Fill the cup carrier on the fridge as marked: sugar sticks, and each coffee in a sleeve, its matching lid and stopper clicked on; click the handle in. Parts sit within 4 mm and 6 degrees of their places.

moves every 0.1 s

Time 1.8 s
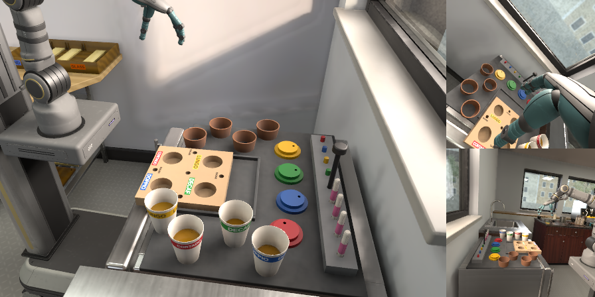C537 R459572459500600500598500482081t513490603i518589604m503590605e365553489

R500500499
R500497499
R501491499e500491500
R501482500e500482500
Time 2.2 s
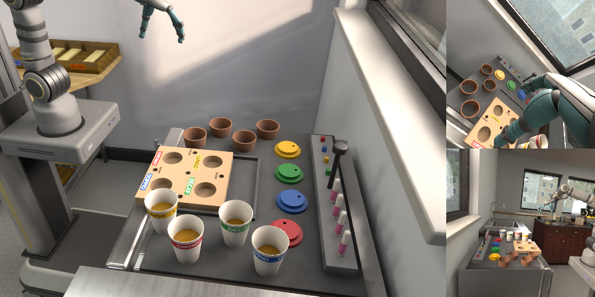C537 R459570459500600500598500482081t513490603i518589604m503590605e365552489

R501474500e501475500
R500470500e502475499
R500471499e502476499
R501475499e501476500
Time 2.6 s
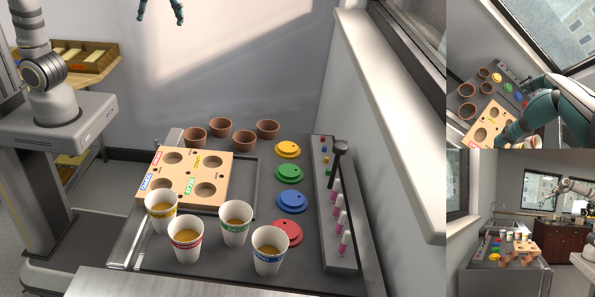C537 R459560459500600500598500482081t513490603i518589604m503590605e366543489

R501477499e500476500
R501477499e500476500
R500478499e499476500
R500484499e497477501
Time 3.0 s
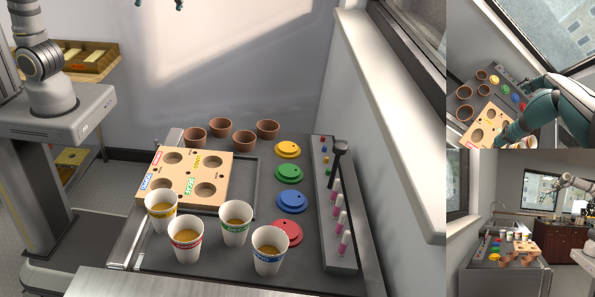C537 R459552459500600500598500482081t513490603i518589604m503590605e366535489

hold
hold
hold
hold
hold
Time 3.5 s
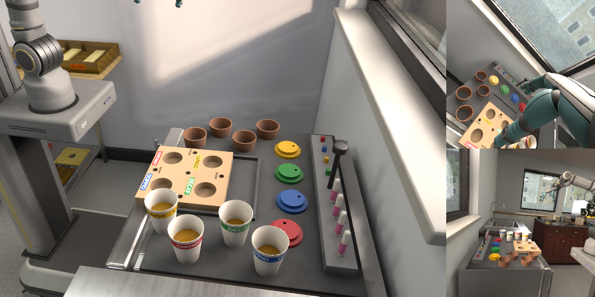C537 R459551459500600500598500482081t513490603i518589604m503590605e365531489

hold
B502496500
B507488501
B514478503
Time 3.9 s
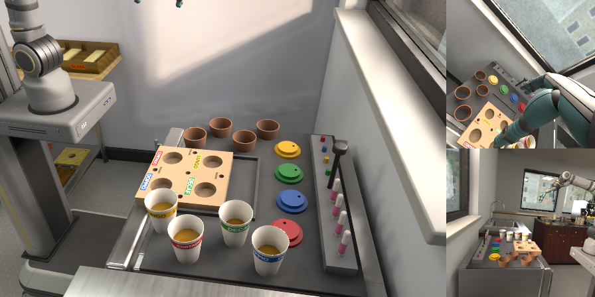C537 R460551456500600500598500482081t513490603i518589604m503590605e366531487

B520468504
B525460504
B529453505
B532447506
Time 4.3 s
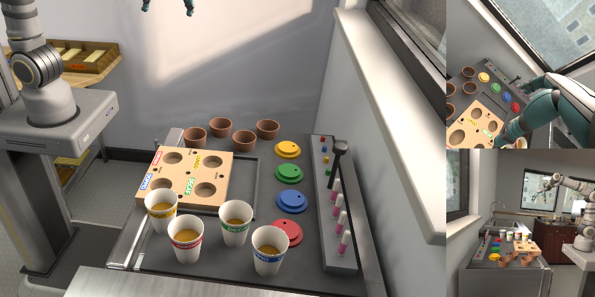C537 R468551438500600500599500483081t513490603i518589604m503590605e373531470

B535443507
B536441507
B536442506
B535444506
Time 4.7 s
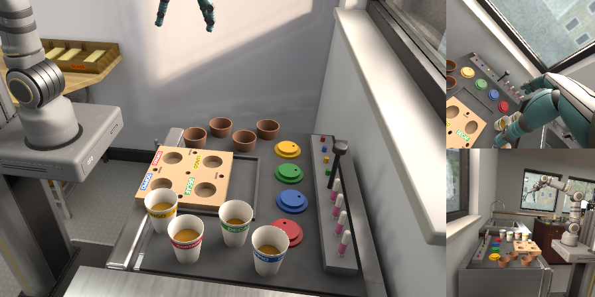C537 R479551414500600500599500485081t513490603i518589604m503590605e383531444

B533447506
B529453505
B524460504
B519468504
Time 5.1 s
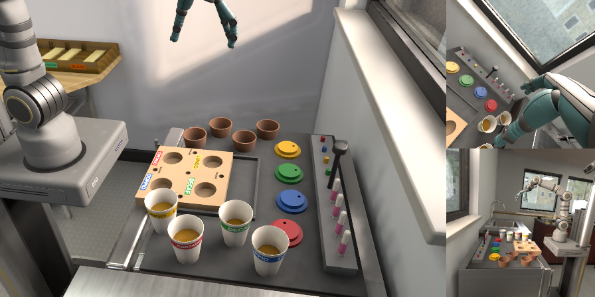C537 R489551395500600500599500486081t513490603i518589604m503590605e393531423

B514477503
B508488501
hold
hold
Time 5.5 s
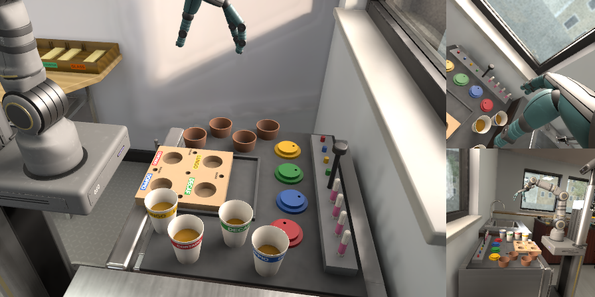C537 R491551390500600500599500487081t513490603i518589604m503590605e396531416

hold
hold
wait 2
Ri501500500
Rm501500500
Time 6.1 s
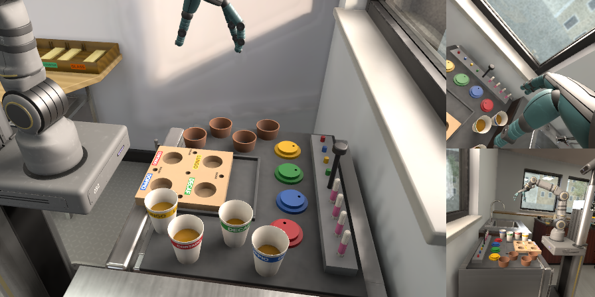C537 R491551391500600500599500487081t513490603i518589604m504590605e395531417

Ri502500500m502500500
hold
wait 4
R501502503500505500500
R501504507500512500500
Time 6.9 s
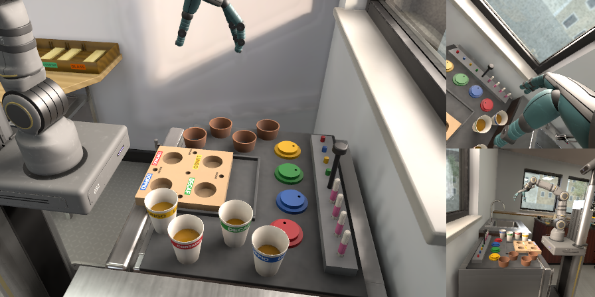C537 R491551391500600500599500483081t513490603i520589604m505590605e395531417

R500509514500522500500
R500512518500530500500
R500519523500537500500
R501524525500542500500
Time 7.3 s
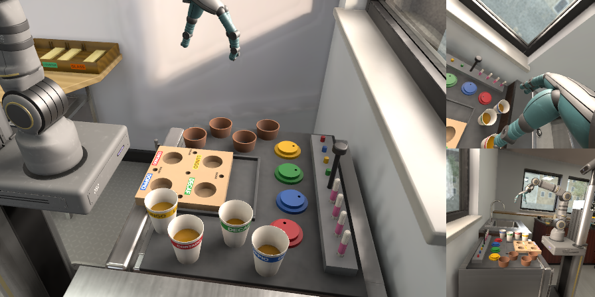C537 R490556398500600500585500448081t513490603i520589604m505590605e392531419

R501532527500545500500
R501538527500546500500
R501547527500545500500
R501553526500544500500
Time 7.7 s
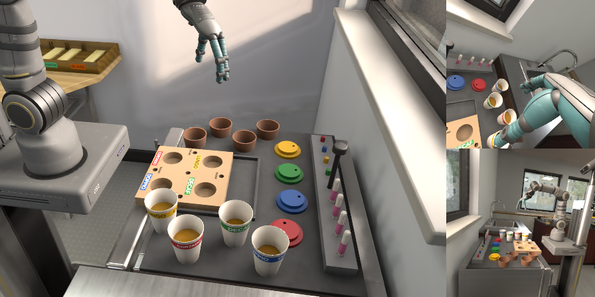C537 R490571409499600500543500410081t513490603i520589604m505590605e398531420

R501559523500540500500
R501562520500535499500
R500564517500528499500
R500564514500523500500
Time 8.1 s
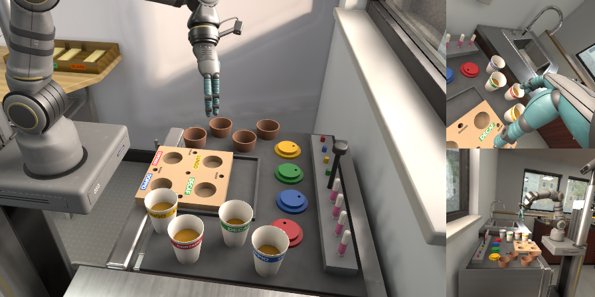C537 R490594416500600500503500400081t513490603i520589604m505590605e412534419

R500565511500519500500
R500565508501515500500
R500565506501512500500
R500565504501509500500
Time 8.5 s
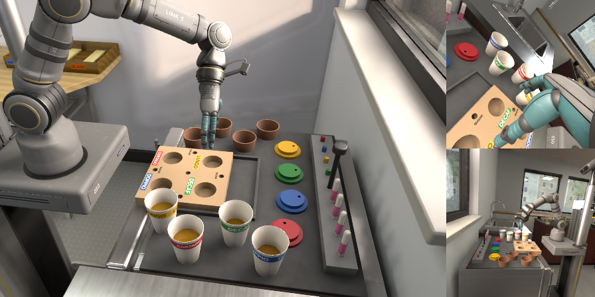C537 R490618420499600500484500401081t513490603i520589604m505590605e424539419

R500565503500506500500
R500564502500503499500
R500559501500502499500e528522500
R500552500
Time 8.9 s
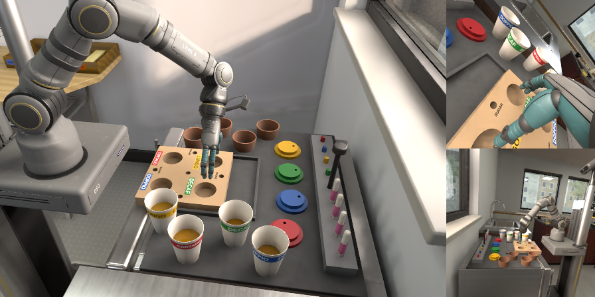C537 R490641420500600500479500402081t513490603i520589604m505590605e435546420

R500540499
R500527499
R500514499
hold
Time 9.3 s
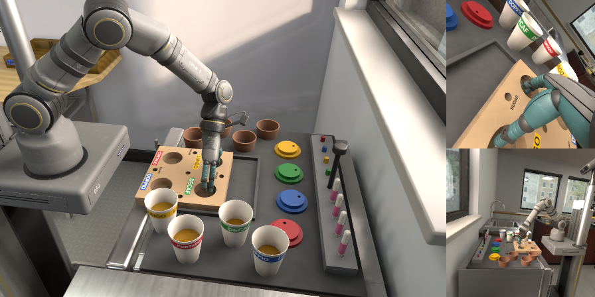C537 R490651420500600500479500402081t513490603i520589604m505590605e440552421

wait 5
R500499499
hold
hold
hold
R501500499
R504500499
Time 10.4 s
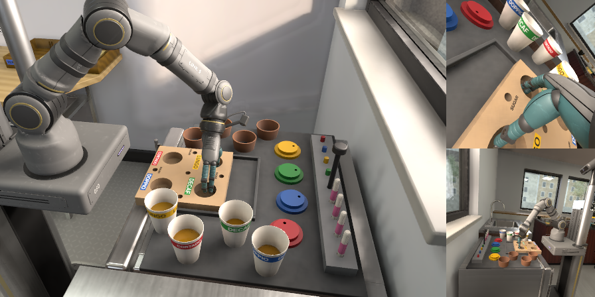C537 R490651420500600500479500402081t513490603i520589604m505590605e440552421

R506500498
R507499498
R506499498
R506500499
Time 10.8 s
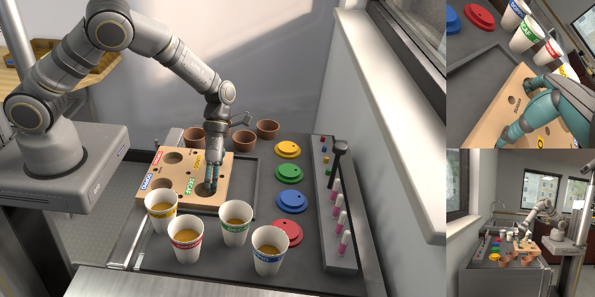C537 R492650420500600500479500402081t512490603i520589604m505590605e441553421

R507500499
R508500498
R508499498
R507500498t503499500i501500500
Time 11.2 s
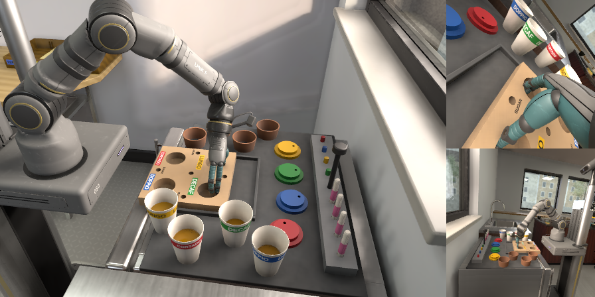C537 R495651420500600500479500402081t511490603i519589604m505590605e443554421

R508500498
R508500498
R508500498t503500500
R508500499
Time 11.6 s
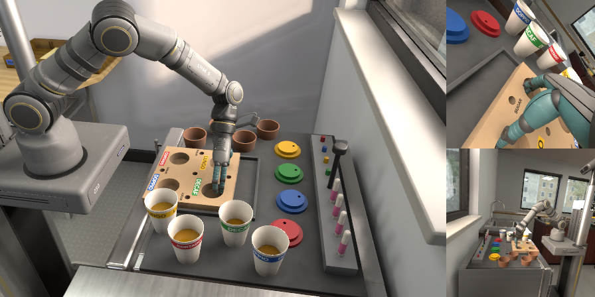C537 R497651419500600500479500402081t512489603i519589604m505590605e444555421

R507500499t503500500
R507499499i502500500
R507500498
R508500498
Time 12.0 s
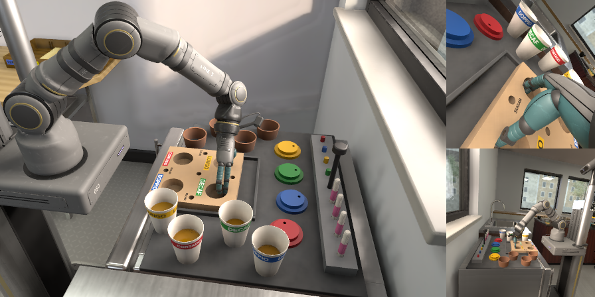C537 R500651419500600500479500402081t513490603i520589604m505590605e445557421

R508500498
R508500498t502499500
R508499498
R507500498
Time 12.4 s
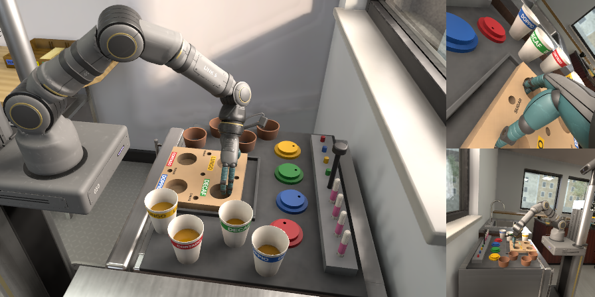C537 R502651419500600500479500402081t513489603i520589604m505590605e446558421

R508500498i500499500
R507500498
R507500498i500498500
R507500498i500498500
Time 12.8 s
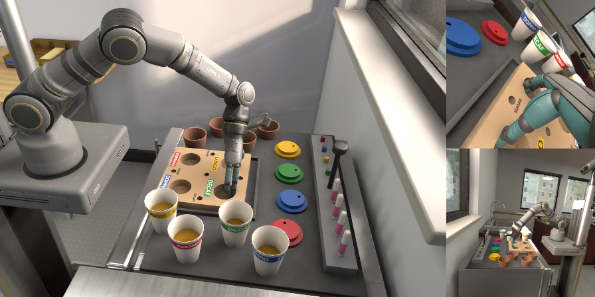C537 R505651418500600500479500402081t513489603i520588604m505590605e447560421

R507500498i500497501
R508499499t502501500i501496501
R508500499i501495501
R508500499i501494501
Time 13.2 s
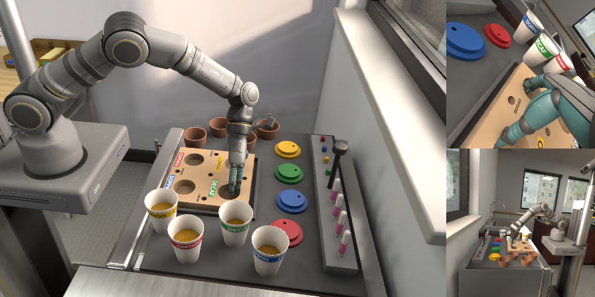C537 R507651418500600500479500402081t513489603i520585605m505590605e448561421

R507500498i500495502
Ri500494502
R503500499i500494502
Rt502502500i500493501
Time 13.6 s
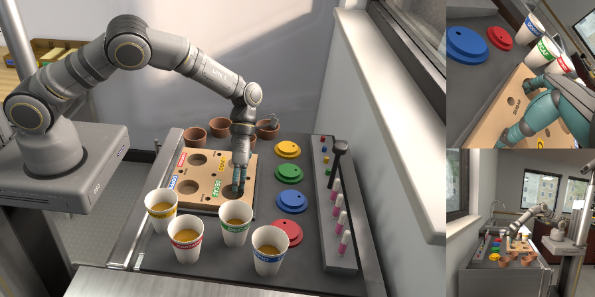C537 R509651418500600500479500402081t513489603i520583606m505590605e449563421

hold
Rt502503500
Rt503503500i500493501
Rt503503501i500493502
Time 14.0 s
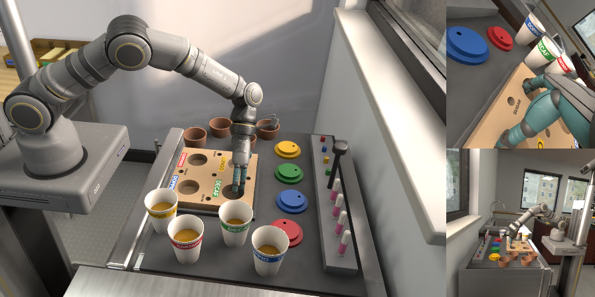C537 R509651418500600500479500402081t513490602i519581606m505590605e449563421

Rt504505501i500493502
Rt504503501
Rt503504501i500494501
Rt503503500i500495500
hold
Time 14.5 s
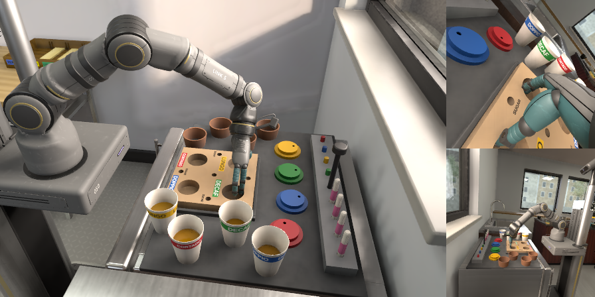C537 R509651418500600500479500402081t513491603i519581606m505590605e449563421

Ri500496500
hold
Ri500496501
Rt502502500i500495501
Ri500494501
hold
Ri500493502
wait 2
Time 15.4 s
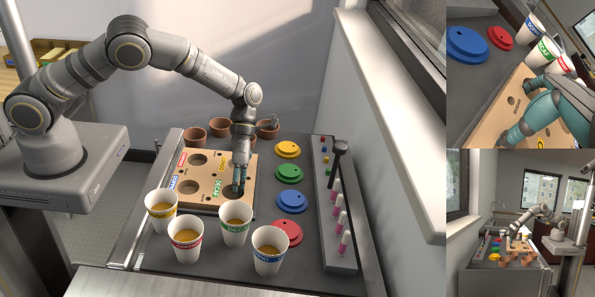C537 R509651418500600500479500402081t513492602i519581606m505590605e449563421

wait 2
Ri500494501
hold
Ri501495501
hold
Ri501496500
hold
Ri500497500
Ri500495501
hold
R501499499i500494502
hold
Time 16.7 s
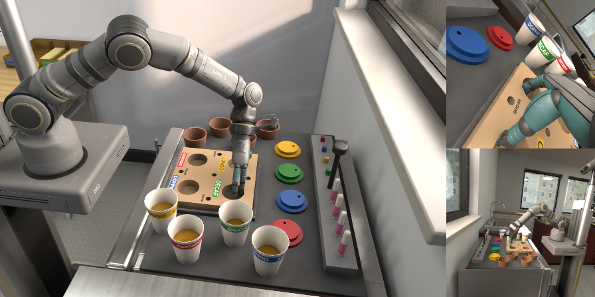C537 R509651418500600500479500402081t513492602i519581606m505590605e449563421

Ri500495501
Ri501496500
Ri501497500
hold
hold
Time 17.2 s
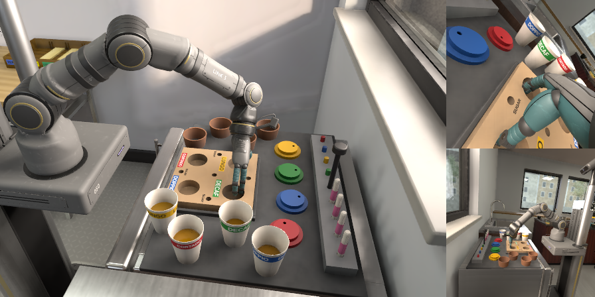C537 R509651418500600500479500402080t513492602i520581606m505590605e449563421

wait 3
Ri500497501
hold
Ri500496501
hold
Rt503501500
hold
hold
Ri500497500
hold
Ri500497501
Ri499495501
hold
Ri500497501
Ri500497501
hold
Ri500497500
hold
Ri501499500
hold
hold
Ri500497501
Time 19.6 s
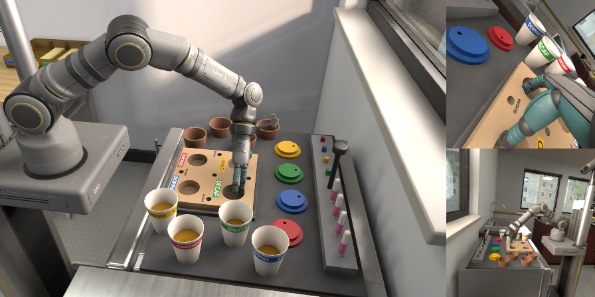C537 R509651418500600500479500402081t514492602i519582606m505590605e449563421

hold
Ri500498500
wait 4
Ri500498501
hold
Ri500497501
hold
hold
Ri501497500
Ri501498500
hold
Ri500496501
hold
hold
Ri500497501
hold
Ri501498500
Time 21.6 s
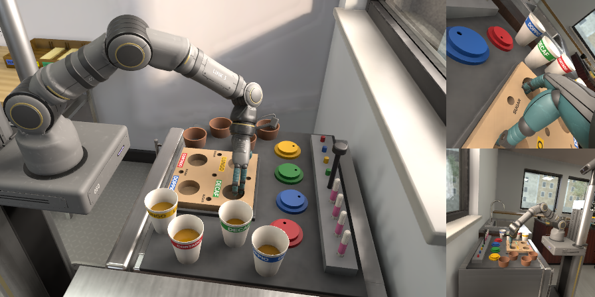C537 R509651418500600500479500402080t514492602i519581606m505590605e449563421

Ri501498500
R499499500i501499500
R495497500
R494493500t500513504i500500501m500495500
R495486500t498518503i500502500m500489500
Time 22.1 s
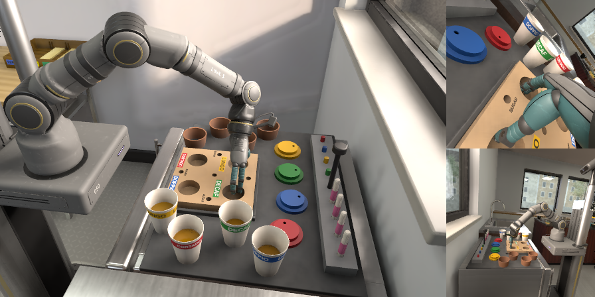C537 R508649418500600500479500402074t515497604i520581607m505587605e448561421

R500479499500499500500t498516502i500503499m500488500
R506473496500497501500t499499500i500504499m500488500e494491495
R517469492500490501500m500488500e496494494
R532470487499479500500m500488500e498497493
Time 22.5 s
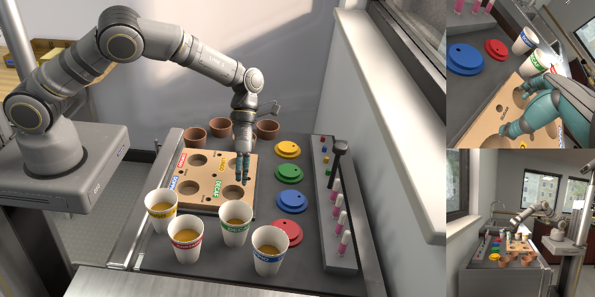C537 R511640416499600500487500401065t513501605i520586605m505572605e446558420

R545472483498469500500i500501500m500488500
R552476480498463499500i500501500m500488500
R555479478498461499500t500513501i499494502m500496499
R556480478498460499500t500501500i500499500m500499500
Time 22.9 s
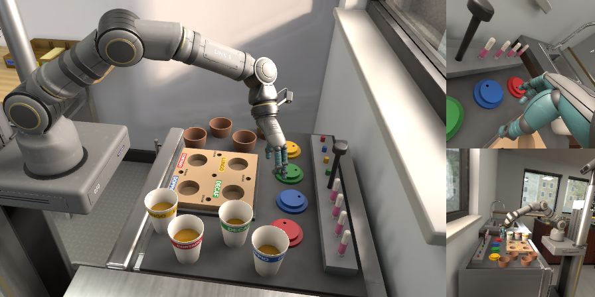C537 R530631410501600497532497405055t513504605i520584606m505561605e447559417

R556481478497460499500t500505500i500495500m500498500
R557482478498459498500t500506499i500492499
R555485479498460497500t500508499i500490499m500497500
R553489479499462497500t500509500i500490500
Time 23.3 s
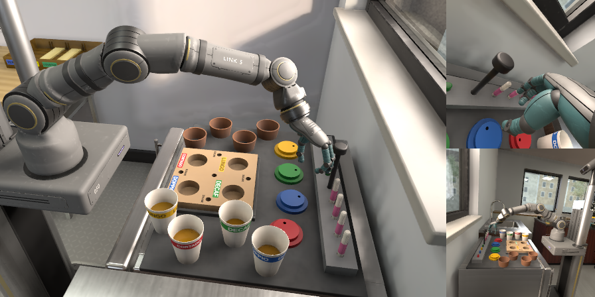C537 R550625403503600496573495432043t513511604i520574605m505558605e450565411

R545497482499470497500t500511500i500489500
R532505486i500488500
R518510492500493498500t500504500i500489500
R508507497t500503500i500495500
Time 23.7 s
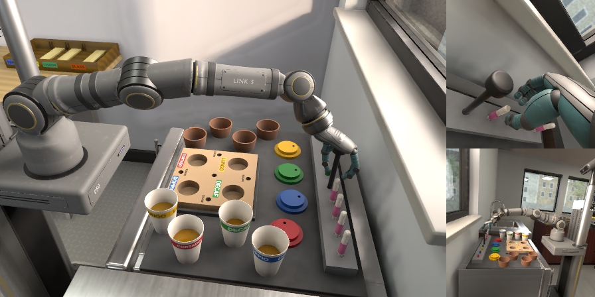C537 R561626398506600496586493449028t513519605i520561606m505558605e456579409

Rm500499500
Rt501517495i499492498m500492497
Rt500501500i500497500m501500500
Rm500502500
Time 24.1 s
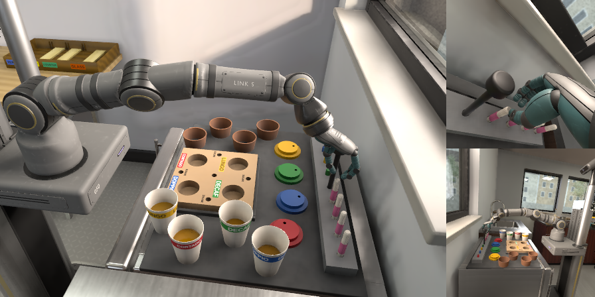C537 R562627398507600496586492449016t513527603i519556605m506555604e456580410

R500503499
R501510499500501500500m500502501
R501520499
R501530499
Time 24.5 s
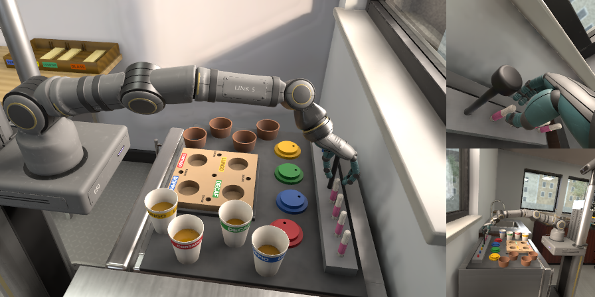C537 R562631398507600496585492449024t513521605i520557606m506558605e457582410

R500533499
R500530499
R500520500t500506500i500494500m500494500
R499511499
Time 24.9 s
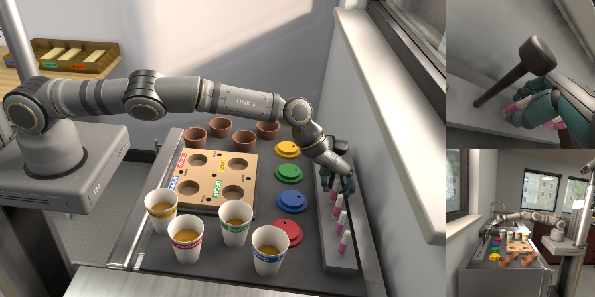C537 R562641398507600496585492449019t513523605i520555606m506555606e457586410

Rt500506500i500494500m500494500
R500500499t500505500i500495500m500494500
Rt500503499i500498499m500498499
Rt500502500i500498500m500498500
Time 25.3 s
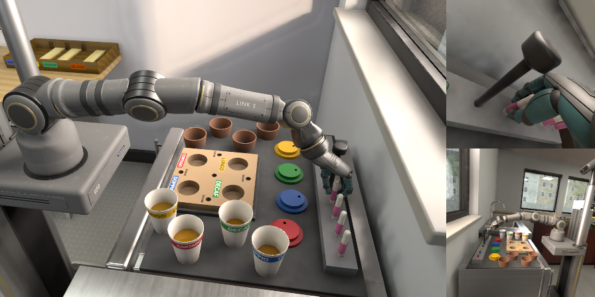C537 R562642398507600496585492449010t513528605i520550605m506550605e457587410

Rt500503499i500498499m500498499
hold
R499496500
R499489500i500498500
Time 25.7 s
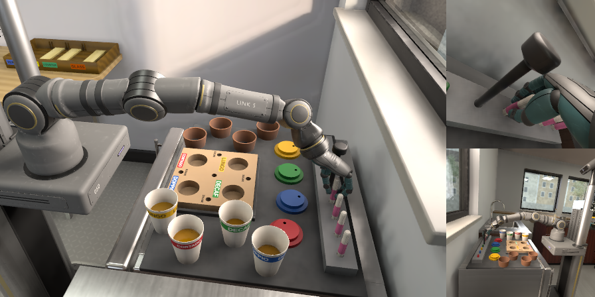C537 R562641398507600496585492449008t513529604i520549605m506549605e457586410

R499480499
R499473499
R494472502500501500500
R484474507500503501500e488464492
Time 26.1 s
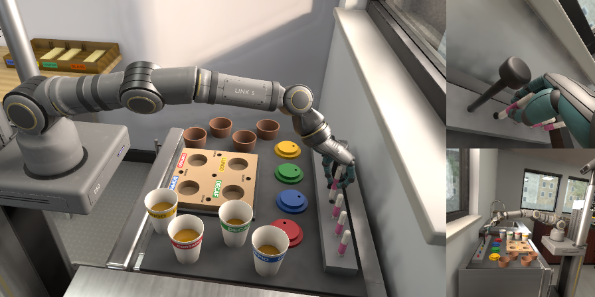C537 R561632399507600496585492448008t513529604i520549606m506549605e456582409

R470480513500506501500
R456486518500509501500
R446492521501512501500
R442497522501513501500
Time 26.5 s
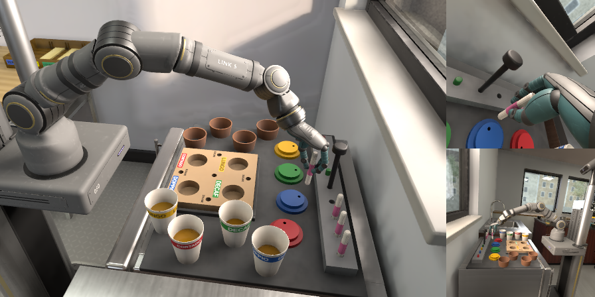C537 R545628405506600496579493439007t513529604i520548606m506549605e448562408

R441500522501514502500
R442502522501514502500
R444505522501514502500
R446509522501512502500
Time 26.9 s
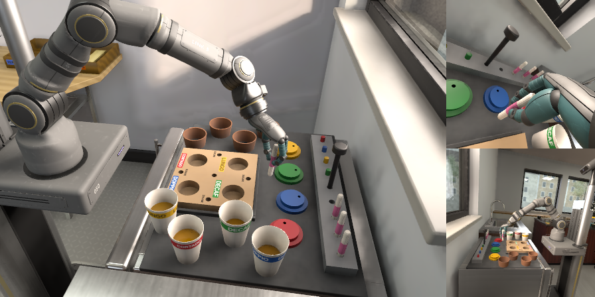C537 R524629413504600496567494426007t513529604i520548606m506549605e437548413

R455512518501510502500e483486508
R469515512501506501500e492493504
R483514507e499499501
R493510503
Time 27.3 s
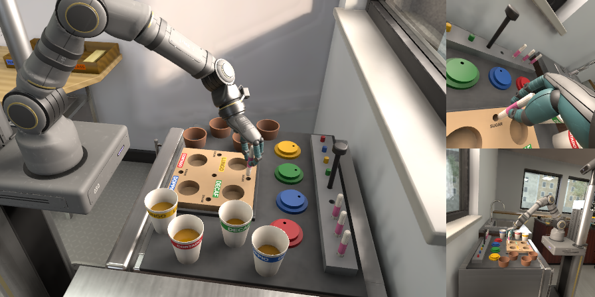C537 R513634417503600497562495421007t513529604i520548606m506549605e432544416

hold
hold
hold
R500501500499500496500
R499503500498500491500
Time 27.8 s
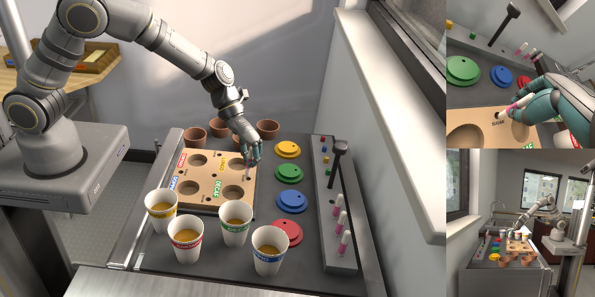C537 R513634417504600496562495421007t513529604i520548606m506549605e432544416

R499504500
R499505499499501496500
R501504499500504499500
R501504499500508499500
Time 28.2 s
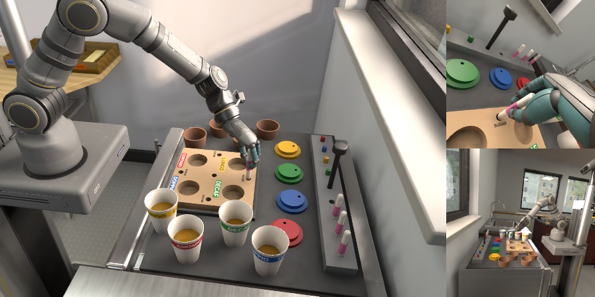C537 R513636417511599495560489421007t513529604i520548606m506549605e432544417

R501502499500514500500
R500502500500518500500
R500501500500521500500
R500501500500522500500
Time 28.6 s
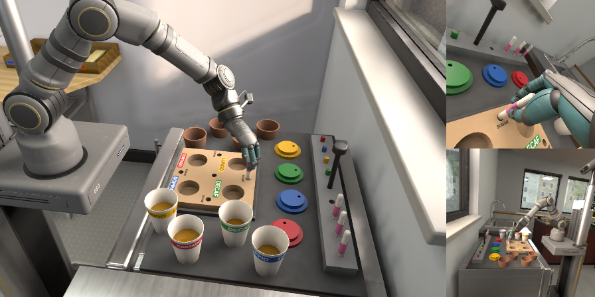C537 R513637417510599493543489410007t513529604i520548606m506549605e436547419

R500500500500522500500
R500501500500522500500
R500501500500522500500
R500501499500522500500
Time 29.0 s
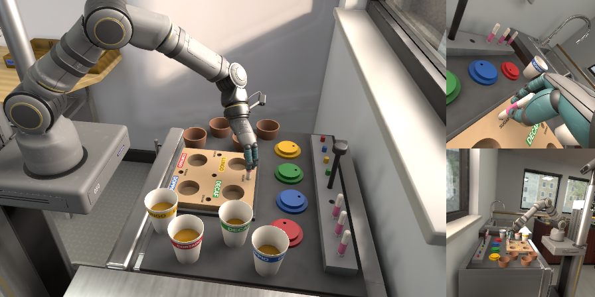C537 R513637417508599490516489402007t513529604i520548606m506549605e441552422

R500501500500522500500
R501501500500520500500
R500500500499514501500
hold
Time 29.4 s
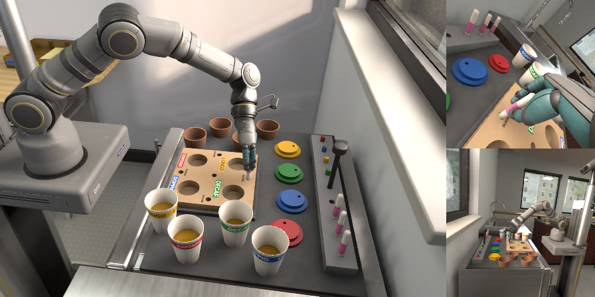C537 R513638418505599488491489401007t513529604i520548606m506549605e446558424

R500500499500502500500
R500500499
hold
R500500499
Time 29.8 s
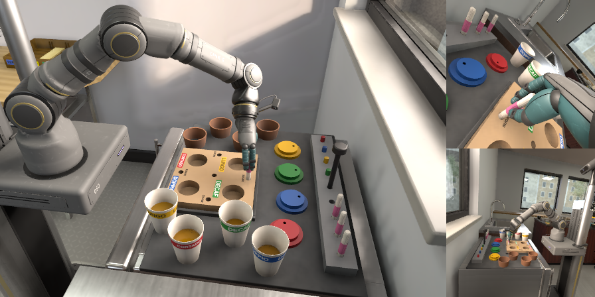C537 R513638418504599488489489401007t513529604i520548606m506549605e446559424

R500504499
R500508499
R500511499
R500511499
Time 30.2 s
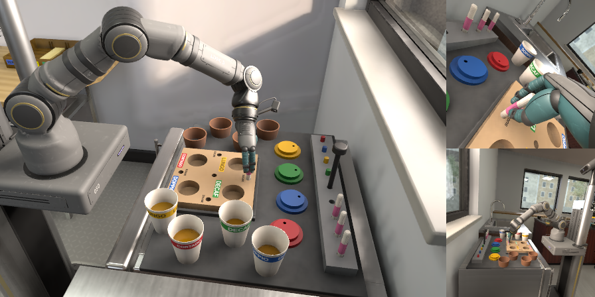C537 R513640418504599488489489401007t513529604i520548606m506549605e447560424

R500508499t500499500i500501500m500501500
R500505499t500496500i500506500m500505500
Rt500493500i500508500m500507500
Ri500507500m500507500
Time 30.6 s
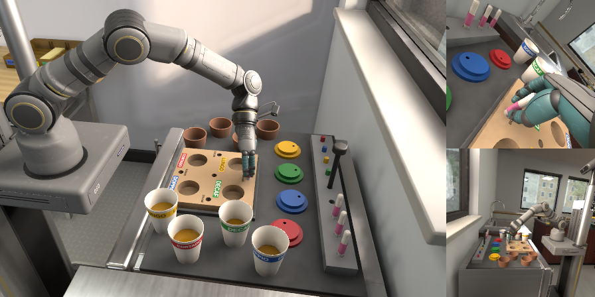C537 R513642417504599488489489401014t513526604i520553605m506553605e448561424

hold
hold
hold
R500491499
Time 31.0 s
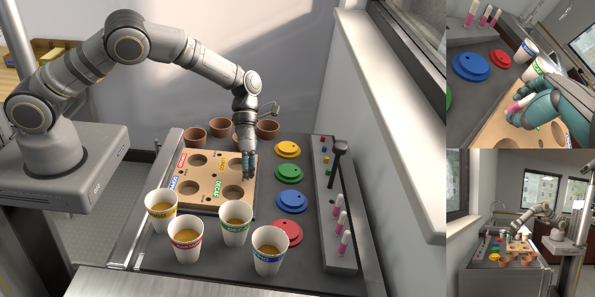C537 R513642417504599488489489401022t513522604i520557605m506557605e448561424

R500482499
R499473499
R499468499e491488495
R500466499
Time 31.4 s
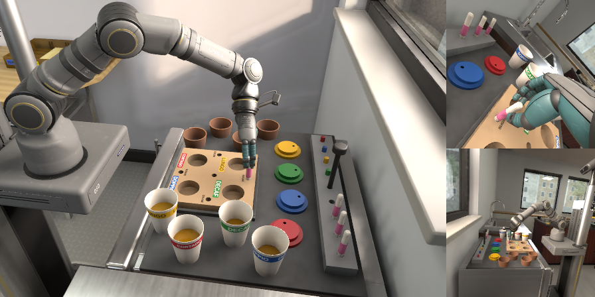C537 R513633417505599488489489401022t513522604i520557605m506557605e445557423

R503467497500499500500
R512471491500493500500
R523476483500486501500
R537483473500477502500
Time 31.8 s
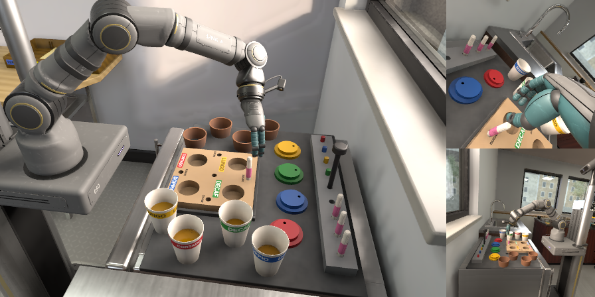C537 R519623414505599489500489401022t513522604i520557605m506557605e443554422

R546490467500470502500
R552495462500466502500
R553497461500465501500
R554499462500464501500
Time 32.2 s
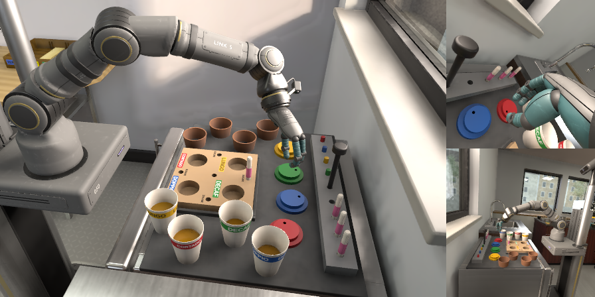C537 R537621401506599491541490409022t513522604i520557605m506557605e445558415

R554501462500464501500
R553505463499465501500
R548509465499469500500
R536514473499479500500
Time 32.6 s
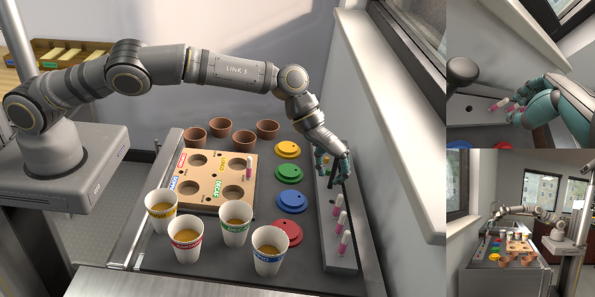C537 R556623389507600493574490433022t513522604i520557605m506557605e452570407

R522516483
R511512492500497499500
hold
hold
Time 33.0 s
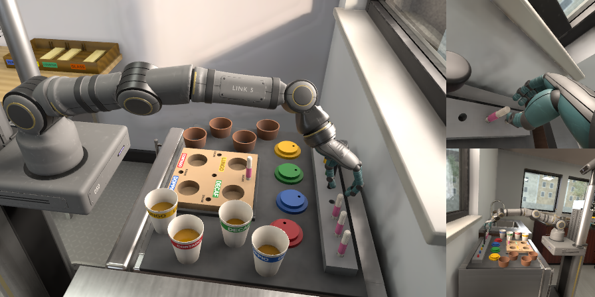C537 R560626386508599493577490437022t513522604i520557605m506557605e456581407

hold
R501507500
R502516500
R502528500
R501533500
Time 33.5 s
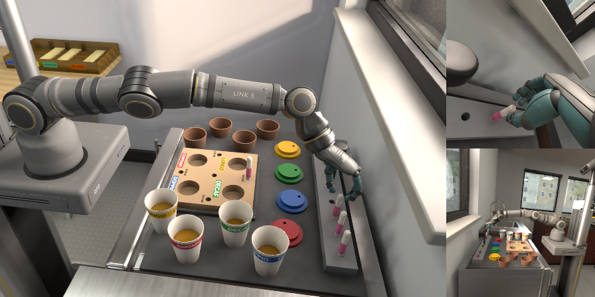C537 R561631386508599493577490437022t513522604i520557605m506557605e456584407

R500533499
R500525499t500503500i500497500m500497500
R500515500t500505500i500494500m500495500
R500506500
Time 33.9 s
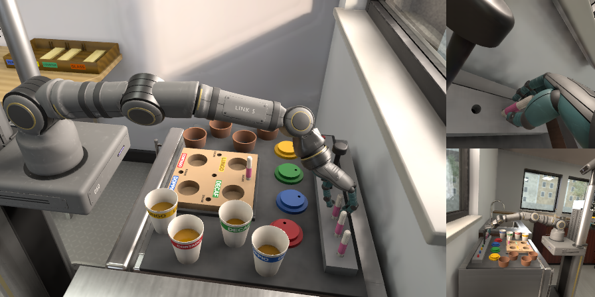C537 R561641386508599494577490437018t513524604i520554606m506555605e457587407

Rt500504500i500494500m500495500
R499500499t500504500m500495500
Rt500501500i500498500m499499500
Rt500502500i499498500m499499500
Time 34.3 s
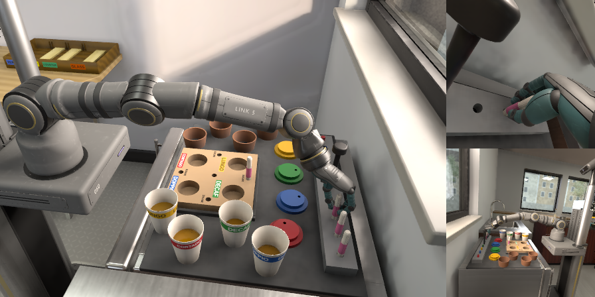C537 R561642386508599493577490437009t513528605i520549606m506550605e457587407

Ri499498499
R500498499
R500492500t500502499m500498499
R500484500
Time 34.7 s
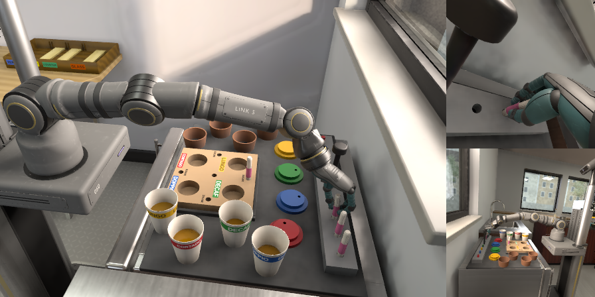C537 R561641386508599493577490437008t513528605i520548605m505550605e457587407

R499475500
R497470502
R489471509500504500500e490467496
R478476519500508500500i500499500
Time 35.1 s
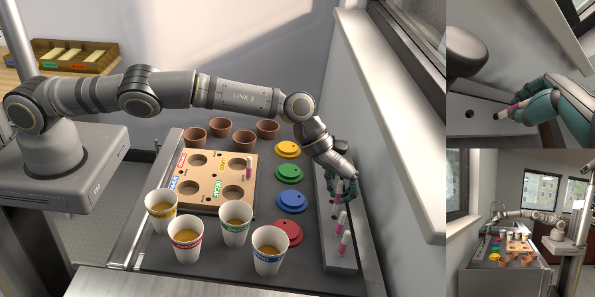C537 R559632387508599493576490436008t513528604i520547605m505550605e456580407

R466483530501515500500
R458489536501520501500
R454494539501523501500
R453497540501523501500
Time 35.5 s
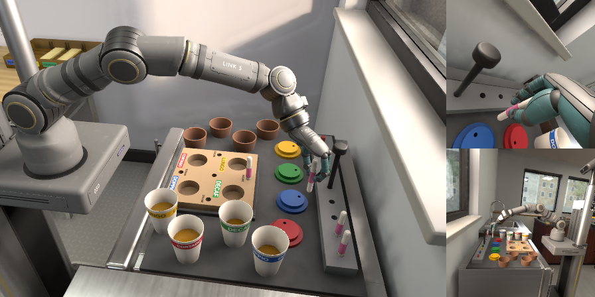C537 R546627399506600493561490421007t513529604i520547605m505550605e449563411

R452498541501524501500
R452499541501524501500
R452499542501524501500
R453499541501524501500
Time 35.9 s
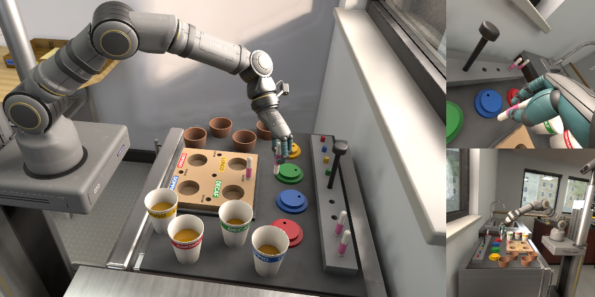C537 R528627413504600492535491407007t513529604i520547605m505550605e444555419

R453499542501524502500
R453500542501524502500e494495515
R453502542502524501500e495497513
R453505541502523501500
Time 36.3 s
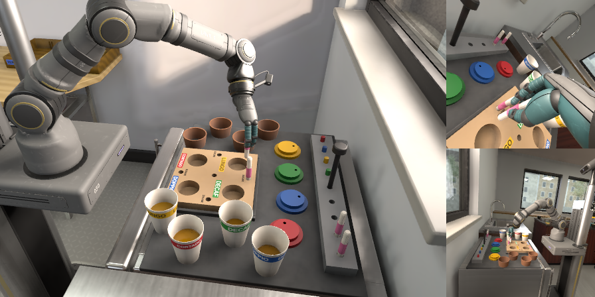C537 R511626428502600493506493400007t513529604i520547605m505550605e441552425

R456510539501521501500
R460515535501517501500
R471519525501510501500
R483519514
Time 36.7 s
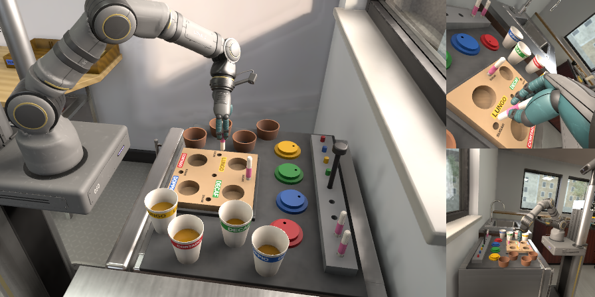C537 R496631441500600494485494401007t513529604i520547605m505550605e439552430

R493513506
hold
hold
hold
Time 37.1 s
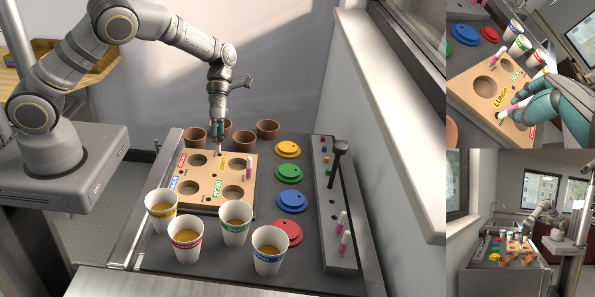C537 R494635443499600494484494401007t513529604i520547605m505550605e440553431

R501501499497501500500
R502502499495501500500
R502503499
R501503499498499501500
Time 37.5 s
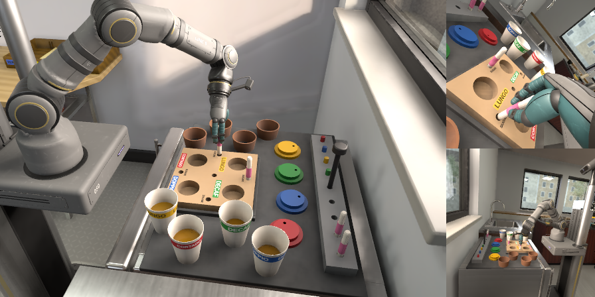C537 R495636442499599489483490402007t513529604i520547605m505550605e441554432

R500503498499496501500
R500503499500491500500
R500502499500486500500
R500501500500481500500
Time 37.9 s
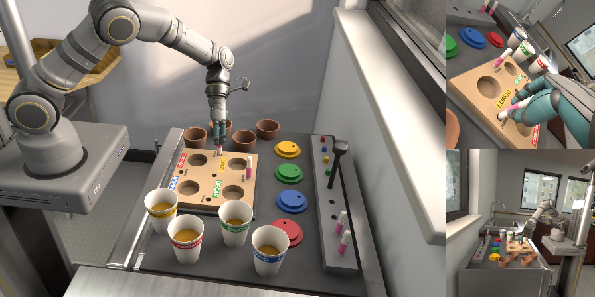C537 R495637442500599489495489401007t513529604i520547605m505550605e440554432

R499501499500479500500
R499501500500478500500
R499500499501478500500
R500500500501478500500
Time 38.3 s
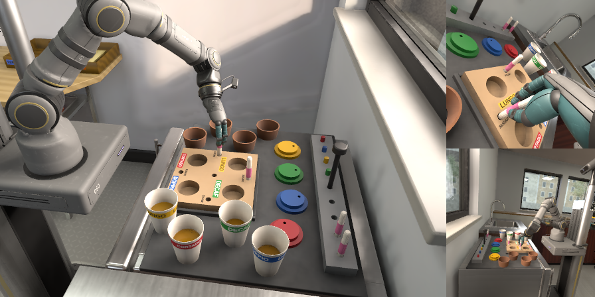C537 R495637442503599490523489403007t513529604i520547605m505550605e436549431

R499501499500478500500
R499501499500479500500e489489492
R499501499500479500500
R500501499500480500500
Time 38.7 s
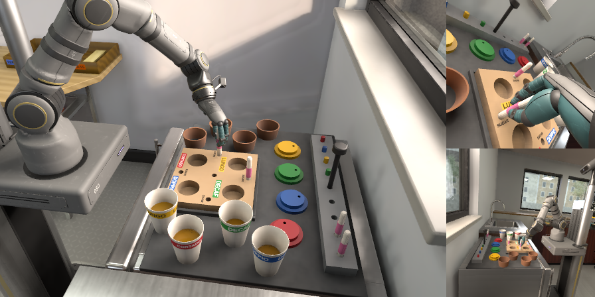C537 R494638442506599491548489413007t513529604i520547605m505550605e432545428

R500500500500485500500
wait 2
R500500499
hold
R500501499
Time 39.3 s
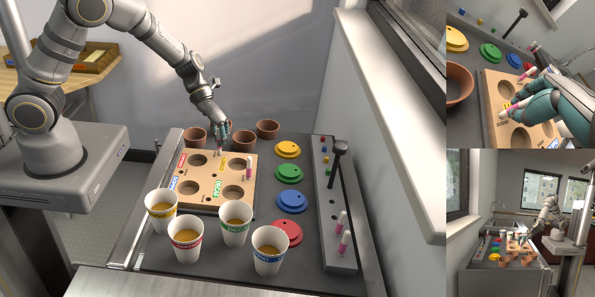C537 R494638443507599491557489418007t513529604i520547605m505550605e429543427

R500504499
R500508498
R500511498
R501511499
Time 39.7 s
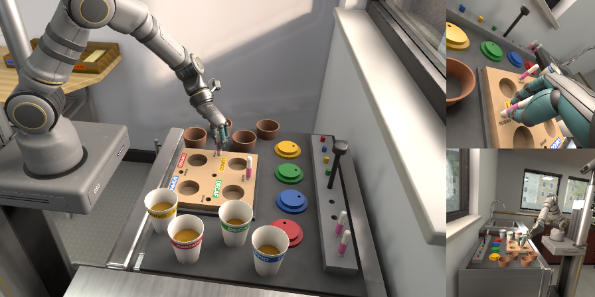C537 R494640442507599491556489418007t513529604i520547605m505550605e431544428

R501508499t500499500i500502500m500501500
R500505500t500496500i500506500m500505500
Rt500494500i500509500m500507500
Rt500494500
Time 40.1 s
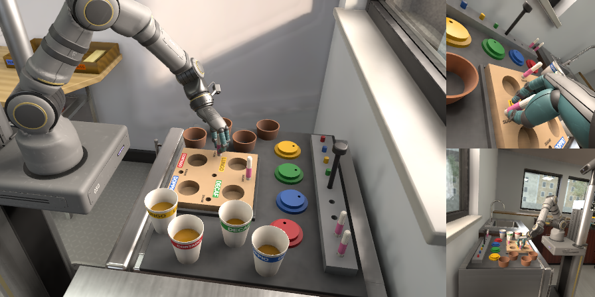C537 R494643443507599491556489418014t513526604i520552605m505553605e432545428

hold
hold
hold
R500491499
R500482499
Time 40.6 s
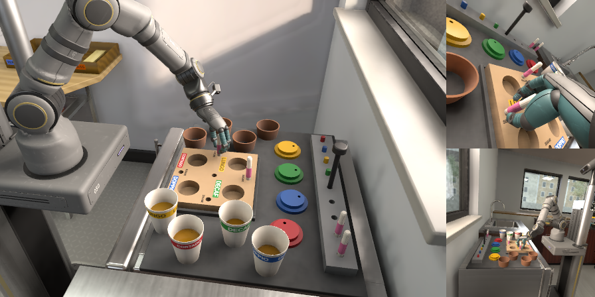C537 R494642443507599491556489418022t513522604i520556605m505557605e432545428

R500472499
R500468498
R501466498
R503467496
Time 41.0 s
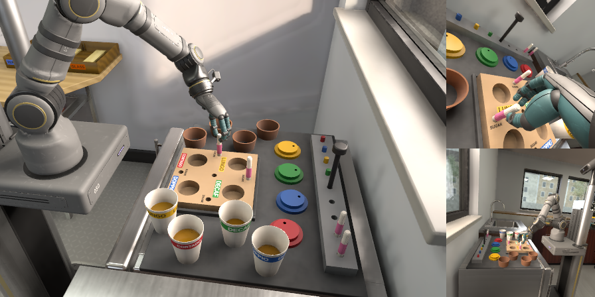C537 R494631442507599491556489418022t513522604i520556605m505557605e426540426

R511471487500497500500
R521476476500494500500
R532484463501491500500
R539490455501488500500
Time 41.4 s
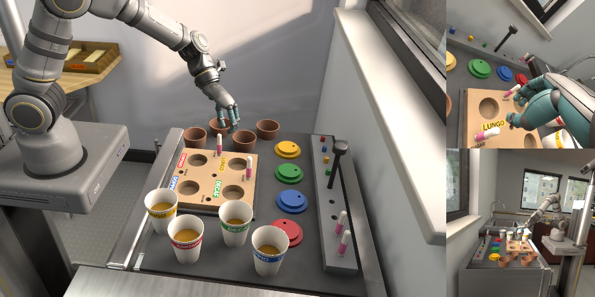C537 R501622436507599492561489422022t513522604i520556605m505557605e422538423

R543495450500486500500
R544498449500484500500
R544499449500484500500
R544500449500484500500e518512475
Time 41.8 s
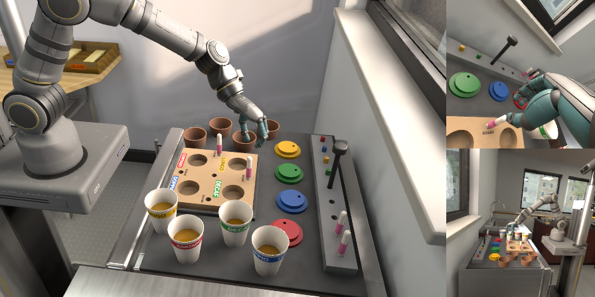C537 R517621418507600494575490434022t513522604i520556605m505557605e425539417

R545500449500485500500
R545500449501485500500
R545500449501485500500
R545500450501484500500
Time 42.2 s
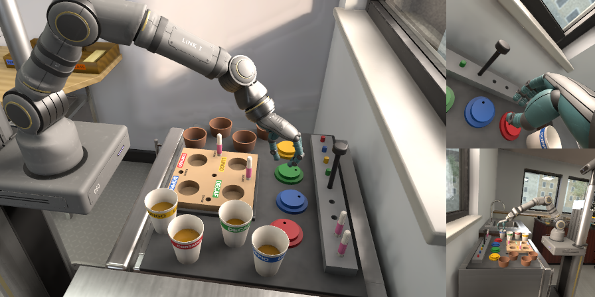C537 R533621400507600496586492450022t513522604i520556605m505557605e433546406

R545500450500484500500
R544501450500485500500
R542504453500487499500
R539508456501489499500
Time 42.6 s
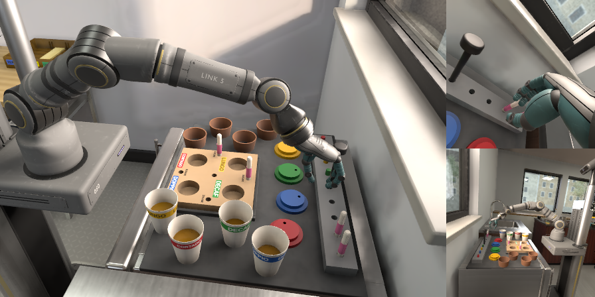C537 R550621382507600497594492467022t513522604i520556605m505557605e443562394

R529514466501492500500
R519518477
R509515489
R504508496
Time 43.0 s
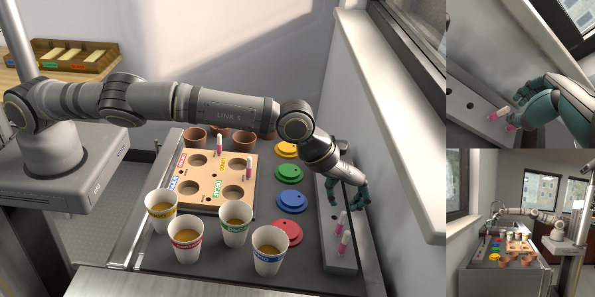C537 R558626373507600499596493474022t513522604i520556605m505557605e452581393

hold
hold
hold
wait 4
R501506502499500499500
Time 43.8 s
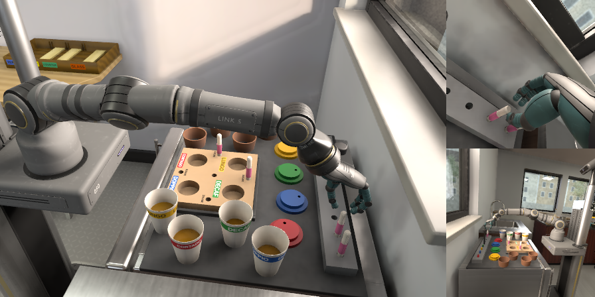C537 R558627372507600498596492473022t513522604i520556605m505557605e452582393

R502514502
R501526502
R500533500
R500532500
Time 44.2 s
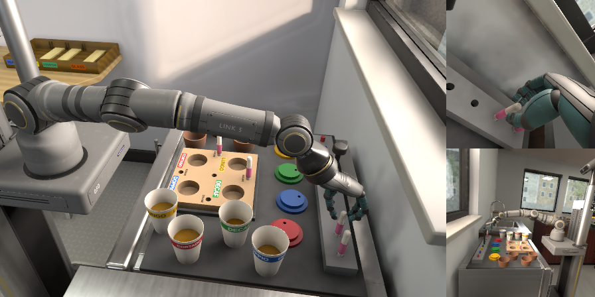C537 R559635373508600498596491473022t513522604i520556605m505557605e452583393

R500525500t500502500i500498500m500498500
R500515500t500504500i500496500m500496500
Ri500496500
Rt500504500i500495500m500496500
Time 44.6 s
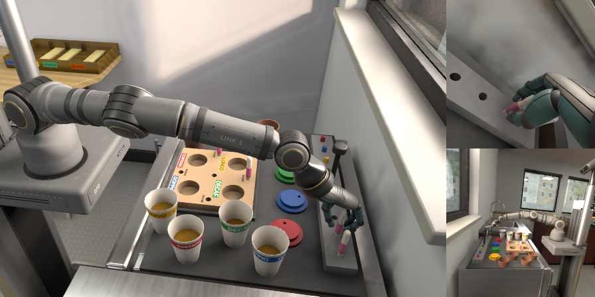C537 R559642373508600498596491474016t513525604i520553605m505554605e453586392

Ri500495500m500496500
Rt500503500m500496500
Rt500503500
Rt500501500i501500500m501500500
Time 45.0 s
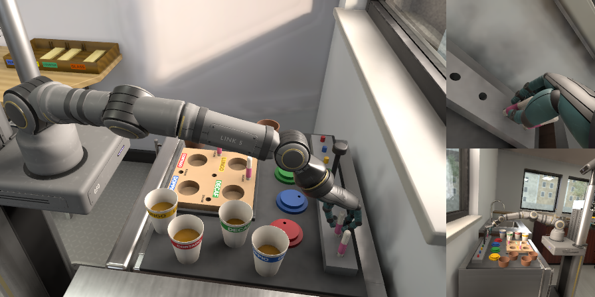C537 R559641373508600498596491474009t513528604i520549605m505550605e453586392

Ri500499500m501500500
R500492500i500498500m500499500
R500484500
R499475500t500501500
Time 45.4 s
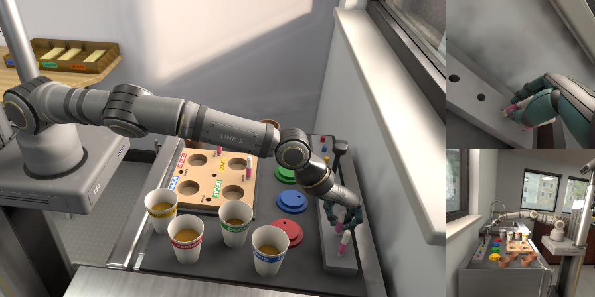C537 R559639373508600498596491474009t513527604i520548606m505549605e452585393

R497472501500499500500
R487473504500496500500t500502500
R475476508500491501500m500499500e474458479
R459484513500485501500i500498500e460451469
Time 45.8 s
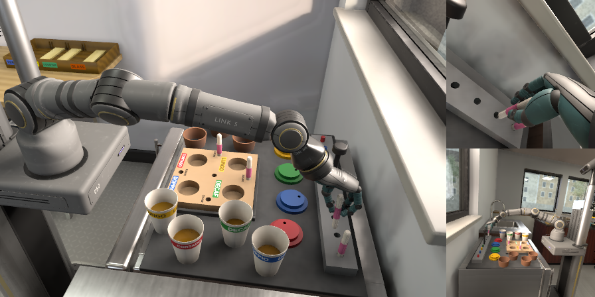C537 R555630374508600498597491478009t513527605i520548606m505549605e448575389

R449490518500479501500
R442496521500476501500t500503499m500498499
R441499522501475501500i499498499
R441500522501475501500
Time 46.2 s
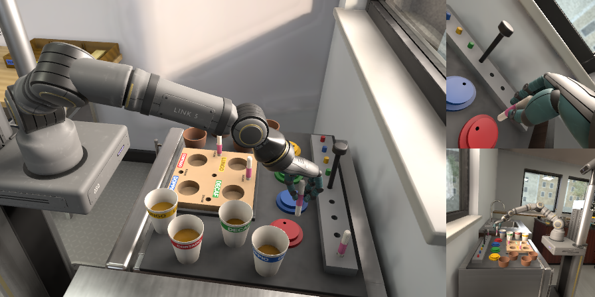C537 R535628381508600499600492505007t513528604i520547606m505549605e431560378

R442500522501475501500
R442500522500474502500
R442500522500474502500
R442501521500474501500e455511476
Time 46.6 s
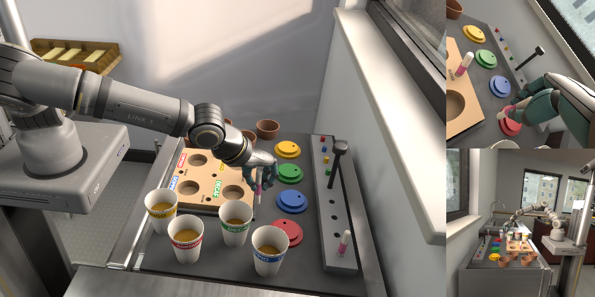C537 R514628389506600501593494536007t513528604i520547605m505549605e414558369

R443503521501475501500e456514478
R446506520500477501500e460516481
R451510518500481501500
R464514514500487501500
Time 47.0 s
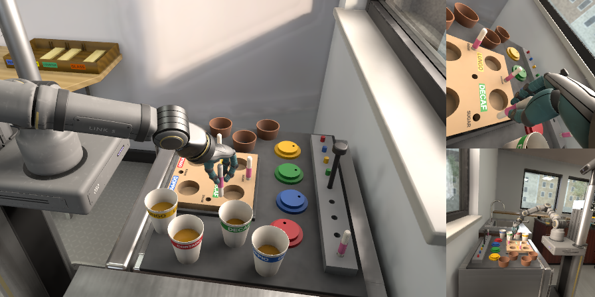C537 R494630396505600502579495561007t513528604i520547605m505549605e399562362

R478516508501494501500
R490511504
hold
hold
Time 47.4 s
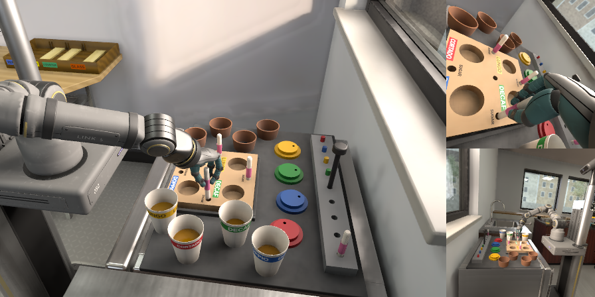C537 R488634398504600503576495565007t513528604i520547605m505549605e395564361

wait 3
R501500500
R502500499
hold
hold
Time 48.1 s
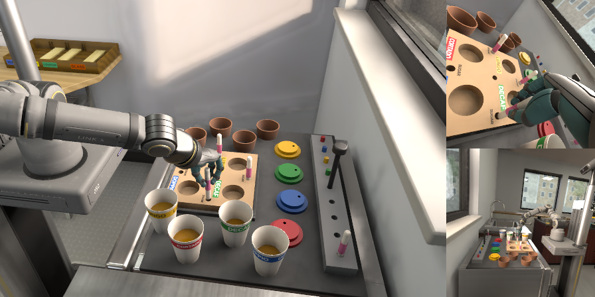C537 R488634398504600503576495565007t513528604i520547605m505549605e396564361

R500500500
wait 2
R501500501501500500500
R501501501501500501500
R501502501501500501500
R500503500501499501500
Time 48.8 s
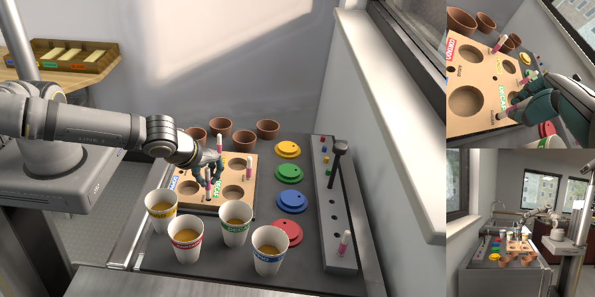C537 R488635399504600504576495565007t513528604i520547605m505549605e396564361

R500504500500496500500
R500504500500492500500
R500503500500486500500
R501501500500481500500
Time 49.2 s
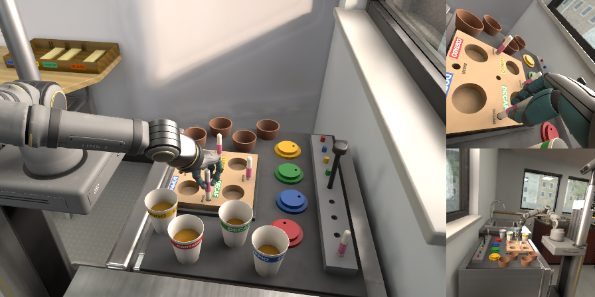C537 R488636399503600504570495571007t513528604i520547605m505548605e397568359

R501501500500479500500
R501501499500478500500
R500501500500478500500
R500500500500478500500
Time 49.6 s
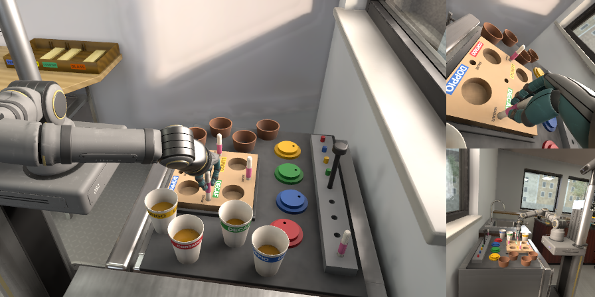C537 R488637399502600505548495588007t513528604i520547605m505548605e402576356

R500500500500478500500
R500501500500478500500
R500501500500478500500
R500501500500480501500
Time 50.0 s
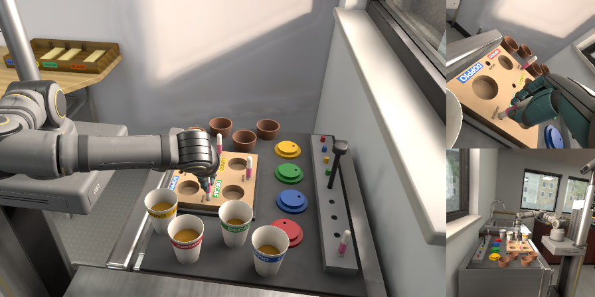C537 R488637399501600506522494597007t513528604i520547605m505548605e409581356

R500500499500486501500
hold
R500500500
hold
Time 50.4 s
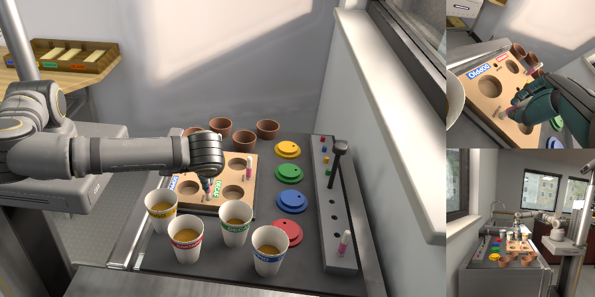C537 R488637398499600506510494599007t513528604i520547605m505548605e412583357

hold
R501504500
R501509500e501506499
R501512500e499509498
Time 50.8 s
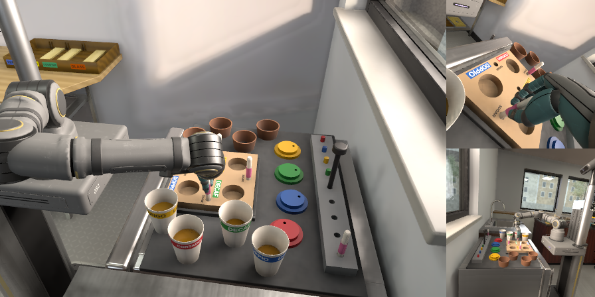C537 R488638398499600506510494599007t513528604i520547605m505548605e413583357

R500512500
R500508500t500501500i500501500m500501500
R500504500t500496500i500506500m500505500
Rt500494500i500509500m500508500
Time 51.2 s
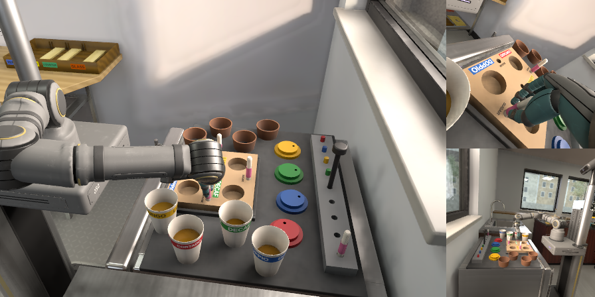C537 R488642399499600506510494599009t513528604i520548605m505550605e413586356

Rt500494500i500509500
hold
hold
hold
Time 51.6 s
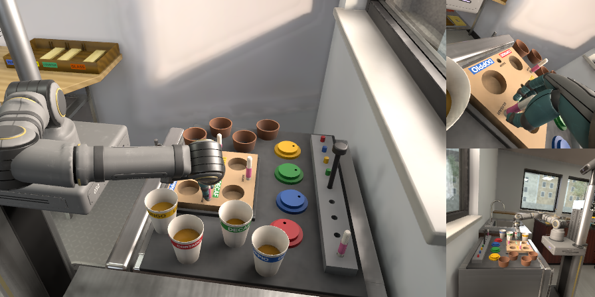C537 R488642398499600506510494599022t513522604i520557605m505557605e413586356

R500492500
R500483500
R500474500
R500470500
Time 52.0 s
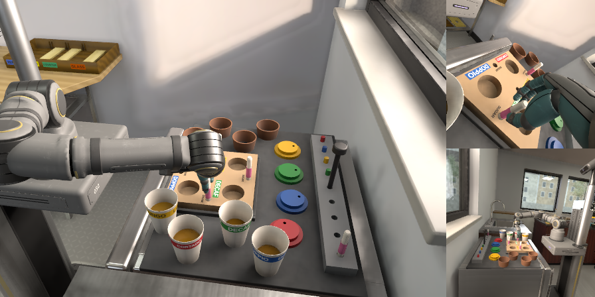C537 R488635398499600506510495599022t513522604i520557605m505557605e412583357

R501468500
R503468498500501500500
R514472492500508500500
R526477485501517499500
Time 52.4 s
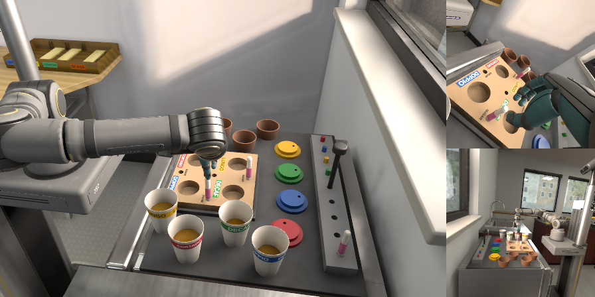C537 R491624397500600505515495599022t513522604i520557605m505557605e412578358

R540484477501529499500e507495504
R548490472501537499500
R553495469501542499500
R555498468501544498500
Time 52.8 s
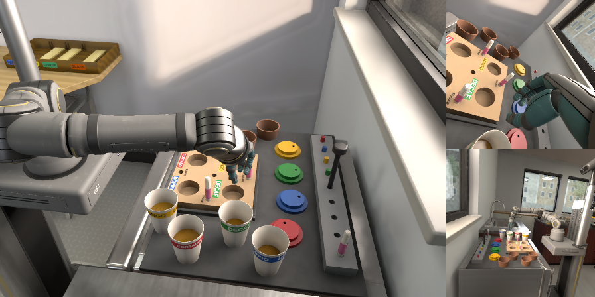C537 R508621387503600506557493582022t513522604i520557605m505557605e416576360

R555499468501544497500
R555500468501544497500
R555499468500544497500
R556500468500545497500
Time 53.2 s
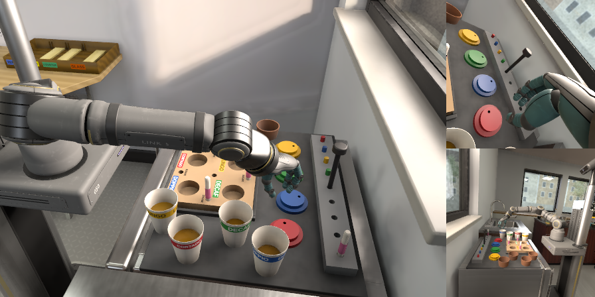C537 R528621376508600504591491540022t513522604i520557605m505557605e423571365

R556500469499545497500
R555501469499544497500e543499535
R554503470499541497500
R550508472499535497500
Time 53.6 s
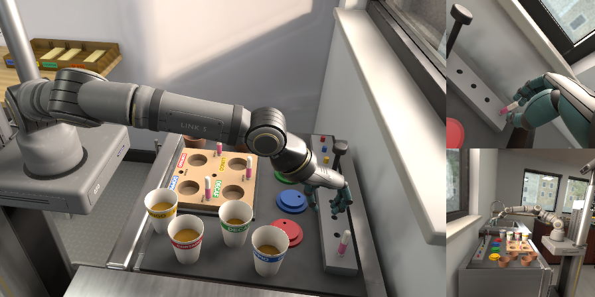C537 R548622365512599499599488488022t513522604i520557605m505557605e437571377

R537512480498523498500
R523515488
R510512493
hold
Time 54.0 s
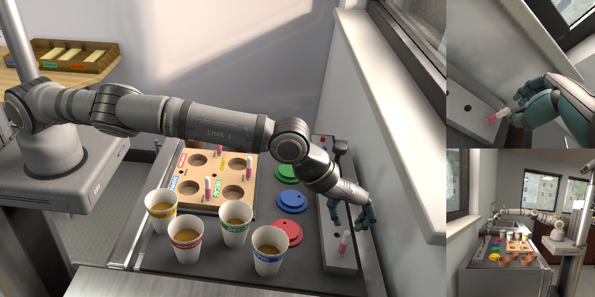C537 R557626360512599496596487474022t513522604i520557605m505557605e449582387

hold
hold
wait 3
R499500500
hold
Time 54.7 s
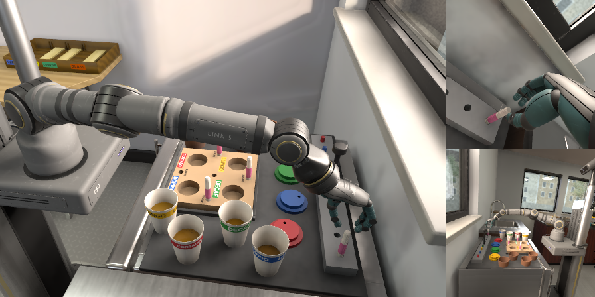C537 R557626360513599496596487474022t513522604i520557605m505557605e449583387

hold
hold
R501506500501500500500
R502514500
R502526500
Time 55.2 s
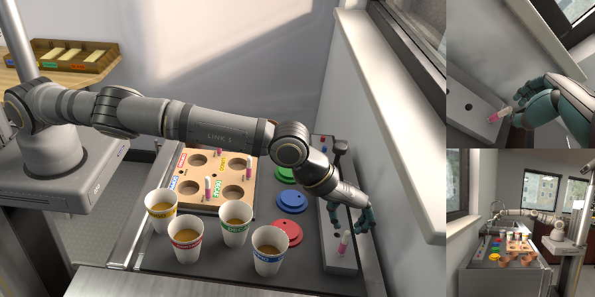C537 R557628360513599497596487474022t513522604i520557605m505557605e450584387

R501534500
R500533500
R500525499t500503500i500497500m500498500
R500514499t500505500i500495500m500496500
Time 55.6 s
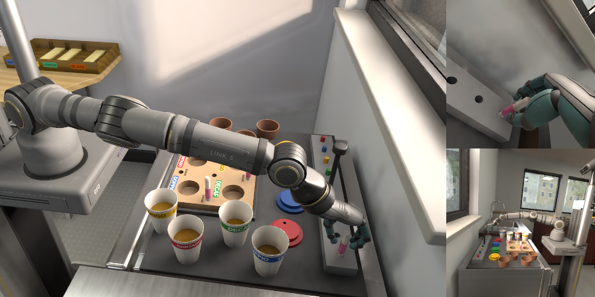C537 R557640360513599497596487474022t513522604i520557605m505556605e450588387

R500507500i500495500m500496500
Rt500504500i500495500m500495500
Rt500504500i500495500m500495500
Rt500502500i500498500m500498500
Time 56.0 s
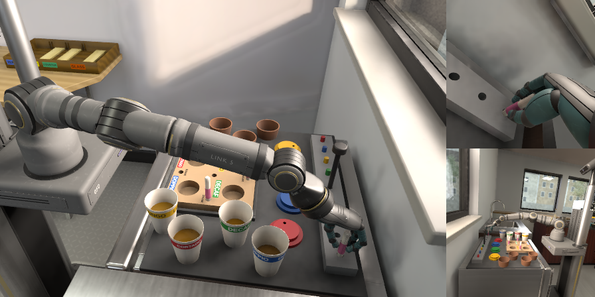C537 R557642360513599497596487474010t513528604i520551606m505551605e450589387

Ri500499500
Rt500502500i500498500m500499500
R500498500m500499500
R500491500
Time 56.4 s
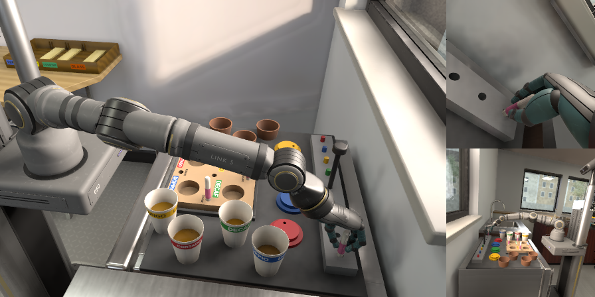C537 R557642360513599497596487474009t513528605i520549606m505550605e450589387

R499482500t500503499i500497499m500499500
R498473500m500498500
R496469502500501500500
R487472511500504500500
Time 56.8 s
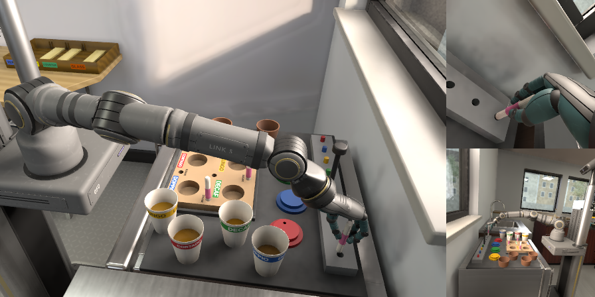C537 R557634361513599497596487473007t512529604i520548605m505549606e449585387

R476478519500509500500
R463486528501514501500e472431508
R453493534501519501500e473432526
R448498538501523502500e475439540
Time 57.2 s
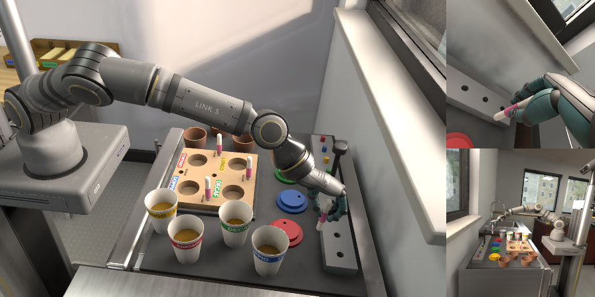C537 R545627369512599495590487459006t512529604i520548605m505548606e440562389

R445500539501524502500e477449546
R446500539501525502500e478460544
R446501540501525501500e477469538
R447501540501525501500
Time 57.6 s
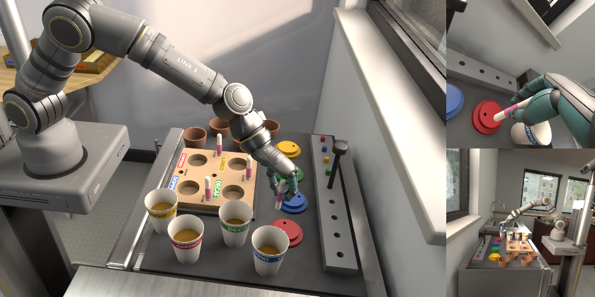C537 R525627383509599493574488433006t512529604i520548605m505548606e432545405

R447501541501524501500
R447501541501524502500
R447502541501524502500
R447502541501524502500
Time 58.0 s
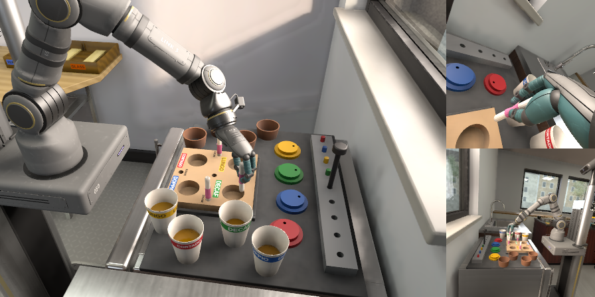C537 R506627397507599492550490414006t512529604i520548605m505548606e423539414

R447502541501524502500
R447502541501524502500
R447502541501524502500
R449505540502522502500
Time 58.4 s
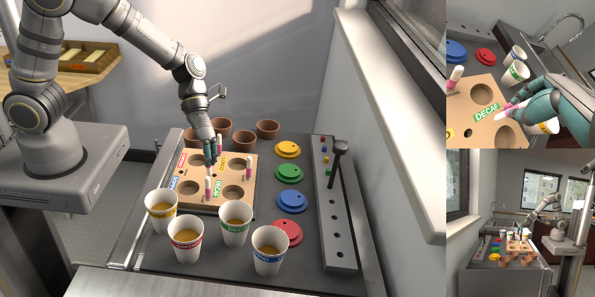C537 R486628411504600492522491403006t512529604i520548605m505548606e417536419

R451508539502519502500
R461513531501513502500
R473517522
R486515511
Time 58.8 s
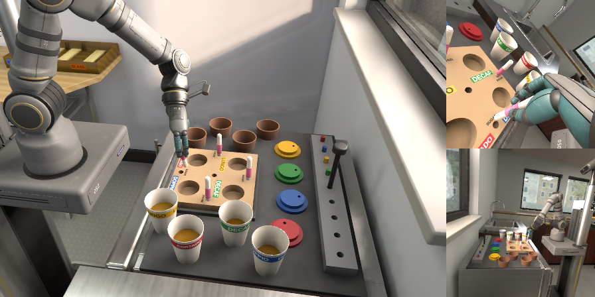C537 R471632422502600492504492400006t512529604i520548605m505548606e416535422

hold
hold
hold
R501500500
hold
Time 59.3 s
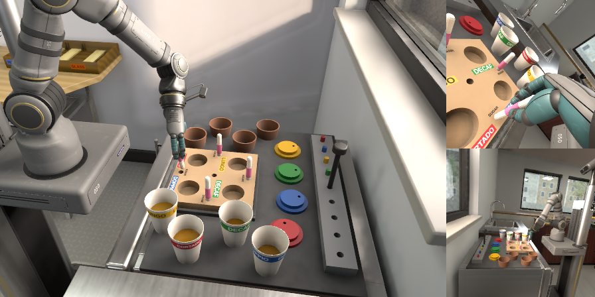C537 R469634424501600492504492400006t512529604i520548605m505548606e417536423

R501500500498500501500
R501502500492500506500
R502503500487500509500
R502504500489500507500
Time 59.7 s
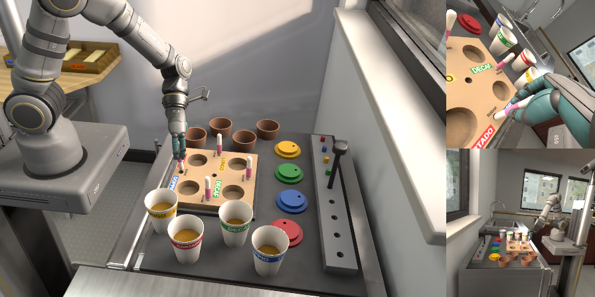C537 R470635424495599484505485401006t512529604i520548605m505548606e422538424

R501504500494501503500
R500504499499505500500
R500504499500510500500
R501503499500515500500
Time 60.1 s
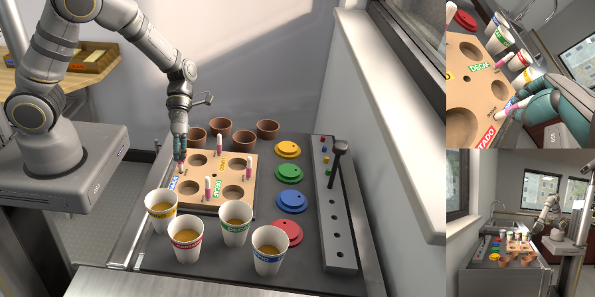C537 R470636423492598480500480402006t512529604i520548605m505548606e426541425

R501502499500519500500e515509497
R501501499500521500500
R501500498501522500500
R501500498500522500500
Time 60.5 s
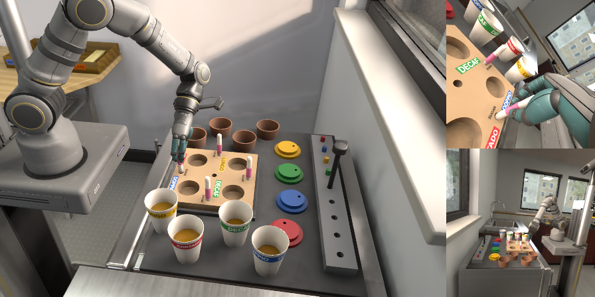C537 R470637423487598482475480405006t512529604i520548605m505548606e431544424

R500501499500522500500
R500501499500522500500
R501501498500522500500
R501501498500522500500
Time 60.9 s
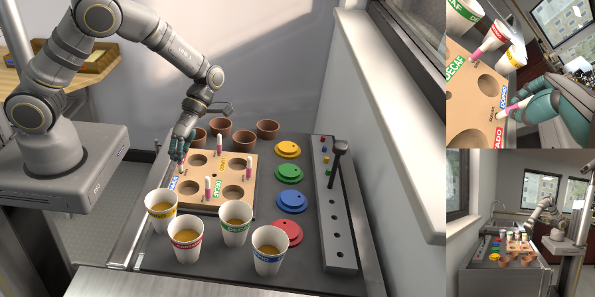C537 R470637423483598487450480416006t512529604i520548605m505548606e436547424

R501501498500520501500
hold
R500500499501505500500
hold
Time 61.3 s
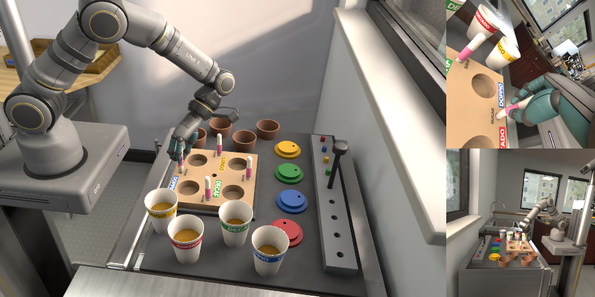C537 R470637423480597490436479426006t512529604i520548605m505548606e438549423

hold
R500500500500500500500
hold
R501498499
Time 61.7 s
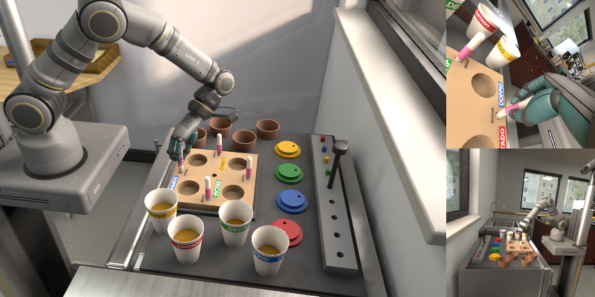C537 R470637423480598490436480426006t512529604i520548605m505548606e438549423

R501497498500498500500
R501498498500491500500
R501499499500483500500
R501500500500479500500
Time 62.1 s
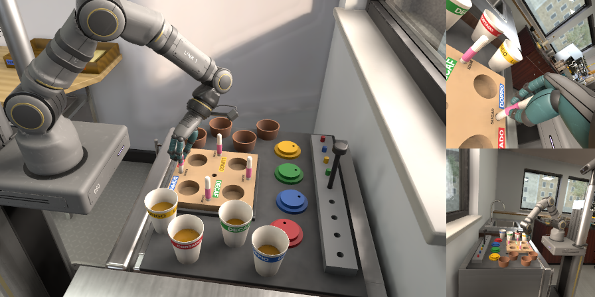C537 R470637423481598489443480420006t512529604i520548605m505548606e437548423

R500500500500478500500
R499500500500478500500e491492501
R499501500500478500500
R499501500500478500500
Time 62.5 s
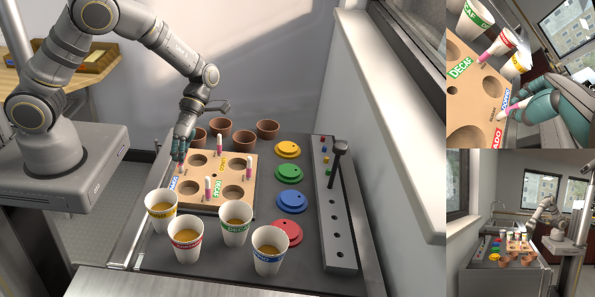C537 R470637423485598484467480408006t512529604i520548605m505548606e433545424

R499501501500479500500
R498501502500483500500
R498501501500488500500
R499500500500493500500
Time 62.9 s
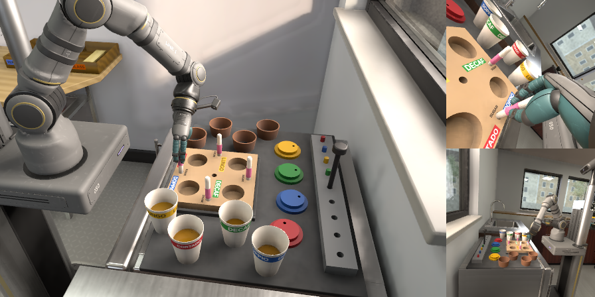C537 R470638424489598481489480403006t512529604i520548605m505548606e430543425

hold
hold
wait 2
R501500499
hold
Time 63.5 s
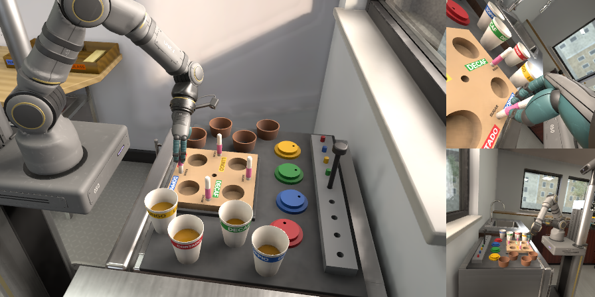C537 R470638424490598480492480402006t512529604i520548605m505548606e429542425

R501500498
hold
hold
hold
R500504499
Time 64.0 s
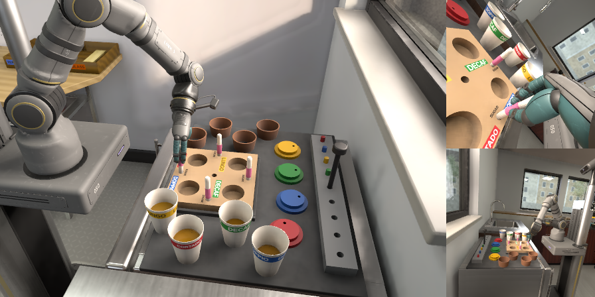C537 R470638423490598480492480402006t512529604i520548605m505548606e429542425

R499508499
R499511499
R500511499
R500508499t501500500i500502500m500502500
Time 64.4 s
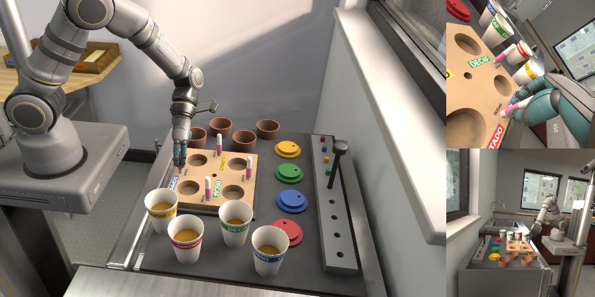C537 R470641423490598480492480402006t512529604i520548605m505548606e431544425

Rt500495500i500506500m500506500
Rt500493500i500509500m500508500
Rt500493500
hold
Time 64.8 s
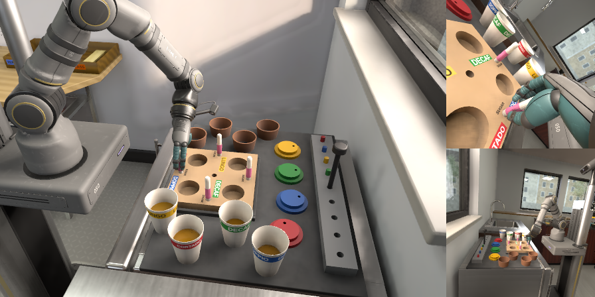C537 R470642423490598480492480402019t512524604i520555605m505555606e432544426

R501500499
hold
R500499499
R500492500
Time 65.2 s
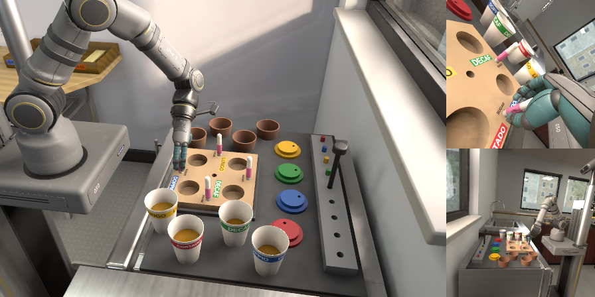C537 R470642423490598480492480402022t512522604i520557605m505557606e432544426

R500483500
R500474499
R500469499
R500467499
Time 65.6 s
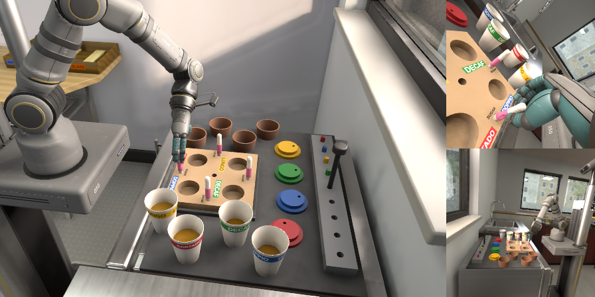C537 R470634423490598481492480402022t513522604i520557605m505557606e427541425

R500469502
R502476513502496499500
R504486527504490498500t500497500i500503500m500503500
R507498542506484497500t500492500i500508500m500508500
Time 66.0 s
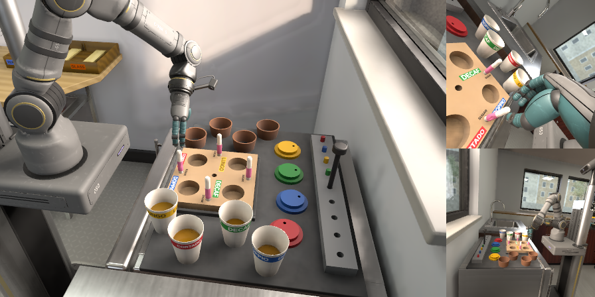C537 R470625428492598482496482402023t512522604i520557605m505557606e421538425

R508508552508480497500t500486500i500513500m500514500
R509516558510478497500t500483500i500516500m500517500
R509519559510477498500t500481500i500518500m500518499e512509510
R509523556510478498500t500483500i499514500m500516499e516512511
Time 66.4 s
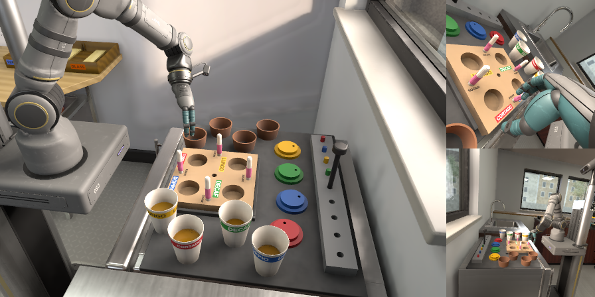C537 R473630448499600492522492403058t512504604i520575606m505575606e423539429

R508526550509480499500
R506526536507487499500i500506500
R503523522m500502500
R502514509
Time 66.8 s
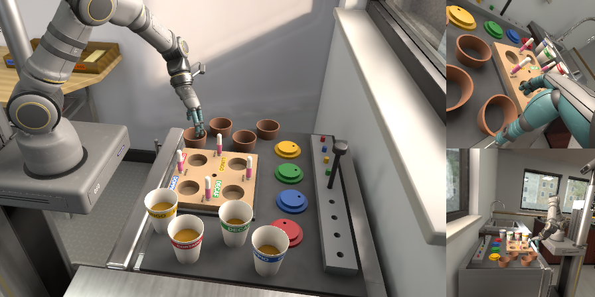C537 R475639464500600500539500408080t512493604i520586605m506585605e429544434

R501506502
hold
hold
hold
R500506498500500501500
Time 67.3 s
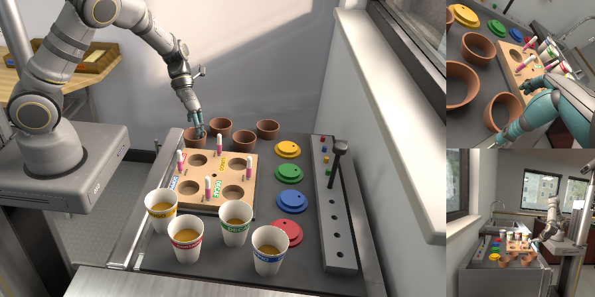C537 R476640465501600500539500408080t512493604i520586605m506586605e430545434

R500513498
R500518498
R500518499t500503500i500498500m500497500
R500513499t500509500i500492500m500491500
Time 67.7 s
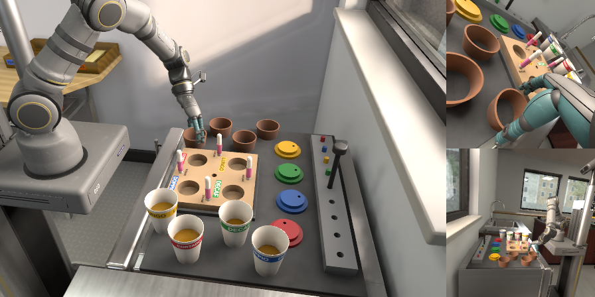C537 R476646464500600500539500408079t512494604i520585605m506585605e433548436

Rt500508500m500499500
Rt500503500i500499500m500498500
R500500499t500502500i500501500m500498500
Rt500503500i500499500m500495500
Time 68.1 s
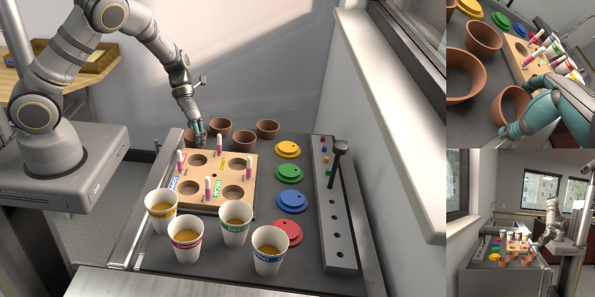C537 R475648464500600500539500408068t513500605i520581606m505580605e434549436

hold
Rt500503500i500498500
R500498498t500504500i500498500m500497500
R500491498
R500482495
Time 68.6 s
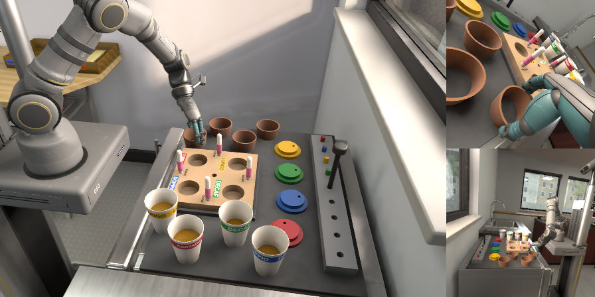C537 R475647464500600500539500408065t513501604i520579605m505579605e433548436

R500470486500502500500m500497500
R500462474500504500500
R500459461500507500500
R500462452500509501500
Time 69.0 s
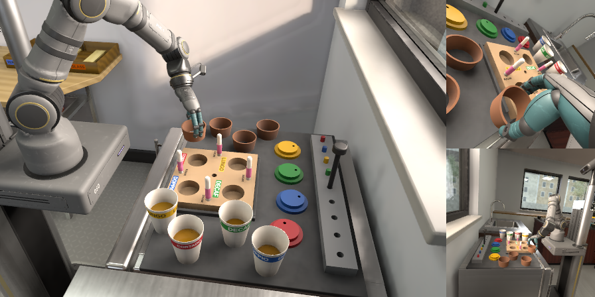C537 R476635456500600500535500406064t513502604i520579605m505578605e425541430

R500466446500511501500
R500470444499511501500
R500475442499512500500
R500480441499512500500
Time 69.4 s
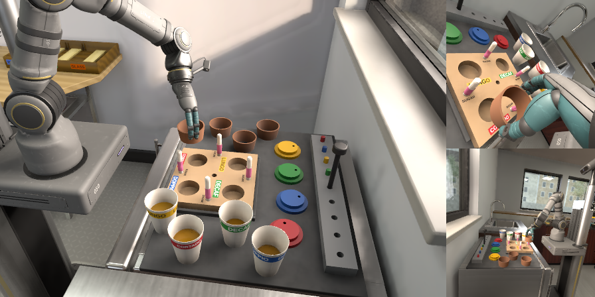C537 R476623437499600500522500403064t513502604i520579605m505578605e413535423

R500487442500512500500
R500496445500511500500
R500509452500509500500
R500521461499507500500
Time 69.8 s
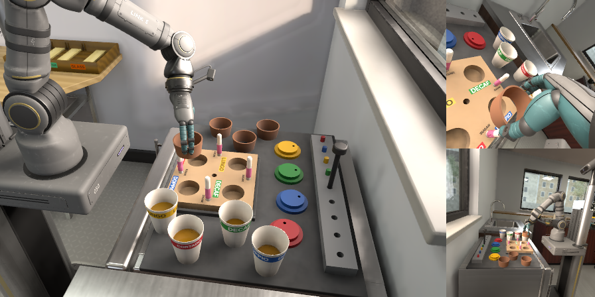C537 R476621417500600501508501400064t513502604i520579605m505578605e408533420

R500534471
R500541480500502500500
R500539489
R500530495
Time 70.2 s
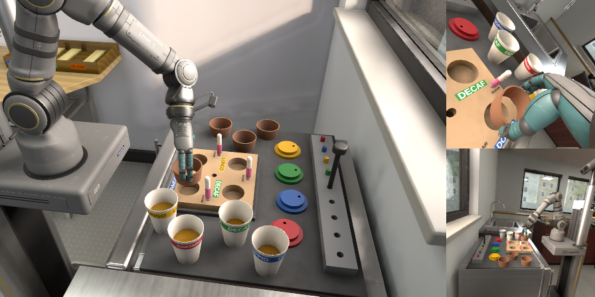C537 R476635408499600501504501400064t513502604i520579605m505578605e416535418

R500517498
hold
hold
hold
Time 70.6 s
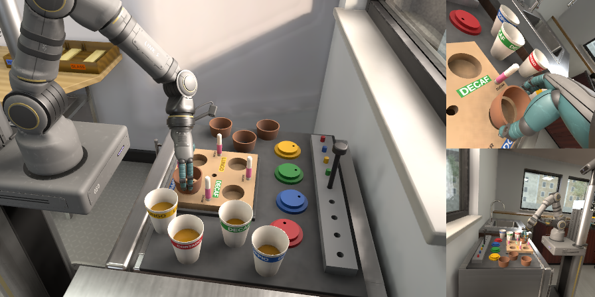C537 R476639408500600501505501400064t513502604i520579605m505578605e419536418

R500501501498500501500e505502497
R500503502497500502500
R500505501
R500506500499500501500m500498500
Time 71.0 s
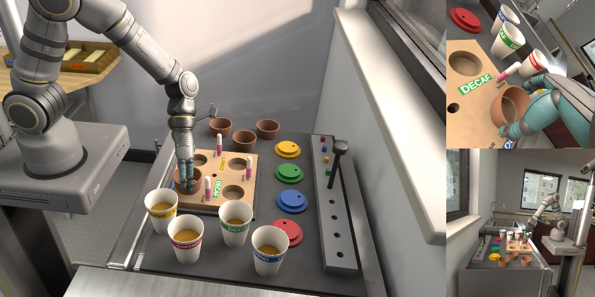C537 R476640408498600498505498400064t513502604i520579605m505578605e421537417

R500505500t500501500m500499500
Rt500499500i500501500m500501500
Rt500498500i500502500m500502500
Rt500498500i500503500m500502500
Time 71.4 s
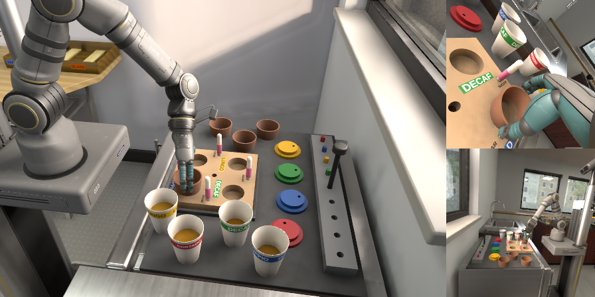C537 R475641408498600498504498400067t512500604i520580605m505580605e422538417

R500500499t500497500i500503500m500503500
Rt500493500i500506500m500506500
Ri500504500m500505500
hold
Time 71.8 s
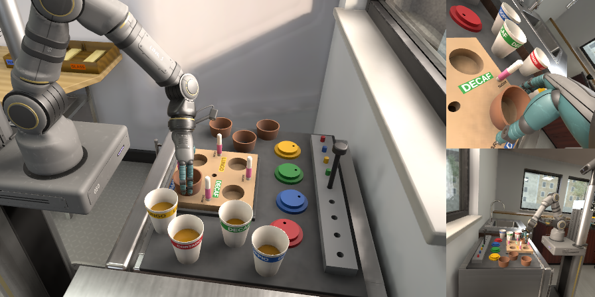C537 R475641408498600498504498400080t512493604i520586605m506585605e422538417

R500496499
R500489499
R501480501
R504472505t500501500
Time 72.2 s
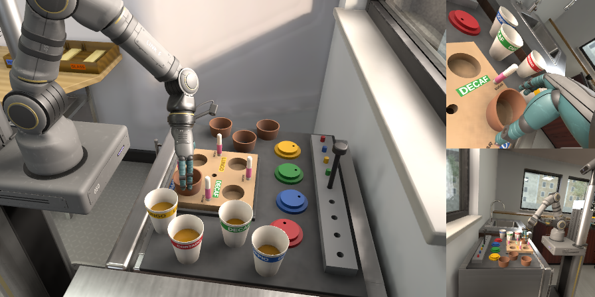C537 R476637409498600498505498400080t512493604i520586605m506585605e420537418

R510470513500497500500
R518473524500493500500
R526479535501489500500
R532486543501486500500
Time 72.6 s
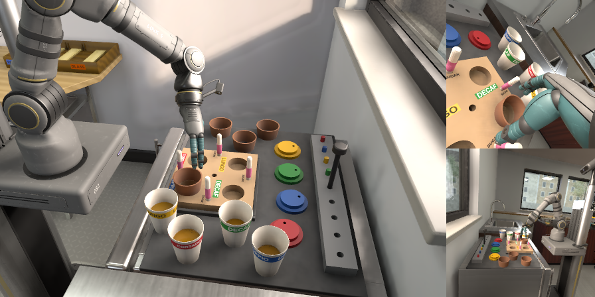C537 R482627418498600498514498401079t512494604i520586605m506585605e417536419

R535493547501484499500
R536498549501484499500
R536502550501484499500
R536505549501484499500
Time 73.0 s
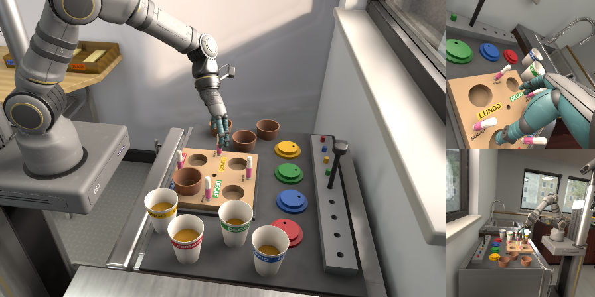C537 R495627437499600498533499406079t512494604i520586605m506585605e426540423

R536508549501483499500
R536511548501484499500
R534516545501485499500
R530523539501488499500e528531516
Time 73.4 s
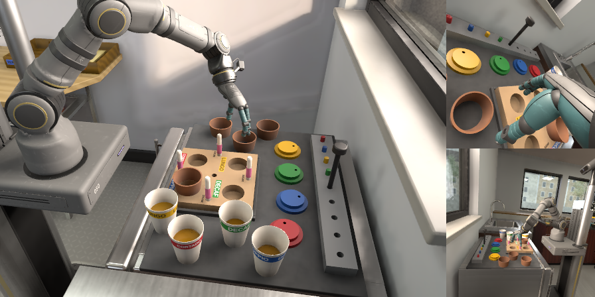C537 R508631454499600499551499414079t512494604i520586605m506585605e437549429

R523527530501492499500
R514526518
R507520509
hold
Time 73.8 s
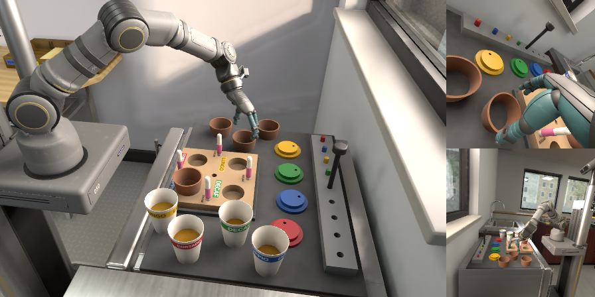C537 R513640461500600499555500417079t512494604i520586605m506585605e444558434

hold
hold
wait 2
R499507499501499501500
R499514499
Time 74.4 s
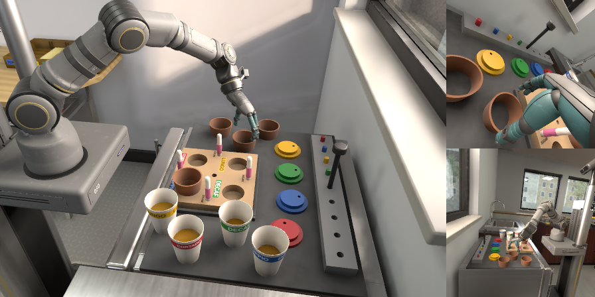C537 R513641461500600500555500417079t512494604i520586605m506585605e444559434

R499519498
R500517499t500504500i500497500m500497500
R500512499t500506500i500492500m500491500
Rt500506500i500490500m500495500
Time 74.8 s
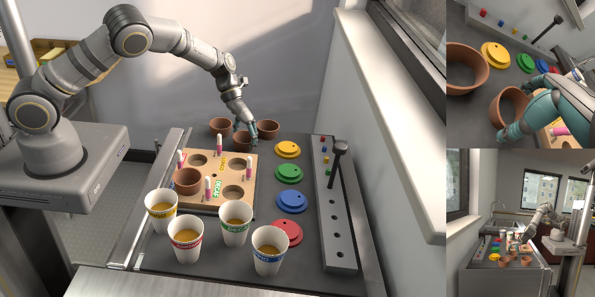C537 R512647461499600500556501417072t513497604i520582606m506582605e446561435

R500501499t500506500i500496500m500495500
Rt500502500i500501500m500499500
Rt500505501i499500500m500498500
Ri499498500
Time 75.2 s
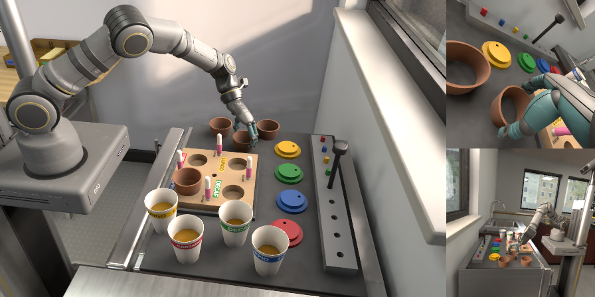C537 R512648461499600500556501417066t513500604i520579605m505579605e446562435

Rt500505501i500497500m500497500
R500498499
R500491498
R499482495
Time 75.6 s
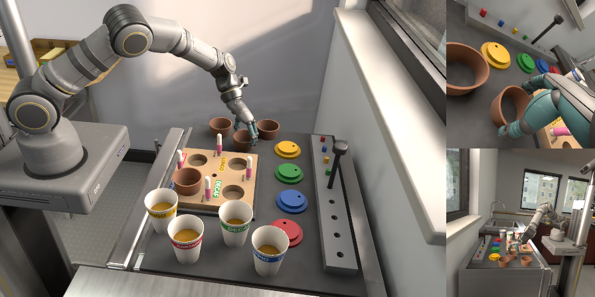C537 R512646461499600500556501417064t513501605i520578605m505578605e445561435

R497470486
R495462474
R494459461500501500500
R492462452500502500500
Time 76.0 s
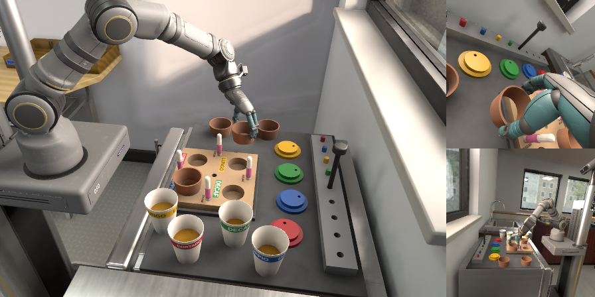C537 R511633451500600501556501417064t513501605i520578605m505578605e440552429

R491467446
R491470443500502500500e473475474
R491474441500502501500
R490479440500502501500
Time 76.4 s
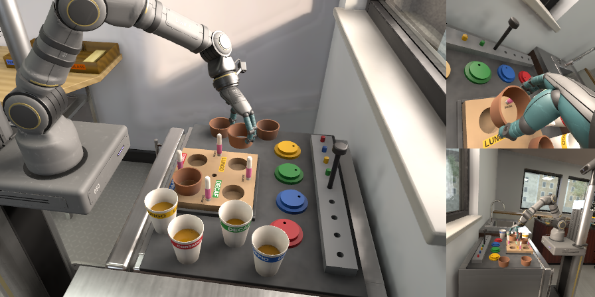C537 R508622431500600501554501416064t513501605i520578605m505578605e430542420

R490487442500502501500
R491496445500502500500
R493508452500502500500
R494521459
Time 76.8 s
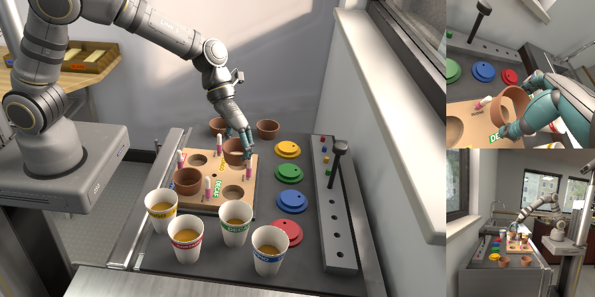C537 R505622411499600501552501414064t513501605i520578605m505578605e422538415

R495534470499501501500
R496542479
R498539489
R499530495
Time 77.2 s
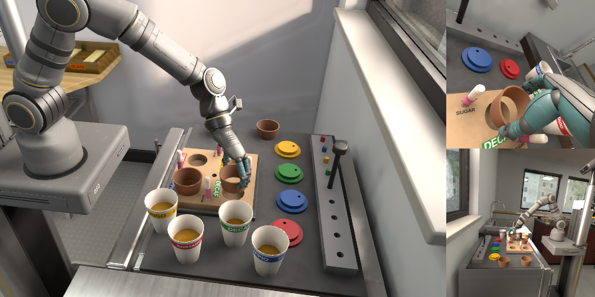C537 R503636404498600500551501414064t513501605i520578605m505578605e427541413

R500517498500500499500
R500507499
hold
hold
R500501501
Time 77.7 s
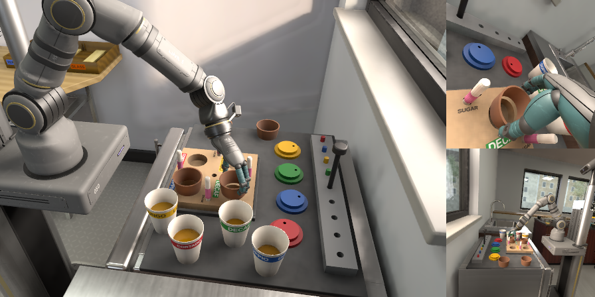C537 R503639404499600500551500414064t513501605i520578605m505578605e429542413

R499503502
R499505502
R499505500t500503500m500498500
R500504500t500501500i500499500m500499500
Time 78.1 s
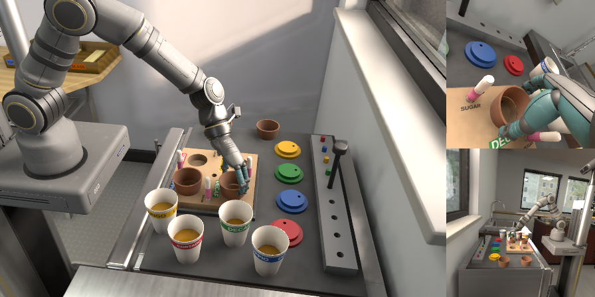C537 R503641405499600500551501414064t513501605i520578605m505578605e430542413

Rt500499500i500501500m500501500
Rt500499500i500502500m500502500
R500500499t500498500i500503500m500503500
Rt500497500i500503500m500503500
Rt500495500i500506500m500506500
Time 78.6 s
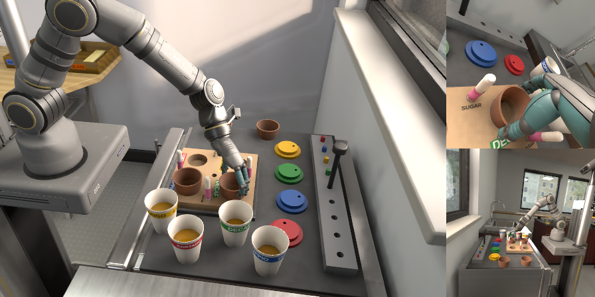C537 R503641405499600500551500414070t512499605i520581605m506581605e430543413

hold
Rt500497500m500503500
R500495500
R500488500
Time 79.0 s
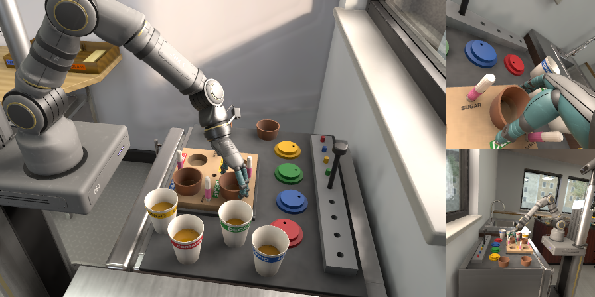C537 R503641405499600500551501414079t512494605i520586605m506585605e430542413

R500479501i500499500
R500471504
R499468513
R497470526
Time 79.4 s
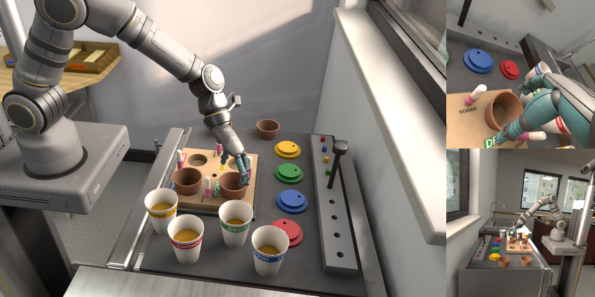C537 R503632407499600500551500414079t512494605i520585605m506585605e425539414

R496477540500499500500
R495485550
R495492557500499500500
R494498560500499500500e510505512
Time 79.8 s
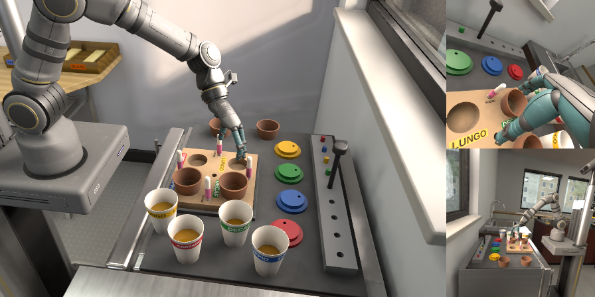C537 R501625423500600500552500415079t512494605i520585605m506585605e423538418

R494502561
R494506560500499500500
R494507560
R494508560501499500500
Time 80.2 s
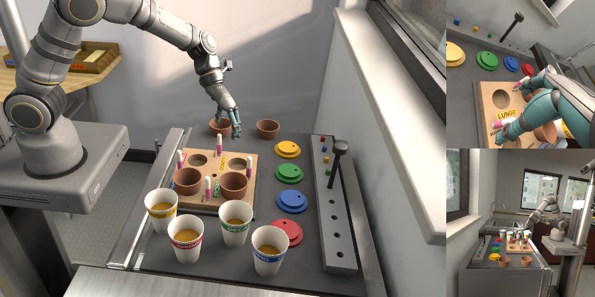C537 R499627446500600500553500415079t512494605i520585605m506585605e428542424

R494510560501499500500
R494512559
R495516556500499500500
R495521551
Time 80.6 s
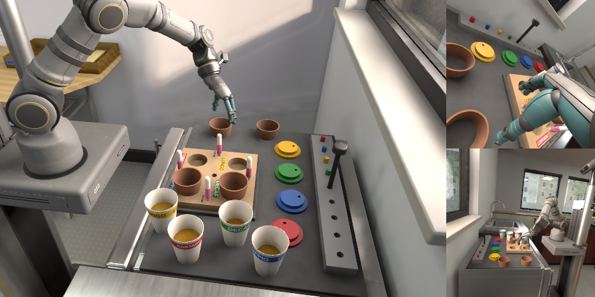C537 R496631468500600500554500416079t512494605i520585605m506585605e435549434

R496524540501499500500e515525523
R497523525e512520515
R499517512
hold
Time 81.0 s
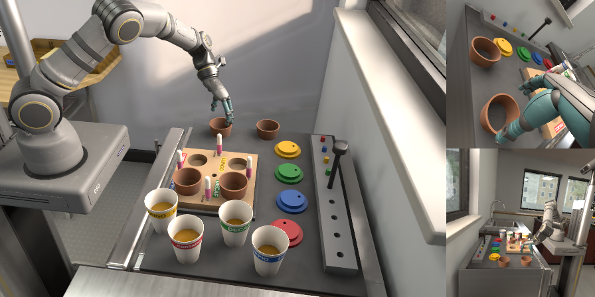C537 R495639479500600500554500416079t512494605i520585605m506585605e440557441

R500503500
hold
hold
hold
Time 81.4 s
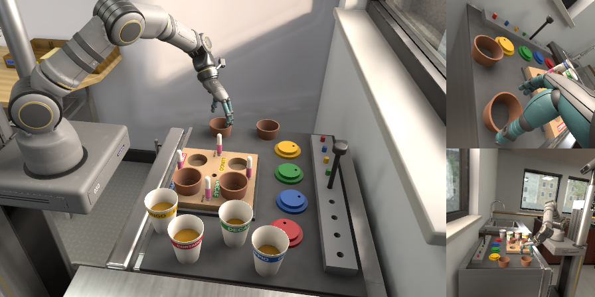C537 R495640480500600501554501416079t512494605i520585605m506585605e440557441

R500506499
R500513498499499499500
R500519498
R500518499t500502500i500497500m500497500
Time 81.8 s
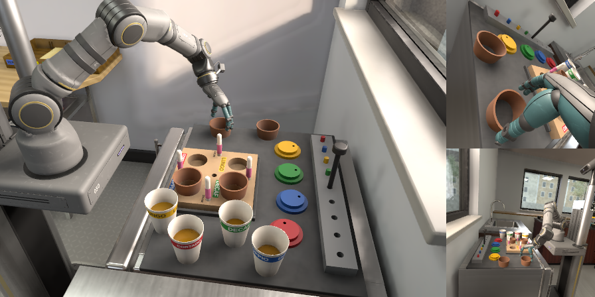C537 R495645479500600500555499416079t512494605i520585605m506585605e441559442

R500513499t500508500i500494500m500492500
R500506499t500509500m500495500
Rt500503500i500495500m500495500
Rt500499500i500499500m500499500
Rt500501500i500498500m500498500
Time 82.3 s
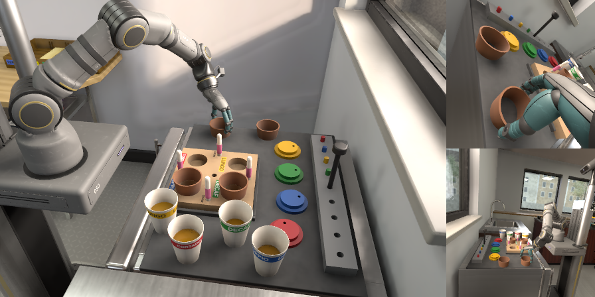C537 R495648479501600500555499417067t513499605i520579605m506579605e441560443

Rt500503500m500499500
Rm500498500
R500498499t500504500i500498500m500497500
R500491498i500497500
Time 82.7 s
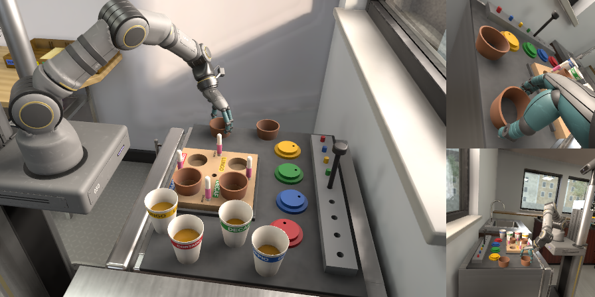C537 R495647479501600500555499417066t513500604i520578605m506578605e441560443

R499482496m500497500
R496471488500501500500
R492462479
R488460466500501500500
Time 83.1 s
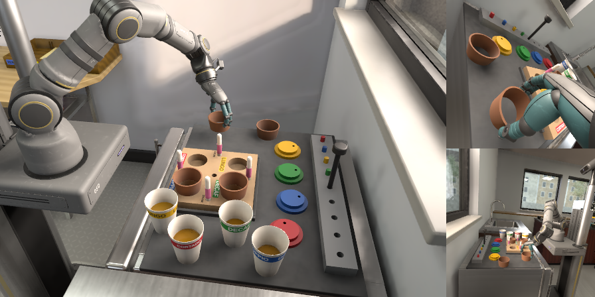C537 R494639476501600500555499416065t513500604i520577605m506578605e438554440

R484462457500501500500
R482468450500502500500
R481472447
R481480446499502501500
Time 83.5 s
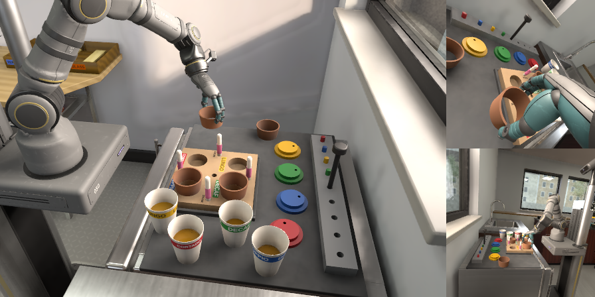C537 R488626459501600500553499415065t513500604i520577605m506578605e425541429

R481487447499502501500
R483500452
R486511459500502500500
R490526469
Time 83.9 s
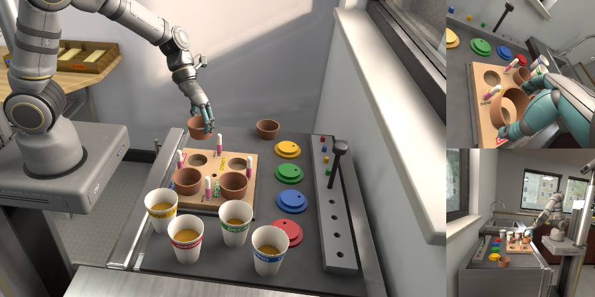C537 R481625442501600500552499414065t513500604i520577605m506578605e413534423

R493535478
R496535488e520507497
R499528494
R500516498
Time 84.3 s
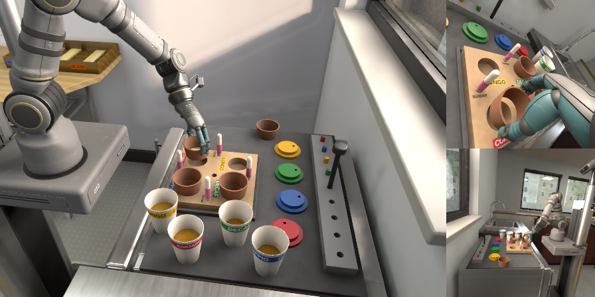C537 R480637436501600500551499414065t513500604i520577605m506578605e418536422

R500507499
hold
hold
R500502499498500501500
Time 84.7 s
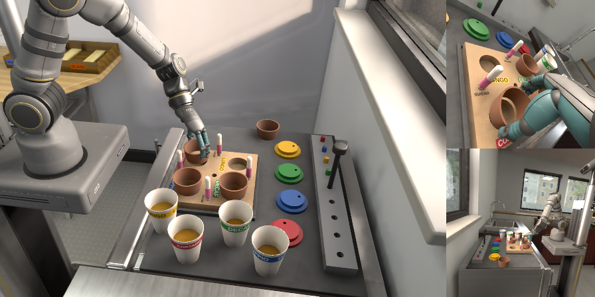C537 R479639436501600500551499414065t513500604i520577605m506578605e420537422

R500504499496500501500
R500506500
R501506500498500501500m500499500
R501504499t500501500i500499500
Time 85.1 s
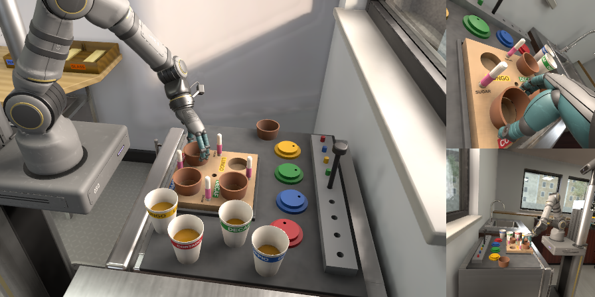C537 R479641436500600496551497414065t513500604i520577605m506578605e422538423

R501502499t500499500i500501500m500501500
R500501499t500498500i500502500m500502500
Rt500498500i500503500m500503500
Rt500497500i500503500m500503500
Rt500494500i500506500m500506500
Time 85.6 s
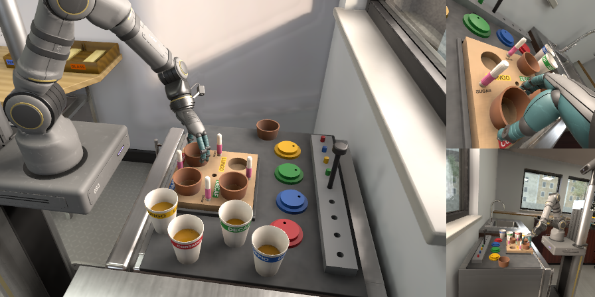C537 R479641436499600496551497414070t512497604i520580605m506580605e423539423

Rt500496500i500506500
hold
R500499499
R500493499
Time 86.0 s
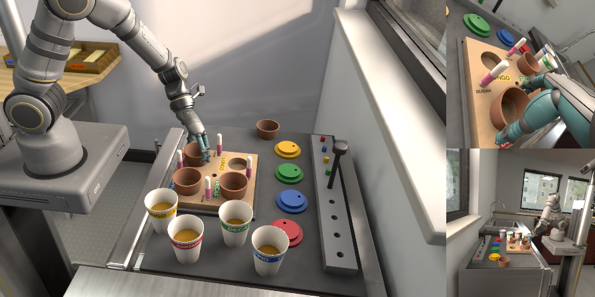C537 R479641436499600496551497414079t512493604i520586605m506585605e423538423

R501484500
R506477504500499500500
R513475509500496500500
R526481519501490500500
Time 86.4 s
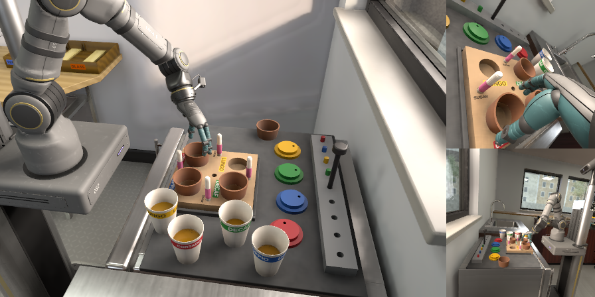C537 R481634437499600496552497415080t512493604i520586605m506585605e420537423

R539488529501484500500i500499500
R548496536502479500500
R552501539501477500500
R553503540502477500500
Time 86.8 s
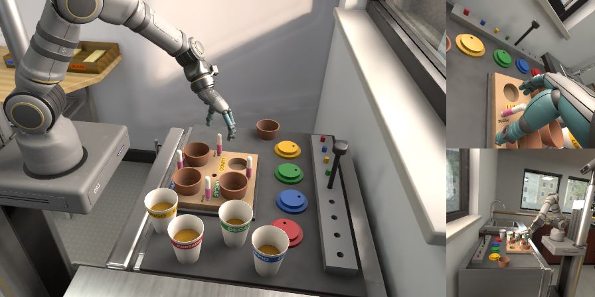C537 R497632450500600497570498429079t512494604i520585605m506585605e427541425

R554504540502477500500
R554504540502476499500
R553505540502476499500
R551508539502477499500
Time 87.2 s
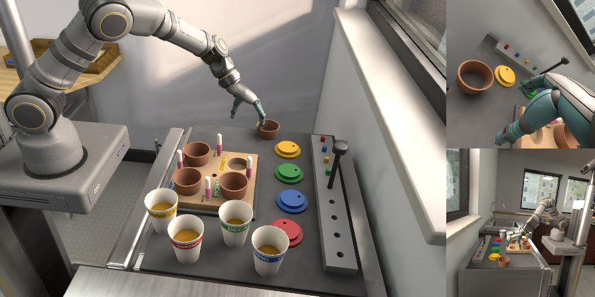C537 R516633465500600498588499452079t512494604i520585605m506585605e439551428

R549512537502479500500
R539517529501485500500
R525519519
R512515509
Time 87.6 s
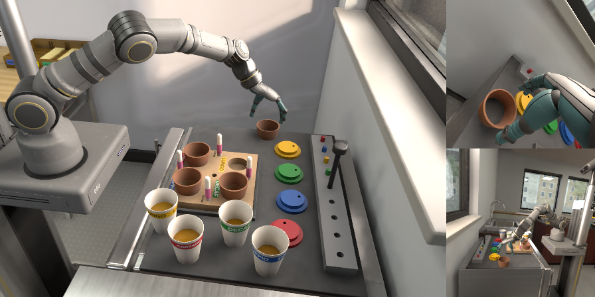C537 R530638476499600499596501471079t512494604i520585605m506585605e448565433

hold
hold
hold
R499506500501500499500e502503497
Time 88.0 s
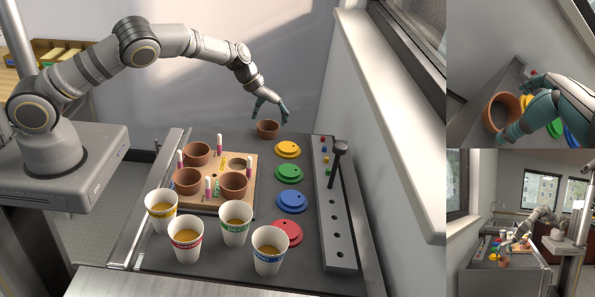C537 R532640477500600499596500471079t512494604i520585605m506585605e449567434

R499513500
R499519500
R500518499t500504500i500496500m500497500
R500513499t500506500i500494500m500492500
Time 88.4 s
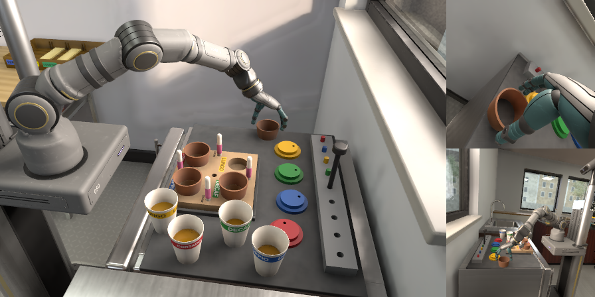C537 R531646477500600500596500471077t512494604i520584605m506585605e450569434

Rt500506500i500494500m500495500
Rt500505500i500494500m500495500
Rt500502500i500498500m500499500
Rt500504501i499498501m500498500
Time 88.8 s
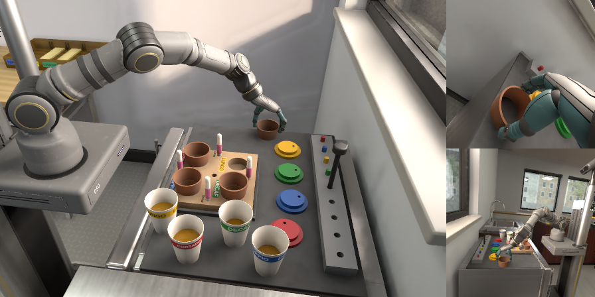C537 R531648477500600500596500471066t512500604i520578605m506579605e451570435

hold
Rt500505500i500497500m500497500
R500498499
R498491496
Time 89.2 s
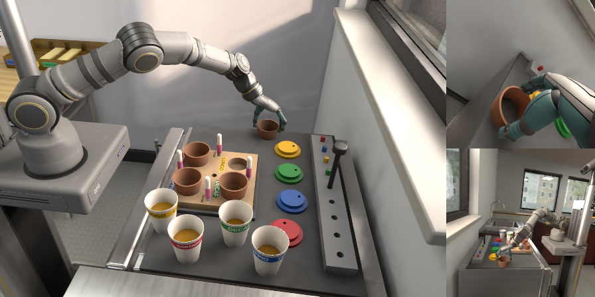C537 R531648477500600500596500471064t512501604i520577605m506578605e451570435

R495483491
R487477477501501500500
R479477462500503500500
R472480449500504500500
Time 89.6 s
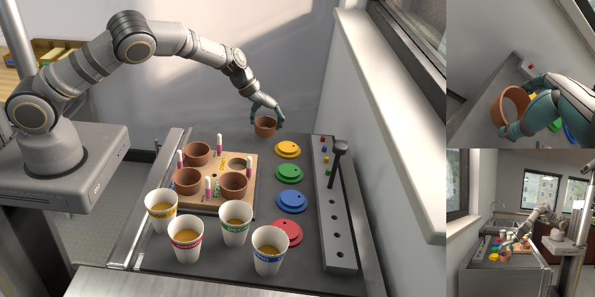C537 R528641471501600501595499470064t512501604i520577605m506578605e447561429

R469484443500505500500
R468488440500505500500e468463471
R467491439500505501500
R468495440500505501500
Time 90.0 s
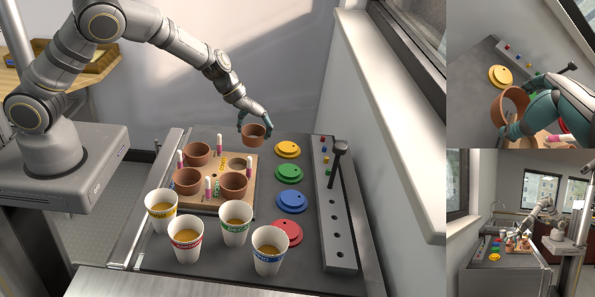C537 R517636450502600501593499464064t512501604i520577605m506578605e436547419

R470499445500505501500
R477507458
R485512473
R493511487
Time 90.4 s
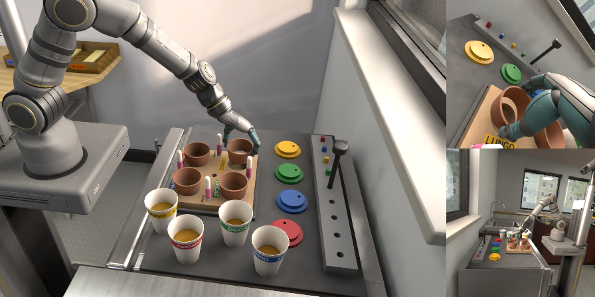C537 R508638434501600501592499460064t512501604i520577605m506578605e427541415

hold
hold
hold
R500501500498500499500
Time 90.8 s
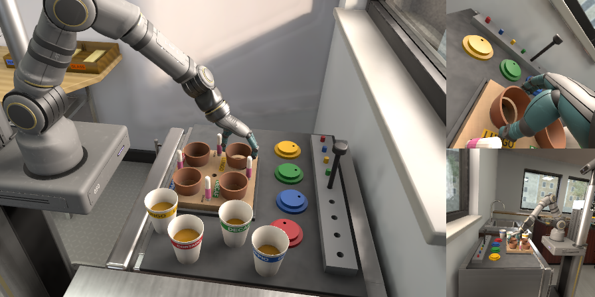C537 R507639432501600501592500460064t512501604i520577605m506578605e427541415

R500503500497500498500
R500505500
R500505500t501503501m500499500
R500504500499500500500t500501500i500499500
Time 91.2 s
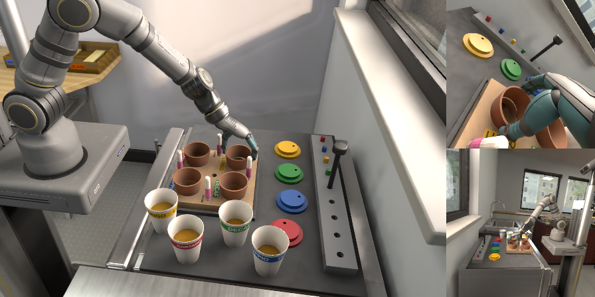C537 R507641432502600498592497460064t513501604i520577605m506578605e428542416

R500503499t500499500i500501500m500501500
Rt500499500i500502500m500502500
Rt500498500i500503500m500503500
Rt500497500i500503500m500503500
Rt500495500i500505500m500506500
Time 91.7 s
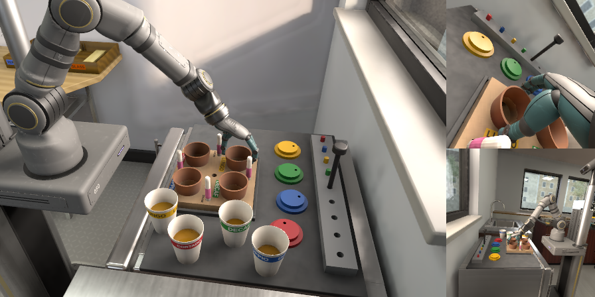C537 R507642432502600497592497460069t512498604i520580605m506580605e429542416

Rt500494500i500506500
Rt500496500
R500499500i499501500
R500493500
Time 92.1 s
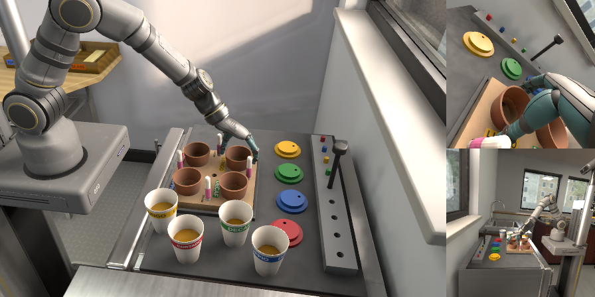C537 R507641432502600497592497460080t512493604i520586605m506585605e429542416

R500484499t500501500
R501473494
R502467487500501500500
R504467472500503500500
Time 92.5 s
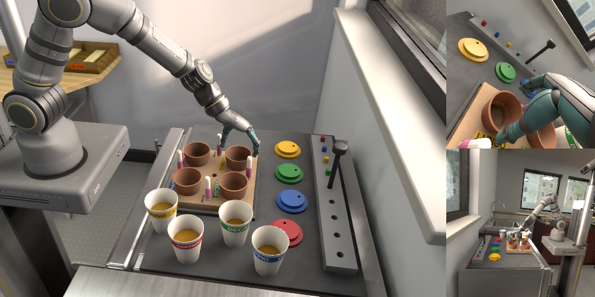C537 R507633431503600497592497460079t512494604i520585605m506585605e424539416

R507471457501505501500
R509478443501507501500
R510484436501508501500
R510490433501509500500
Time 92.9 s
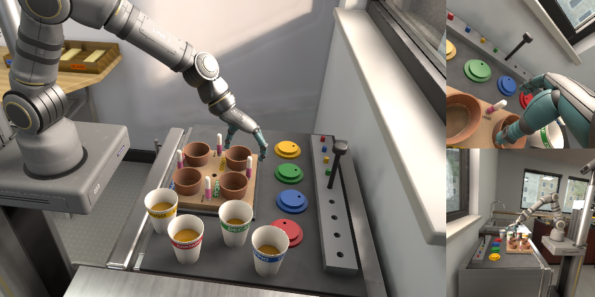C537 R510625413501600498588498453079t512494604i520585605m506585605e419537412

R511494433501509500500
R511496433500509500500e508507477
R511497433500509501500
R510498433500509500500
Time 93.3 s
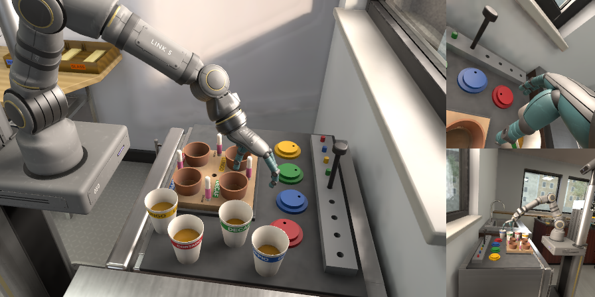C537 R515623389501600499582499443079t512494604i520585605m506585605e422539404

R510499433501509500500
R510502435501508500500
R510505438501507500500
R508511451500505500500
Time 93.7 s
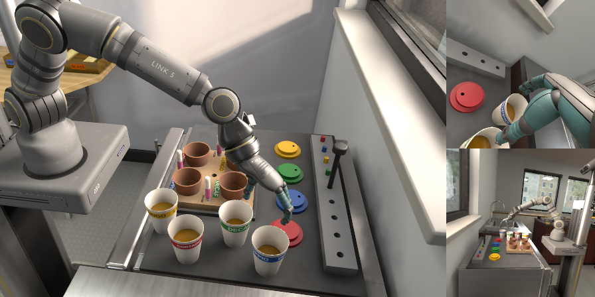C537 R519623365500600500576500435079t512494604i520585605m506585605e426545395

R505515467
R502513484
hold
hold
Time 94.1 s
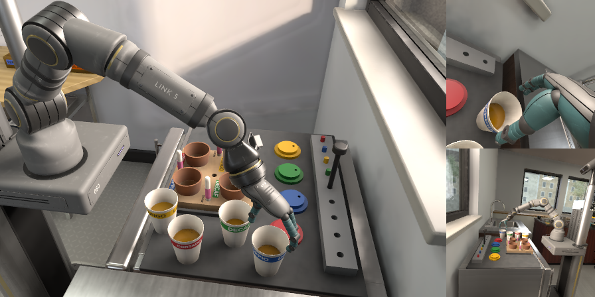C537 R520628356500600500574500433079t512494604i520585605m506585605e429549391

hold
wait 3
R500500501
hold
hold
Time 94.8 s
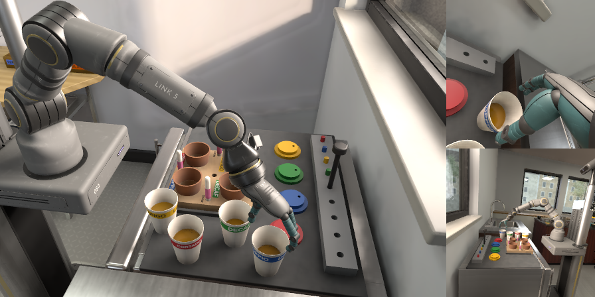C537 R520628357500600500575500433079t512494604i520585605m506585605e429549391

hold
R500507499
R500514499
R500520499
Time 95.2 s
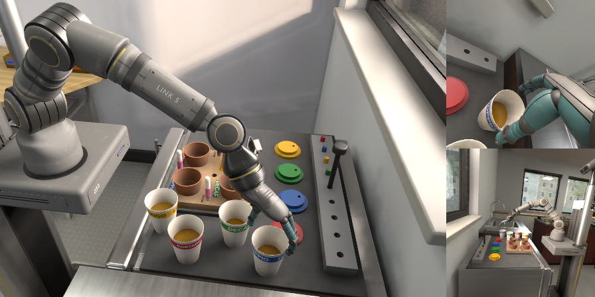C537 R520631356500600500574500433079t512494604i520585605m506585605e430550391

R501519500t500504500i500496500m500497500
R500513499t500506500i500494500m500492500
Rt500506500i500494500m500489500
R500502500t500506500i500494500m500495500
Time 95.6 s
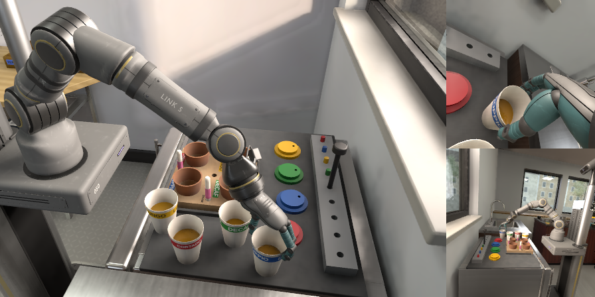C537 R520635356500600500575500433066t513499604i520579605m506578605e432551391

R500500500t500503500i500498500m500499500
Rt500506501i500498501m500499500
Rt500508501i500498501m500497500
Ri500496501m500496500
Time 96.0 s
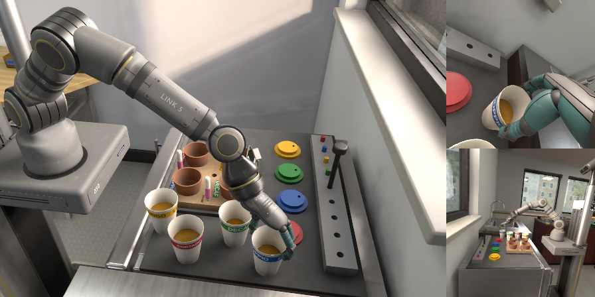C537 R520635356500600500575500433064t512501604i520578606m506578605e432551391

R500499500i500495500
R500494500t501507500
R500487500
R499475501
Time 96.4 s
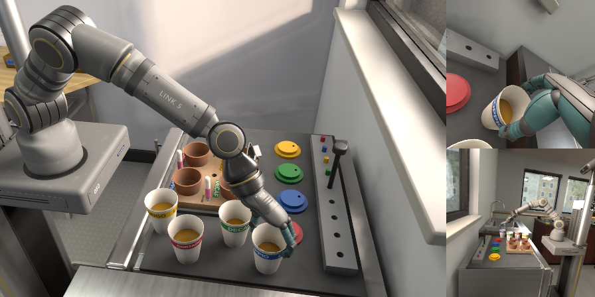C537 R520633356500600500574500433063t513501604i520577605m506577605e431551391

R498466503500501500500e487490500
R495458505500502500500
R493455509500503500500
R489457513500505500500
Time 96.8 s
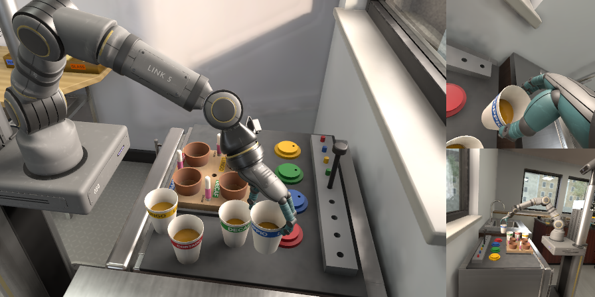C537 R518618359500600500573500431063t513501604i520577605m506577605e426546392

R485461518500508500500
R482468522500510501500
R479473526500512501500
R476479530501514500500
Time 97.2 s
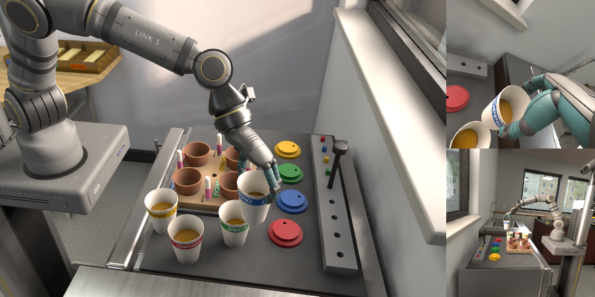C537 R511606367500600500563500422063t513501604i520577605m506577605e419539400

R472484533501516500500
R469490537500518500500
R467496539500519501500
R465500541500520501500
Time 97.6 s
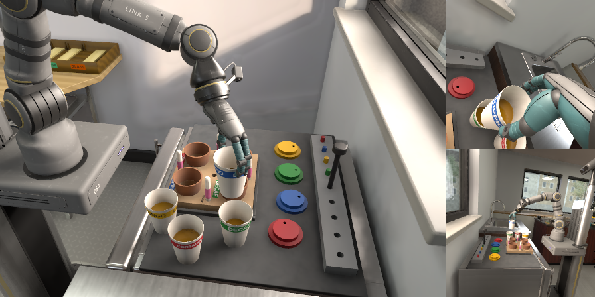C537 R499603380501600500544500410063t513501604i520577605m506577605e411534410

R465504542500520501500
R464507543500520500500
R465510542500520500500
R466513540500520501500
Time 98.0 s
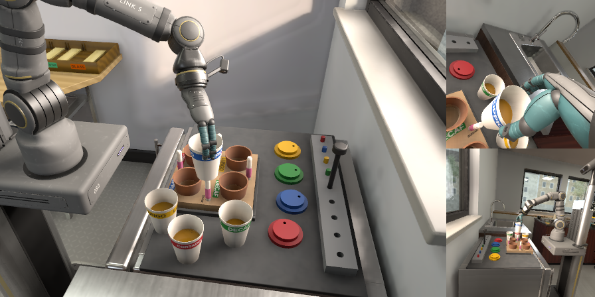C537 R486606396501600499520499402063t513501604i520577605m506577605e405532416

R469517538501518501500
R474521532501514501500
R480524525501508501500
R487523515500504501500
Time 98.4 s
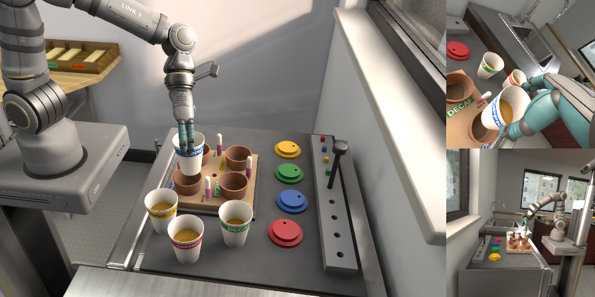C537 R477613407500600500504500400063t513501604i520577605m506577605e404532419

R493519508
R498511502
R500505500
hold
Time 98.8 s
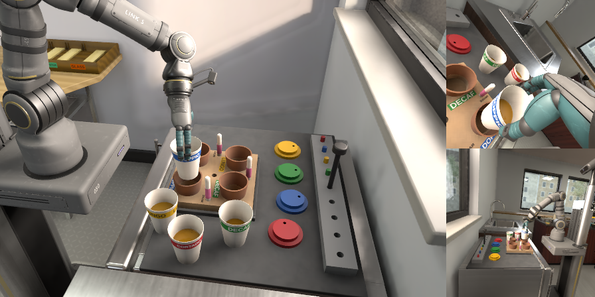C537 R476618408500600499504499400063t513501604i520577605m506577605e406532418

hold
hold
hold
hold
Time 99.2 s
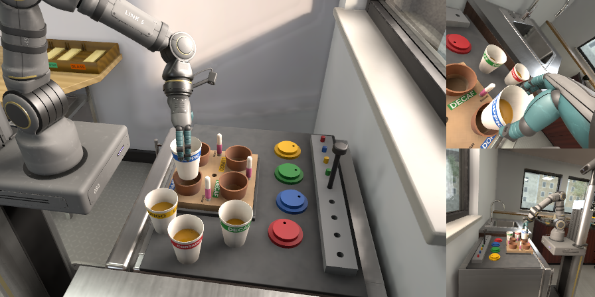C537 R476618408500600500504500400063t513501604i520577605m506577605e406532418

R501499499
hold
hold
R501500499
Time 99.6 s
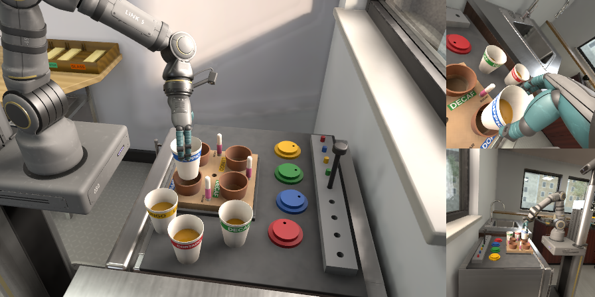C537 R476617408500600500504500400063t513501604i520577605m506577605e406532418

hold
hold
R500505499
R499512499500500501500
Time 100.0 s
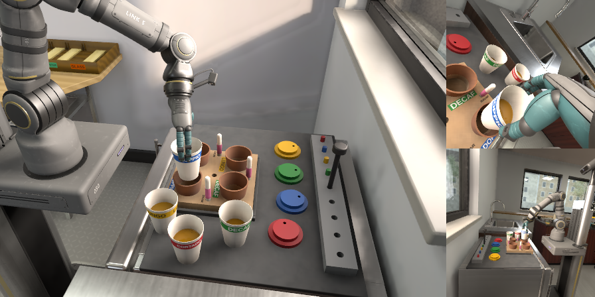C537 R476619408500600500504500400063t513501604i520577605m506577605e406532418

R499522499
R499528499
R500531499
R500529499
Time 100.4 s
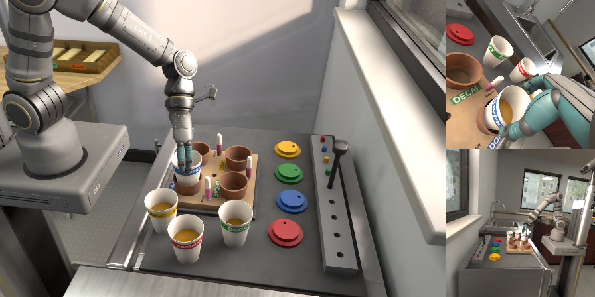C537 R475629408499600499504499400063t513501604i520577605m506577605e412534416

R500523499
R500516500t500505501i500497500m500497500
R500509500t500502500i500499500m500499500
Rt500499500i500501500m500501500
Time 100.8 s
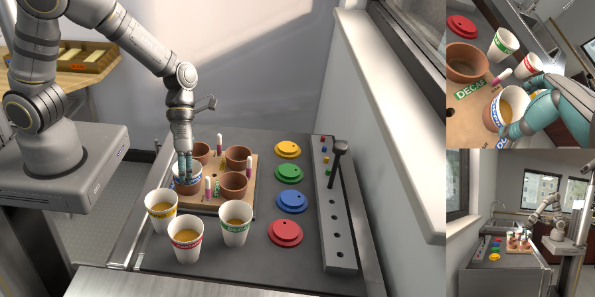C537 R475634408499600499504499400065t513500604i520578605m506577605e417536415

Rt500499500i500502500m500502500
R501500499t500498500i500502500m500502500
Rt500498500i500503500m500503500e501501496
Rt500494500i500505500m500506500
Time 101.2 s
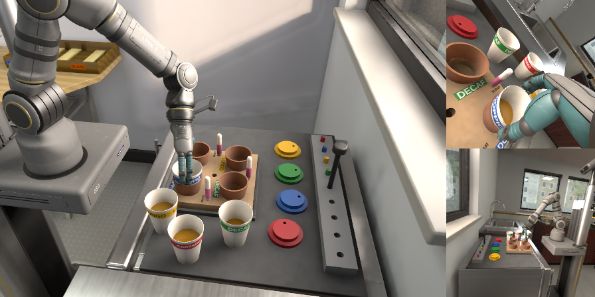C537 R476635408499600499504499400070t513498604i520581605m506580605e417536414

Ri500505500
hold
hold
hold
R500493499
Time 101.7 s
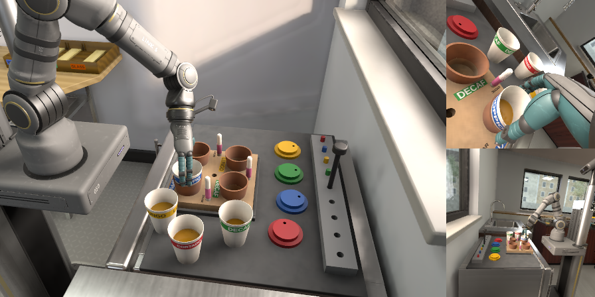C537 R476635408499600499504499400079t512493604i520585605m506585605e417536414

R500485499
R500477495
R501475488
R502477473500499500500
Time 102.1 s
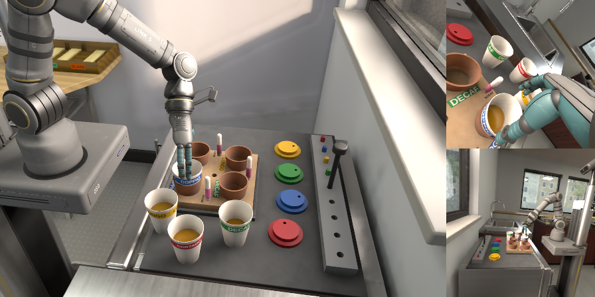C537 R476627406499600500504500400079t512493604i520585605m506585605e412534415

R503482459500498500500
R503488448
R504493443500498499500
R504497440500498499500
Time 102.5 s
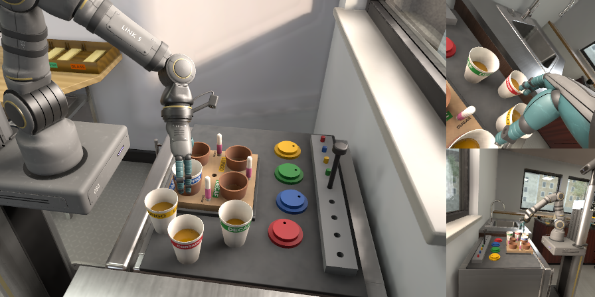C537 R477623387500600500506500400079t512493604i520585605m506585605e407533414

R504500440500497499500
R503504443
R503508449500498500500
R502512462
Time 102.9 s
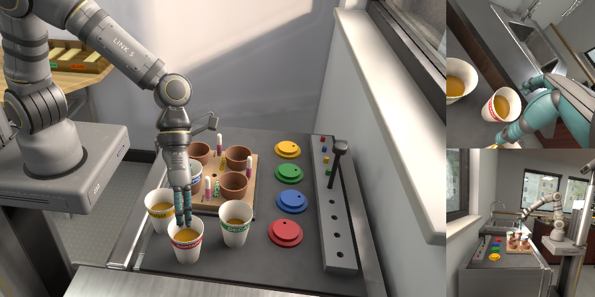C537 R479624367500600500509500400079t512493604i520585605m506585605e409534409

R502514477
R501511490
hold
hold
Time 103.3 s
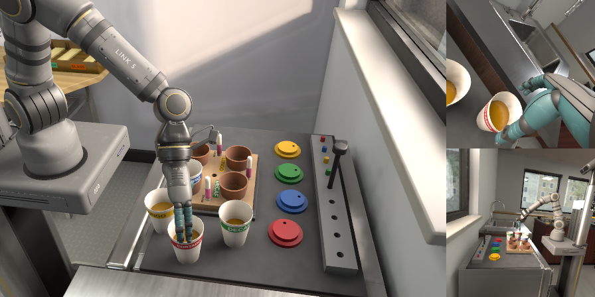C537 R479628363500600500509500400079t512493604i520585605m506585605e412535406

hold
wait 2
R501507499
R501514499500499500500
R501520499
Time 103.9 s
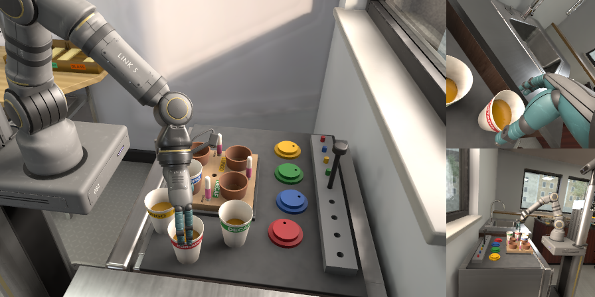C537 R479631363500600500510500400079t512493604i520585605m506585605e414536405

R500519499t500504500i500496500m500498500
R500514499t500507500i500491500m500492500
Ri500495500m500490500
Rt500506500i500495500m500495500
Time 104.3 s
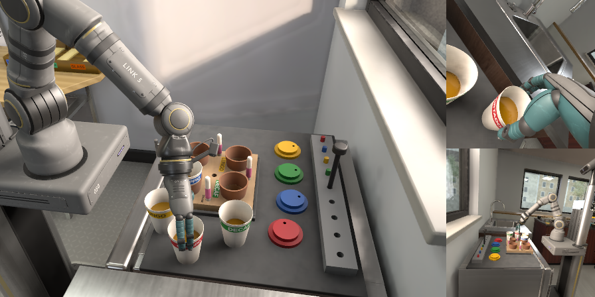C537 R479635363500600500510500401066t513499604i520578605m506577605e416537404

R500500500t500502500i500499500
Rt500506501i500497500m500499500
Rt500508501i500497500m500497500
Ri500496501m500496500
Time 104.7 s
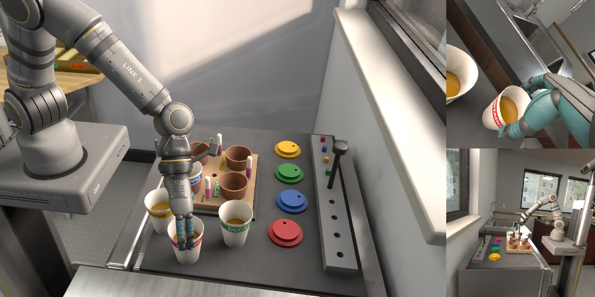C537 R479635363500600500510500401064t513501604i520577605m506578605e416537404

R500499500
R500493500
R500486500i499496500
R500473502
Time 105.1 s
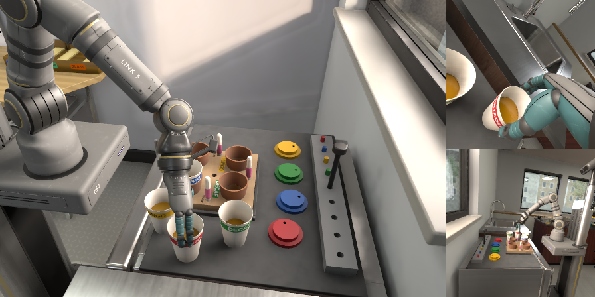C537 R479632363500600500510500401064t513501605i520577606m506577605e415536405

R500464506
R501459513
R501460519
R501464526
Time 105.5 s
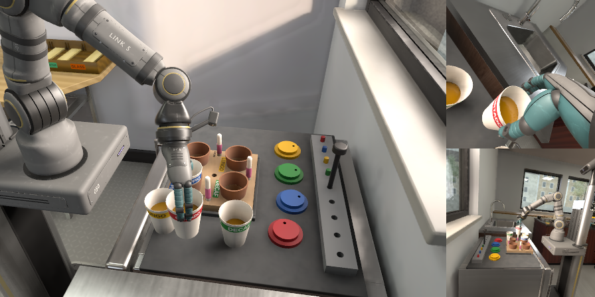C537 R479618368500600500510500401064t513501605i520577605m506577605e408533410

R501469532500500500500
R501475539
R501480545
R501486551
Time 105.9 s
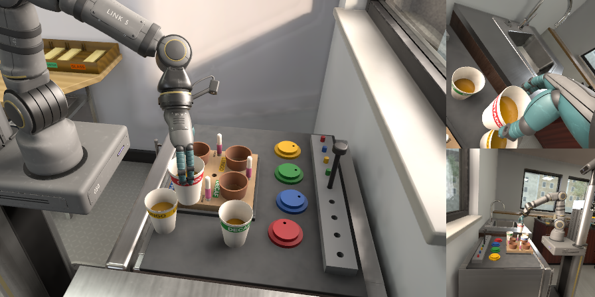C537 R479609383500600500510500401064t513501605i520577605m506577605e402532416

R501491556
R501496558500499500500
R501499559
R501502559
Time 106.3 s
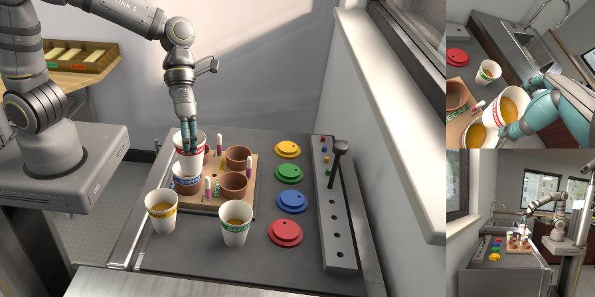C537 R479608404501600499511499401064t513501605i520577605m506577605e401532419

R502503559
R502506558
R501509556
R501514550e530507496
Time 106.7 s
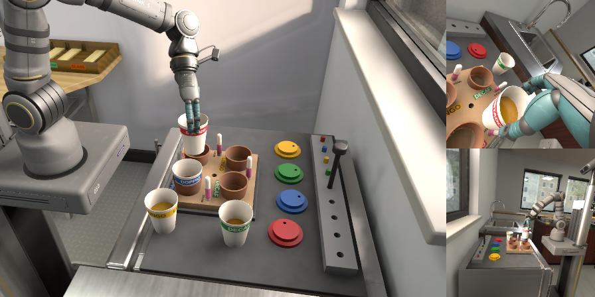C537 R479610426501600499511499401064t513501605i520577605m506577605e407533419

R501517542
R501519527
R501517515
R500511505
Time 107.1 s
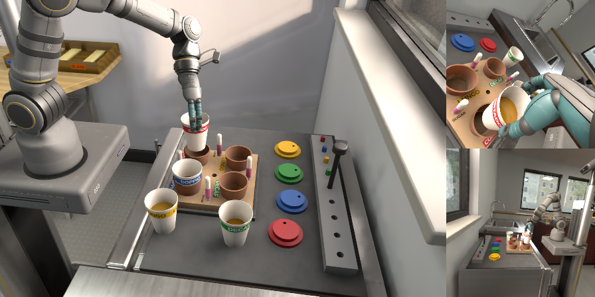C537 R479617436500600499511499401063t513501605i520577605m506577605e417536419

hold
R500501499
hold
hold
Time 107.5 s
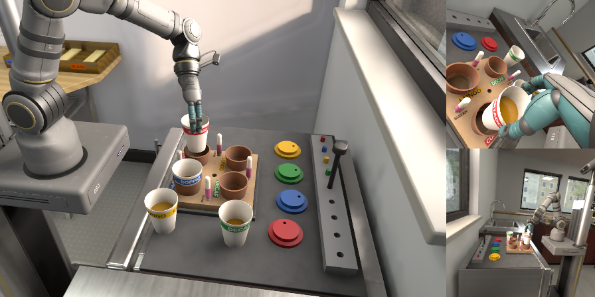C537 R479618436501600500511499401063t513501605i520577605m506577605e418536419

R501505499501499501500
R501511499
R501521499
R500527499500500501500
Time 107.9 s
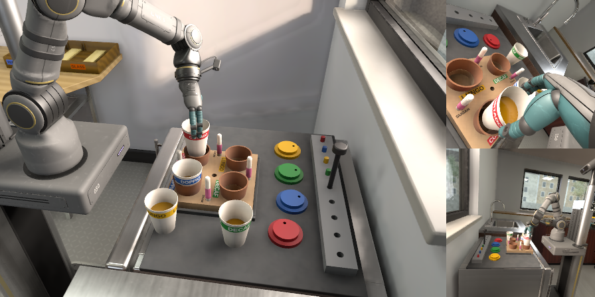C537 R479623436500600500512500401063t513501605i520577605m506577605e420537418

R500530499
R500528499
R500522499
R500515499t500505500i500497500m500497500
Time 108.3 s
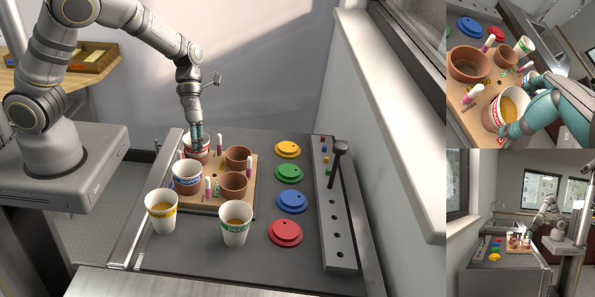C537 R479633436499600500512500401064t513501605i520577605m506577605e426540418

R500508499t500502500i500499500m500499500
R501504500t500499500i500501500m500501500
Rt500499500i500502500m500502500
R500500499t500498500i500502500m500502500
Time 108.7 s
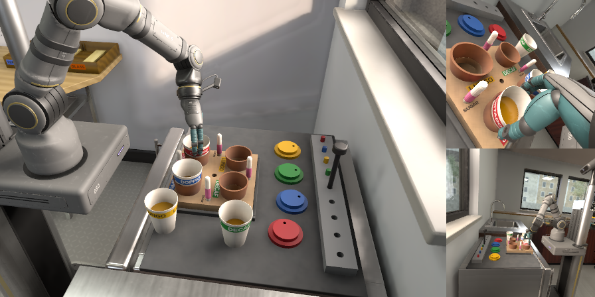C537 R479634436499600500512500401067t512499604i520578605m506579606e428541418

Rt500498500i500503500m500503500
Rt500495500i500506500m500506500
Rt500495500
hold
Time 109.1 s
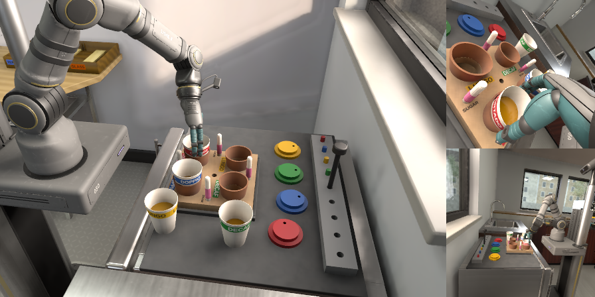C537 R479635436499600500512500401078t512494604i520584605m506584606e428541418

R501498499i500501500
R500491499
R500482498
R497475492500502500500
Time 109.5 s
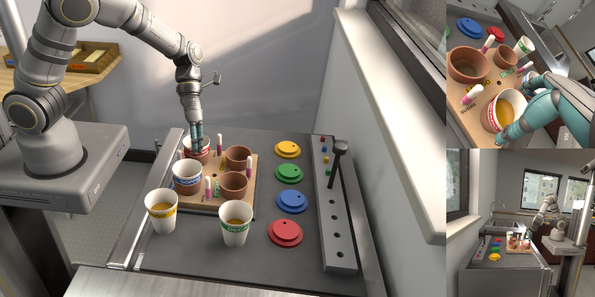C537 R479631436499600500511500401079t512493604i520585605m506585606e426540418

R495474482500505500500
R489478464500510500500
R485484448500516500500
R482491438500519500500
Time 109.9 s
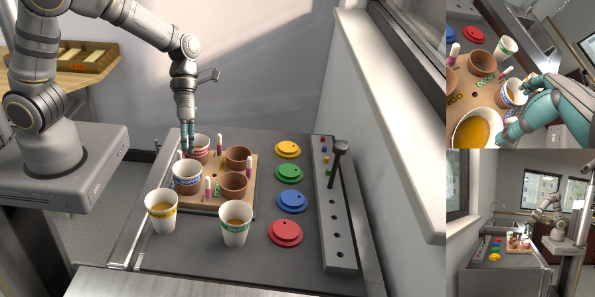C537 R475623422500600501497500400079t512493604i520585605m506585606e416535417

R481495435500520500500
R480498435500520500500
R480499435499521500500
R481503437499521500500
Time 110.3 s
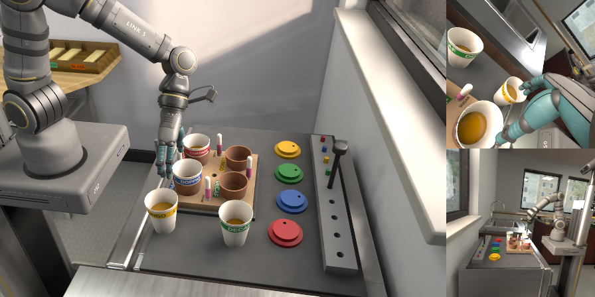C537 R468622398500600501472501404079t512493604i520585605m506585606e408533416

R483507441499519500500
R487513455500512500500
R492516472
R496512487499501500500
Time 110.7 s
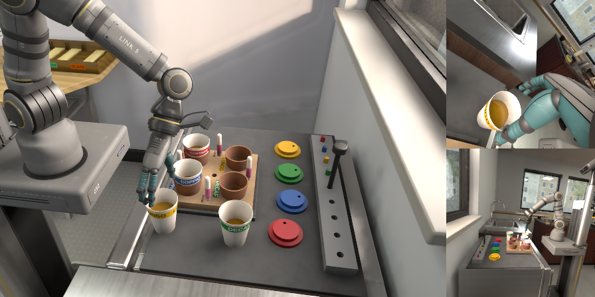C537 R464627383500600501458501409079t512493604i520585605m506585606e409533412

hold
hold
hold
R501507499
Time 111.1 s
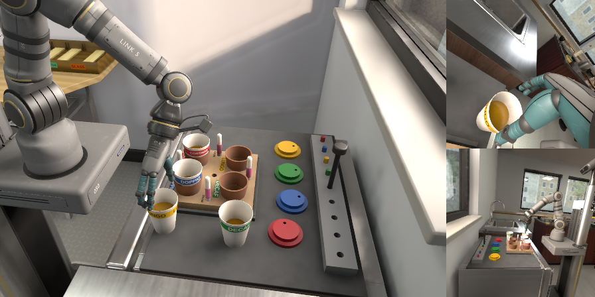C537 R464628383500600500458500409079t512493604i520585605m506585606e410534412

R501514499
R501520499e512505489
R500519499t500504500i500497500m500498500
R500513499t500510500i500491500m500492500
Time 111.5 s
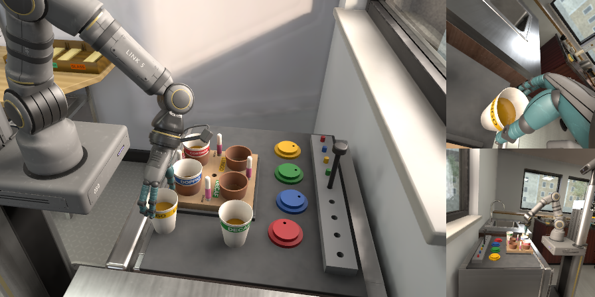C537 R464634382500600500458500409076t512495604i520583605m506584606e414535409

R500506500t500505501i500497501m499500500
R500502500t500506501i500498500m500497500
Rt500505501
Ri500498500m500497500
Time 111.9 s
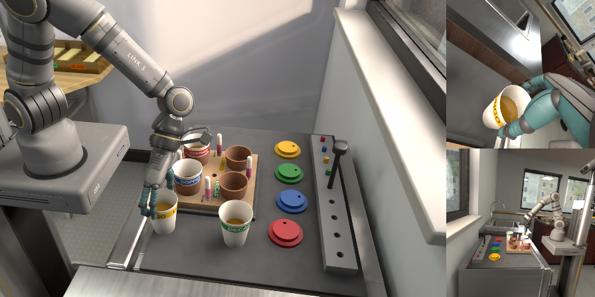C537 R464635383500600500458500409066t513501605i520580606m506580606e415535408

Ri500498500
Ri500497501m500498500
R501499500
R501493500
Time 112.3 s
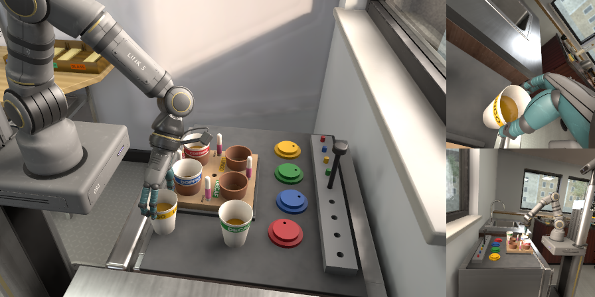C537 R464635383500600500458500409065t512502605i520580606m505579606e415535408

R501486500
R502475501
R503466503i499497500
R507460507
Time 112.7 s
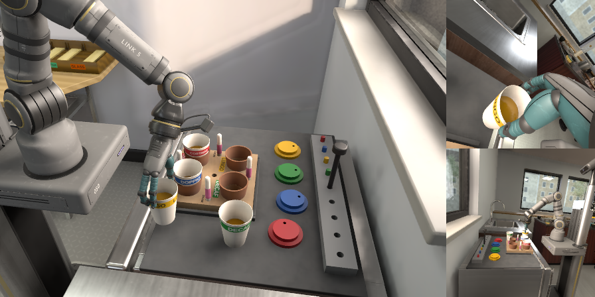C537 R465626383500600500458500409065t512502605i520579606m505579606e410534411

R511459512
R516463517
R520467521
R525472527
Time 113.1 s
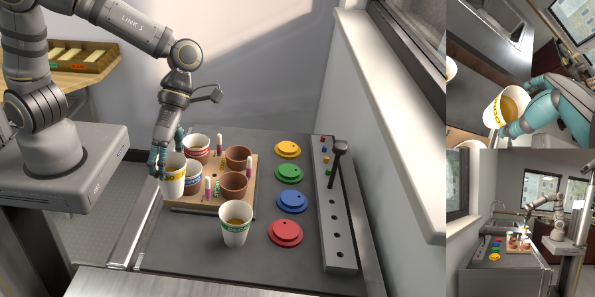C537 R471612390500600500458500409065t512502605i520579606m505579606e407533414

R529477531
R533483536500501500500
R536489539
R538494541
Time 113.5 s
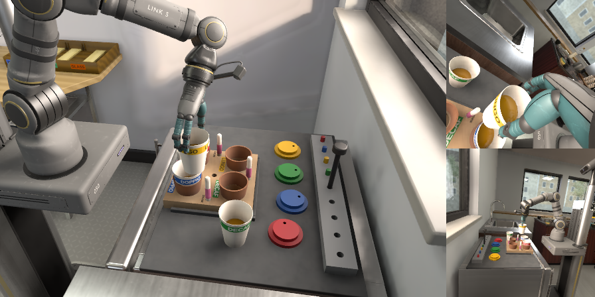C537 R482607404500600500458500409065t512501605i520579606m505579606e416536413

R538498542
R538501542e544525502
R538504542
R537508541
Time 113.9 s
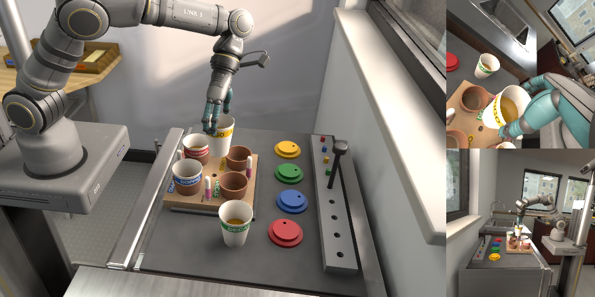C537 R496607419500600500457499409065t512501605i520579606m505579606e432544413

R535512539501501500500
R529517532
R523521524
R514521514500500499500
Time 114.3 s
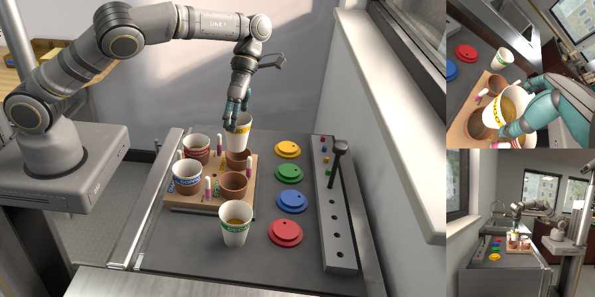C537 R506614431499600500456500410065t512501605i520579606m505579606e445557421

R507518507
R502511502
hold
R500500499
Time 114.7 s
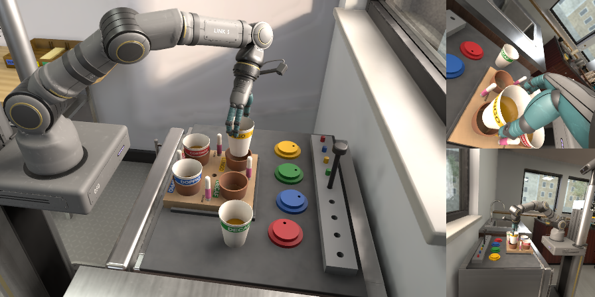C537 R507618432500600500457500410065t512501605i520579606m505579606e447560422

hold
hold
hold
hold
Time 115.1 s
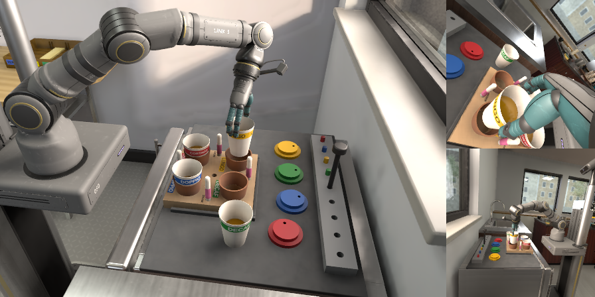C537 R507618432500600500457500410065t512501605i520579606m505579606e447560422

R499499499
hold
hold
hold
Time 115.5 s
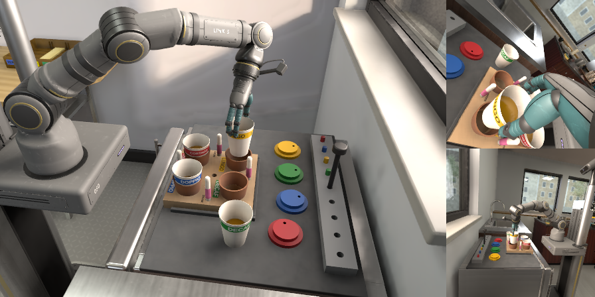C537 R507618432500600500457500410065t512501605i520579606m505579606e447559422

R499504500
R499511501501500501500
R500521501
R500527500
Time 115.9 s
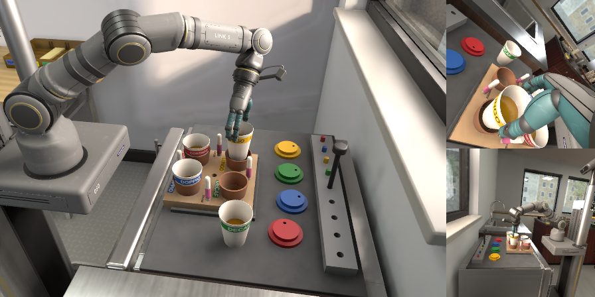C537 R507623433499600501457500410065t512501605i520579606m505579606e448561422

R500530499
R499528499e506510497
R500522499
R500515499i501498500
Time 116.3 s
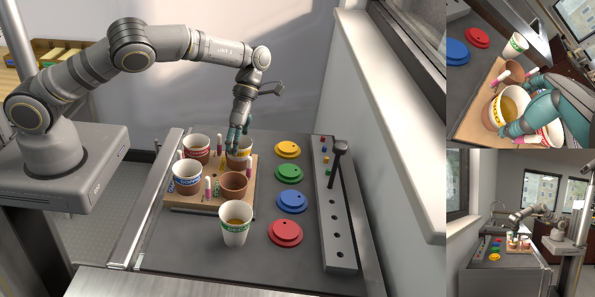C537 R507633433499600501457500410065t512501605i520579606m505579606e450564422

R500508500t500501500i500499500m500499500
R500504499t500499500i500501500m500501500
Rt500498500i499502500m500502500
Rt500498500i500502500m500503500
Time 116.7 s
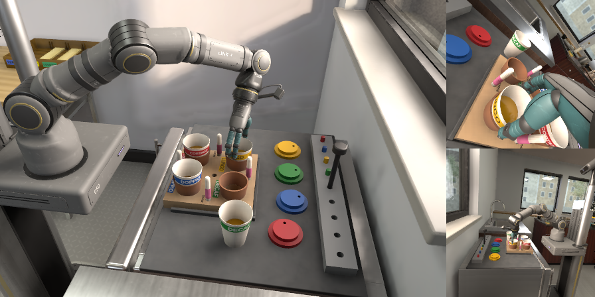C537 R507634433499600501457500410068t512500605i520581606m505580606e450565422

Rt500497500i500503500m500503500
Rm500503500
Rt500497500i500502500m500503500
R499498500t500497500i500501500
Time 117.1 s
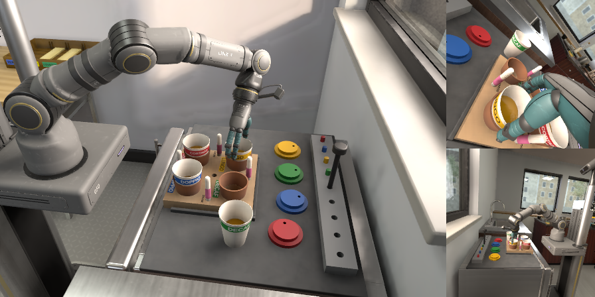C537 R507634433499600501457500410075t512496605i520584606m506584606e450565422

R499492500i500501500
R499484499t500498500i500501500
R500477494500499500500
R499475486500498500500
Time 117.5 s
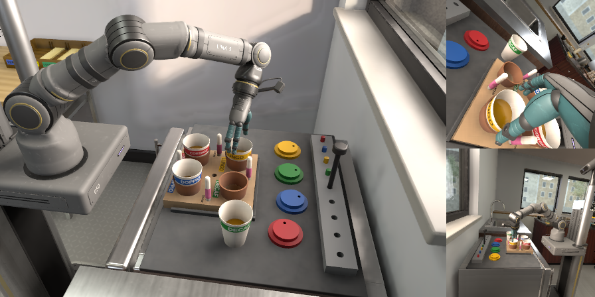C537 R507629432499600501457500410078t512494605i520585605m506585606e449563422

R498478470500496500500
R497483455500493500500
R496489444500491500500e482477472
R496494440500490500500e480479471
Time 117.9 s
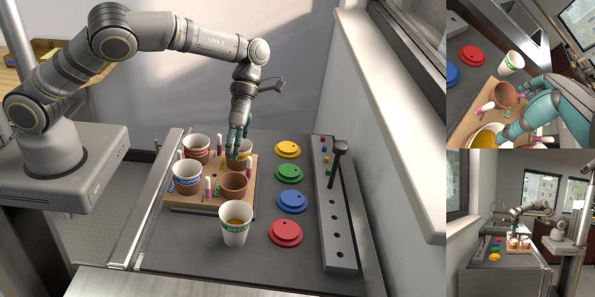C537 R506623416499600501465500406078t512494604i520585606m506585606e444555415

R495496438499490499500e480482473
R496497438499490499500
R496498438499490499500
R496500439500490500500
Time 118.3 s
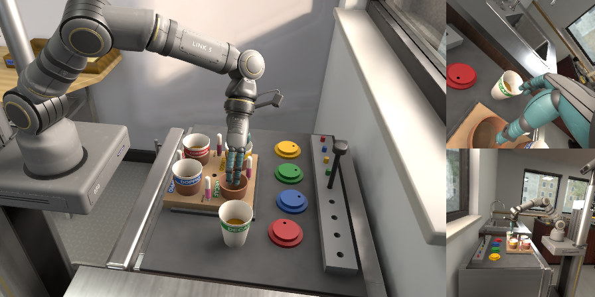C537 R505622393500600500478500403078t512494604i520585606m506585606e437549406

R496504441500491500500
R496508446500492500500
R497512460
R498514476499497500500
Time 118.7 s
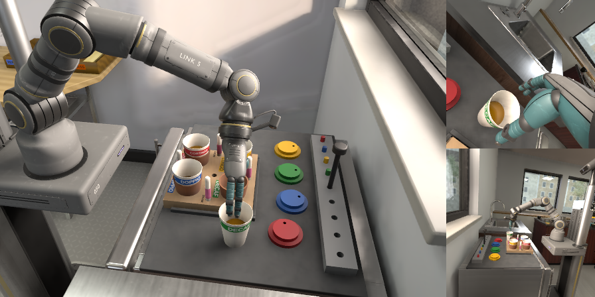C537 R504625376500600500486500401078t512494604i520585606m506585606e433548400

R499511490
hold
hold
hold
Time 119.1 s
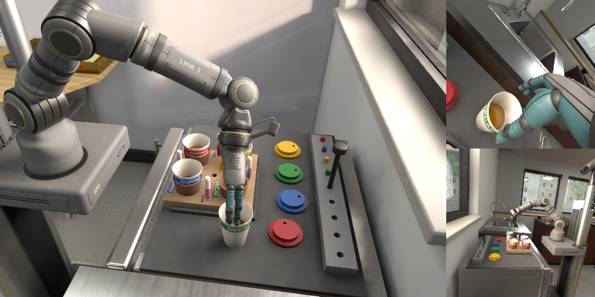C537 R504628374500600499487499401078t512494604i520585606m506585606e433548399

hold
hold
R501500500
hold
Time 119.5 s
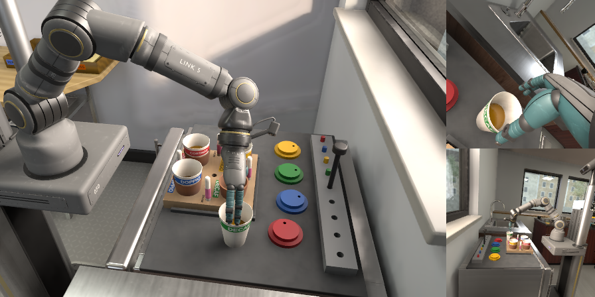C537 R504628374500600499487499401078t512494604i520585606m506585606e433548399

hold
hold
R500507500
R500514499501501500500
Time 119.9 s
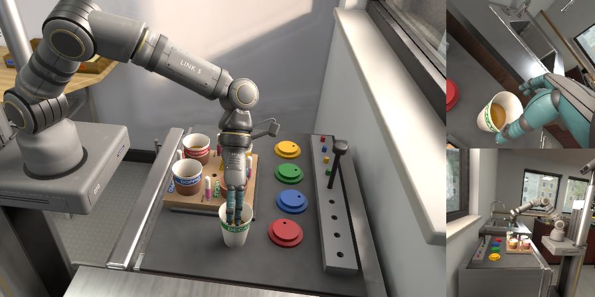C537 R504629374500600499487499401078t512494604i520585606m506585606e433549399

R500520499e506507494
R499519499t501503500i500498500m500498500e505507494
R499513499t501508500i500492500m500492500
R500507500t500506501i500495501m500500499
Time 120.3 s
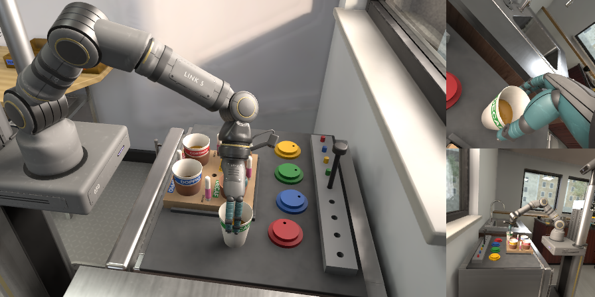C537 R504635374500600500486500401069t513499605i520580606m506580606e435551397

Rt500505501i500499500m500498500
Rt500504501i500501500m500499500
Ri500499500
Ri500498500
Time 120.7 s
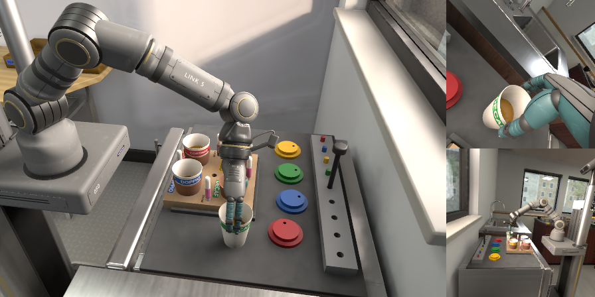C537 R504635374500600500486500401067t513501605i520581606m506580605e436551397

Ri500497500
R500499499
R500495500m500498500
R500488500t501503500
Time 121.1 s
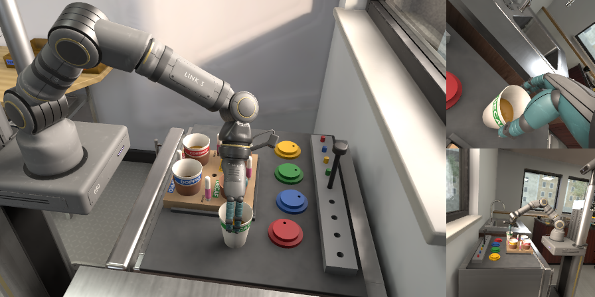C537 R504634374500600500486500401066t513501605i520580606m506579605e436551397

R500479502
R500471506
R500466513t500504500i500497500
R500466521m500498500
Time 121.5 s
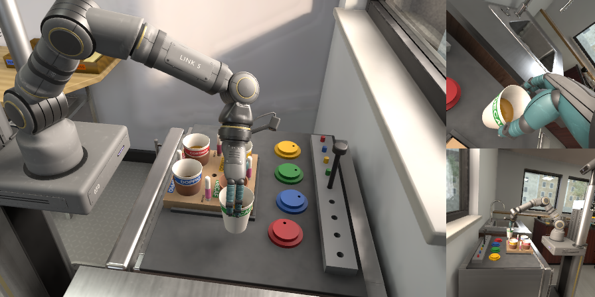C537 R504624377500600500486500401065t513501605i520579605m505579605e433548399

R500471529500501500500
R500477537t500504500m500497500
R500484543500502500500i499497501
R500489546t500505500e503499511
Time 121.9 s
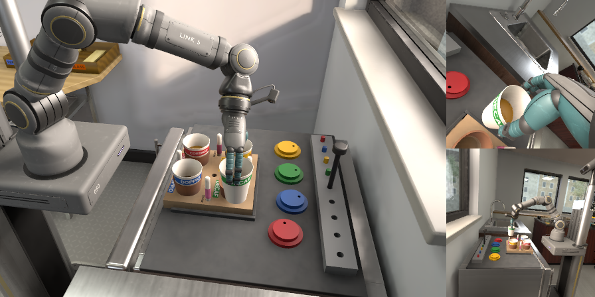C537 R504616391500600500485500401065t513501605i520579606m505579605e431545405

R500495543500502500500
R500499537
R500503526
R500506516
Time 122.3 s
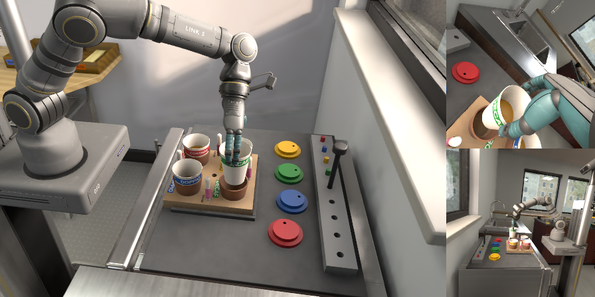C537 R504616404501600500483500401064t513502605i520579606m505578605e433546408

hold
R500503502
hold
hold
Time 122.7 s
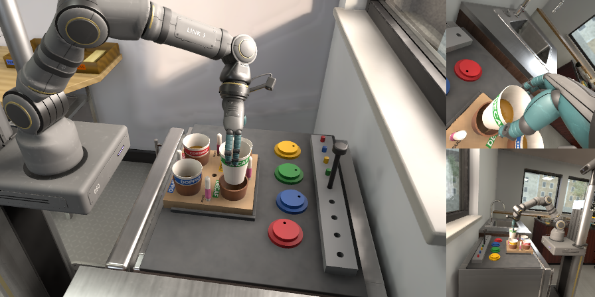C537 R504617405501600500483500401064t513502605i520579606m505578605e434546409

hold
hold
hold
R500499498
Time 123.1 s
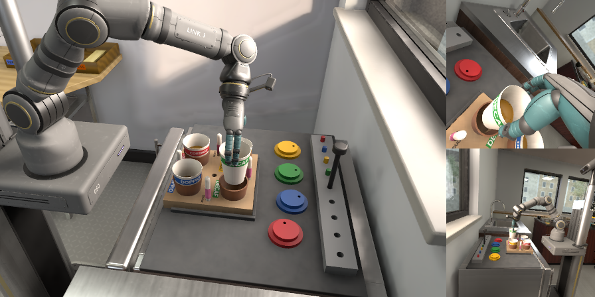C537 R504617405501600500483500401064t513502605i520579606m505578605e434546409

hold
hold
hold
R499506500500500501500
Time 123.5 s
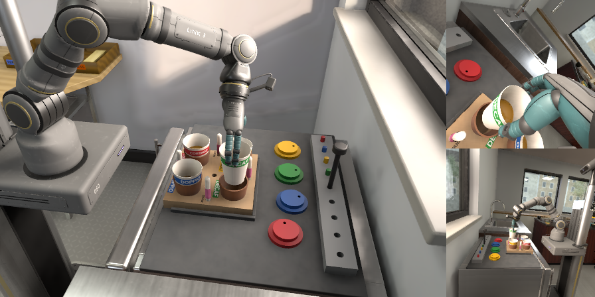C537 R504617405501600500483500401064t513502605i520579606m505578605e434546409

R499513501
R499522500499500501500
R500527500
R500531500
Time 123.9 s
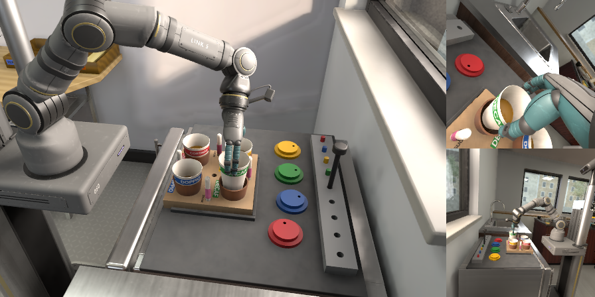C537 R503626405499600499483499401064t513502605i520579606m505578605e436548409

R500530500
R499523499
R500515499t499504500i500497500m500498500
R500508500t500501500i500499500m500499500
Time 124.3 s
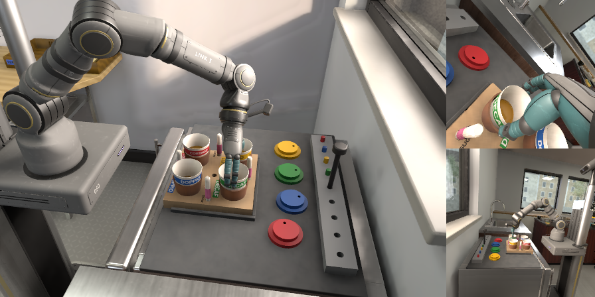C537 R503634405499600499483499401065t513501605i520579606m505578605e439551408

R500504500t500499500i500501500m500501500
Ri500502500m500502500
Rt500498500i500503500m500503500
Rt500498500i500503500m500503500
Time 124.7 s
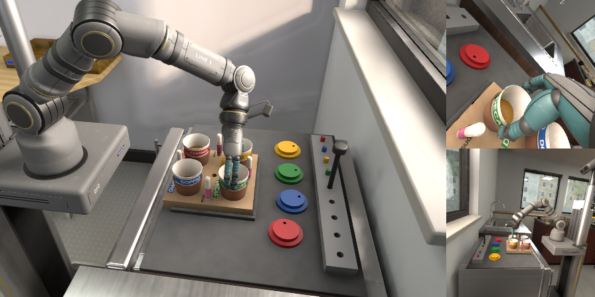C537 R503635405499600499483499401069t513499604i520582606m506581606e440551408

Rt500494500i500504500m500505500
hold
Ri500501500
R500494499
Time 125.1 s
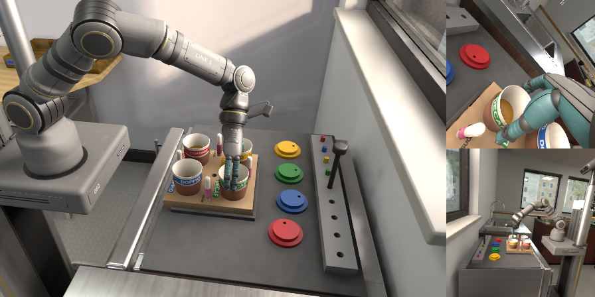C537 R503634405499600499483499401078t513494604i520585606m506585606e440551408

R500486499
R502480497e495496497
R506479494
R515485485
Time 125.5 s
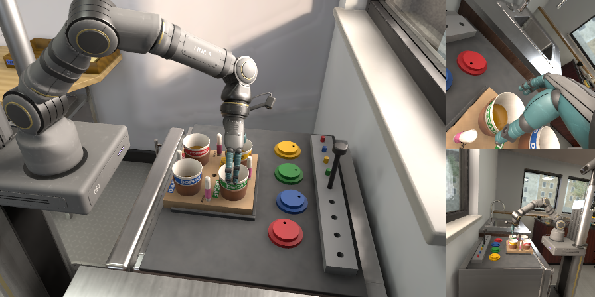C537 R505628404499600499483499401078t513494604i520585606m506585606e438550408

R526494475t500502500m500499500
R534505466501501500500t500505500i500497500m500496500
R539512462t500504500
R541518461
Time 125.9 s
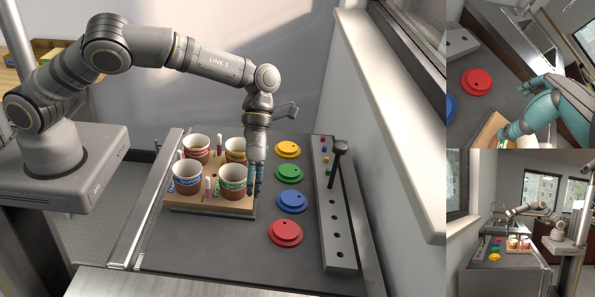C537 R517629392499600500482500402071t513498605i520582606m506582606e444558405

R541522462t500502500i500501500
R537527464t500506501i500499500m500497500
R532531469t499500500m500499500
R522530478t500503500i500499500m500499500
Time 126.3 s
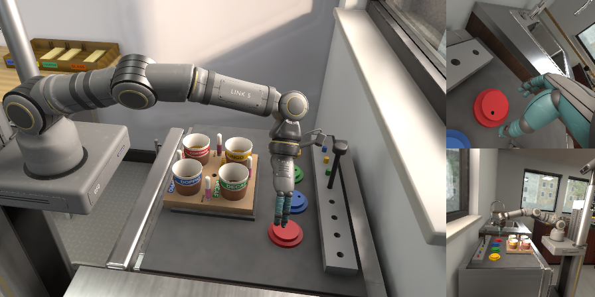C537 R530639380499600501482500402067t513501605i520581606m505580606e454577405

R513526487t500497500i500499500m500501500
R506516494t500498500
R502508498500500499500
hold
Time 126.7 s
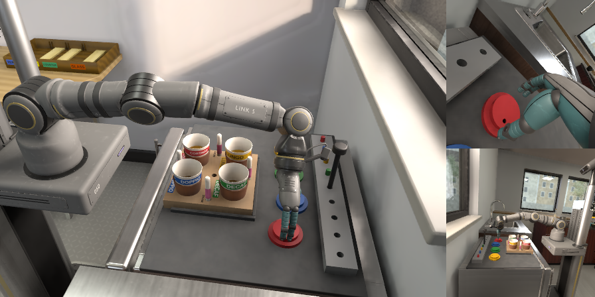C537 R532645378499600500482500402069t512499605i520580606m505580606e457587407

hold
hold
R500504500
R500509501
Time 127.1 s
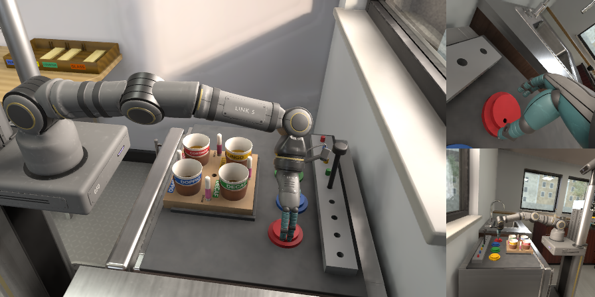C537 R532646378500600500482500402069t512499605i520580606m505580606e457586407

R500513501
R500513500t500501500m500498500
R500509499t500506500i500494500m500492500
R500505499t500503500i500499500m500500499
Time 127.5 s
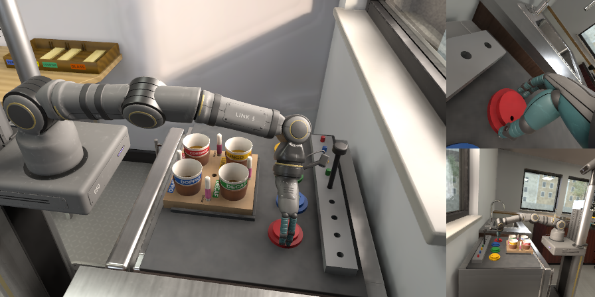C537 R533650378500600500482500402062t513502605i520577606m505576606e457589407

Rt500505500i500499500m500498500
Rt500499499i500501499m500498500
Rt500502499i500498499m500495500
Rt500503500m500495500
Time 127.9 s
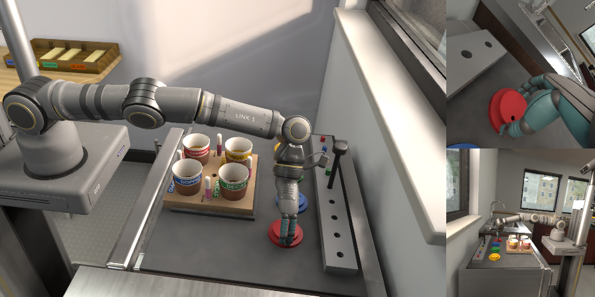C537 R533651378500600500482500402058t513504604i520576605m505574605e457589407

Rt500504500i500495500m500496500
Rt500505500i500497500m500498500
Rt500512499i500494500m500495499
R500498500t501520498i500492500m500491498
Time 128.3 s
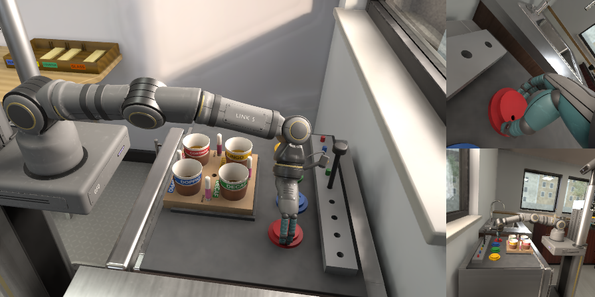C537 R533651378500600500482500402053t513507604i520573605m505573605e457589407

R500491500t501521498i500491500m500489498
R499481501i499489500m500488499
R495467504500498499500t501517498i499491500m500490499
R491456508500496500500t501514499i499492500m500491499e488455491
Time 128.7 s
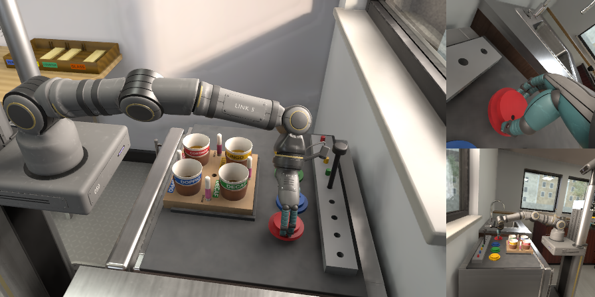C537 R532643379500600500484500401052t513508605i520572605m505572605e456585407

R485452515500491500500t501513499i499494500m500493499e479443489
R480455522500485500500t500512499
R473462530500478500500t500511499
R466468537500473500500t500512499
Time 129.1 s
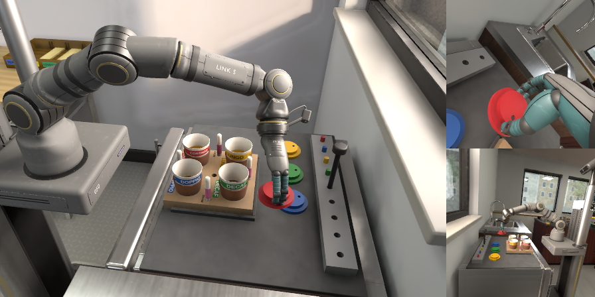C537 R524627388501600500504500400053t513507604i520572605m505572605e447562403

R461476542500469501500
R458483545500467501500
R457489546500466501500
R456494547501466501500
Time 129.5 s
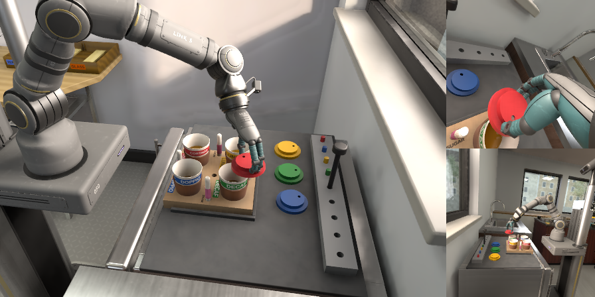C537 R509621404501600500544499410053t513507604i520572605m505572605e428543406

R456497548501466501500
R457498548500466501500
R457499547500465501500
R457500546500466502500
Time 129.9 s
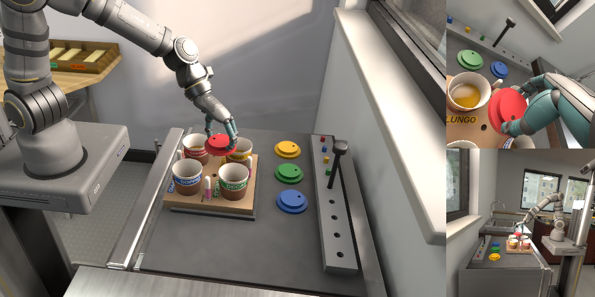C537 R493620421501600500578499438053t513507604i520572605m505572605e409533415

R459504545500468501500
R463508541501472501500
R473513531501482501500
R484515519
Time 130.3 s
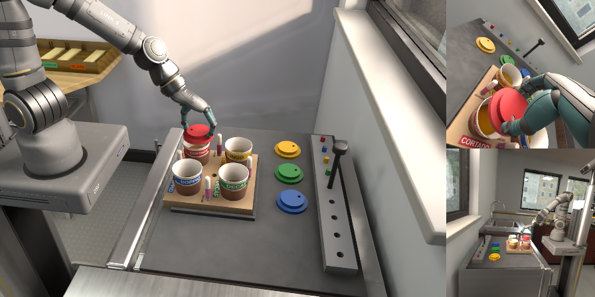C537 R480623435500600499593499464052t513507604i520572605m505572605e392532426

R494511509501498501500
hold
R500501501
hold
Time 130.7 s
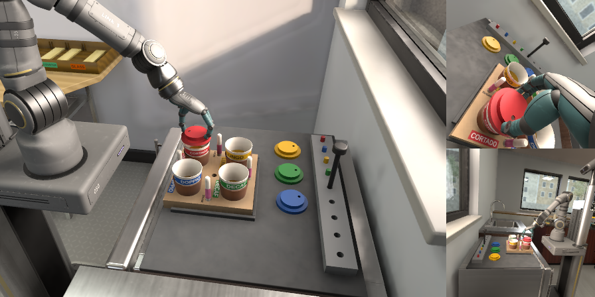C537 R479625436500600500594500465052t513507604i520572605m505572605e393532425

hold
R501505498501500500500
R501509497502501500500
R501511497
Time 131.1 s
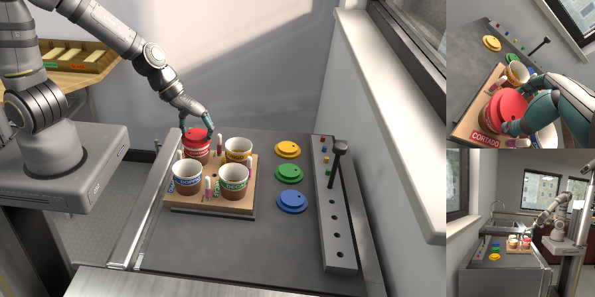C537 R479627436500600501593501464052t513507604i520572605m505572605e394532425

R501510498
R500510499
R500510500
R500510500
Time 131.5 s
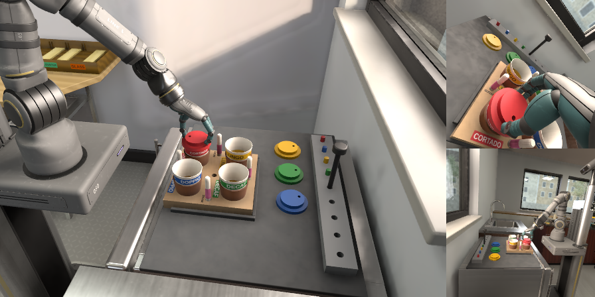C537 R479630436501600501593500464052t512506604i520572605m505571605e398531423

R500512500
hold
hold
R499511499t502512500i500497500m500496500
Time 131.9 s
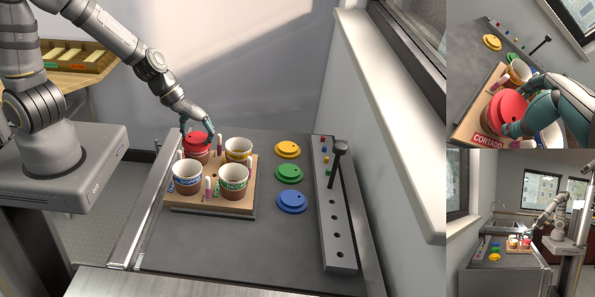C537 R480630436501600502593500464053t511505604i519571605m505570604e399531422

hold
Rt502510500i501498500
R498510499t501508500i501499500m500498500
R498506499t500503500i500499500m500499500
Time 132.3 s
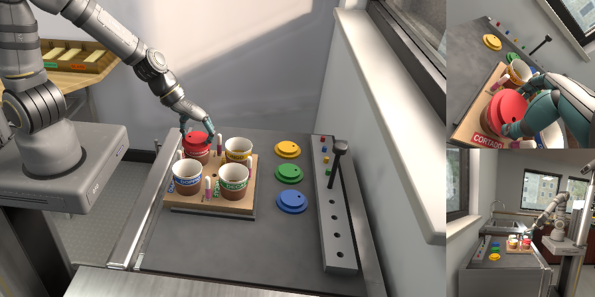C537 R480630436501600502593500464053t511505604i519571604m505570604e399532422

R498501499t500499500i500501500m500501500
R498500499i500501500m500501500
Rt500498500i500502500m500502500
R499500499t500497500i500503500m500502500
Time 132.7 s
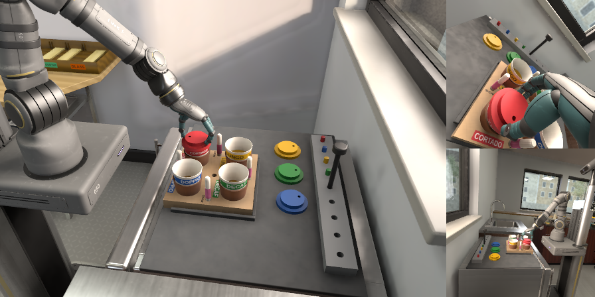C537 R479630436500600502593501464057t511503604i519573604m505572604e397532423

Rt500495500i500507501m500506501
Rt501495500i500509500m500508501
Rt501497500i500508500m500509501
Ri500503500m501507501
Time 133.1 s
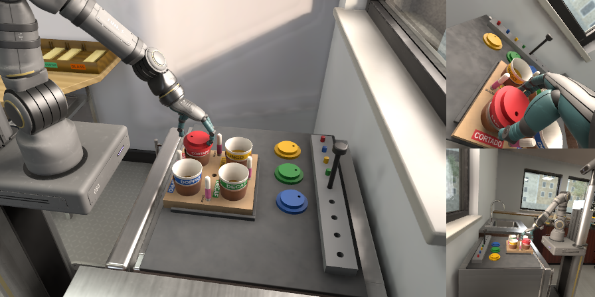C537 R479630436500600502593501464070t512498604i519582605m505581605e397532423

Rt501500501i500499501
hold
hold
R501499499m500499500
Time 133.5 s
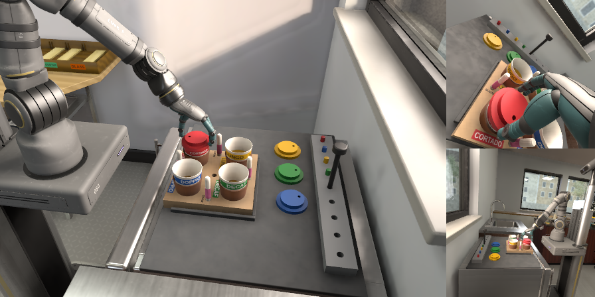C537 R479630436500600502593501464071t513498605i519580606m506583605e397532423

R501497499i501499500m500497500
R501490499e489500510
R502484498
R510480493m500499500
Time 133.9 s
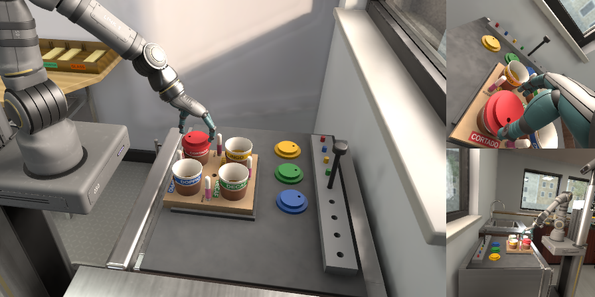C537 R480626436500600502593501464069t513498605i520579606m506581605e394532426

R521480488500502500500
R536486479500504500500
R548493472500506500500
R555500468500506500500
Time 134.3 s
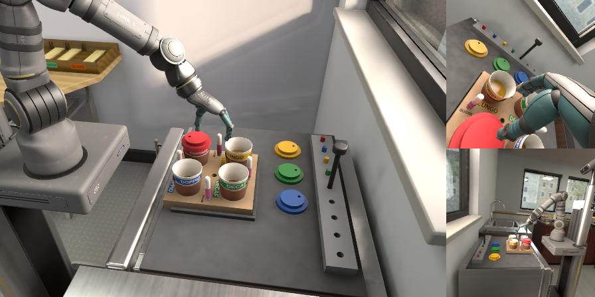C537 R493621428499600502591501460069t513498605i520579606m506580605e402532419

R558504467499506499500
R558506467499507499500
R557508467499507499500
R557510467499507499500
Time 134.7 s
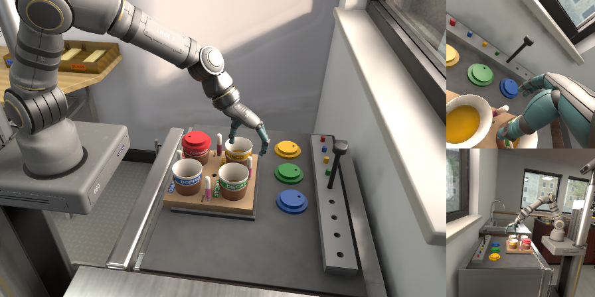C537 R514624417499600501588501452069t513498605i520579606m506580605e422539405

R556514468499506499500
R553520470499506499500
R549527472499506499500
R541535477e536541493
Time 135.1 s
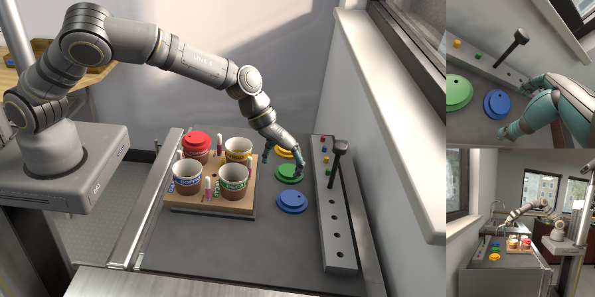C537 R533631406499600500584501445069t513498605i520579606m506580605e438552400

R532539482499502499500e530539495
R519537489500501499500
R510529495
R503517499
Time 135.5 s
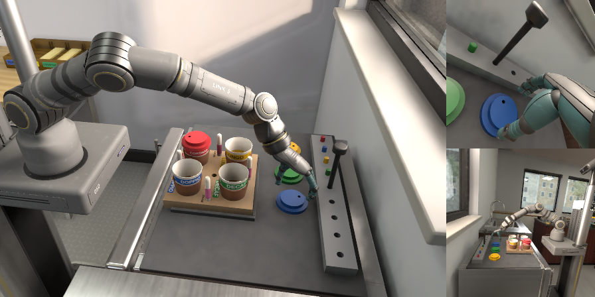C537 R540644402500600500583500444069t513498605i520579606m506580605e447564399

R501507500
hold
hold
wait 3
R499505500
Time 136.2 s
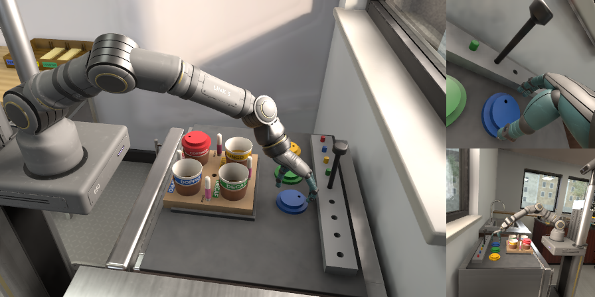C537 R540645402500600500583500444069t513498605i520579606m506580605e447565399

R499510500
R499514500
R499514500t500501500i500499500m500497500
R499510500t500507500i500493500m500495500
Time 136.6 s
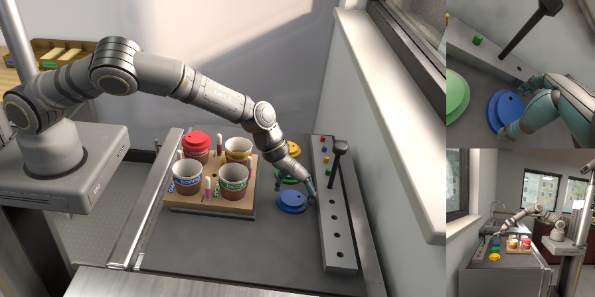C537 R540649403500600500583500444068t513499605i520579606m506580605e448566400

R500505500t500509500i500496500
Rt500503500i500497500m500495500
Rt500503500i500497500m500495500
Rt500503500
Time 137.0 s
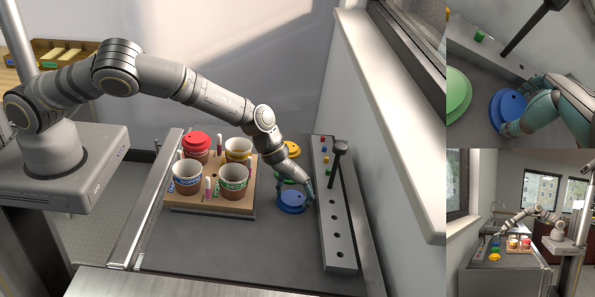C537 R540651403500600500583500444057t513505605i520574606m506574605e449567400

Rt500503500i500497500m500497500
Ri499500500
R499498500t500510500i499496500m500494499
R499491500t501518498i499492499m500491498
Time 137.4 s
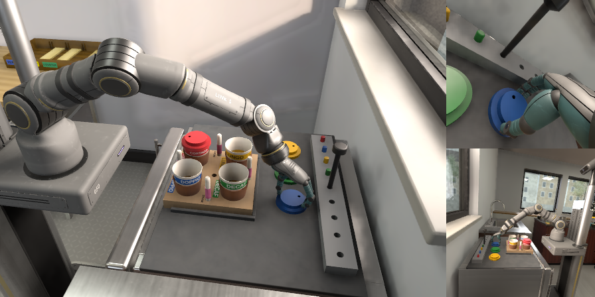C537 R540651403500600500583500444054t513506605i520573606m506572605e449567400

R498480500500499500500t501520498i500491499m500490498
R493466500500494500500t501521497i500490499m499488498
R486456500500487500500i499489499
R477455501500476500500t500518498i499491500e465467479
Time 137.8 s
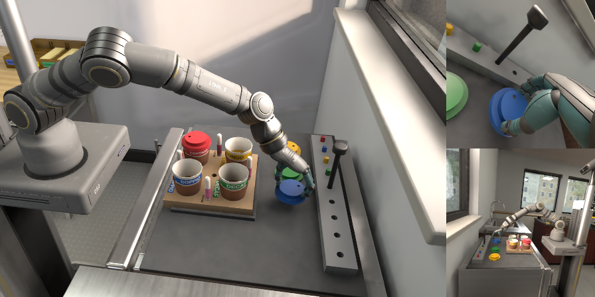C537 R537640403500600500587500450051t513508605i520571605m505572605e444560398

R472460502500466500500t500516498i499492500m500490499e460471471
R468468502500458501500t500514499i500493500m500492499e458482462
R467475503500455501500t500512499i500495500m501493499e460496455
R466480503500454501500t500511499e463511449
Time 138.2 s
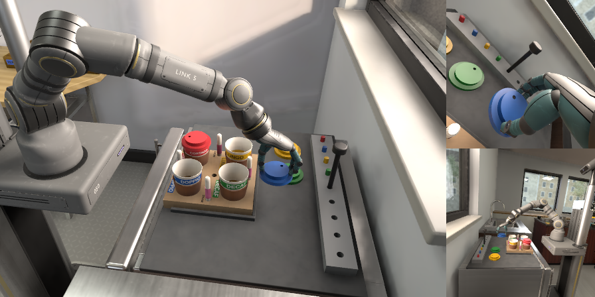C537 R526628404500600499600500495052t513507605i520571605m505571605e429552386

R466483503501454500500m500494499e467525446
R467485502501454500500i499496500e472536448
R467486502501454500500t500510500e479543455
R467489502501454500500
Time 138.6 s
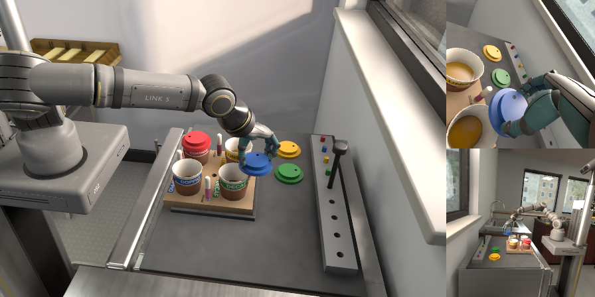C537 R514622405500600499587501550052t513506604i520571605m505571605e419562368

R466491502501454500500
R466493503501454501500t500512500
R466494503501453501500t500515499i500494500m500492499
R466495503501453501500t500517499i499493500
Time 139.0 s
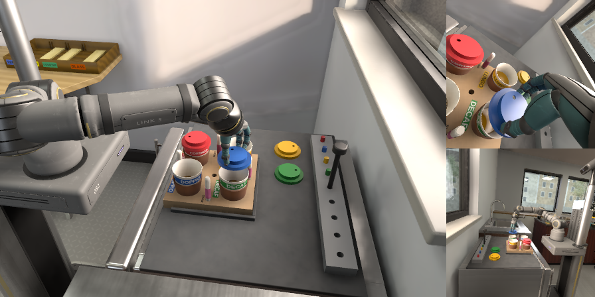C537 R502619406501600499545500589052t513506605i520571605m505571605e417574361

R466496503501454501500t500518498i499492500m500491499
R466497503500454501500e512516500
R467499504500454501500t501518498e514514502
R467501503500455501500i499492499m500490498e514512503
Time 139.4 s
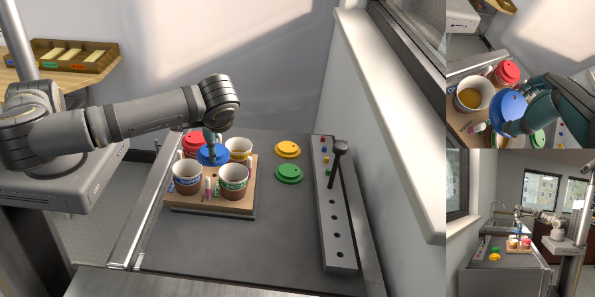C537 R489618407501600500489500599052t512507605i520571606m505572605e420580360

R468504503500457501500
R471508502500465502500t501516498i499493499
R476511502500475501500t501515499m501492499
R482516502500486501500t500513499i499495500
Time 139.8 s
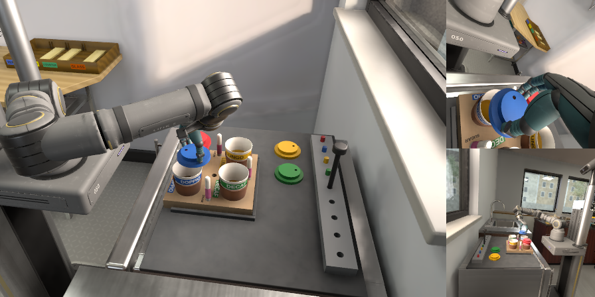C537 R479620408500600500447500585052t512507605i520571605m505571605e422583361

R488519501t500511499i500496500m501494499
R494514501t500510499
R498507500
Rt500509500i499497500m500495500
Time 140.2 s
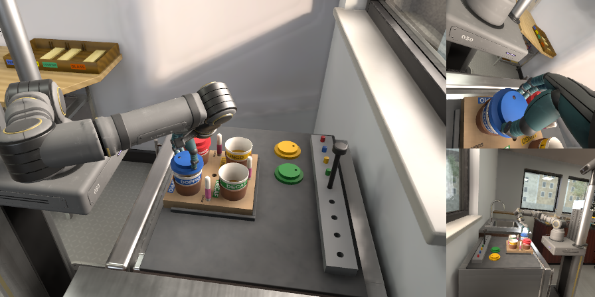C537 R476626408500600500442500582052t512506604i520571605m506571605e421585360

hold
Rt500508500
R500500500
R500504500500501500500t501511500i499496500m500494499
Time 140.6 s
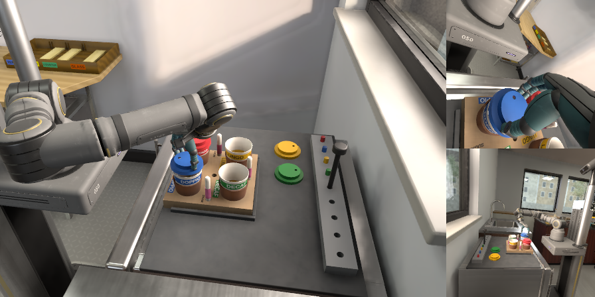C537 R476626408500600500442500582053t512506604i520571605m506571605e421585360

R500508500501502500500t501512500
R500511500i500495500
R500510500t501513499m500493499
R500509500t501516499i499493500m500491499
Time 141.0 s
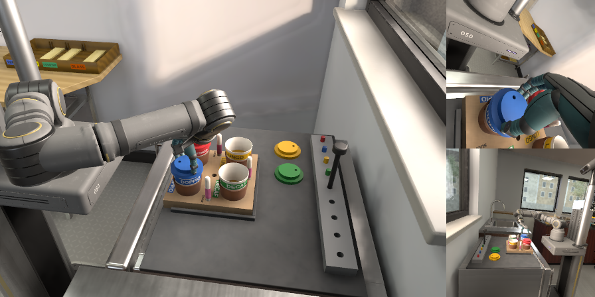C537 R475629408500600501444499583052t513506605i520571605m506572605e420586359

R500509500t501517498
R500511500t501516499
R500513500e501509499
Rt501515499m500492499
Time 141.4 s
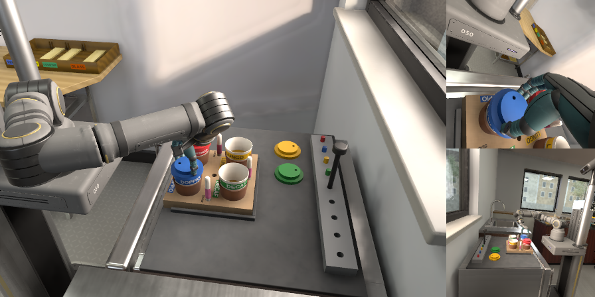C537 R475630408501600501444499583052t512506604i520570605m505571605e420587359

R501512499t501514499i500495500m500493499
Rt501513500i500496500m500494500
Rt501512500i500497500m500495500
Rt501510500i500498500m500496500
R501511499t501507500m500497500
R501506499t500502500i500499500m500499500
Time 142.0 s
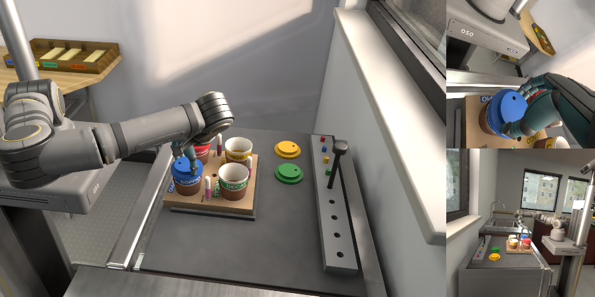C537 R475630408501600501444500583052t512505604i520570605m505570605e420587359

R502500499t500499500i500501500m500501500
R502499499t500499500i500502500m500502500
Rt500498500i500502500m500502500
Rt500497500i500503500m500502500
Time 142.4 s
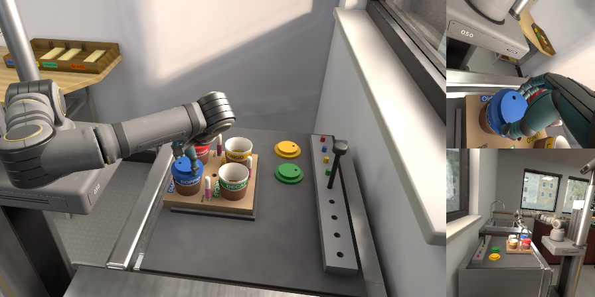C537 R475630408500600501444499583056t512503604i520572605m505572605e421587359

Rt500494500i500507500m500506500
Rt500495500i500509500m500507500
Rt500497500i500506500
R500499500i500502500
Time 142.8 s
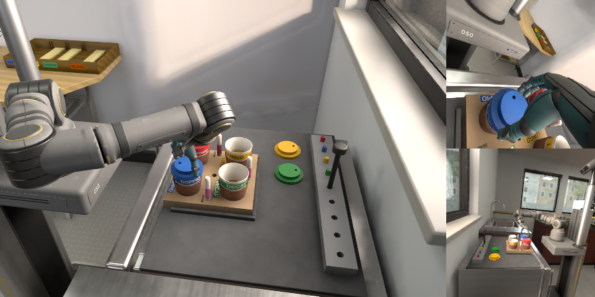C537 R476630408500600501444499583069t512498604i520580605m505579605e421587359

R500493500t500501500
R501485500
R509481503500503500500
R521481506500508500500
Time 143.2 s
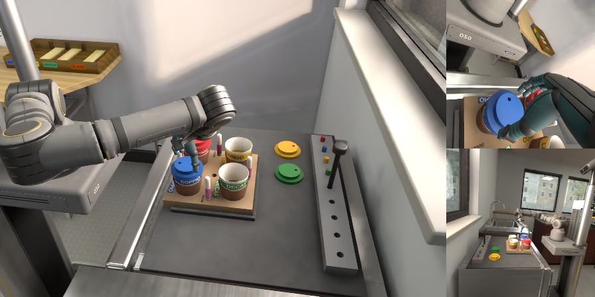C537 R476625408500600501444499583068t512499604i520580605m505579605e421585360

R537488511500516500500
R550495515500523500500
R557503517499527500500e529501519
R560506517499529499500e531503521
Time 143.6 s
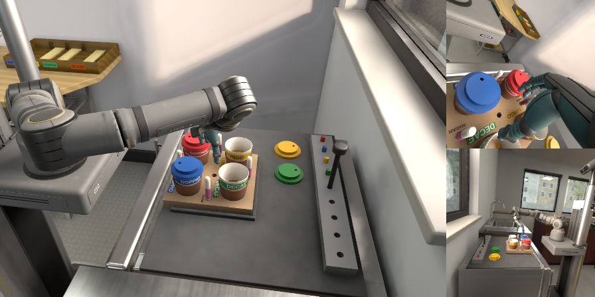C537 R492623413500600500466500594068t512499604i520580605m505579605e430583365

R561509518500530499500
R561510518500530499500
R560512518500530500500
R560513517499530499500
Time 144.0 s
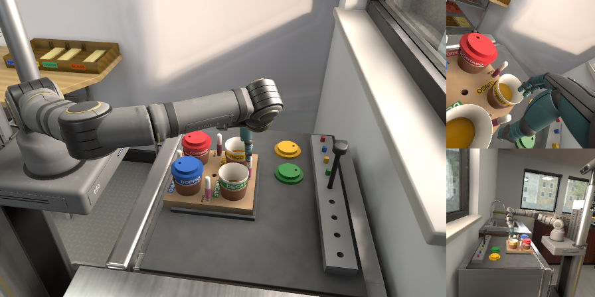C537 R514626420499600500503500600068t512499604i520580605m505580605e441584375

R559518517499529499500
R557523516500528499500
R550530514500523499500
R541535511500516499500
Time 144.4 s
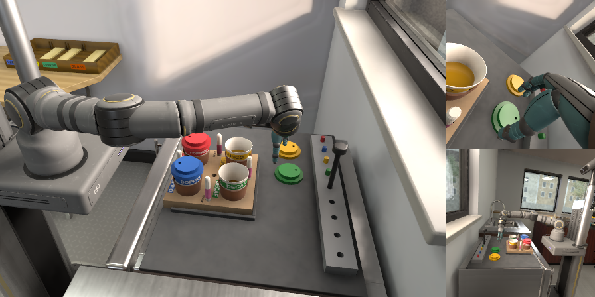C537 R534634427499600500536500593068t512499604i520580605m505580605e451588388

R527535507499509499500
R515530504
R506518501
hold
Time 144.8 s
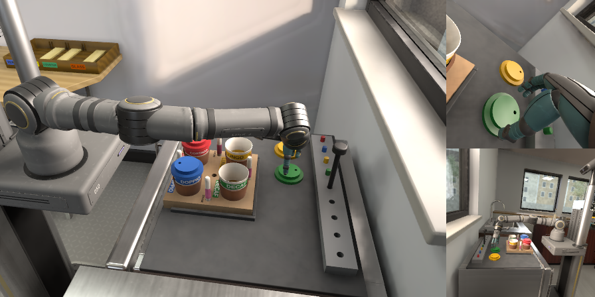C537 R542645429499600499544501590068t512499604i520580605m505580605e455594398

hold
hold
R499505499501500499500
R499510499
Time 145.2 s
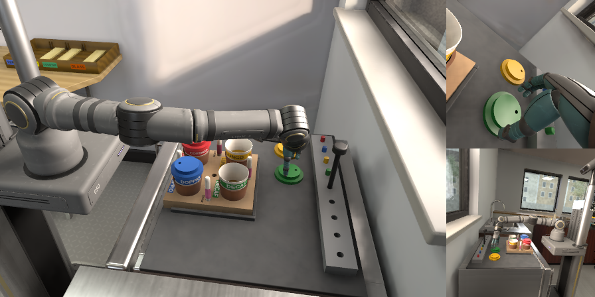C537 R542646429500600500544500590068t512499604i520580605m505580605e455594397

R499514500
R500513500t500504500i500496500m500496500
R500510500t500506500i500494500m500494500
Rt500506500i500494500
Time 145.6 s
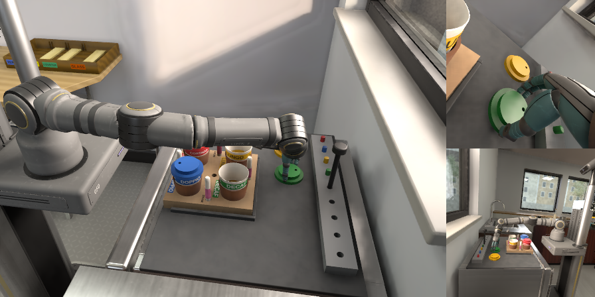C537 R542651429500600500544500590060t512503604i520576605m505575605e455597397

Rt500506500i500494500m500495500
Ri500497500m500498500
Rt501511500i500495500m500495500
Rt501519499i499492500m500492499
Rt501522498i499490500m500490499
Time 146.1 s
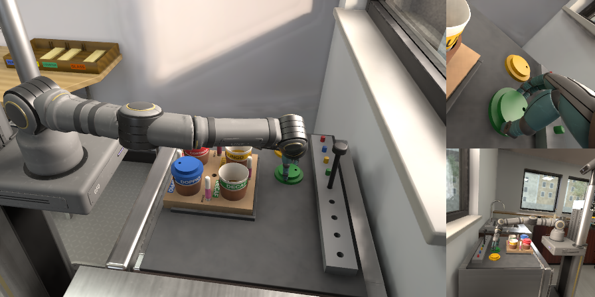C537 R542651429500600500544500590053t513507604i520572605m505573605e455597397

R500498500t501520498i499489500m500489499
R499490499t501517498m500490499
R499480499500501500500t501516498i499491499m500491499e497493494
R496466497500507500500t501515498m500492499
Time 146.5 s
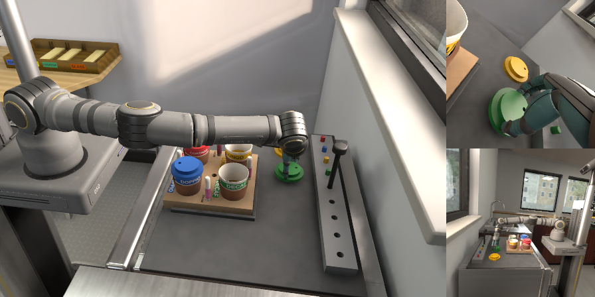C537 R542648429501600500544500590052t512507605i520571605m505572605e455595396

R492458494500515500500t501514499i499493500m500493499
R487457491500527500500t501513499i499494500m500494499
R483464490501537500500t500510499i499495500m500495499
R481474490501544500500t500509500m500496500
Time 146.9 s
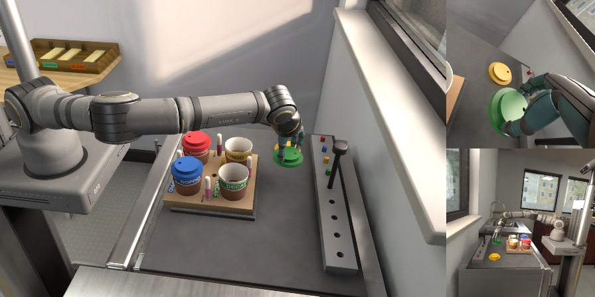C537 R538633426501600499568500573052t513507604i520572605m505572605e447582383

R481481490501546500500i500495500e468439494
R481485490501546501500i500496500
R481488490501546501500t501512499i500495500m500495499
R482490490501547501500t501515499i499493500m500493499
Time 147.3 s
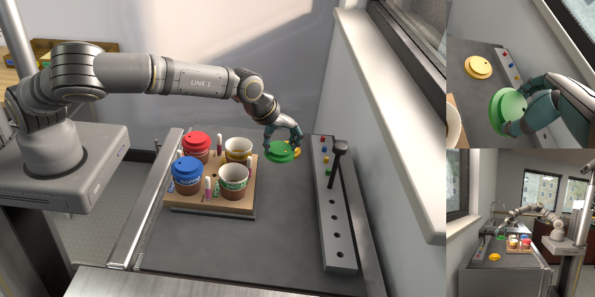C537 R531627422500600500597500524053t512507605i520572605m505572605e436559385

R483490490501548500500t501517499i499492500m500492499e484457544
R483491489500548499500t501515499e489470540
R483492489500548500500t501514499i499493500m500493499
R483494489500547500500
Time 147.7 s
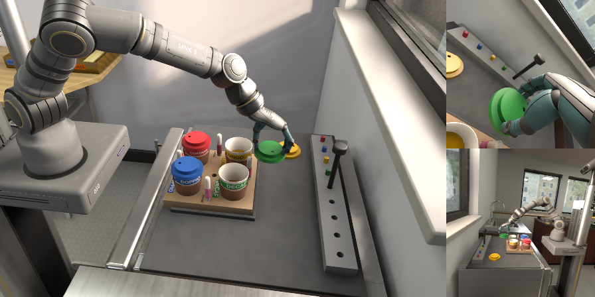C537 R525624418500600500594500466052t513507605i520572605m505572605e431546400

R483495490500547500500t500513499m500494499
R482496490500547500500
R482497490500548501500
R482497489500548501500e515510510
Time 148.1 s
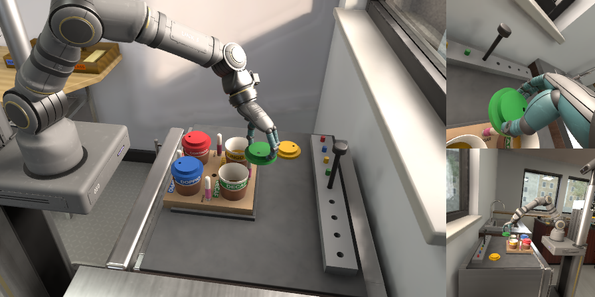C537 R518623414501600500559500419052t512507605i520572605m505572605e433545407

R482498490500547501500e518513507
R482499490500547501500
R482500490500547501500
R482500489500547501500
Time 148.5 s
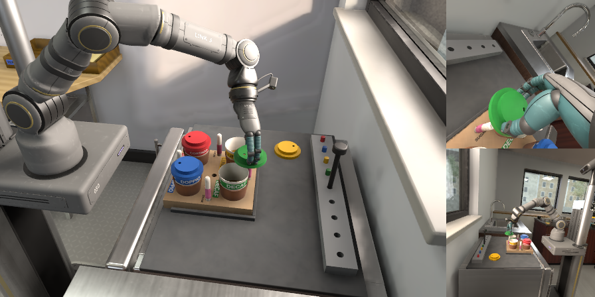C537 R512622410501600500503500400052t512507605i520572605m505572605e439550410

R483501489501546501500
R484502491501542501500
R486504492500535501500
R488508493500523501500
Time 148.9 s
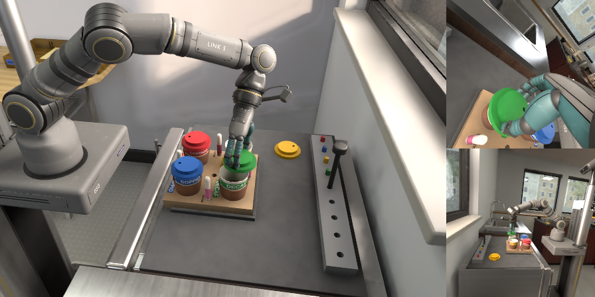C537 R506623407500600500451500413052t512507605i520572605m505572605e443555411

R489511493500512500500
R492509494e498500493
R496504497500500500500
hold
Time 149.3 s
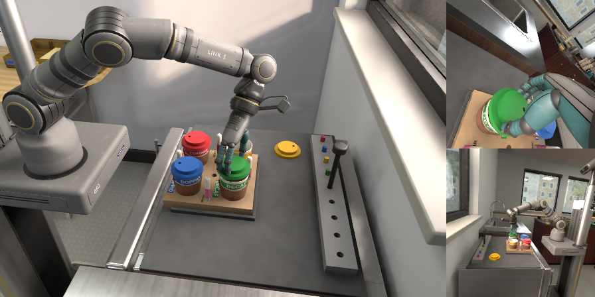C537 R503626405500600500442500418052t512507605i520572605m505572605e443556409

hold
R500500500
hold
R500502500
R501506500500499501500
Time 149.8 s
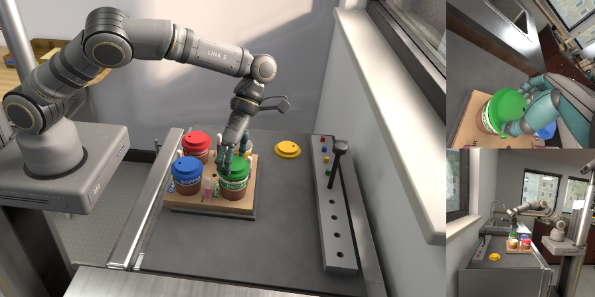C537 R503626405500600500443500418052t512507605i520572605m505572605e444556409

R501510499
R501510499
R500510499
R500510499
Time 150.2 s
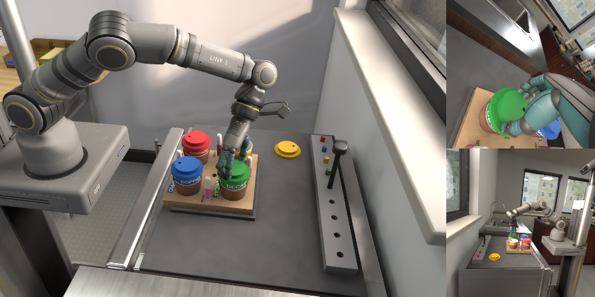C537 R503629405499600500443499418052t512507605i520572605m505572605e445558409

R500511499
R500514500
R500515500
hold
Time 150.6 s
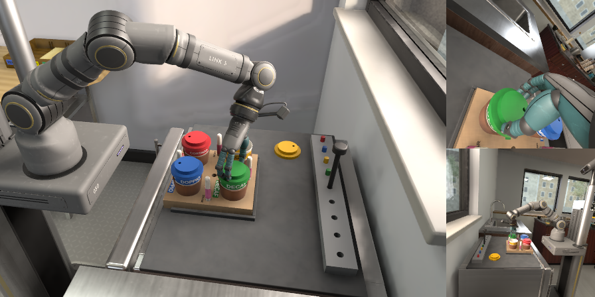C537 R503630405500600499443500418052t512507604i520571605m505571605e445558409

Rt501513499i500494500
Rm500495500
Rt501512500i500495500
Rt501511500m500496500
R501510500t500506500i500498500m500498500
R501504500t500501500i500500501m500500501
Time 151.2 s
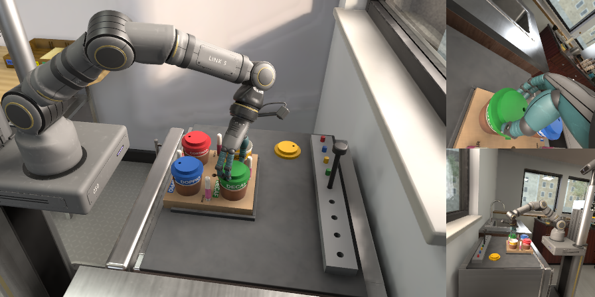C537 R503630405500600500443500418052t512506604i520571605m505571605e445558409

R501500500t500499500i500501500m500501500
Rt500498500i500502500m500502500
Rt500497500i500502500m500502500
Rt500497500i500503500m500503500
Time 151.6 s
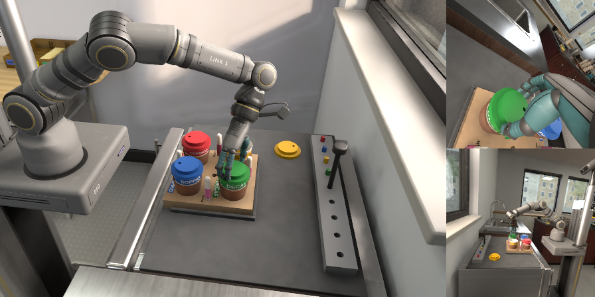C537 R503630405499600500443499418056t512505604i520573605m505574605e445558409

Rt500493500i500508500m500507500
Rt500495500i499508499m500508500
Ri500504500m500508500
Rm500505500
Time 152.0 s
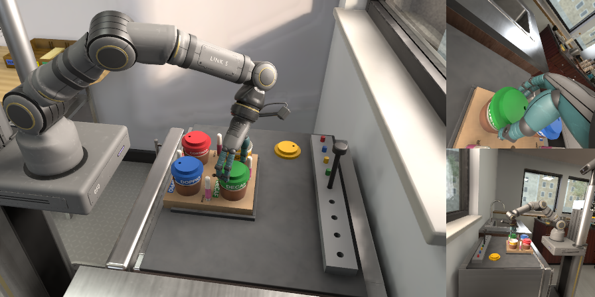C537 R503630405499600500443499418070t512499604i520581605m505581605e445558409

Rm500500501
R500499499i500499500m500498500
R500498499m500497500
R500493499
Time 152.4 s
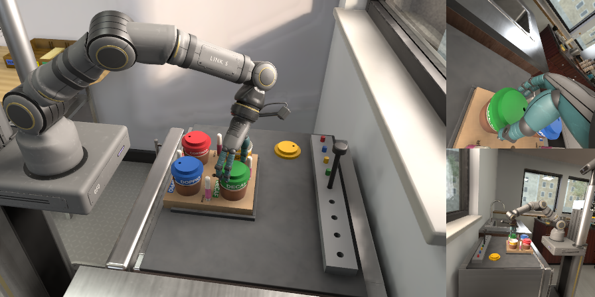C537 R503630405499600500443499418069t512499604i520580605m505581605e445558409

R500486500
R504482505500497500500
R511482514500491500500
R522489526500480500500
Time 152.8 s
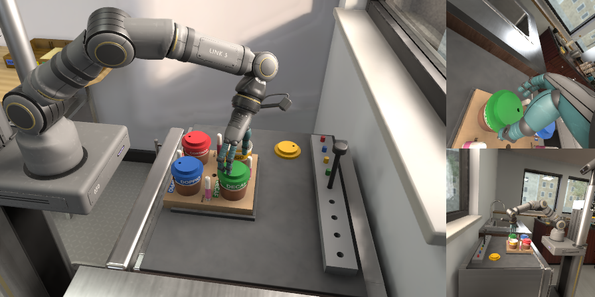C537 R505624407499600500447500415069t512499604i520580605m505580605e444557411

R532498538500469500500
R538508546500461500500e513515520
R541513550500458499500
R542515551501458499500
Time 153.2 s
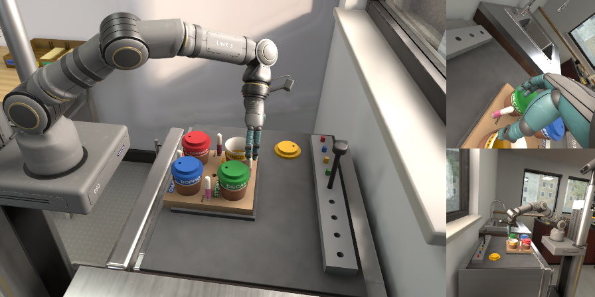C537 R517625422499600500487499401069t512499604i520580605m505580605e448561418

R542516551501457499500
R542518550501457499500
R541520549500457499500
R540523547500460499500
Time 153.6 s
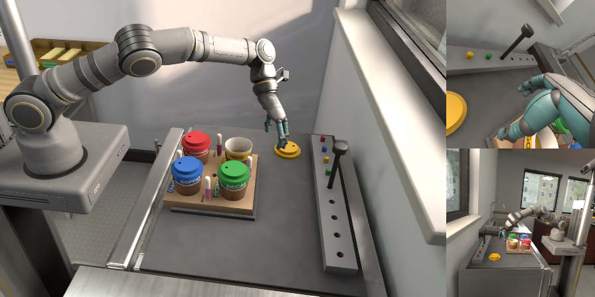C537 R532632441499600500540500408069t512499604i520580605m505580605e452570427

R537528545501465499500
R530530536501474499500
R520529523
R510521511501494498500
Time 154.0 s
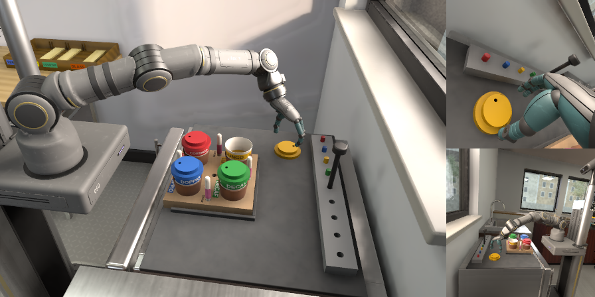C537 R543642455499600500569500427069t512499604i520580605m505580605e455584435

R504511503
hold
R501500499500500500500
R500500499
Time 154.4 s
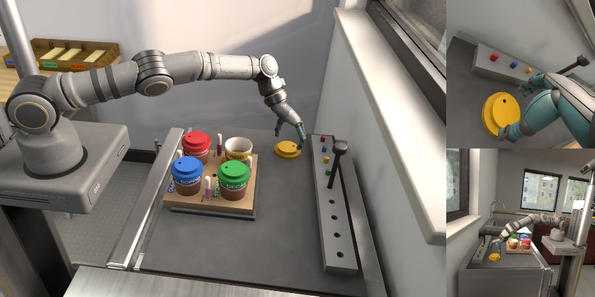C537 R544645456500600500570500428069t512499604i520580605m505580605e455586436

hold
hold
hold
R500504499
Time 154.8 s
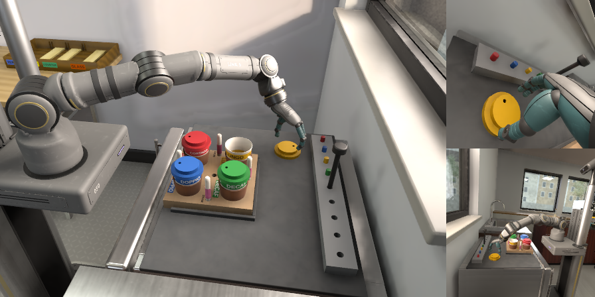C537 R544645456500600500570500428069t512499604i520580605m505580605e455586437

R501510499500501500500
R501514499
R500513499t501504500i500497500m500497500
R500509499t501506500i500495500m500495500
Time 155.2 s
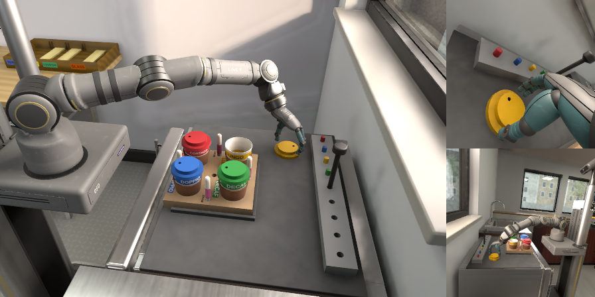C537 R545649456500600500569500428068t512499604i520579605m505580605e455590438

Rt500506500i500495500m500495500
R500501499t500506500i500495500m500495500
Ri500495500m500495500
Rt500505500i500498500m500498500
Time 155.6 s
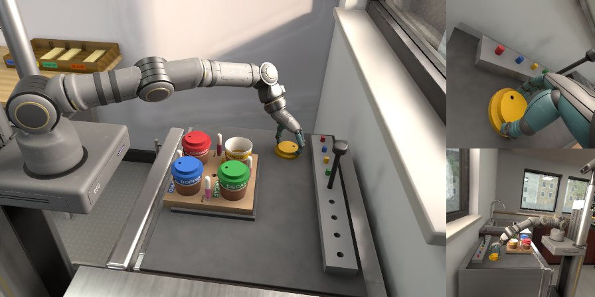C537 R545651456500600500569500428055t513506604i520573605m505573605e455590438

Rt501512500i499495500m500496500
Rt501520498i499491500m500492499
R499498499t501522498i499490500m500490499
R499491499t501521497i499488499m500489498
R498482498500498500500t501518498i499489500m500490499
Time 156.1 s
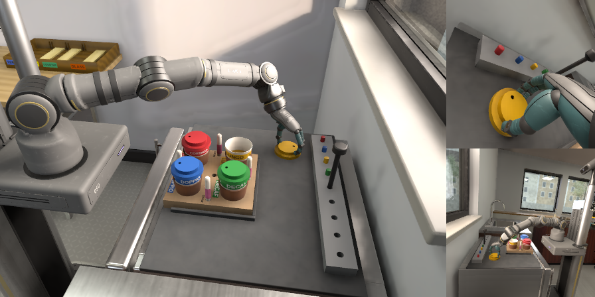C537 R544650456500600500569500428052t513508605i520573605m505573605e455590437

R495472496501492500500t501516498i499490500m500491499e499464477
R491466493501483500500t501514499i499492500m500493500
R486465490501472500500t500513499i499493500
R482469488500463500500t500512499m500494499
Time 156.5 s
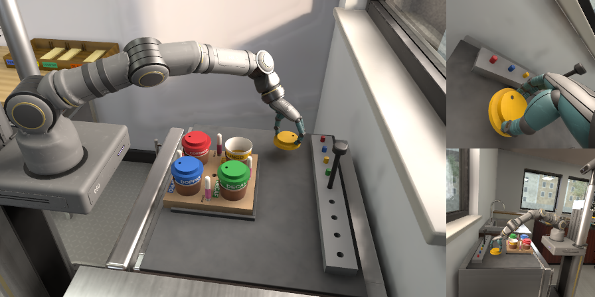C537 R542639454500600500581500442052t513508605i520572605m505573606e454573427

R479476487500458500500t500513499
R479480488500456500500t501514499m500493499
R479484488500456500500i499492500e478476453
R480486488500456501500t501515499e481489451
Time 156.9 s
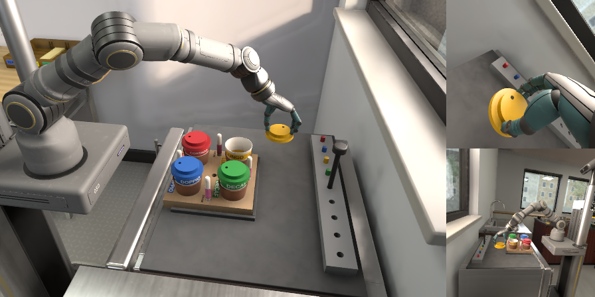C537 R535631450501600500600499492052t513508605i520572606m505573605e445558410

R480488487500456501500e485502448
R481489488501456501500e489514446
R481490488501456501500t501516498m500492499e493526447
R482489488501456500500t501517498i499491499e496536451
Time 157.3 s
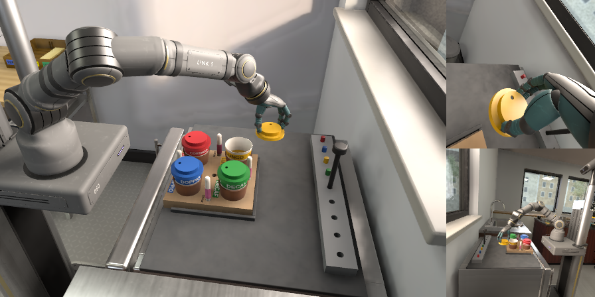C537 R527627445500600499589500545052t513508605i520572606m505573605e441560391

R482490487501456500500e499541459
R481491487501456500500e503542470
R481492487501456501500t500515499i499492500
R481493488501456501500t500513499i499493500m501493499
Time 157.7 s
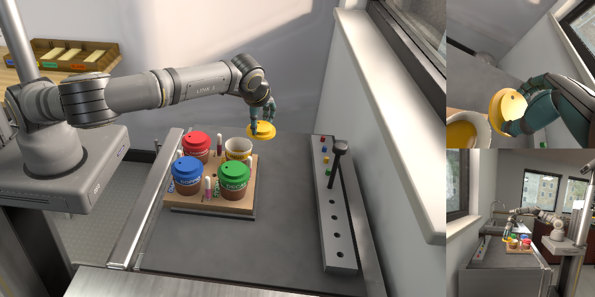C537 R521623441501600499552500585052t513508605i520572605m505573605e441574379

R481494488501456501500t500512499i499494500m501494499
R480496488500455501500
R480498488500456501500t500513499i499493500
R481499489500457502500
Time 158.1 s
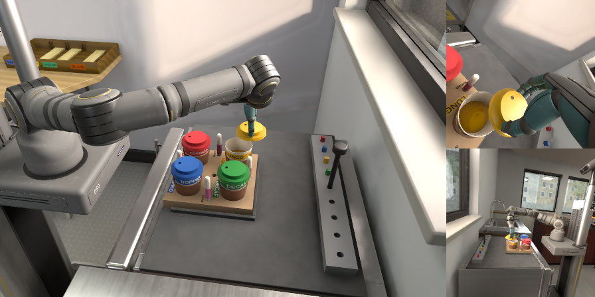C537 R514621436502600500500500600053t512508605i520572605m505573605e444581380

R483502490500463502500e513512515
R485505491500471502500e510511511
R487510493500483501500t501514499m500493499
R490514495i500492500
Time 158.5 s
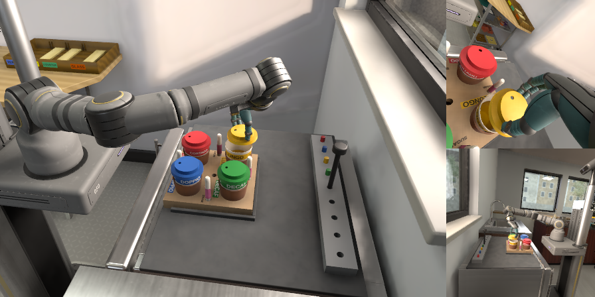C537 R508623433501600500462500593052t512508605i520572605m505573605e448585383

R494511496
R497506498
hold
R500500500
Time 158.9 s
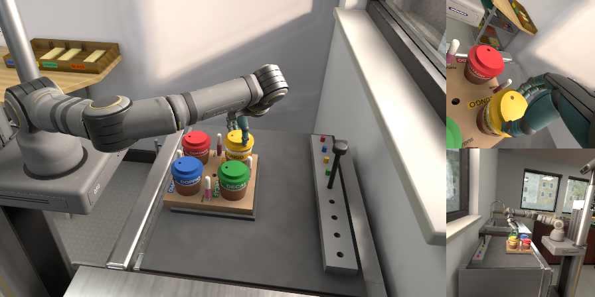C537 R507626432501600500461500592052t512508605i521572605m505573605e447586382

hold
R500500500
R500503499500499502500
R501507499
R501509499499500502500
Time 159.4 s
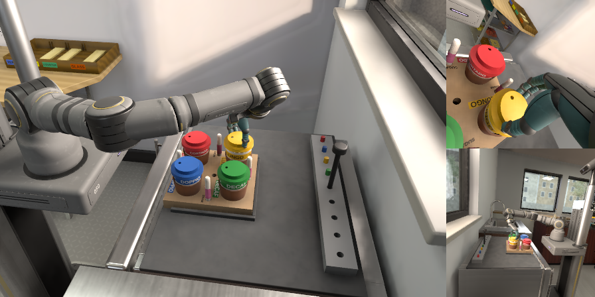C537 R507627432499600500460499592052t512508605i521572605m505573605e447586383

R501509500
R500510500t502514499i498493500
R500511500
R500511499
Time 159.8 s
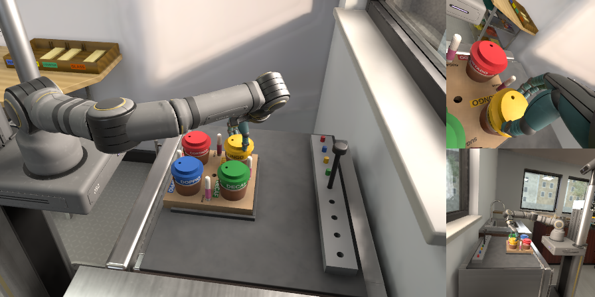C537 R507630432499600500461500592052t512507605i520572605m505572605e448587383

R500512499
R500512499
R501512499
hold
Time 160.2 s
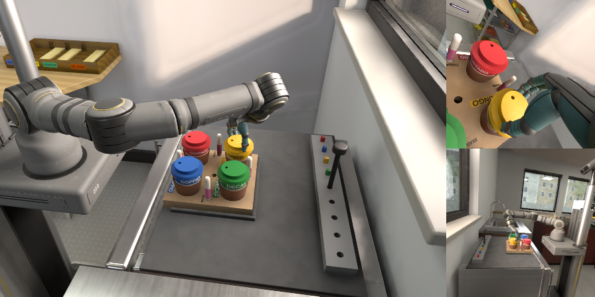C537 R507630432499600500461500592052t512507604i520572605m505572604e448587383

hold
R501506499t501510500i500495500m500496500
R501501499t500503500i500498500m500499500
R501500499t500499500i500501500m500501500
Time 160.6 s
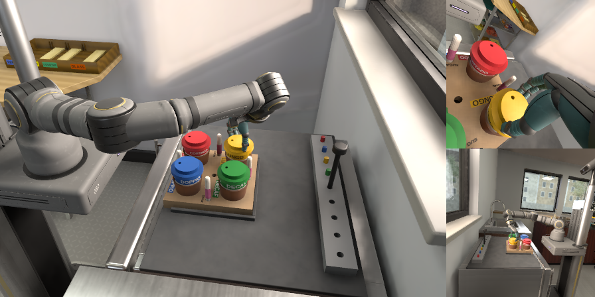C537 R507630432498600499461500592053t512506604i520572605m505573604e448587383

Rt500499500i500501500
Rt500498500i500502500m500502500
Rt500498500i500502500m500502500
Rt500494500i499506500m500506500
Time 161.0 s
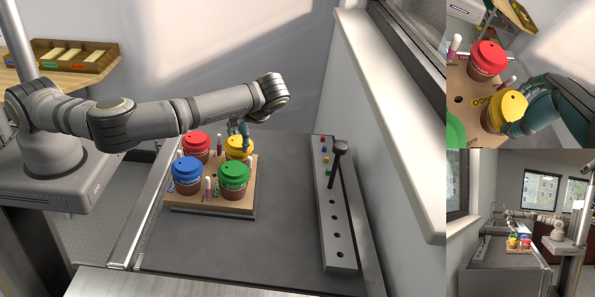C537 R507630432498600499461500592058t512504604i520575605m505575604e448587383

Rt500494500m500508501
Ri500504500m500508501
Rm500506501
hold
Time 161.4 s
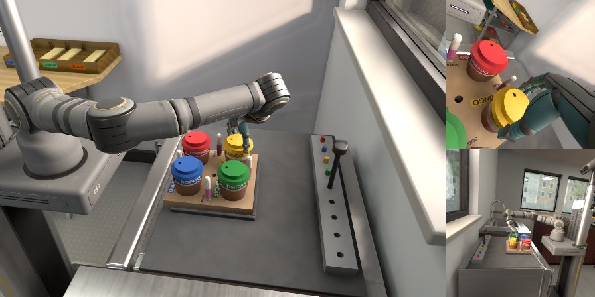C537 R507630432498600499461500592070t512499604i520580605m505583605e448587383

R500499500m501501500
R500493500m500497500
R500486500t500502500i500498500m500499500
R500481499t500507500i500493500m500494500
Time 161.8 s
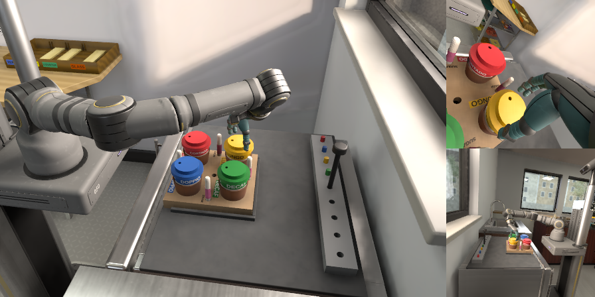C537 R507627432498600499461500592068t512500605i520579605m505582605e448586383

R500480499t500512500i500488500m500490500
R500486500t500512500i500488500m500489500
Rt500511500i500488500m500488500
Rt500511500i500488500m500488500
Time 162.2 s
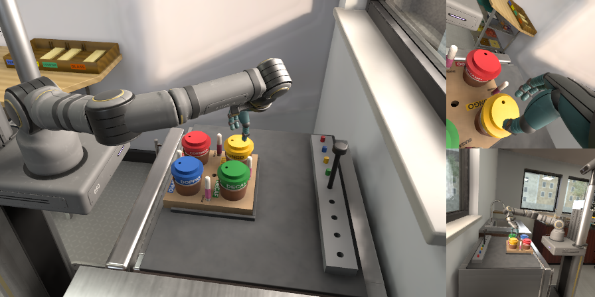C537 R507622432498600499461500592041t512513605i520564605m505569606e448584384

R500499499t500510500i500490500m500488500
Rt500508500i500495500m500489500
Rt500503500i500497500m500494500
Rt500499500m500499500 B500505500
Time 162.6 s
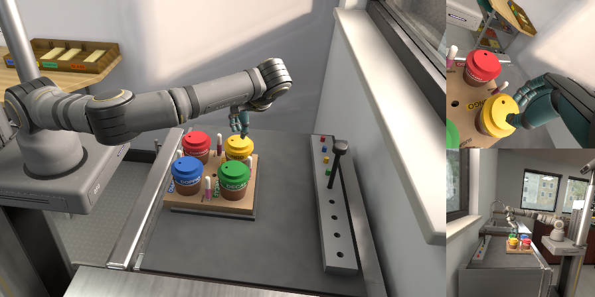C537 R507622432498600499461500592023t512521605i520557605m505557606e448584384

Rt501505499i499496499m500497499 B501518500
Rt500502500i500499500m500499500 B501534500
Rt501507498i499497499m500496498 B502547500
Rt500499500i500501500m500499500 B502552500
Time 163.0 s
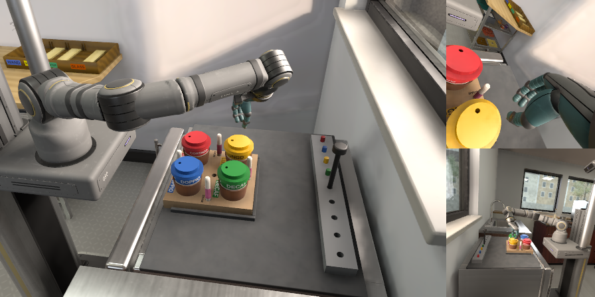C537 R510622447498600499461500592017t513525604i520554605m505555605e450584396

Rt500499500m500501500 B502551499
Rm500501501 B501542499
B501527500
hold
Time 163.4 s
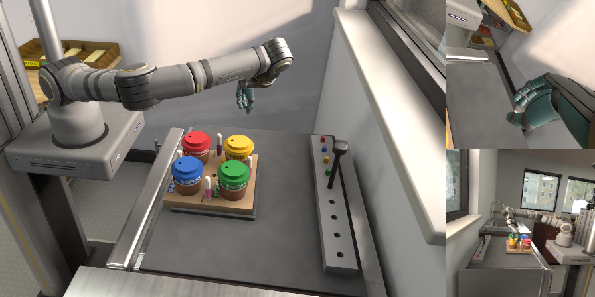C537 R512622462498600499461500592020t513523604i520555605m505556605e453584413

hold
hold
hold
hold
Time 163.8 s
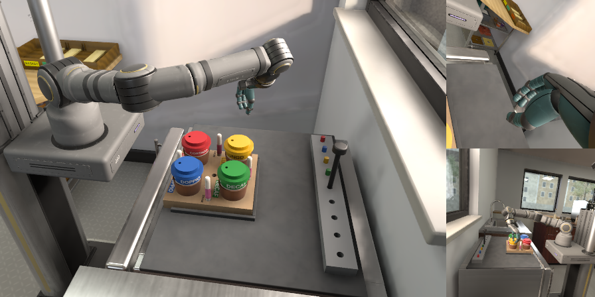C537 R512622461498600499461500592020t513523604i520555605m505556605e453584413

hold
hold
R504494497500502500500
R509490493500506500500
R519490486500518500500
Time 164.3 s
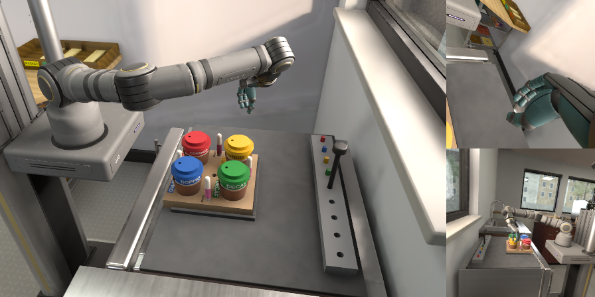C537 R514621460498600499463500593020t513523604i520555605m505556605e453583414

R527496479501530500500
R534503474501540499500
R537508471501544499500
R539510471500546499500e491501487
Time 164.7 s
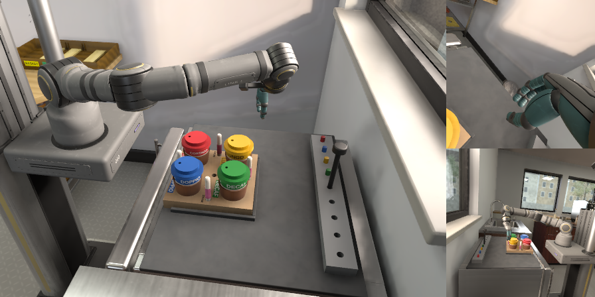C537 R525621452498600501506499600020t513523604i520555605m505556605e451582411

R540512470500546499500
R540513470500547499500
R540514470501547499500
R539514470500547498500
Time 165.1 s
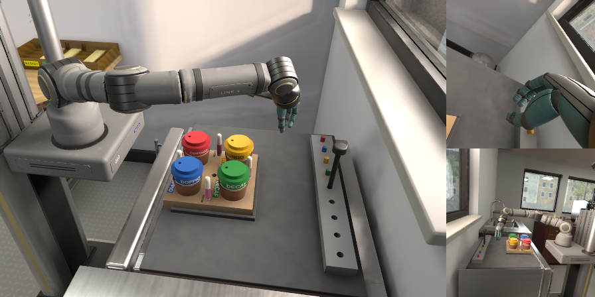C537 R540626442499600502561499580020t513523604i520555605m505556605e449582409

R540513471500546498500
R540514471499546498500
R540515472500546498500e515500522
R537518473499542498500
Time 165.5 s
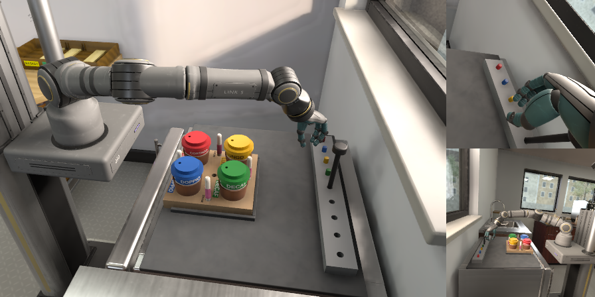C537 R554631431501600501594499533020t513523604i520555605m505556605e452580414

R534520475499536499500
R526521482499523499500
R518521488
R508515494499503499500
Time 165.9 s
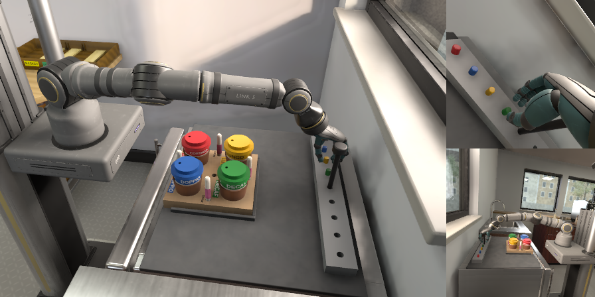C537 R564638424502600501600498501020t513523604i520555605m505556605e459587424

hold
hold
R500500500500500500500
hold
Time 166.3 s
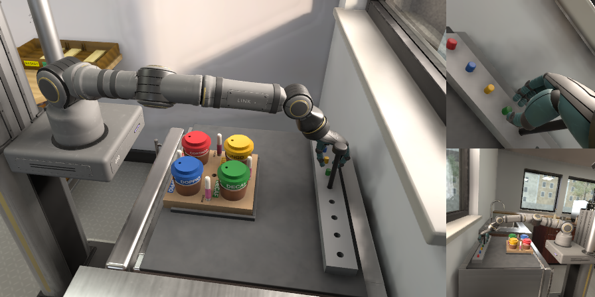C537 R565640423503600500600497500020t513523604i520555605m505555605e460589425

hold
hold
R500504499
R500509499500501500500
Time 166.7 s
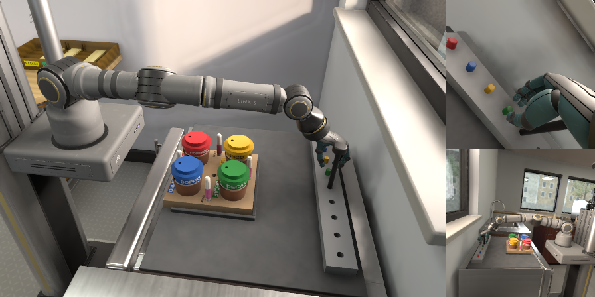C537 R565641423503600500600497500020t513523604i520555605m505556605e460590426

R500512499
R500512500t500502500i500499500m500497500
R500509500t500504500i500496500m500495500
Rm500495500
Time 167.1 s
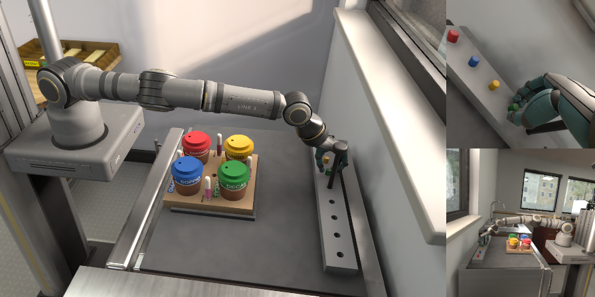C537 R565645423503600500600497499015t513525604i520553605m505552605e460592426

Rt500504500i500496500m500495499
Rt500503500i500496500m500495500
Rt500503500i500496500
Rt500499500i500498500m501500500
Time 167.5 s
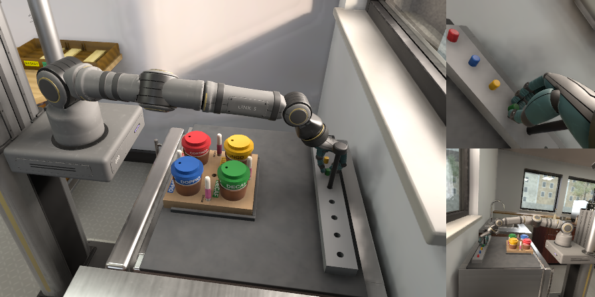C537 R565645423503600500600497499008t513528604i520549605m505548606e460592426

Rt500503499i500500499m500499499
R500499499t500508498i500499499m500497498
R500491499t500507498
R500481500m499496498
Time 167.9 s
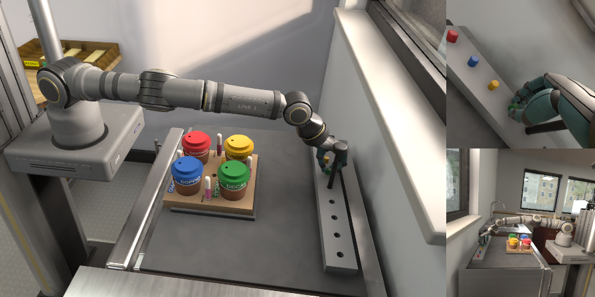C537 R566644423503600500600497499007t513529604i520549605m506549605e460592426

R499468500i499497499
R497459499
R493451498500499500500
R487446496500498500500
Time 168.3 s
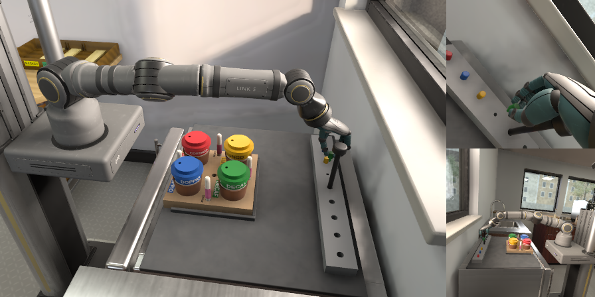C537 R564629423503600500600497500007t513529604i520549605m505548605e459585425

R479447495500497500500
R470453492500496500500e471461469
R460463490500494500500
R452472487500492500500t500507498m500495498
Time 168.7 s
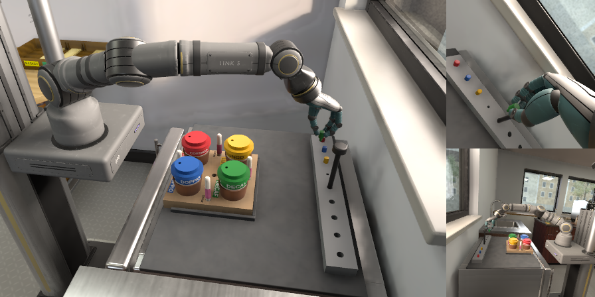C537 R553613420503600500600497505007t513529604i520549605m505548605e449571415

R444483485501491501500t500508497i500496499
R439492485501490501500t500509497
R437501484501489501500e441482468
R435506484500489501500m500495498e440490470
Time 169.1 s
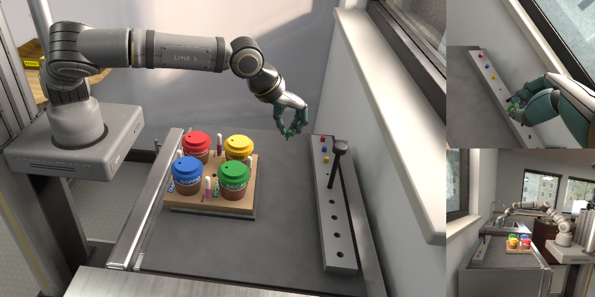C537 R531610414503600500598497518006t513530604i520548605m505548605e429559403

R435509483500489501500i499497499
R436510483501489500500
R438514484501489500500
R443517485501491500500
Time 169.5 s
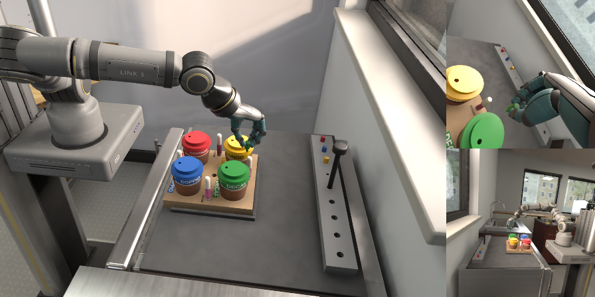C537 R508615408503600500595497531006t513530604i520549605m505548605e407559394

R458520489501494501500
R474519493
R489514497
Rt500505499i499498500m500496499
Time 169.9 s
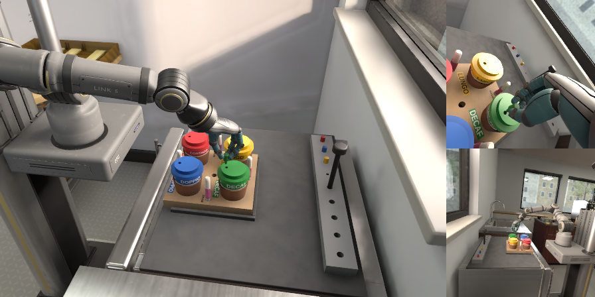C537 R498621406502600501594497534006t513530604i520549605m505548605e397562392

hold
Rm500496498
Ri500498499
hold
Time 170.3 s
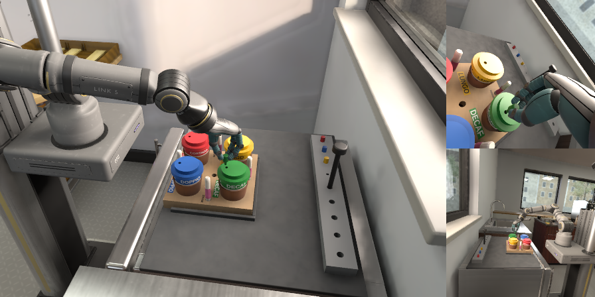C537 R498621405502600501594497534007t513529604i520549605m505548605e397562392

hold
R502505499t501510497i499496499m499495498
R503510499t501513495i499495498m499493496
R502513499501500500500t501513495
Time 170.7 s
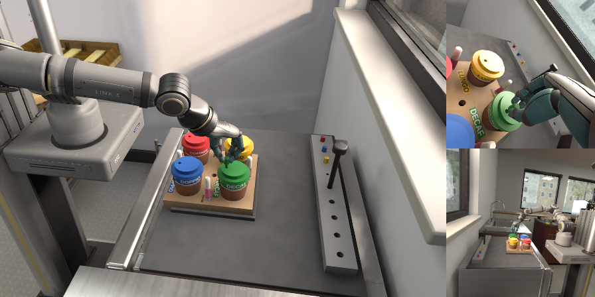C537 R499623405502600501594497534005t513530604i520548605m505548605e397562391

R501512500t501513495i499494498m500492496
R500511500
R501510500
R501510500t501514495
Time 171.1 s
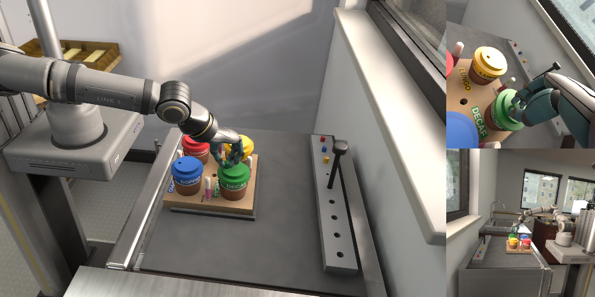C537 R499626405503600502594497534005t513530604i520548605m505547604e398563390

R501511500t501516494i499493497m499491496
Rt501518493i498492497m499490496
Rt502520492
hold
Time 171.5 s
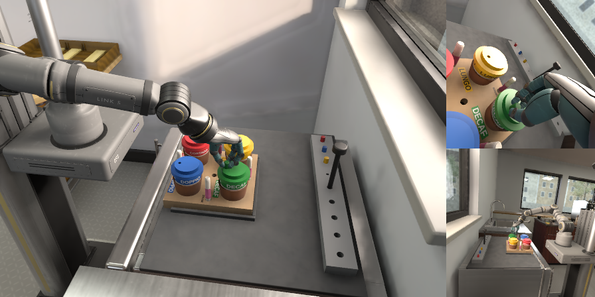C537 R499627405503600502594496534004t513530604i519547604m504546604e398564390

Ri499492497
hold
Rt501515495i499494498m501493497
R501504499t500505498i499498499m500498499e499504498
R501500500t500499500i499501500m500501500
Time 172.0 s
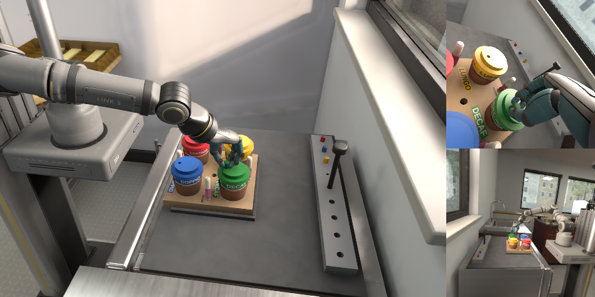C537 R499626405503600502594497534005t514529604i520548604m504547604e398564390

R501500500t500499500i499501500
Rt500499500i500502500m500502500
R500500499t500498500i500503500m499503500
R500499499t500497500i500504500m499505500
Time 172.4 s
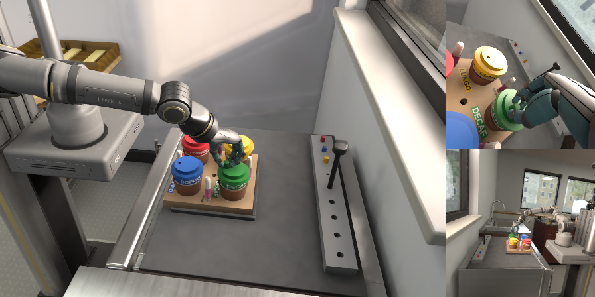C537 R499626405502600502594497534010t513527604i519550604m504549604e398564390

Rt500497500i500504500
R501498500m500504500
Ri500502501m501503501
Rt500499501
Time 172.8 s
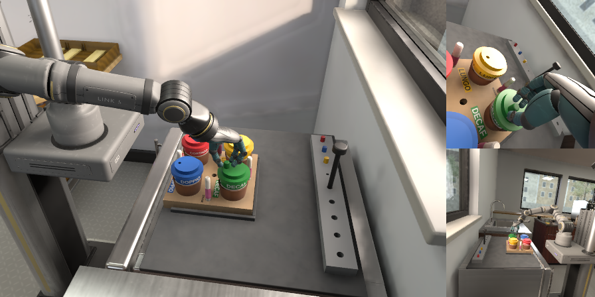C537 R499626405502600502594497534017t513525604i519554605m504554605e398564390

R500499500i501501501m502502501
Rt500499500i501501500
hold
R500499500t500499500
R501492500
R502484501
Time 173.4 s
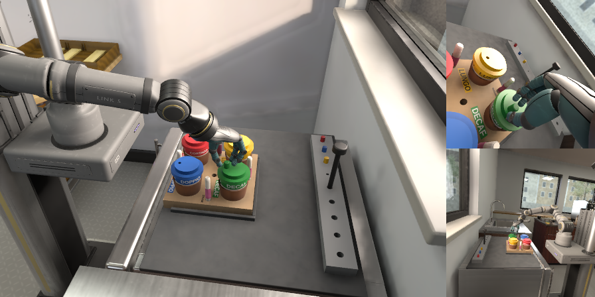C537 R499625405502600502594497534020t513523604i520555605m505555605e398564390

R508479503500501500500
R517481508500503500500
R533490515500507500500
R546500521499511500500
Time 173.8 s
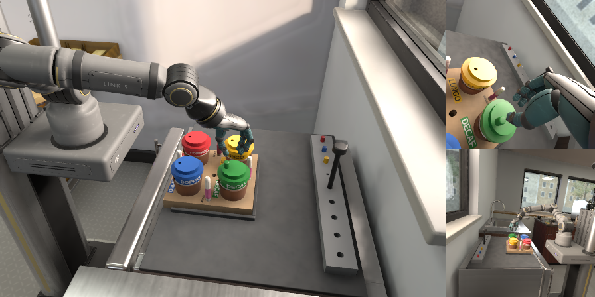C537 R504619408502600502595497531020t513523604i520555605m505555605e402560393

R556508524499513500500
R559513526499514500500e559492525
R559515526500515500500e560500527
R559516526500515499500e559505530
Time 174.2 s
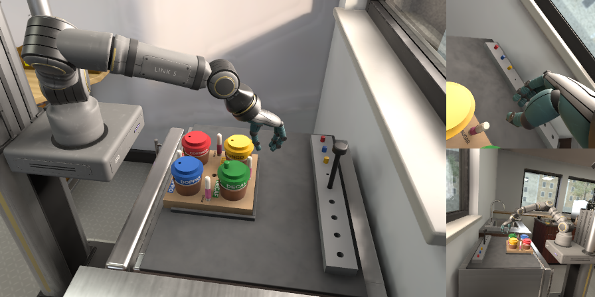C537 R525622417501600501599498514020t513523604i520555605m505555605e423557401

R559516526499515499500e558511533
R559517526499515499500e557518536
R560518526499515500500e556528539
R559519526499515500500e554538542
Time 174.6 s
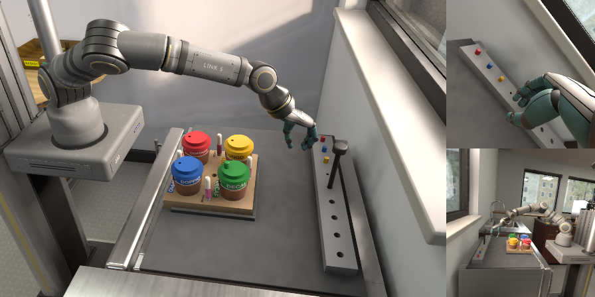C537 R546628427501600501600499495020t513523604i520555605m505555605e444563414

R557521525499514499500
R551525522499512499500
R536526516499508499500
R522524509
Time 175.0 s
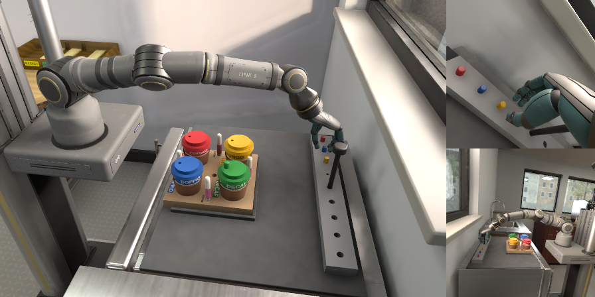C537 R565636435501600500598499481020t513523604i520555605m505555605e460581431

R509516503
hold
hold
R500500499
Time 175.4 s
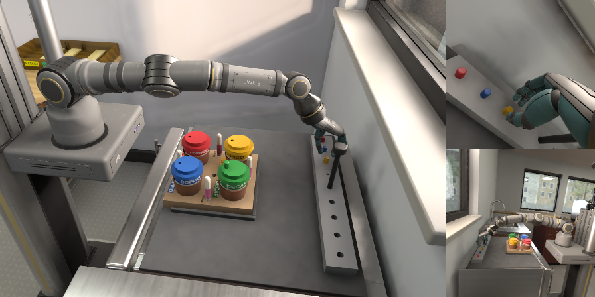C537 R567640436502600500598498480020t513523604i520555605m505555605e462587435

hold
hold
R500504499
R500509499
R500513499
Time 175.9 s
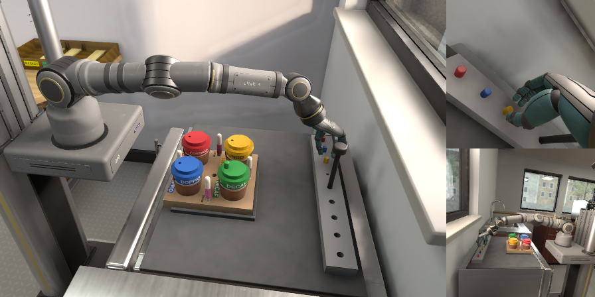C537 R567642436502600499598498480020t513523604i520555605m505555605e462588435

R499513499t500503500i500498500m500497500
R500508499t500505500i500495500m500495500
R500504499m500495500
R500501500t500505500i500495500m500495500
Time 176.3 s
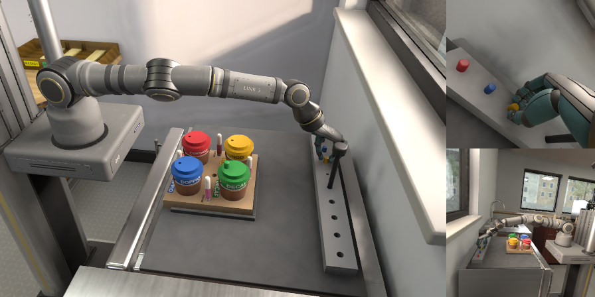C537 R567645436502600499598498480012t513527605i520552605m505551605e462589435

Rt500504500i500495500m500495500
Rt500504500
Rt500503499i499499500m500499499
Rt500508497i499498499m500497498
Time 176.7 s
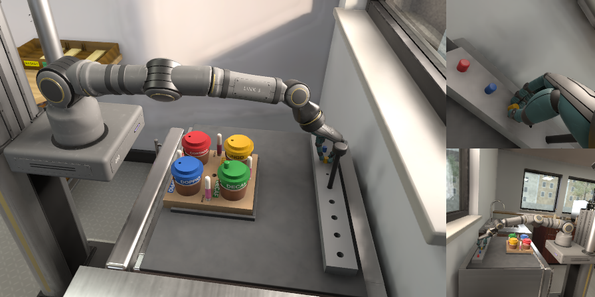C537 R567646436502600499598498480008t513528605i520548606m506549606e462589435

R499499499t501511496i499497498m499496497
R499492499i499496498
R499484499i499494498m499494498
R497475500m500494498
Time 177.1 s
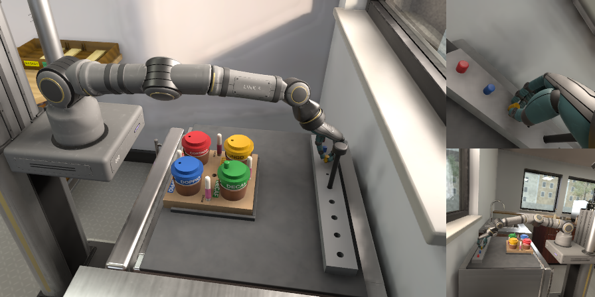C537 R567643436502600499598498480006t513530604i520549605m505549605e462588435

R493470500500501500500
R480469500500506501500t500510497
R465471499501512501500
R452475497500517500500e467436484
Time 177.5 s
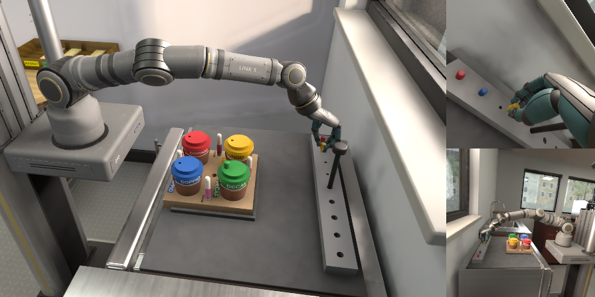C537 R561633436502600499596498473005t513530604i520548605m505548605e457574430

R444478497500520500500
R441481497500521500500
R440483497500522501500
R441484497500522501500
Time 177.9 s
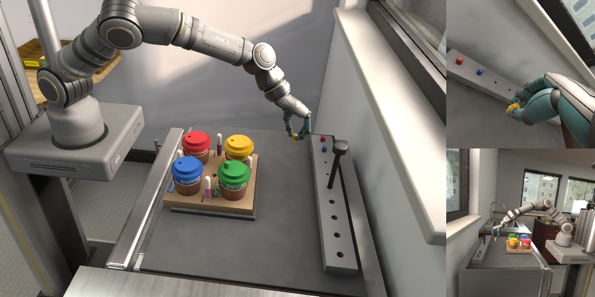C537 R540626435502600499587497450005t513530604i520548605m505548605e443553430

R441484497500522501500
R441484498500522501500
R441485498500522501500
R444489498500520501500
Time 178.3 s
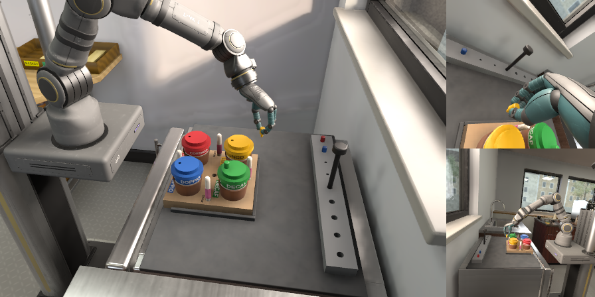C537 R519620434502600498570497428005t513530604i520548605m505548605e428540436

R448494498500518501500
R461502499500512501500
R476508500
R490509500
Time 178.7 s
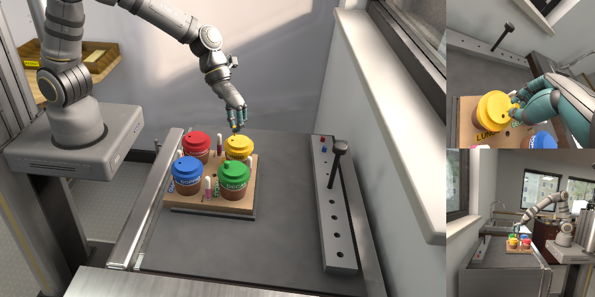C537 R503620433502600498557497418005t513530604i520548605m505548605e419535441

hold
hold
hold
R500505500499500499500
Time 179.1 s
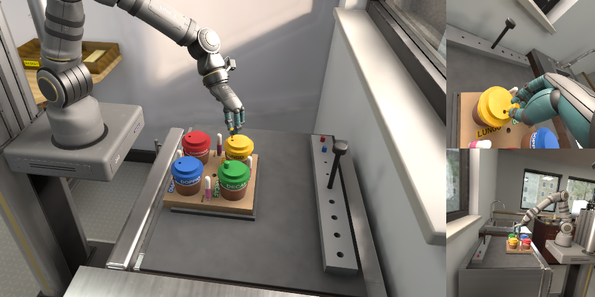C537 R503621433501600498557498418005t513530604i520548605m505548605e419535441

R500510500499500498500t501516494i498493497m500492496e505502495
R500513500t501520492i498490496m499490495
R500512500
R500511500m499489495
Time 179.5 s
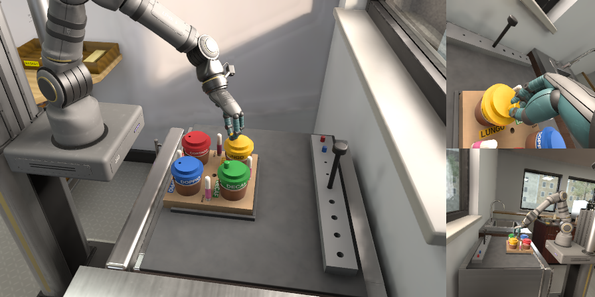C537 R503626433503600497556496418004t513531604i520548605m504548605e421536440

R500511500
R500510499
R500511499
R501511499
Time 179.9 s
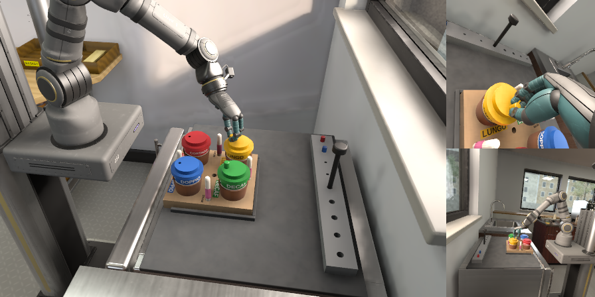C537 R502627433504600497557495418004t513531604i520547605m505548605e422536440

Rt502520491m500490495
R501510499
hold
hold
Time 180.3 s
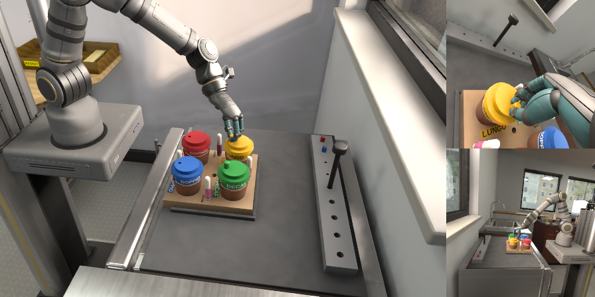C537 R502627433504600496556495418004t513531604i520547605m505548605e422536439

R501505500t501510497i499495499m500495498
R501500500t500500501i500499500m500499500
R501500499t500499500i500501500m500501500
R500501499t500499500i500502500m500501500
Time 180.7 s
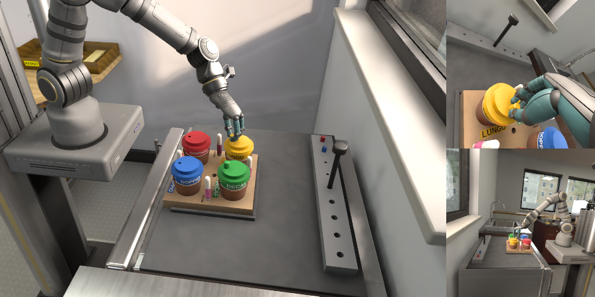C537 R503626433503600497557496418007t513529604i521548605m505549605e421536440

R500501499500500500500t500499500i500503500m500502500
R500500499t500498500i500503500m500503500
R500499499t500494500i500506500m500506500
R500498499t500494500m500506500
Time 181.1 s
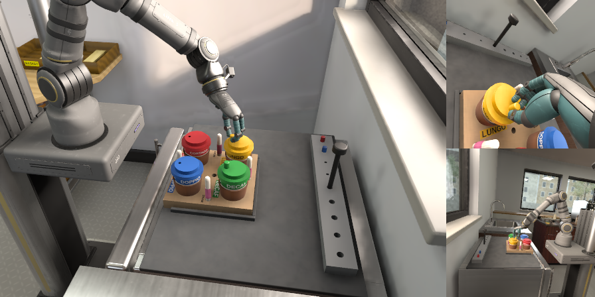C537 R503626433503600497556496418015t513526604i521553605m505553605e421536440

Rt500496500i499504500m500504500
hold
hold
hold
R500492500
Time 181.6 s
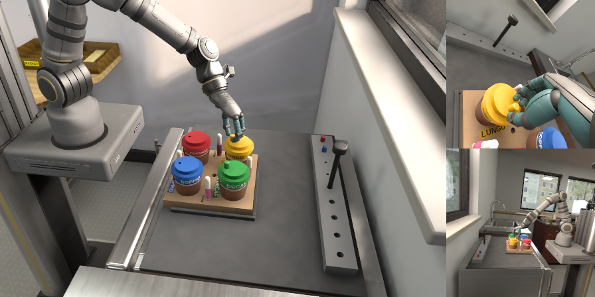C537 R503626433503600497556496418020t512523604i520556605m505556605e421536440

R501484500
R506479501500499500500
R514480502500496500500
R530488506500490500500
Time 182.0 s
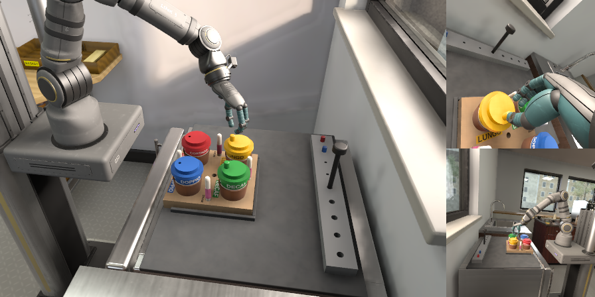C537 R506619434503600497559495419020t512523604i520556605m505556605e419535441

R543498509500484500500
R553508511500480500500
R557513512500478500500
R559516513500477500500
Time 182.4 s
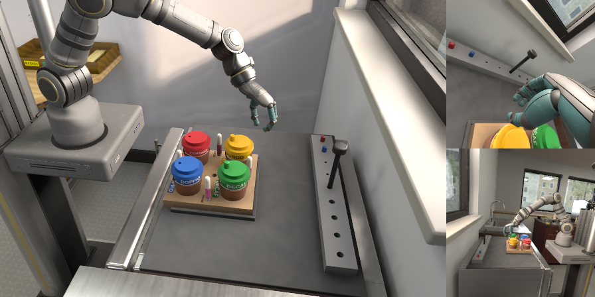C537 R524621438503600497577496436020t512523604i520556605m505556605e430541436

R559517513500476499500e542534483
R559517512500476499500
R559517512500477499500
R559518513500477499500
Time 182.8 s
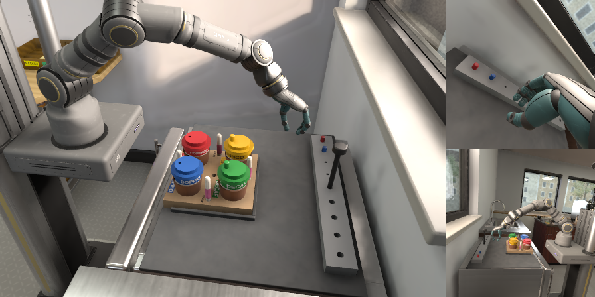C537 R546627443503600498592496461020t512523604i520556605m505556605e446554431

R559520513500477499500
R555522512501479499500
R549525510501483499500
R535525507500489499500
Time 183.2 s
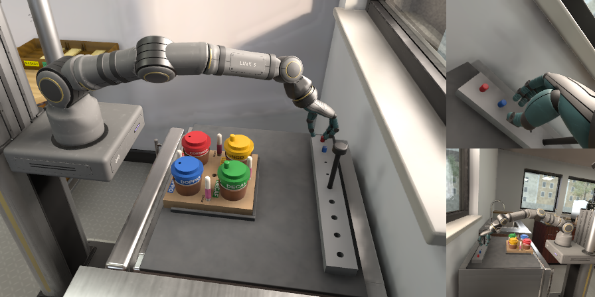C537 R565636448503600500599497484020t512523604i520556605m505556605e459577434

R521523504
R509514501
hold
hold
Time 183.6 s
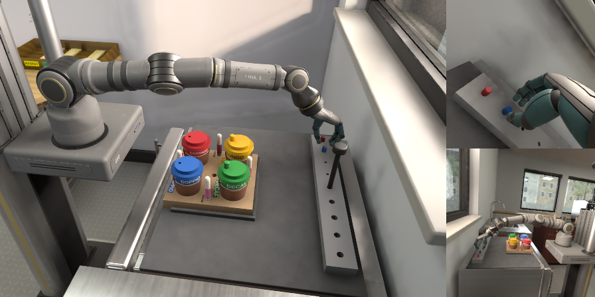C537 R568641449504600499599496487020t512523604i520556605m505556605e463588440

hold
R501504500
R501509500500500499500
R501512500
R500512500t500503500i500498500m500498500
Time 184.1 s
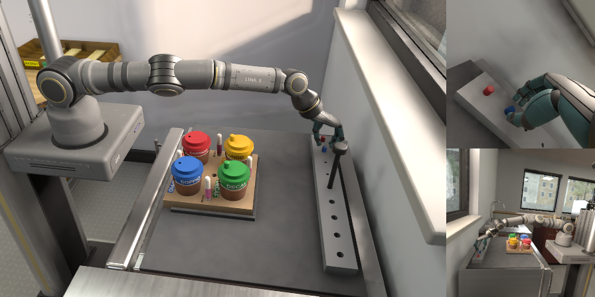C537 R569643449505600499599495487020t512523604i520556605m505556605e463589440

R499509499t500505500i500496500m500496500
hold
R500501499t500504500i500496500m500496500
Rt500504500i500496500m500496500
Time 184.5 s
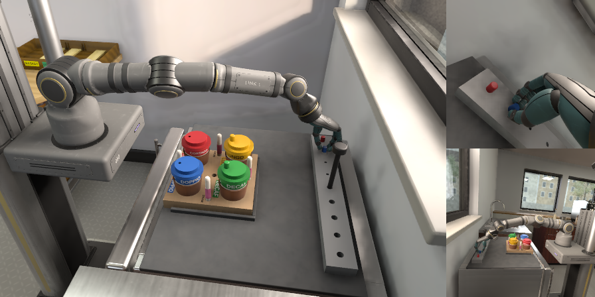C537 R569645449505600499599495487012t513528604i520552605m505552605e463590440

Ri500496500m500496500
Rt500503500i500496500m500496500
Rt500503499i500499500m500500499
R499498500t501507498i499498499m500499499
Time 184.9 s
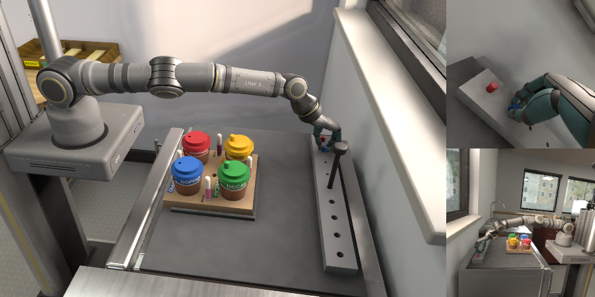C537 R569646449505600499599495487008t513529605i520549606m505549605e463590440

R499491500t501511496i499497498m500497498
R499482499i499496498
R496473498t501506498m500496499
R491468496
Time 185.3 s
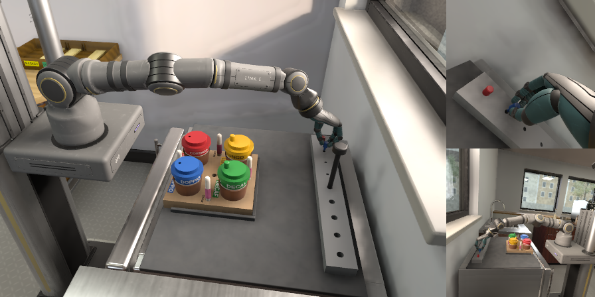C537 R569640449505600499599495487006t513531604i520550605m505550605e462587439

R477467490500496500500e482457466
R463469485500492500500
R451474479500487500500
R443480478500485500500t500508498m500496498
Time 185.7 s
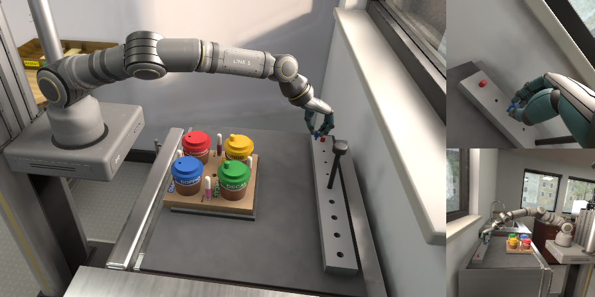C537 R558629444506600499600494495006t513531604i520549605m505550605e453569425

R440485477500484501500t500509497i499495499
R439487477500484501500m500495498
R440489476501484501500e447481461
R440489476501484501500t501509497e445490461
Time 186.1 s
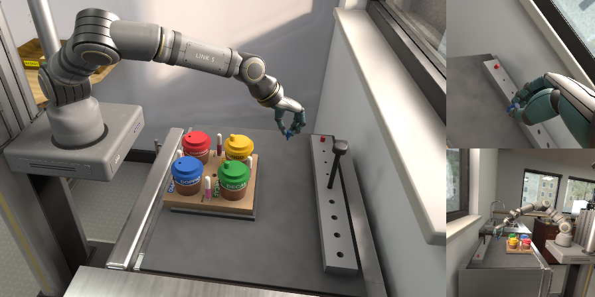C537 R536625436505600500599495515006t513531604i520549605m505549605e435556411

R440489476501484501500e443498462
R441489476500484500500e442504465
R441489476500484500500e441511467
R441488476500484500500e440518470
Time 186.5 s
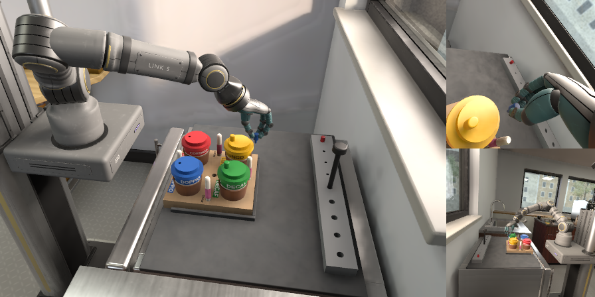C537 R514621427505600501594495534006t513531604i520549605m505549605e414556398

R441488476501484501500
R441489476501484501500
R441490476501484501500
R441493476500484500500
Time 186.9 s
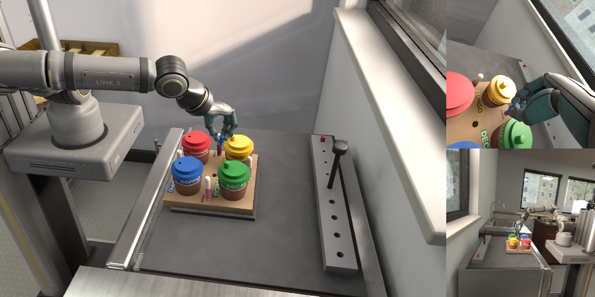C537 R493617418505600502586495551006t513531604i520549605m505549605e392565390

R443498477500485500500
R447505479500488500500
R461512484
R477516490501496501500
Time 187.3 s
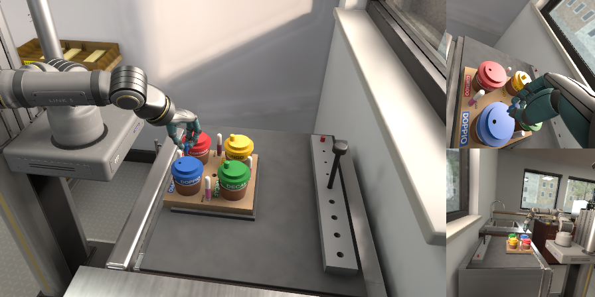C537 R473618410505600503577495564006t513531604i520549605m505549605e375574390

R491513496
hold
hold
hold
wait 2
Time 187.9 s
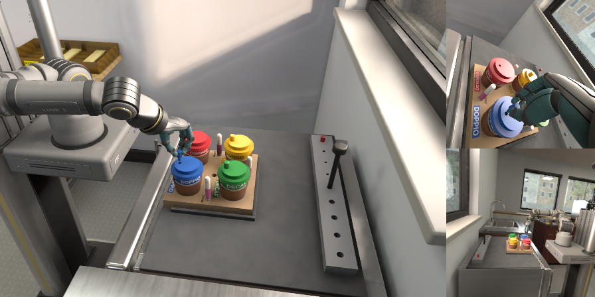C537 R471622409504600504576495565006t513531604i520549605m505549605e373576390

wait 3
R501504498501500499500t501511496i499494497m500494497e499508498
R501508496503500498500t502518493i499491496m499491496
R501511496t502519492i498490496m499490495
R501511498i498491497
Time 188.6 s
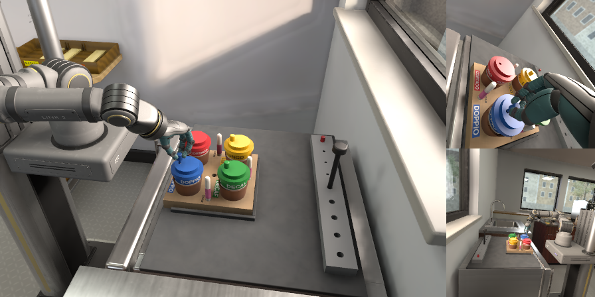C537 R471624408506600506576492565004t513531604i520548605m505549605e373579389

R501511500
R501510500
R500509500
R501510500
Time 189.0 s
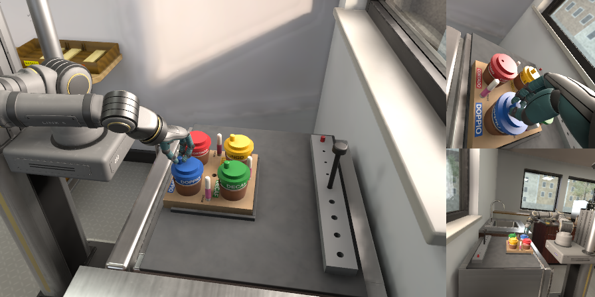C537 R471626408506600506576491565004t513532604i520549605m505549604e372580389

hold
hold
hold
R501504499500500501500t501510497i499495499m500496499
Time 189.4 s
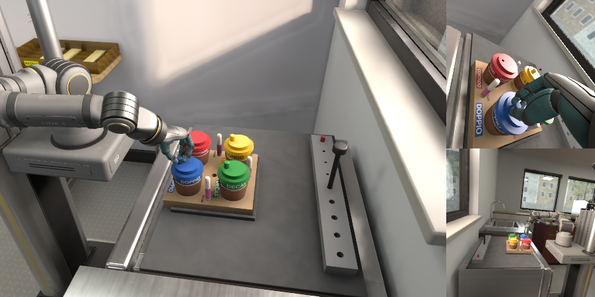C537 R471627409506600506576491564004t513532603i520548605m505549604e372580389

R501500500t500501500i500500501m500499500
Rt500499500i500501500m500501500
R501501500t500499500i500501500m500502500
R501501499t500498499i500502499
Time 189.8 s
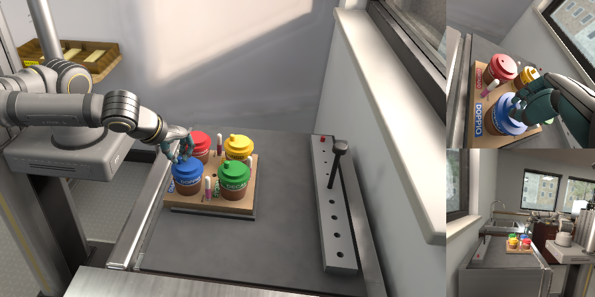C537 R471626409506600506576492564008t513530604i520550605m505550604e372580389

R501500499t500498500i500503500m500503500
R501499500t500496500i500505500m500504500
R501498500i500505500
Rt500497500i500503500m500501500
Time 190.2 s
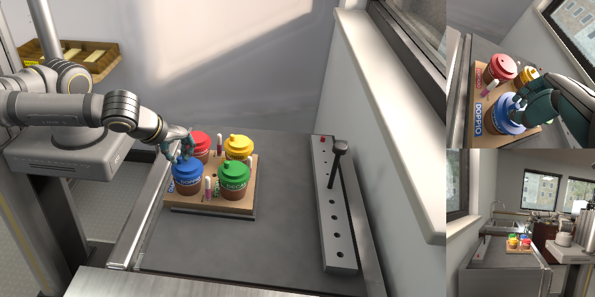C537 R471626408506600506576492564015t513527604i520554605m505554604e373580389

Rt500498500i500501500m500501500
Rt500498500
Rt500498501m501501501
hold
R501499500
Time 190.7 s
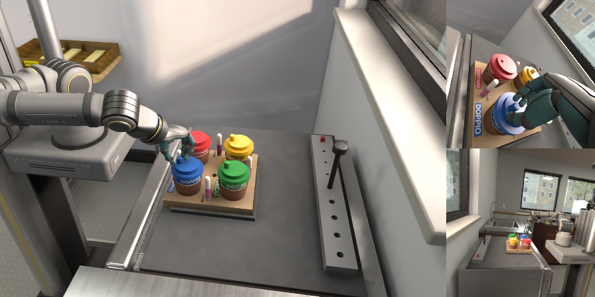C537 R471626408506600506576492564019t513524604i520555605m505555605e373580389

R501491500
R502483501
R508478504500501500500
R517479509500502500500
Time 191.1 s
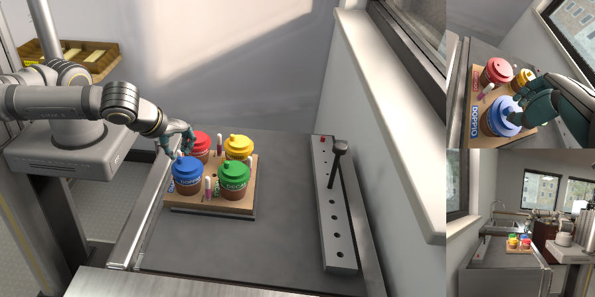C537 R472621409506600506576492564019t513523605i520555605m506555605e373578389

R533486517500505500500
R547495524500508500500
R556502528500511499500e549477497
R559507530500512499500
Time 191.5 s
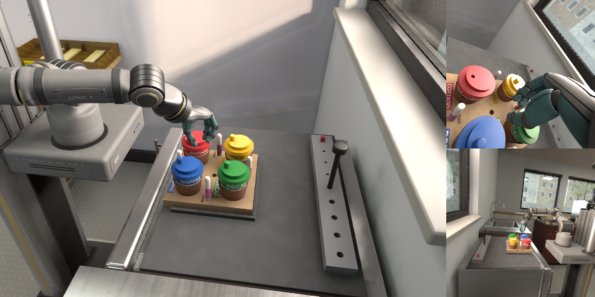C537 R486618416506600506581492558019t513523605i520555605m506555605e386570388

R560509530500512499500
R560510530500512499500
R560509530500512499500
R559509530500511498500
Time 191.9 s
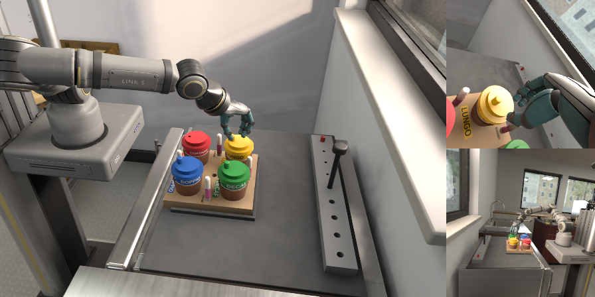C537 R508621428506600505589492545019t513523605i520555605m506555605e408561393

R560509531499511498500
R560510530499512498500
R560510530499512499500e557499537
R559509530500512499500e555507537
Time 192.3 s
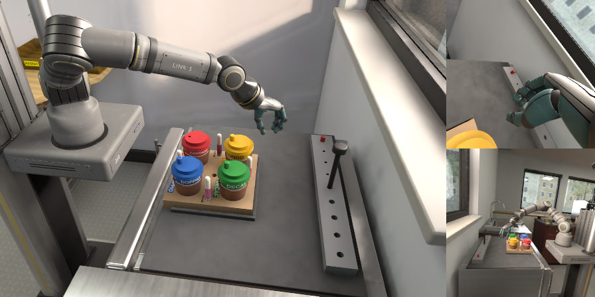C537 R529625439508600503594491532019t513523605i520555605m506555605e430557405

R559510530500512499500e553515539
R559510530499512499500e551520542
R559512529499512499500
R559514528499511499500
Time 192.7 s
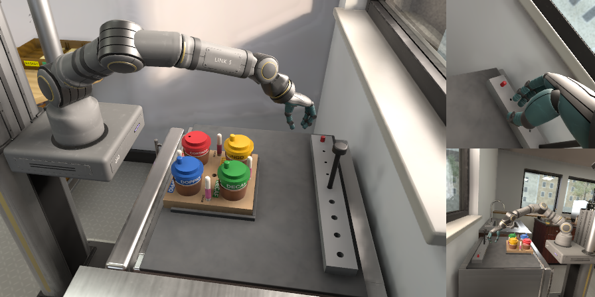C537 R550628450508600502598491518019t513523605i520555605m506555605e448565420

R554519526499509498500
R548524524499507498500
R535526517499505499500
R522526510
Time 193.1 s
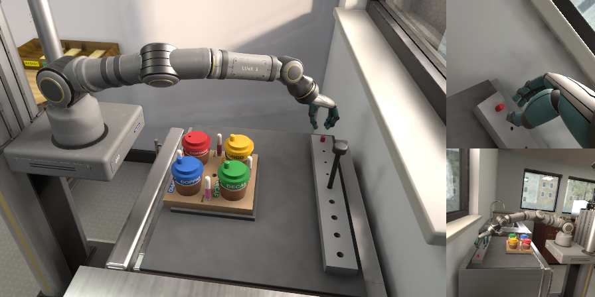C537 R568635460509600501599491509019t513523605i520555605m506555605e462583438

R510519503
hold
hold
hold
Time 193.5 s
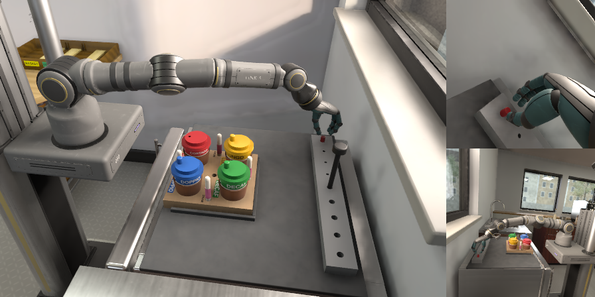C537 R571640461510600500599490508019t513523605i520555605m506555605e463590443

hold
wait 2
R499499499
hold
hold
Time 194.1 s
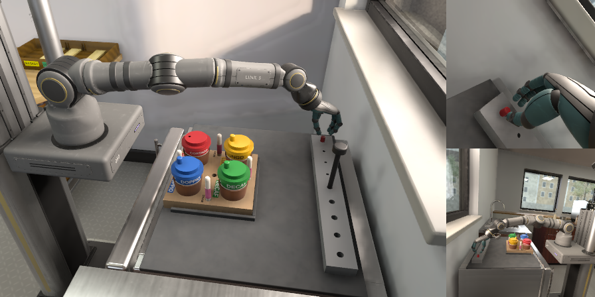C537 R571640461510600500599490508019t513523605i520555605m506555605e463589443

R499500499
hold
hold
R499504500
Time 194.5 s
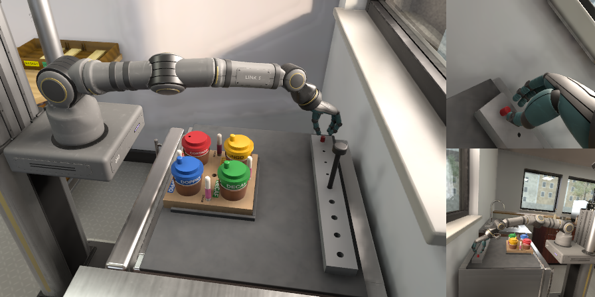C537 R570640461510600500599490508019t513523605i520555605m506555605e463589442

R498509501501500500500
R498513501
R499513500t500504500i500498500m500497500
R500509499t500506500i500495500m500495500
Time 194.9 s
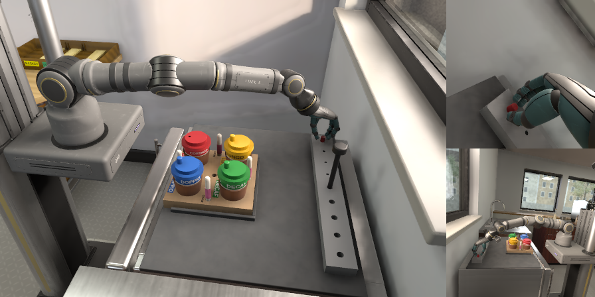C537 R570645461509600501599490508017t513525605i520554605m506554605e463590442

R500504500m500495500
Rt500505500i500495500m500495500
Rt500504500i500495500m500496500
Rt500504499i500499500m500498499
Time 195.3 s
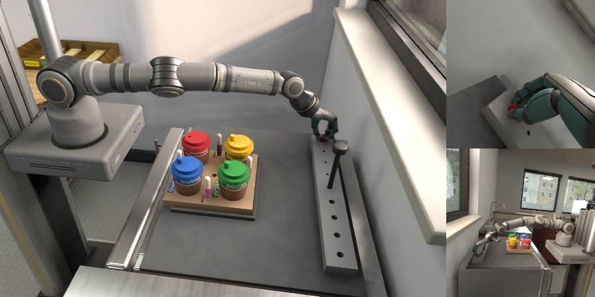C537 R570646461510600501599490508008t513529605i520550606m506549606e463591442

R500500499t501508497i499497499m500497498
Rt501511496i499496498m499496497
Rt501510496
R499498500t501511497i499494498m499494498
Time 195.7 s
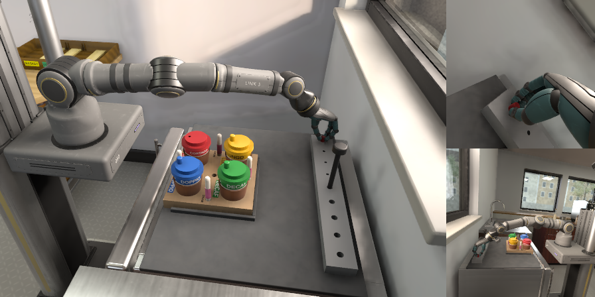C537 R570646461510600501599490508006t513531604i520550605m505549605e463591442

R499491500t501510497
R499482499
R495473498
R489469496500498500500
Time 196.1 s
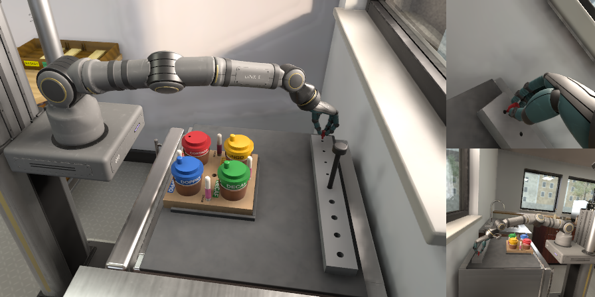C537 R569639461510600501599490508005t513531604i520550605m505548605e463587441

R474470492500492500500
R458474488500486500500e472453449
R444480485500481500500e462455441
R437483484500478500500e457466442
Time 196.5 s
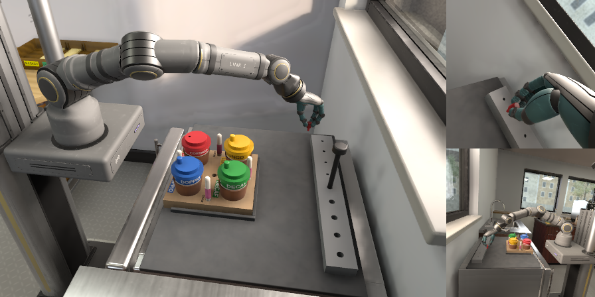C537 R554631457510599502596490525005t513531604i520550605m505548605e454571425

R436486484500477501500e454477445
R435487484501477501500
R436487484501477501500
R436487484501476501500
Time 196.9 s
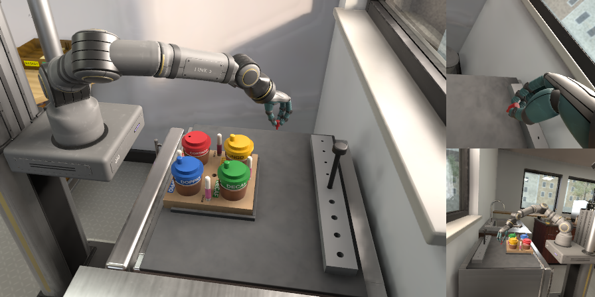C537 R531626451509599505585490551005t513531604i520550605m505548605e437564406

R436487484500476501500
R436487484501476500500e450518462
R436487483501477500500e450523466
R437487483501477501500t500510496i499494498
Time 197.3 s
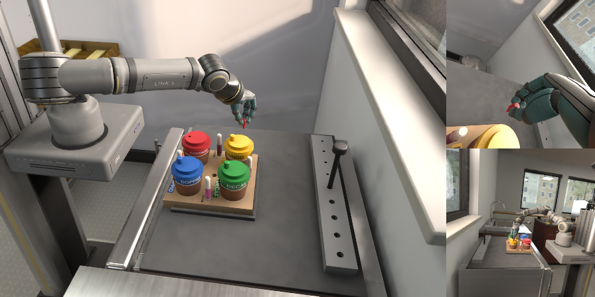C537 R507622445507599507567490573005t513531604i520550605m505548605e419569392

R437487483500476501500
R437488484500476501500
R439492484501478501500
R442497485501481501500
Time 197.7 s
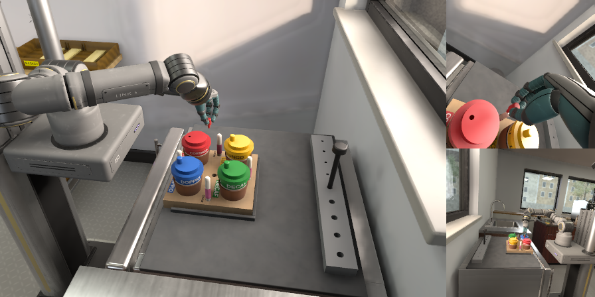C537 R485618439505600509544490589005t512531604i520549605m505548605e402576385

R456505488501487501500
R472510493
R487509497
hold
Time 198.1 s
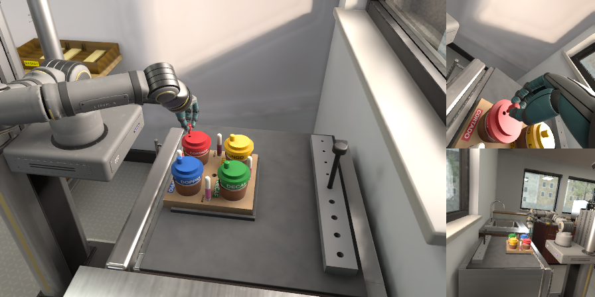C537 R474621436504599510537490592005t512531604i520549605m505548605e391580384

R499501499
hold
hold
R501500500
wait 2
R502501501
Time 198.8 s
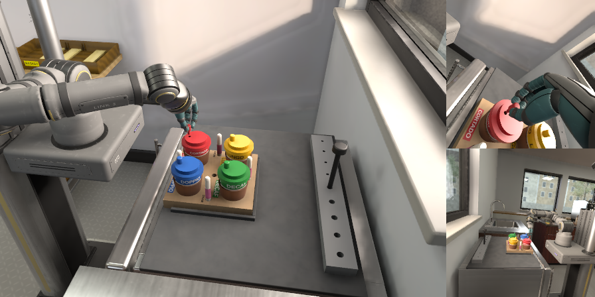C537 R474621436503599510537490592005t512531604i520549605m505548605e391581384

hold
hold
hold
R501504499e501505499
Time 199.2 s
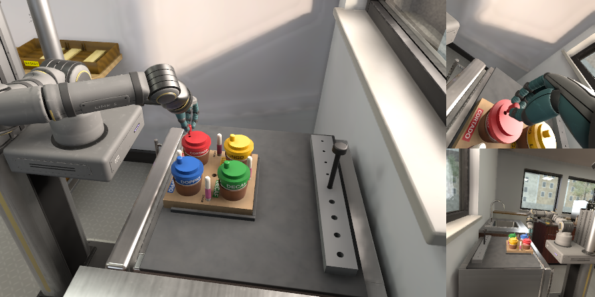C537 R475622436503599510537490592005t512531604i520549605m505548605e392581384

R501509499501500501500t501515495i498491497m500493497
R501512499t501520492i498489495m500491495
R501511500
R501510500
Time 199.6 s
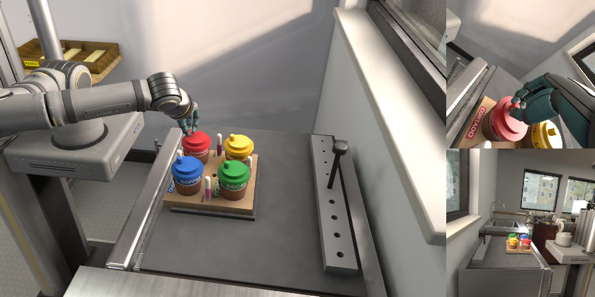C537 R475626436502599510537489592004t512531604i520548605m505548605e392583383

R501509500m500491496
R501509499
R501510500
hold
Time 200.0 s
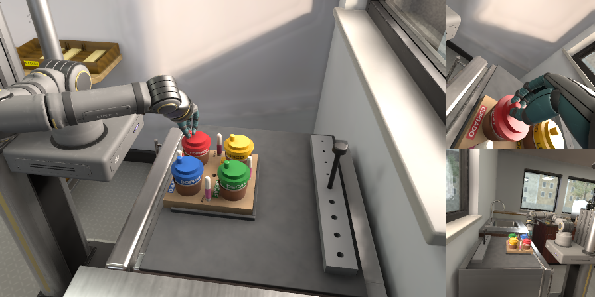C537 R475627436503599511537489592004t512532604i521548604m505548605e392583383

Rt503520491i498491497
hold
hold
R501504500t501510497i498495499m499495498
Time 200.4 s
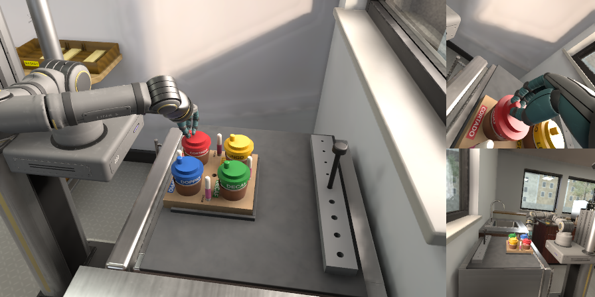C537 R475627436503599511537489592004t512532603i521549605m506548605e392583383

R501500500t500499500i500499500m500499500
R501499500i500500499m500501500
Rt500498500i500501499m500502500
Rt500499500i500502500m500502500
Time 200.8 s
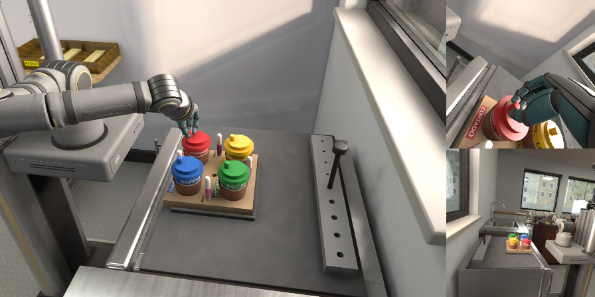C537 R475626436502599511537489592008t512529604i521550604m505550605e392583383

R500499500t500498500i500503500m500503500
Rt500494500i500506500m500506500
R501498500i499506500
Ri499503501
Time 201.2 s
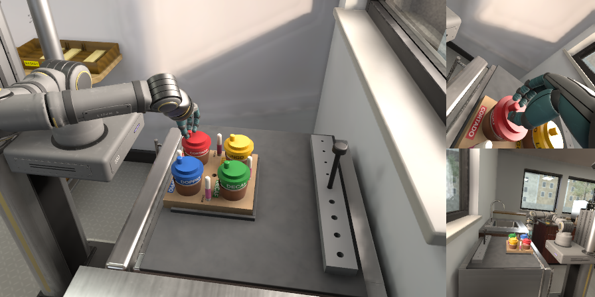C537 R475626436502599510537489592019t512524604i521556605m505555605e392583383

hold
hold
R500500500t501499501
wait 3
R500491500
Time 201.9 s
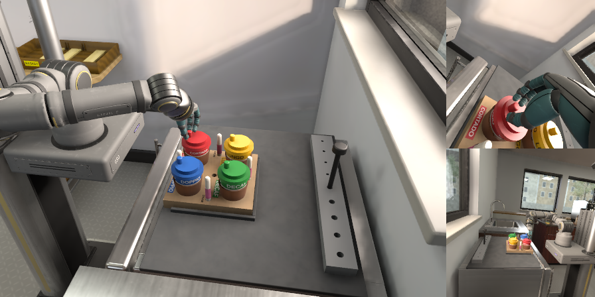C537 R475626436502599510537489592021t513523605i520556605m505556605e392583383

R502482500
R510474497500503500500
R521473494500507500500
R538476488500516500500
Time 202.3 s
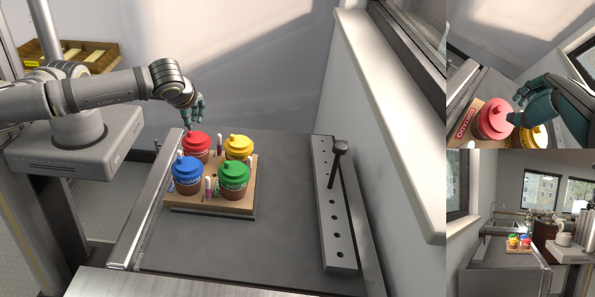C537 R479617435503599510542489590021t513523605i520556605m505556605e394579384

R552482485499524499500t500498500i500503500m500502501e524481505
R561487482499530499500t500492500i500508500m500508501
R564491481499531499500t500489500i500511500m500511500
R565492481500532499500
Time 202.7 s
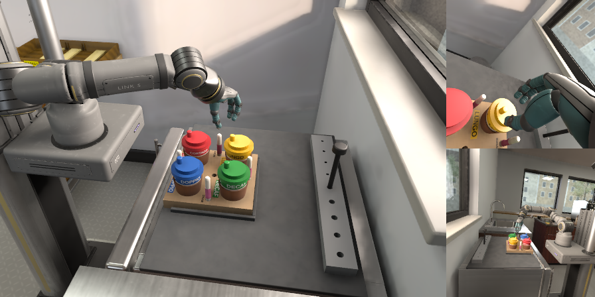C537 R501612428506600508571490570037t513515605i520564606m505564605e404571387

R565493481500532499500
R565493481499533499500
R565494481499532499500
R565493481499532499500e545483531
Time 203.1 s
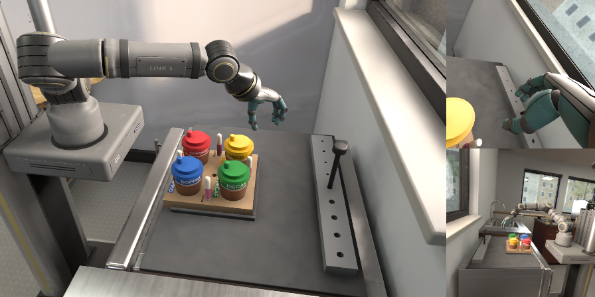C537 R525610422508600505593491537043t513512605i520567605m505567605e418562395

R565493480499532499500e548491533
R565493480499533499500e551498536
R564493480498532499500e555507539
R561497482498529499500
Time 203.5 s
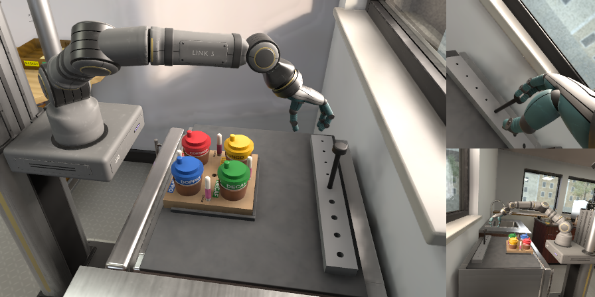C537 R548607415509600501600491498043t513512605i520567605m505567605e437561408

R556501483498525499500
R544508487499518499500
R530514491
R516514495
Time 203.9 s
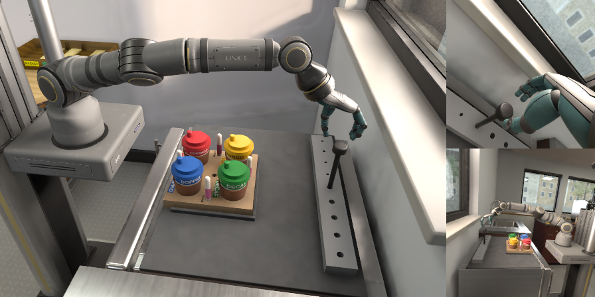C537 R563610411509600498597490479043t513512605i520567605m505567605e454573422

hold
hold
hold
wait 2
R499500499
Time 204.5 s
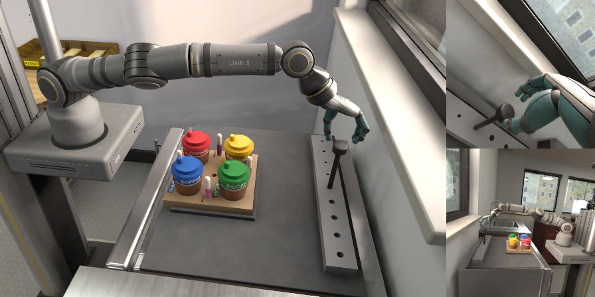C537 R564611411510599498597490479043t513512605i520567605m505567605e456576424

R498500499
hold
R499499499
hold
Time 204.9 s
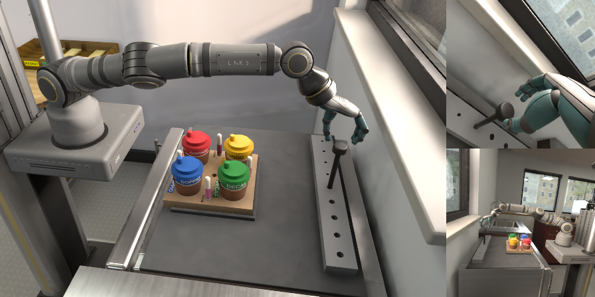C537 R564611411510599498597490479043t513512605i520567605m505567605e455575423

hold
R501506500
R501512500
R501517500500500501500
R500516500t500505500i500497500m500498500
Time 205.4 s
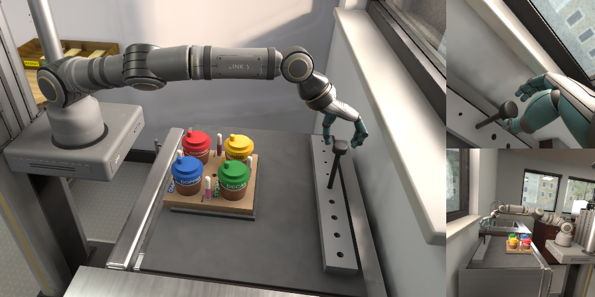C537 R564615411510600498597490479043t513512605i520567605m505567605e455576423

R500511500t500510500i500491500m500492500
R500506500t500514500i500488500m500488500
Rt500508500i500489500m500488500
Rt500502500i500496500m500495500
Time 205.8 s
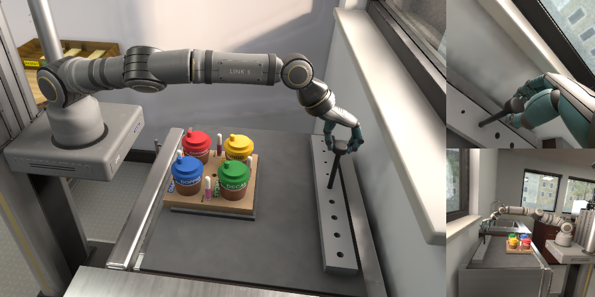C537 R564618411509600498597491479026t512520605i521558606m505558606e456577422

Rt501512496i499495498m500497498
Rt503524492i498491497m500494497
Rt504532487i498487495m499489495
R500498499t503529488i498485495m499487495
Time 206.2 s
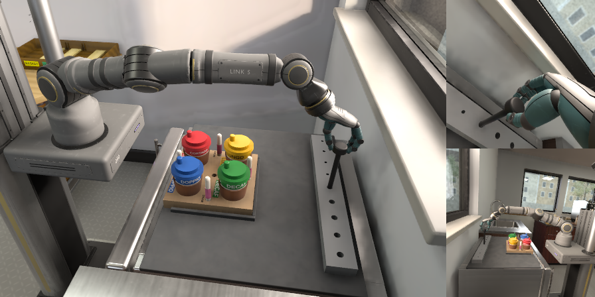C537 R564618411509600498597491479023t513522604i520558605m505559605e456577422

R500492499t503529489i498483495m500486495
R499483500t503528489i497483495
R499474500
R497467500
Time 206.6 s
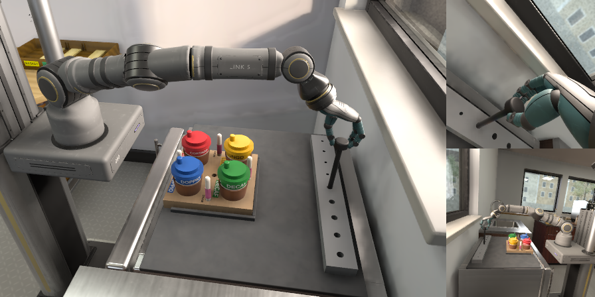C537 R564613411509600498597491479023t512522604i521558605m506558605e456576424

R489463501500503500500
R478460503500507500500
R463462505500513500500e461446482
R452468507500517500500
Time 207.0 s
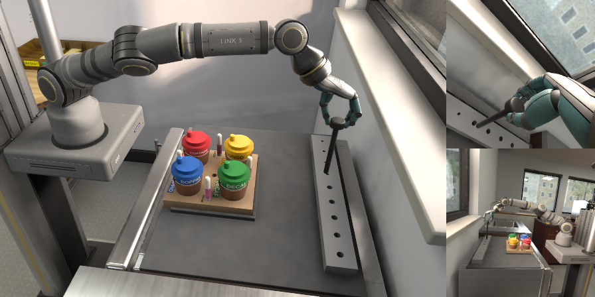C537 R557600412509600497595491471023t512522604i520558605m506558605e449565422

R444476509500520500500
R440483509500522500500
R438488509501523501500
R438490509501524501500
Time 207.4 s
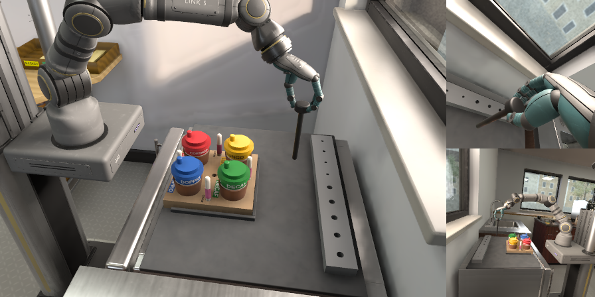C537 R536592415509599494584490447023t512522604i520558605m506558605e430544424

R438494508500524501500
R438497508500524501500
R439502509500524501500
R440506509501524501500
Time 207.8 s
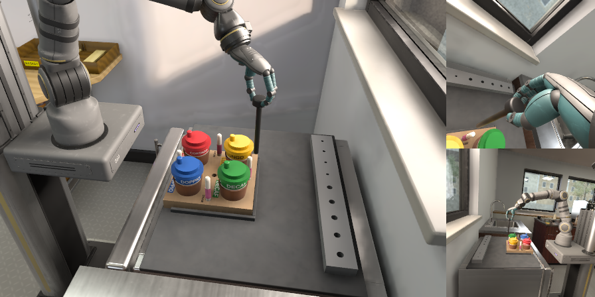C537 R513591417507599492565490425023t512522604i520558605m506558605e414534438

R446515509501521501500
R452522507501518501500
R464531505500512501500
R474536504
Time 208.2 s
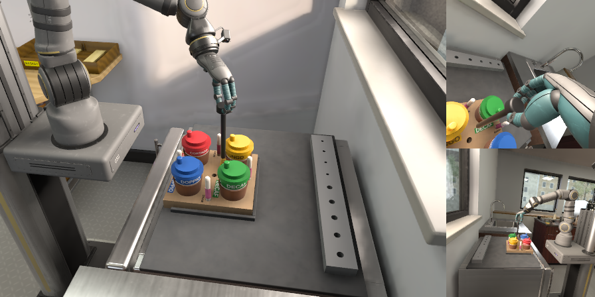C537 R495598420505600491546490412023t512522604i520558605m506558605e404531450

R485535502500502501500
R493528501
R498516500
R500507500
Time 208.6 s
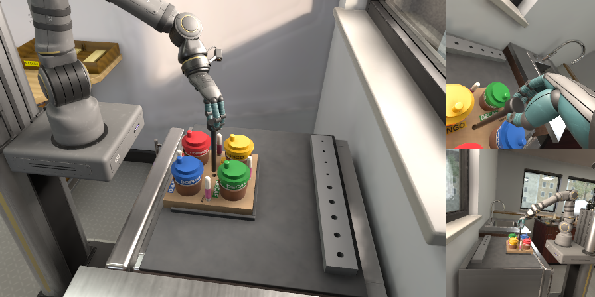C537 R491609421504600491544490411023t512522604i520558605m506558605e404531450

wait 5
R501500499
hold
hold
R501499499
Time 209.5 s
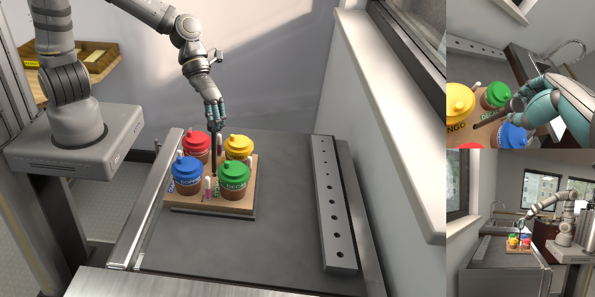C537 R491610421504600491544490411023t512522604i520558605m506558605e405531449

Rt505529489m499486494
hold
R501501500
R501505500
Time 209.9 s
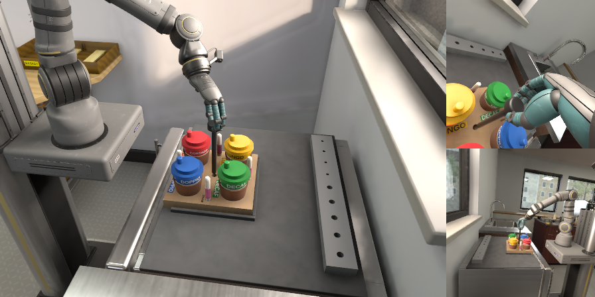C537 R491610421504600491544490411023t514522605i520558605m505558605e405531449

R501509501
R500511500
R500511500
hold
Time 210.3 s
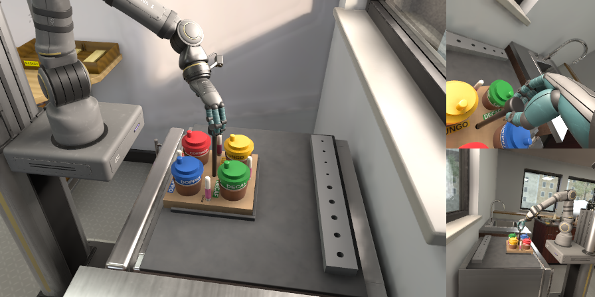C537 R491613421504600491544490411023t514522605i520558605m505558604e406531447

R500505500t502529488
hold
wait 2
R500501499
R500497499
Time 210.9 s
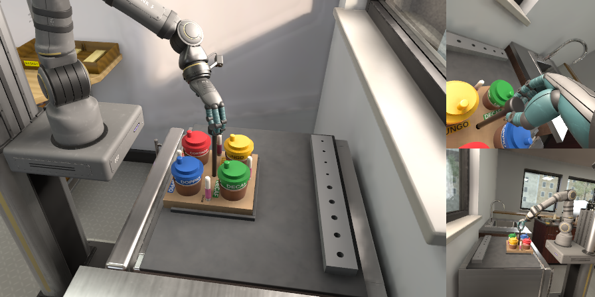C537 R491613421504600491544490411023t514522605i520558605m505558604e407532447

R500495498
R500493499
R500494499
hold
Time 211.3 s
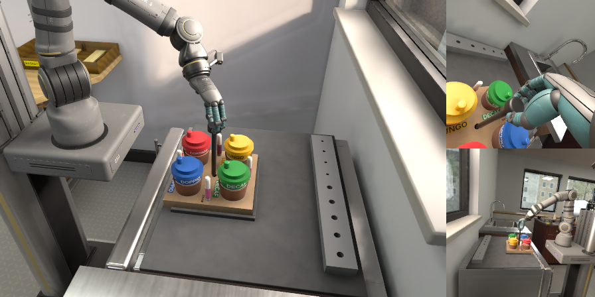C537 R491611421504600491544491411023t513522605i520558605m505558605e405531449

hold
hold
R502503501
R502506502
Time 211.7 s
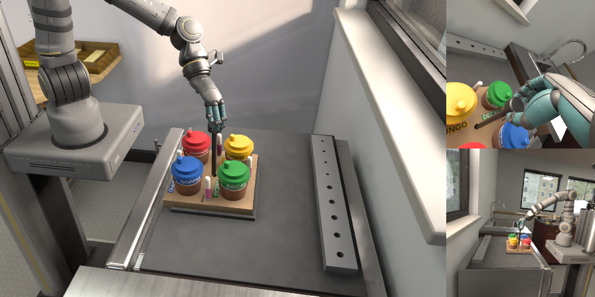C537 R492611421504600491544490411023t513522605i520558605m505558605e405531448

R502509502t501529488m500487495
R501509501
R500506500
R500503499
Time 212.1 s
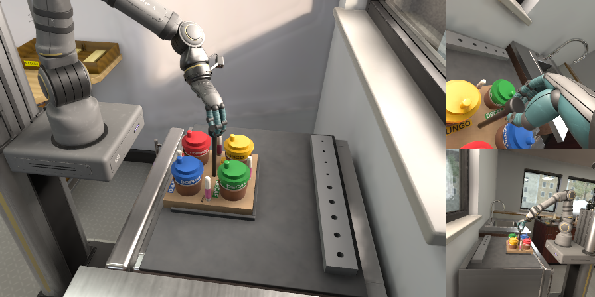C537 R492614422504600491544490411023t511522604i520558605m505558605e407532446

hold
hold
hold
R499504497502500499500
R498508495503500498500t504528489
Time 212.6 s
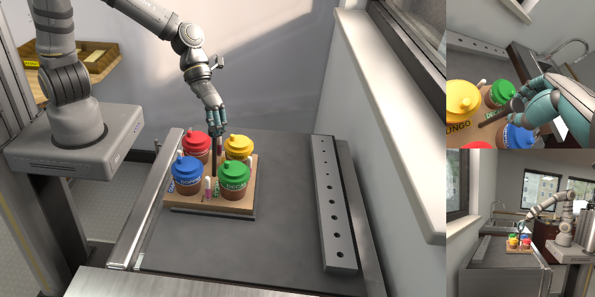C537 R492614421504600492544491411023t511522604i520558605m505558605e407532446

R498510495503500498500
R499510498
R500511499
R500511500
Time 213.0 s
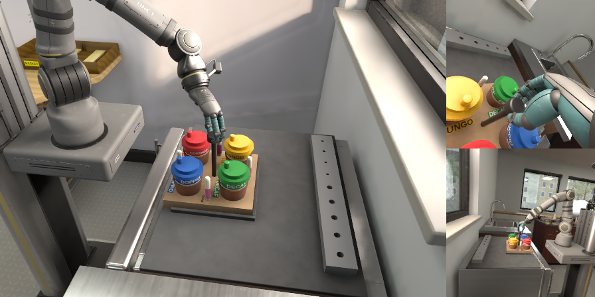C537 R491618421506600494544492411023t511522604i520558605m505558605e408532445

R500511499
R500512499
R500512499t504529488i498484495
R500512499
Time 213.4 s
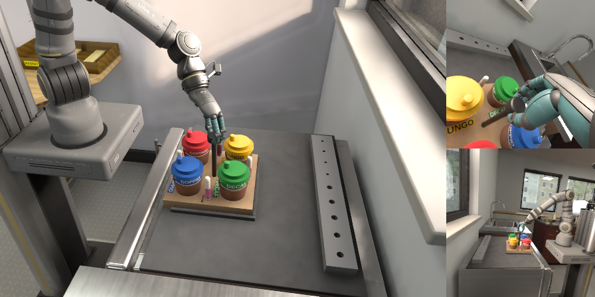C537 R491619421507600494544491411023t511522604i520558605m505558604e409532444

hold
hold
R500506499t503522493i498488497m500490497
R500501499t501508498i499496499m500496499
R500500499t500499500i500501500m500501500
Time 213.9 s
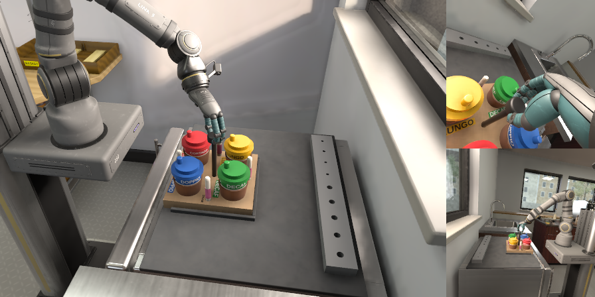C537 R491618421506600494544492411024t511522604i521558605m505558604e408532445

Rt500499500i500501500
R500500499t500499500i500502500m500502500
R500499499t500498500i500502500m500502500
Rt500493500i500505500m500506500
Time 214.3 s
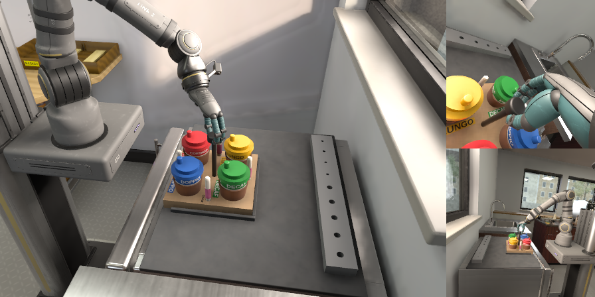C537 R491618421506600494544492411029t511519604i521561605m505561604e408532445

R500498499t501490500i499508500m500509501
Rt501493500i499506500m500506501
Rm500502501
hold
hold
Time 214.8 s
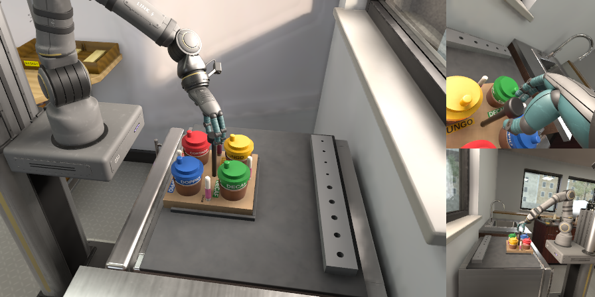C537 R491618420506600494544492411043t512511604i520567605m505568605e408532446

R501493500
R500486500
R498476500
R493471500
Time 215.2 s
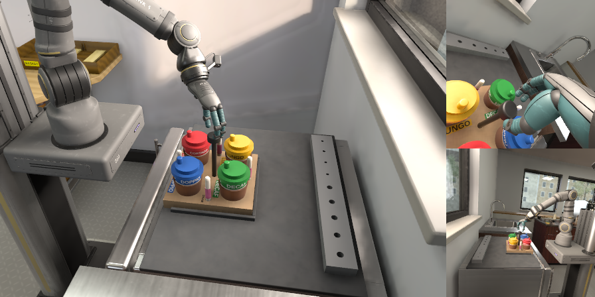C537 R491612421506600494544492411043t512511604i520567605m505567605e405531449

R482468502
R471468504
R464474505
R464481505
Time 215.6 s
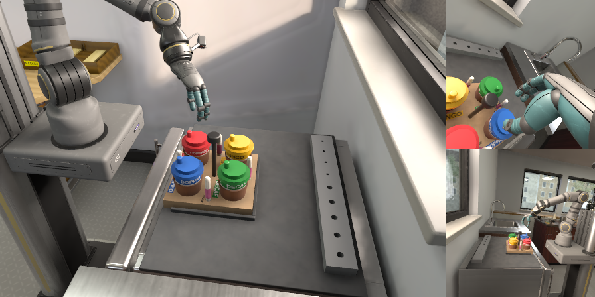C537 R480601422506600494544492411043t512511604i520567605m505567605e392533462

R472493503
R482501501
R492505500
hold
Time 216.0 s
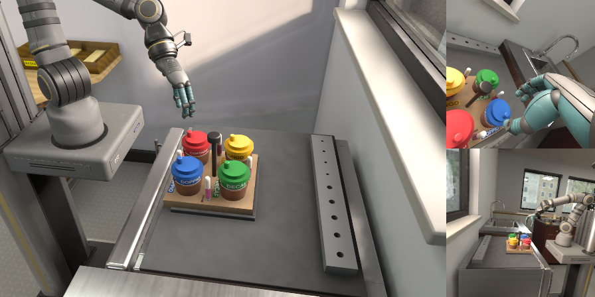C537 R474601423506600494544492411043t512511604i520567605m505567605e384536467

hold
R501500499
hold
hold
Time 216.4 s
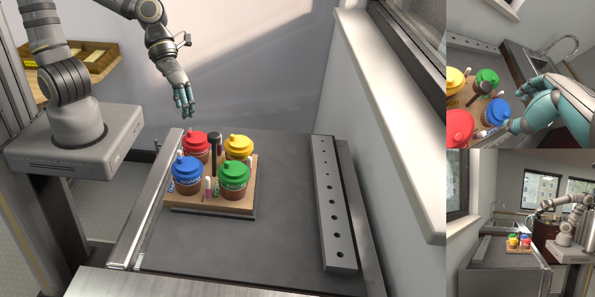C537 R474601423506600494544492411043t512511604i520567605m505567605e384536467

hold
hold
hold
hold
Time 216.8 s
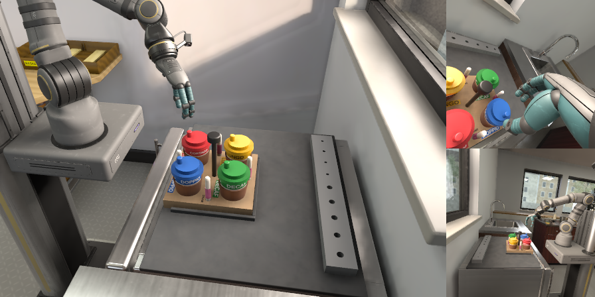C537 R474601423506600494544492411043t512511604i520567605m505567605e384536467

done
